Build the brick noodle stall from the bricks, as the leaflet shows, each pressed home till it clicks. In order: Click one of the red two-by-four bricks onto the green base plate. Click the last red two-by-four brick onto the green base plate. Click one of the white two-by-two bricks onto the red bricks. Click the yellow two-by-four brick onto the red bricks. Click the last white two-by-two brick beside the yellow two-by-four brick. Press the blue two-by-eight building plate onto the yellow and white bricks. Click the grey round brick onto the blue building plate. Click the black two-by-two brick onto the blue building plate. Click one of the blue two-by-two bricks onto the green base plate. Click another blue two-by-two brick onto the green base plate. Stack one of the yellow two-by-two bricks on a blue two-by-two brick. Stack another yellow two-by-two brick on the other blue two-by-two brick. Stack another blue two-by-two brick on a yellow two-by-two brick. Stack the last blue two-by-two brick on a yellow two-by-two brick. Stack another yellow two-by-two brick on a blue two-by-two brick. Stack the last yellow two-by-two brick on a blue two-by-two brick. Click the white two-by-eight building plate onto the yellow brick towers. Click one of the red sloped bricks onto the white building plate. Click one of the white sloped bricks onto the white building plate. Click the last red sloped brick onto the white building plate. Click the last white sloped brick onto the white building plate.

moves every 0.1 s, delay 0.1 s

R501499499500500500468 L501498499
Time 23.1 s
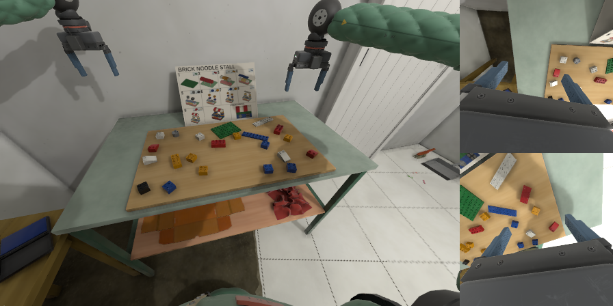C542 R573559405500600500600500501110e660521314 L378546413500600500600500501110e326511298

hold
R500499499
hold
hold
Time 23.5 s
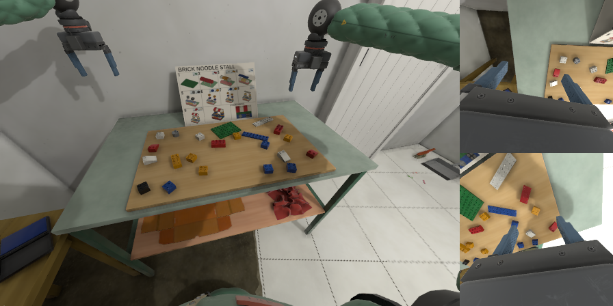C542 R573559405500600500600500501078e660521314 L378546413500600500600500501110e326511298

R495499497
R487499495
R474501492
R460504489
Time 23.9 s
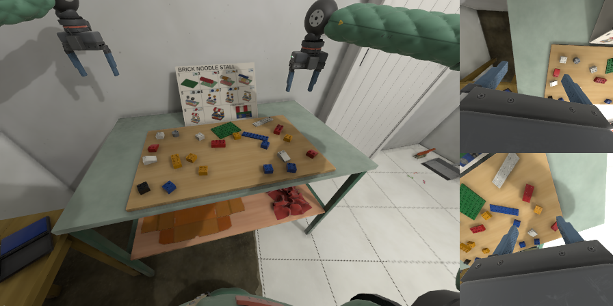C542 R567560403500600500600500501078e658521316 L378546413500600500600500501110e326511298

R451508487500499500500e475496525
R447512486e472494526
R446516486e470498528
R447520486500499501500e469503529
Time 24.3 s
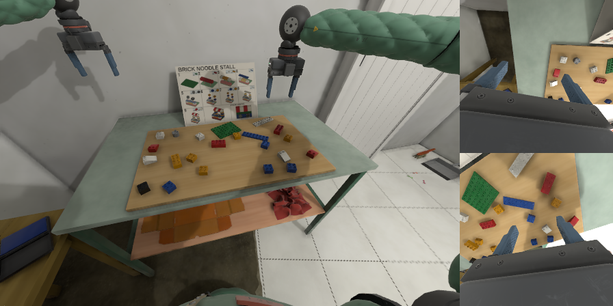C542 R544565398501600500600499502078e648518326 L378546413500600500600500501110e327511298

R448524486e468503528
R448528486
R448531486
R447533485500499500500
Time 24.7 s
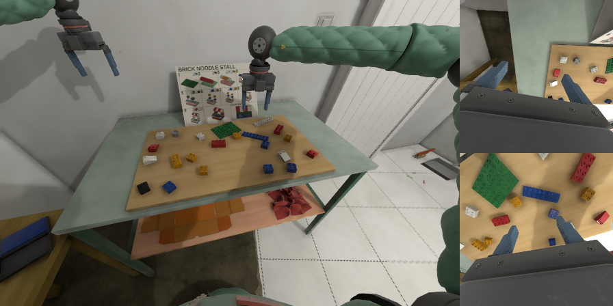C542 R521578393500600500600500503078e634520338 L379546413500600500600500501110e327511298

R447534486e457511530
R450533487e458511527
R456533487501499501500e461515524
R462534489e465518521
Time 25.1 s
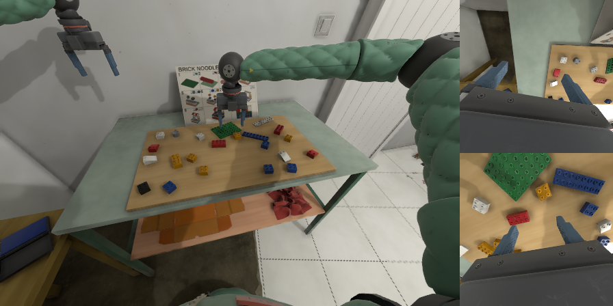C542 R498593388501600500600499504078e618523350 L379546413500600500600500501110e327511298

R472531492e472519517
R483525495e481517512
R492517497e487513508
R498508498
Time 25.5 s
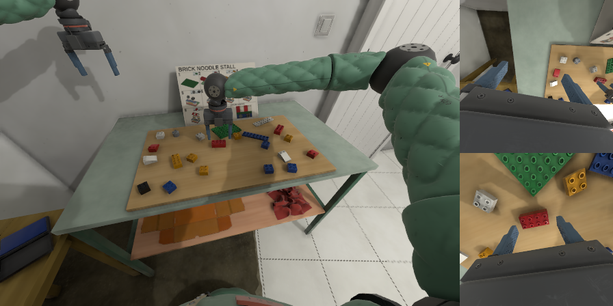C542 R489605386500600500600500504078e610529355 L379546413500600500600500501110e327511298

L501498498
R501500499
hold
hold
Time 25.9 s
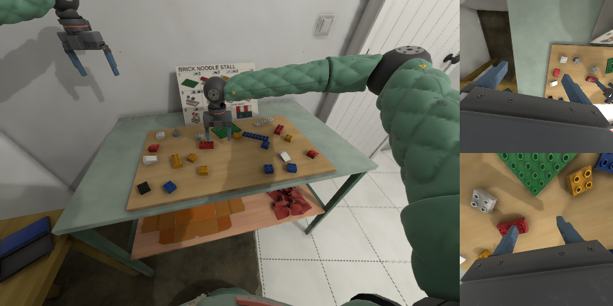C542 R489606386500600500600500504078e610529355 L379546412500600500600500501110e327511298

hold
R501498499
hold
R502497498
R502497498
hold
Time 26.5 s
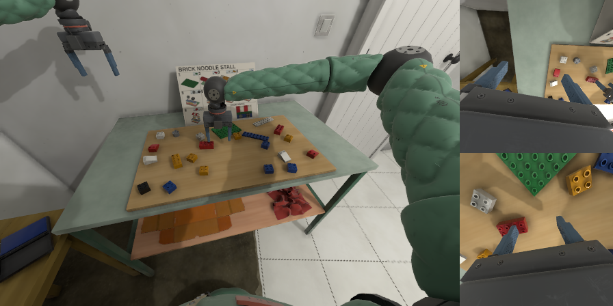C542 R489606386500600500600500504078e610529355 L379546412500600500600500501110e327511298

R501498499
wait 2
R499497499
R496495498
R486495497
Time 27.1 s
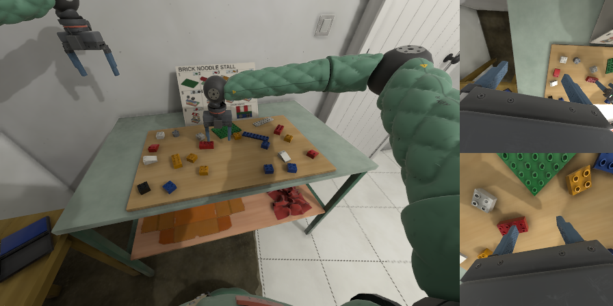C542 R488605386500600500600500504078e609529355 L379546412500600500600500501110e327511298

R475497495
R472499495500501500500
R476500495
R485501496
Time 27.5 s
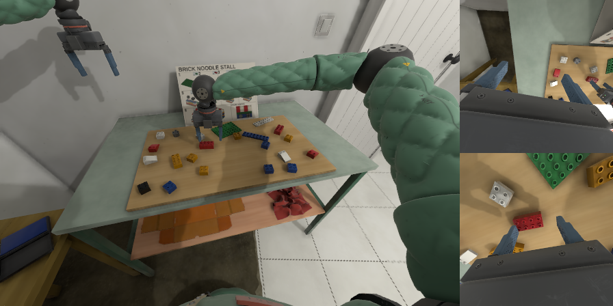C542 R477605384500600500600500503078e600529359 L379546412500600500600500501110e327511298

R495502498e488504504
R500501499e494502502
R500499499
hold
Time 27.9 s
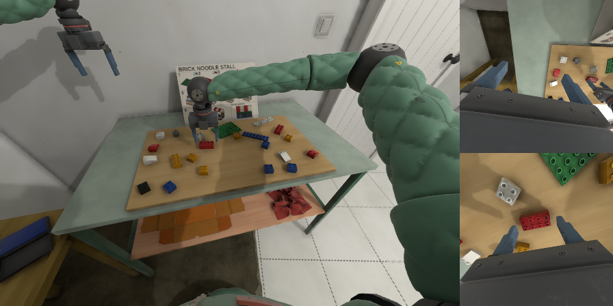C542 R475606384500600500600500503078e598528359 L379546412500600500600500501110e327511298

hold
hold
hold
R501504499
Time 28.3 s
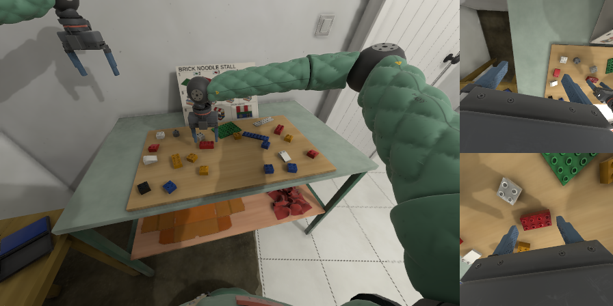C542 R475606384500600500600500503078e598528359 L379546412500600500600500501110e327511298

R501508499
R501510499
R501510499
R501507499
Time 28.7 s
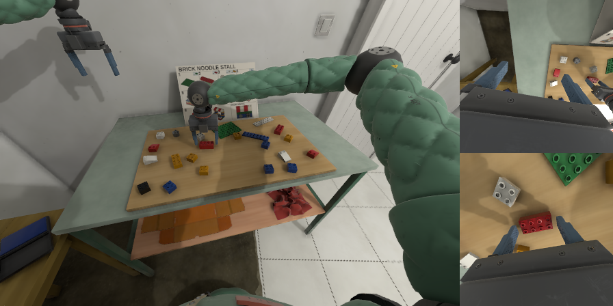C542 R475610384500600500600500503078e597531360 L379546412500600500600500501110e327511298

R501503499
R501501499
hold
hold
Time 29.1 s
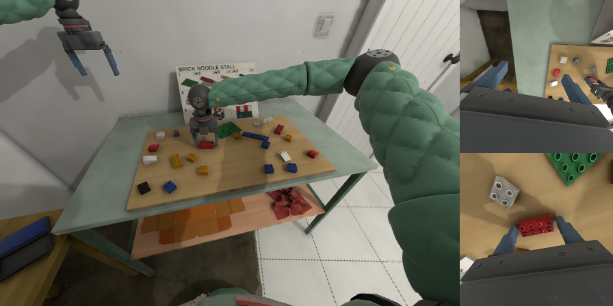C542 R475612384500600500600500503078e597532360 L379546412500600500600500501110e327511298

hold
R501499499500500500460
R501499499500500500460
R501498499500500500460
R501498499500500500460
R501498499500500500490
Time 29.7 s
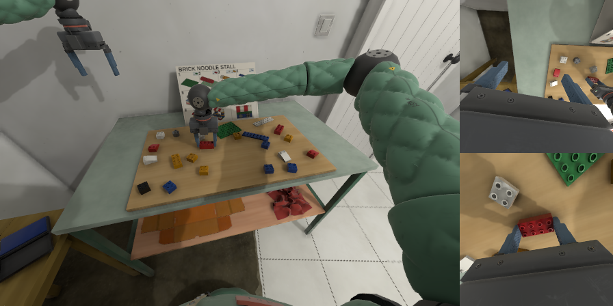C542 R475612384500600500600500504063e597532360 L379546412500600500600500501110e327511298

R501499499500500500490
R501495500500500500490
R502489502500499500500
R507484510500496500500
R513482521500492501500
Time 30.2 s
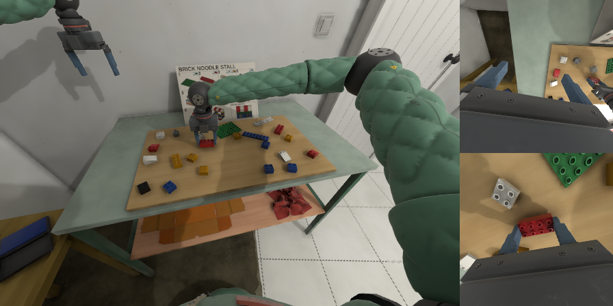C542 R477608386501600500600499506063e598530359 L379546412500600500600500501110e327511298

R518484533500489501500
R523488542501486500500e506504499
R526493547501483500500e506505499
R527496548500483500500
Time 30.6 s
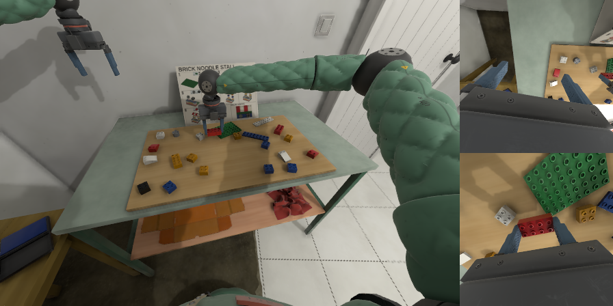C542 R486603404500600500596500527063e603531358 L379546412500600500600500501110e327511298

R526498547500484500500
R524499543501484500500
R521502537501486500500
R516505528501490500500
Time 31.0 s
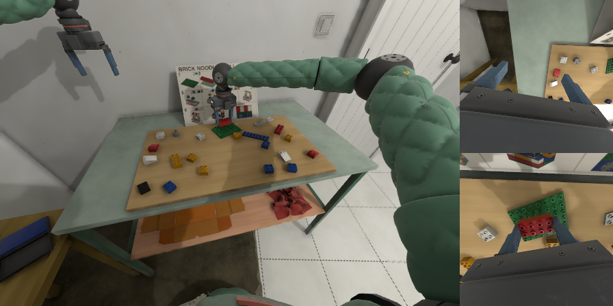C542 R497604422500600499587501549063e606535357 L379546412500600500600500501110e327511298

R511507518501494500500
R506507509501497500500
R502505503
R501502500500499500500
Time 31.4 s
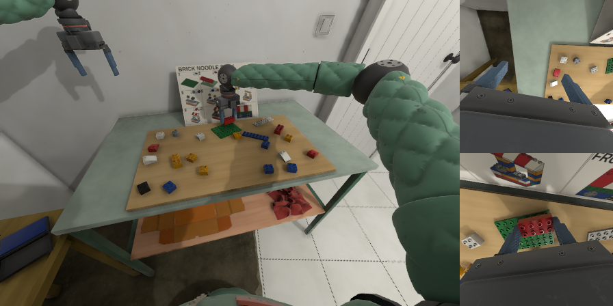C542 R500607428500600500584500554063e606537358 L379546412500600500600500501110e327511298

R501501499
hold
hold
hold
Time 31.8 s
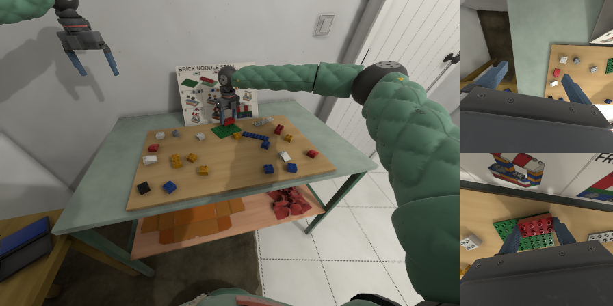C542 R500608428500600500584500554063e606538358 L379546412500600500600500501110e327511298

R501500498
R501502498e493503503
hold
R501500499
hold
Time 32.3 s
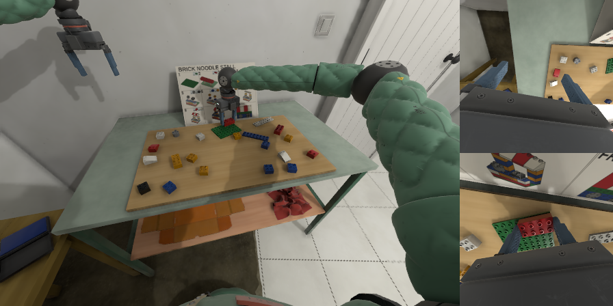C542 R500609428500600500584500554063e606538358 L379546412500600500600500501110e327511298

R501500499
hold
R501501499
R501505499
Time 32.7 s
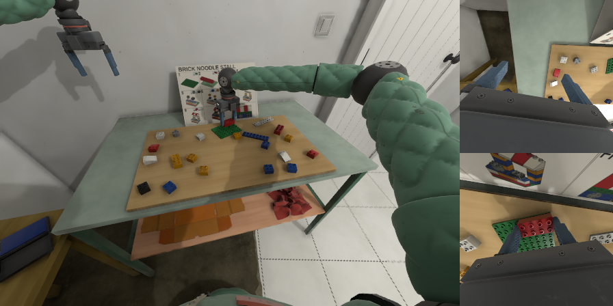C542 R500610428500600500584500554063e606538358 L379546412500600500600500501110e327511298

R501509498
R501512499
R501514499
R501506499
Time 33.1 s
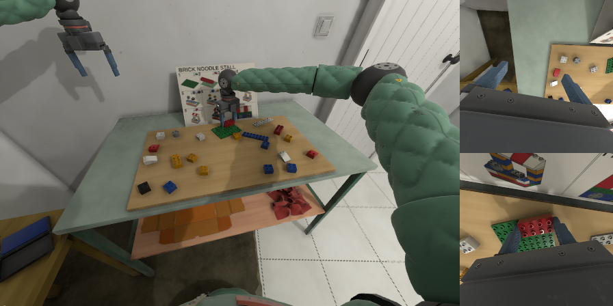C542 R500611428500600500584500554063e605539359 L379546413500600500600500501110e327511299

R501500498
R501499498
R501499498500500500500
hold
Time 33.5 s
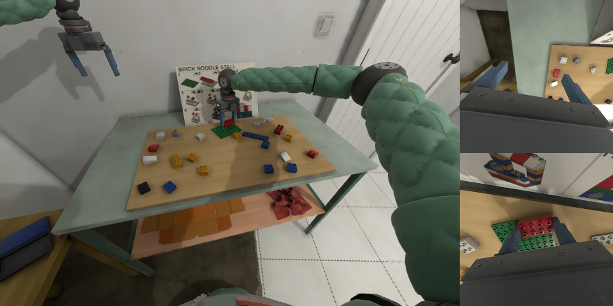C542 R500610428500600500584500554063e606538358 L379546412500600500600500501110e327511298

hold
hold
R501499499500500500511
hold
hold
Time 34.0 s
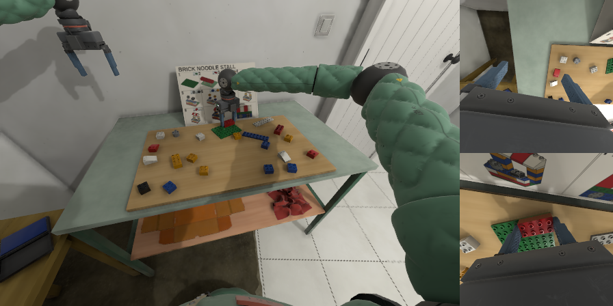C542 R500610427500600500584500554066e606539358 L379546412500600500600500501110e327511298

hold
R500497499
R500490499
R502481499
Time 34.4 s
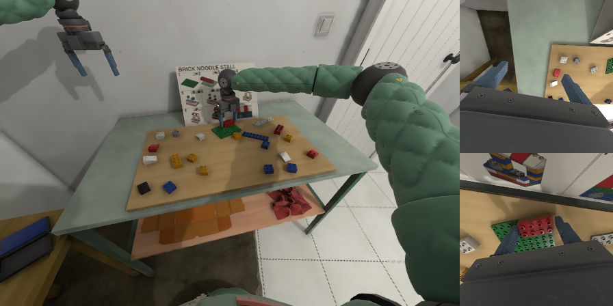C542 R500610427500600500584500554074e605538358 L379546412500600500600500501110e327511298

R507473498500503500500
R514471497500507500500
R527479494500513500500e517492492
R540490491500520500500e527495488
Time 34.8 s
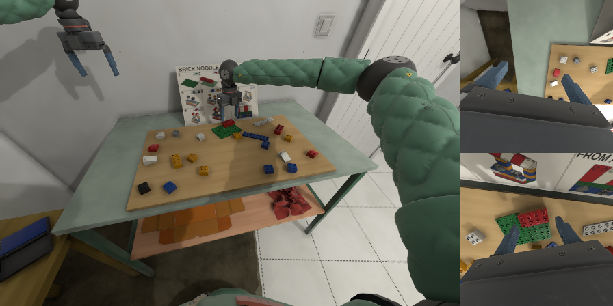C542 R504599427500600500588500548074e611532355 L379546412500600500600500501110e327511298

R550497490500525500500e535499484
R554498489500526500500e539502481
R555499488500527500500e538503480
R556499488500528500500e538503478
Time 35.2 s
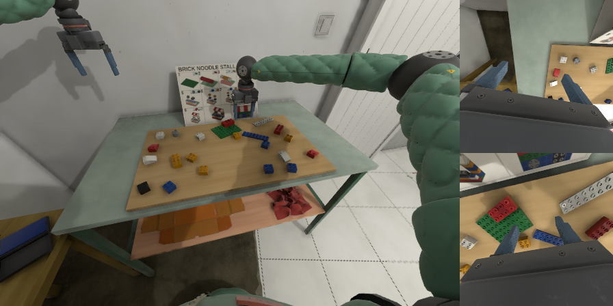C542 R525598422500600500599500512074e630531344 L379546412500600500600500501110e327511298

R554499488500527500500e536503477
R555499489499527500500e534502476
R551500489499525500500
R546503490500523500500
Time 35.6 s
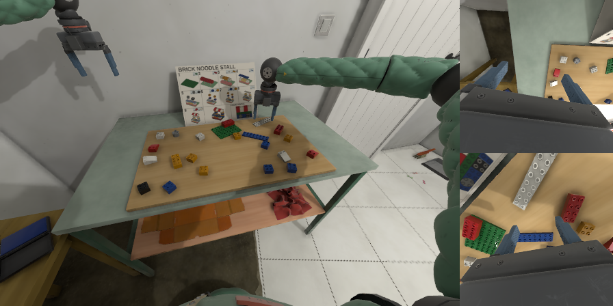C542 R549598417500600500596500471074e646531332 L378546412500600500600500501110e326511298

R538511492500519500500
R527516494500513500500
R516514496500508500500
R508509498
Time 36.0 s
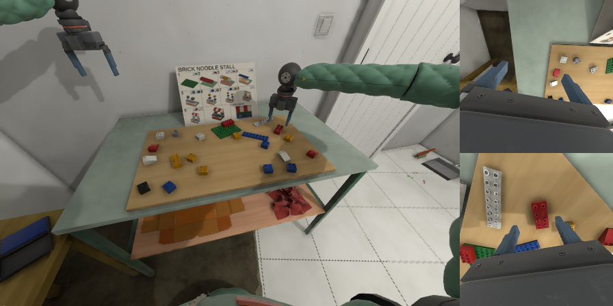C542 R563604413500600500585500448074e654535325 L378546413500600500600500501110e326511298

R503503499500501500500
hold
hold
hold
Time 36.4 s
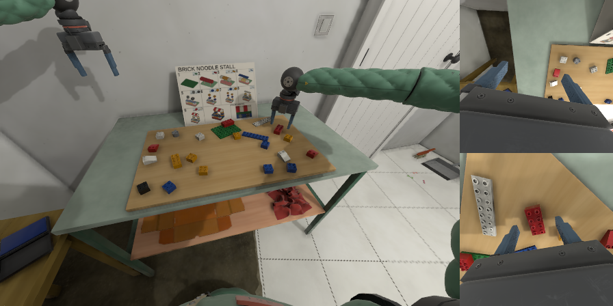C542 R564606413500600500584500446074e655535325 L378546413500600500600500501110e326511298

hold
hold
R500499499
hold
R500499499
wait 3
R500504499
R500509499
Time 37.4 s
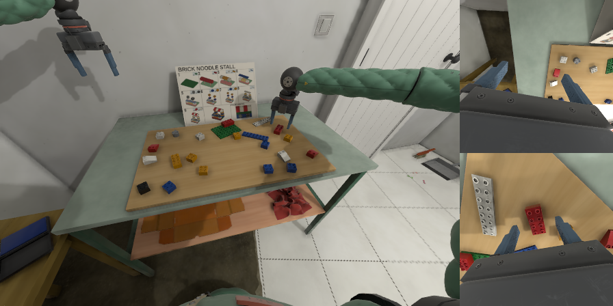C542 R564606413500600500584500446074e654536325 L378546413500600500600500501110e326511298

R501511499
R501510499e494502506
R501507499e494501506
R500503499e495505506
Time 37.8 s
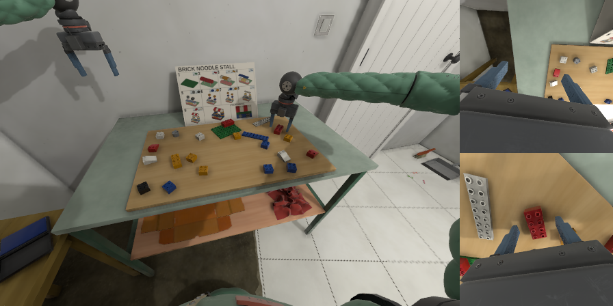C542 R564611413500600500584500446074e654536325 L378546413500600500600500501110e326511298

R501501499e496505505
hold
hold
hold
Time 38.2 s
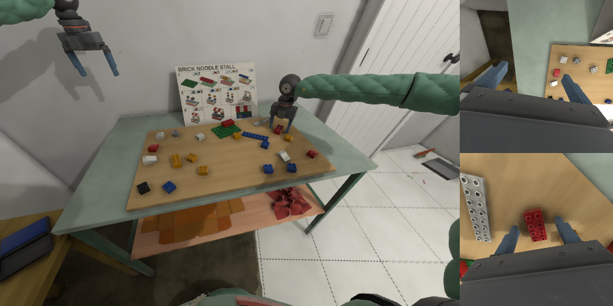C542 R564612413500600500584500446074e654537325 L378546413500600500600500501110e326511298

R501498499500500500460
R501498499500500500460
R500499499500500500460
R500499499500500500460
R501499499500500500466
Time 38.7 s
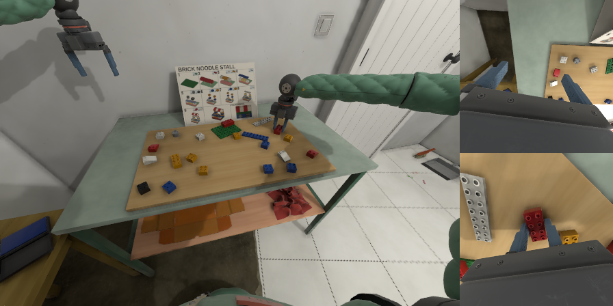C542 R564612413500600500584500446034e654537326 L378546413500600500600500501110e326511298

hold
hold
hold
R498494500
R495485500
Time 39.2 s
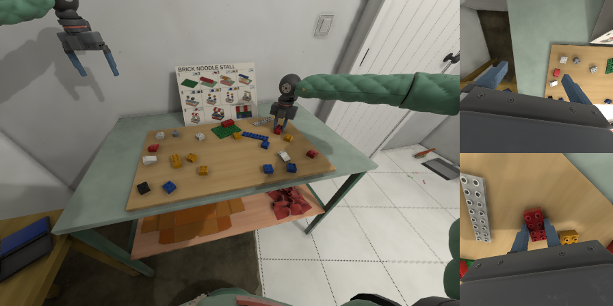C542 R564612413500600500584500446031e654537326 L378546413500600500600500501110e326511298

R486476500500502500500
R472470500500505500500
R459470500500507500500e471487523
R449473501500508500500e463486528
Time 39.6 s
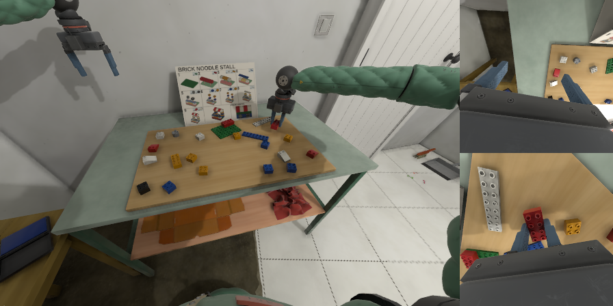C542 R554601414500600500581500442031e647531331 L378546413500600500600500501110e326511298

R446481501500508500500e459488529
R445487502501508500500e457491529
R446492502501509501500e456495528
R446495501500509501500
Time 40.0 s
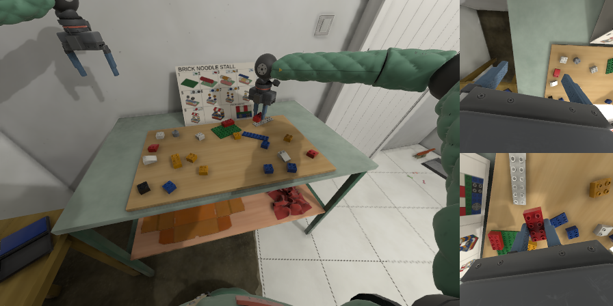C542 R531594416501600500573500432031e631525342 L378546413500600500600500501110e327511298

R446498501500508500500
R445499501500509500500
R446501501500509501500e451501523
R448504501501508501500
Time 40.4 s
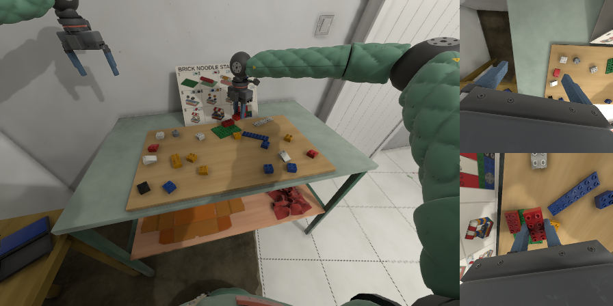C542 R507594417501600499563499423031e612524353 L379546412500600500600500501110e327511298

R455508501501507500500
R465514500500506500500
R475518500500504501500
R486522500501502501500
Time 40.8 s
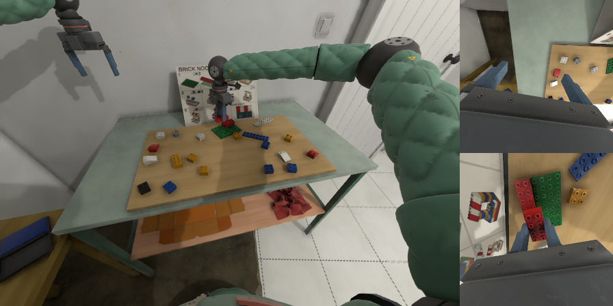C542 R488600418501600499555499417031e598527359 L379546412500600500600500501110e327511298

R495518499
R499512498
R500507499
R501504499
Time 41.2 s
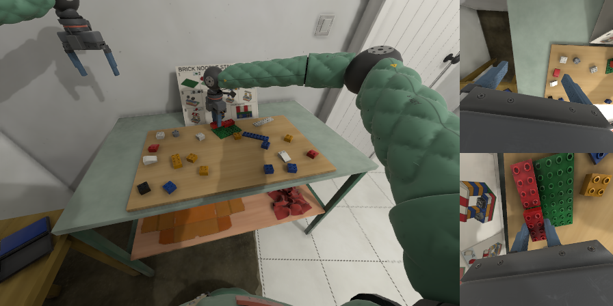C542 R486607418500600500555500416031e597530360 L379546412500600500600500501110e327511298

R501501499
hold
R501499499
Re493502502
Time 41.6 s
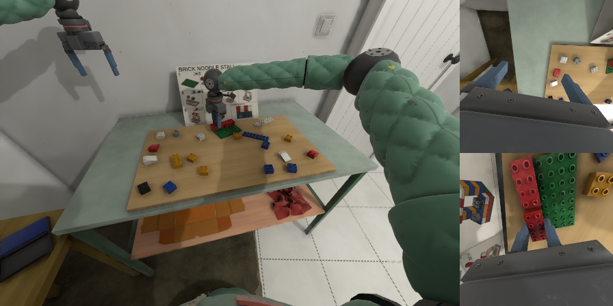C542 R486608418500600500555500416031e597531360 L379546412500600500600500501110e327511298

hold
hold
hold
hold
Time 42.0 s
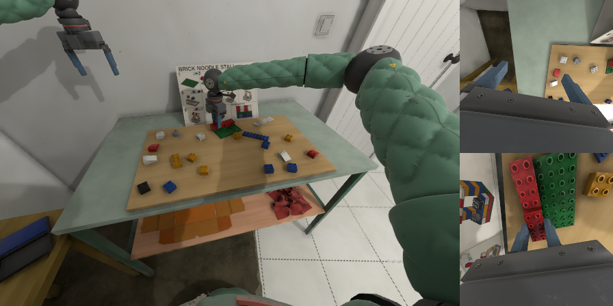C542 R486608418500600500555500416031e597530360 L379546412500600500600500501110e327511298

hold
R502498499
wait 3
R502500500500501500500
R504500500
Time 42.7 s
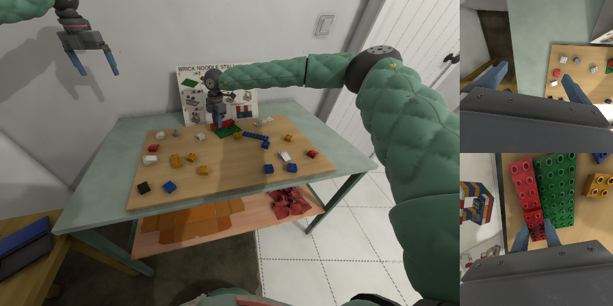C542 R486608419500600500554500416031e597530360 L379546412500600500600500501110e327511298

R503500500
hold
R501500499
R501500499
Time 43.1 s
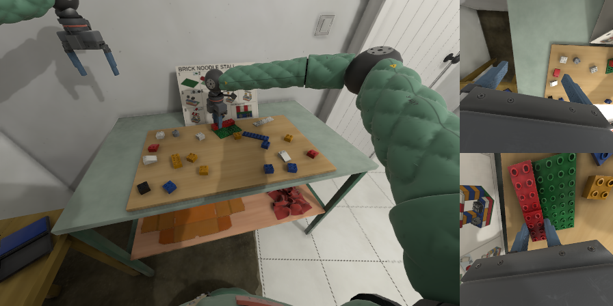C542 R487609419500600500554500416031e597530360 L379546412500600500600500501110e327511298

R501500499
hold
R501500499
R501501499
R501505499
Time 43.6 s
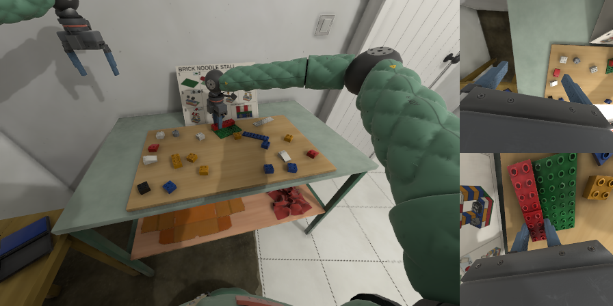C542 R487609419500600500554500416031e597530360 L379546412500600500600500501110e327511298

R501510499
R501514499
R501515499
R501510499
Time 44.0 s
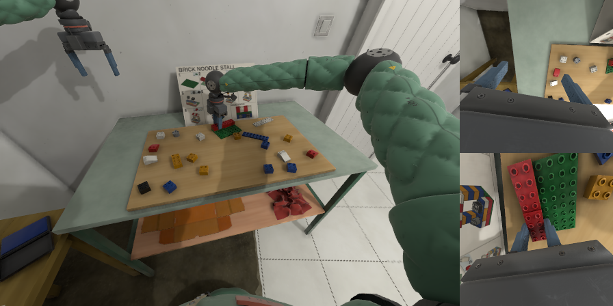C542 R487610420500600501554501416031e597532361 L379546413500600500600500501110e327511299

R501501499
R501499499
hold
hold
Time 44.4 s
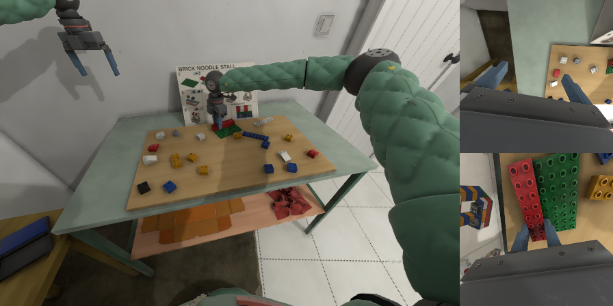C542 R487610419500600500554500416031e597531360 L379546413500600500600500501110e327511298

hold
R501499498500500500516
hold
hold
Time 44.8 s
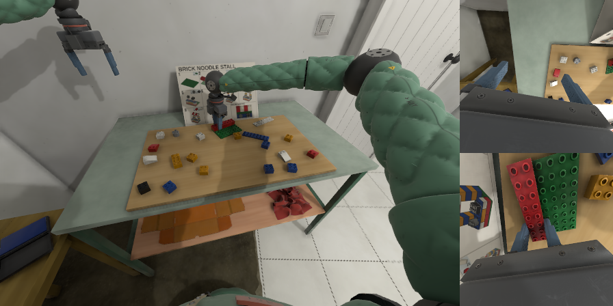C542 R487610419500600500554500416032e597531360 L379546412500600500600500501110e327511298

hold
R501496499
R498485497500499500500
R494474493500498500500
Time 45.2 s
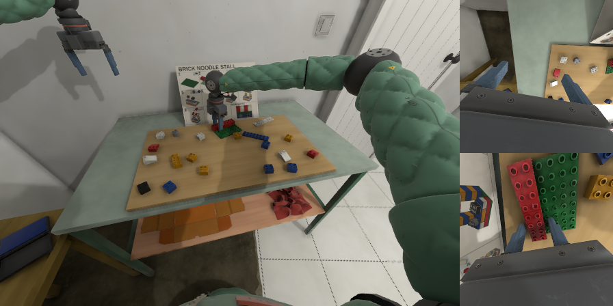C542 R486608418500600500554500416047e597530359 L379546412500600500600500501110e327511298

R484471483500495500500
R475476475500493500500e480490503
R470486470500492500500
R470496469500492500500
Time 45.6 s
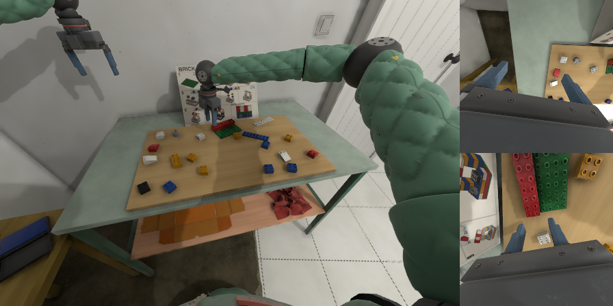C542 R476598409500600500562500422047e592524360 L379546412500600500600500501110e327511298

R475507474500493500500
R480513480500494500500
R489515488
R495512494500498500500
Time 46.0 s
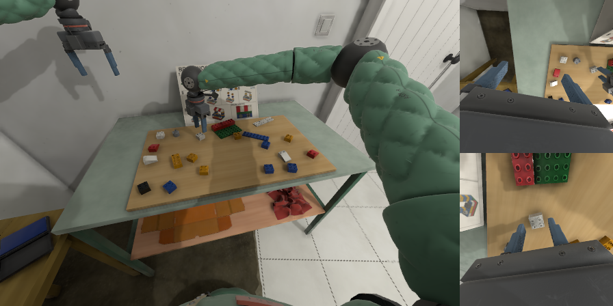C542 R467604401500600500568500427047e586527362 L379546412500600500600500501110e328511298

R499506497
R500501498
hold
hold
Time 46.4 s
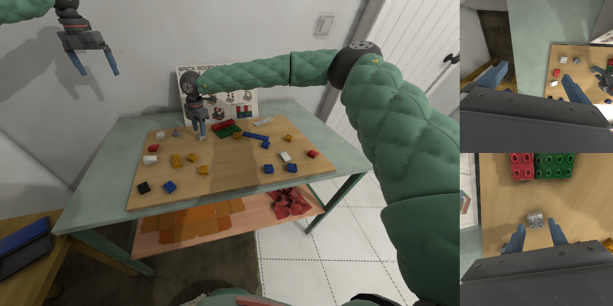C542 R466606400500600500569500428047e585528362 L379546412500600500600500501110e327511298

R501503499
R501508499
R501511499
R501510499
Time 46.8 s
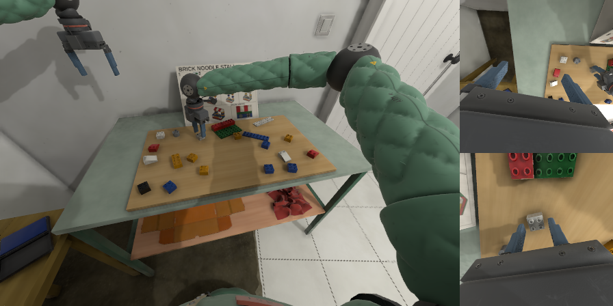C542 R466609400500600500569500428047e585530363 L379546412500600500600500501110e327511298

R501507499
R501503499
hold
hold
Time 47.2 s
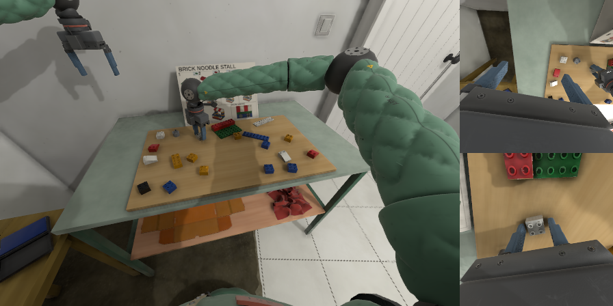C542 R466612400500600500569500428047e585531363 L379546412500600500600500501110e327511298

hold
R501498500500501501460
R501498500500501501460
R501499499500500500460
R500499498500500500460
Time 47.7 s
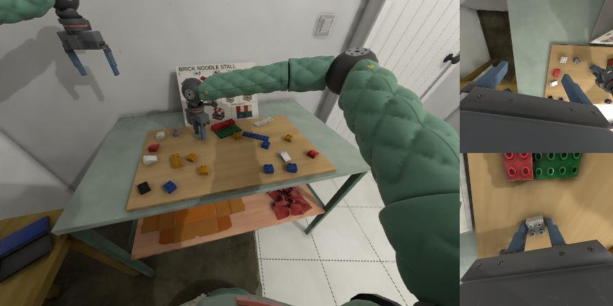C542 R466611401500600500569500427031e585531363 L379546412500600500600500501110e327511298

Re492502502
R501499499
R502495500
R503487500
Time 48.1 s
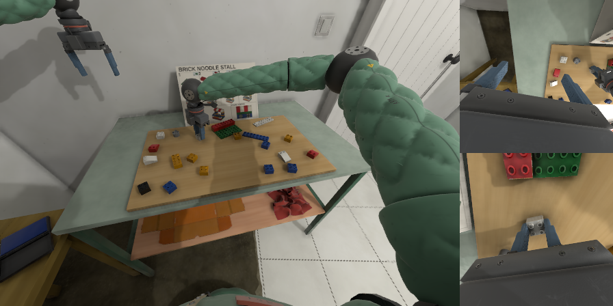C542 R466611401500600500568500427031e585530363 L379546412500600500600500501110e327511298

R507480504
R515476511500502500500
R526479520500504500500
R536486528500505500500
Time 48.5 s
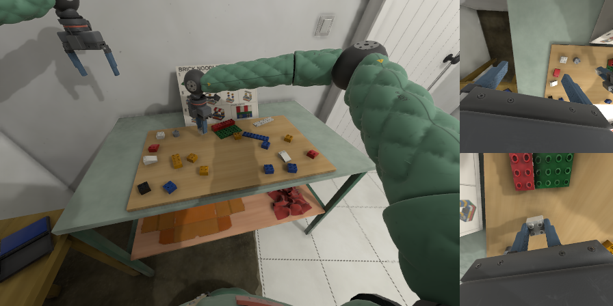C542 R473603405500600500566500425031e590527361 L379546412500600500600500501110e327511298

R542492533500506500500
R543497534500507500500e518504496
R542498533500506500500e515505497
R539498531501505499500
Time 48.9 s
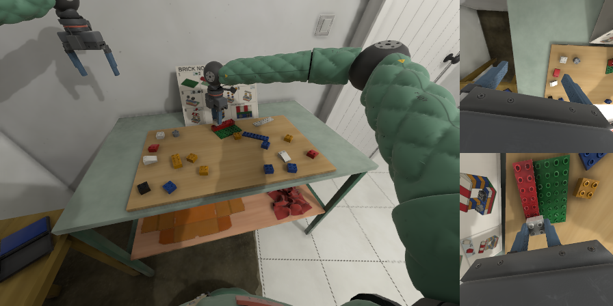C542 R491601420500600499559500419031e601527358 L379546412500600500600500501110e327511298

R535499527501505499500
R526501519500504500500
R518501513500503500500
R509501507
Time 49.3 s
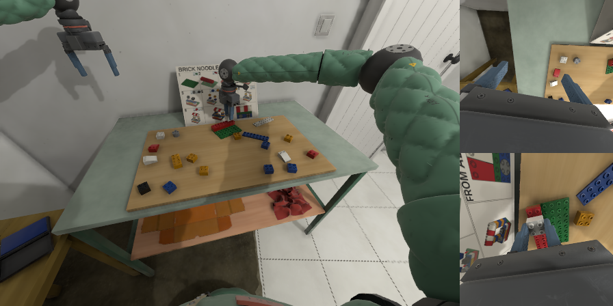C542 R503602429500600500554500416031e606529356 L379546412500600500600500501110e327511298

R504501502
R502502499
hold
R500500499
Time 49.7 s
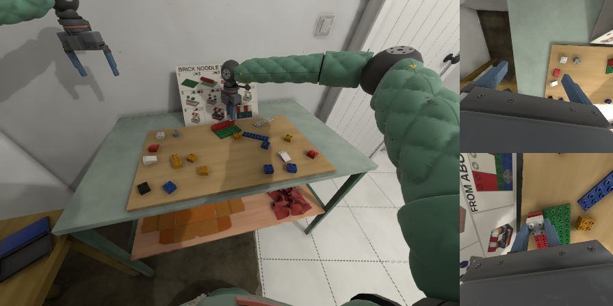C542 R504603430500600500554500416031e606530356 L379546412500600500600500501110e327511298

R500500499
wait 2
R501498499
hold
R501499499
R502500499
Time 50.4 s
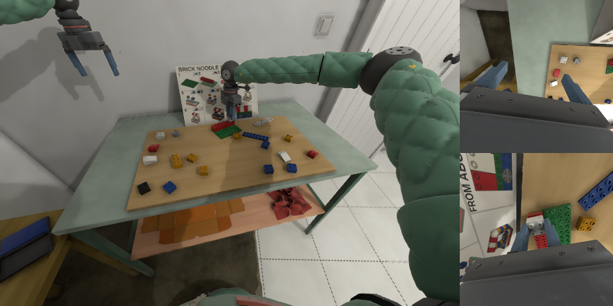C542 R503603430500600500554500416031e606530356 L379546412500600500600500501110e327511298

R502501499
hold
R501500499
hold
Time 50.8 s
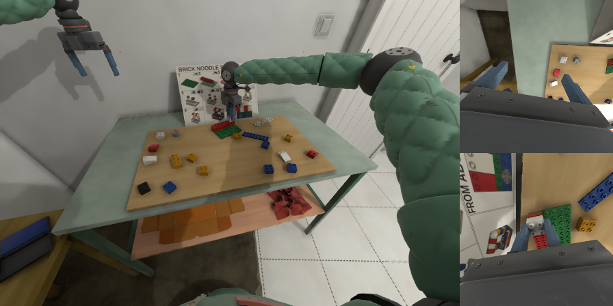C542 R504604430500600500554500416031e606530356 L379546412500600500600500501110e327511298

R501500499
R501500499
R501502499
R501505499
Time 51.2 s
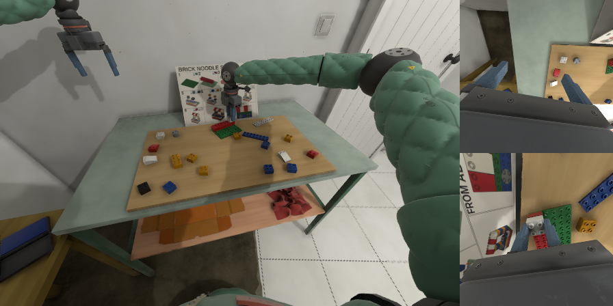C542 R504605430500600500554500416031e606531357 L379546412500600500600500501110e327511298

R501508499
R501510499
R501507499
R501502499
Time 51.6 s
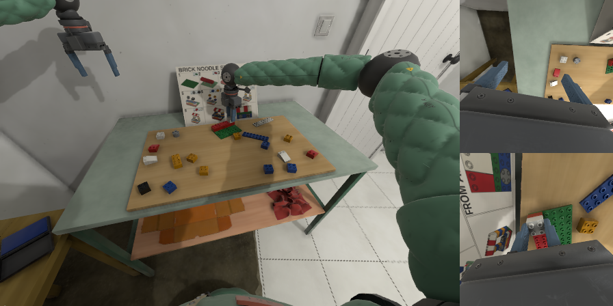C542 R504606430500600500554500416031e606532357 L379546413500600500600500501110e327511299

R501499499
hold
hold
hold
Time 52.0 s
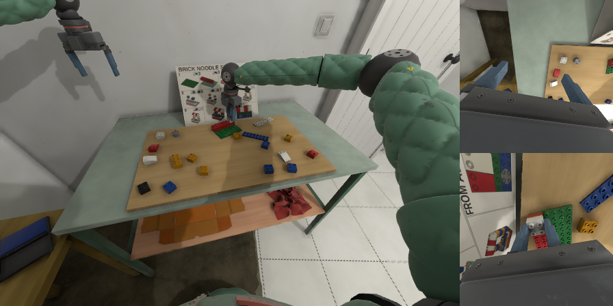C542 R504605430500600500554500416031e606531357 L379546412500600500600500501110e327511298

hold
R501499499500500500516
hold
hold
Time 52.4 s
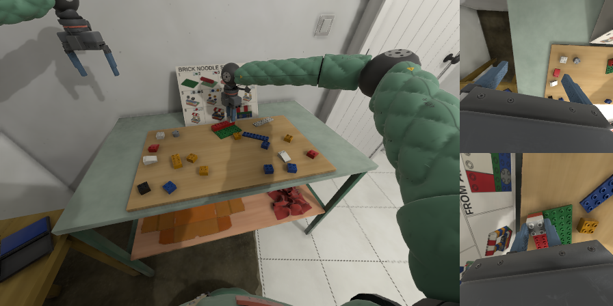C542 R504606430500600500554500416047e606531357 L379546412500600500600500501110e327511298

hold
R501494498
R501486498
R499479497500499500500
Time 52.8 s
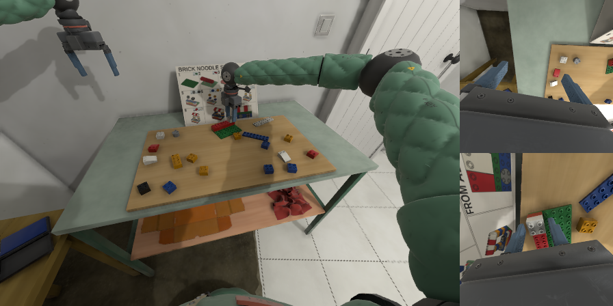C542 R504603429500600500554500416047e607530356 L379546412500600500600500501110e327511298

R497478494500497500500e492492501
R490482485500492500500
R482490474500486500500
R475497465500481500500
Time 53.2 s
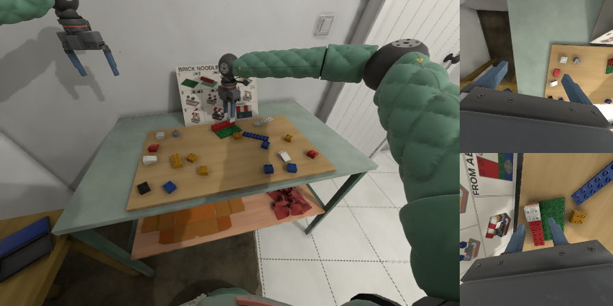C542 R499596423500600500564500423047e606526356 L379546412500600500600500501110e327511298

R470499459500478500500
R468499456500476500500
R467499455500475500500e480503507
R466499455500475501500e478502507
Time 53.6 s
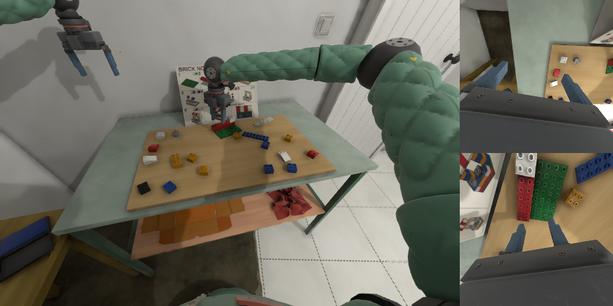C542 R484596406501600501587500450047e601525357 L379546412500600500600500501110e327511298

R466499454499475501500e477502507
R468499455499475500500
R467499455500475500500
R468499456500476500500
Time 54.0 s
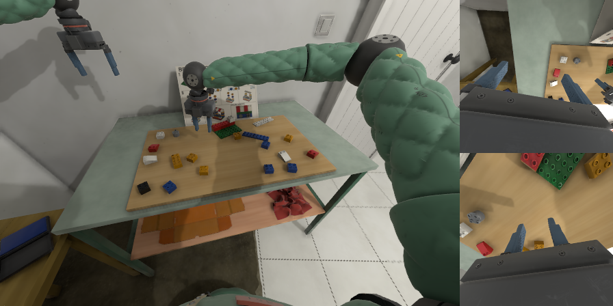C542 R469596386500600500599500487047e591524360 L379546412500600500600500501110e327511298

R468498456500476500500
R469501457499476500500
R470505458499477500500e467508507
R475512464500481501500e470510506
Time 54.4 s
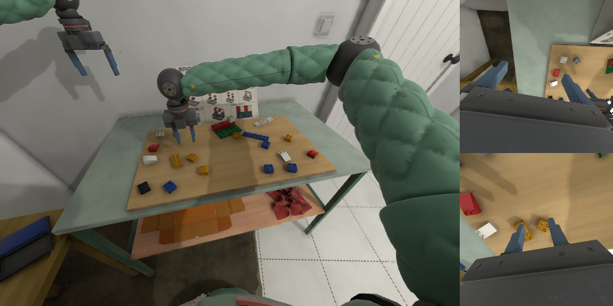C542 R454598368501600500597499523047e579525363 L379546412500600500600500501110e327511298

R482518474500486501500e477513505
R489518483500491500500e482516505
R495511491500495500500e490514504
R498504495e493508502
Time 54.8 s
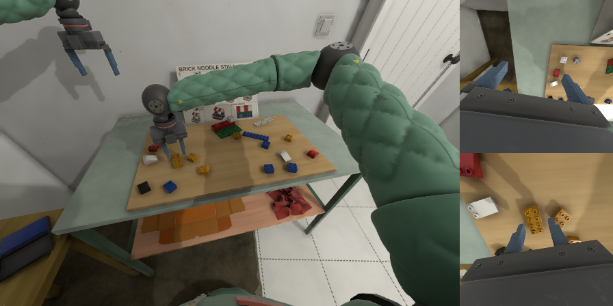C542 R448605360500600500592500538047e573529365 L379546413500600500600500501110e328511298

R500501498
hold
hold
hold
R501503499
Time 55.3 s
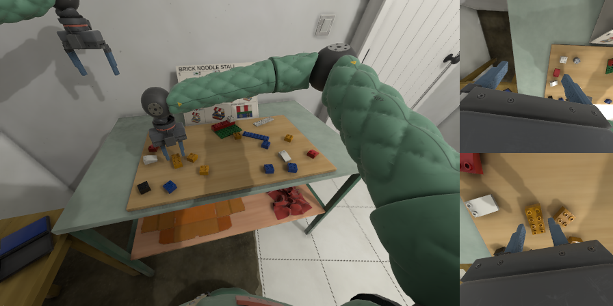C542 R448605360500600500592500538047e572529365 L379546412500600500600500501110e328511298

R500508499
R500510499
R501510499
R502507499
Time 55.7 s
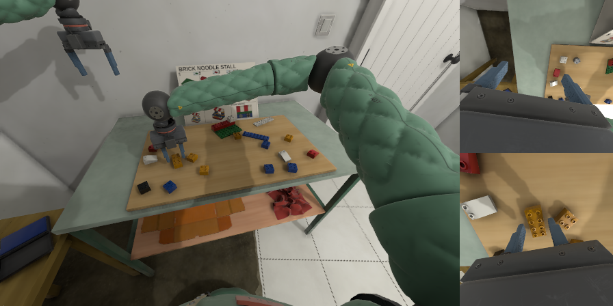C542 R448609360500600500592500538047e572532365 L379546413500600500600500501110e328511298

R501504499
hold
hold
hold
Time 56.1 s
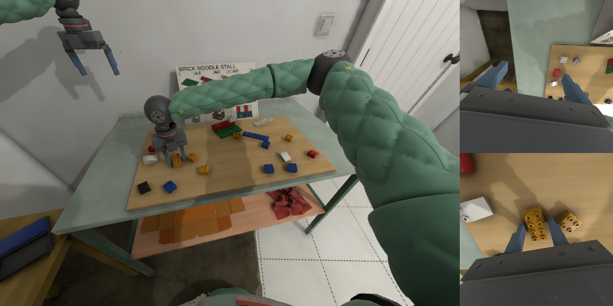C542 R448611360500600500592500538047e572532366 L379546412500600500600500501110e328511298

R501498499500500500460
R501499499500500500460
R501499499500500500460
hold
R501498500500500500469
hold
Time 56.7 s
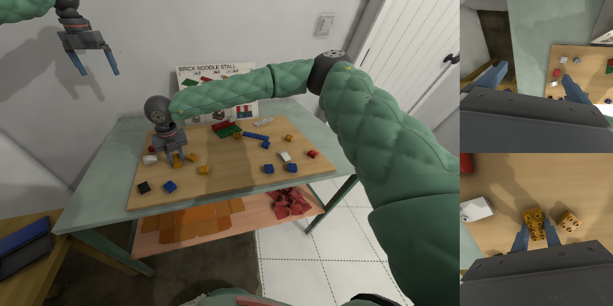C542 R448611360500600500592500538031e572532366 L379546412500600500600500501110e328511298

R501494499
R501486499
R505479504500504501500
R510474513500509500500
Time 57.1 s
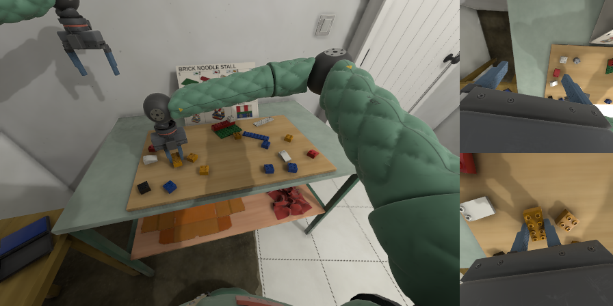C542 R448608360500600500593500538031e573530365 L379546412500600500600500501110e328511298

R517478524500515500500
R525487534500522500500e521496497
R531496541500526500500e523500497
R532498545501528500500e523502497
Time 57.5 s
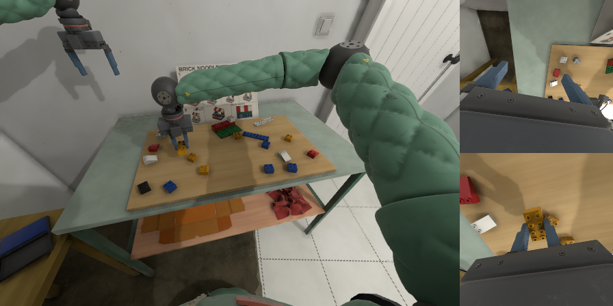C542 R457601373500600500599500511031e583527363 L379546413500600500600500501110e328511298

R532499544501529500500e521504497
R531498544500528500500e518504497
R532498545500528500500e516504497
R532498544501528500500e513505498
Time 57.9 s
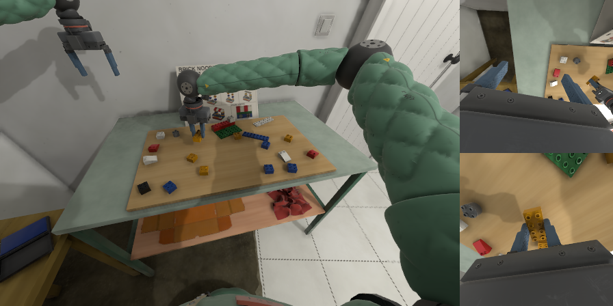C542 R471601392500600499595500468031e593526360 L379546412500600500600500501110e327511298

R532499544501529500500e512505498
R531499543500528500500e508505499
R529498540500526500500
R525498535501523500500
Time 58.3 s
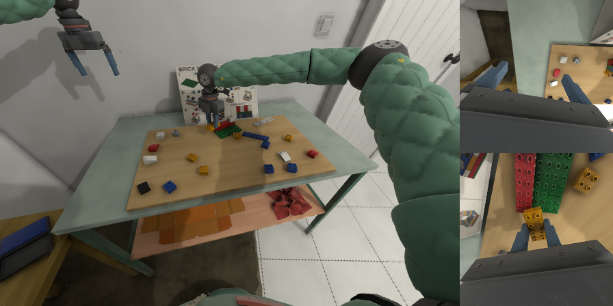C542 R485601411500600499573500432031e599527358 L379546412500600500600500501110e327511298

R520499528501518500500
R514501518501511500500
R508501509501506500500
R503501503500503500500
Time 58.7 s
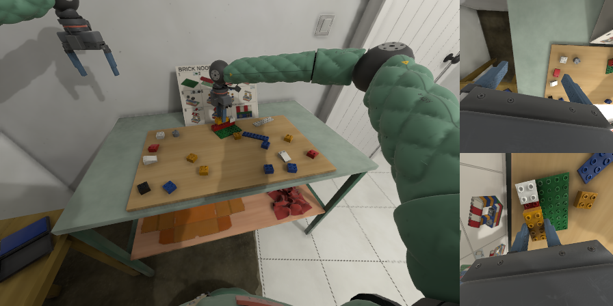C542 R493602422500600500555500416031e601528358 L379546412500600500600500501110e327511298

R501501500
R501501499
R501501499
hold
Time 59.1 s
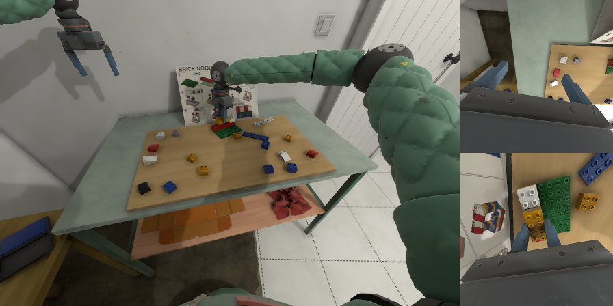C542 R493603423500600500553500415031e601529358 L379546412500600500600500501110e327511298

hold
hold
R502500500
R503501500
hold
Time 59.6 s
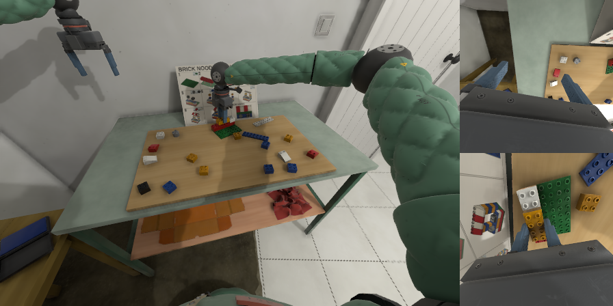C542 R493604423500600500553500415031e601529358 L379546412500600500600500501110e327511298

R501500499
hold
R501500499
hold
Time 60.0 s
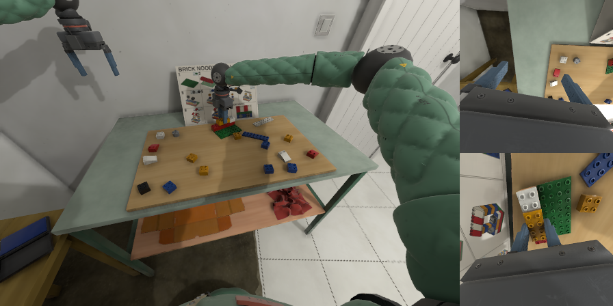C542 R493604423500600500553500415031e601529358 L379546412500600500600500501110e327511298

R501500499
hold
R501501499
R501505499
R501510499
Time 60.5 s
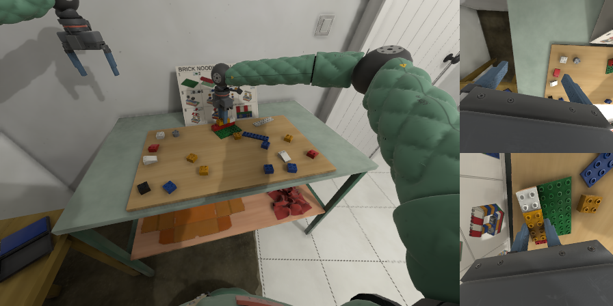C542 R493604423500600500553500415031e601529358 L379546412500600500600500501110e327511298

R501513499
R501514499
R501506499
R501500499500499500500
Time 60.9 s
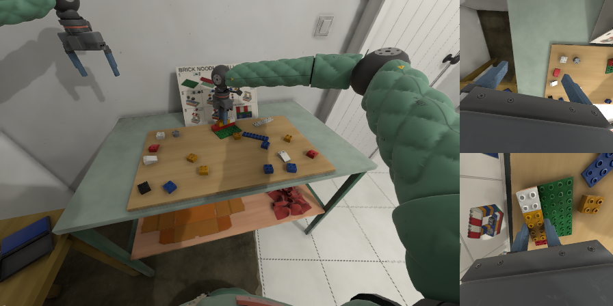C542 R493606424500600500553500415031e601531359 L379546413500600500600500501110e327511299

R501499499
hold
hold
hold
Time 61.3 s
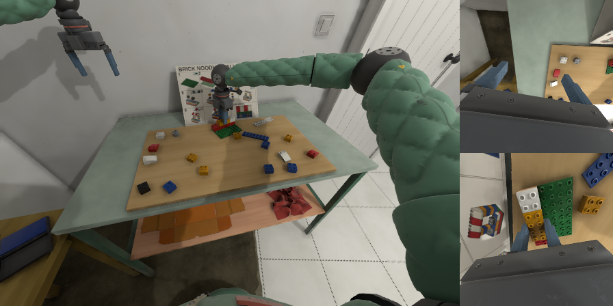C542 R493605423500600500554500416031e601530358 L379546412500600500600500501110e327511298

R501499499500500500516
hold
hold
hold
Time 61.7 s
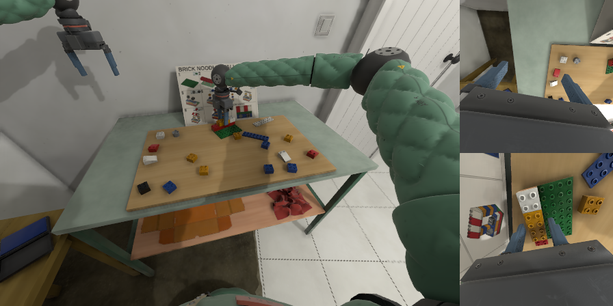C542 R493606423500600500554500416047e601530358 L379546412500600500600500501110e327511298

R501496499
R501490499e492497502
R500483498
R496482497500498500500
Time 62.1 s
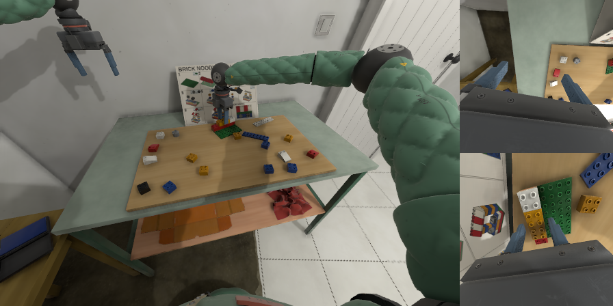C542 R493602423500600500554500416047e601527358 L379546412500600500600500501110e327511298

R490484496500495500500
R476491493500489500500
R462496489500484500500
R452499485500480500500
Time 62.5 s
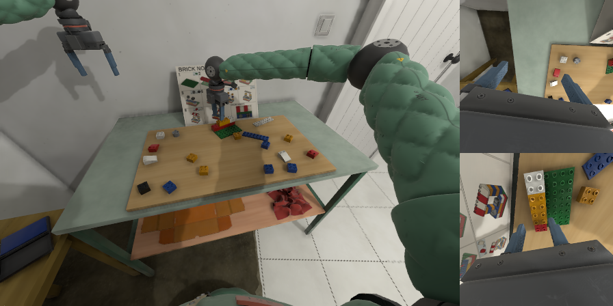C542 R482598420500600500566499425047e593527360 L379546412500600500600500501110e327511298

R450498484501478500500
R449498484501477501500e454506509
R449498484500477501500
R449499484500478500500
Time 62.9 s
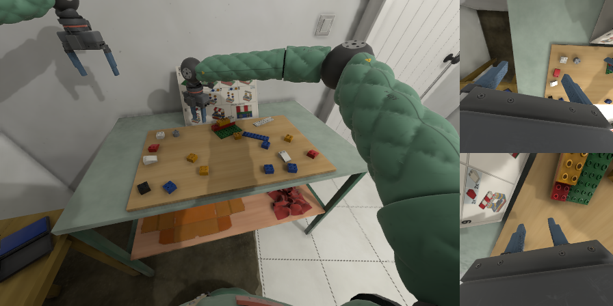C542 R460598415500600500588500452047e576527364 L379546412500600500600500501110e327511298

R448500484500477500500
R448499484500477500500
R449498484500478501500
R452500485500479501500
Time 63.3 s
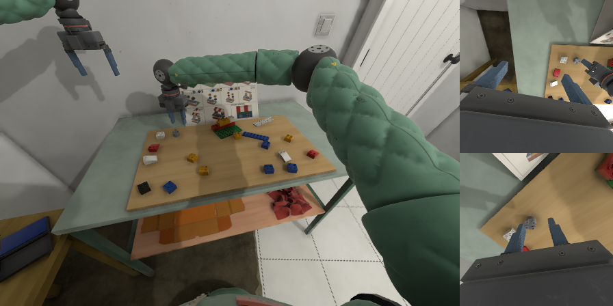C542 R437598408500600500599500485047e556531366 L379546412500600500600500501110e328511298

R456503486501480500500e452510497
R464510489501484500500
R474516492500489501500
R487514495500494501500
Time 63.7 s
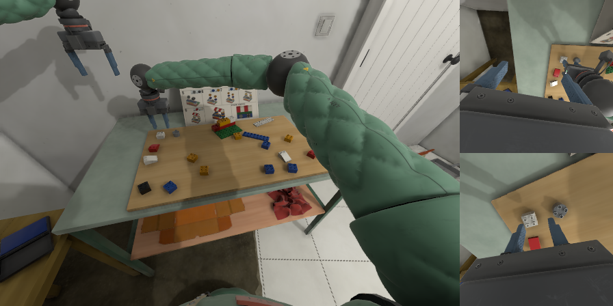C542 R420603405500600500600500510047e541534365 L380546412500600500600500501110e328511298

R495508497500497500500
R499502498
hold
hold
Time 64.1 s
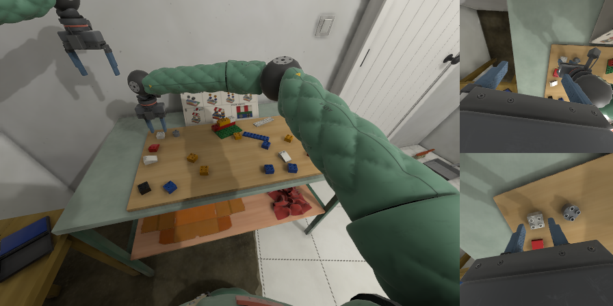C542 R419606404500600500599500512047e539536365 L380546412500600500600500501110e328511298

hold
R501503499
R501508499
R501511499
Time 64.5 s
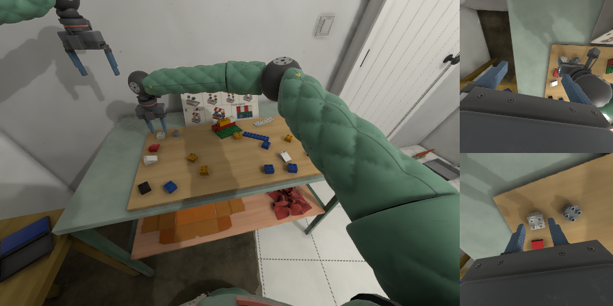C542 R418608404500600500599500512047e539537365 L380546412500600500600500501110e328511298

R501510499
R501507499
R501503499
R501500499
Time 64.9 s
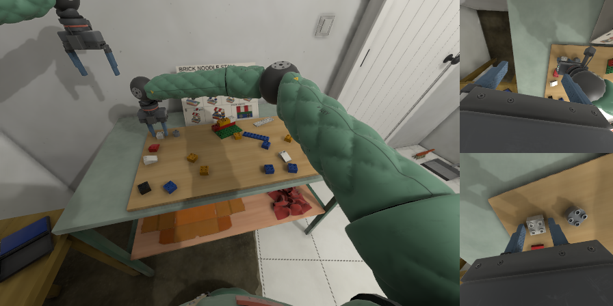C542 R418612404500600500599500512047e539539366 L380546412500600500600500501110e328511298

hold
hold
R501499499501500501460
R501499499501500501460
R501498499500500500460
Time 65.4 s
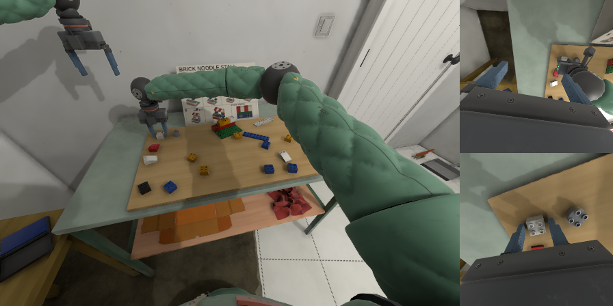C542 R419612404500600500599500512032e539539366 L380546412500600500600500501110e328511298

R501498499500500500468
R501498499500500500500
hold
R501495499
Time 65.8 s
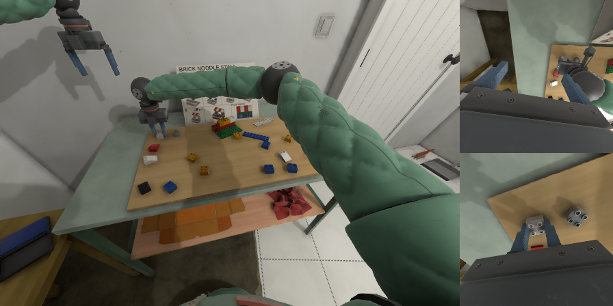C542 R419612404500600500599500512031e539539366 L380546412500600500600500501110e328511298

R501490499
R503484500500501500500
R508479501500504500500
R520478503500509500500
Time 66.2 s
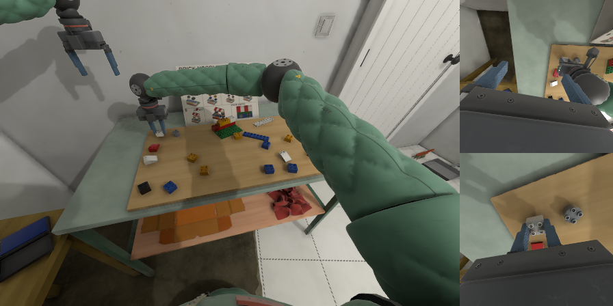C542 R420606404500600500600500510031e541536365 L380546412500600500600500501110e328511298

R534482506500516500500
R546489509500522500500
R552494510500525500500e539495502
R555496511500527500500e541496501
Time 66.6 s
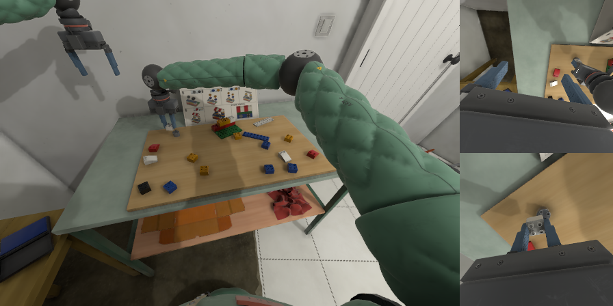C542 R438601408500600501598500479031e557531366 L380546412500600500600500501110e328511298

R555498511499527500500e540500500
R554499510499527500500e540500498
R555498511500527500500
R554498511500526500500
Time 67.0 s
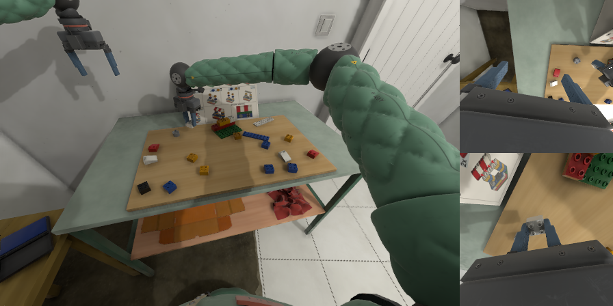C542 R462601412500600500581500441031e578528364 L379546412500600500600500501110e328511298

R550499510500524500500
R542499507500520500500
R532500505500516499500
R521502504500511499500
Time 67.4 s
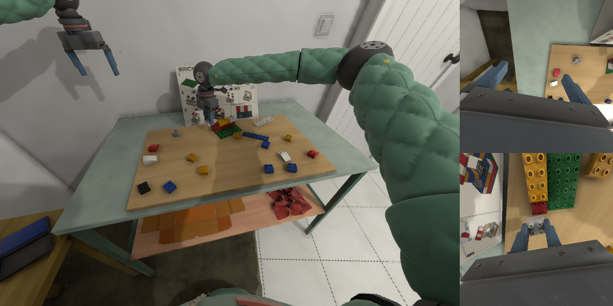C542 R480601415500600500559500419031e593527360 L379546412500600500600500501110e327511298

R511502502500505500500e502503500
R505501500500502500500
R502500499
R501500499
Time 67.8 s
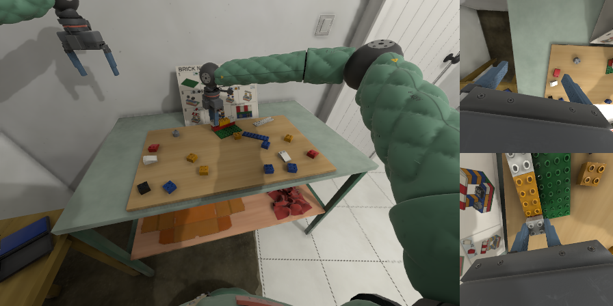C542 R483603416500600500554500416031e595527360 L379546412500600500600500501110e327511298

R501500499
hold
hold
hold
R503499500
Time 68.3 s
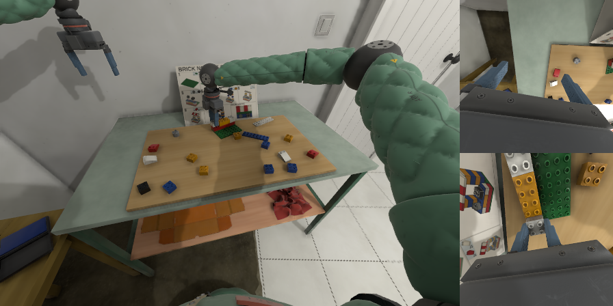C542 R483603416500600500554500416031e595527360 L379546412500600500600500501110e327511298

R504500501
R503501501
hold
hold
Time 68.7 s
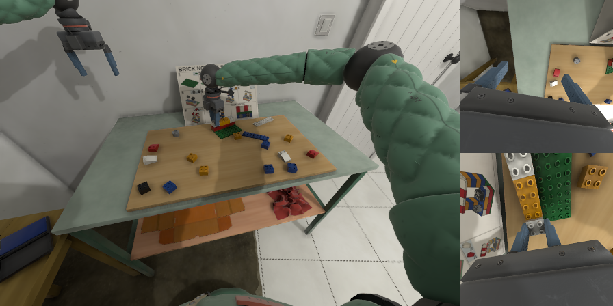C542 R484604416500600500554500416031e595527360 L379546412500600500600500501110e327511298

R501499499
R501500499
R501500499
R501500499
R501501499
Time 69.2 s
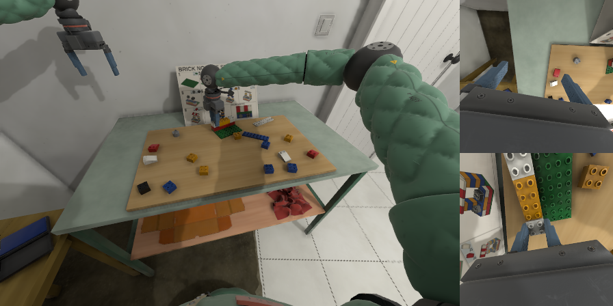C542 R484604416500600500554500416031e595528360 L379546412500600500600500501110e327511298

R501503499
R501506499
R501509499
R501510499
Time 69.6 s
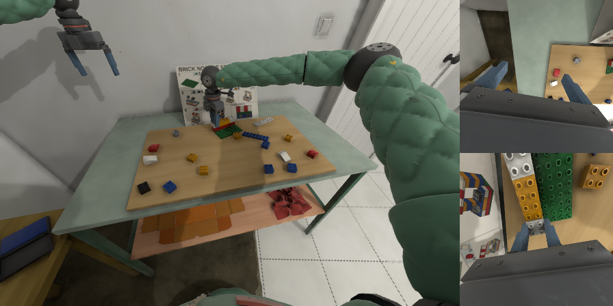C542 R484605417500600500554500416031e595529360 L379546413500600500600500501110e327511298

R501504499
R501499499
hold
hold
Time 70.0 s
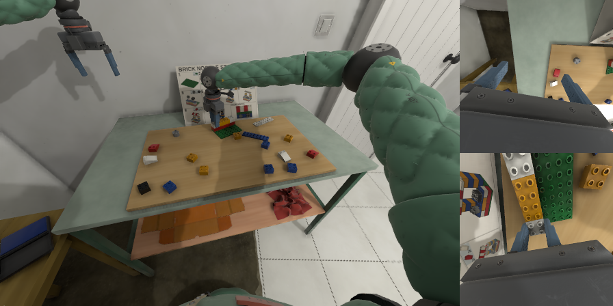C542 R484605417500600500554500416031e595528360 L379546413500600500600500501110e327511298

R501498498
hold
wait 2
R501499499500500500516
hold
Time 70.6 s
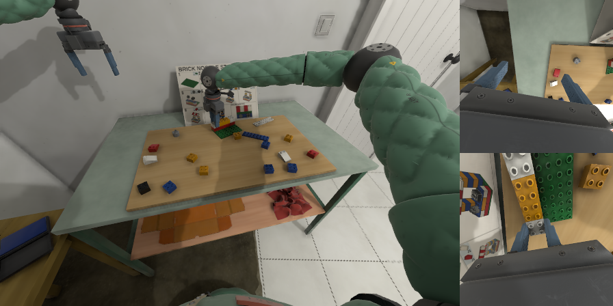C542 R484605416500600500555500416031e596528360 L379546412500600500600500501110e327511298

hold
hold
hold
hold
R501493499
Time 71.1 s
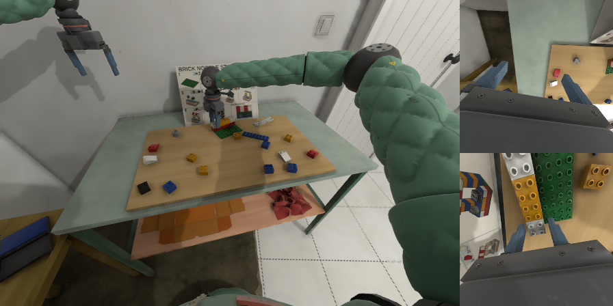C542 R484605416500600500555500416047e596529360 L379546412500600500600500501110e327511298

R501485499
R502480499500501500500
R505480498500503500500
R515484495500508500500
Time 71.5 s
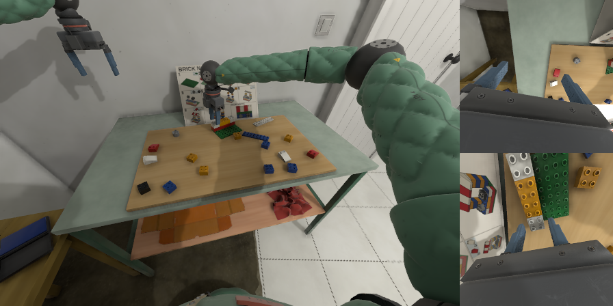C542 R484599416501600500553500415047e597525359 L379546412500600500600500501110e327511298

R528490492500515501500e520495493
R541495488500522501500
R549497486500527500500
R554500485500530499500
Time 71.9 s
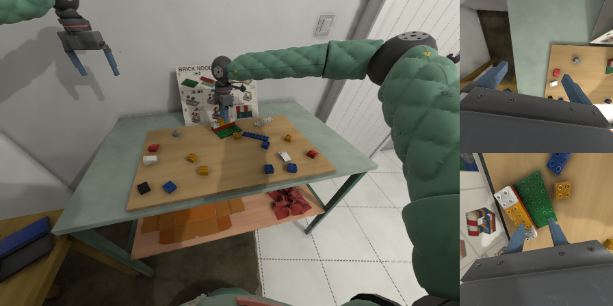C542 R500596411500600500524500403047e612522352 L379546412500600500600500501110e327511298

R554503485500530500500e540499481
R552507485500529500500
R549512486500527500500
R542517488499523500500
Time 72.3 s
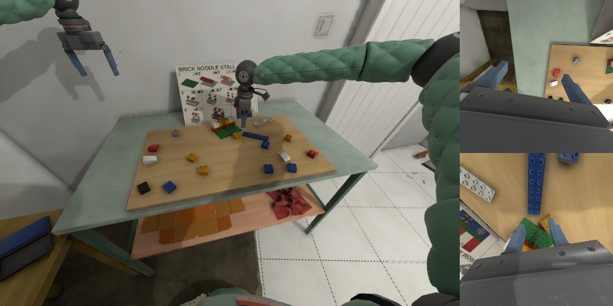C542 R522600405500600501481501402047e630522342 L379546412500600500600500501110e327511298

R533520491499518500500
R521519494500512500500
R511513496500506500500
R505506498e497503503
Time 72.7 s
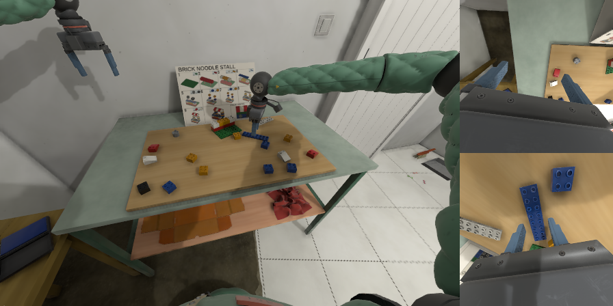C542 R532608402500600500461500408047e638526337 L378546413500600500600500501110e326511298

hold
hold
hold
R502505499
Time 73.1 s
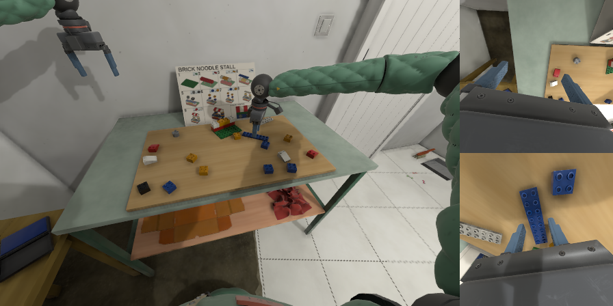C542 R532609402500600500461500408047e638525337 L379546413500600500600500501110e327511298

R501510499
R501510499
R501506499
R501503499
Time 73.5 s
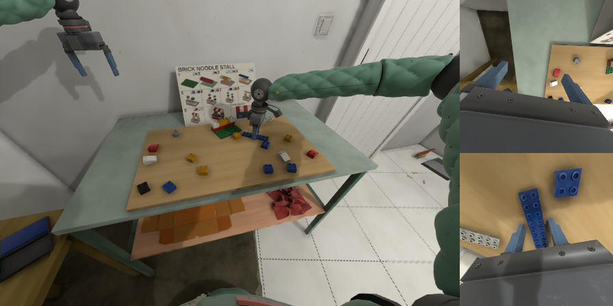C542 R533613402500600500461500408047e638527338 L379546413500600500600500501110e327511298

hold
hold
hold
R501498499500501500460
R501498499500501500460
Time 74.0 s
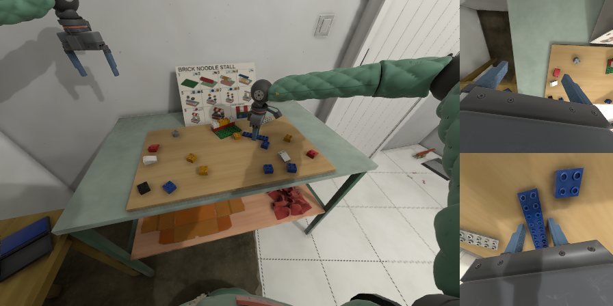C542 R533613402500600500461500408047e638527338 L379546413500600500600500501110e327511298

R501499499500500500460
R500499499500500500469
hold
hold
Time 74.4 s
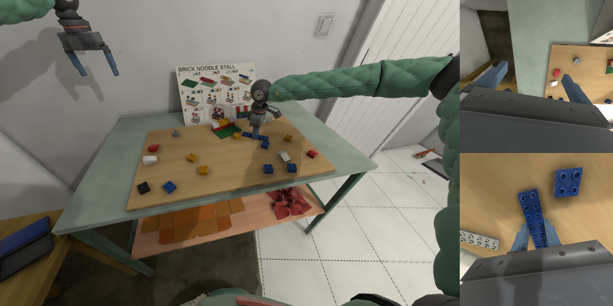C542 R532613402500600500461500408031e638527338 L379546413500600500600500501110e327511298

R501492499
R501479499500499500500
R496467502500496500500
R487459506500491500500e484485507
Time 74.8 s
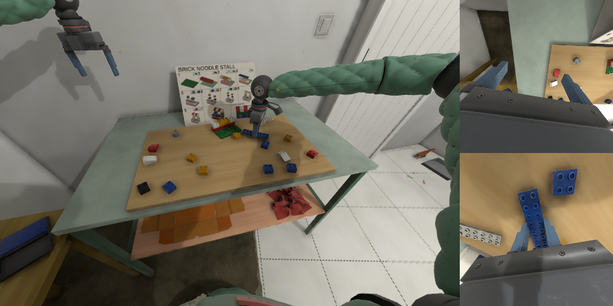C542 R532606402500600500463500407031e638524337 L378546412500600500600500501110e326511298

R476462512500483500500e473486514
R464470518501474500500
R457481521500469500500
R453489523500467500500
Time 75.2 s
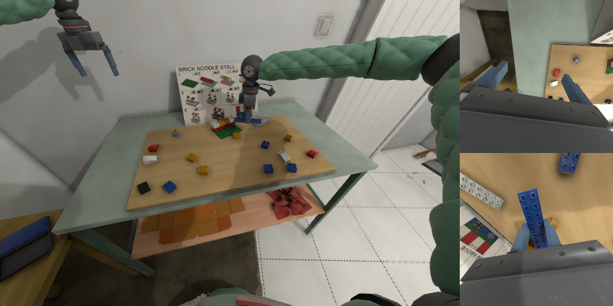C542 R517593410500600499498499400031e624520345 L378546413500600500600500501110e327511298

R455496522501468500500
R458500521501469501500e454510523
R465504517501474501500
R474510513501481500500
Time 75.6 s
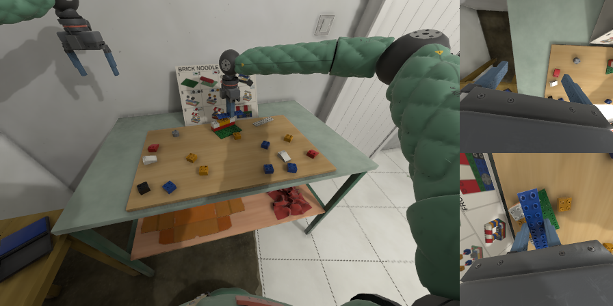C542 R499593420500600500542500409031e607522354 L379546412500600500600500501110e327511298

R483514508500487500500
R491513504500492500500
R497509501
R500505499
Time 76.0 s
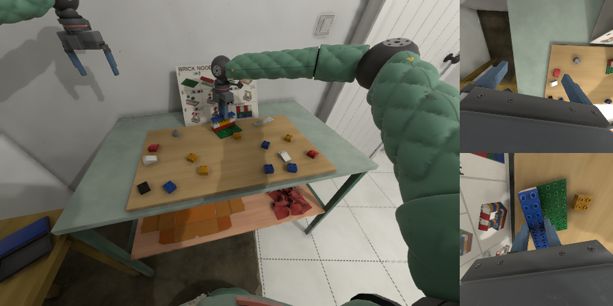C542 R494599423501600500554499416031e602526357 L379546412500600500600500501110e327511298

R501501499
R501500499
hold
hold
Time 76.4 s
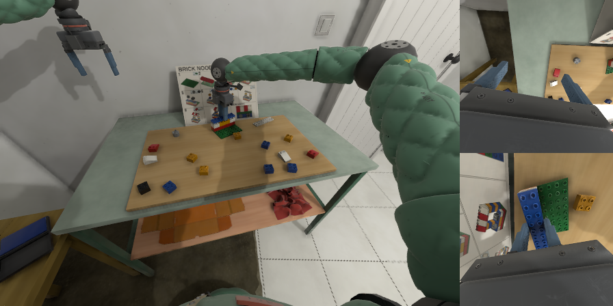C542 R494600423501600500554500416031e601527358 L379546412500600500600500501110e327511298

hold
R501499499
R501500500
R501501500
R501501499
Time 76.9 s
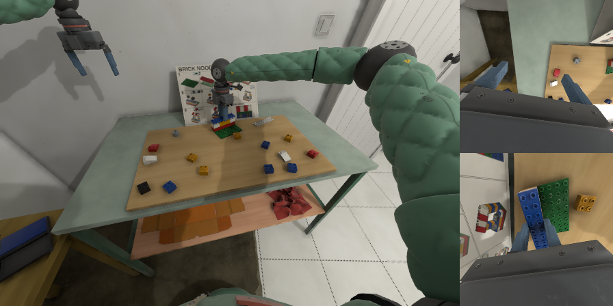C542 R494601423500600500554500416031e601527358 L379546412500600500600500501110e327511298

hold
R501499499
R501500499
R501501499
R501503499
R501505499
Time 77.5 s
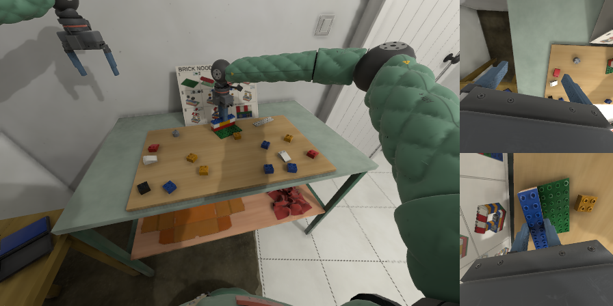C542 R494601423500600500554500416031e601528358 L379546412500600500600500501110e327511298

R501503499
R501501499
hold
hold
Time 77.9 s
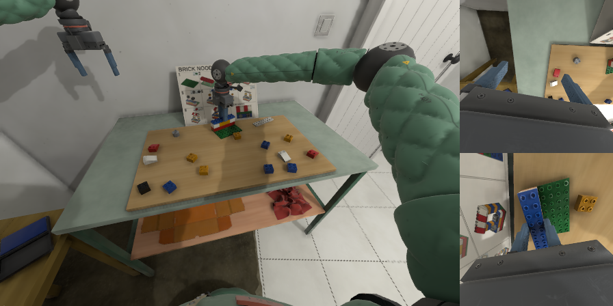C542 R494601423500600500554500416031e601528358 L379546413500600500600500501110e327511298

hold
R501498499
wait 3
R501498499500500500510
R501498499500500500506
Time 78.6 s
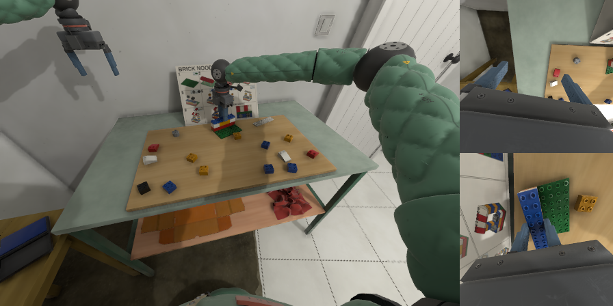C542 R494601423500600500554500416031e601528358 L379546412500600500600500501110e327511298

hold
hold
R501497499
R501491499
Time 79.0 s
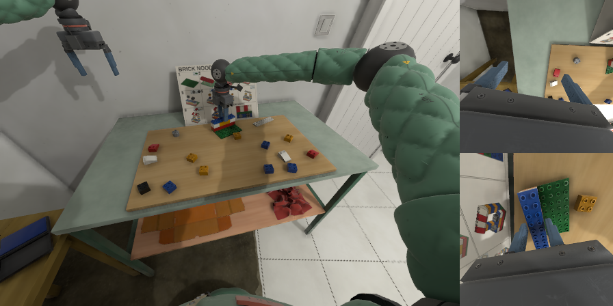C542 R494601423500600500554500416037e601527358 L379546412500600500600500501110e327511298

R501487499
hold
hold
R501499499
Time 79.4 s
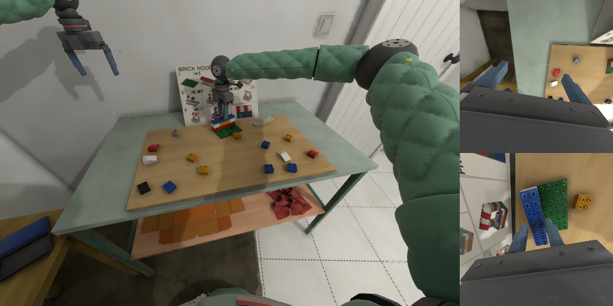C542 R494598423500600500554500416037e602526357 L379546412500600500600500501110e327511298

hold
R501498499500500500471
hold
hold
hold
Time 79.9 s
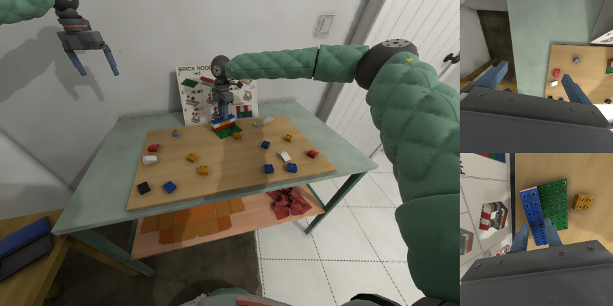C542 R494598423501600500554499416011e601526357 L379546412500600500600500501110e327511298

hold
R501499499
R501500499
R500502498
R500505498
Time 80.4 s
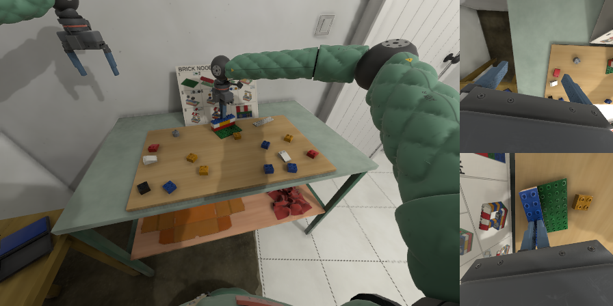C542 R494598423501600500554499416005e601526357 L379546412500600500600500501110e327511298

R501508499
R501511499
R501515499
R501519499500500500500
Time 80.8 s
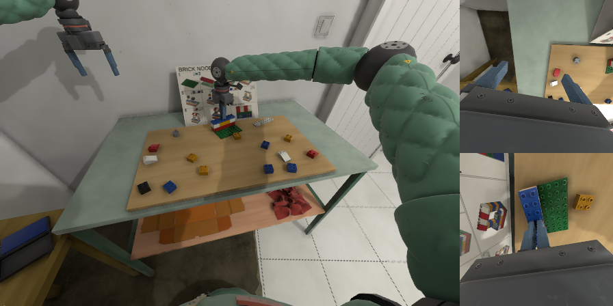C542 R494599424500600500554500416005e601528358 L379546413500600500600500501110e327511299

R501522499
R501521499
R501514499
R501509499
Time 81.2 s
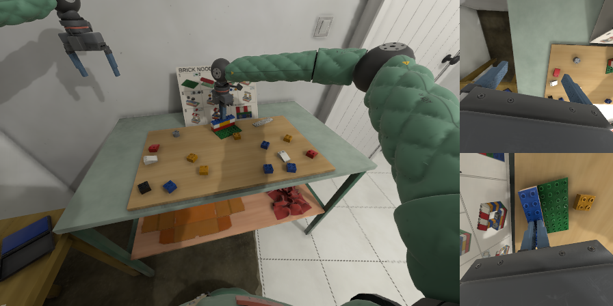C542 R493599424500600501554501416005e601528359 L379546413500600500600500501110e327511300

R501505499
R501503499
hold
hold
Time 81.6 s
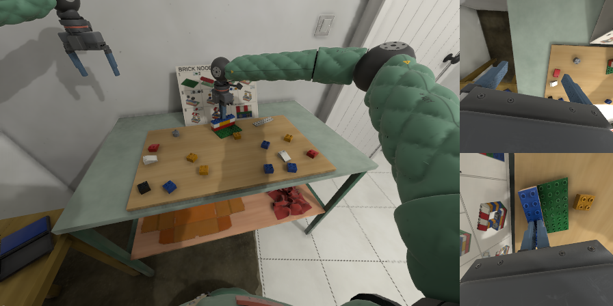C542 R493599423500600500554500416005e601527358 L379546413500600500600500501110e327511299

hold
hold
R501501499
hold
R501503499
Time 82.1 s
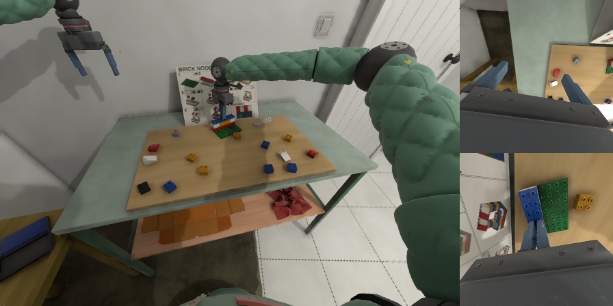C542 R493599423500600500554500416005e602527358 L379546413500600500600500501110e327511298

R501507499
R501511499
R501515499
R501518499
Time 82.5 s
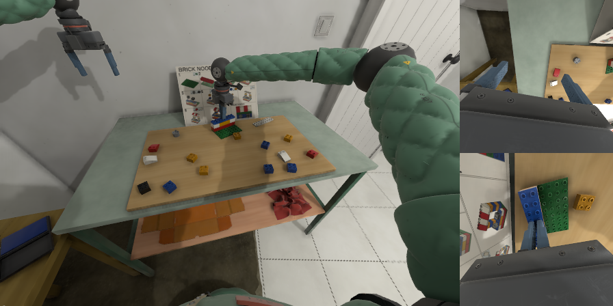C542 R493599424500600501554501416005e602528359 L379546413500600500600500501110e327511299

R501521499
R501523499e494512504
R501524499
R501518499
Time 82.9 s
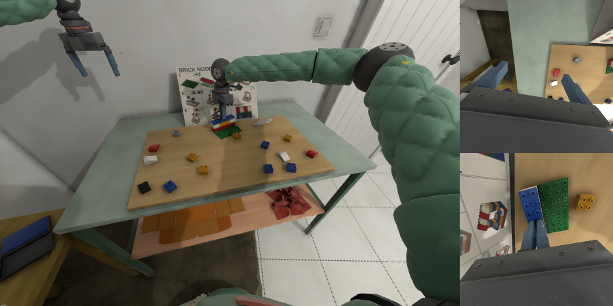C542 R493599424500600501554501416005e601528359 L379546414500600500600500501110e327511300

R501511499
R501506499
R501503499
hold
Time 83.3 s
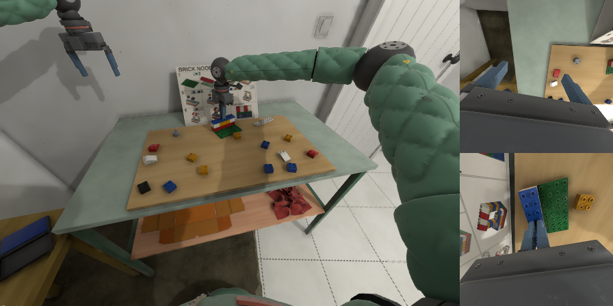C542 R493599423500600500554500416005e601527358 L379546413500600500600500501110e327511299

hold
hold
hold
R501500499
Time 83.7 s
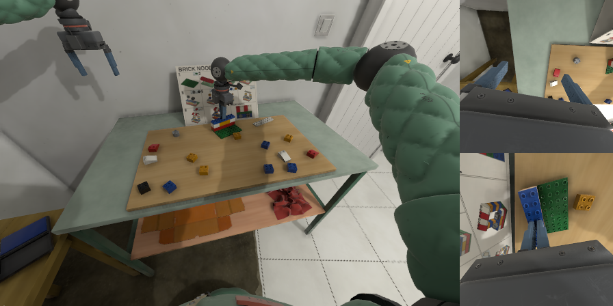C542 R493599423500600500554500416005e601527358 L379546413500600500600500501110e327511298

R501498499
R501496499
R501495499
hold
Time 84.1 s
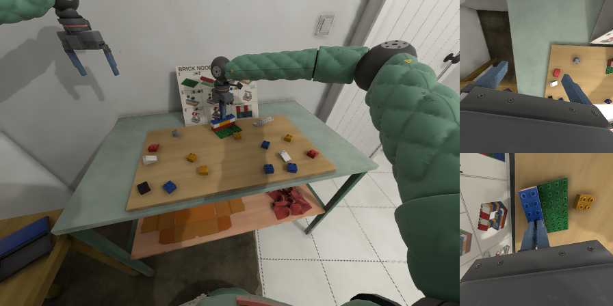C542 R494598423500600500554500416005e602527357 L379546412500600500600500501110e327511298

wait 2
R501499499
R501499499500500500540
R501498499500500500540
R501498499500500500540
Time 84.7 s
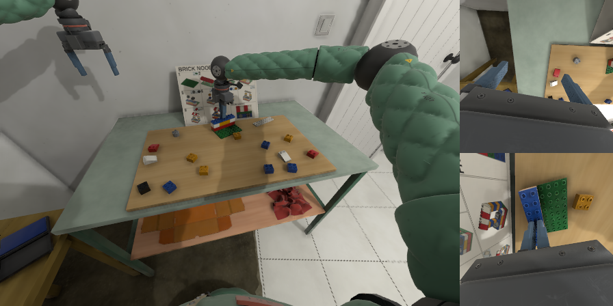C542 R494598423500600500554500416005e602526357 L379546412500600500600500501110e327511298

R501499499500500500540
R501499499500500500520
hold
hold
R501501499
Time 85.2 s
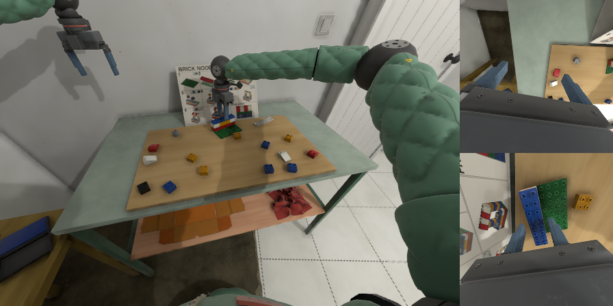C542 R494598423501600500554500416047e601526357 L379546412500600500600500501110e327511298

R502503499
R502504499
R501504499
R501504499
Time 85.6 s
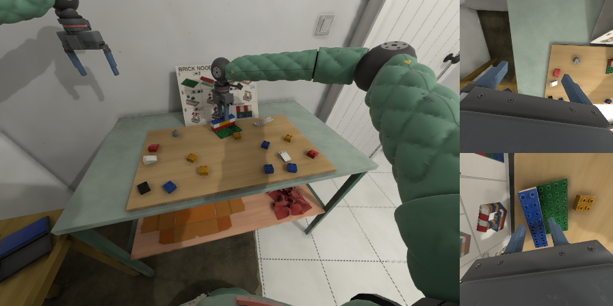C542 R494600423501600500554500416047e602528358 L379546412500600500600500501110e327511298

R501502499
hold
hold
R501499499500500501460
R501499499500500501460
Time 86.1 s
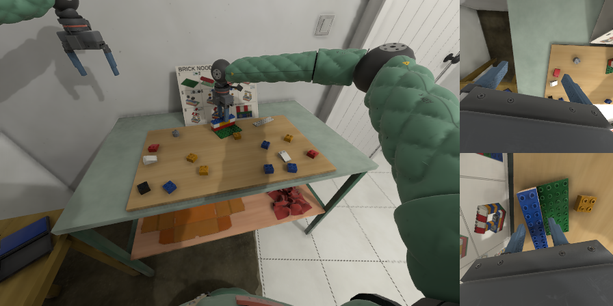C542 R494601423500600500554500416047e602528358 L379546412500600500600500501110e327511298

R501499499500500500460
R500499499500500500469
R500498499
R501496499
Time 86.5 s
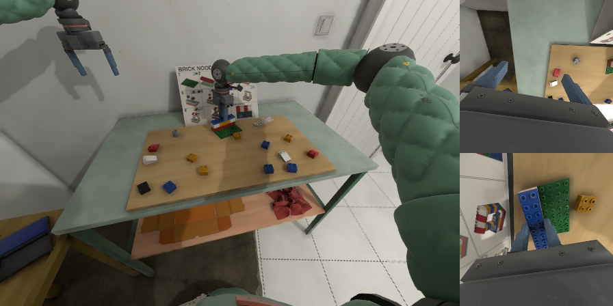C542 R494601423500600500554500416031e602528358 L379546412500600500600500501110e327511298

R501493499
R501493499
R501495499
hold
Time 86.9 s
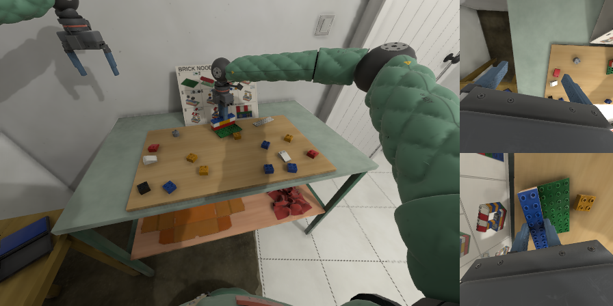C542 R494599423500600500554500416031e602528357 L379546412500600500600500501110e327511298

R501500500
hold
R501500499
hold
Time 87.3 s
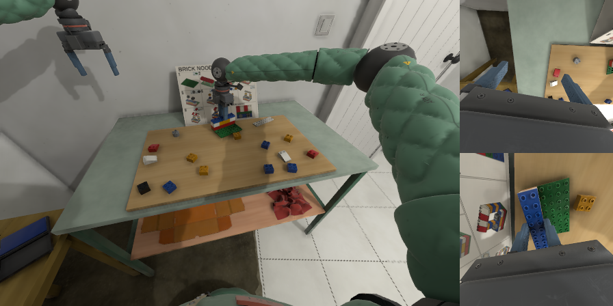C542 R494600423500600500554500416031e602528358 L379546412500600500600500501110e327511298

hold
hold
R502499498
R503500498
hold
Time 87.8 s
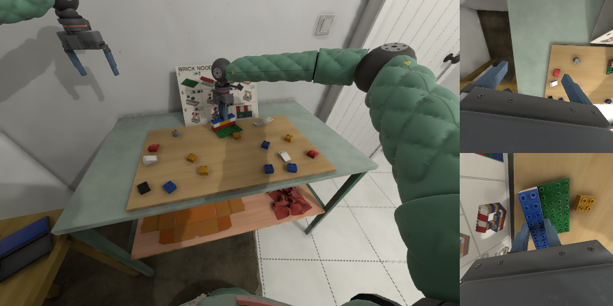C542 R494600423500600500554500416031e602528357 L379546412500600500600500501110e327511298

R501499499
R501500499
hold
R501500499
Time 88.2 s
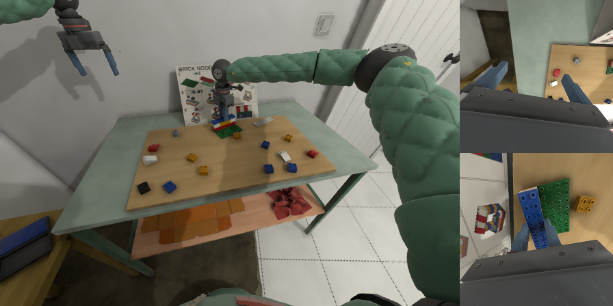C542 R494601423500600500554500416031e602528357 L379546412500600500600500501110e327511298

R501500499
R501502499
R501503499
R501502499
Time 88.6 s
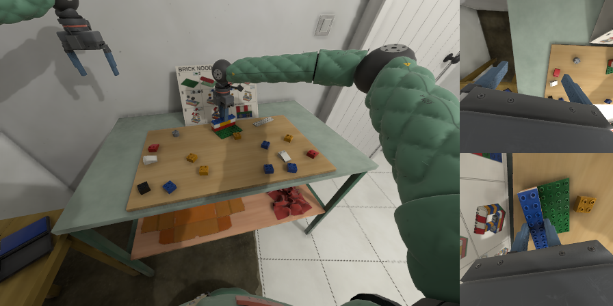C542 R494601423500600500554500416031e602529358 L379546412500600500600500501110e327511298

R501500499
hold
hold
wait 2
R501498499
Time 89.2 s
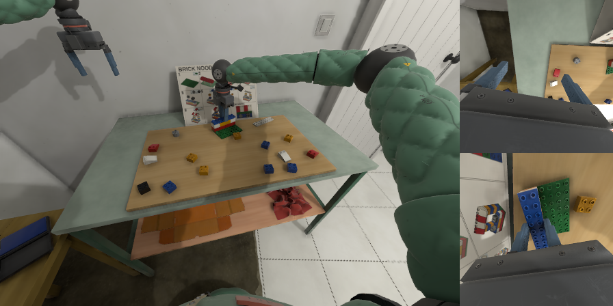C542 R494601423500600500554500416031e603529357 L379546412500600500600500501110e327511298

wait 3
R501498499500500500510
R501498499500500500506
hold
hold
R501497499
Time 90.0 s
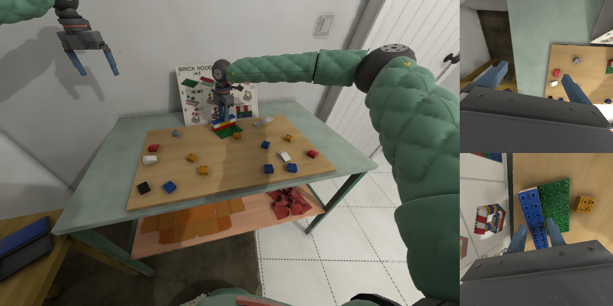C542 R494601423500600500554500416037e602529358 L379546412500600500600500501110e327511298

R501491499
R501487499
R501491499
hold
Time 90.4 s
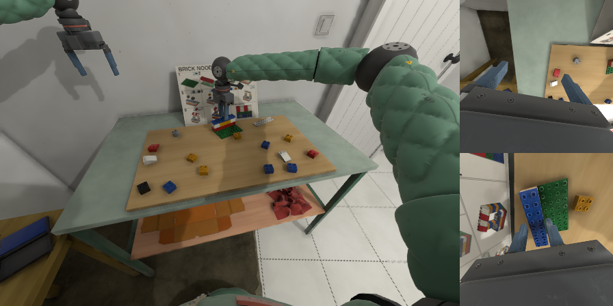C542 R494598423500600500554500416037e603527357 L379546412500600500600500501110e327511298

hold
R501499499501500500471
hold
hold
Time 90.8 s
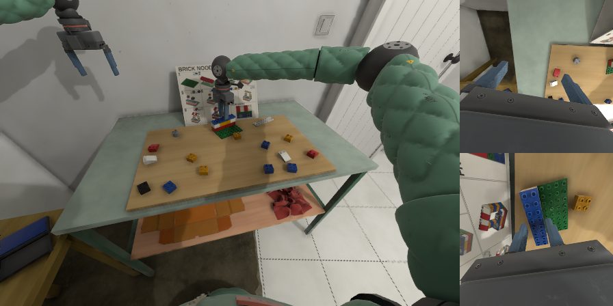C542 R494598423500600500554500416037e603527357 L379546412500600500600500501110e327511298

hold
hold
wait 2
R501501499
R500504498
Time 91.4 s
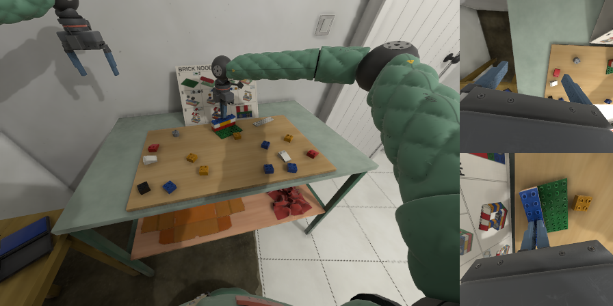C542 R494598423500600500554500416005e603527357 L379546412500600500600500501110e327511298

R500507498
R501508499
R501512499
R501517499
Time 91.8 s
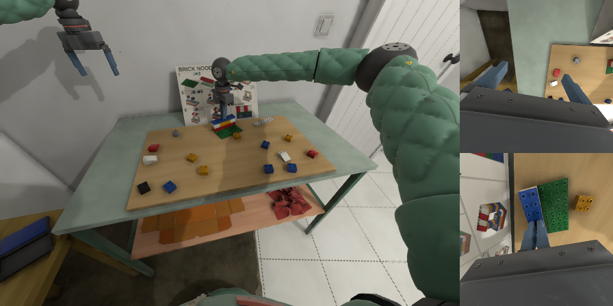C542 R494599423500600501554501416005e603528358 L379546412500600500600500501110e327511298

R501520499
R501522499
R501518499
R501511499
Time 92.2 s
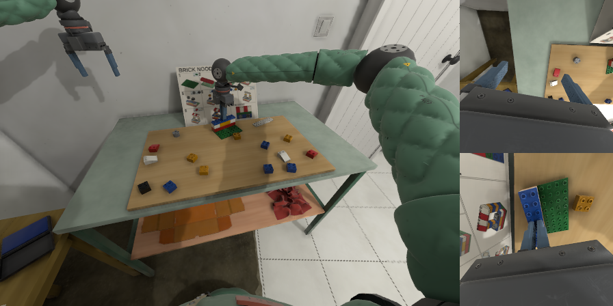C542 R494599424500600501554501416005e602529359 L379546413500600500600500501110e327511300

R501507499
R501503499
hold
hold
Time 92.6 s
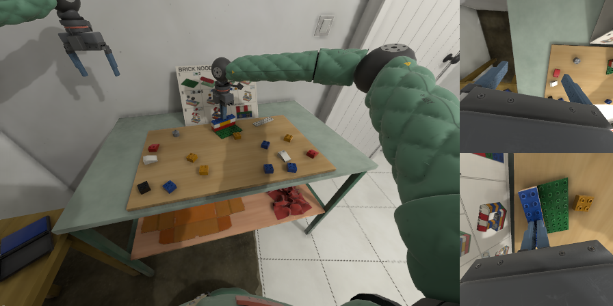C542 R494599423500600500554500416005e602528358 L379546413500600500600500501110e327511299

R501502498
hold
hold
R501501499
R501500499
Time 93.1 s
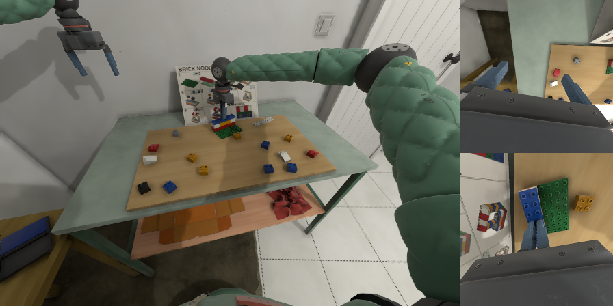C542 R494599423500600501554500416005e603528358 L379546412500600500600500501110e327511298

R501503499
R501506499
R501510498
R501514499
R501517499
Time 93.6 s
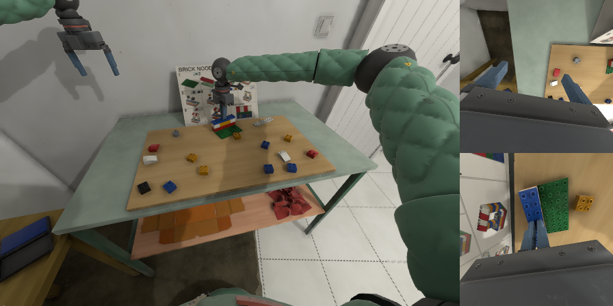C542 R494599423500600501554501416005e603529358 L379546413500600500600500501110e327511299

R501520499
R501522499e493510504
R501524499e494512504
R501519499e495513504
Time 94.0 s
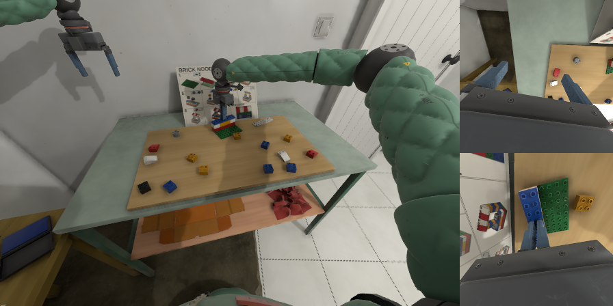C542 R494599424500600501554501416005e602529359 L379546414500600500600500501110e327511300

R501512499e495508503
R501507498
R501503498
hold
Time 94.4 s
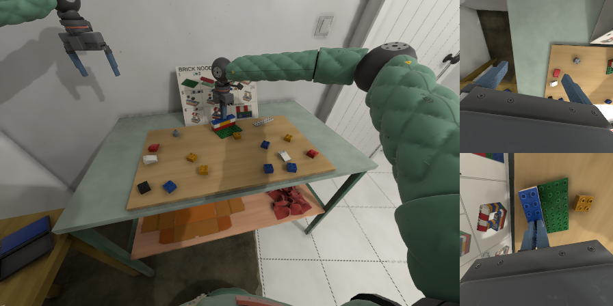C542 R494599423500600500554500416005e602528358 L379546413500600500600500501110e327511299

R501502498
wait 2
R501500499
R501498499
R501496499
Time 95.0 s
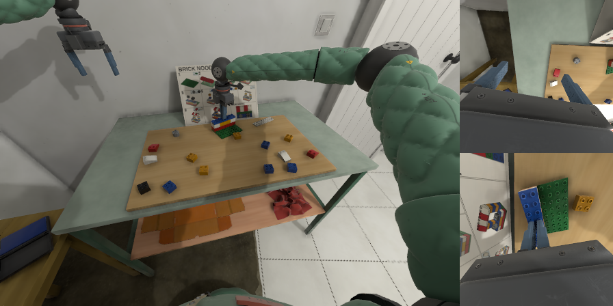C542 R494599423500600501554500416005e602527357 L379546412500600500600500501110e327511298

R501495499
hold
R501497498
hold
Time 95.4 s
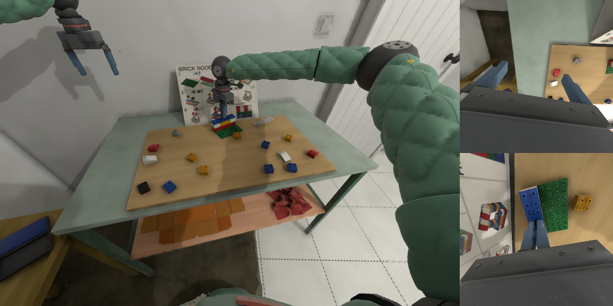C542 R494598423500600500554500416005e603527357 L379546412500600500600500501110e327511298

R501499499
hold
hold
R501499499500500500540
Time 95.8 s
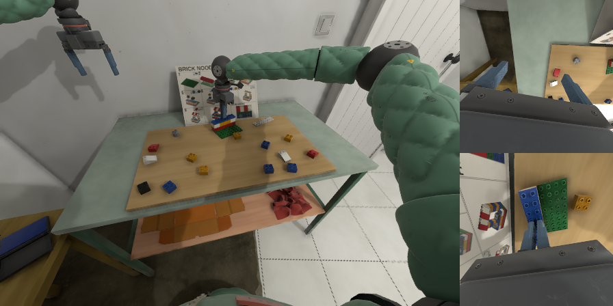C542 R494598423500600500554500416005e603527357 L379546412500600500600500501110e327511298

R501499499500500500540
R501498499500500500540
R501498499500500500539
hold
hold
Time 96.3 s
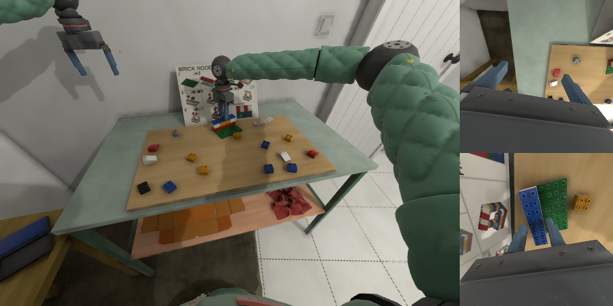C542 R494598423500600500554500416046e602527357 L379546412500600500600500501110e327511298

R501500499
R501502499
R502503500
R502504500
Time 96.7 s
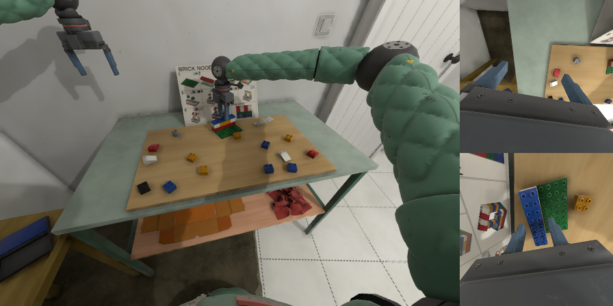C542 R494599423500600500554500416046e603527357 L379546412500600500600500501110e327511298

R501504499
R500503499
R501501499
hold
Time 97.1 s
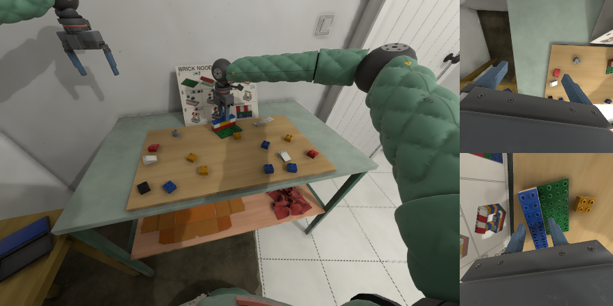C542 R494601423500600500554500416046e603528357 L379546412500600500600500501110e327511298

hold
hold
R500499499500500500460
R500499499500500500460
R501498499500500500460
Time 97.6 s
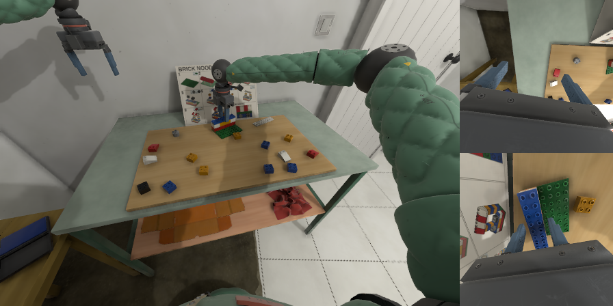C542 R494601423500600500554500416038e602528358 L379546412500600500600500501110e327511298

R501498499500500500463
R501498499
hold
R501497499
R501494499
R501492499
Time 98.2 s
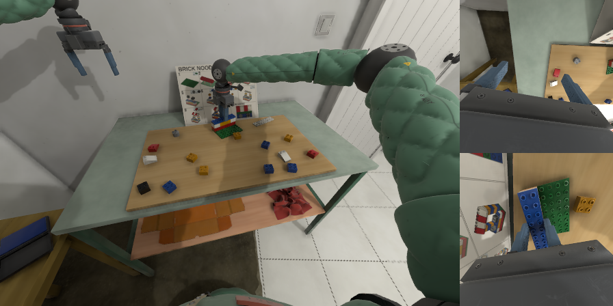C542 R494600423500600500554500416031e602528357 L379546412500600500600500501110e327511298

R501494499
hold
R501499499
R501500499
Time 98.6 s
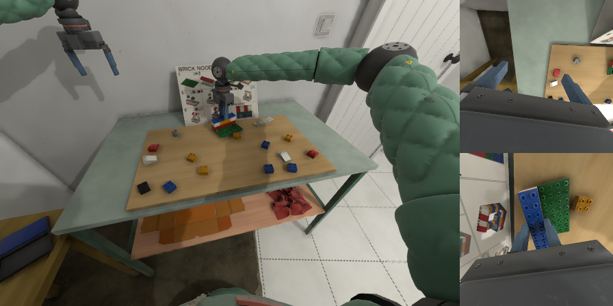C542 R494599423500600500554500416031e602528357 L379546412500600500600500501110e327511298

hold
R501499499
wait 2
R502497499
R503496498500501501500
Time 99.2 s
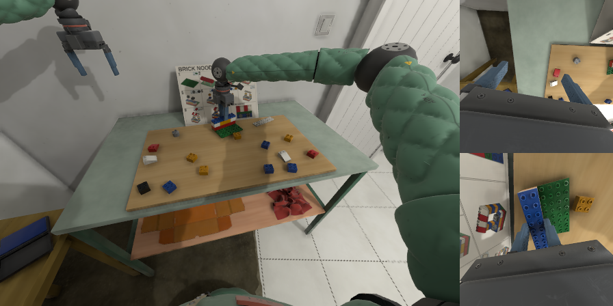C542 R495599423501600500554500416031e603528357 L379546412500600500600500501110e327511298

R503496498
R503497499500501500500
R502498499
R501500499
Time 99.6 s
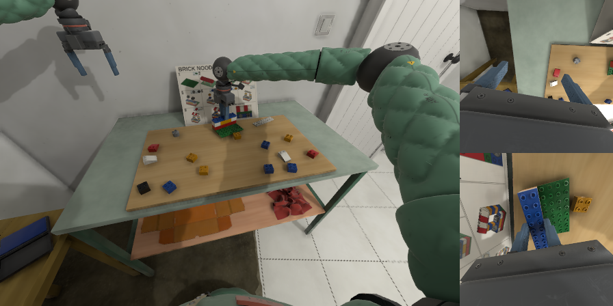C542 R495599422500600500553500415031e603528357 L379546412500600500600500501110e327511298

hold
R501500499
hold
hold
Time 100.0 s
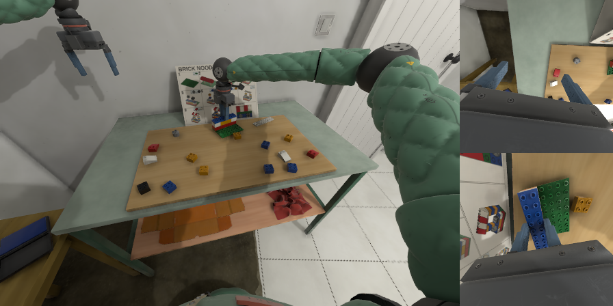C542 R495600422500600500553500415031e603528357 L379546412500600500600500501110e327511298

hold
R502499498
R503500497
R502501498
hold
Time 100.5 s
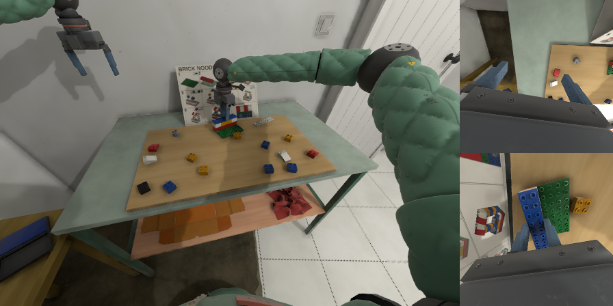C542 R496600422500600500553500415031e604528357 L379546412500600500600500501110e327511298

R501500499
hold
R501499499
R501500499
R501502499
R501504499
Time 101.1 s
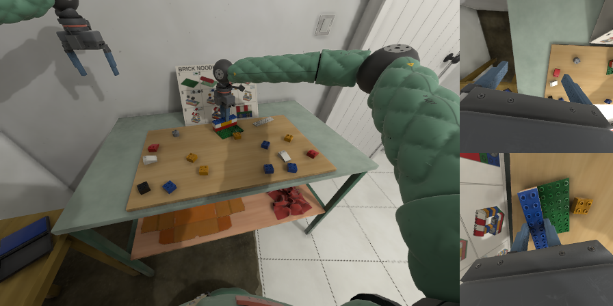C542 R496601422500600500553500415031e604529357 L379546412500600500600500501110e327511298

R501502499
R501500499
hold
hold
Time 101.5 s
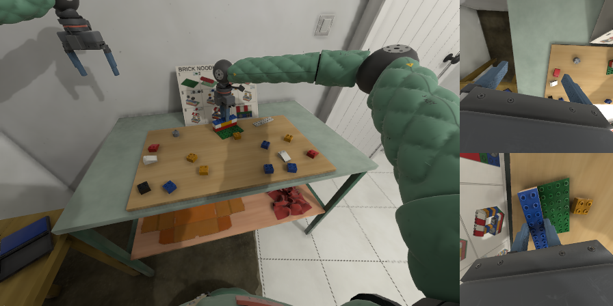C542 R496601422500600500553500415031e604529357 L379546413500600500600500501110e327511298

hold
R501498499500500500500
hold
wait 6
R501498499500500500510
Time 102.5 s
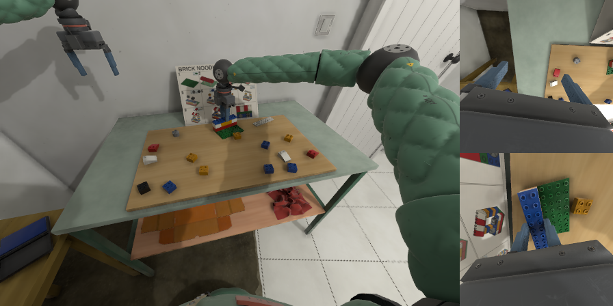C542 R496601422500600500553500415031e604529357 L379546412500600500600500501110e327511298

R501498499500500500506
hold
R501499499
R501498499
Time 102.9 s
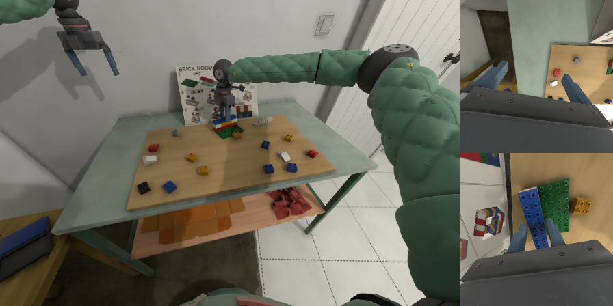C542 R496601422500600500553500415037e604529357 L379546412500600500600500501110e327511298

R501492499
R500487499
hold
R501496499
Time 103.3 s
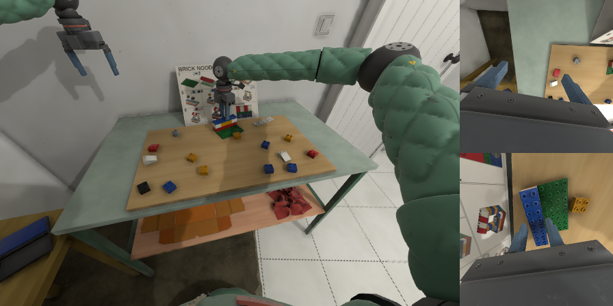C542 R496598422500600500553500415037e604527357 L379546412500600500600500501110e327511298

hold
hold
R501498499500500501471
hold
hold
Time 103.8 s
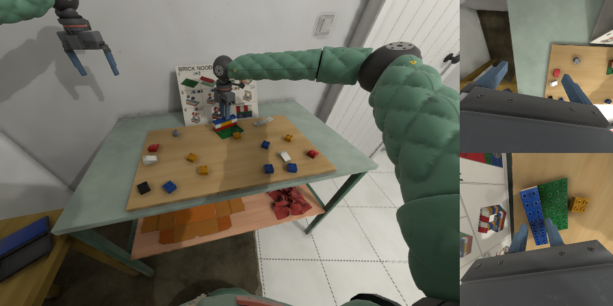C542 R496598422500600500553500415035e604528357 L379546412500600500600500501110e327511298

hold
hold
hold
R501500499
R501502498
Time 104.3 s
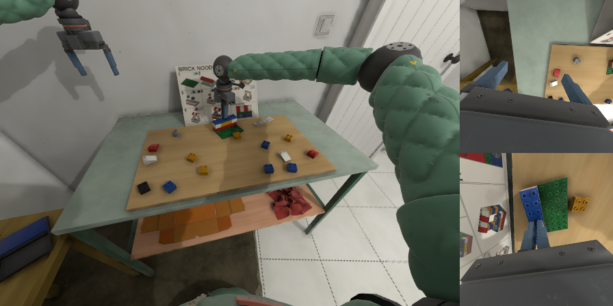C542 R496598422500600500553500415005e604528357 L379546412500600500600500501110e327511298

R501505498
R501507499
R501509499
R501514499
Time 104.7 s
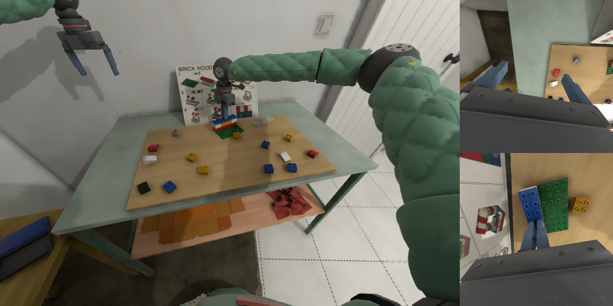C542 R496599422500600500553501415005e604529357 L379546412500600500600500501110e327511298

R501518499
R501521499
hold
R501516499
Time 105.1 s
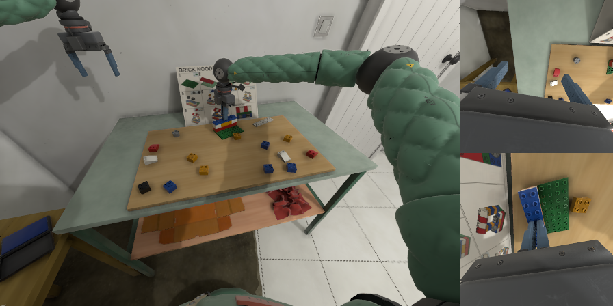C542 R496599423500600501553501415005e604529359 L379546413500600500600500501110e327511300

R501509499
R501505499
R501503499
hold
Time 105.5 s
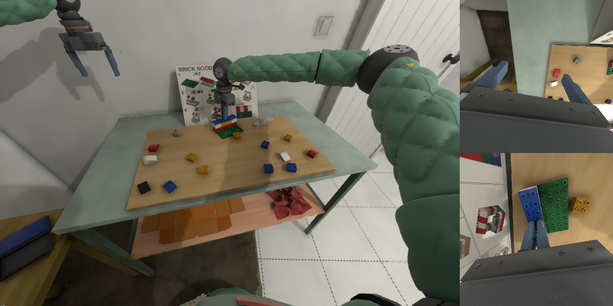C542 R496599423500600500553500415005e604529358 L379546413500600500600500501110e327511299

hold
R501502499
R501502499500500500500
hold
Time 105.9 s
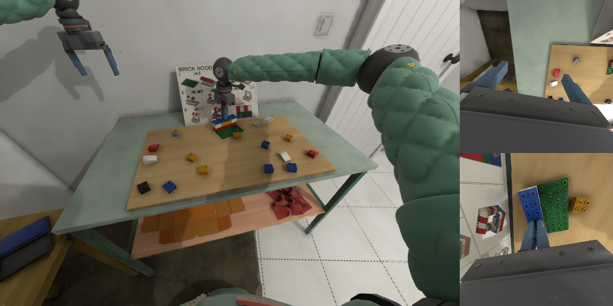C542 R496599422500600500553500415005e604529357 L379546413500600500600500501110e327511298

R501501499
hold
R501504499
R501508499
R501511499
R501515499
R501518499
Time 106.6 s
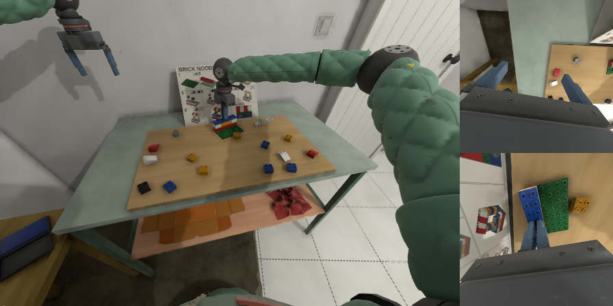C542 R496599423500600501553501415005e604529358 L379546413500600500600500501110e327511299

R501521499
R501523499
hold
R501517499e494507503
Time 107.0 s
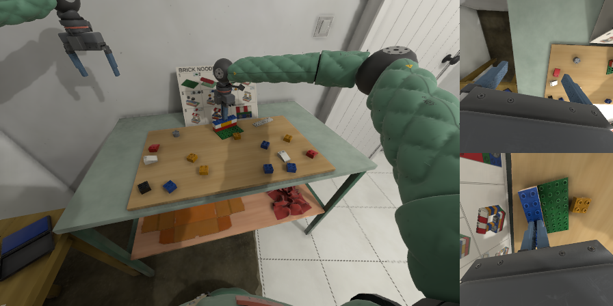C542 R496599424500600501553501415005e604530359 L379546414500600500600500501110e327511300

R501510499
R501506499
R501503499
hold
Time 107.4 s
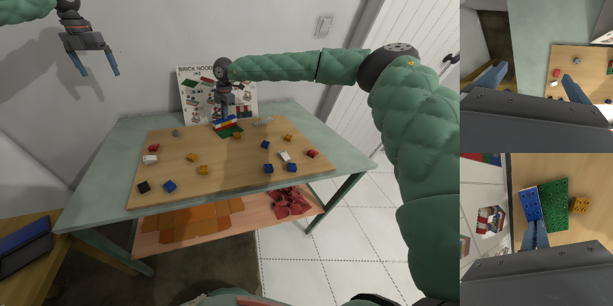C542 R496599423500600500553500415005e604528357 L379546413500600500600500501110e327511299

hold
hold
R501502499
hold
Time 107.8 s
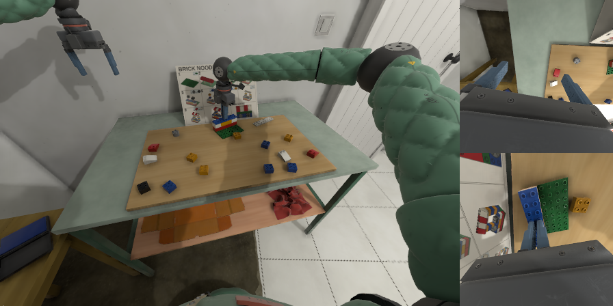C542 R496599422500600500553500415005e604528357 L379545413500600500600500501110e327511298

R501500499
R501497499
R501496499
R501495498
R501496498
hold
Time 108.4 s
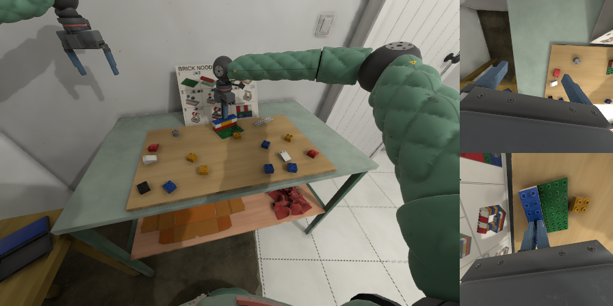C542 R496598422500600500553500415005e604527357 L379545412500600500600500501110e327511298

hold
R501499499500500500540
R501499499500500500540
R501499499500500500537
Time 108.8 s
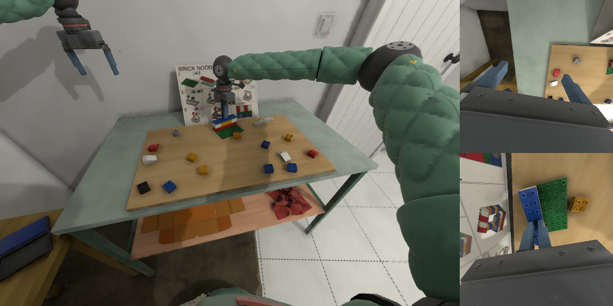C542 R496598422500600500553500415031e604527357 L379546412500600500600500501110e327511298

hold
hold
R501500499
R501501500
R502503500
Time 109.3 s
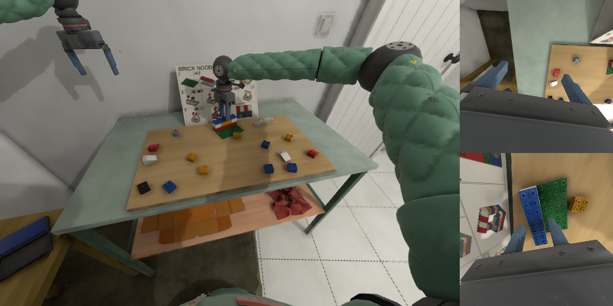C542 R496598422500600500553500415046e604528357 L379545412500600500600500501110e327511298

R502504499
R501504499
R500503499
hold
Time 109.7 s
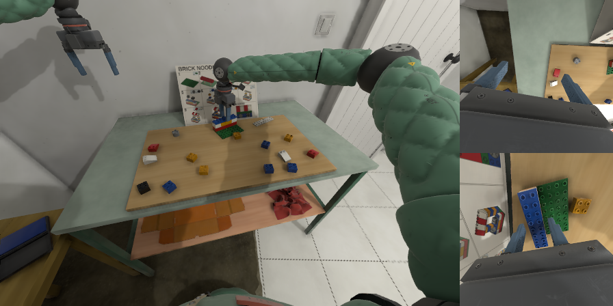C542 R496600422500600500553500415046e604529357 L379546412500600500600500501110e327511298

hold
R501499499500500500460
R502499499500500500460
R501499499500500500460
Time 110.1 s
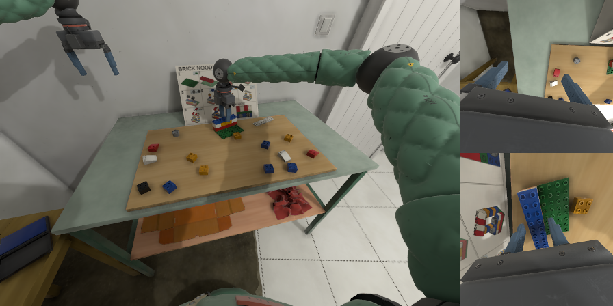C542 R496600422500600500553500415032e604529357 L379546412500600500600500501110e327511298

R501498499500500500490
R501498499500500500490
R501496499500500500490
R501493499
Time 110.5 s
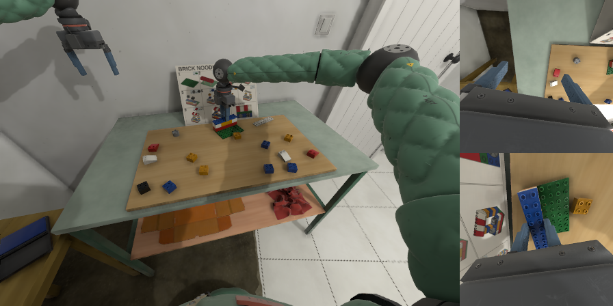C542 R496600422500600500553499415031e604529357 L379546412500600500600500501110e327511298

R501493499
R501495499
hold
R501499499
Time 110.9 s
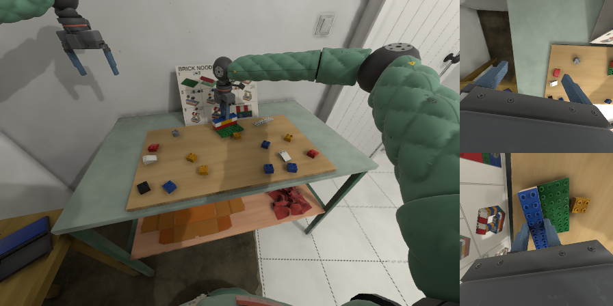C542 R496599422500600500553499415031e604528357 L379546412500600500600500501110e327511298

R501500499
R501500499
hold
hold
hold
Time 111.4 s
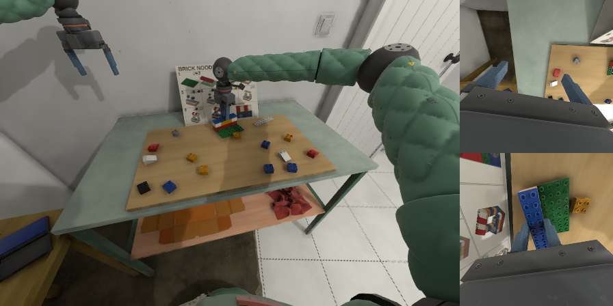C542 R496599422500600500553499415031e604528357 L379546412500600500600500501110e327511298

R502499498
R503500498
R503500498
R502500498
R501500499
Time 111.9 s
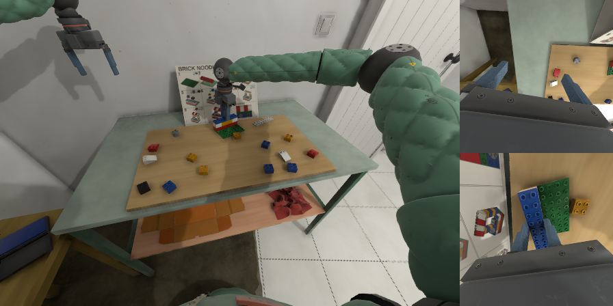C542 R497600422500600500553500415031e605529357 L379546412500600500600500501110e327511298

R500500499500501500500
hold
R501500499
R501502499
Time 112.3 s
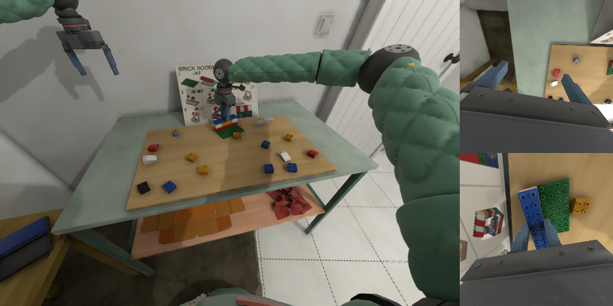C542 R496600422500600500552499415031e605529357 L379546412500600500600500501110e327511298

R501503499
R501502499
R501500499
hold
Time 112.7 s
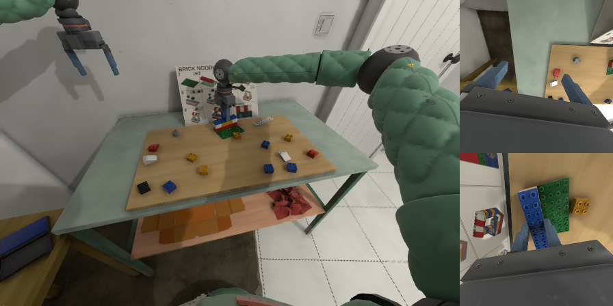C542 R496600422500600500552500415031e605529357 L379546412500600500600500501110e327511298

hold
hold
R501498499
hold
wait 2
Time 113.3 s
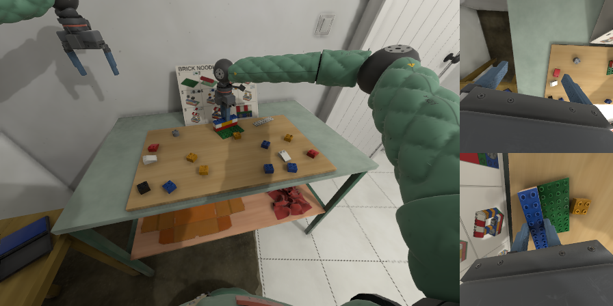C542 R496600422500600500552499415031e604529357 L379546412500600500600500501110e327511298

R501498498500500500510
R501498499500500500506
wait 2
R501497499
R501492499
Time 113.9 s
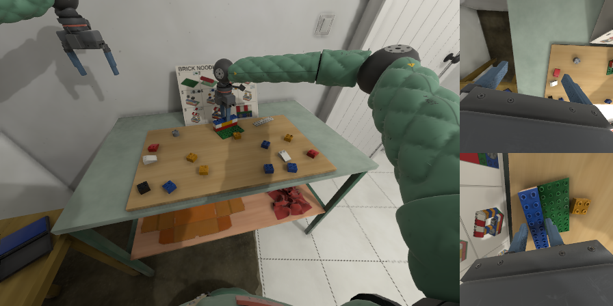C542 R496600422501600499552499415037e604529357 L379546412500600500600500501110e327511298

R501488499501500501500
hold
hold
hold
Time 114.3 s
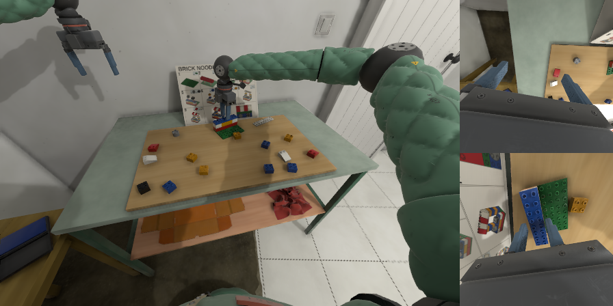C542 R496597422500600500552500415037e605528356 L379545412500600500600500501110e327511298

R501498499500500500471
hold
hold
hold
hold
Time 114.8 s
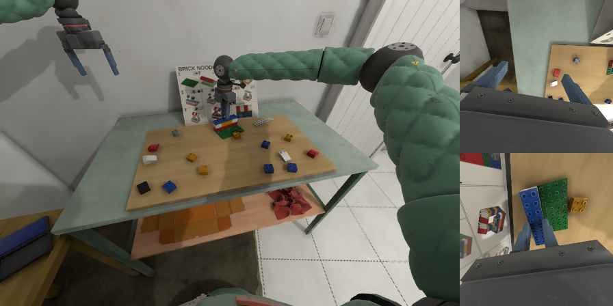C542 R497597422500600500552500415006e605528356 L379546412500600500600500501110e327511298

hold
R501499499
R501501499
R501504499
R501507499
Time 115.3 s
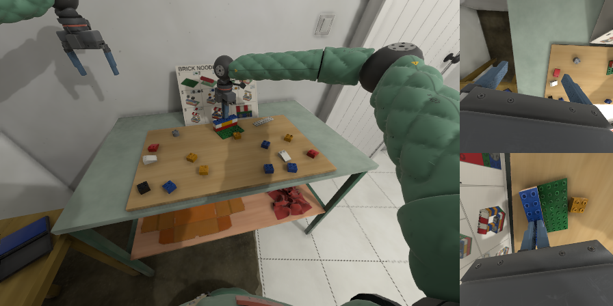C542 R497598422500600500552500415005e605528356 L379546412500600500600500501110e327511298

R500509499
R501512499
R501516499
R501520499
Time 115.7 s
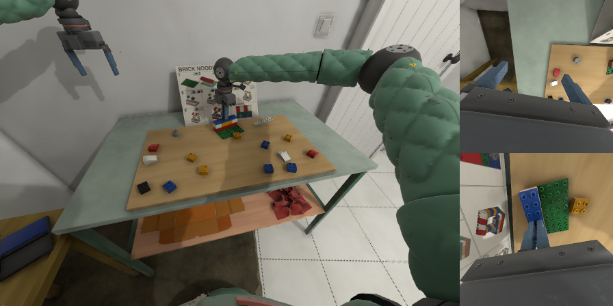C542 R496599423500600501552501415005e605529358 L379545413500600500600500501110e327511299

R501522499
R501518499
R501511499
R501506499
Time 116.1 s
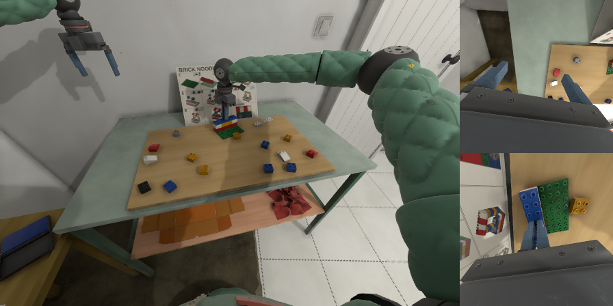C542 R496599423500600501552501415005e605530358 L379546414500600500600500501110e327511300

R501503499
R501502498
hold
hold
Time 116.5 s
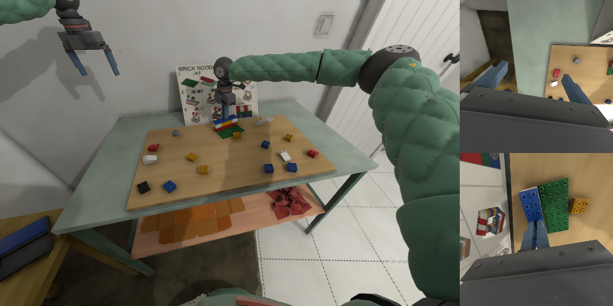C542 R497599422500600500552500415005e605529357 L379546413500600500600500501110e327511298

hold
R500501498
R500500498
R501503498
R501507499
R501511499
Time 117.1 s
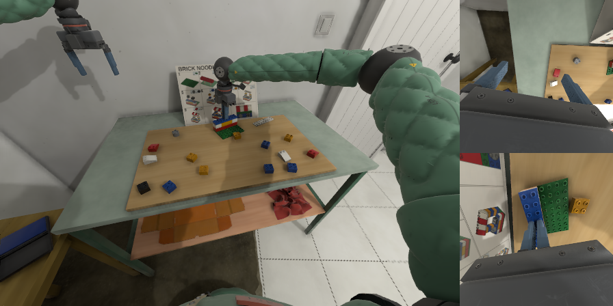C542 R496599422500600501552501415006e605529357 L379545412500600500600500501110e327511298

R501514499
R501518499
R501521499
R501523499e494511504
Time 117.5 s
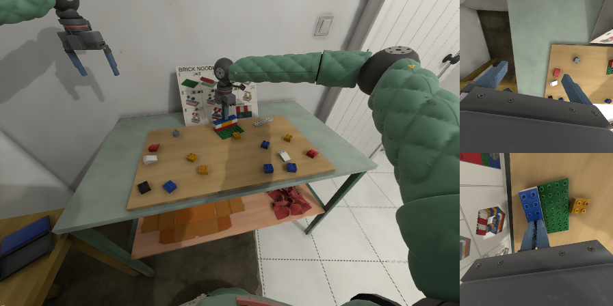C542 R496599423500600501552501415006e605530358 L379546413500600500600500501110e327511300

hold
R501517499
R501510499
R501506499
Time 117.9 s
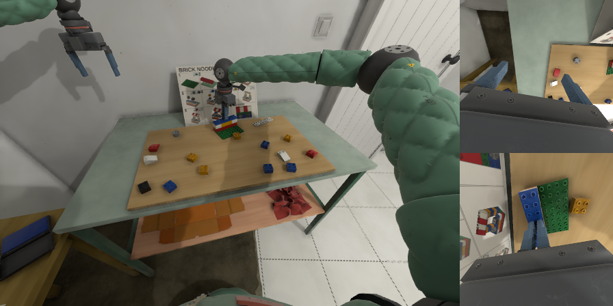C542 R496599423500600501552501415006e604529358 L379546414500600500600500501110e327511300

R501503498
R501502498
hold
hold
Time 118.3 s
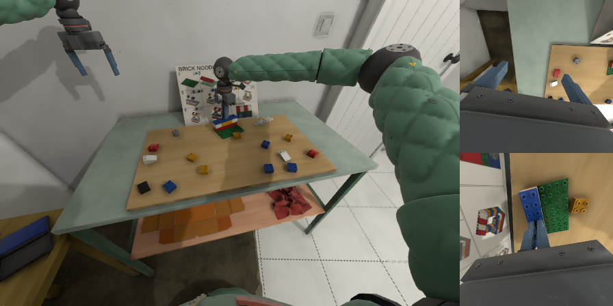C542 R496599422500600500552500415006e605528357 L379546413500600500600500501110e327511298

hold
R501500498
R501498498
R501496499
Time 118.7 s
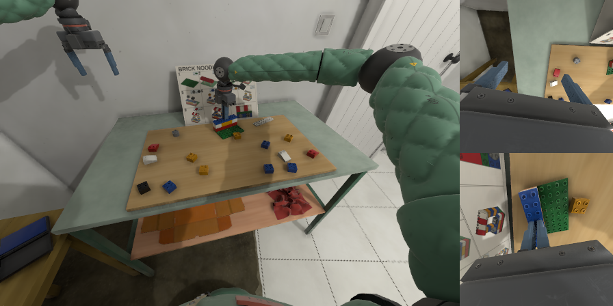C542 R496599422500600500552500415005e605528357 L379546412500600500600500501110e327511298

R501495499
hold
hold
R501498499
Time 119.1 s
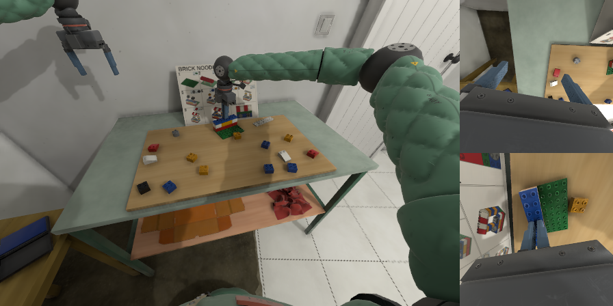C542 R496598422500600500552500415005e605528356 L379546412500600500600500501110e327511298

hold
R501499499500500500540
R501499499500500500540
R501499499500500500540
R501498499500500500526
hold
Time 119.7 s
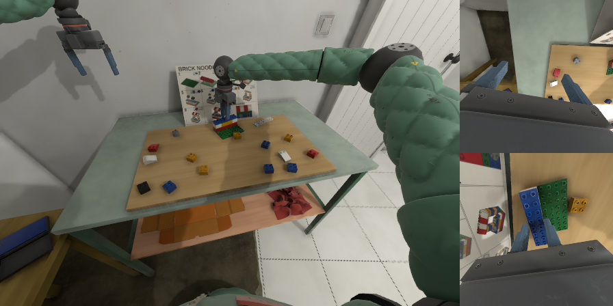C542 R497598422500600500552500415045e605528356 L379546412500600500600500501110e327511298

hold
hold
R501501499
R501502499
R501504499
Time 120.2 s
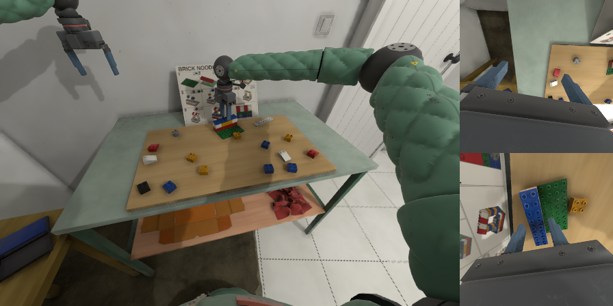C542 R497598422500600500552500415046e605528357 L379546412500600500600500501110e327511298

R501504499
R501503499
R501501499
hold
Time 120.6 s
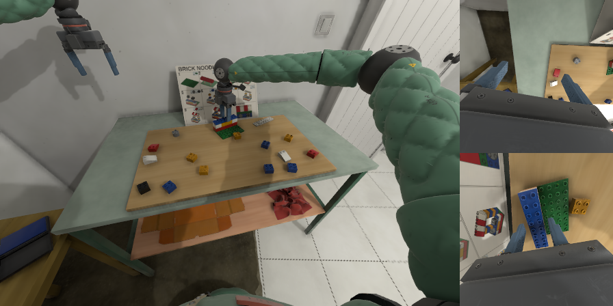C542 R497600422500600500552500415046e605529357 L379546412500600500600500501110e327511298

hold
R501499499
hold
R501499499500500500460
R500499499500500500460
R500499499500500500460
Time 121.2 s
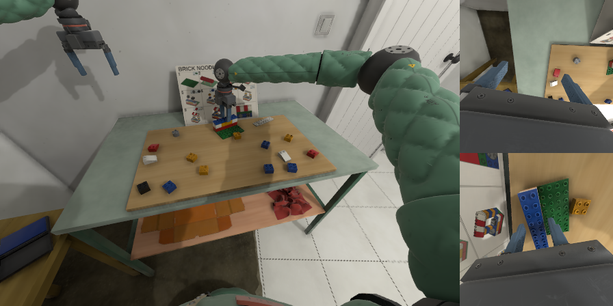C542 R496600422500600500552500415034e605529357 L379546412500600500600500501110e327511298

R501498499500500500467
hold
R501495499
R501493499
R501493499
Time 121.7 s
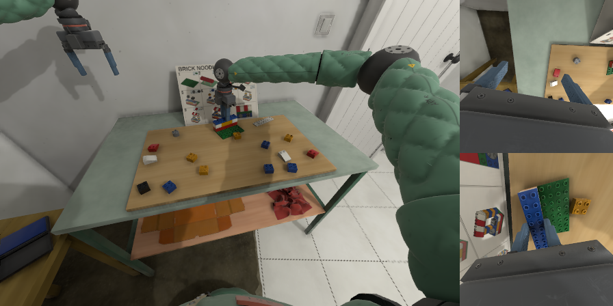C542 R496599422500600500552500415031e605529357 L379546412500600500600500501110e327511298

R501495499
R501498499
R501500499
hold
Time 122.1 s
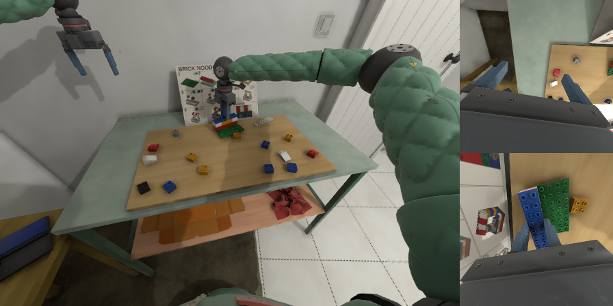C542 R497599422500600500552500415031e605529357 L379546412500600500600500501110e327511298

R501499499
hold
hold
R502500498
hold
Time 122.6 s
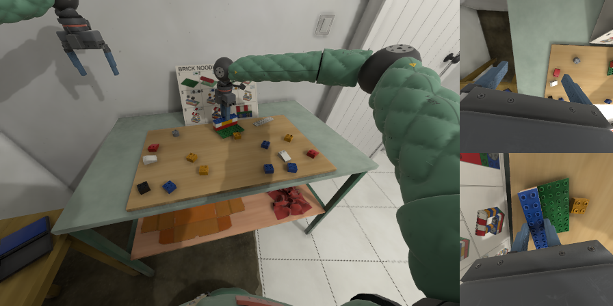C542 R497599421500600500552500415031e605529357 L379546412500600500600500501110e327511298

R502500498
R501500498
R501500499
R501500499
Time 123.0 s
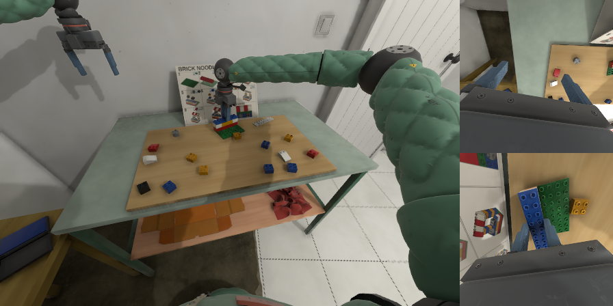C542 R497600421500600500552500415031e605529357 L379546412500600500600500501110e327511298

hold
R501500499
R501502499
R501504499
R501502499
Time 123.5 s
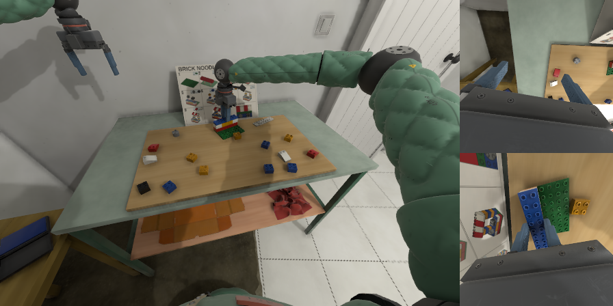C542 R497600421500600500552500415031e605530357 L379546412500600500600500501110e327511298

R501500499
hold
hold
hold
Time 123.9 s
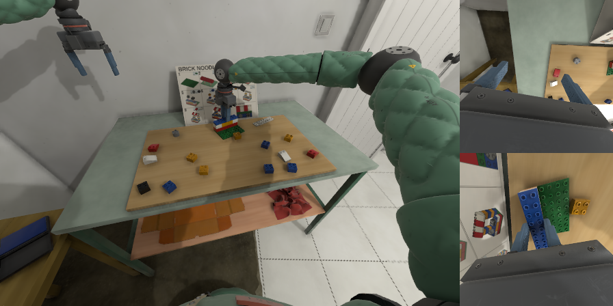C542 R497600421500600500552500415031e605530357 L379546412500600500600500501110e327511298

R501498499
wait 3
R501498498500500500510
R501498499500500500507
hold
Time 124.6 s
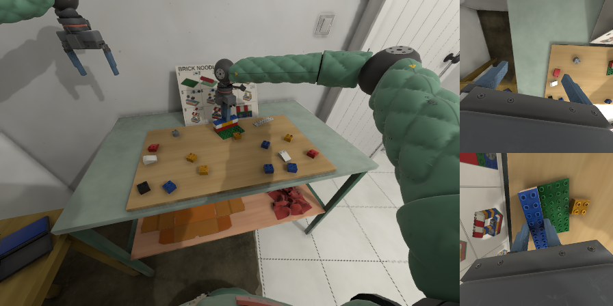C542 R497600421500600500552500415032e605529357 L379546412500600500600500501110e327511298

R501499499
R501497499
R501492499
R501489499
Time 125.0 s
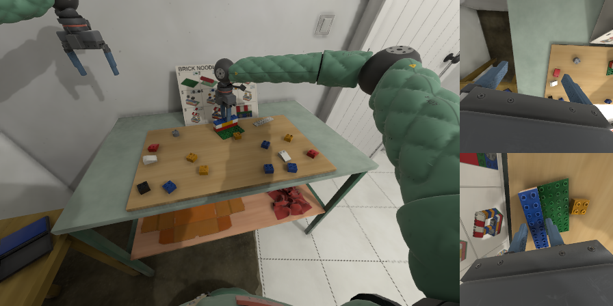C542 R497599421500600500552499415038e605529356 L379546412500600500600500501110e327511298

hold
hold
hold
R500498499501500500471
hold
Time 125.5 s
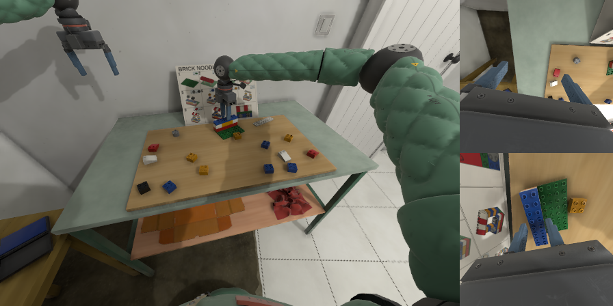C542 R497598421500600500552500415038e605528356 L379546412500600500600500501110e327511298

R501498499
hold
hold
hold
R501500499
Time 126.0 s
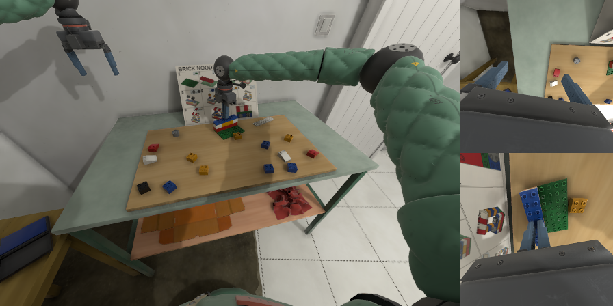C542 R497597421501600500552500415007e606528356 L379546412500600500600500501110e327511298

R500502499
R500505498
R500508498
R501510499
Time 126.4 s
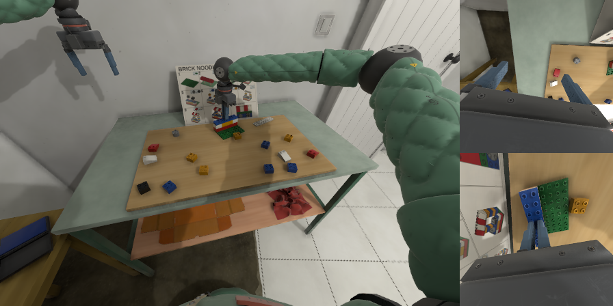C542 R497599421500600501552501415007e605529357 L379546412500600500600500501110e327511298

R501515499499500500500
R501518499
R501521499
hold
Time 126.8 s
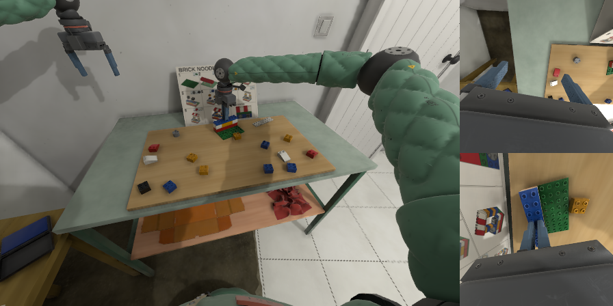C542 R497599423500600501552501415007e605530358 L379546413500600500600500501110e327511300

R501514499
R501508499
R501505499
R501503499
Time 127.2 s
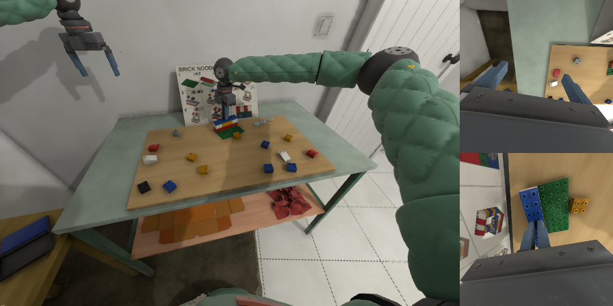C542 R497599422500600500552500415007e605530357 L379546413500600500600500501110e327511299

R501502498
hold
hold
hold
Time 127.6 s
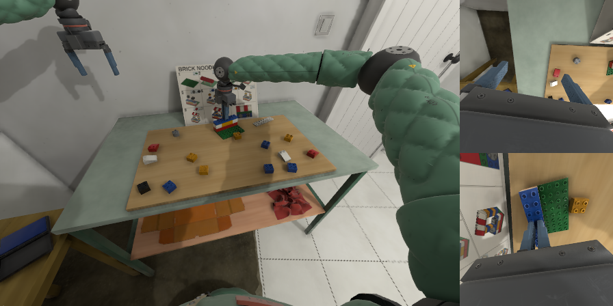C542 R497599421500600500552500415007e605530357 L379546413500600500600500501110e327511298

R501501498
R501500499
R501503499
R501507498
R501511498
R501514499
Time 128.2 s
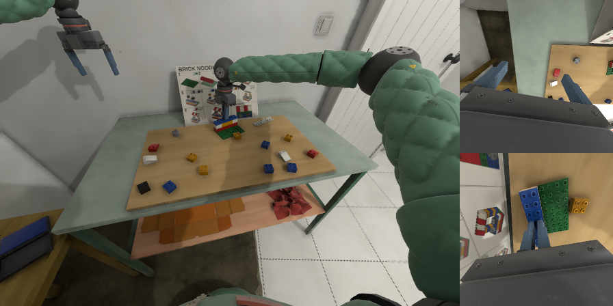C542 R497599422500600501552501415007e605530357 L379545413500600500600500501110e327511299

R501518499
R501520499
R501523499
hold
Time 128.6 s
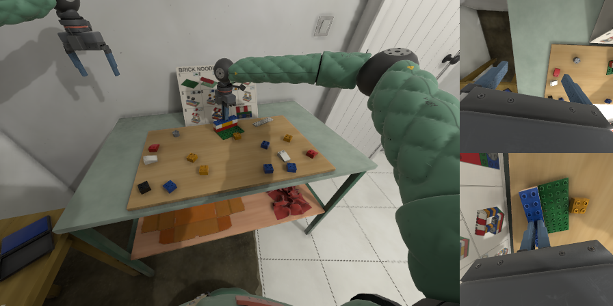C542 R497599423500600501552501415007e605531358 L379546413500600500600500501110e327511300

R501517498e495508503
R501510498e496504502
R501506498e496504502
R501503498
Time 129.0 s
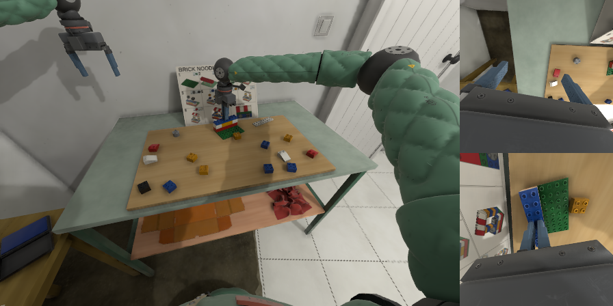C542 R497599422500600500552500415007e605529357 L379546413500600500600500501110e327511299

R501502498
hold
hold
hold
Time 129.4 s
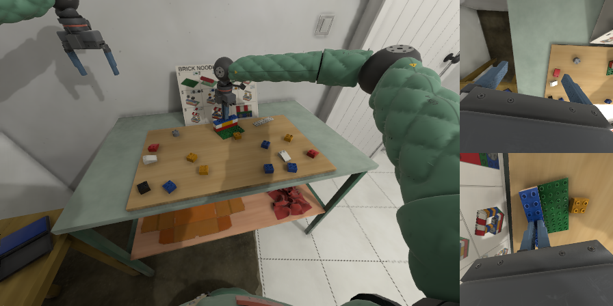C542 R497599421500600500552500415007e605529357 L379545413500600500600500501110e327511298

R501500498
R501498498
R501496499
R501495499
hold
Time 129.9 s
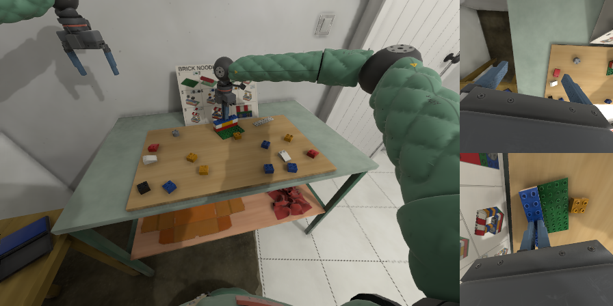C542 R497598421500600500552500415007e605528356 L379546412500600500600500501110e327511298

hold
R501498499
hold
R501499499500500500539
R501499499
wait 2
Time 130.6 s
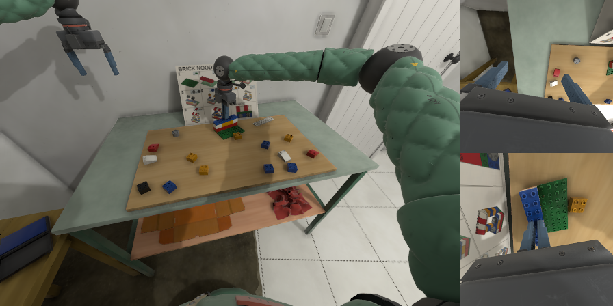C542 R497598421500600500552500415007e605528356 L379546412500600500600500501110e327511298

hold
hold
hold
hold
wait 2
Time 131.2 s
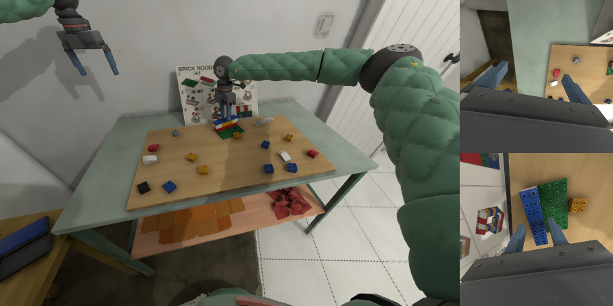C542 R497598421500600500552500415046e605528356 L379546412500600500600500501110e327511298

hold
R501500499
R501502500
R501503500
R501503499
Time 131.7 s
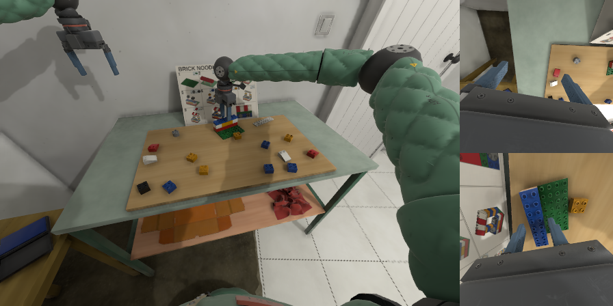C542 R497599421501600500552500415046e605529357 L379546412500600500600500501110e327511298

R501503498
hold
R501500499
hold
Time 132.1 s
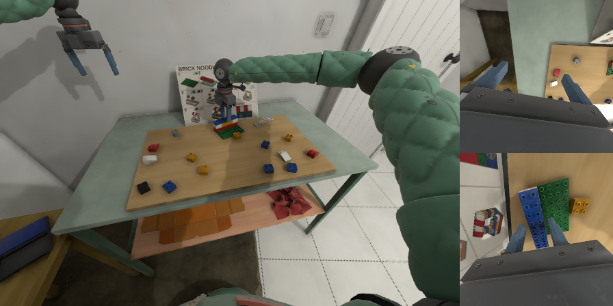C542 R497600421500600500552500415046e605530357 L379546412500600500600500501110e327511298

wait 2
R501498499500500501460
R501498499500500501460
R501499499500500500460
R501499499
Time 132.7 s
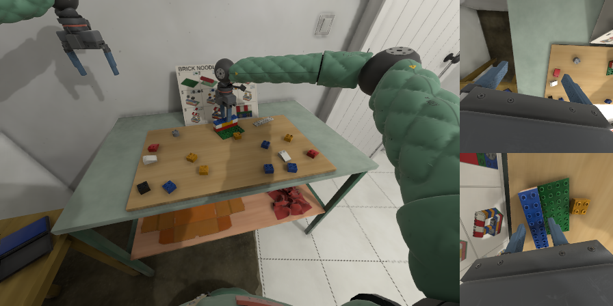C542 R497600421500600500552500415031e606530357 L379546412500600500600500501110e327511298

R501498499501500500490
R501498499501500500490
R501497499500500500490
R501494499
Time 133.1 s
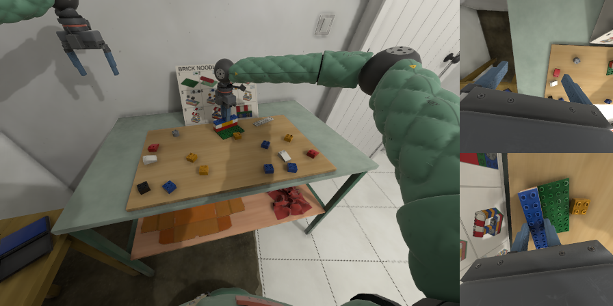C542 R497600421500600500552500415031e606530357 L379546412500600500600500501110e327511298

R501492499
R501494499500500500490
R501497499500500500490
R501499499500500500490
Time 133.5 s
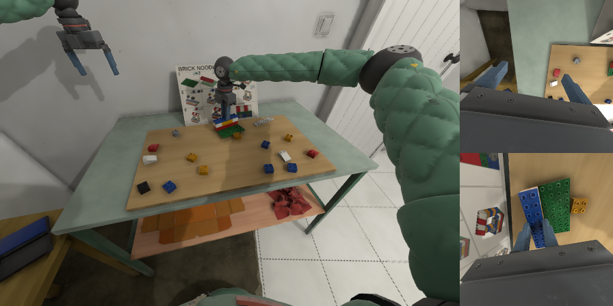C542 R497598421500600500552500415025e606529356 L379546412500600500600500501110e327511298

R501500499500500500490
R501500499
hold
hold
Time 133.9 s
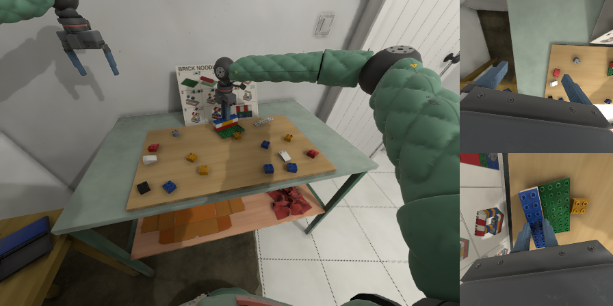C542 R497599421500600500552500415025e606529356 L379546412500600500600500501110e327511298

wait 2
R499499500
R497499502
R496499502
R496499502
R497499502
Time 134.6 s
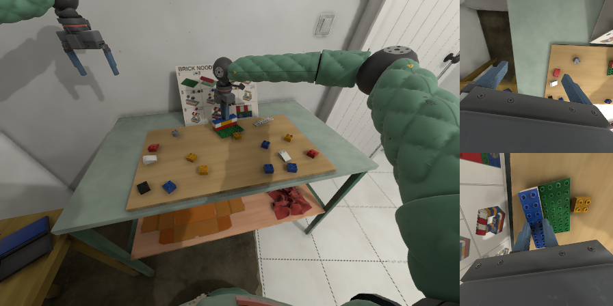C542 R495599422500600500552500415025e603530357 L379546412500600500600500501110e327511298

R499500501
R500501500
hold
hold
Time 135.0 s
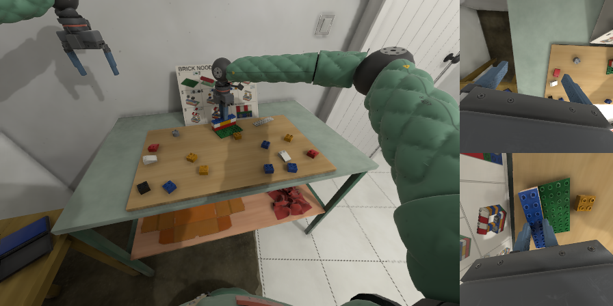C542 R494600423500600500552500415025e603530358 L379546412500600500600500501110e327511298

R501500499
hold
hold
R501498499
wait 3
R501499499500500500510
R501499499500500500508
hold
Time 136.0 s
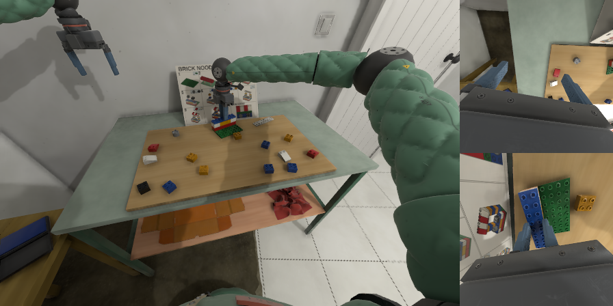C542 R494600423500600500552500415028e603530358 L379546412500600500600500501110e327511298

hold
R501497499
R501493499
R500490499
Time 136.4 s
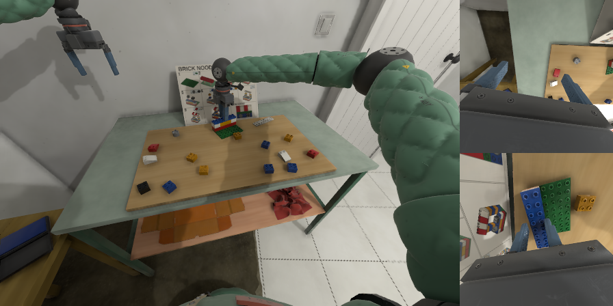C542 R495599423500600500552499415033e603530358 L379546412500600500600500501110e327511298

hold
hold
hold
hold
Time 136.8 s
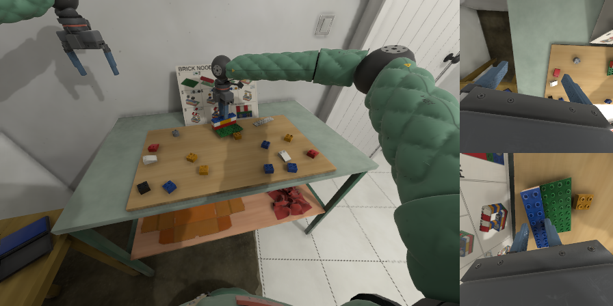C542 R494598423500600500552500415033e603529358 L379546412500600500600500501110e327511298

R501498499500500500476
hold
hold
hold
R501499499
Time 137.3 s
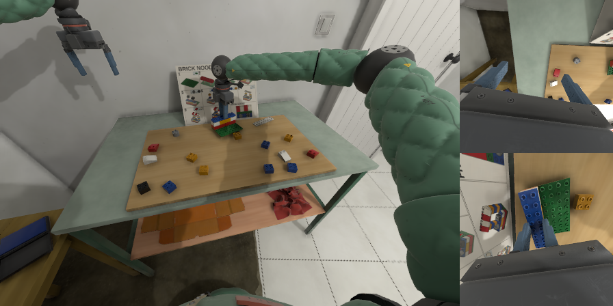C542 R494598423500600500552500415025e603529358 L379546412500600500600500501110e327511298

R501500499
R501502499
R501504499
R501506499
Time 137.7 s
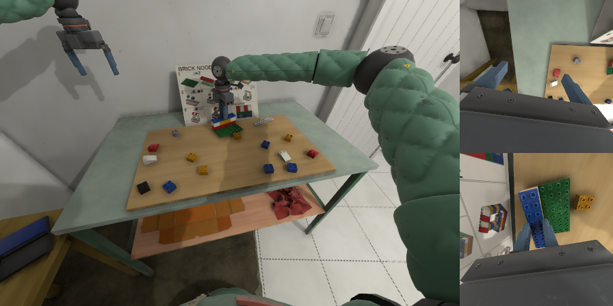C542 R494599423500600500552499415025e603530358 L379546412500600500600500501110e327511298

R501506499
R501507499
R501510499
R501513499
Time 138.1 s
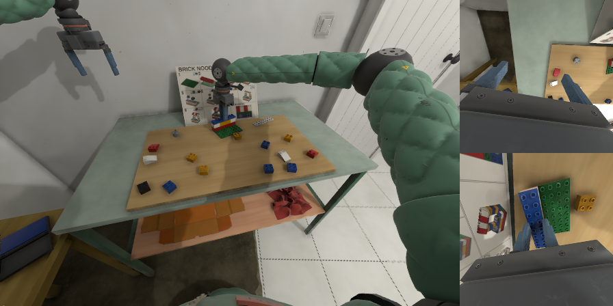C542 R494600424500600501552501415025e603531359 L379546413500600500600500501110e327511299

R501516499
R501518499
R501519500500500500500
R501520500
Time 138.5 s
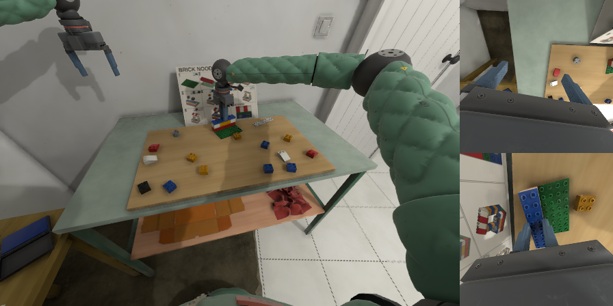C542 R494600424500600500552500415025e602531359 L379546413500600500600500501110e327511300

hold
hold
R501522499
R501523499
R501525499
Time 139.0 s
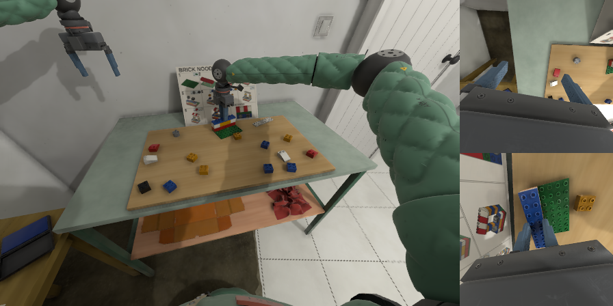C542 R494601424500600500552500415025e602532360 L379546414500600500600500501110e327511300

R501524499
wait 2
R501519499
R501514499
R501510499
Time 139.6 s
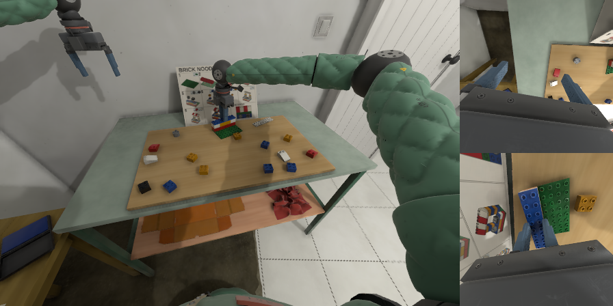C542 R494601424500600501552501415025e603532360 L379546414500600500600500501110e327511300

R501507499
R501506499
hold
hold
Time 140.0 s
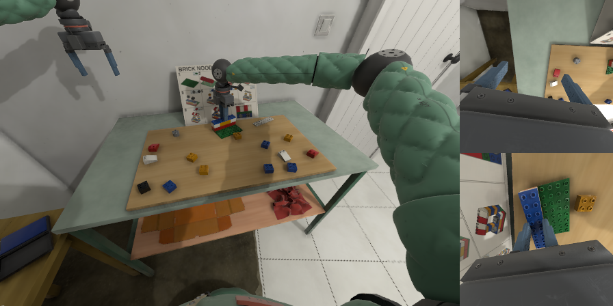C542 R494600423500600500552500415025e603531358 L379546413500600500600500501110e327511299

hold
R501498499
hold
hold
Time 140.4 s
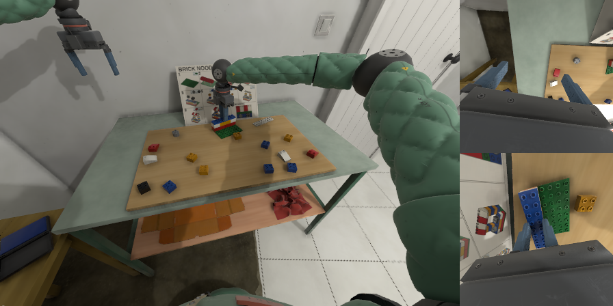C542 R494600423500600500552500415025e603531358 L379546413500600500600500501110e327511298

hold
hold
R501498499500500500510
R501499499500500500505
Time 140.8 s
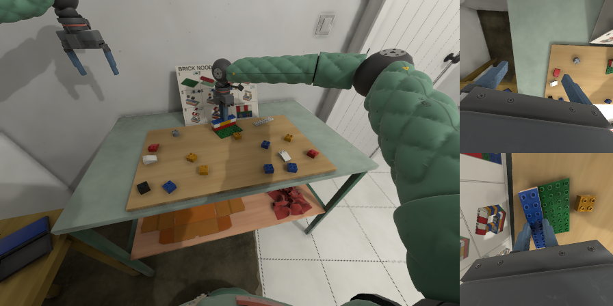C542 R495600423500600500552500415025e603531358 L379545412500600500600500501110e327511298

hold
hold
R501498499
R501497499
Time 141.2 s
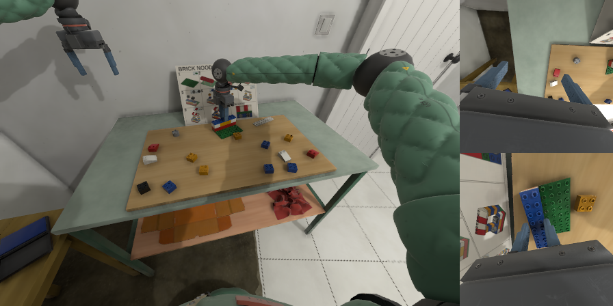C542 R495600423500600500552500415030e603531358 L379545412500600500600500501110e327511298

R501494499
R501491499
R501491499
R501494499
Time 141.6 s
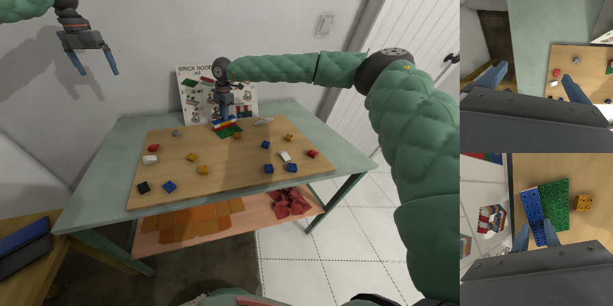C542 R495598423500600500552500415030e603530357 L379546412500600500600500501110e327511298

hold
hold
R498497498500499500517
R492495496500498500500
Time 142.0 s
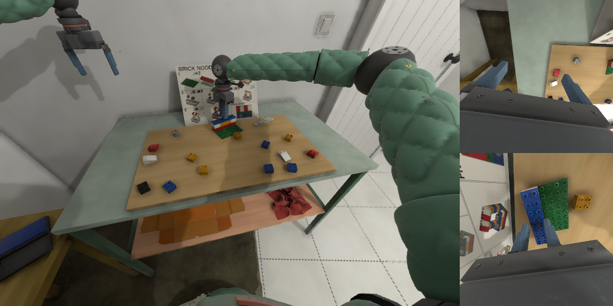C542 R494597423500600500553500415030e603530358 L379546412500600500600500501110e327511298

R480495492500496500500
R467497488500493500500
R456499486500491500500
R450499484500490500500e455504511
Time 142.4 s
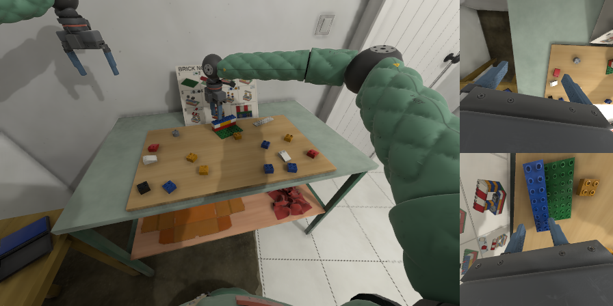C542 R481596419500600500560500420047e593530361 L379546412500600500600500501110e327511298

R447500483500489500500e452504510
R448500483500490501500e451506509
R449503483500490501500
R449506483501489500500
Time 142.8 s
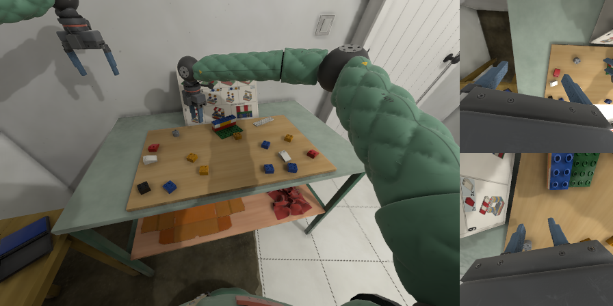C542 R457597412500600499572500431047e574530365 L379546412500600500600500501110e327511298

R455509485501491500500
R459511486500492501500
R470512490500494501500
R481511493500496500500
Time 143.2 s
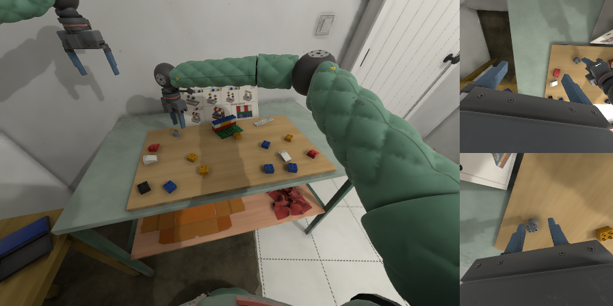C542 R439602408500600500580500440047e559534366 L379546412500600500600500501110e328510298

R490508495500497500500
R497504498
R500501499
hold
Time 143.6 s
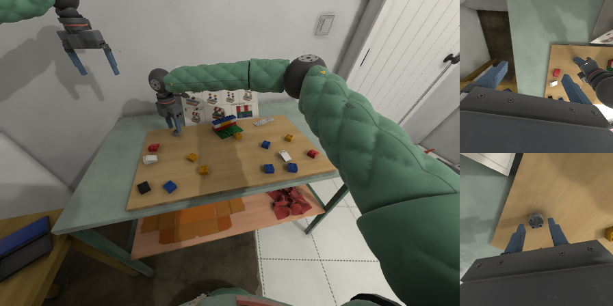C542 R436605407500600500582499443047e556535366 L380546412500600500600500501110e328510298

hold
hold
R501503499
R501508499
R501510499
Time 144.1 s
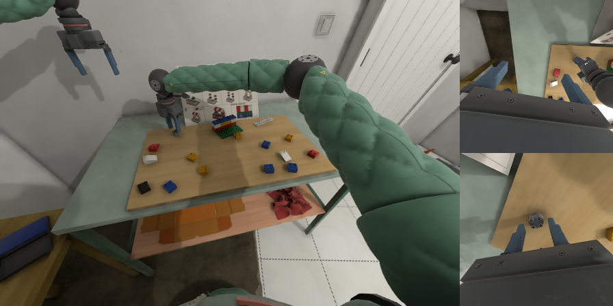C542 R436607407500600500582500443047e556537367 L379546412500600500600500501110e328510298

R501509499
R501507499
R501504499
hold
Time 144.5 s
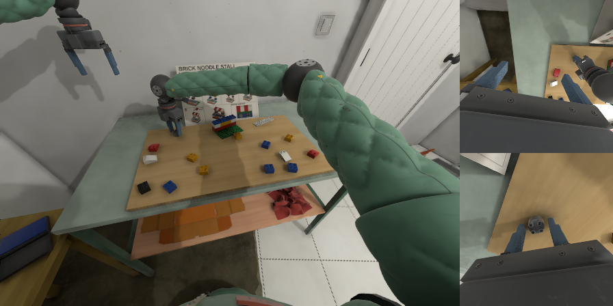C542 R436611407500600500582499443047e556539367 L379546412500600500600500501110e328510298

hold
hold
R501498499500500501460
R501498499500500501460
R501499499500500500460
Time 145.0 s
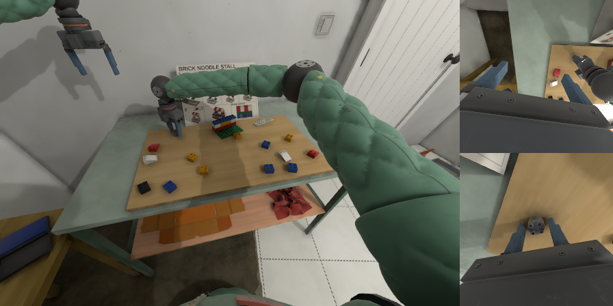C542 R436611407500600500582500443033e556539367 L379546412500600500600500501110e328510298

R501499499501500500490
R501496499501500500490
R502491499500500500490
R507483501500497500500
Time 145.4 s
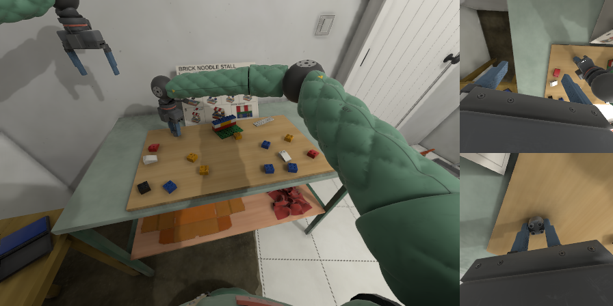C542 R436610407500600500582500443030e556538367 L379546412500600500600500501110e328510298

R517476505500491500500
R531473509500485500500e520491499
R543476513500479500500
R550479516500475500500
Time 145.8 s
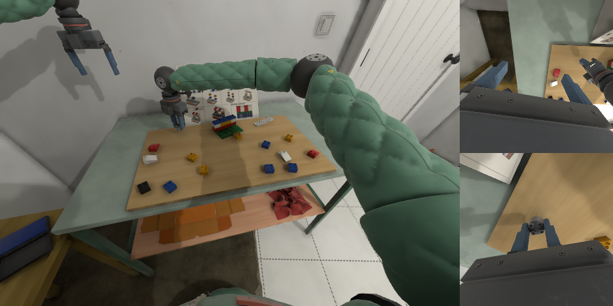C542 R446601410500600501590500457030e568533366 L380546412500600500600500501110e328510298

R553483517499473500500
R554487517500473500500
R552492516500473500500
R553494516500473499500
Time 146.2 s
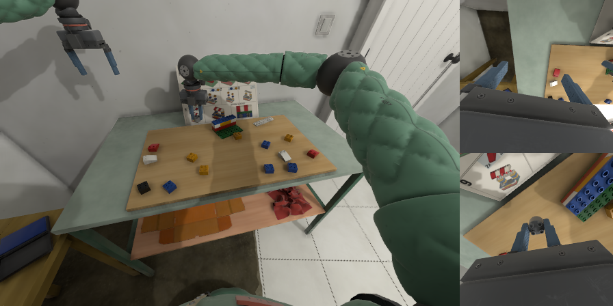C542 R468595417499600500600501496030e587533363 L379545412500600500600500501110e327510298

R553496516500473499500e532507494
R550498516500474500500e528506494
R547498515500476500500
R537499511500481500500
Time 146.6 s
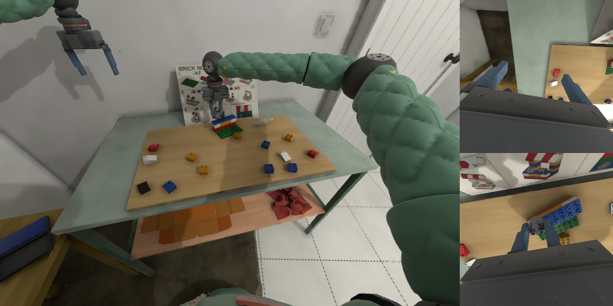C542 R491594424499600500593501536030e603535359 L379545412500600500600500501110e327511298

R526500507500486499500
R517502504500491499500
R508502502
R503501500
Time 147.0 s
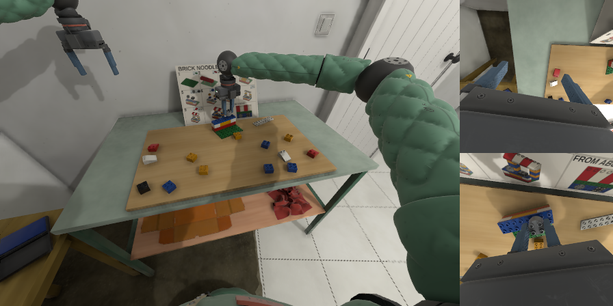C542 R501595426500600500585500553030e607536357 L379545412500600500600500501110e327511298

R502501499
R502501499
R501501499
hold
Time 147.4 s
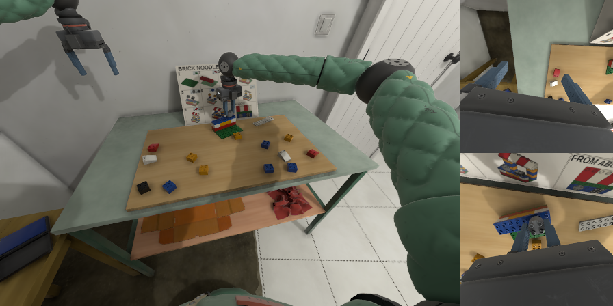C542 R501596427500600500585500553030e608536357 L379545412500600500600500501110e327511298

hold
hold
hold
R501499499500499500500
R501501499
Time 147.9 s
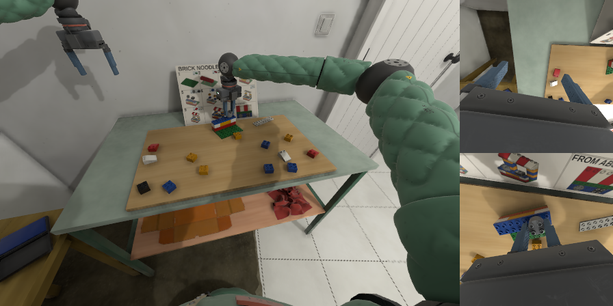C542 R501596427500600500585500553030e608537357 L379545412500600500600500501110e327511298

hold
R501500499
R501500499
hold
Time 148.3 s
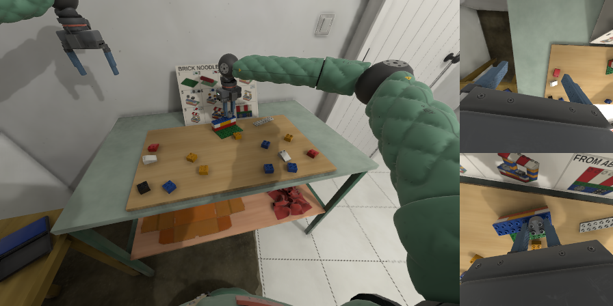C542 R501597427500600500585500553030e608537357 L379545412500600500600500501110e327511298

R501500499
R501500499
R501504499
R501508499
R501510499
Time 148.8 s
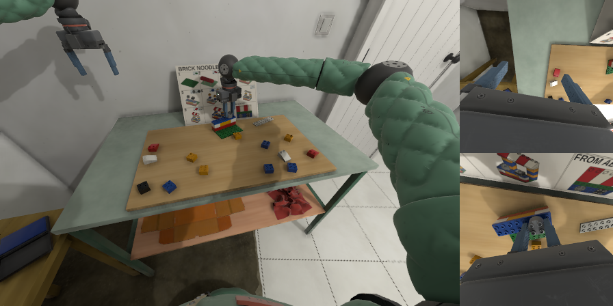C542 R501598427500600500585500553030e608538358 L379545412500600500600500501110e327511298

R501509499
R501505499
R501500499
R501499499
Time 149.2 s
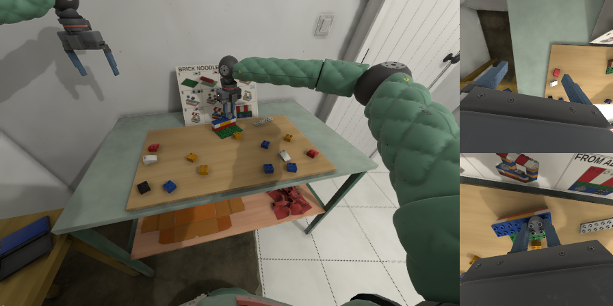C542 R501598427500600500585500553030e607538358 L379546413500600500600500501110e327511298

hold
hold
hold
R500499498500500500516
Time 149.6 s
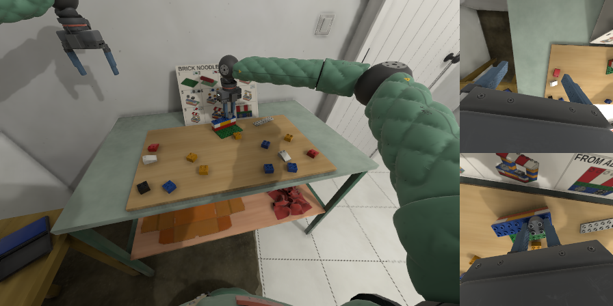C542 R501598427500600500585500553030e608538357 L379545412500600500600500501110e327511298

hold
R501499499
hold
R501497499
R501490499
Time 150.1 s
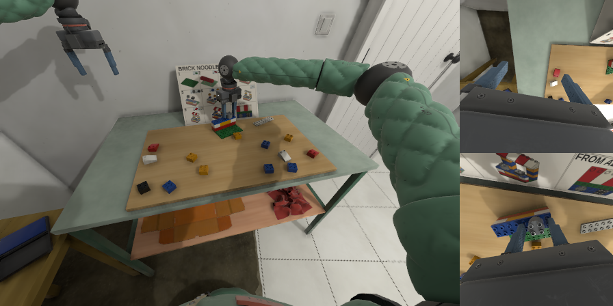C542 R501598427500600500585500553046e608538357 L379545412500600500600500501110e327511298

R501483499
R499482497
R497485494
R490490484e492496502
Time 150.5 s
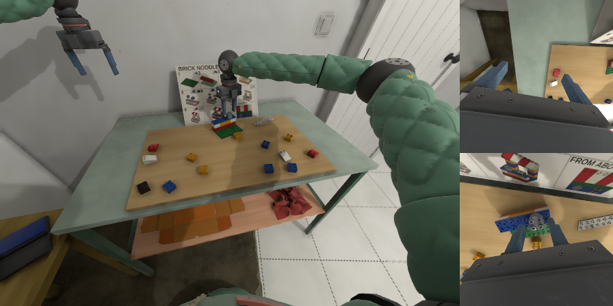C542 R501593426500600500585500553046e607535357 L379545412500600500600500501110e327511298

R483496473e490496503
R476498464
R471498458500499501500
R469499455
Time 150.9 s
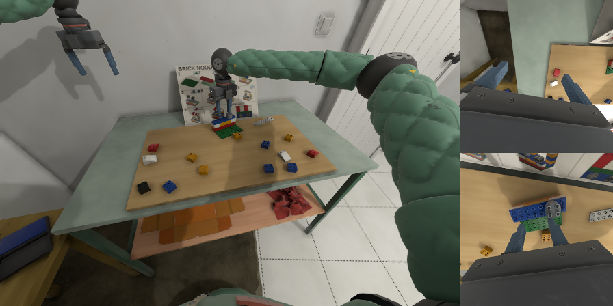C542 R492591414500600500585500553046e605532357 L379545412500600500600500501110e327511298

R468499454500499500500
R469499454
R468499453e475499507
R469499454e475496506
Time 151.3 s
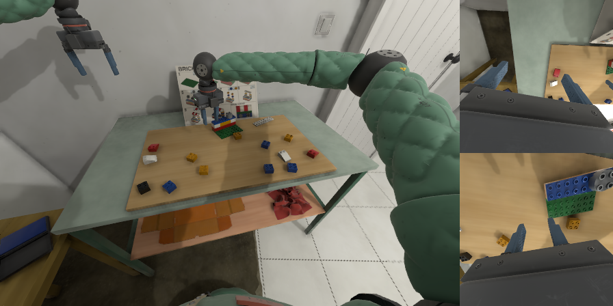C542 R477591395500600500584500555046e597531360 L379546412500600500600500501110e327511298

R469498453500499500500
R468498453
R468498454499499501500
R470499455499499501500
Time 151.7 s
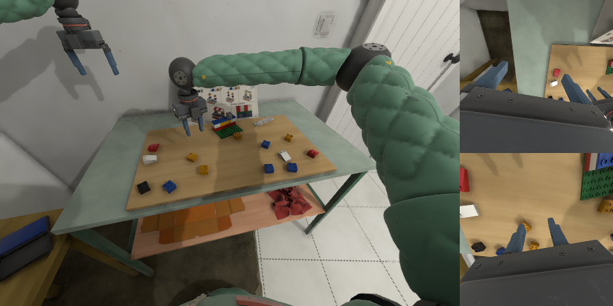C542 R462591375500600501583499555046e586528362 L379545412500600500600500501110e327510298

R470499454
R469498454500499500500e462496504
R468498455
R469500454
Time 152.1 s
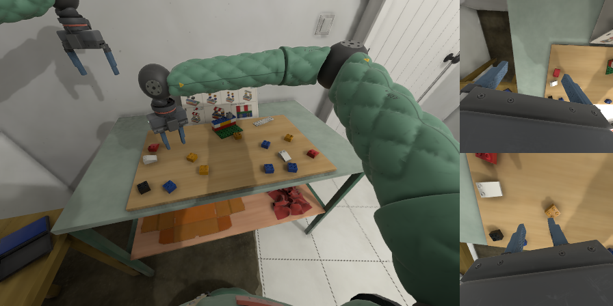C542 R448591356500600500583499556046e571525364 L379545412500600500600500501110e328510298

R469504454
R470512456500499501500
R473521460e459512501
R480525469e468514501
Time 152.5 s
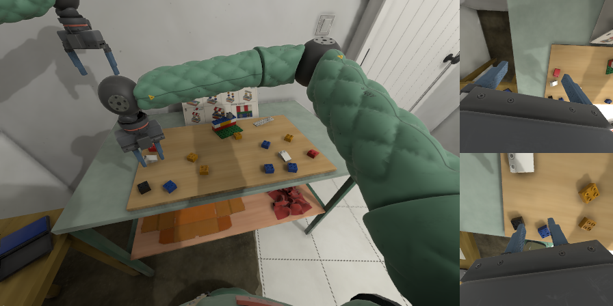C542 R434595337500600500582500557046e554527365 L379546413500600500600500501110e328510299

R485524477e474516501
R492517486e484514501
R497508493
hold
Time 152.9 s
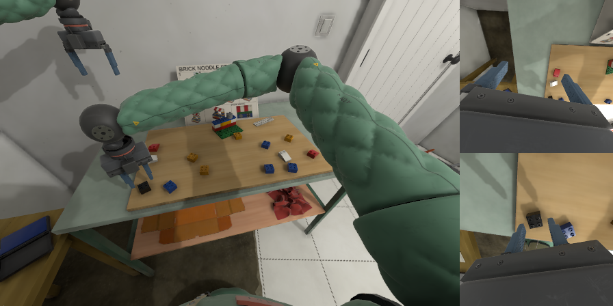C542 R428605329500600500582500557046e547530365 L380546413500600500600500501110e328510299

hold
hold
hold
R501504499
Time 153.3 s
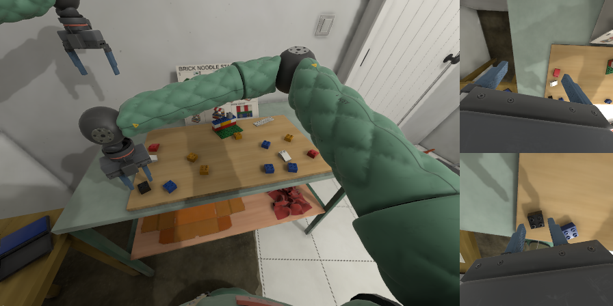C542 R427605329500600500582500557046e546530365 L380545413500600500600500501110e328510299

R501509499
R501510499
R501510499
R501507499
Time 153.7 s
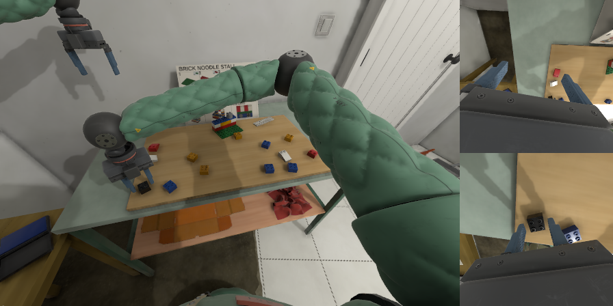C542 R428610329500600500582500557046e546533366 L380545413500600500600500501110e328510299

R501503499
hold
R500499499
hold
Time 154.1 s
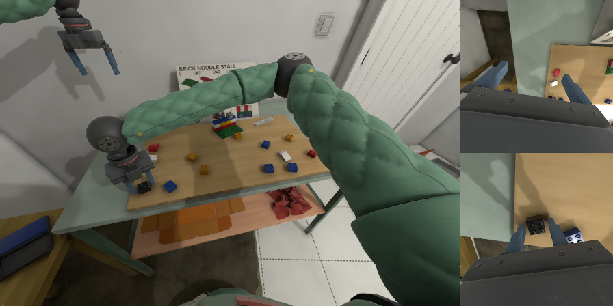C542 R427611329500600500582500557046e546534366 L380545413500600500600500501110e328510299

R501499499
R501499499500500500460
R501499499500500500460
R501498499500500500460
R501498499500500500465
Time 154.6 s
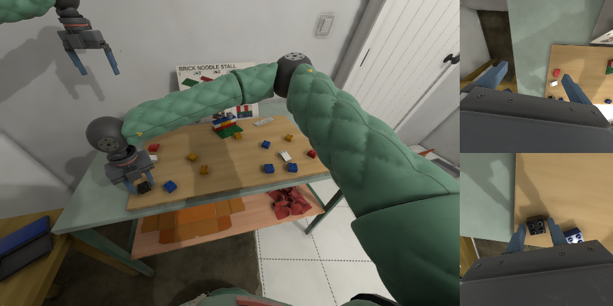C542 R427611329500600500582500557031e546534366 L380545413500600500600500501110e328510299

R501498500
R502496501
R504493504
R510488514
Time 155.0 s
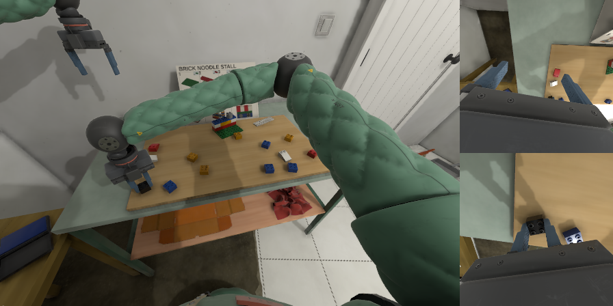C542 R428610329500600500582500557031e547533366 L380545413500600500600500501110e328510299

R517483525
R524481535
R529482542500501500500
R531483545e538498500
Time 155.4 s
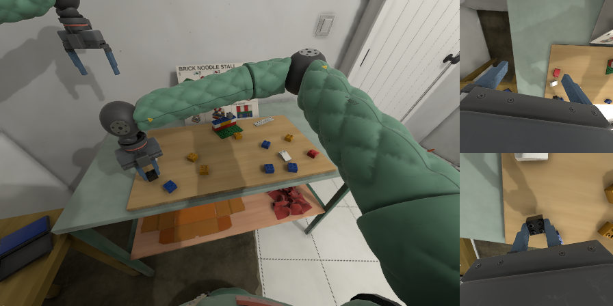C542 R436604342500600500582500557031e561531366 L380545413500600500600500501110e328510299

R531483546e534495498
R531484547
R530487545500501499500
R530489546
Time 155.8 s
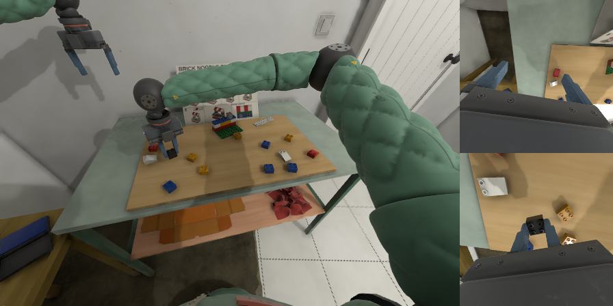C542 R450597362500600500583500556031e577529364 L379546413500600500600500501110e328510298

R531491546501501500500
R531493546
R531495546501501500500e521505497
R530497546e519505497
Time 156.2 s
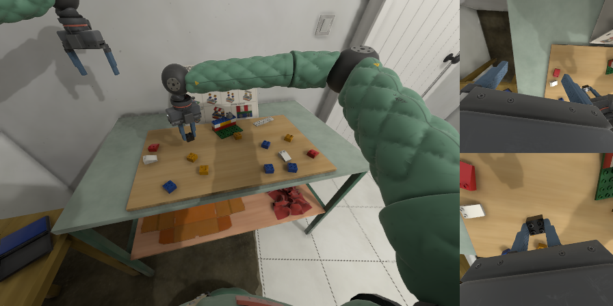C542 R463594382500600500583500555031e590530362 L379545412500600500600500501110e327511298

R530498545500501500500e515508498
R531498546e514508498
R531499545
R528499541501501500500
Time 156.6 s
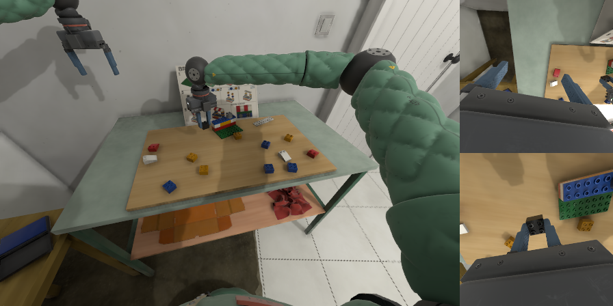C542 R477594402500600499584501554031e598532360 L379545412500600500600500501110e327511298

R524499536
R519499528
R513500519
R507501509
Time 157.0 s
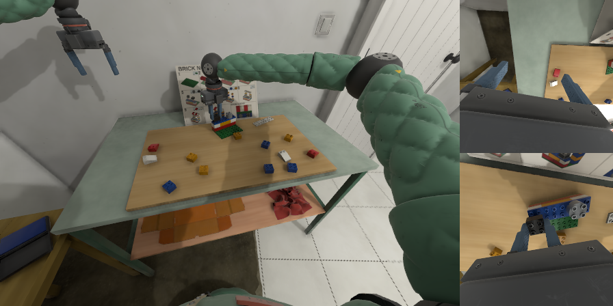C542 R487594416500600500585500553031e600534359 L379545412500600500600500501110e327511298

R503501503
R502501500
R501501499
hold
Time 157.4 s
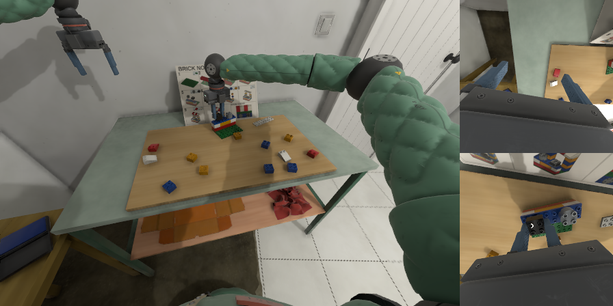C542 R488596418500600500584500554031e601535359 L379545412500600500600500501110e327511298

R500500499
hold
hold
hold
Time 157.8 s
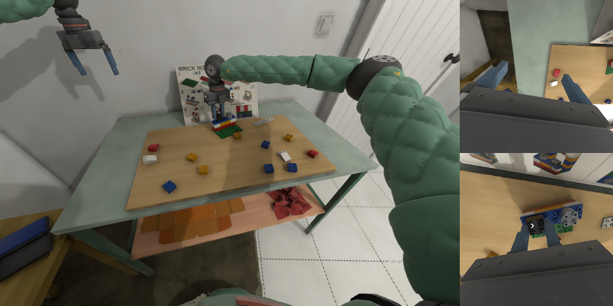C542 R488596418500600500584500554031e601535359 L379545412500600500600500501110e327511298

R501499498
R501501498
hold
R501500499
R501500499 L501498499
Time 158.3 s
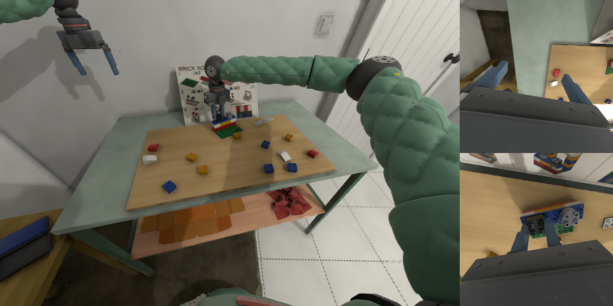C542 R488597418500600500584500554031e601535359 L379545412500600500600500501110e327511298

hold
R501500499
R501501499
R501504499
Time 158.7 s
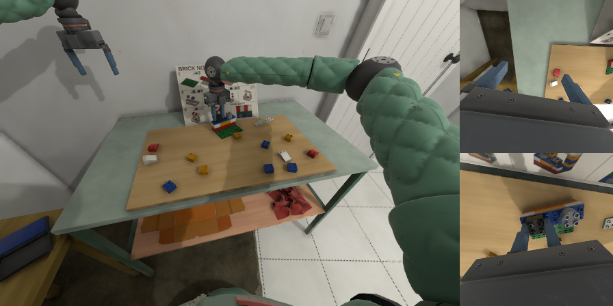C542 R488598418500600500584500554031e601536359 L379545412500600500600500501110e327511298

R501507499
R501509499
R501510499
R501504499
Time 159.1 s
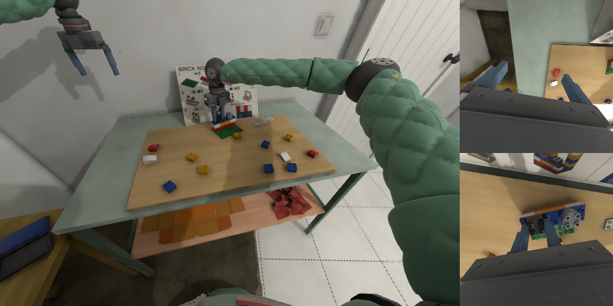C542 R488599418500600500584500554031e601536360 L379546413500600500600500501110e327511299

R501500499
R501499499
hold
hold
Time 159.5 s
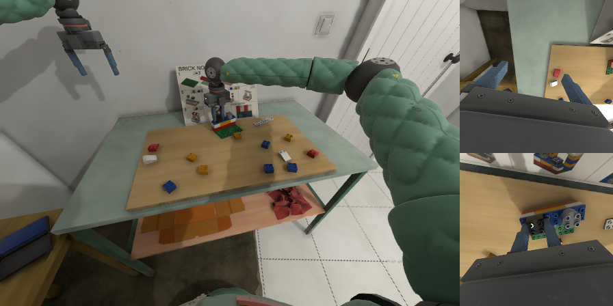C542 R488598418500600500584500553031e601536359 L379546413500600500600500501110e327511298

hold
R501499499500500500516
hold
hold
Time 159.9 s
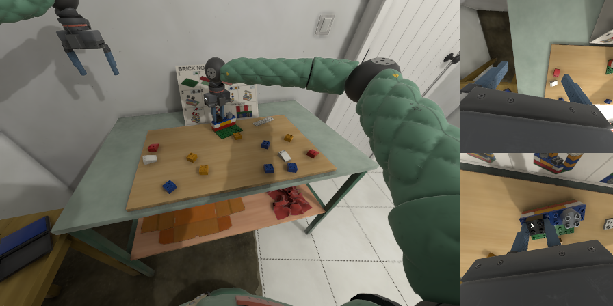C542 R488598418500600500584500553047e601536360 L379545412500600500600500501110e327511298

R501498499
R502495498500501500500
R504482497500502500500e497494500
R508468495500504500500e501485497
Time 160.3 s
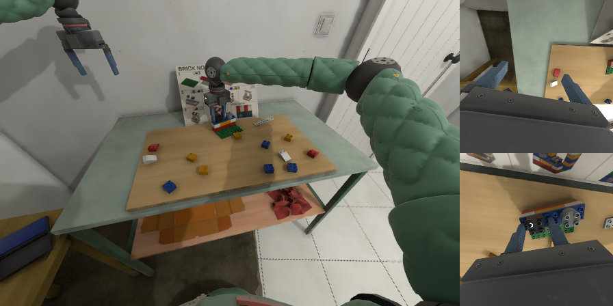C542 R489596417500600500585500552047e601534359 L379546412500600500600500501110e327511298

R519459488500511500500
R531460480500518500500
R541470474500523500500
R547481471500526500500
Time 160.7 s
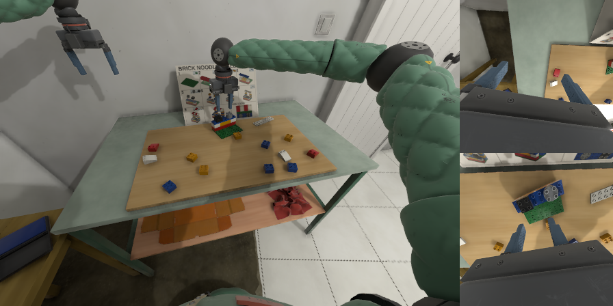C542 R500580410500600500595500530047e614526352 L379545412500600500600500501110e327510298

R549493470500528500500e544496478
R549502470499528500500e543500477
R548510470499528500500e542505476
R548519470499528500500e542512475
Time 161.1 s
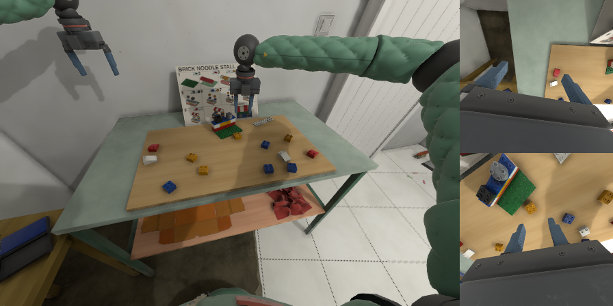C542 R520581397500600500599500489047e634524340 L379546413500600500600500501110e327511298

R546528471500526500500e540516475
R541534474500523500500e533518478
R533540479499519500500e526520483
R523540485499513500500
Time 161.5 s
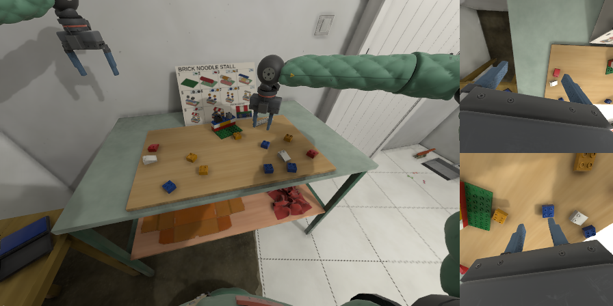C542 R537596385500600500589500455047e650531329 L378545413500600500600500501110e326511298

R513529491500507500500
R507518495500504500500
R503507498
hold
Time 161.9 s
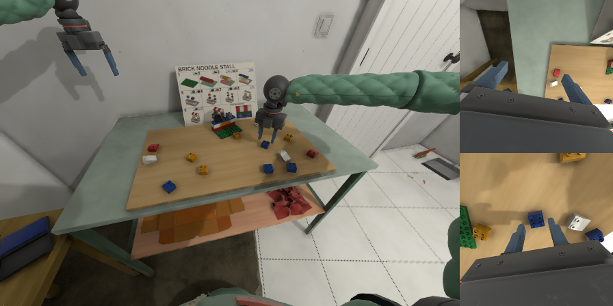C542 R541605383500600500585500448047e653536326 L378546413500600500600500501110e327511298

hold
R501503499
R501508500
R501511500
R501511499
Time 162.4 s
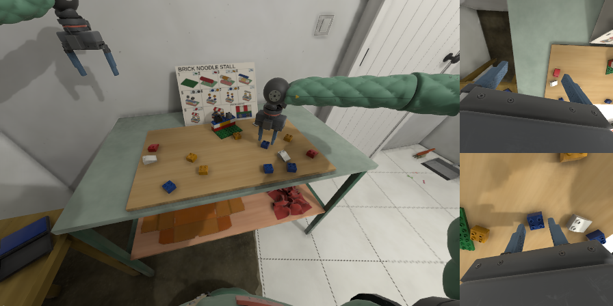C542 R541608383500600500586500448047e653537327 L378546413500600500600500501110e327511298

R501507499
R501503499
R501501499
hold
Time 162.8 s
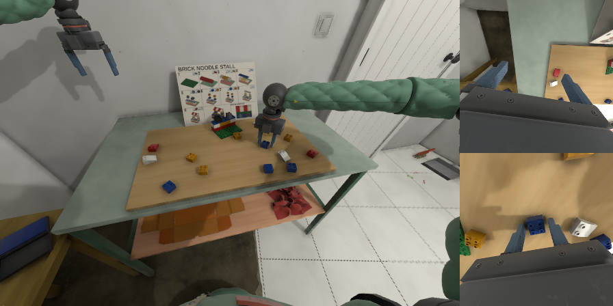C542 R541611383500600500586500448047e653539327 L378546413500600500600500501110e327511298

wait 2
R501498499500500500460
R501498499500500500460
R501499499500500500460
R500499499500500500460
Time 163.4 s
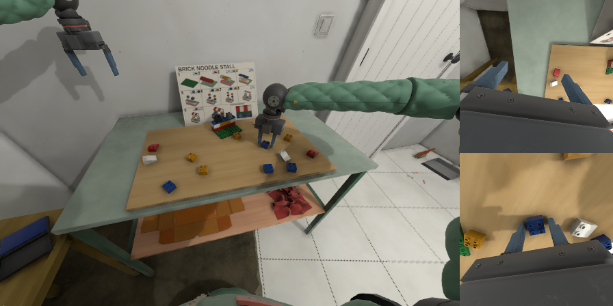C542 R541611383500600500586500448032e653539327 L378546413500600500600500501110e327511298

hold
hold
R501496500
R500490501
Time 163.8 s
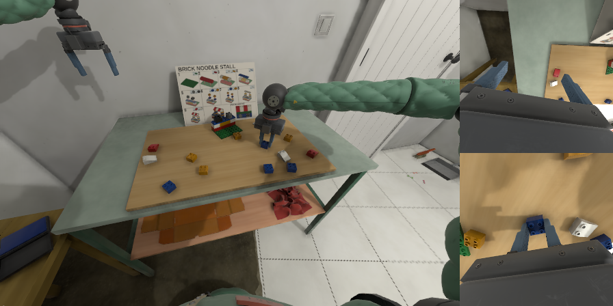C542 R541611383500600500586500448031e653538327 L378546413500600500600500501110e327511298

R494484507500503500500e490492508
R486482515500507500500
R476484525500511500500
R469489534501515500500
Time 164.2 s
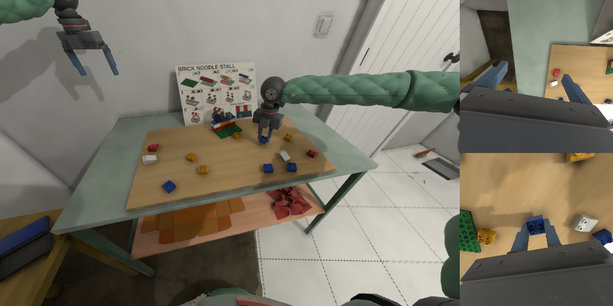C542 R536605388500600499582500442031e646534333 L378545413500600500600500501110e327511298

R465493539501517500500
R465496539501516500500e455498531
R466498536501515500500e456498528
R471499531501514501500e462501523
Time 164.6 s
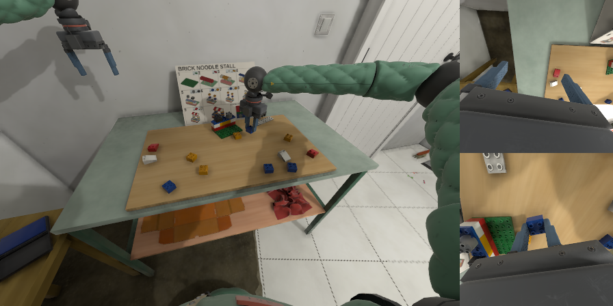C542 R522602405501600499565499424031e629532345 L378545413500600500600500501110e327511298

R479502523501510501500
R487505514501506500500
R493507508500504500500
R498506503
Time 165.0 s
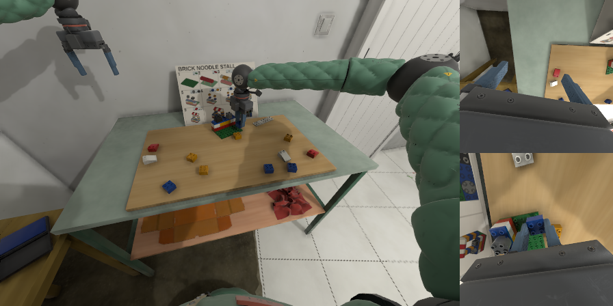C542 R513605415501600500554500416031e621533350 L379545412500600500600500501110e327511298

R500505500
R501503499501500500500
R501502499
hold
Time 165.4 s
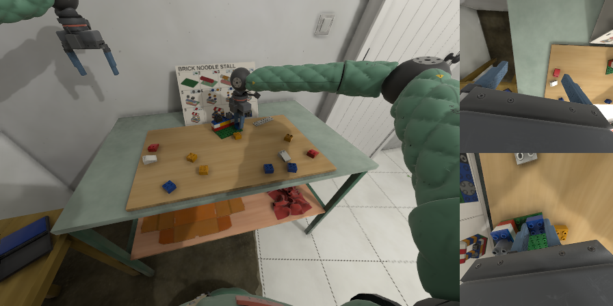C542 R513607415500600500553500415031e621534350 L379545412500600500600500501110e327511298

hold
R501499499
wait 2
R501500499
R501501499
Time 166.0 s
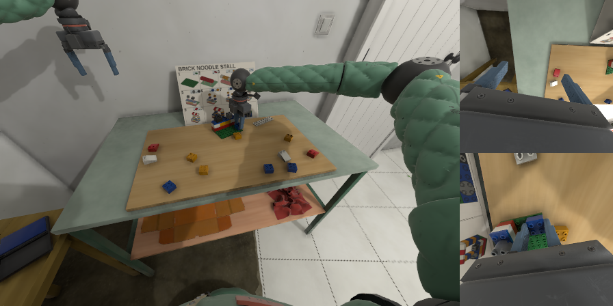C542 R513607415500600500553500416031e621534350 L379545412500600500600500501110e327511298

R501501499
R501500499
R501500499
hold
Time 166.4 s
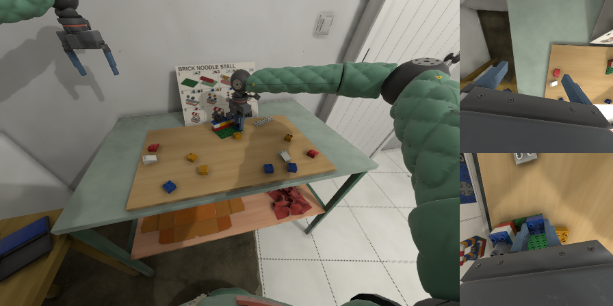C542 R513608415500600500553500416031e621535350 L379545412500600500600500501110e327511298

R501500499
R501502499
R501505499
R501509499
R501512499
R501513499500500500500
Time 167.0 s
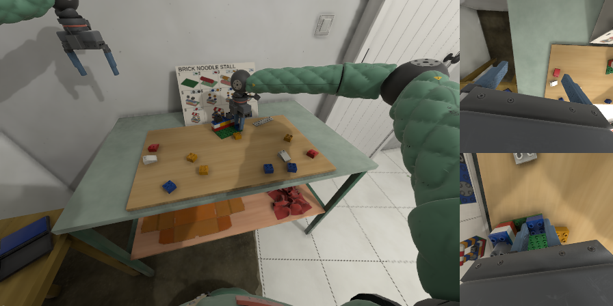C542 R513608416500600500553500415031e621536351 L379545413500600500600500501110e327511299

R501509499
R501505499
R501504499
hold
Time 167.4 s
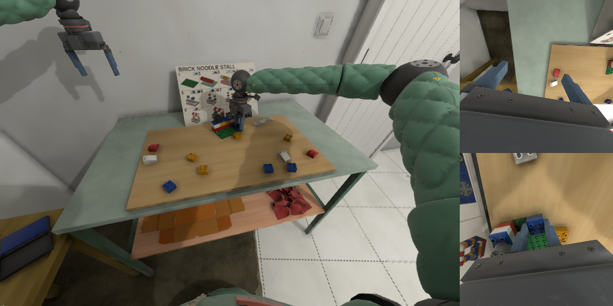C542 R513608416500600500554500416031e621536351 L379546413500600500600500501110e327511299

hold
hold
R501501499
R501499499
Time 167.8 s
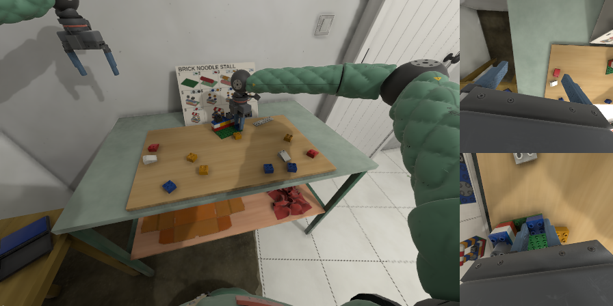C542 R513608416500600500553500416031e621536351 L379546413500600500600500501110e327511298

R501497499
hold
R500496498
hold
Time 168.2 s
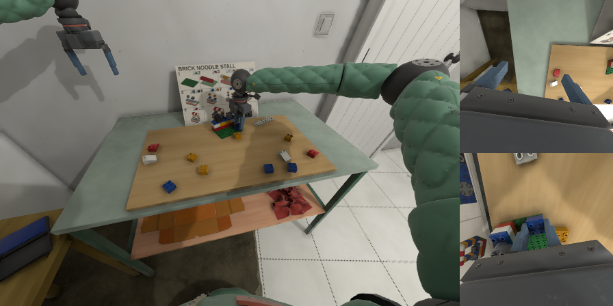C542 R513608415500600500553500415031e621535350 L379545412500600500600500501110e327511298

R501498499
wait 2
R500499499
R500500499
hold
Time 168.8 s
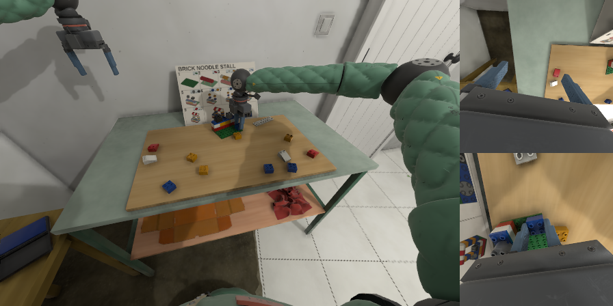C542 R513608415500600500553500416031e621535350 L379545412500600500600500501110e327511298

R501500499
R501500499
R501500499
R501500499
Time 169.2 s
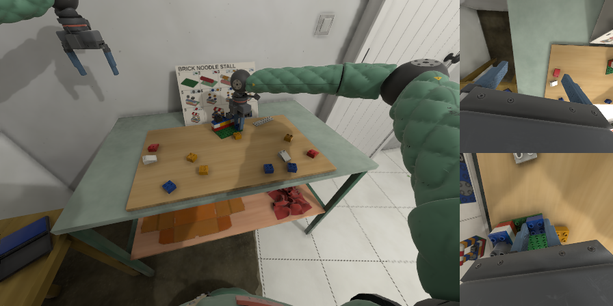C542 R513608415500600500553500416031e621535351 L379545412500600500600500501110e327511298

R501501499
R501504499
R501508499
R501510499
R501509499
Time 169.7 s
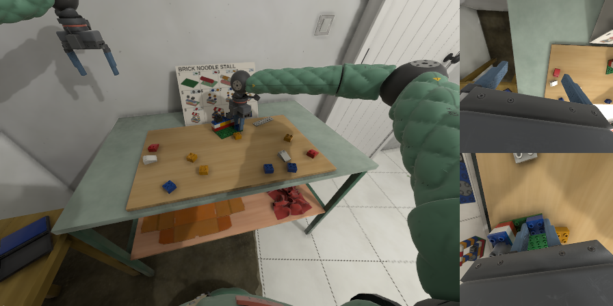C542 R513609416500600500554500416031e621536351 L379545413500600500600500501110e327511298

R501505499
R501501499
R501500499
hold
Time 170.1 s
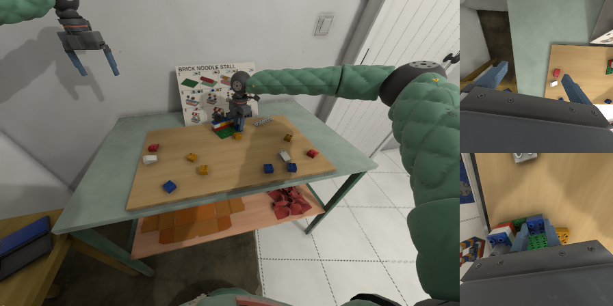C542 R513609416500600500554500416031e621536351 L379546413500600500600500501110e327511298

hold
hold
R501498499
hold
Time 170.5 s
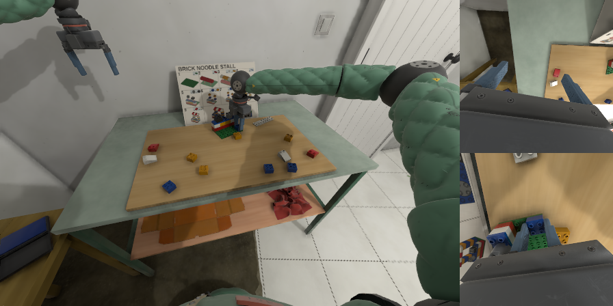C542 R513609415500600500553500416031e621536351 L379545412500600500600500501110e327511298

hold
hold
R501498499500500500516
hold
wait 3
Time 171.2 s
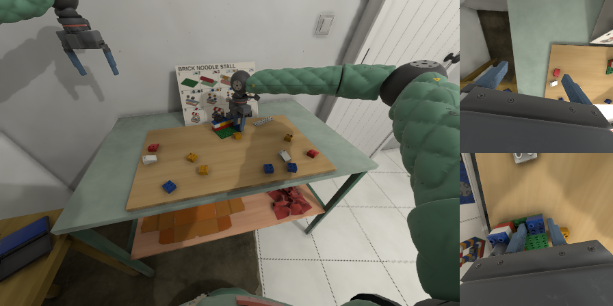C542 R513609415500600500554500416047e621536351 L379545412500600500600500501110e327511298

R501488498
R501474496500499500500
R504461487500495500500
R509455477500490500500
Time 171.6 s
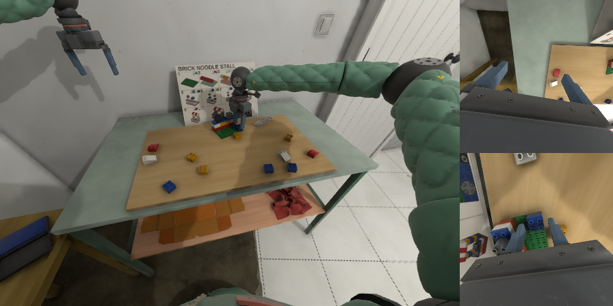C542 R513602414500600500555500416047e623532349 L379546412500600500600500501110e327511298

R515459465500485500500e520486486
R518470455500480500500e524488483
R520480450500478500500
R521489447499477500500
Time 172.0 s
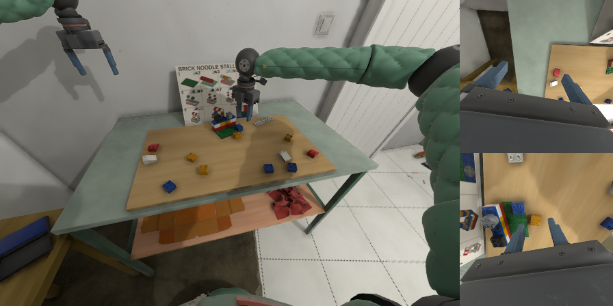C542 R519586398500600501574500433047e634525340 L379545412500600500600500501110e327511298

R521496447499477500500
R521500447499477500500e525506482
R521505447499477500500e526507481
R521509446499476500500e525511481
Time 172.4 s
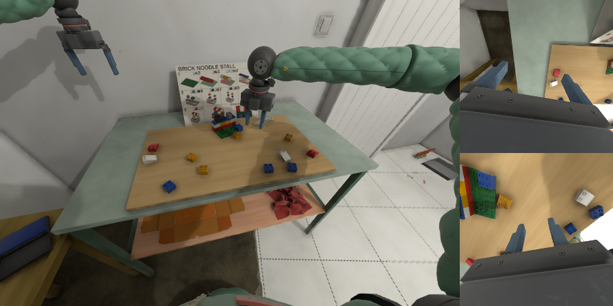C542 R527585375500600501592500462047e647527330 L379545413500600500600500501110e327511298

R520517449499477500500e522515483
R518525453500480500500e519518485
R515531462500484500500e515521489
R511534471499487500500e512521493
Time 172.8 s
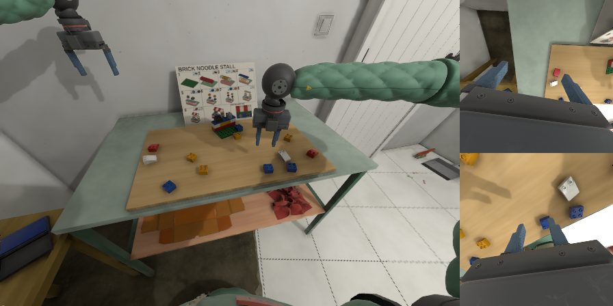C542 R534594354500600501600500493047e657534322 L378545413500600500600500501110e327511299

R507528482499492500500
R504517491
R502508496500499500500
hold
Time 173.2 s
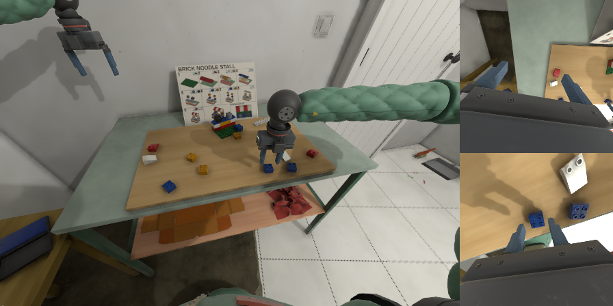C542 R536604347500600500600500503047e659539321 L378545413500600500600500501110e327511299

hold
hold
R501503499
R501508499
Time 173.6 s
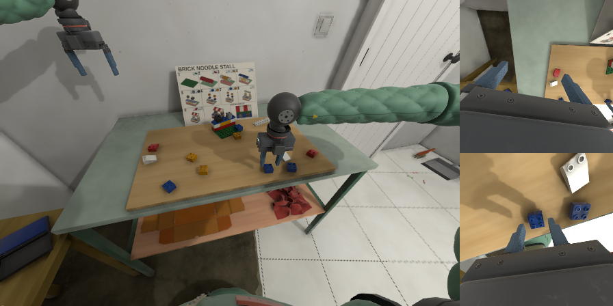C542 R536605347500600500600500504047e659539321 L378545413500600500600500501110e327511299

R501511499
R501511499
R501507499
R501503499
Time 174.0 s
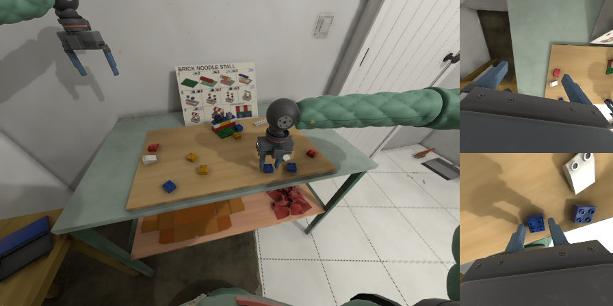C542 R536610347500600500600500504047e659542321 L378545413500600500600500501110e327511299

R500501499
hold
hold
hold
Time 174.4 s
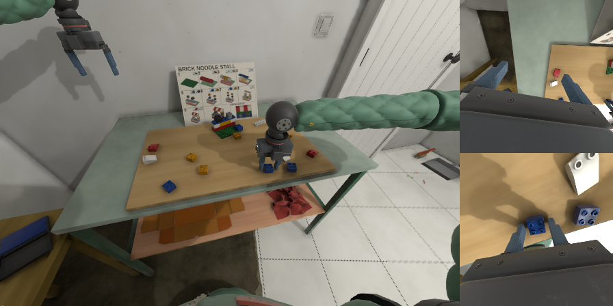C542 R536611347500600500600500504047e659542322 L378545413500600500600500501110e327511299

R501499499500500500460
R501499499500500500460
R501499499500500500460
R501499499500500500460
R501499500500500500490
R501499500500500500490
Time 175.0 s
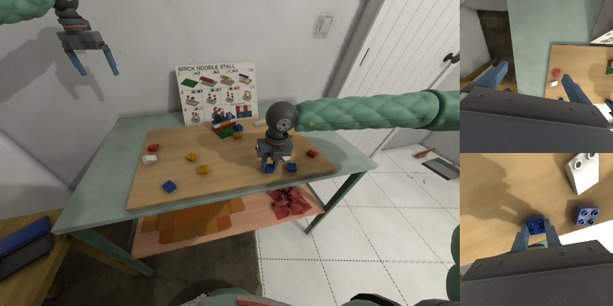C542 R536611347500600500600500504031e659542322 L378545413500600500600500501110e327511299

R500496500500500500490
R499492501
R494489507500498500500
R486486516500495500500e483492516
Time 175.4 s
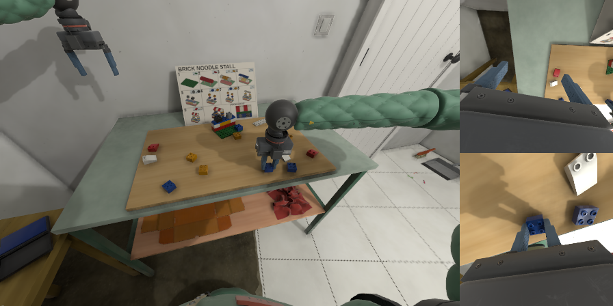C542 R536609348500600500600500504031e657541323 L378545413500600500600500501110e327511299

R478485526500492500500e475489523
R470487535500490500500
R466490540501489501500
R465493542501488501500
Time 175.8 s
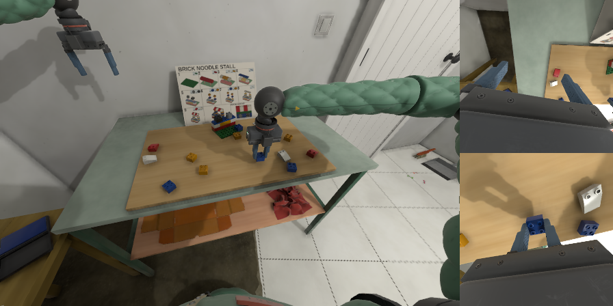C542 R525604362500600499599500517031e645537334 L378545413500600500600500501110e327511299

R466495542501488500500e460500530
R466498540501488500500e459499528
R466499540501488501500
R465499542501488501500
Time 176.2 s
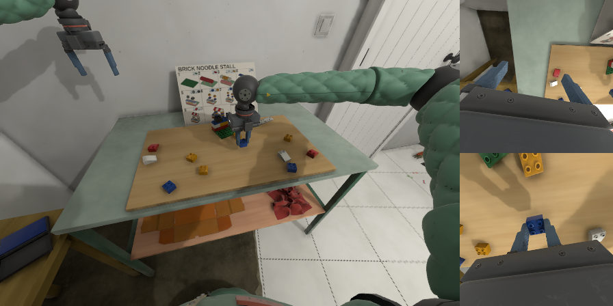C542 R510602380500600500594500535031e629536346 L379546413500600500600500501110e327511298

R468499539501489500500
R471501535501490500500
R477503528501492501500e469506515
R483506521501494501500
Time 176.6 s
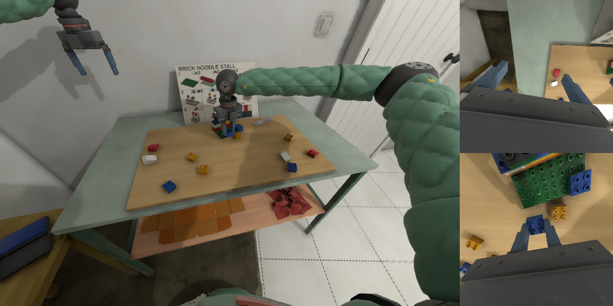C542 R497603397500600499587500549031e614538354 L379546412500600500600500501110e327511298

R491506512501496500500
R496506505
R500503501
R501502499
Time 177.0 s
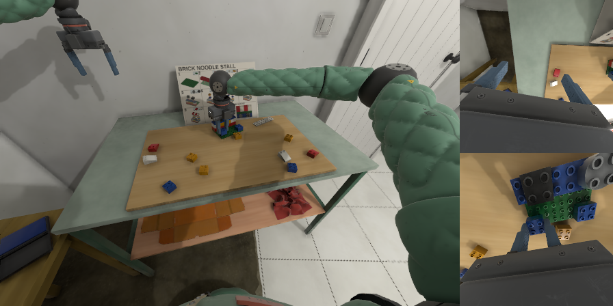C542 R493606402500600500584500554031e611539356 L379546412500600500600500501110e327511298

R501501499
R501501499
hold
hold
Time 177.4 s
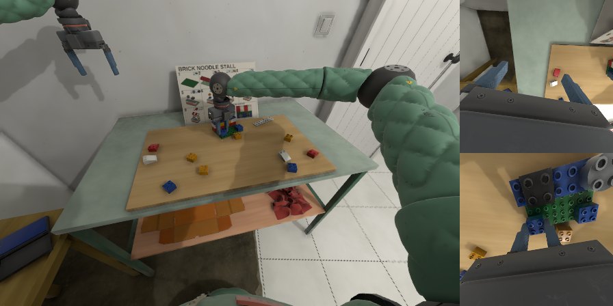C542 R493607402500600500584500554031e610540356 L379546412500600500600500501110e327511298

hold
R501500499
R501501498
R501501498
R501500499
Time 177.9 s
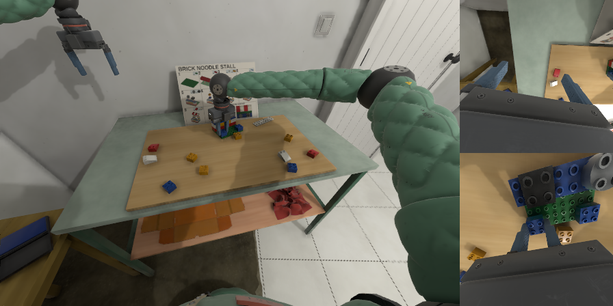C542 R493608402500600500584500554031e611540356 L379546412500600500600500501110e327511298

R501500500
hold
R501500499
R501501499
R501504499
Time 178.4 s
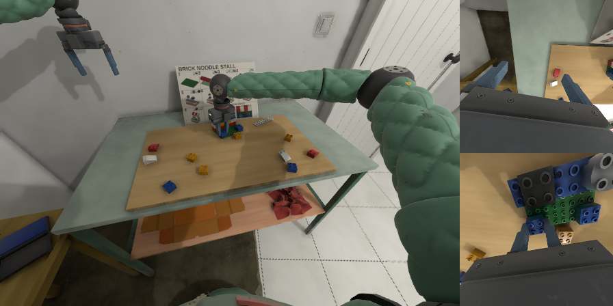C542 R493609402500600500584500554031e611540356 L379546412500600500600500501110e327511298

R501508499
R501510499
R501509499
R501505499
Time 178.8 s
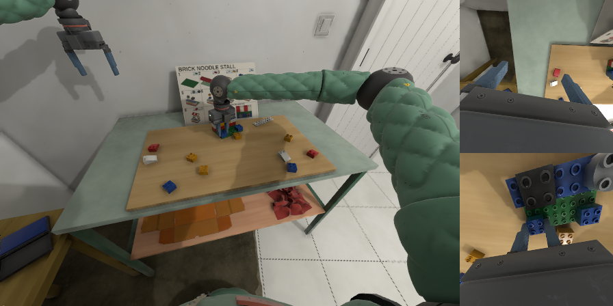C542 R493610403500600500584500554031e610542357 L379546413500600500600500501110e327511299

R501500499
R501499499
hold
hold
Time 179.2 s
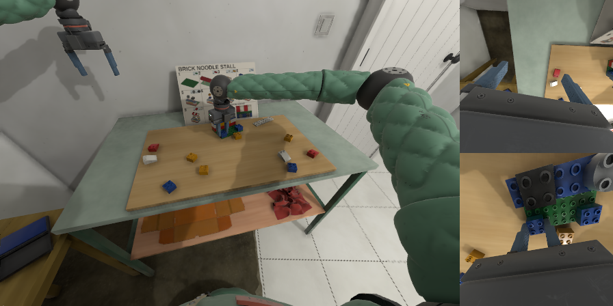C542 R493609402500600500584500553031e611541356 L379546413500600500600500501110e327511298

hold
R501499498500500500516
hold
hold
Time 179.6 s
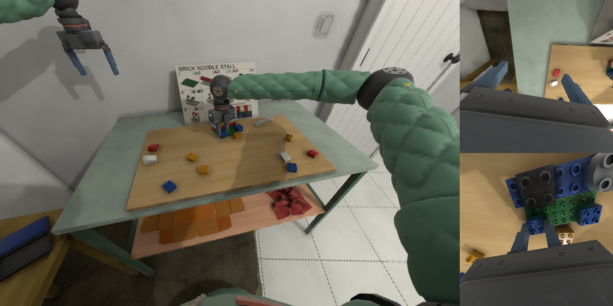C542 R493609402500600500584500554031e611541356 L379545412500600500600500501110e327511298

hold
R500496500
R500487499
R502477499
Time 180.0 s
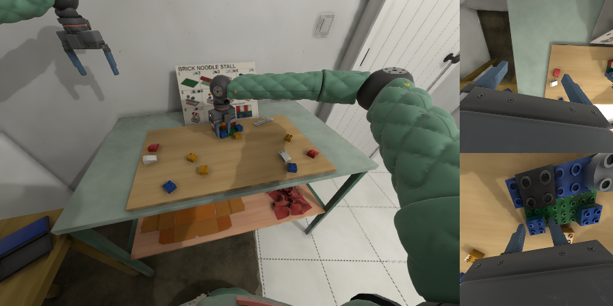C542 R493609402500600500584500554047e610540356 L379546412500600500600500501110e327511298

R508476498500503500500
R516480498500508501500
R527488498500513501500e519495491
R534496497500516500500
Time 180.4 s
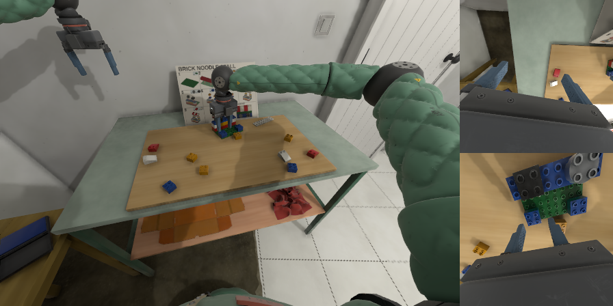C542 R498600402500600500589500546047e617536353 L379546412500600500600500501110e327511298

R531503496500515500500
R523508497500511500500
R514511498500507500500
R506511499
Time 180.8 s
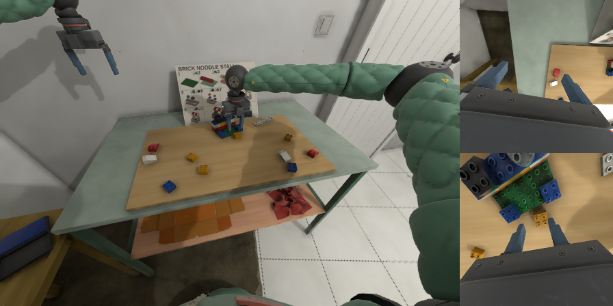C542 R509602401500600500596500528047e625537349 L379545413500600500600500501110e327511298

R502507499
hold
hold
R502503498500497500500
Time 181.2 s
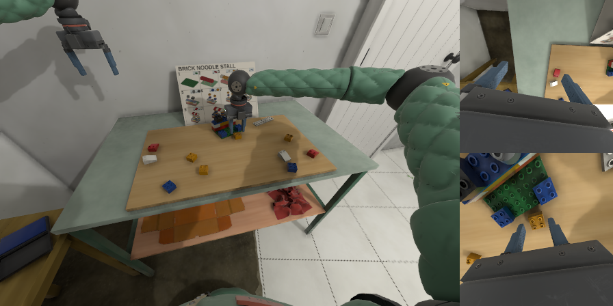C542 R510605400500600500596500527047e626538348 L379545412500600500600500501110e327511298

R502508498500495500500
R502511499500495500500
R501510500
R501507499500499500500
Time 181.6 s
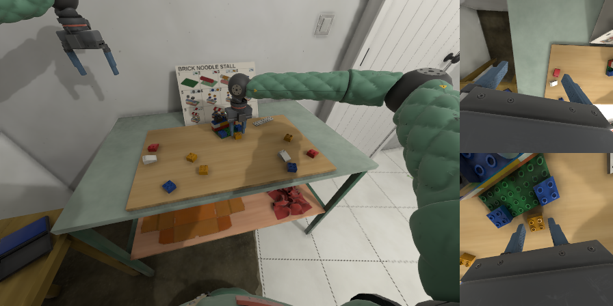C542 R510609400500600500595500533047e626541349 L379545413500600500600500501110e327511298

R501504499
hold
hold
hold
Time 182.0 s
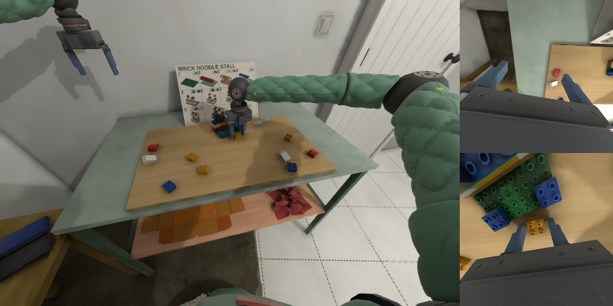C542 R510611400500600500594500533047e626542349 L379545412500600500600500501110e327511298

R500499499500500500460
R500499499500500500460
R501499499500500500460
R501498499500500500469
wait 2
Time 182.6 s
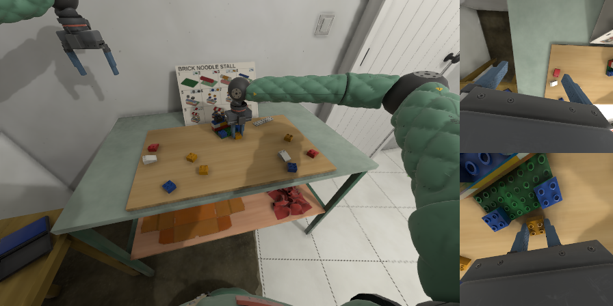C542 R510611400500600500594500533031e625542349 L379545412500600500600500501110e327511298

R501493499
R501482499
R501475500e496490501
R501476502500499500500e496490501
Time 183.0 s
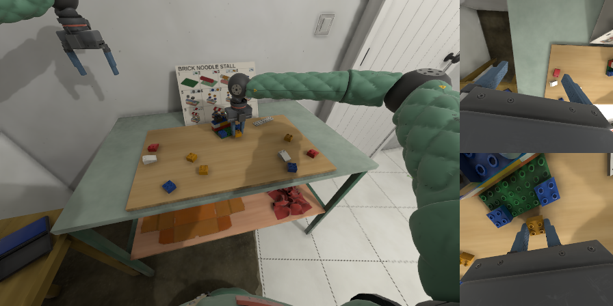C542 R510605400500600500594500533031e626539348 L379545412500600500600500501110e327511298

R502482509500496500500
R504491520500491500500
R505497527500488500500
R506500528500488500500
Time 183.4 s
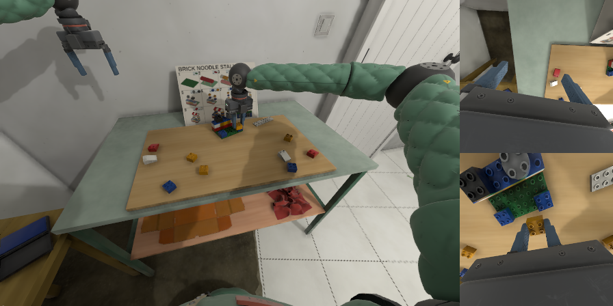C542 R512600408500600499590500544031e624537350 L379545413500600500600500501110e327511298

R505501522501490500500
R503502513501494500500
R501501505501497500500
R501501501
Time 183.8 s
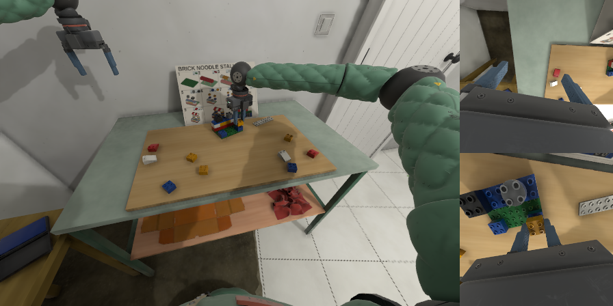C542 R513602415500600500585500553031e622539350 L379545412500600500600500501110e327511298

R501501499
hold
R501499499
hold
hold
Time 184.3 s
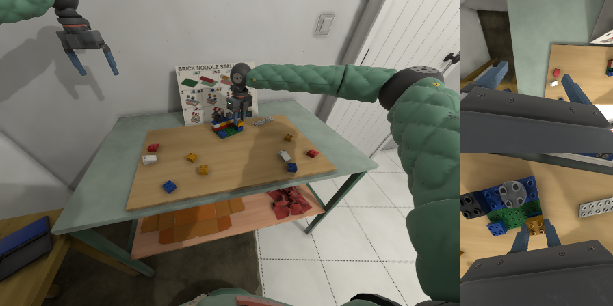C542 R513602415500600500585500553031e622539351 L379545412500600500600500501110e327511298

R501500499
R501501499
R501501499
R501500499
R501500499
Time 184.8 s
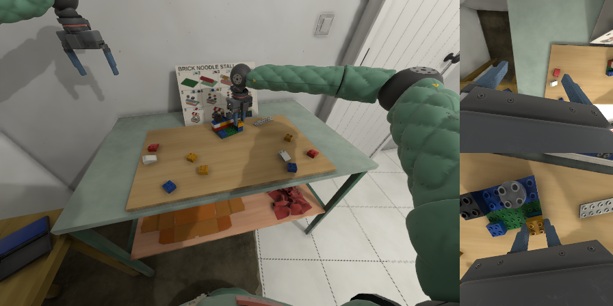C542 R513603415500600500585500553031e622540351 L379545412500600500600500501110e327511298

R501500499
R501500499
R501501499
R501504499
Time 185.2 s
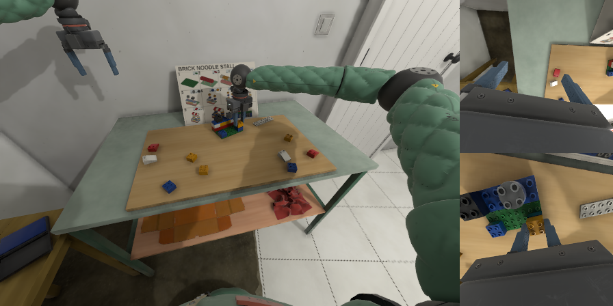C542 R513604415500600500585500553031e622540351 L379545412500600500600500501110e327511298

R501507499
R501510499e493505504
R501509499
R501504499
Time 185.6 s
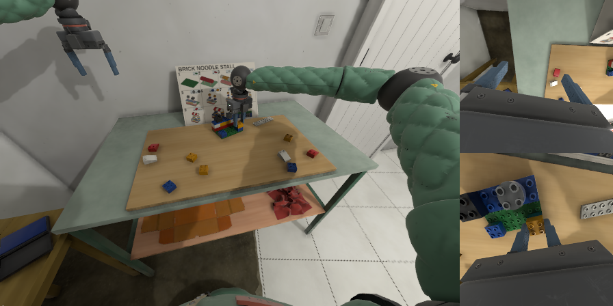C542 R513605416500600500585500553031e622540351 L379545413500600500600500501110e327511299

R501500499
R501499499
hold
hold
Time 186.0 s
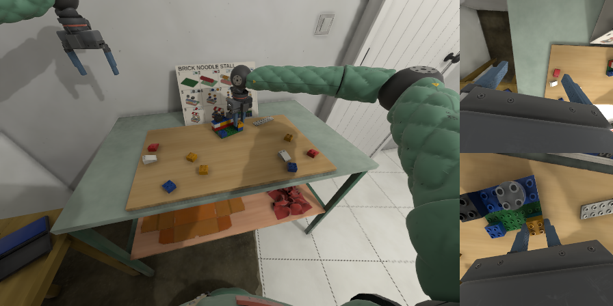C542 R513604415500600500585500553031e622539351 L379545413500600500600500501110e327511298

R501499499500500500516
hold
hold
hold
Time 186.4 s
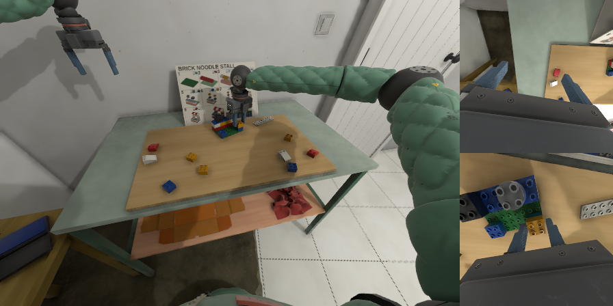C542 R513605415500600500585500553047e622539351 L379545412500600500600500501110e327511298

hold
hold
R500491498
R499478497
R494467492500498500500
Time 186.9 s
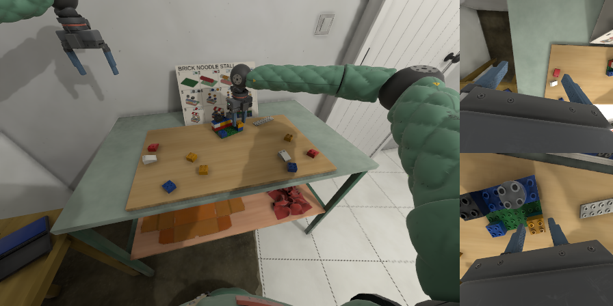C542 R513600415500600500585500553047e622538350 L379545412500600500600500501110e327511298

R487462484500495500500
R477465475500493501500
R470473467500491500500e481488507
R464483461500489500500e477490509
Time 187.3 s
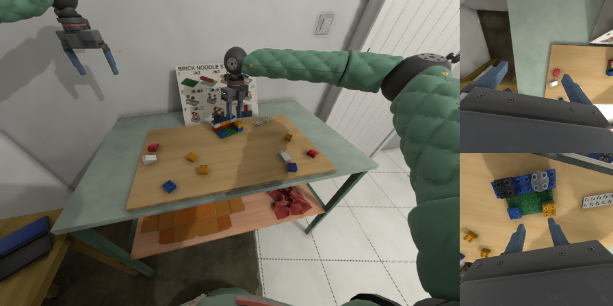C542 R503587405500600500579500562047e618531351 L379545412500600500600500501110e327511298

R463491460500488500500e476496510
R463497459499488500500e473499511
R463500458499488500500
R463503459500488501500
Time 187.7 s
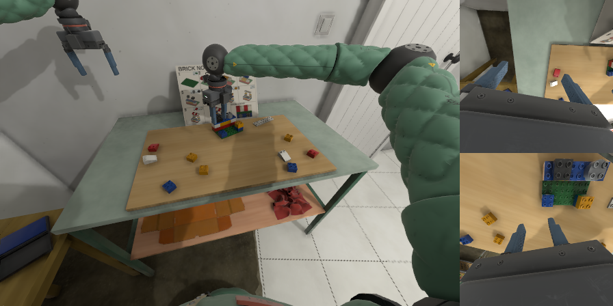C542 R486585388500600500566500575047e608528355 L379545413500600500600500501110e327511298

R463508459500488501500
R464516459500488500500
R466523462500489500500
R472528469500491500500e469517511
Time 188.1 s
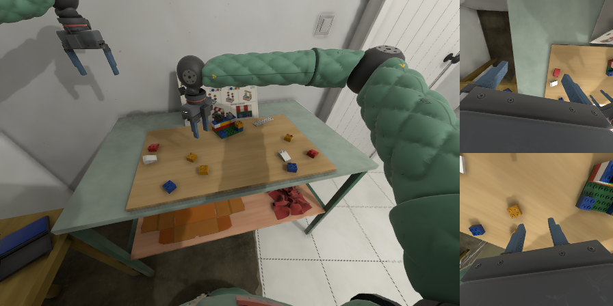C542 R469592372500600500552499586047e595531361 L379545413500600500600500501110e327511298

R478532475499493501500e474518509
R486528483499496501500
R494518491500498500500
R498509495
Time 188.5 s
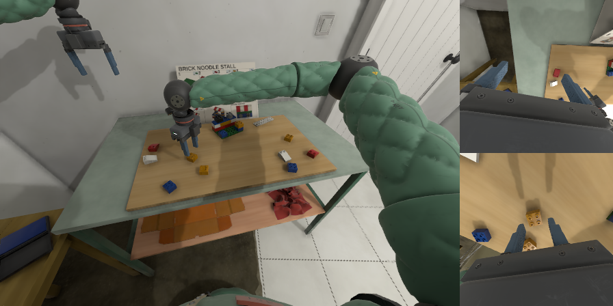C542 R462604364500600500545500589047e588536363 L379546413500600500600500501110e328511298

hold
hold
R501499500
hold
hold
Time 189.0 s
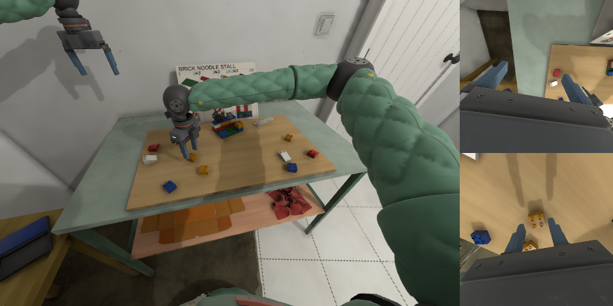C542 R462605364500600500545500589047e587537364 L379545413500600500600500501110e327511298

R502503499
R502508499
R501511499
R500510499
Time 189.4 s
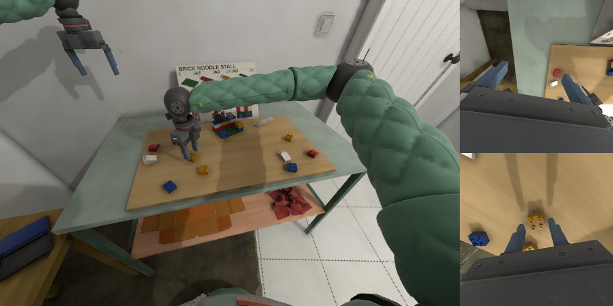C542 R462608364500600500545500589047e587539364 L379546413500600500600500501110e327511298

R500507499
R501503499
R501500499
R501499499
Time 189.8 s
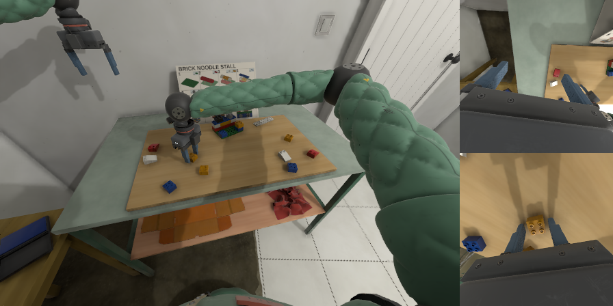C542 R462611364500600500545500589047e587540364 L379546413500600500600500501110e327511298

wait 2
R501498499500500501460
R501498499500500501460
R501499499500500500460
R501499499500500500468
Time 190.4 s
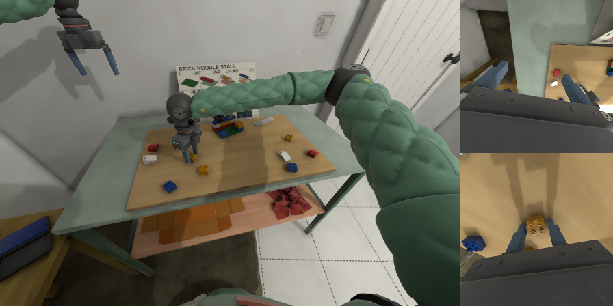C542 R462611364500600500545500589031e587540364 L379546413500600500600500501110e327511298

hold
hold
R502495501
R504489504500501500500
R510484511500505500500
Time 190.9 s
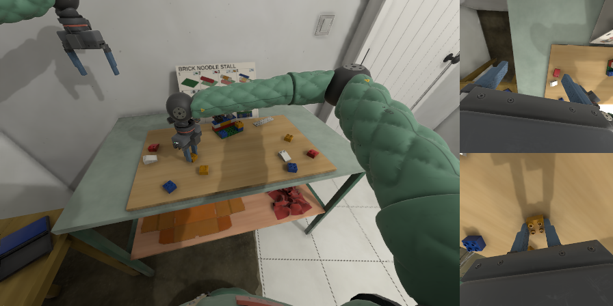C542 R462610365500600500545501589031e588540364 L379546413500600500600500501110e328511298

R518480522501510500500
R526481531500513500500
R532484539500516500500e524495493
R534489543500517500500e523497493
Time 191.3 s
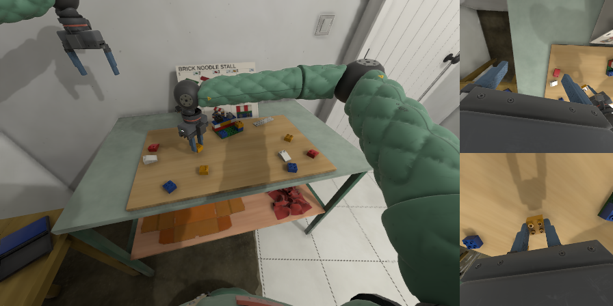C542 R471603375500600499559501581031e598536361 L379545413500600500600500501110e328511298

R535493544500517500500
R533497540500516500500
R530498537501516499500
R524499530501513499500
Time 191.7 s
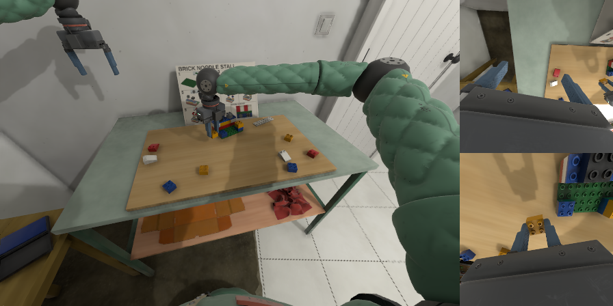C542 R486600394499600499577501563031e608536357 L379545413500600500600500501110e327511298

R518500522501509500500
R511501512501505500500
R506501505
R502501501500501500500
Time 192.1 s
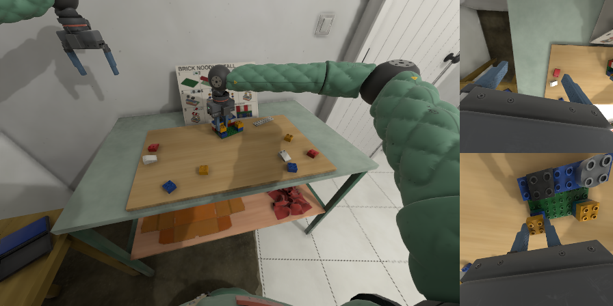C542 R493601402500600500585500553031e611537356 L379545412500600500600500501110e327511298

R501501500
R501501499
hold
R501499499
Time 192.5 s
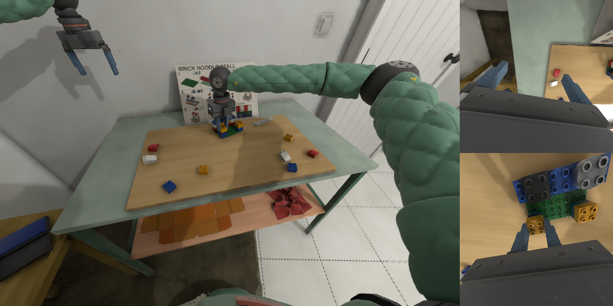C542 R493602402500600500585500553031e611537356 L379545412500600500600500501110e327511298

R501499499
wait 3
R501500499
R501501499
hold
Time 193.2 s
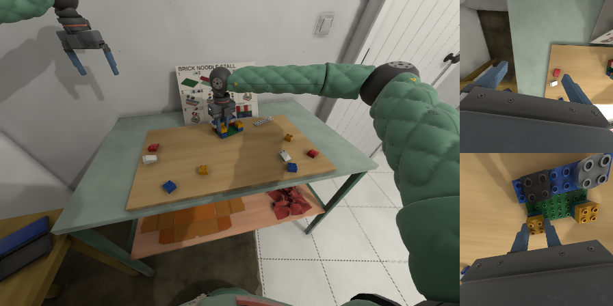C542 R493603402500600500585500553031e611538356 L379545412500600500600500501110e327511298

R500500499
R500500499
R501500499
R501500499
R501501499
R501505499
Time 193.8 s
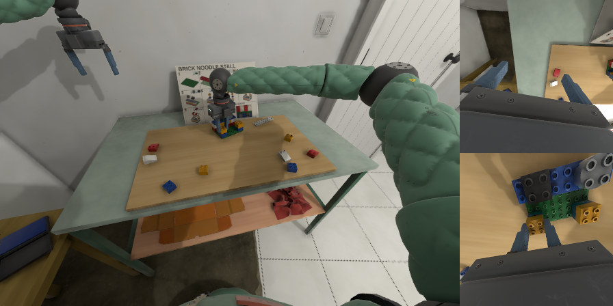C542 R493604402500600500585500553031e611538356 L379545412500600500600500501110e327511298

R501508499e494506503
R501511499e495508503
R501513499e496511503
R501509499e497507502
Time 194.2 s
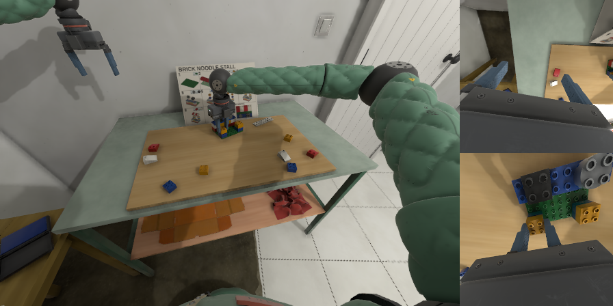C542 R493604403501600501585499553031e610538357 L379546413500600500600500501110e327511299

R501504499
R501503499
hold
hold
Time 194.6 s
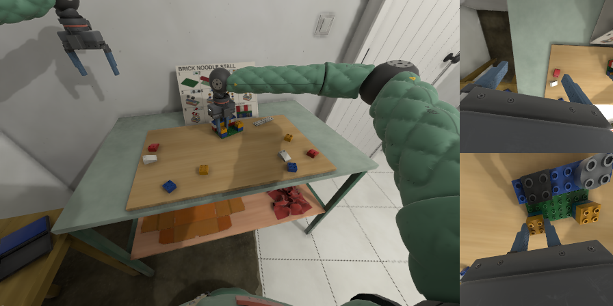C542 R493603403501600500585500553031e610537356 L379545413500600500600500501110e327511299

hold
R501501499
R501498499
R501497499
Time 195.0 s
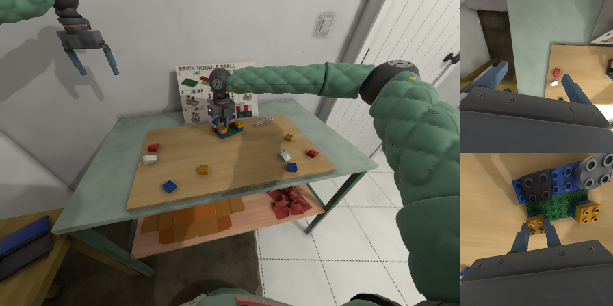C542 R493603403500600500585500553031e610537356 L379545413500600500600500501110e327511298

R501496498
hold
hold
hold
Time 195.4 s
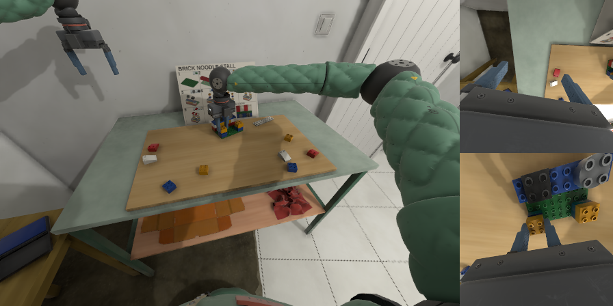C542 R493603402500600500585500553031e611537356 L379545412500600500600500501110e327511298

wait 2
R501500500
hold
R501500499
hold
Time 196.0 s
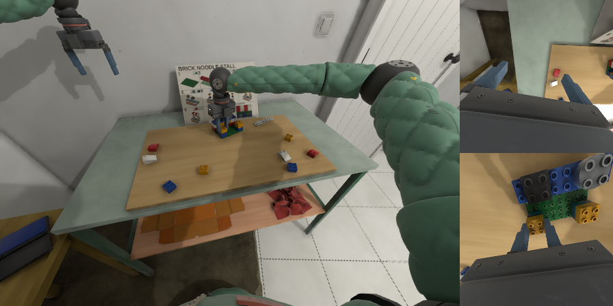C542 R493603402500600500585500553031e611537356 L379545412500600500600500501110e327511298

R501500499
R501500499
R501501499
R501504499
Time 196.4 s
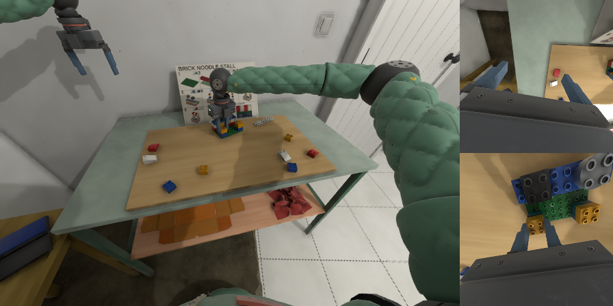C542 R493604402500600500585500553031e611537356 L379545412500600500600500501110e327511298

R501508499
R501510499
R501509499
R501505499500499500500
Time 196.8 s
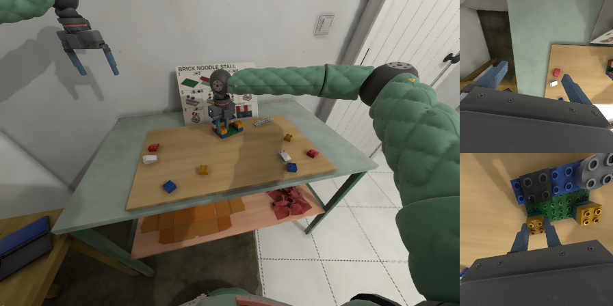C542 R493605403500600500585500553031e610538357 L379545413500600500600500501110e327511299

R501500499
R501499499
hold
hold
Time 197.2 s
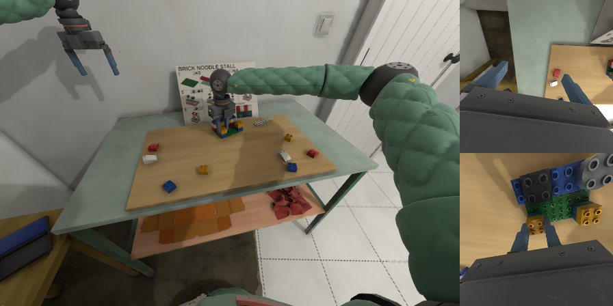C542 R493604402500600500584500554031e611538356 L379546413500600500600500501110e327511298

hold
R501499499500500500516
hold
hold
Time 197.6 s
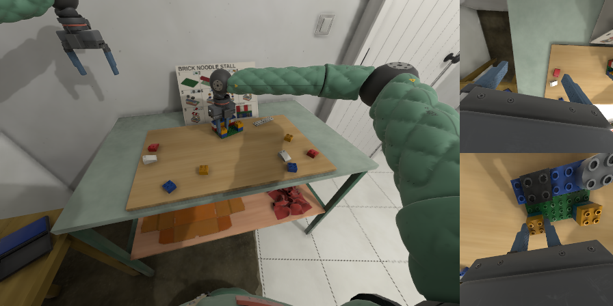C542 R493604402500600500584500554041e611538356 L379545412500600500600500501110e327511298

hold
R502496499
R503487498500501500500
R505476495500502500500
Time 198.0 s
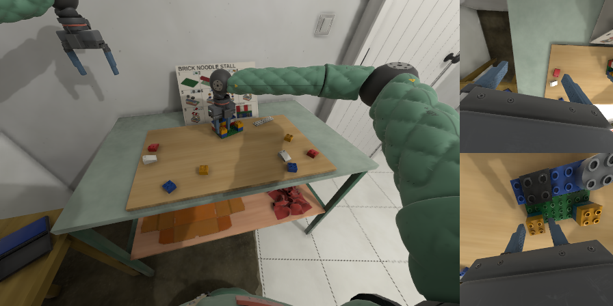C542 R493604402500600500584500554047e611537356 L379545412500600500600500501110e327511298

R513467488500504500500
R524464481500507500500e519484489
R534468474500510500500e530484483
R541476468500512500500
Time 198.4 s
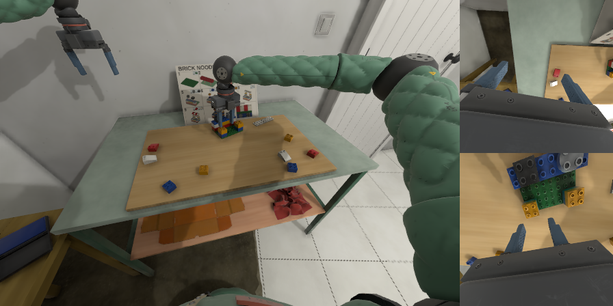C542 R501590396500600500589500546047e621529349 L379545412500600500600500501110e327511298

R544485466500513500500
R545492466500514500500
R545497465499514500500e540502473
R544499465499514500500e539503471
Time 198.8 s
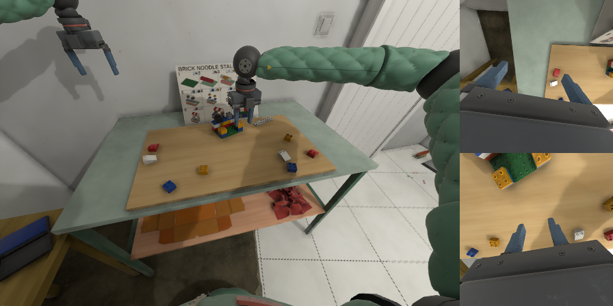C542 R519585381500600501596500527047e640528336 L379545413500600500600500501110e327511298

R544501465499513500500e539505469
R545504465499513500500
R545509465500514500500
R545515465500514500500
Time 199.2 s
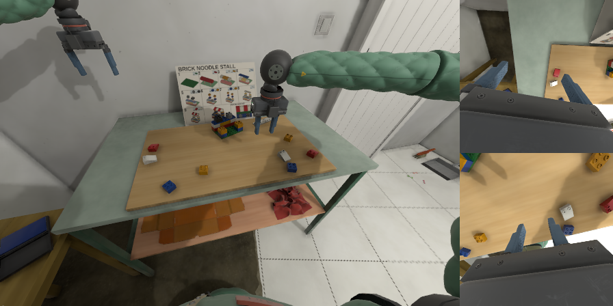C542 R537586366500600500600500507047e658531320 L378546413500600500600500501110e327511298

R543521467499513500500e535517462
R537526471499511500500e530517465
R530530476500509499500e523518472
R523530481500507499500
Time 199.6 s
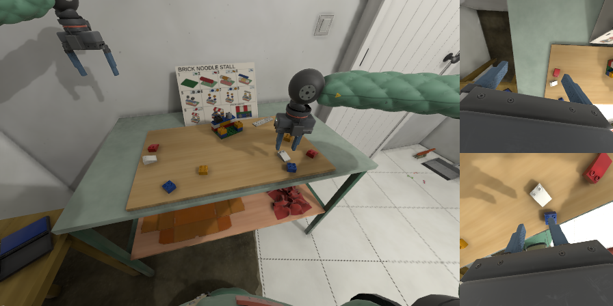C542 R554597352500600500599501489047e672538303 L378545413500600500600500501110e326511299

R513520489499504500500
R506512495
R502505498500501500500
hold
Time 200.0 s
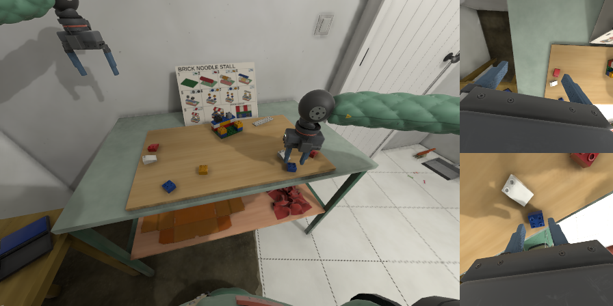C542 R559605348500600500599500483047e675542299 L378545413500600500600500501110e326511299

hold
hold
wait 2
R499499500
hold
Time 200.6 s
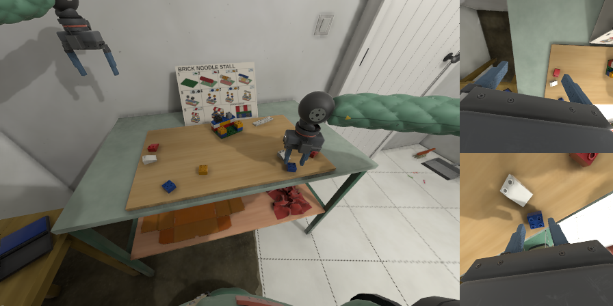C542 R559605348500600500599500483047e674542299 L378545413500600500600500501110e326511299

R500499499
hold
hold
R501503499
R501508499
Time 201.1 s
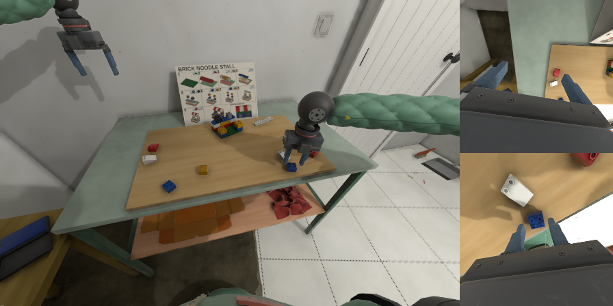C542 R559606348500600500599500483047e675542299 L378545413500600500600500501110e327511299

R500511499
R500511499
R500507499
R500503499
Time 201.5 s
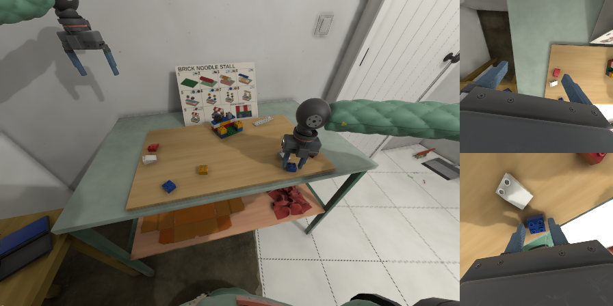C542 R559610348500600500599500483047e674544300 L378545413500600500600500501110e327511299

R500501499
hold
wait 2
R501499499500500500460
R501499499500500500460
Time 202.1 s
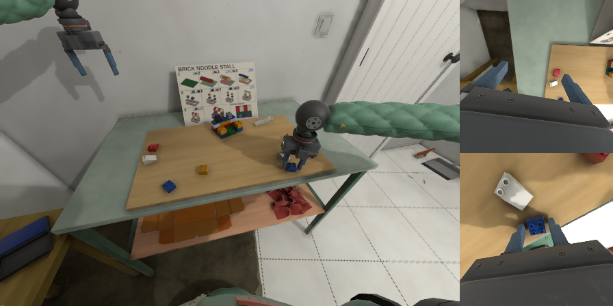C542 R558611348500600500599500483047e674545300 L378545413500600500600500501110e327511299

R500499499500500500460
R500499499500500500469
hold
hold
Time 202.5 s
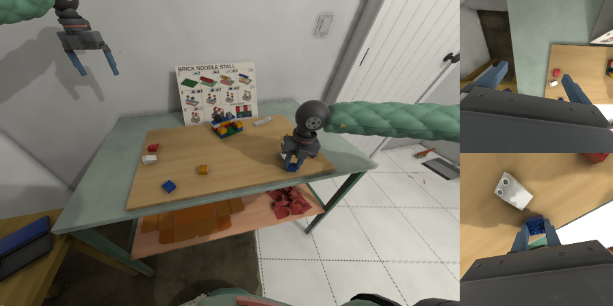C542 R559611348500600500599500483031e674545300 L378545413500600500600500501110e327511299

R500494500
R500486500
R497476503500498500500e495487506
R493466510500496500500
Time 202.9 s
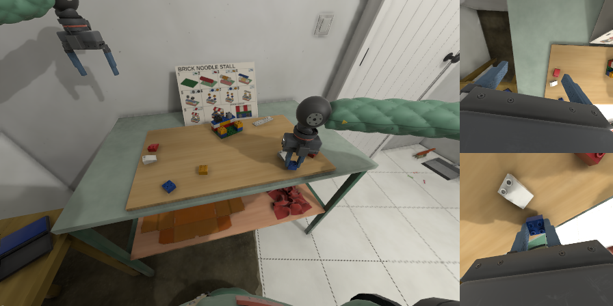C542 R558606349500600500599500484031e674542300 L378545413500600500600500501110e326511299

R485466521500493500500
R476477533500490500500
R471489540500488500500
R469496543501486500500e465493542
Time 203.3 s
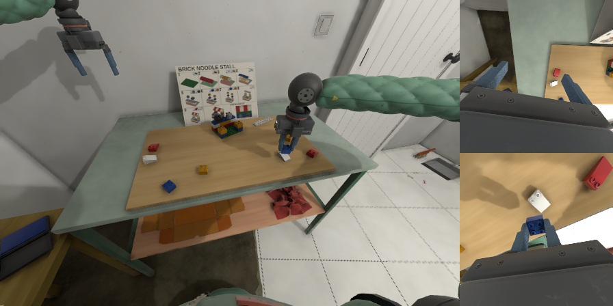C542 R549595363500600499600500498031e665536313 L378545413500600500600500501110e327511299

R468499544501485500500e464495541
R468498544501486500500e462499540
R467499544501486500500e461500538
R468499544501485501500e461502535
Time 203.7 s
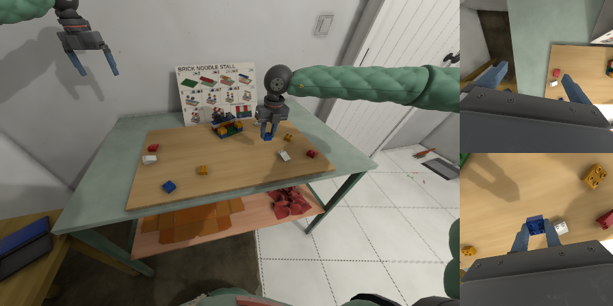C542 R535596383501600499598500520031e649534330 L378545413500600500600500501110e327511298

R469499543501486501500e460504533
R468499545501486500500e459503532
R470499542501486500500e459502529
R471498540501487500500
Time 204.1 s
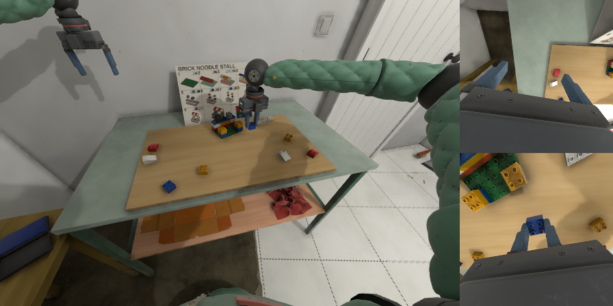C542 R522596402500600499591500541031e633534343 L378545413500600500600500501110e327511298

R477499533501489500500
R483502525501492501500
R489502517501495501500
R495501508501497500500
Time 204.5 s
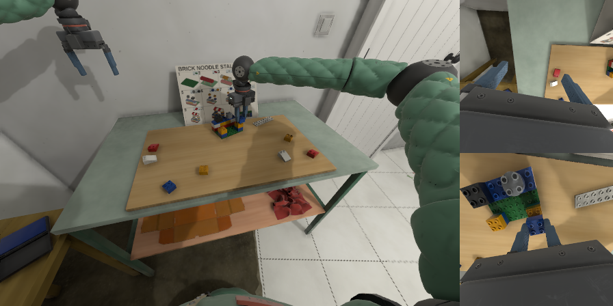C542 R514597414500600500585500552031e623536349 L379546412500600500600500501110e327511298

R499500503
R500501500
hold
R501500499
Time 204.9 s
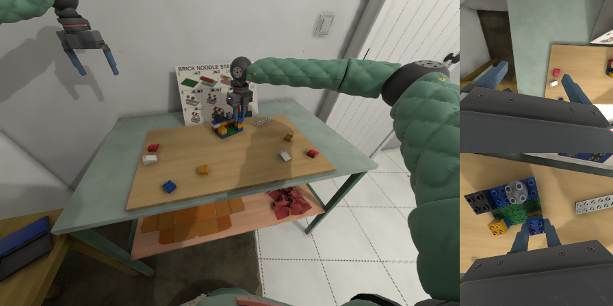C542 R513597415500600500585500553031e622536350 L379545412500600500600500501110e327511298

hold
hold
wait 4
R502499498
hold
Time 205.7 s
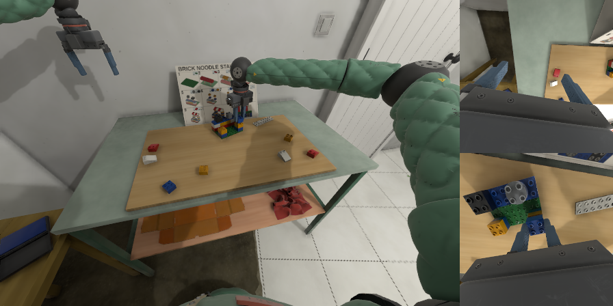C542 R513598415500600500585500553031e622536350 L379546412500600500600500501110e327511298

R501498499
hold
hold
R501500499
R501501499
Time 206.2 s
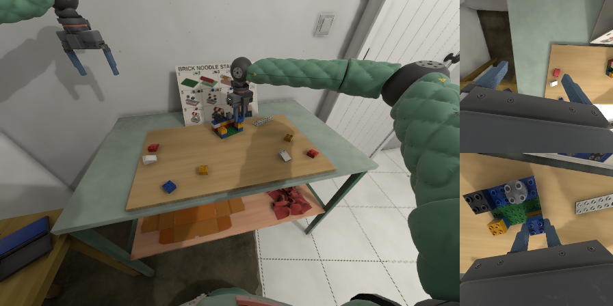C542 R513598415500600500585500553031e622536350 L379546412500600500600500501110e327511298

R501501499
R501501499
hold
R501500499
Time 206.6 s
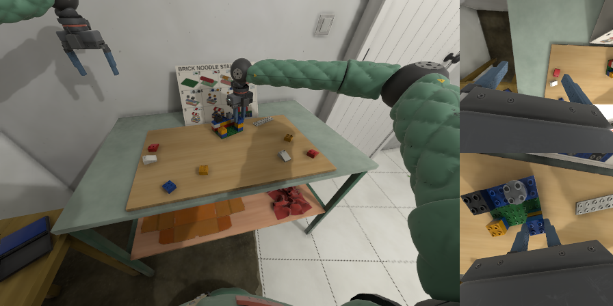C542 R513599415500600500585500553031e622537350 L379545412500600500600500501110e327511298

hold
R501501499
R501504499
R501507499
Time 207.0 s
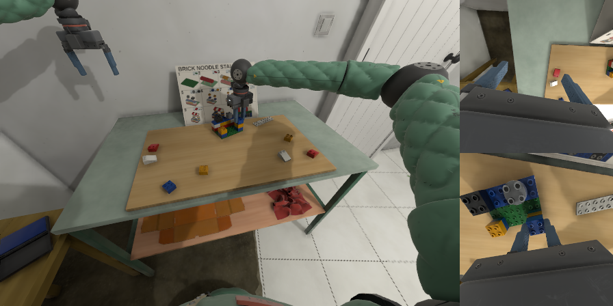C542 R513599415500600500585500553031e622537350 L379545412500600500600500501110e327511298

R501509499
R501509499
R501504499
R501500499
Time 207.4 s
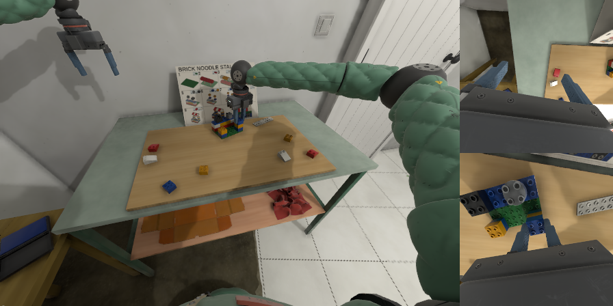C542 R513600416500600500585500553031e622538351 L379546413500600500600500501110e327511299

R501499499
hold
hold
hold
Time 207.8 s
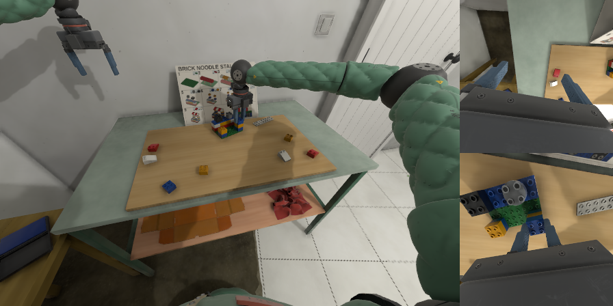C542 R513600415500600500585500553031e622538350 L379545412500600500600500501110e327511298

R501499498500499500516
hold
hold
hold
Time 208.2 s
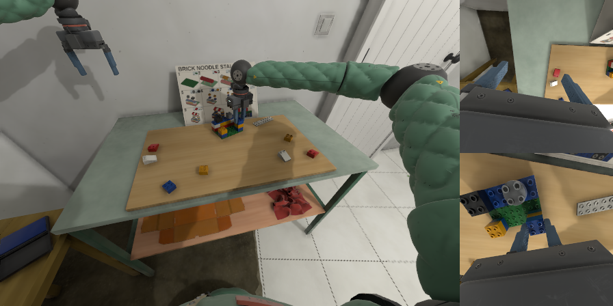C542 R513600415500600500584500554047e622538350 L379545412500600500600500501110e327511298

R501496499
R500484499e496494501
R499470497e494487501
R493457488500499500500e492483501
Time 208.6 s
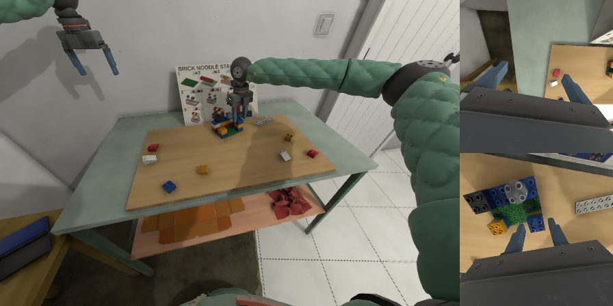C542 R513594415500600500584500554047e622534350 L379546412500600500600500501110e327511298

R486449478500498500500e489478501
R478451467500497500500
R473460460500496500500
R470471457500495500500
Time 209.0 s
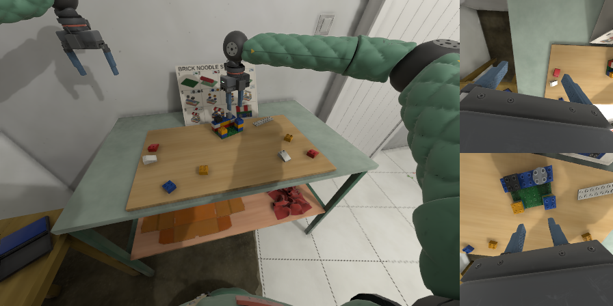C542 R503574402500600501582500558047e619523349 L379545412500600500600500501110e327511298

R470480455499496500500
R469489454499496501500e479492507
R469496454500495501500e478493507
R469498453500495500500e475496509
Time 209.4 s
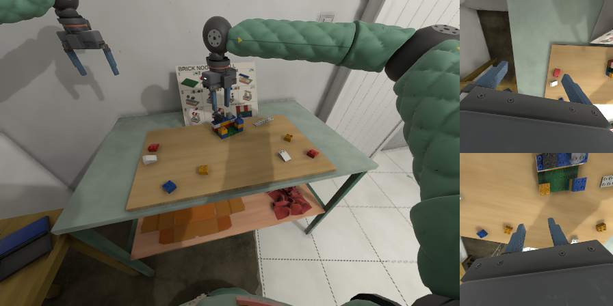C542 R489569383500600500578500563047e611518351 L379545413500600500600500501110e327511298

R469499453499495500500e473498510
R469503455499495500500e472499510
R469508455500495501500e469501510
R469514454500495501500
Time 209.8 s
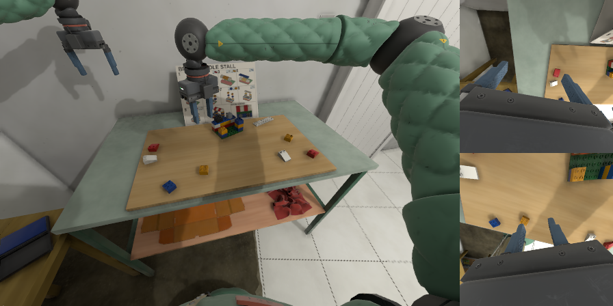C542 R474570364500600500573500569047e600515355 L379545413500600500600500501110e327511298

R469520453500496500500
R469528453500496500500
R470534455499495500500e459514513
R471540457499495501500
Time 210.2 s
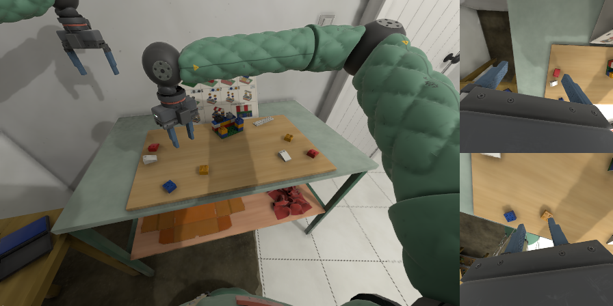C542 R460583344501600500568500574047e584518360 L379545413500600500600500501110e328511298

R473542460500496501500
R480541469500497500500
R486536477500498500500e473522507
R492525486e482515504
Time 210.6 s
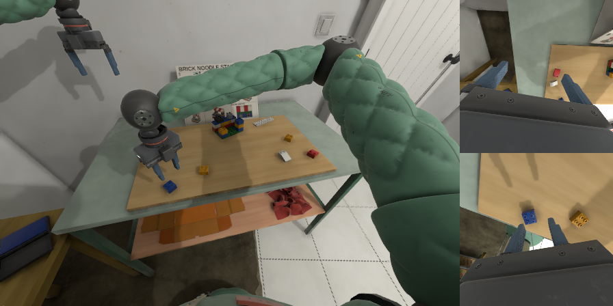C542 R450602330501600500564499577047e569527365 L379546413500600500600500501110e328510298

R497511493500499501500
R500504497
hold
hold
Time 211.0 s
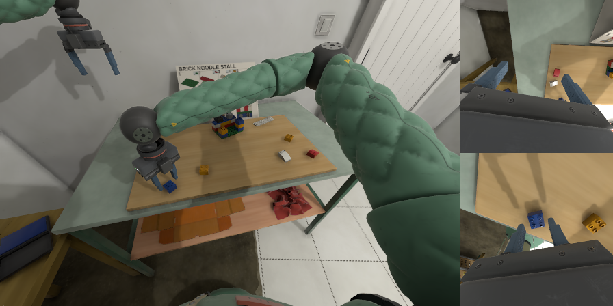C542 R449605329500600500563500577047e567528365 L379545413500600500600500501110e328510299

hold
hold
R501503499
R501508499
R501511499
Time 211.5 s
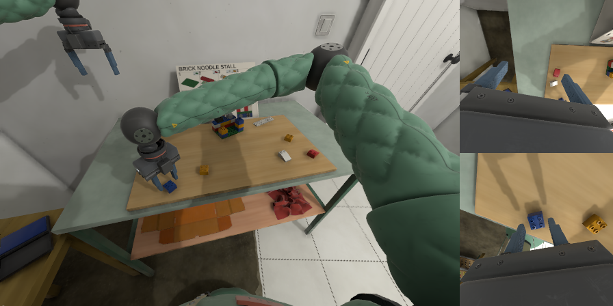C542 R449607329500600500563500577047e567530366 L379545413500600500600500501110e328510299

R501510500
R501507499
R501504499
hold
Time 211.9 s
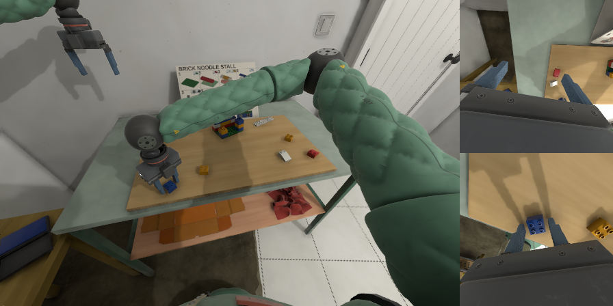C542 R449611329500600500563500577047e566532366 L379545413500600500600500501110e328510298

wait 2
R501499499500500500460
R501499499500500500460
R501498499500500500460
R500498499500500500460
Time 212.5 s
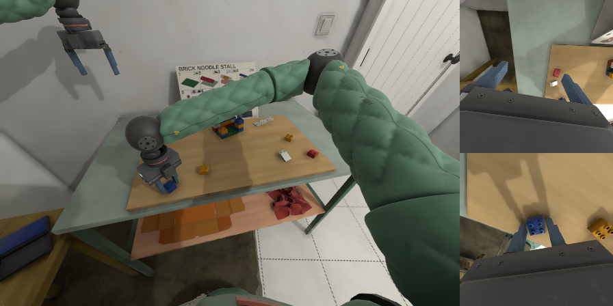C542 R449611329500600500563500577031e566532366 L379545413500600500600500501110e328510298

hold
R501499499
R502497501
R504493504500501500500
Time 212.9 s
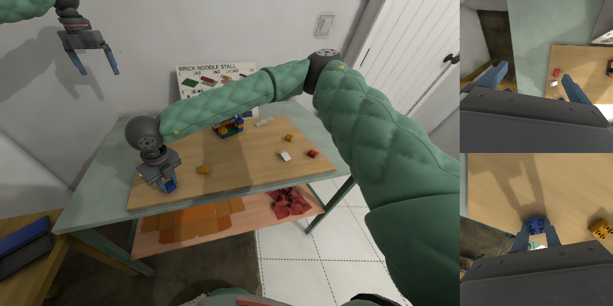C542 R449611329500600500563500577031e567532366 L379545413500600500600500501110e328510298

R509487512500502500500
R515482524500503500500
R521479534500504500500
R526479543500505500500e537495495
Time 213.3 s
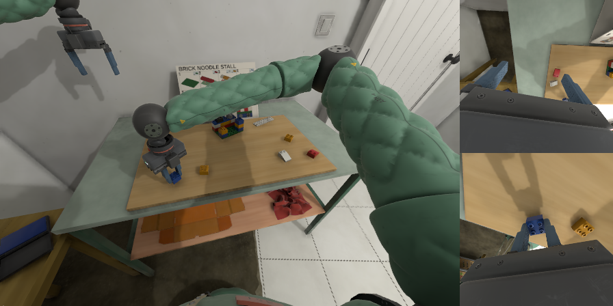C542 R455604339500600499567500574031e577529364 L379545413500600500600500501110e328510299

R527481546501506500500e536495494
R527484547501506500500e533498494
R528487548500506500500e531502494
R529490548500506500500e529504494
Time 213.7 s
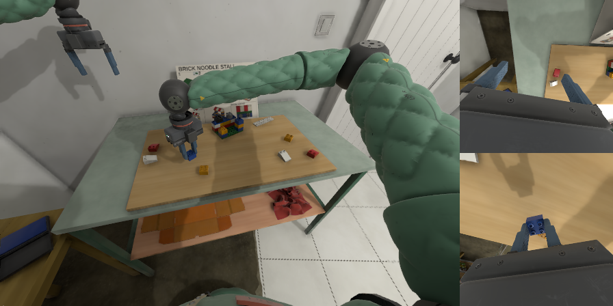C542 R467597360500600499573501568031e593527361 L379546413500600500600500501110e328511298

R528493546501506500500e523506495
R528495547501506500500e521506495
R528497547501505500500e518508496
R528498547501506500500e515509497
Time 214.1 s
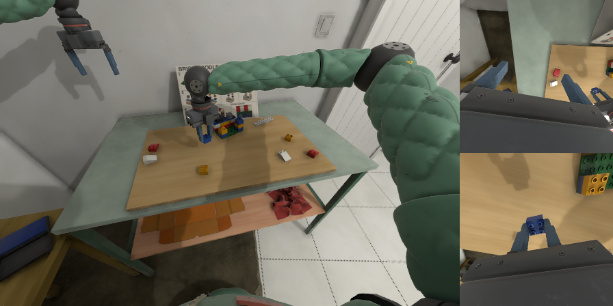C542 R480595381500600500579500562031e604528357 L379545413500600500600500501110e327511298

R526498544500506500500e510507498
R525499540500505500500
R520499532501504500500
R515500523501503500500
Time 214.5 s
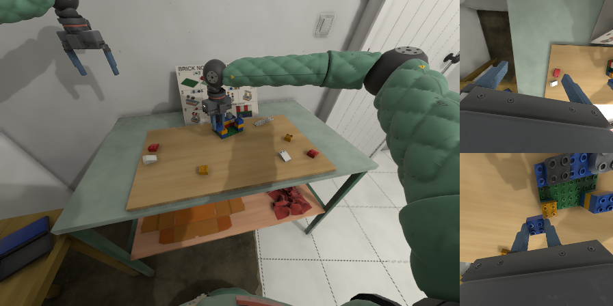C542 R491596398500600500584501555031e610530355 L379546412500600500600500501110e327511298

R509501514
R504501506
R502501502
R501501499
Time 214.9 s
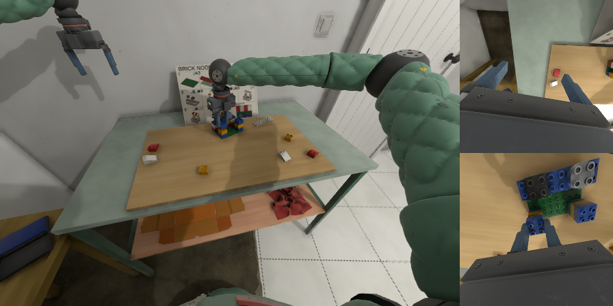C542 R493597402500600500584500554031e610531355 L379545412500600500600500501110e327511298

R501501499500501500500
R501500499
R501499499500500500500
hold
hold
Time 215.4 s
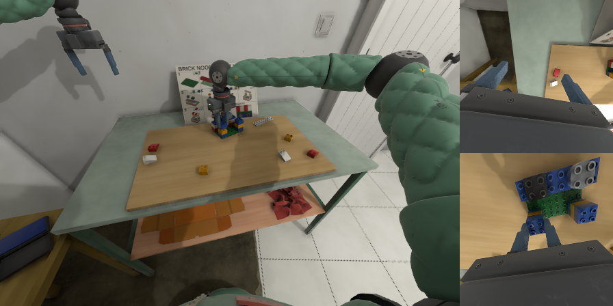C542 R493598402500600500584500554031e610532355 L379545412500600500600500501110e327511298

R501500498
R501501498
R501501498
R501501499
hold
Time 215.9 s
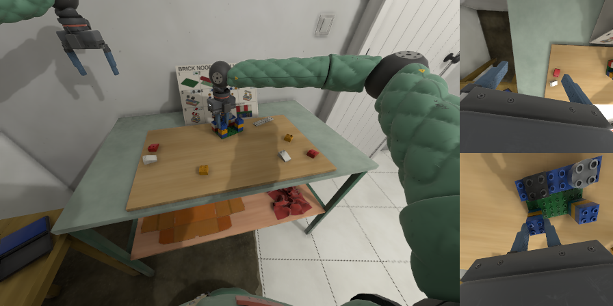C542 R493598402500600500584500554031e611532355 L379545412500600500600500501110e327511298

R501500499
hold
R501501499
R501504499
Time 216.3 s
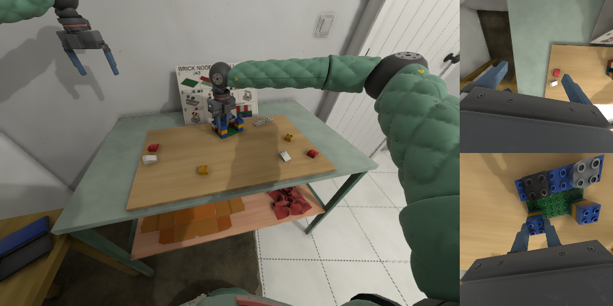C542 R493599402500600500584500554031e611532355 L379545412500600500600500501110e327511298

R501507499
R501510499
R501509499
R501504499
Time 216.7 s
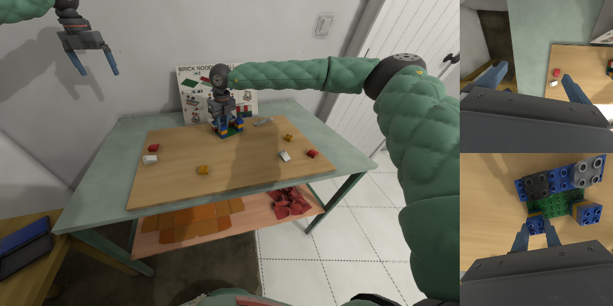C542 R493600403500600500584500554031e610533356 L379546413500600500600500501110e327511299

R501500499
R501499499
hold
hold
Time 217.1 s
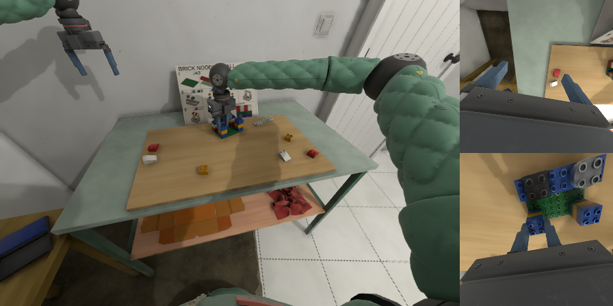C542 R493600402500600500584500554031e611533355 L379546413500600500600500501110e327511298

hold
R501499499500500500516
hold
hold
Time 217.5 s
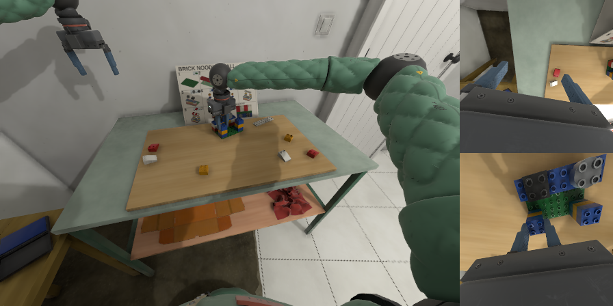C542 R493600402500600500584500554034e611533355 L379545412500600500600500501110e327511298

hold
R501496499
R501486498e495494501
R500475496
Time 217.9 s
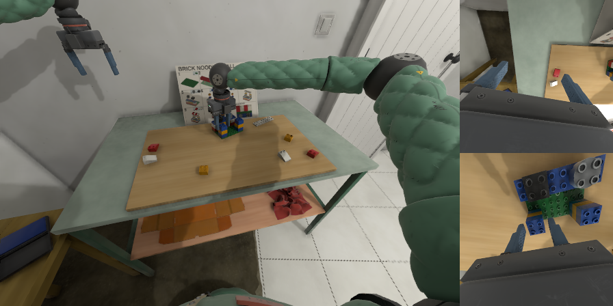C542 R493598402500600500584500554047e611531355 L379546412500600500600500501110e327511298

R497470488500503500500
R495472479500506500500
R491481465500510500500
R488490454500513500500e493490500
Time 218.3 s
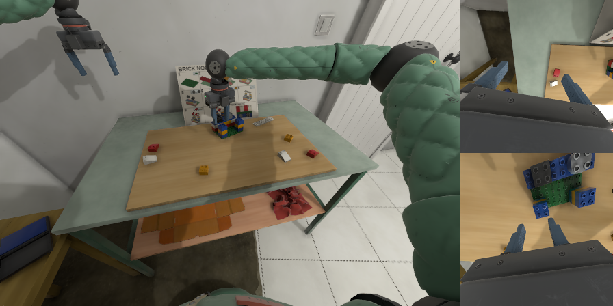C542 R490587393500600500589500546047e611525354 L379546412500600500600500501110e327511298

R486496449500514500500e492491501
R486499446500515500500e490493502
R485504445500516500500e488497504
R485510445499516501500e484499505
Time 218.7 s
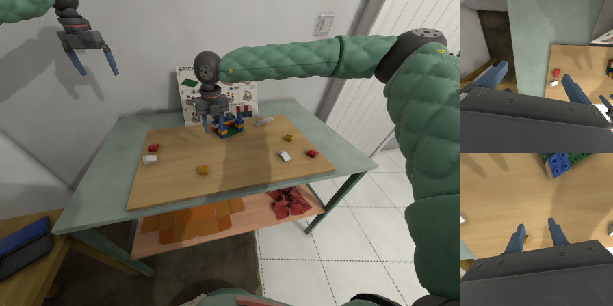C542 R483588371500600501597499524047e607520354 L379545413500600500600500501110e327511298

R487516450499514501500e484501506
R488522454500513500500
R490529461500511500500
R493531472499508500500
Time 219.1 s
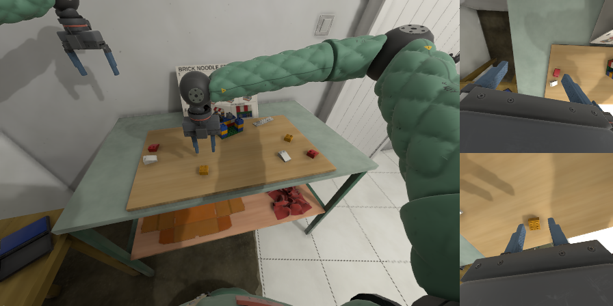C542 R477597351500600501600500505047e601521357 L379546413500600500600500501110e327511298

R497524484499505501500
R500514492
R501505496
hold
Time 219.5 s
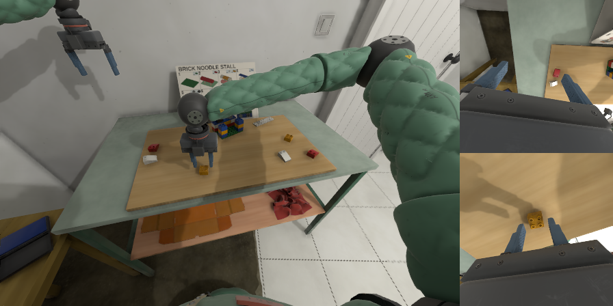C542 R476605347500600500600500500047e599525358 L379546413500600500600500501110e327511298

hold
hold
hold
hold
R501503499
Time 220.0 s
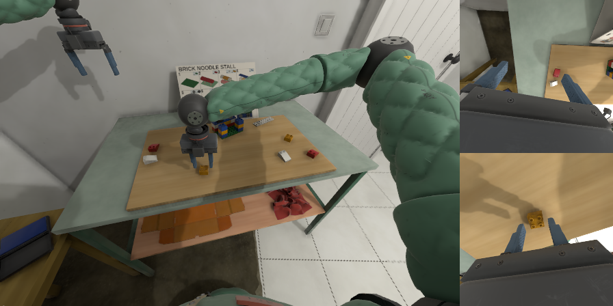C542 R476605347500600500600500500047e599525358 L379546413500600500600500501110e327511298

R501508499e495505502
R500511499
R500510500
R501507499
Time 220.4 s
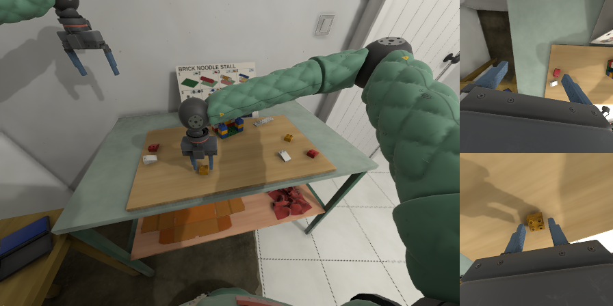C542 R476609347500600500600500500047e598526359 L379546413500600500600500501110e327511298

R501503499
R501501499
hold
hold
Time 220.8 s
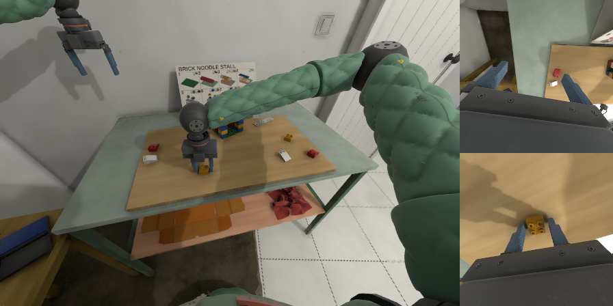C542 R476611347500600500600500501047e598527359 L379546413500600500600500501110e327511298

R501498499500500500460
R501498499500500500460
R501499499500500500460
hold
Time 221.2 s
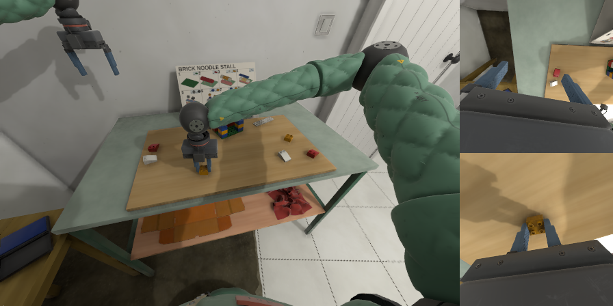C542 R476611347500600500600500500031e598527359 L379546413500600500600500501110e327511298

R501498500
R501494501
R503488503500499500500
R508480512500497500500
R513475523500495500500
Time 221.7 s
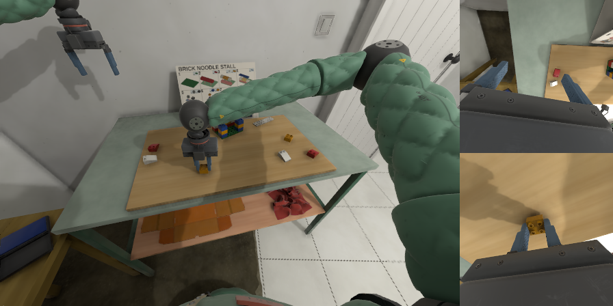C542 R477608348500600500600500502031e601525358 L379546413500600500600500501110e327511298

R519474535500492500500
R524475544501489500500e523498491
R526478548501489500500e522499491
R526481549500489500500e519503493
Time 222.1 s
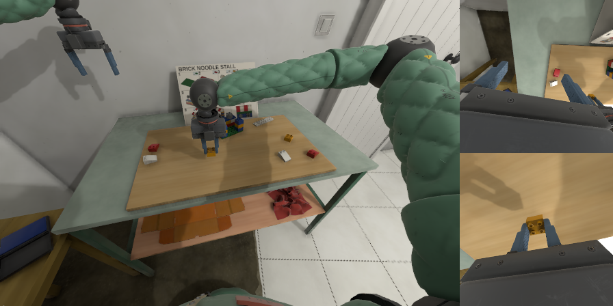C542 R485597365500600500599500515031e611523353 L379545413500600500600500501110e327511298

R526485548500489500500e515506495
R526488548501489500500e513507496
R527492549501488500500e509510498
R527495549501488500500e507510499
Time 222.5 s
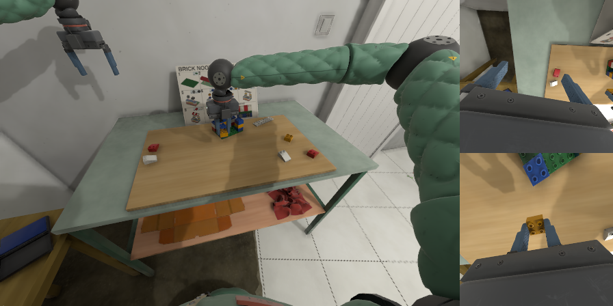C542 R497591386500600500595501532031e619525350 L379546413500600500600500501110e327511298

R526497547501489500500e503510501
R525498545501489500500e501510502
R521499539501491500500
R518499532501492499500
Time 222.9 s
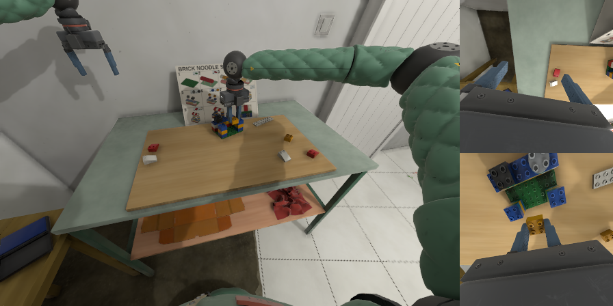C542 R508591406499600500588501548031e622528349 L379546413500600500600500501110e327511298

R512500522500495499500
R507500512500497500500
R503501505
R502501501
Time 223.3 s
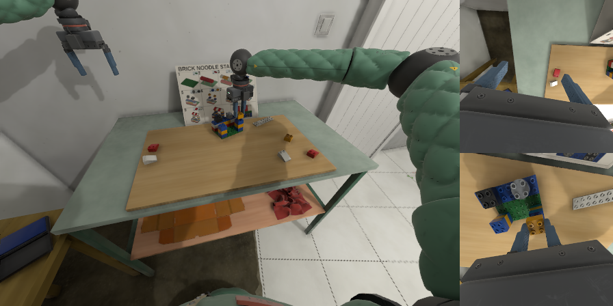C542 R513591415500600500584500554031e622530349 L379546412500600500600500501110e327511298

R501502499
R501502499
hold
R501500499
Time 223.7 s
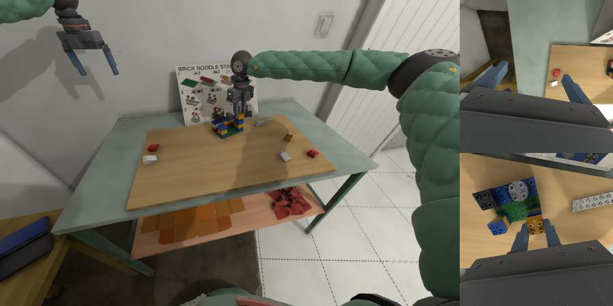C542 R513593415500600500584500554031e622530349 L379546412500600500600500501110e327511298

hold
hold
hold
R501500498
R501501498
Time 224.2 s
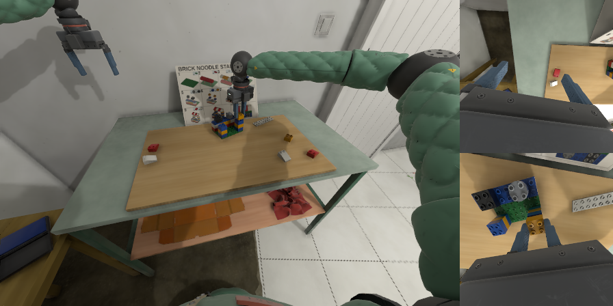C542 R513593415500600500584500554031e622530349 L379546412500600500600500501110e327511298

hold
R501500499
R501500499
R501500499
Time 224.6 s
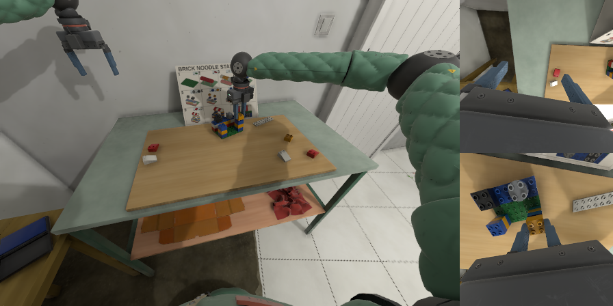C542 R513594415500600500584500554031e622531349 L379546412500600500600500501110e327511298

R501500499
R501501499
R501504499
R501508499
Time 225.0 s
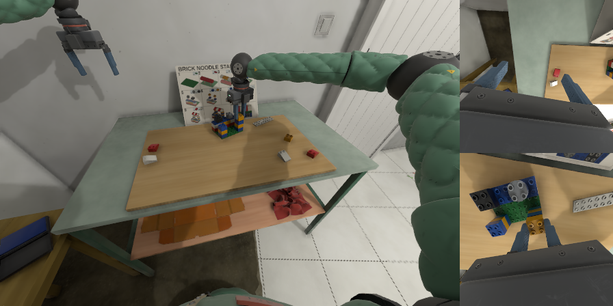C542 R513594415500600500584500554031e622531349 L379545412500600500600500501110e327511298

R501510499
R501510499
R501505499
R501500499
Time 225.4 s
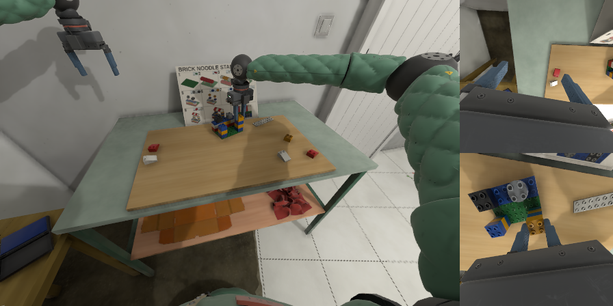C542 R513595416500600500584500554031e622532350 L379546413500600500600500501110e327511299

R501499499
hold
hold
hold
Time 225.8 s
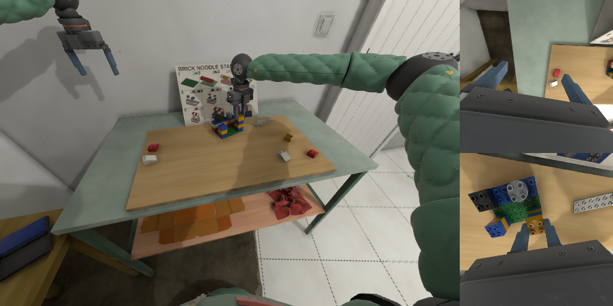C542 R513595415500600500584500554031e622532349 L379546413500600500600500501110e327511298

R501499498500500500516
hold
hold
hold
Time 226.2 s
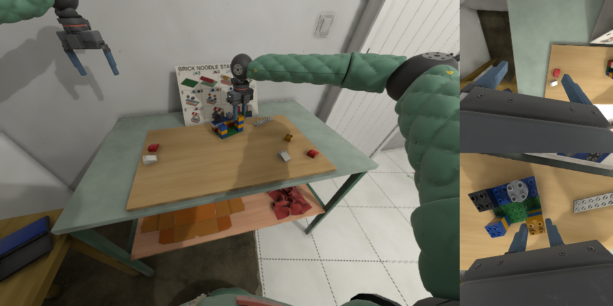C542 R513595415500600500584500554047e622532349 L379546412500600500600500501110e327511298

R501496499
R502483499e495493501
R505470498501502500500
R515464494501509500500
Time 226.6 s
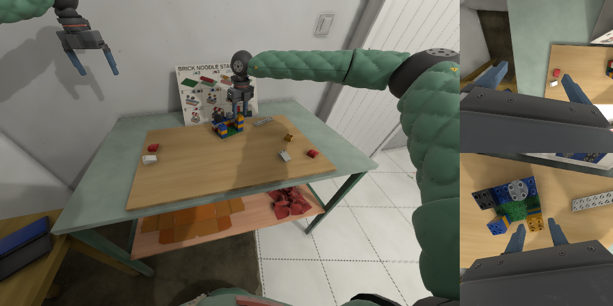C542 R514589415500600500585500553047e622528348 L379545412500600500600500501110e327511298

R528467490500517500500
R541477487500524501500
R550487484500529501500e536496476
R552497482499531500500e535498475
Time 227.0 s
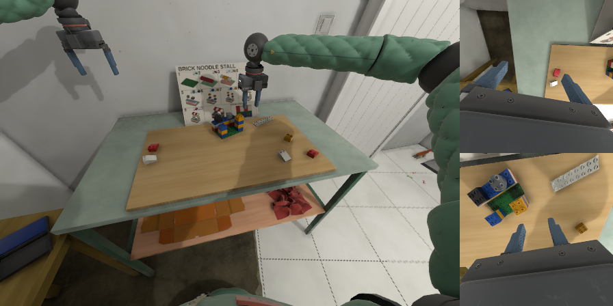C542 R530579409500600501598500521047e636523338 L379545412500600500600500501110e327511298

R553502482499532500500
R552511482500531500500
R554518482500532500500
R551527483500531500500e533516472
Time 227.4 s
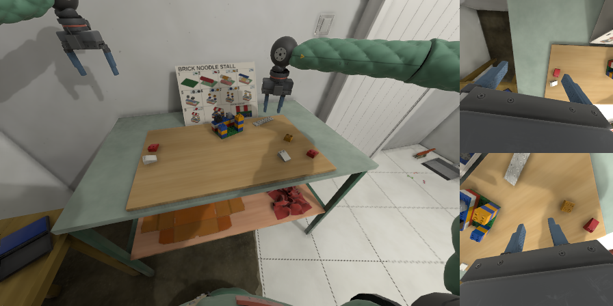C542 R553583401500600500596500473047e654527324 L378545413500600500600500501110e327511298

R546534485500527500500e528517475
R537539487499522500500e521517481
R527540490499516500500
R515530494500509499500
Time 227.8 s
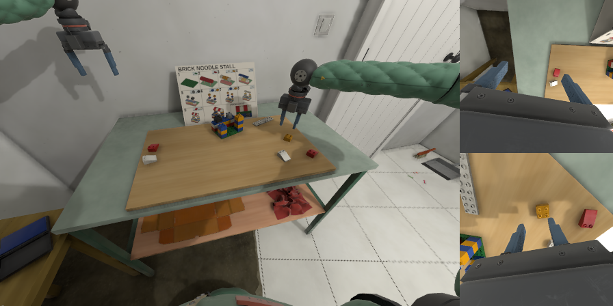C542 R568600396499600500582500442047e664533313 L378545413500600500600500501110e326511298

R507517497500504499500
R502506498500502500500
hold
hold
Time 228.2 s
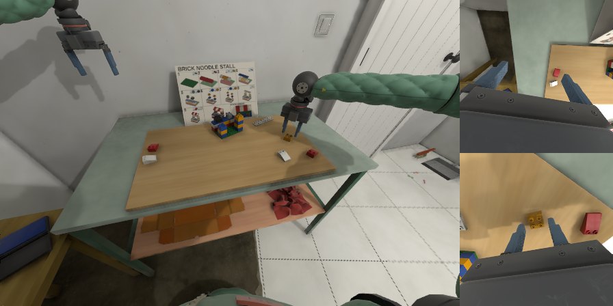C542 R570605395500600500579500439047e665535312 L378545413500600500600500501110e326511298

hold
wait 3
R500499500
hold
hold
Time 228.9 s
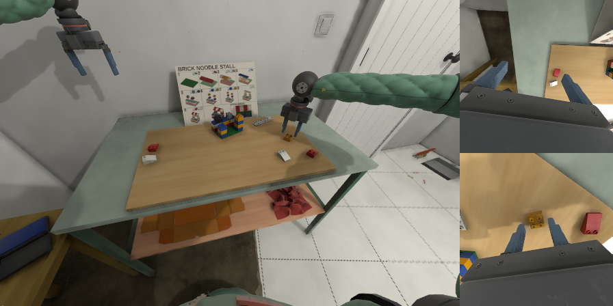C542 R570605395500600500579500439047e665535312 L378545413500600500600500501110e326511298

hold
R500504499
R500509499
R500511499
R501509499
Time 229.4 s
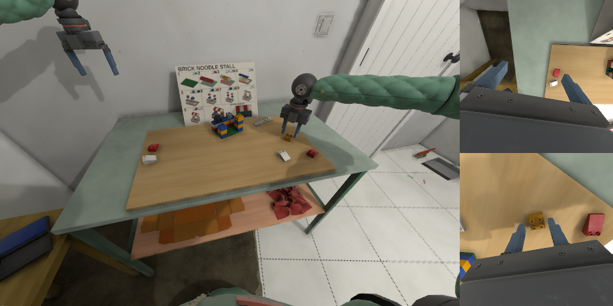C542 R570608395500600500579500439047e665537313 L378545413500600500600500501110e326511298

R501506499
R501504499
hold
hold
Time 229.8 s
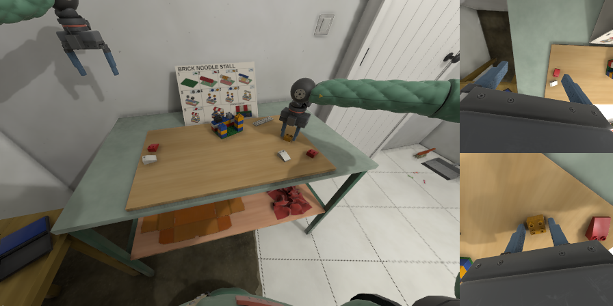C542 R570611395500600500579500439047e665538313 L378545413500600500600500501110e326511298

hold
R500499499500500500460
R500499499500500500460
R500499499500500500462
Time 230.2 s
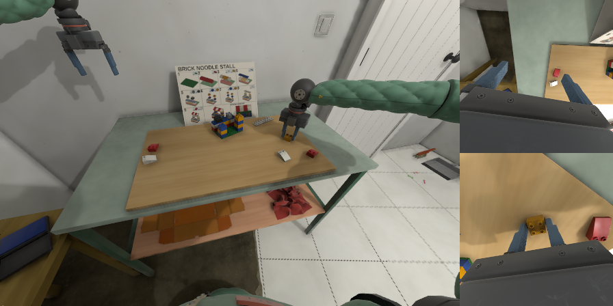C542 R570611395500600500579500439031e665538313 L378545413500600500600500501110e326511298

hold
R500496499
R500491499
R496483499
R487475500500501500500e490488510
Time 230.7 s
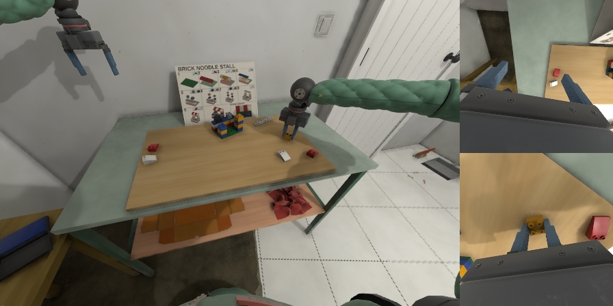C542 R569609395500600500579500439031e665537313 L378545413500600500600500501110e326511298

R474472501500503500500
R461472502500506500500
R450474503500507500500
R446478503500507500500e461483535
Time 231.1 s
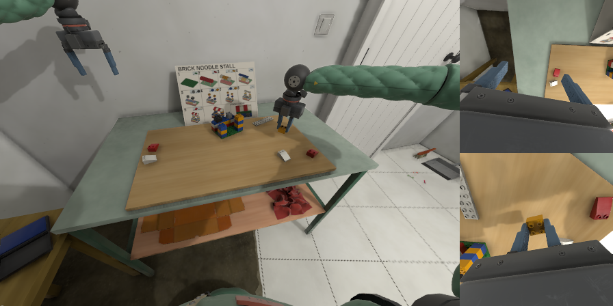C542 R556597396500600500575500434031e655530323 L378545413500600500600500501110e326511299

R445482503501507500500
R446486503501507500500
R445490502500507501500
R445493503500507501500e454492531
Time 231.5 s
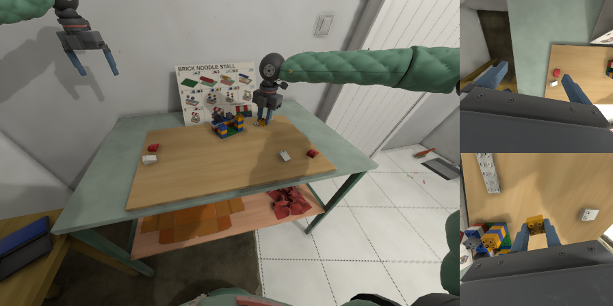C542 R532590399501600500568499426031e638524337 L378545413500600500600500501110e327511298

R447497503500507501500
R446498503500507500500
R449499502501506500500
R454499502501506501500e457499521
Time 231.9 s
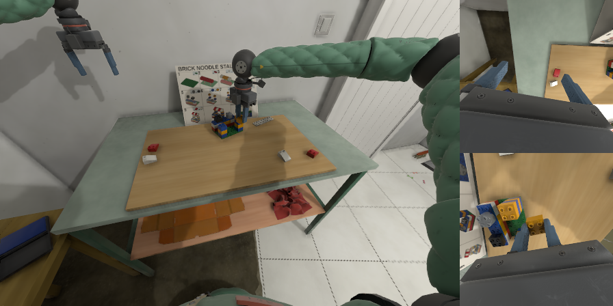C542 R508590401501600499559499420031e619521348 L379545413500600500600500501110e327511298

R465500502500505501500
R476501501500503500500
R486503500
R495504499501501501500
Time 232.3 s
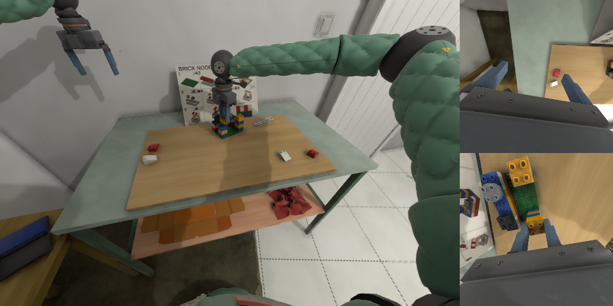C542 R494591402501600500554499416031e609520353 L379545412500600500600500501110e327511298

R499504499
R501502499
R501501499
hold
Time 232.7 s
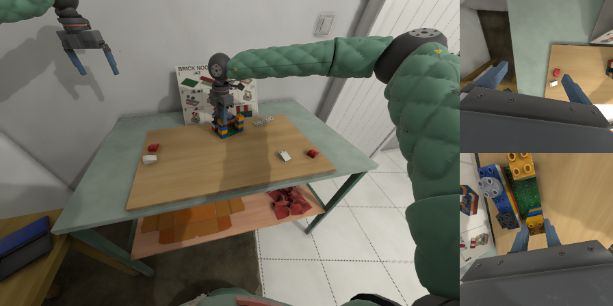C542 R493592402500600500554500416031e609521353 L379545412500600500600500501110e327511298

R501500499
hold
hold
hold
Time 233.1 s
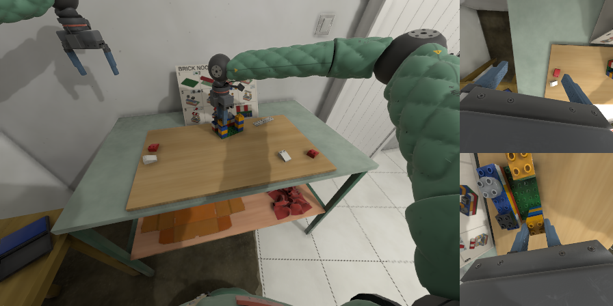C542 R493593402500600500554500416031e609521353 L379545412500600500600500501110e327511298

hold
hold
R501498499
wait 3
R501500498
R501501498
R501501499
hold
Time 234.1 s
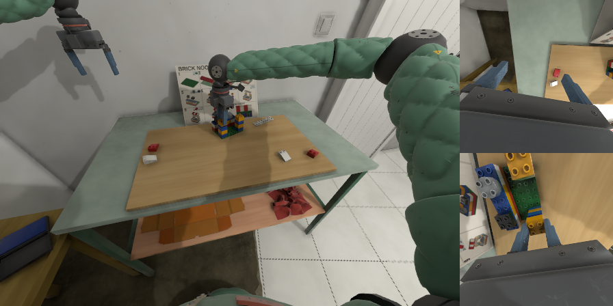C542 R493593402500600500554500416031e609522353 L379545412500600500600500501110e327511298

R501500499
R501500499
R501500499
R501501499
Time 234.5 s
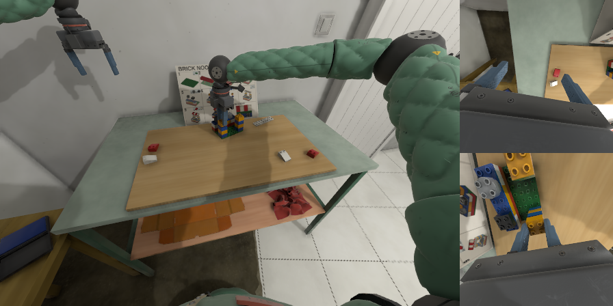C542 R493594402500600500554500416031e609522353 L379545412500600500600500501110e327511298

R501504499
R501507499
R501510499
R501509499
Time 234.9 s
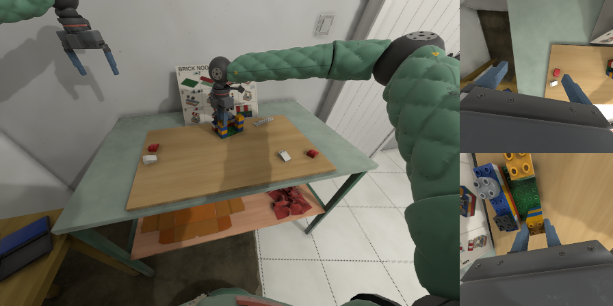C542 R493595403500600500554500416031e609523354 L379545413500600500600500501110e327511298

R501505499
R501500499
R501499499
hold
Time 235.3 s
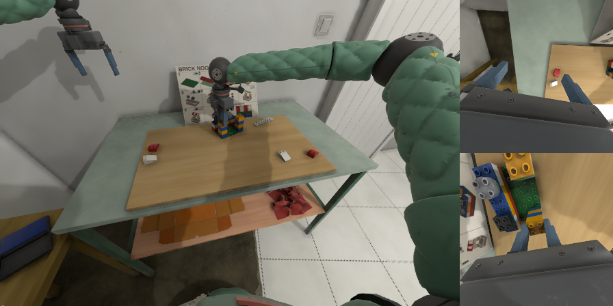C542 R493595402500600500554500416031e609523354 L379546413500600500600500501110e327511298

R501499498500500500500
hold
R501499499500500500516
R501499499
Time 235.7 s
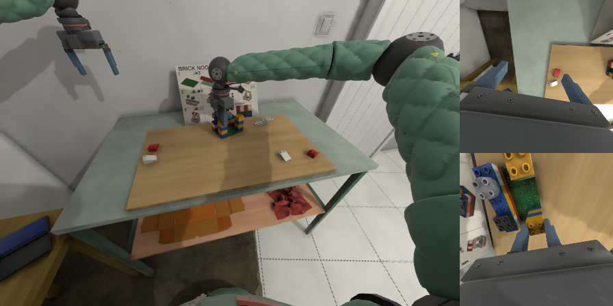C542 R493595402500600500554500416031e609523354 L379545412500600500600500501110e327511298

hold
hold
R501497499
R501490499
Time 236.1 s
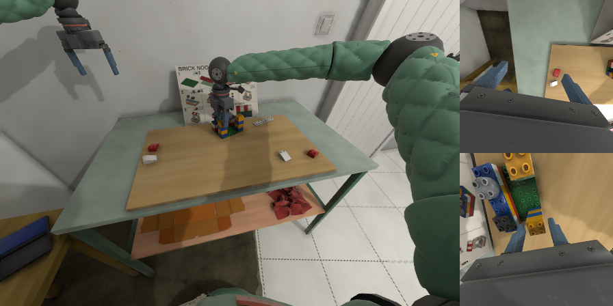C542 R493595402500600500554500416047e609523353 L379545412500600500600500501110e327511298

R503483501e496494500
R511482505
R520485511
R532491519
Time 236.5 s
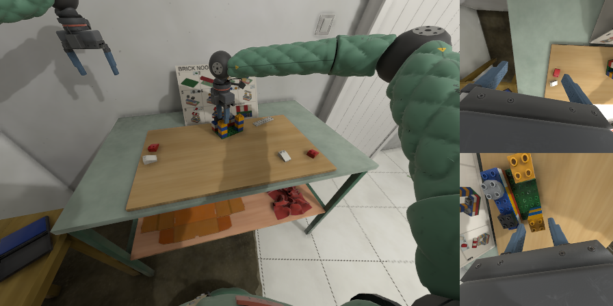C542 R496589404500600500554500416047e612520352 L379545412500600500600500501110e327511298

R542496525
R547499528
R547500528e518508493
R548502529e516508494
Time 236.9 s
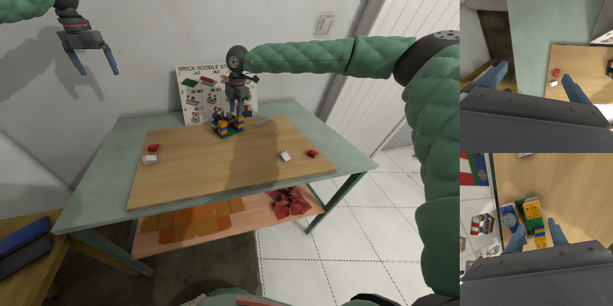C542 R514588415500600500554500416047e623522347 L379545412500600500600500501110e327511298

R546505528e514513496
R547512529e513516497
R546518527e511518498
R541522524e507518500
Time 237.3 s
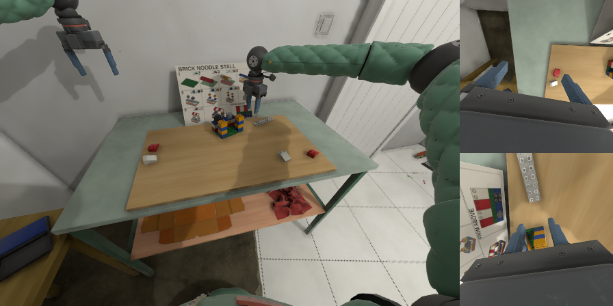C542 R534593427500600500554500416047e631527343 L379546412500600500600500501110e327511298

R534525520e503517502
R523526514
R514524508
R508518503
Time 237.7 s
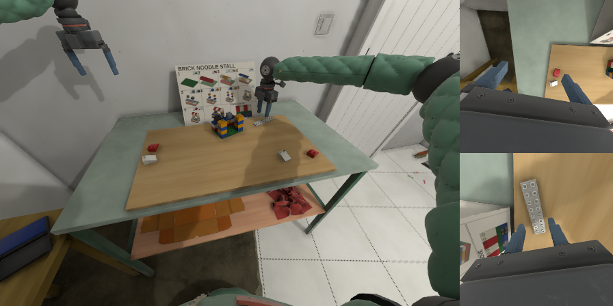C542 R547604435500600500554500416047e634533342 L378545412500600500600500501110e326511298

R503509500
R501503499
hold
hold
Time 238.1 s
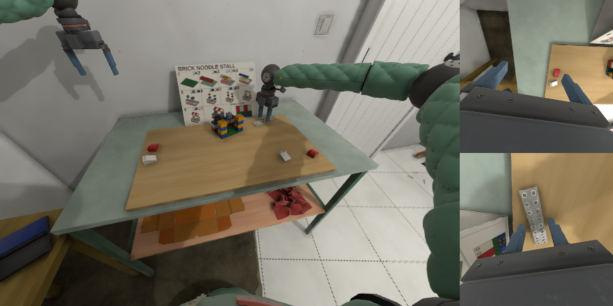C542 R548608435500600500554500416047e634534342 L378545412500600500600500501110e327511298

R501504499
R501509499
R501509499
R501507499
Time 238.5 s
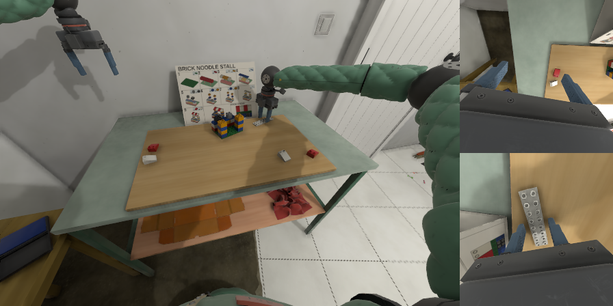C542 R548611435500600500554500416047e634536343 L378545412500600500600500501110e327511298

hold
hold
hold
R501499499500501500460
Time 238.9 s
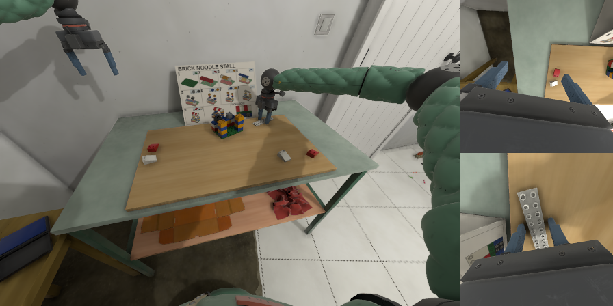C542 R548612435500600500554500416047e634537343 L378545412500600500600500501110e327511298

R501499499500501500460
R501499499500500500462
hold
R501495499
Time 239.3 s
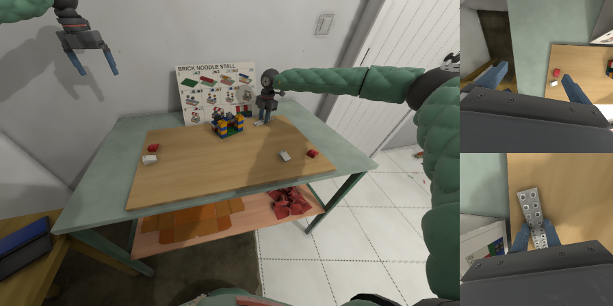C542 R549613435500600500553500415031e634537343 L378545412500600500600500501110e327511298

R501487499
R499474498
R495460496
R486453490e489480503
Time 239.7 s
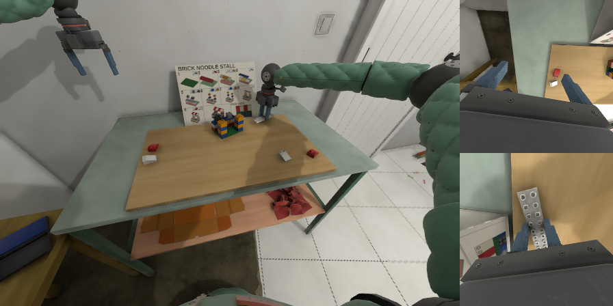C542 R547602435500600500553500415031e634532342 L378545412500600500600500501110e326511298

R474456482
R463465476
R457480472
R455492471
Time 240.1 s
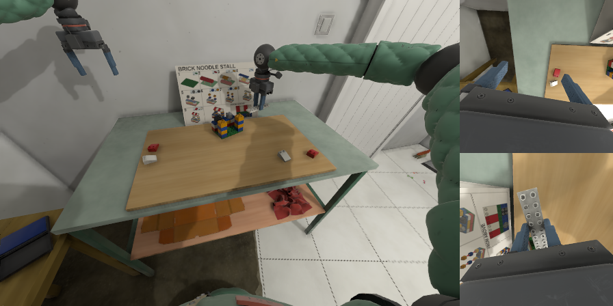C542 R532588426501600500553500415031e629524343 L378545412500600500600500501110e327511298

R454497470e475495513
R455498470e474495513
R457498471e474498513
R464499476e476501512
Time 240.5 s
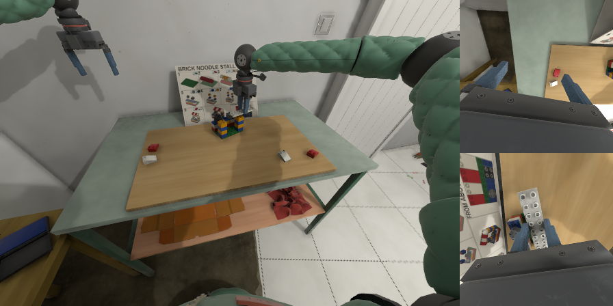C542 R512588414500600500553500415031e620521348 L379546412500600500600500501110e327511298

R473501482e478502511
R484502489
R491502493
R497501496
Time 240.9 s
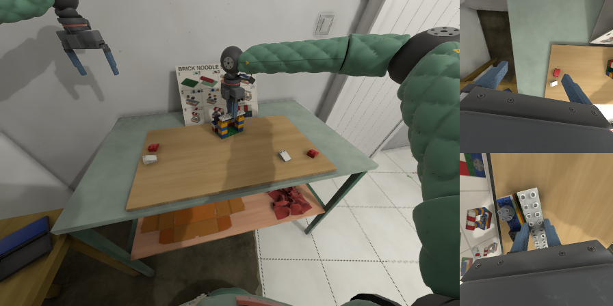C542 R503589409500600500553500415031e615520350 L379545412500600500600500501110e327511298

R500501498
hold
R501500499
hold
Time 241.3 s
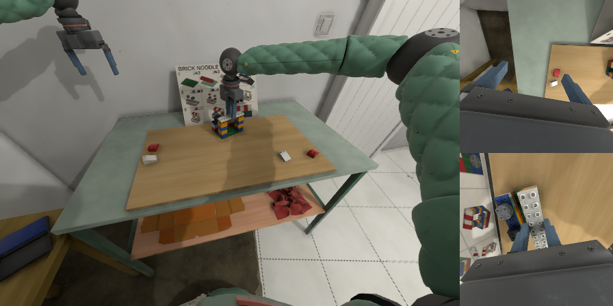C542 R503590409500600500553500415031e615521350 L379545412500600500600500501110e327511298

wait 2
R501500499
R501501499
R501501499
R501500499
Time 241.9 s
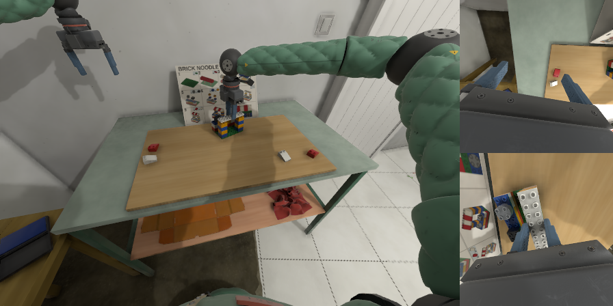C542 R503590409500600500553500415031e615521350 L379545412500600500600500501110e327511298

R501500499
hold
R501500499
R501501499
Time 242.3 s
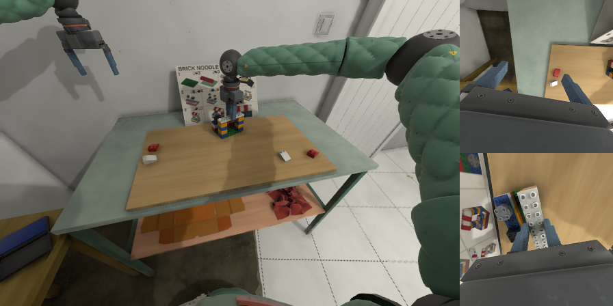C542 R503591409500600500553500415031e615521351 L379545412500600500600500501110e327511298

R501504499
R501507499
R502510499
R502513499
R502515499
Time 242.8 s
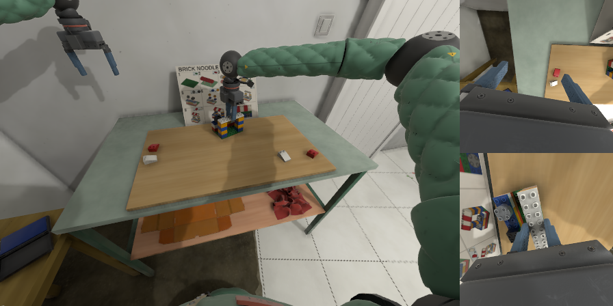C542 R503592409500600501553501415031e615523351 L379545413500600500600500501110e327511299

R501513499
R501507499
R501501499
R502499499
hold
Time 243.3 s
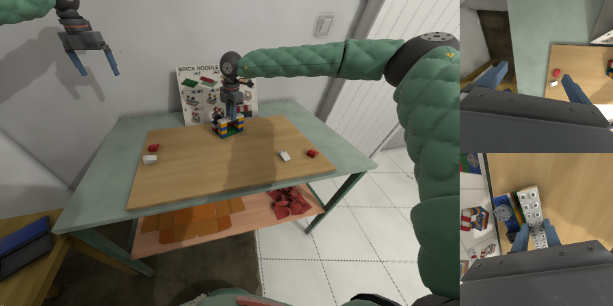C542 R503592409500600500553500415031e615522351 L379546413500600500600500501110e327511299

hold
hold
hold
hold
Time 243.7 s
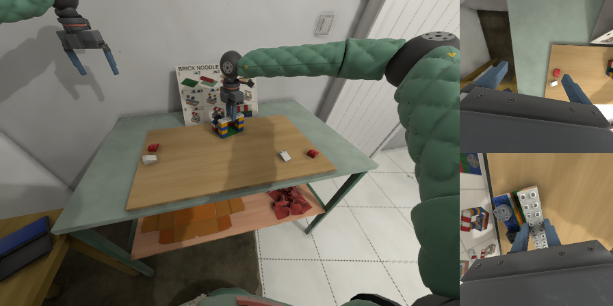C542 R503592409500600500553500415031e615522351 L379545412500600500600500501110e327511298

R500499499500499500531
hold
hold
hold
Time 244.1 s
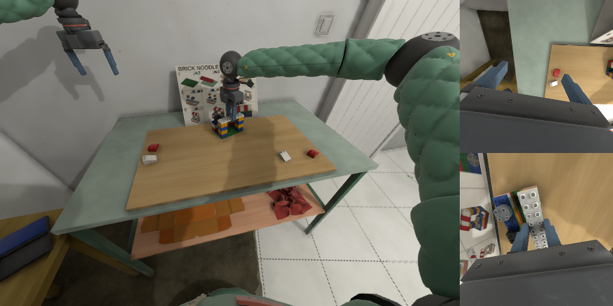C542 R503592409500600500554500416052e615522351 L379545412500600500600500501110e327511298

hold
hold
R501496499
R499490498500501500500
R492486496500502500500
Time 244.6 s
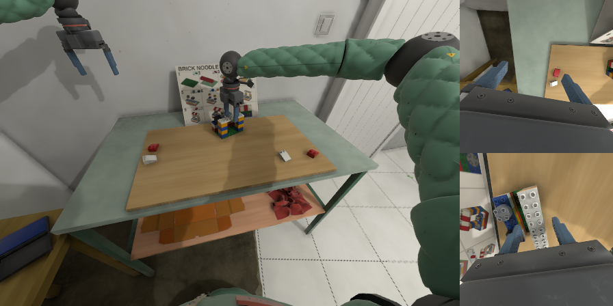C542 R503591409500600500554500416062e615522351 L379545412500600500600500501110e327511298

R481487493500504500500e480494507
R468490488500505500500e471493510
R457494484500507500500e462496513
R451498482500509500500e456498514
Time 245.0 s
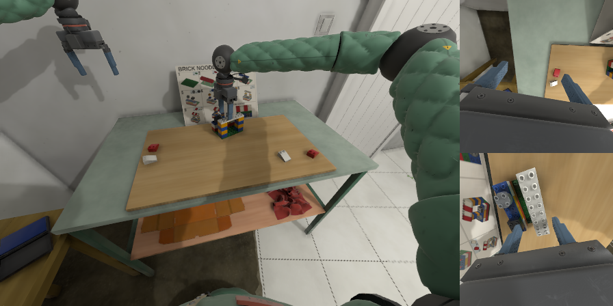C542 R492587405500600500548500412062e605518354 L379546412500600500600500501110e327511298

R449499482500509501500e454500514
R448498482501509501500e452500513
R448499481501509500500e450499511
R450501481500509500500e450503510
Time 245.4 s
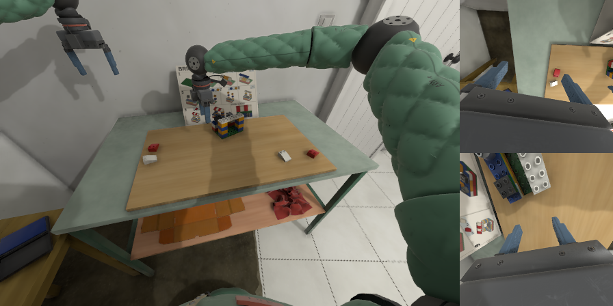C542 R469587398500600500535500406062e586515359 L379546412500600500600500501110e327511298

R448503481500509501500e449503508
R449506482500509501500
R448509482500509500500
R450513481500509500500
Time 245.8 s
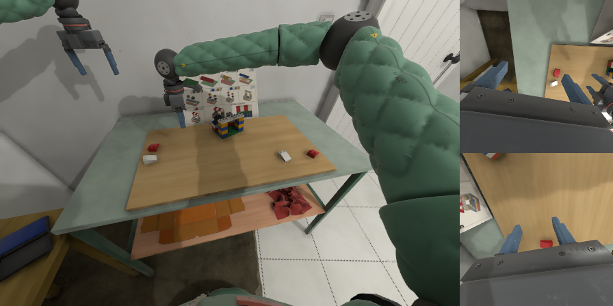C542 R446589391500600500522500402062e565515362 L379545412500600500600500501110e328510298

R451516482501509501500
R454518483501508501500
R462519486500507501500
R472519489500505501500e465515500
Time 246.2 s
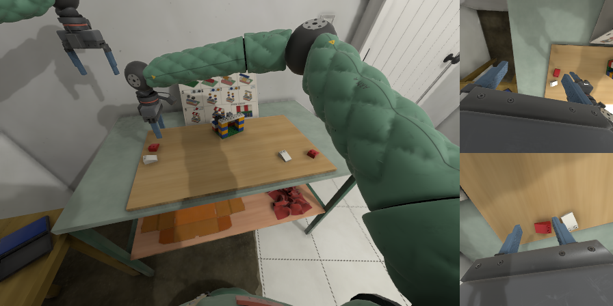C542 R425597385500600500509500400062e546519363 L379545412500600500600500501110e328510298

R483518493500503500500
R491513495500502500500
R498507498
hold
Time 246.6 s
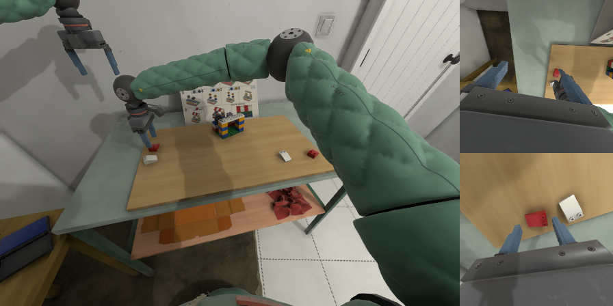C542 R418605382501600499504499400062e540522363 L380546412500600500600500501110e328510298

R501499499
hold
hold
R501505499
R501511499
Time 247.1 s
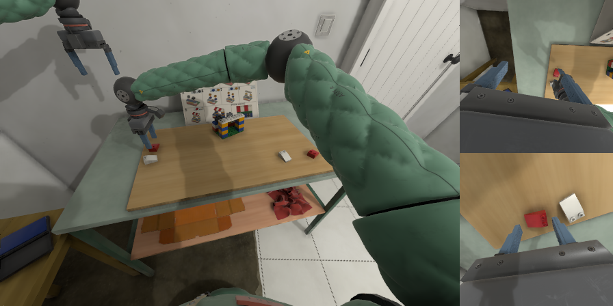C542 R417606383500600500504500400062e540523363 L380546412500600500600500501110e328510298

R501513499
R501513500
R501509499
R501505499
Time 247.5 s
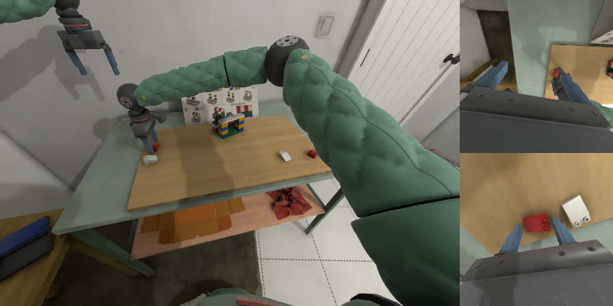C542 R418612383500600499504499400062e539526363 L380546412500600500600500501110e328510298

hold
hold
hold
R501498499501500500460
R501498499501500500460
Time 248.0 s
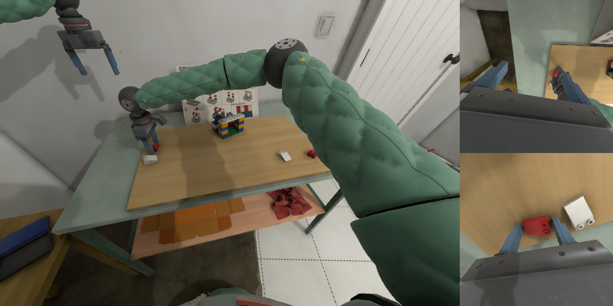C542 R418613383500600500504500400062e539526363 L380546412500600500600500501110e328510298

R501498499500500500460
hold
R501499499500500501490
R501498499500500501490
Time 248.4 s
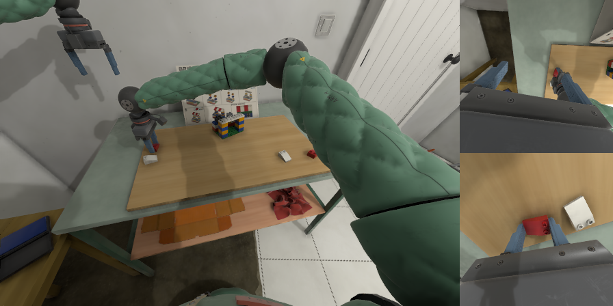C542 R418613383500600500504500400047e539526364 L380546412500600500600500501110e328510298

R501496499500500500490
R502493499
R507486501500499500500
R516479505500498500500
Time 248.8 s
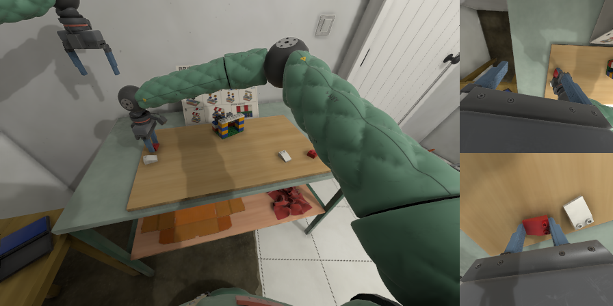C542 R418611383500600500505500400047e541525363 L380546412500600500600500501110e328510298

R529475510500496500500
R541474515500494500500
R549473519500492500500
R551475519500492500500e542494500
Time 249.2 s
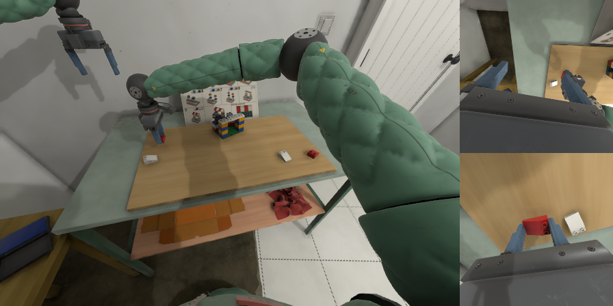C542 R432601388500600500512500401047e557519363 L380546412500600500600500501110e328510298

R552477519500492500500e541494498
R552478519500492499500
R552481519500492499500
R552484519499492500500
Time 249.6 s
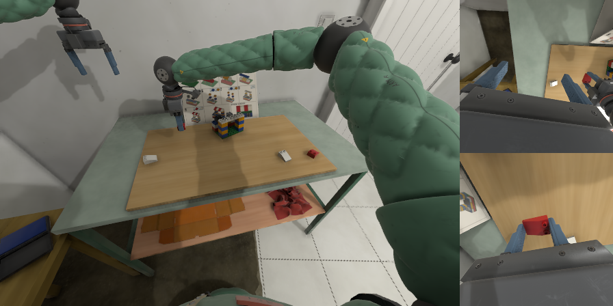C542 R455591396500600501524501403047e578515361 L379545412500600500600500501110e328510298

R552488519499492500500
R553490520500492500500e537505494
R552493519500492500500e535505493
R553495519500492499500
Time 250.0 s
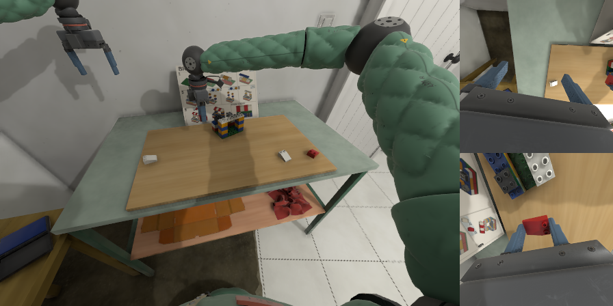C542 R477586404500600500536500407047e597516356 L379545412500600500600500501110e327510298

R551498518500492499500
R550498519500492500500
R548499518500493500500e528509492
R543499515501494500500
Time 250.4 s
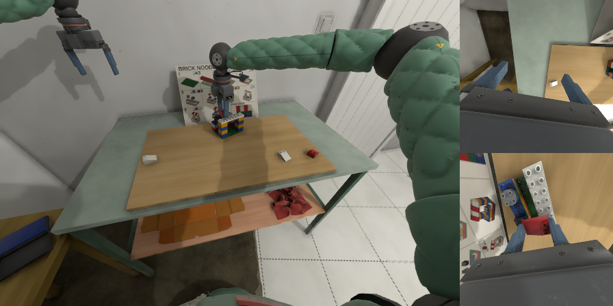C542 R500586412500600500547500412047e613519351 L379545412500600500600500501110e327510298

R532499511501495500500
R522500507500496500500
R512501504
R505501501
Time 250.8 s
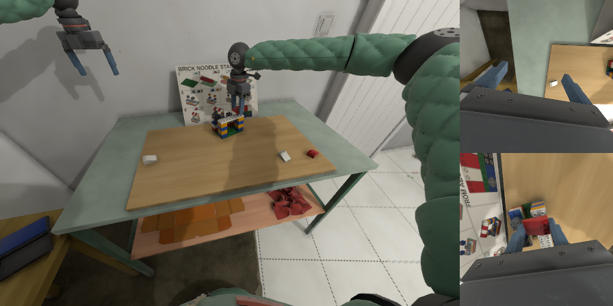C542 R512587417500600500553500415047e619521348 L379545412500600500600500501110e327511298

R502501499
R501501499
R501501499
R501500499
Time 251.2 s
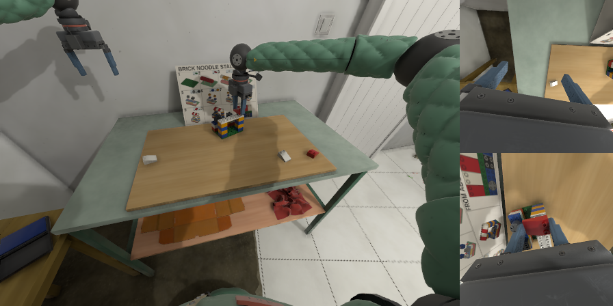C542 R512588417500600500553500415047e619522348 L379546412500600500600500501110e327511298

hold
hold
R500500499
R500501499500499500500
R500501499
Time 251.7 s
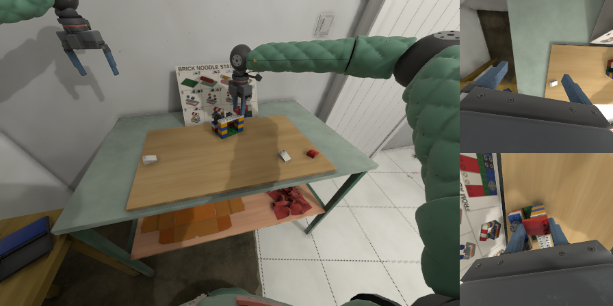C542 R512589417500600500553500415047e619522349 L379546412500600500600500501110e327511298

R501500499
R501500499
R501500499
R501500499
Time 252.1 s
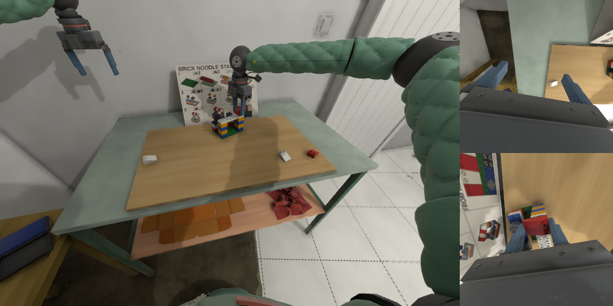C542 R512589417500600500554500416047e619522349 L379546412500600500600500501110e327511298

R501501499
R501504499
R501507499
R501510499
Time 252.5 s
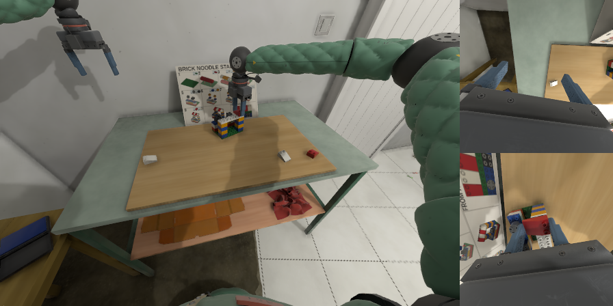C542 R512590417500600500554500416047e619523349 L379546413500600500600500501110e327511298

R501511499
R501505499
R501500499500500500500
R501499499
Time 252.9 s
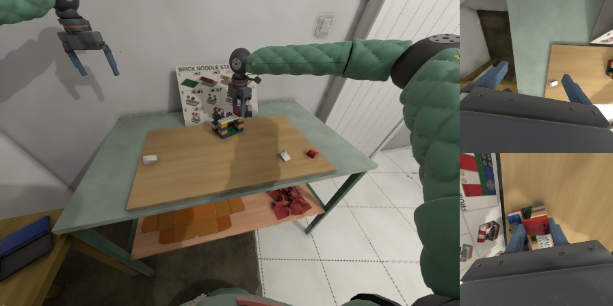C542 R512590417500600500554500416047e619523349 L379546413500600500600500501110e327511299

hold
hold
hold
hold
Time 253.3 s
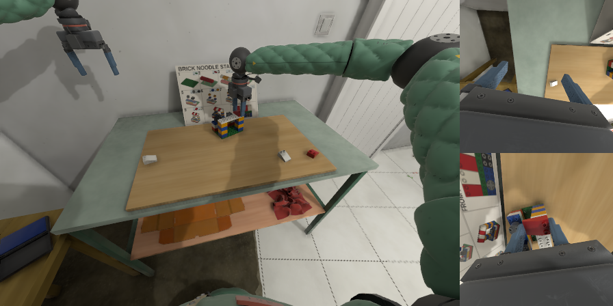C542 R512590417500600500554500416047e619523349 L379545412500600500600500501110e327511298

hold
R501499499500500500515
hold
hold
hold
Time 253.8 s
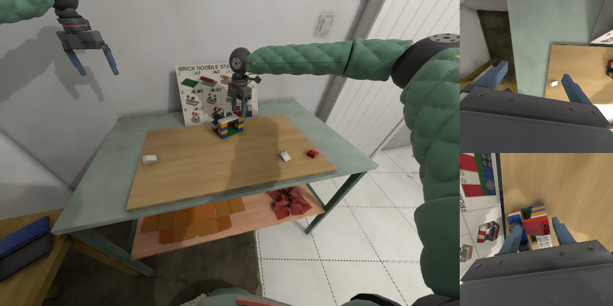C542 R512590417500600500554500416062e619523349 L379546412500600500600500501110e327511298

R500493499
R500483498e494494501
R496473495500503500500e491489501
R488468491500508500500e487486502
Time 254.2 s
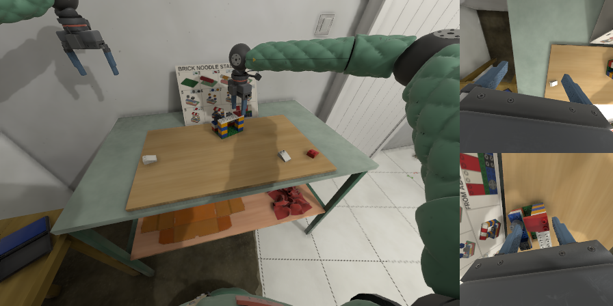C542 R511584416500600500552500415062e618519348 L379545412500600500600500501110e327511298

R476471484500513500500
R465477477500519500500
R458486473500523500500
R455492471500525500500e464487509
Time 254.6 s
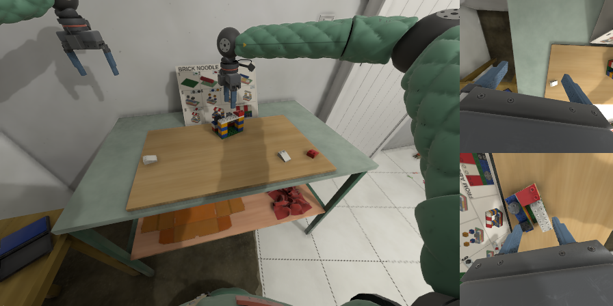C542 R496575408501600500527500404062e609511350 L379546412500600500600500501110e327511298

R455496471500525501500e463487508
R454497470500526501500
R454499469500526500500
R455501470500526500500
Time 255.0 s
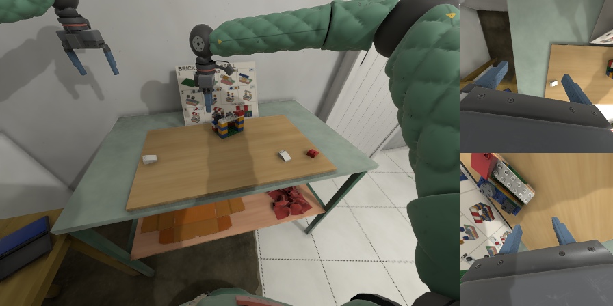C542 R475574396501600500488500401062e594504353 L379545412500600500600500501110e327510298

R454503471500526501500
R454506471500526501500e454491505
R454512470500526500500
R454517469500526500500
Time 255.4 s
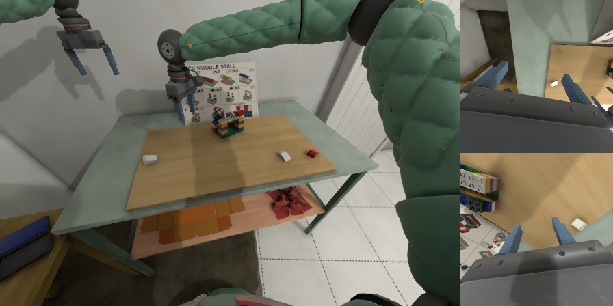C542 R455578384501600500451500413062e576498354 L379546412500600500600500501110e328511298

R454523470501526500500
R454527470501526501500
R456530471500525501500
R458535472500524501500e446510501
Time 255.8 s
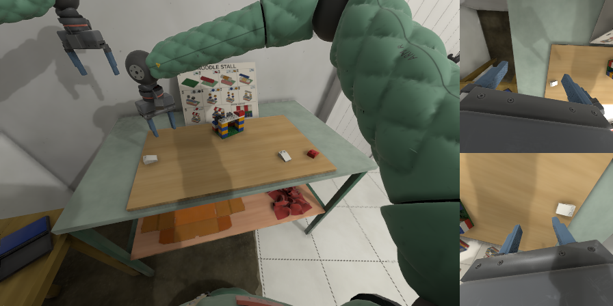C542 R434590371501600500421500438062e554498356 L379546413500600500600500501110e328510298

R465533477500520501500
R473530481500515500500
R483522488500510500500
R492513494500505501500
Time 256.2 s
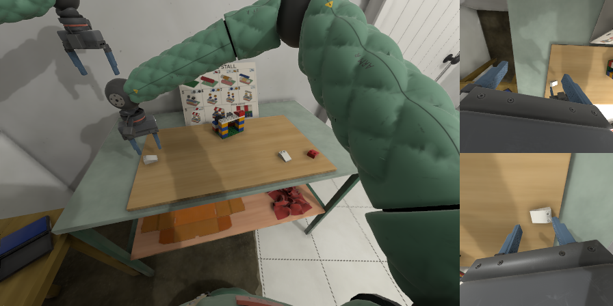C542 R421604364501600500409501459062e539501355 L380546413500600500600500501110e328510298

R498505497500502501500
hold
hold
hold
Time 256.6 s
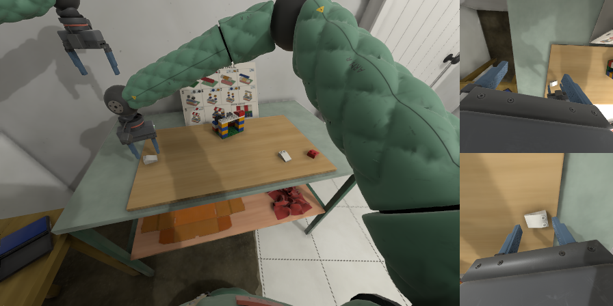C542 R420605364500600499408500461062e538502356 L380545413500600500600500501110e328510298

hold
R501504499
R501510499
R501513499
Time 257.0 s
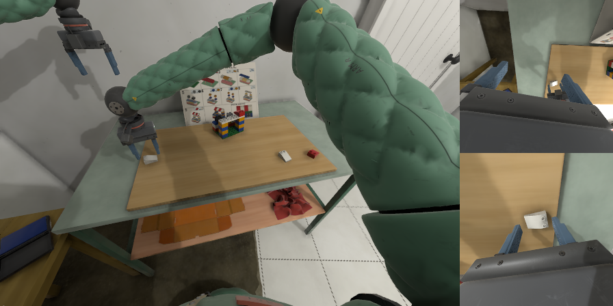C542 R420608364500600499408500460062e537503356 L380546413500600500600500501110e328510299

R501512499
R501509499
R501505499
R501501499
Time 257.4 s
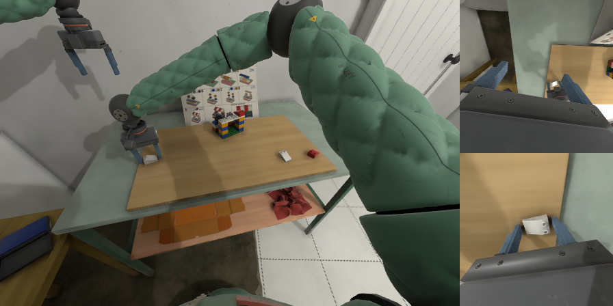C542 R420612364500600499408500460062e537506357 L380546413500600500600500501110e328510298

hold
hold
R501499499501500500460
R501499499501500500460
R500498499500500500460
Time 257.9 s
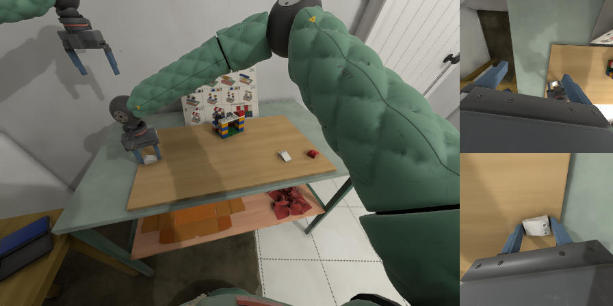C542 R421613363500600500408500460047e536505357 L380546413500600500600500501110e328510298

R501498499500500500490
R503496500500499500490
R505491502500498500490
R513484507500493500500
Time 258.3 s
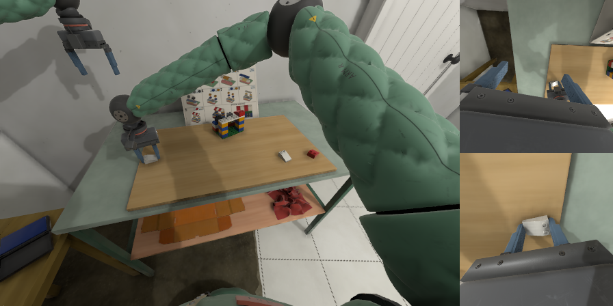C542 R421611364500600500409500459047e537505357 L380546413500600500600500501110e328510298

R526476514500485500500
R537470522500479501500
R544470525500475500500
R547472527500473500500e545504504
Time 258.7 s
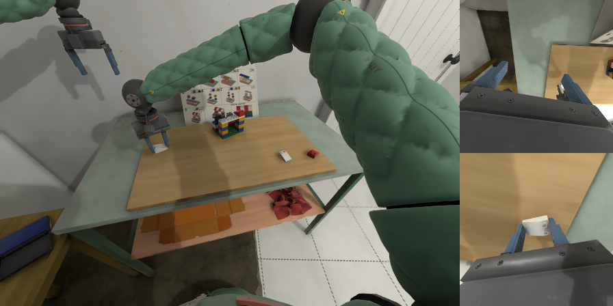C542 R436600372500600500425500434047e555503358 L380545413500600500600500501110e328510298

R547474527500472500500e544505502
R548476528500472499500
R548479528500472499500
R548483528500472500500
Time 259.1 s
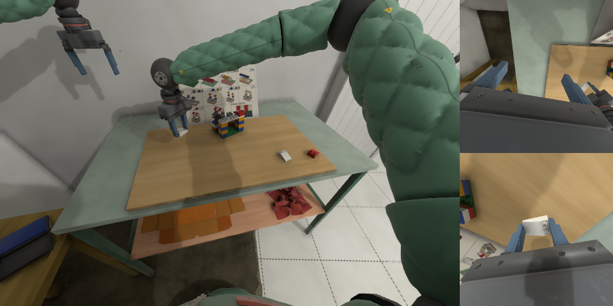C542 R457590384500600500459500409047e577504357 L379545413500600500600500501110e328510298

R547487528500472500500
R549491529500471500500e536515499
R548494527500472500500
R548496527500472500500
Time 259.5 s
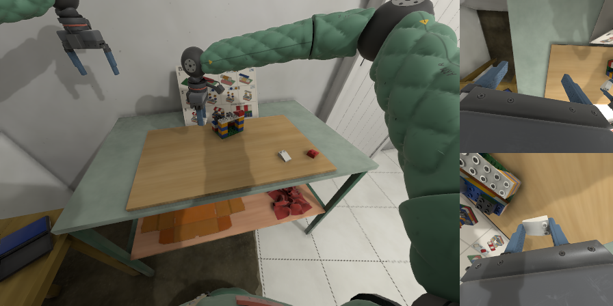C542 R478586396499600500501500400047e596509354 L379546412500600500600500501110e327511298

R548498528500472499500
R545498527500473499500
R542498524501475500500e523514496
R533500519501480500500e516511497
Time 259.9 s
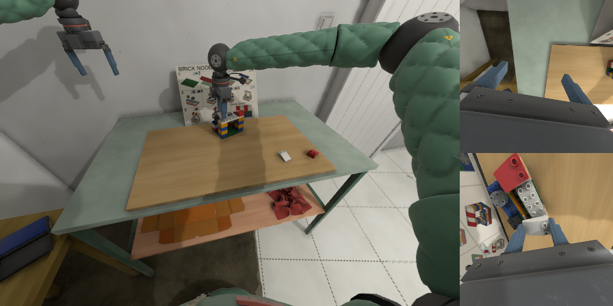C542 R497586408500600500540500408047e610515351 L379546412500600500600500501110e327511298

R524500514500485500500
R515501508500491500500
R508502503500496500500
R503501500
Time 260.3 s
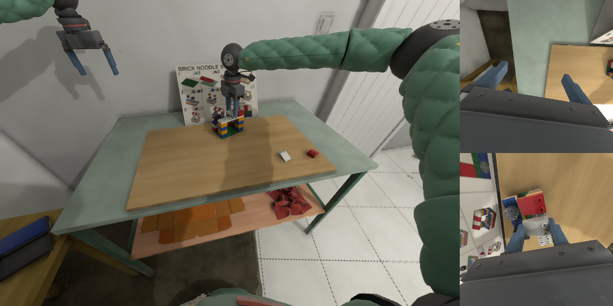C542 R505587412500600500554500416047e615518349 L379545412500600500600500501110e327511298

R501501499
R501501499
hold
hold
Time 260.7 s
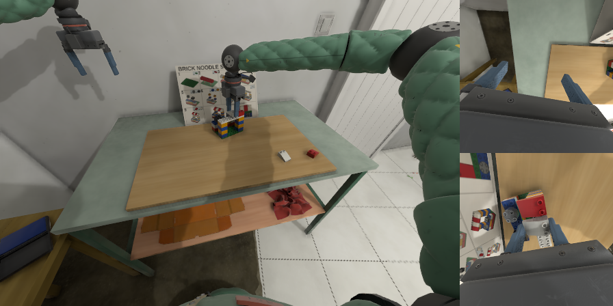C542 R505588412500600500554500416047e615518350 L379545412500600500600500501110e327511298

R501499499
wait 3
R502499500
R503500500
R503501500
hold
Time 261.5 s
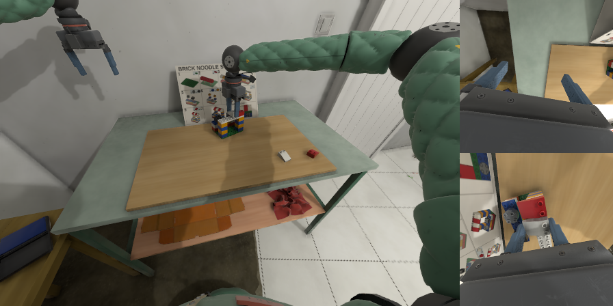C542 R505588412500600500554500416047e615518350 L379545412500600500600500501110e327511298

R501500499
hold
R501500499
hold
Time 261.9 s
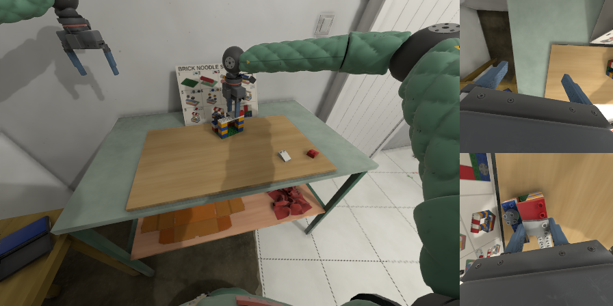C542 R505589413500600500554500416047e615519350 L379545412500600500600500501110e327511298

R501500499
R501501499
R501504499
R501507499
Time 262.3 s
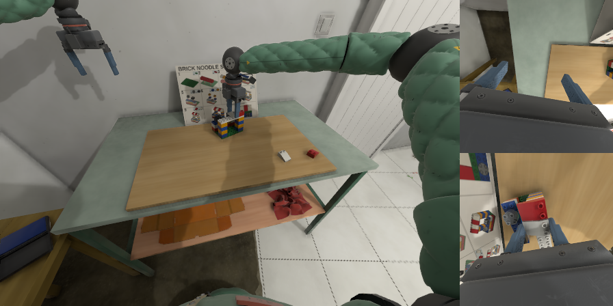C542 R505590413500600500554500416047e615519350 L379545412500600500600500501110e327511298

R501510499
R501510499
R501504499
R501500499
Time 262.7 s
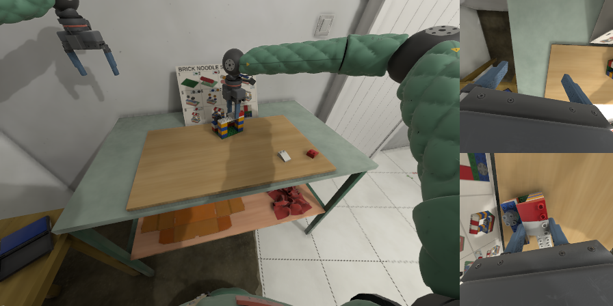C542 R505590413500600500554500416047e615520351 L379546413500600500600500501110e327511299

R501499499
hold
hold
hold
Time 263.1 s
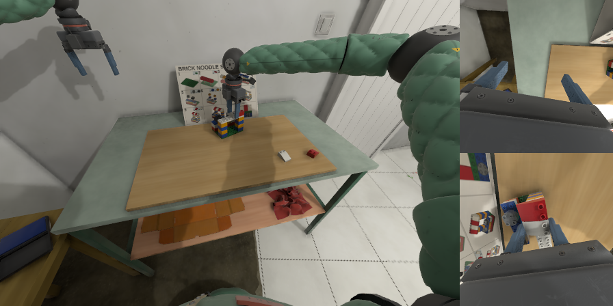C542 R506590413500600500554500416047e615520350 L379545413500600500600500501110e327511298

R501498498500500500515
hold
hold
hold
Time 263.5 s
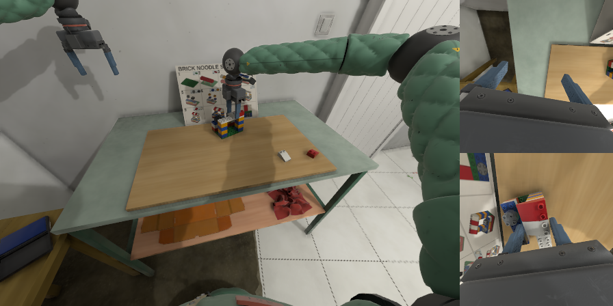C542 R506590412500600500554500416062e615520350 L379545412500600500600500501110e327511298

R501497499
R501486499
R503473498e495489499
R510464495501504500500
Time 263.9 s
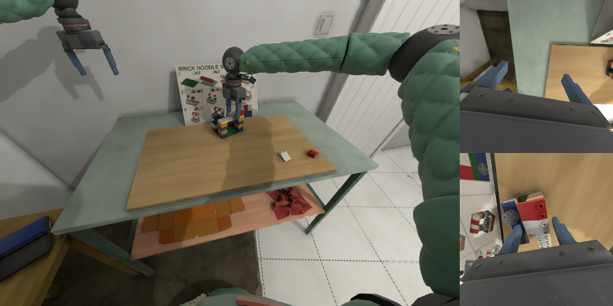C542 R506586412500600500554500416062e615516349 L379545412500600500600500501110e327511298

R519461490501510500500
R533468483500516500500
R543477479500521500500
R549487476500524500500e538496475
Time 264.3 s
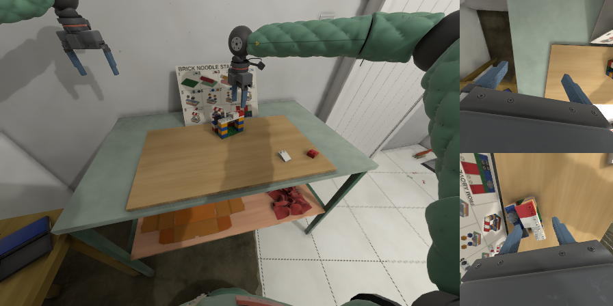C542 R516572407500600501538500407062e628510340 L379546412500600500600500501110e327511298

R550494474499524500500e539498473
R550498474499524500500e538502472
R551500474500525500500e539505470
R551504475500525500500e538508469
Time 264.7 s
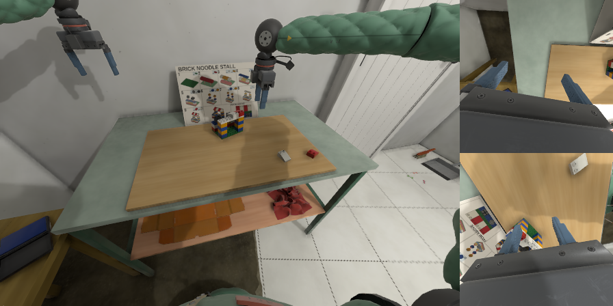C542 R537570396500600500501500400062e646509324 L379545413500600500600500501110e327511298

R550507475499524500500e536510469
R550514475499524500500e535515469
R550519475500524500500e535519467
R551527474500525500500e535523465
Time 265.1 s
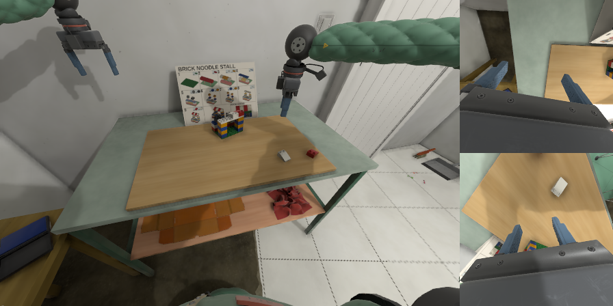C542 R558575385500600500465500406062e663515307 L378545413500600500600500501110e327511298

R551533475500524500500e532526465
R548539476499523500500
R542541478499521500500
R534540483500517499500
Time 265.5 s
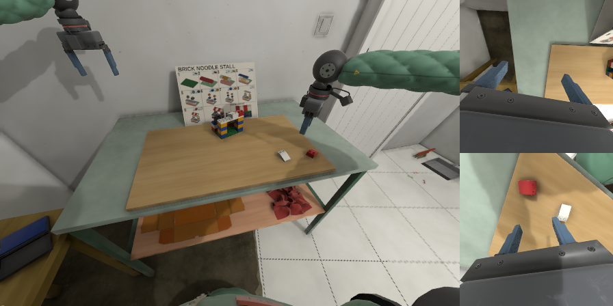C542 R579591374499600500434499425062e677528290 L378545413500600500600500501110e326511299

R525535487500512499500
R515524492500507500500
R506512496500503500500e500501500
R501503498e498497504
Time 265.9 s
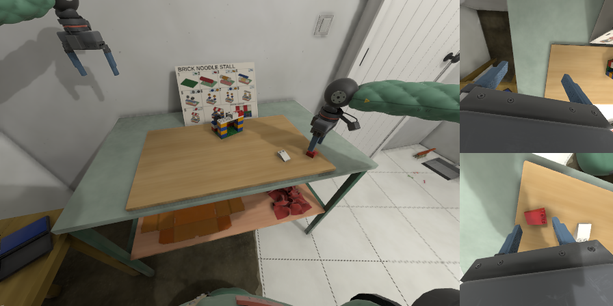C542 R588605369500600500423500437062e681534284 L378545413500600500600500501110e326511299

hold
hold
hold
hold
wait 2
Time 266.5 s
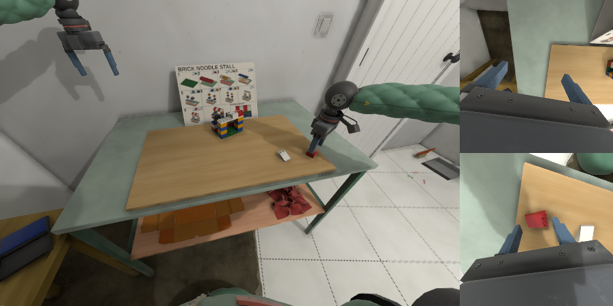C542 R588605369500600500423500437062e681534284 L378545413500600500600500501110e326511299

R499499499
hold
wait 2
R500504499
R500511499
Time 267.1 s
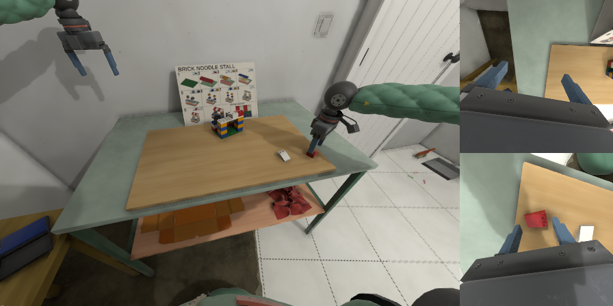C542 R588605369500600500423500437062e681534284 L378545413500600500600500501110e326511299

R500514499
R500513500
R500509499
R500504499
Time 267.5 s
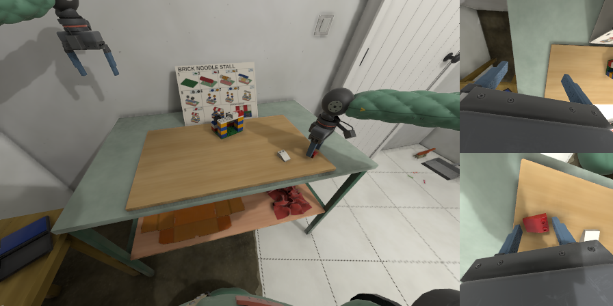C542 R588612369500600500423500437062e680536285 L378545413500600500600500501110e326511299

R500501499
hold
hold
R500499499500500500460
R500499499500500500460
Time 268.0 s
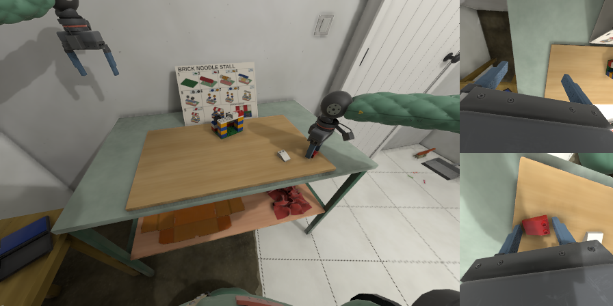C542 R588612369500600500423500437062e680536285 L378545413500600500600500501110e326511299

R500498499500500500460
R500498499500500500460
R500498499500500500490
R499493500500500500490
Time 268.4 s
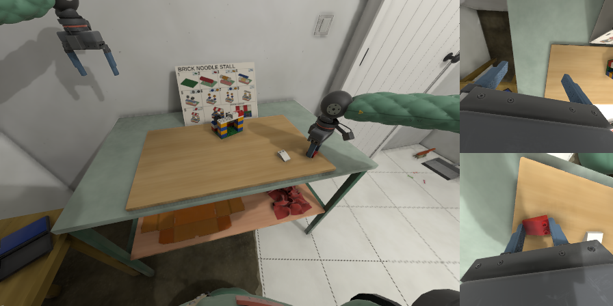C542 R588612369500600500423500437047e680536285 L378545413500600500600500501110e326511299

R496486501500498500490
R486476505500494500500e490485516
R475468509500489500500
R462463514500483500500
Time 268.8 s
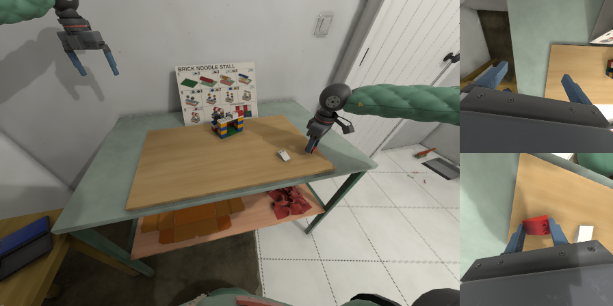C542 R582603372500600500429500430047e677531290 L378545413500600500600500501110e326511299

R453464518500479500500
R449466520500477500500e463472547
R449469519501477500500e461474545
R449473519501477500500e460479543
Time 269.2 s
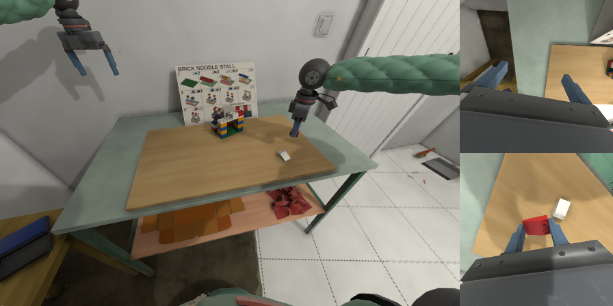C542 R561589381501600500456500410047e664519308 L378546413500600500600500501110e327511299

R449478519500477501500e458483542
R448482520500476501500
R450487520500477500500
R450491519500477500500
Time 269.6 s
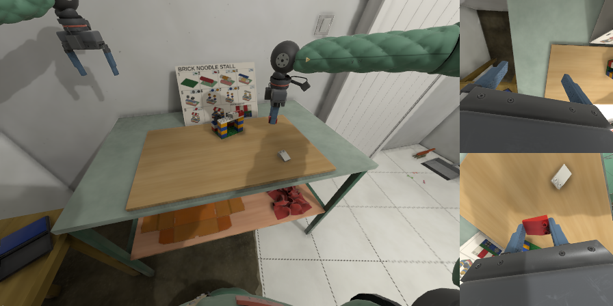C542 R538581390501600499491499400047e646513326 L378545413500600500600500501110e327511298

R450494519501477501500e454498536
R451497519501477501500e453499534
R450498519501477501500e451504534
R452499519500478501500e452506531
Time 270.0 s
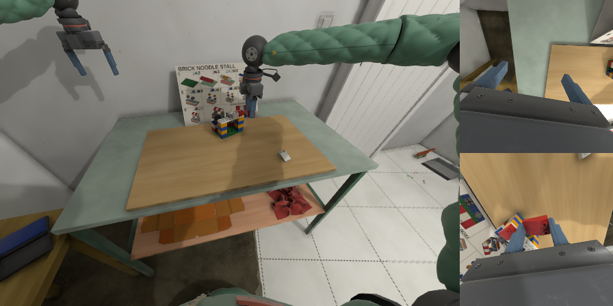C542 R517580400500600500525500403047e628511340 L379545413500600500600500501110e327511298

R455500518500479500500
R464501514501483500500
R473503510501487501500
R485509505500492501500
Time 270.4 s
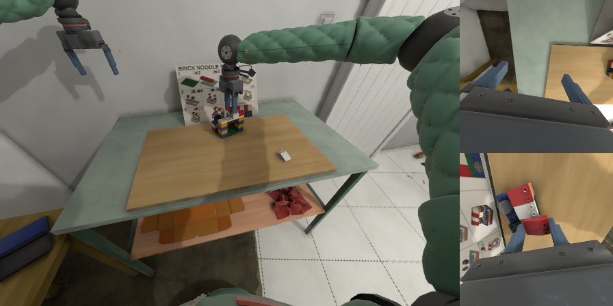C542 R500581407500600500550500414047e613513349 L379545412500600500600500501110e327511298

R493513502500496500500
R498512501
R500509500
R501505499
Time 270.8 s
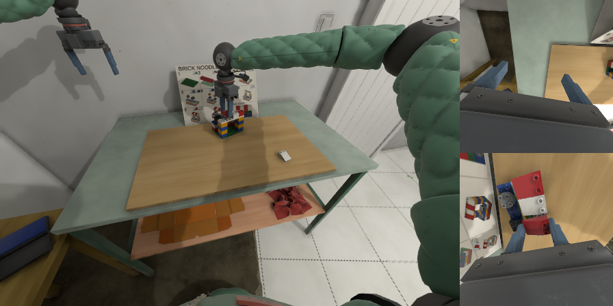C542 R498587408500600500554499416047e610516351 L379545412500600500600500501110e327510298

R501503498
hold
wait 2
R501499500
hold
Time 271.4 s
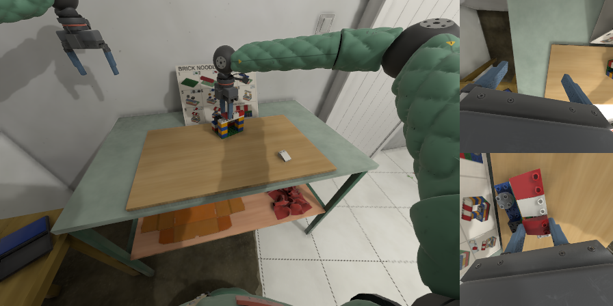C542 R498588408500600500553499415047e610517351 L379545412500600500600500501110e327511298

R503500500
R505500500
R504500500
R502500499
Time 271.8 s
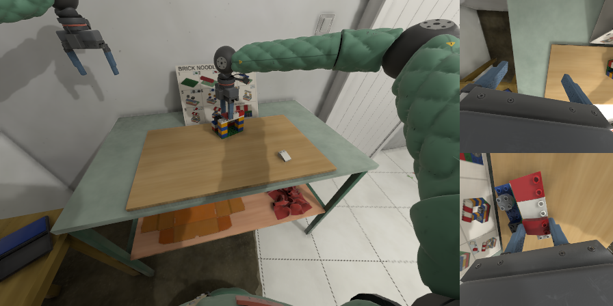C542 R499588408500600500553499416047e611517351 L379545412500600500600500501110e327511298

R501500499
R501500499
R501500499
R501500499
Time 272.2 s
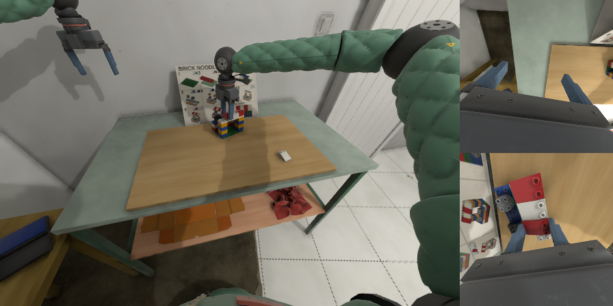C542 R499589408501600500553499415047e611518351 L379545412500600500600500501110e327511298

R501500499
R501501499
R501504499e496504503
R501508499e495505504
R501510499
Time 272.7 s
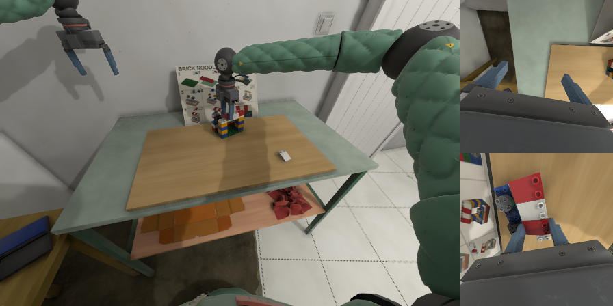C542 R499590408500600500553500416047e611517352 L379545413500600500600500501110e327511298

R501510499
R501505499
R501500499
R501499499
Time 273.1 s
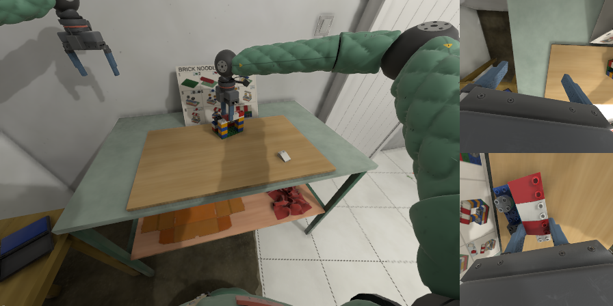C542 R499591409500600500553499415047e611518352 L379546413500600500600500501110e327511299

hold
hold
hold
R501499499501500501515
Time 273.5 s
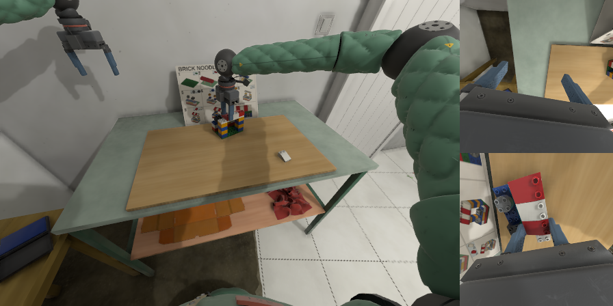C542 R499590408501600500553499415047e611518351 L379546412500600500600500501110e327511298

hold
hold
R501499499500500500500
R501497499
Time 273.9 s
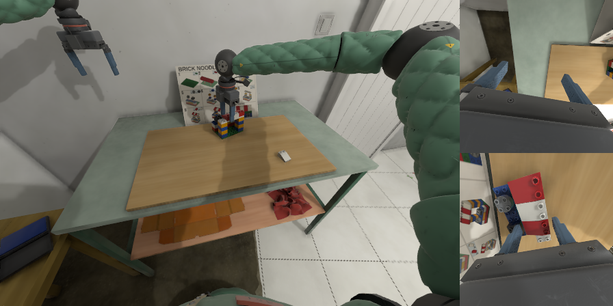C542 R499591408500600500553500415062e611518351 L379546412500600500600500501110e327511298

R500489499
R501481499
R502478498
R505481496
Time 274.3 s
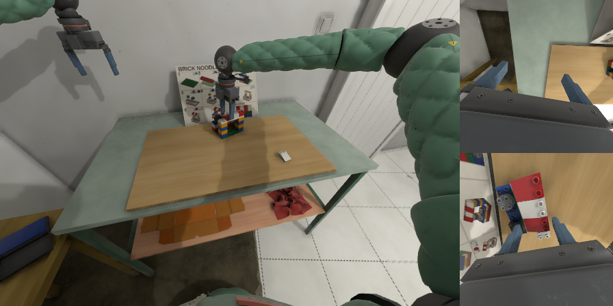C542 R499586408500600500553500415062e611515350 L379546412500600500600500501110e327511298

R514487490
R524495483500501500500e519500491
R535498475500502500500e530500485
R542498469500502500500e538501480
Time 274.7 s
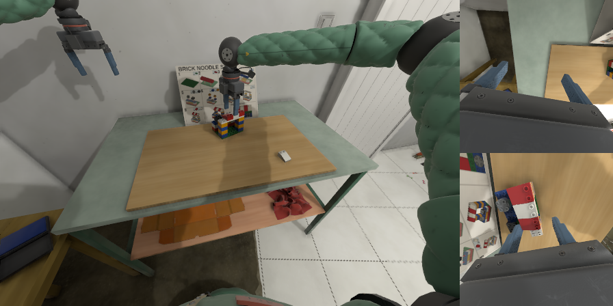C542 R506582403500600500553500415062e622513344 L379546412500600500600500501110e327511298

R545499467500503500500
R545500467499503500500
R546503467499502500500
R546508467499502500500e540511472
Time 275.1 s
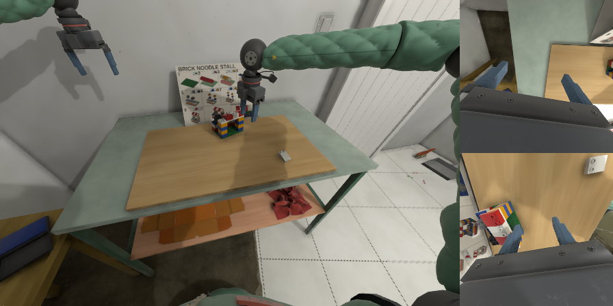C542 R525582388500600500549500413062e641515331 L379545413500600500600500501110e327511298

R545516467500502500500e538512471
R545523467500503500500
R543530469
R539534472499502500500
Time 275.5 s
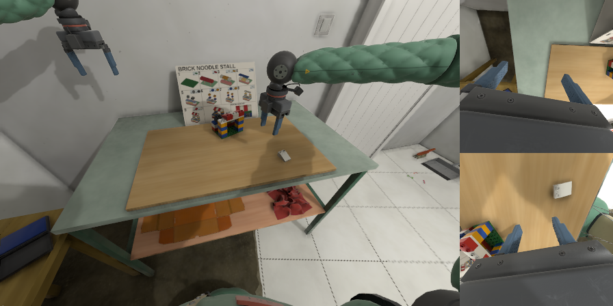C542 R544590374500600501546501411062e659522316 L378545413500600500600500501110e327511298

R531532478
R523527483500501499500e515515486
R513517490500501499500
R506508494
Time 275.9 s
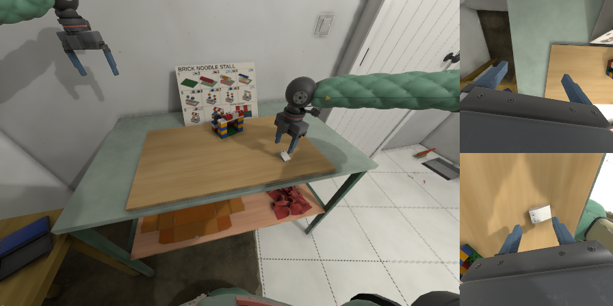C542 R555604365500600500544500410062e667529308 L378545413500600500600500501110e326511299

R503503498
hold
hold
R500498499
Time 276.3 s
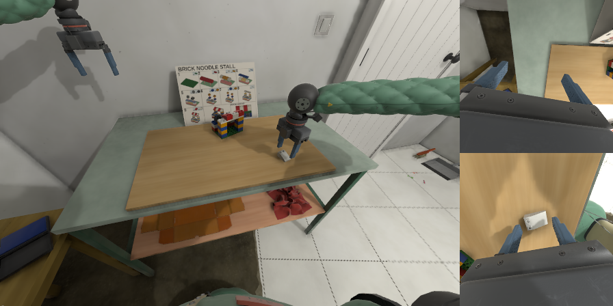C542 R556605364500600500544500410062e667530307 L378545413500600500600500501110e327511299

R500499499
R501505499
R501511499
R501513499
R500513499
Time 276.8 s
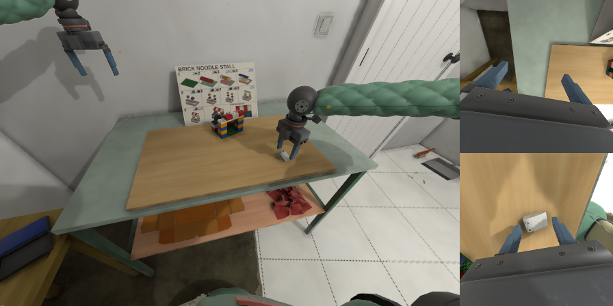C542 R556608364501600500544500410062e667532308 L378545413500600500600500501110e327511299

R500509499
R500505499
hold
R501499499
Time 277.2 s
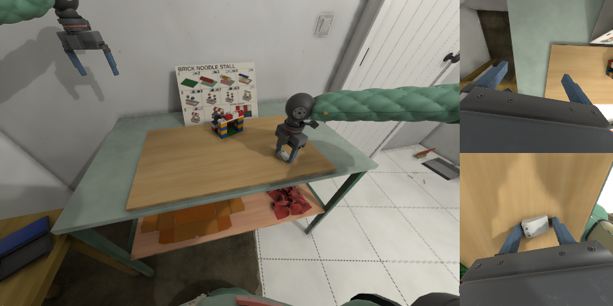C542 R556612364500600500544500410062e667533309 L378545413500600500600500501110e326511299

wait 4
R501499499
hold
hold
R501499499500500500460
R501499499500500500460
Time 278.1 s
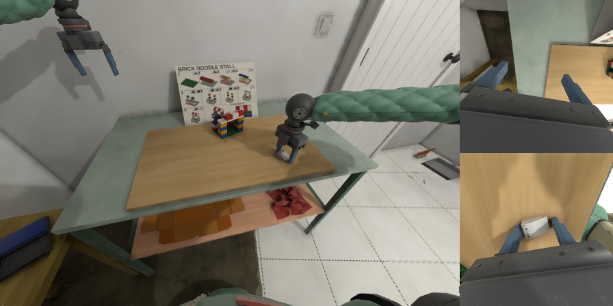C542 R557612364500600500544500410062e667533309 L378545413500600500600500501110e326511299

R501499499500500500460
R500499499500500501460
R500498500500500501490
R499492500500502500490
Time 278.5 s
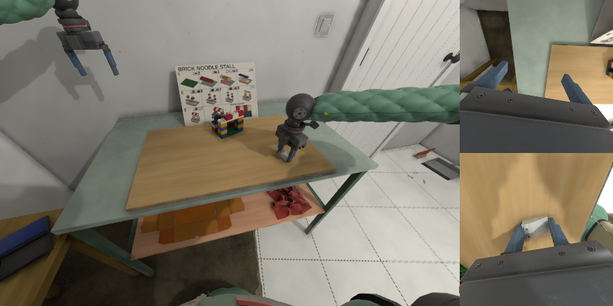C542 R557612364500600500544500410047e668534308 L378545413500600500600500501110e327511299

R496485501500506500490e494491506
R490473505500514500500e489484510
R484463509500521500500e483480515
R478458512500528500500
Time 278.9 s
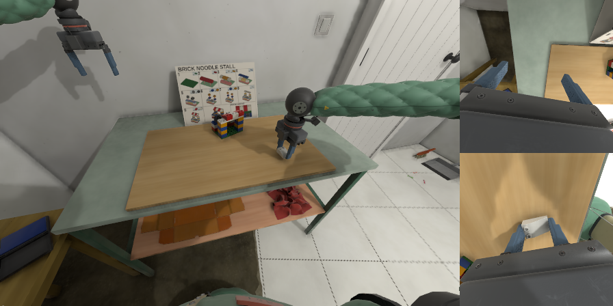C542 R553604366500600500529500404047e664527311 L378545413500600500600500501110e326511299

R476459513500532500500
R474459513500534500500
R474459514501534500500e471473520
R475465513501533500500e471473518
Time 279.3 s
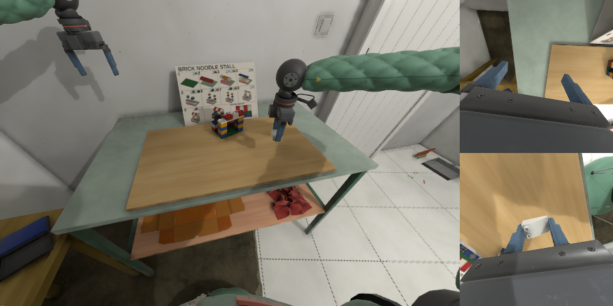C542 R543586373500600500482500402047e655516318 L378546413500600500600500501110e327511298

R475469514500535500500e471476518
R475478514500534500500e471482519
R475485514500534500500e470483519
R475492514500535500500e471485518
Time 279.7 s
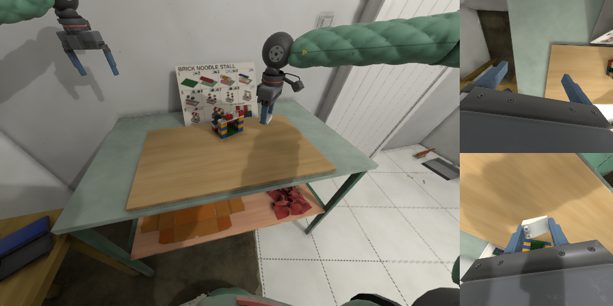C542 R532575379500600500436500423047e643506325 L378545413500600500600500501110e327511299

R475495514501535500500e470488518
R475498514501534500500e470490518
R475499513501534500500e469489517
R475499513500534500500e468490517
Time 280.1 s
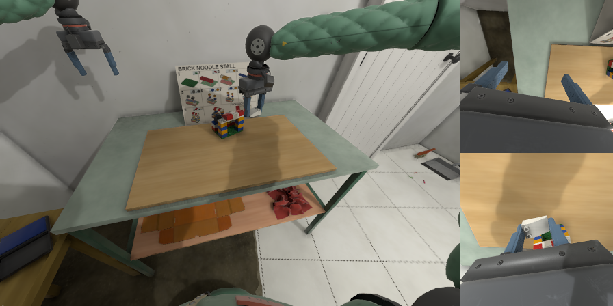C542 R520574386501600500406500466047e631499331 L379545413500600500600500501110e327511298

R475498514500534501500e468491516
R475498514501534501500
R476499513501534500500
R475499513500534500500
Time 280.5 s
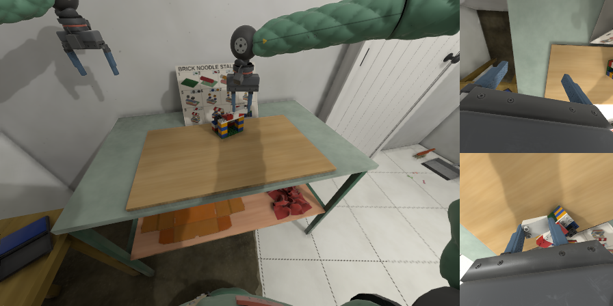C542 R509574393500600500402500518047e619494337 L379545413500600500600500501110e327511298

R476499513500533500500e465492513
R476501513501533500500e464492512
R476504513501532500500e464495512
R480511511500528500500e468500513
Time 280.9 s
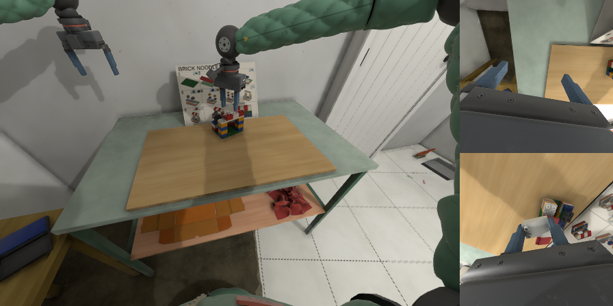C542 R498575399500600500422501563047e605489341 L379545413500600500600500501110e327511298

R484517509500523501500
R490523506500516501500
R495523503501509500500
R498516500501504500500
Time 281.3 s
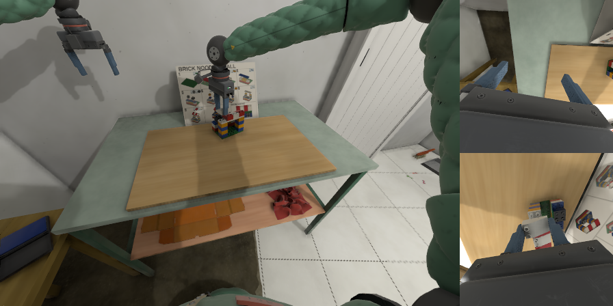C542 R492584404500600499445501584047e598491345 L379546413500600500600500501110e327511298

R499508499
R501504499
R501502499
R501500499
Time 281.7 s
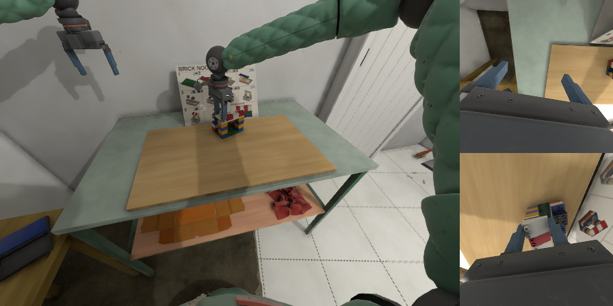C542 R492588404500600500447500585047e598492345 L379545412500600500600500501110e327511298

hold
R501499499
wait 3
R503499499
R504500500
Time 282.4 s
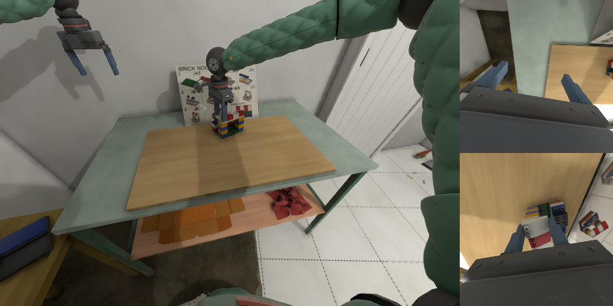C542 R492588404500600500447500585047e598492345 L379546412500600500600500501110e327511298

hold
R501500500
hold
R501500499
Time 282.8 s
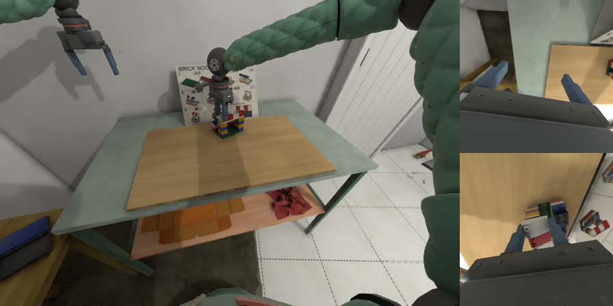C542 R492589404500600500447500585047e598492346 L379546413500600500600500501110e327511298

hold
R501500499
R501500499
R501501499
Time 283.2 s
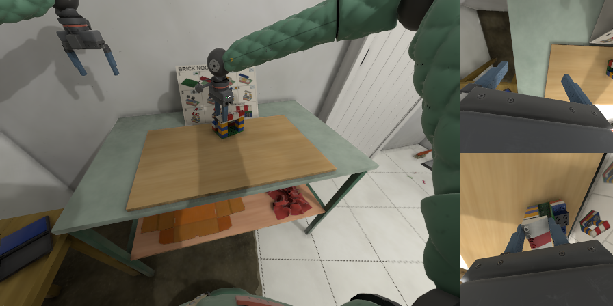C542 R492589404500600500447500585047e598492346 L379546412500600500600500501110e327511298

R501504499
R501508499
R501510499
R501510499
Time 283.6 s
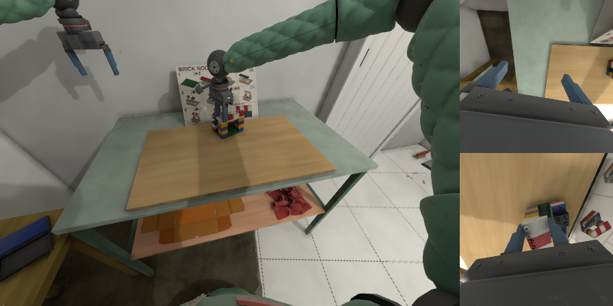C542 R492590405500600500447500585047e598493347 L379546413500600500600500501110e327511299

R501505499
R501500499
R501499499
hold
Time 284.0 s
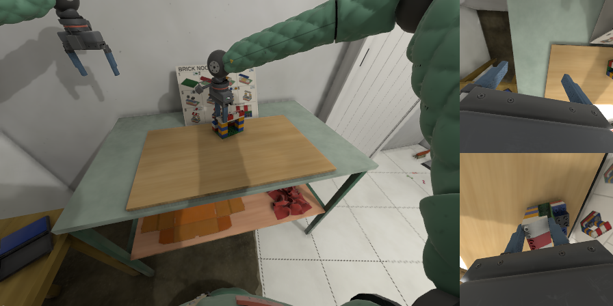C542 R492590404500600500447500585047e598493346 L379546413500600500600500501110e327511298

hold
hold
R501499498500500500519
hold
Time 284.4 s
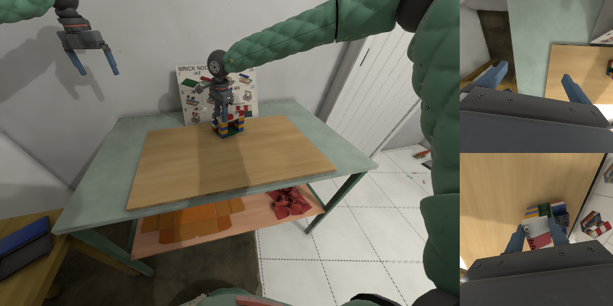C542 R492590404500600500447500585047e598493346 L379545413500600500600500501110e327511298

R501499499
hold
R501497499
R501490499
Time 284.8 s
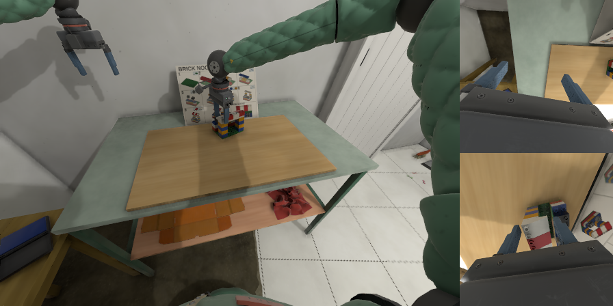C542 R492590404500600500447500585066e598493346 L379546412500600500600500501110e327511298

R502482499
R507472497
R514466495e508490491
R526466492e518489486
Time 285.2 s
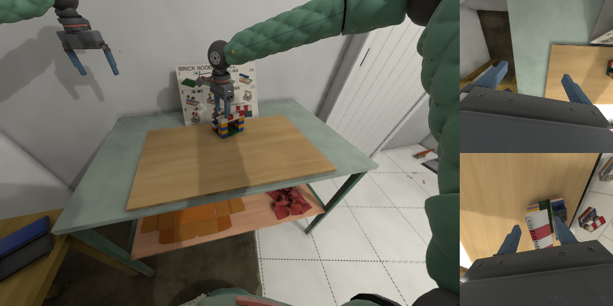C542 R495580403500600500447500585066e601488342 L379546412500600500600500501110e327511298

R537471489
R540476488
R537481489
R527488491
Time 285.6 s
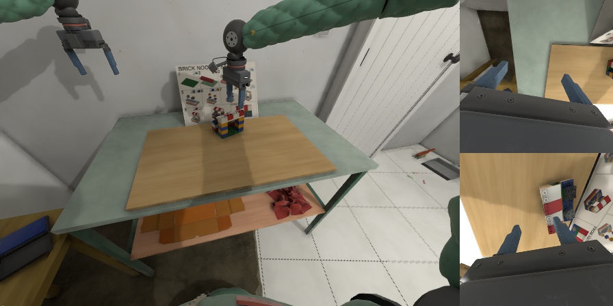C542 R510569398500600500447500585066e616484333 L379545413500600500600500501110e327510298

R516493494
R507497497
R503498499
hold
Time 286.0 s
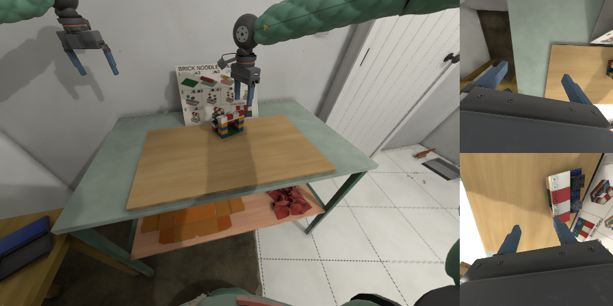C542 R514568397500600500447500585066e619484330 L379545413500600500600500501110e327511298

hold
hold
hold
hold
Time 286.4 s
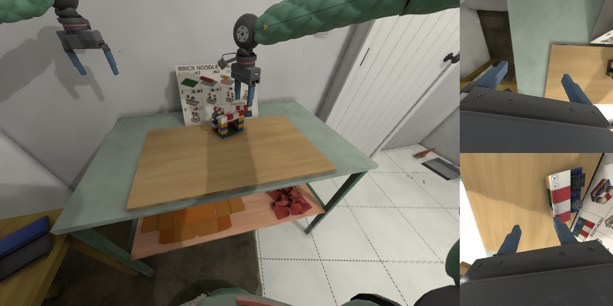C542 R514568397500600500447500585066e619484330 L379545413500600500600500501110e327511298

hold
hold
hold
hold
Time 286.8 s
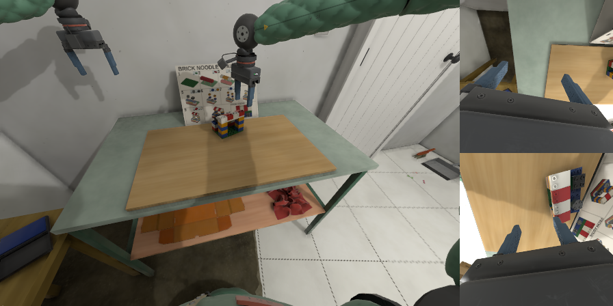C542 R514568397500600500447500585066e619484330 L379545413500600500600500501110e327511298

hold
hold
hold
hold
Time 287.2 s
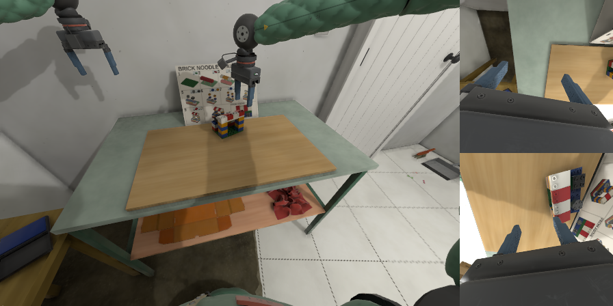C542 R514568397500600500447500585066e619484330 L379545413500600500600500501110e327511298

done
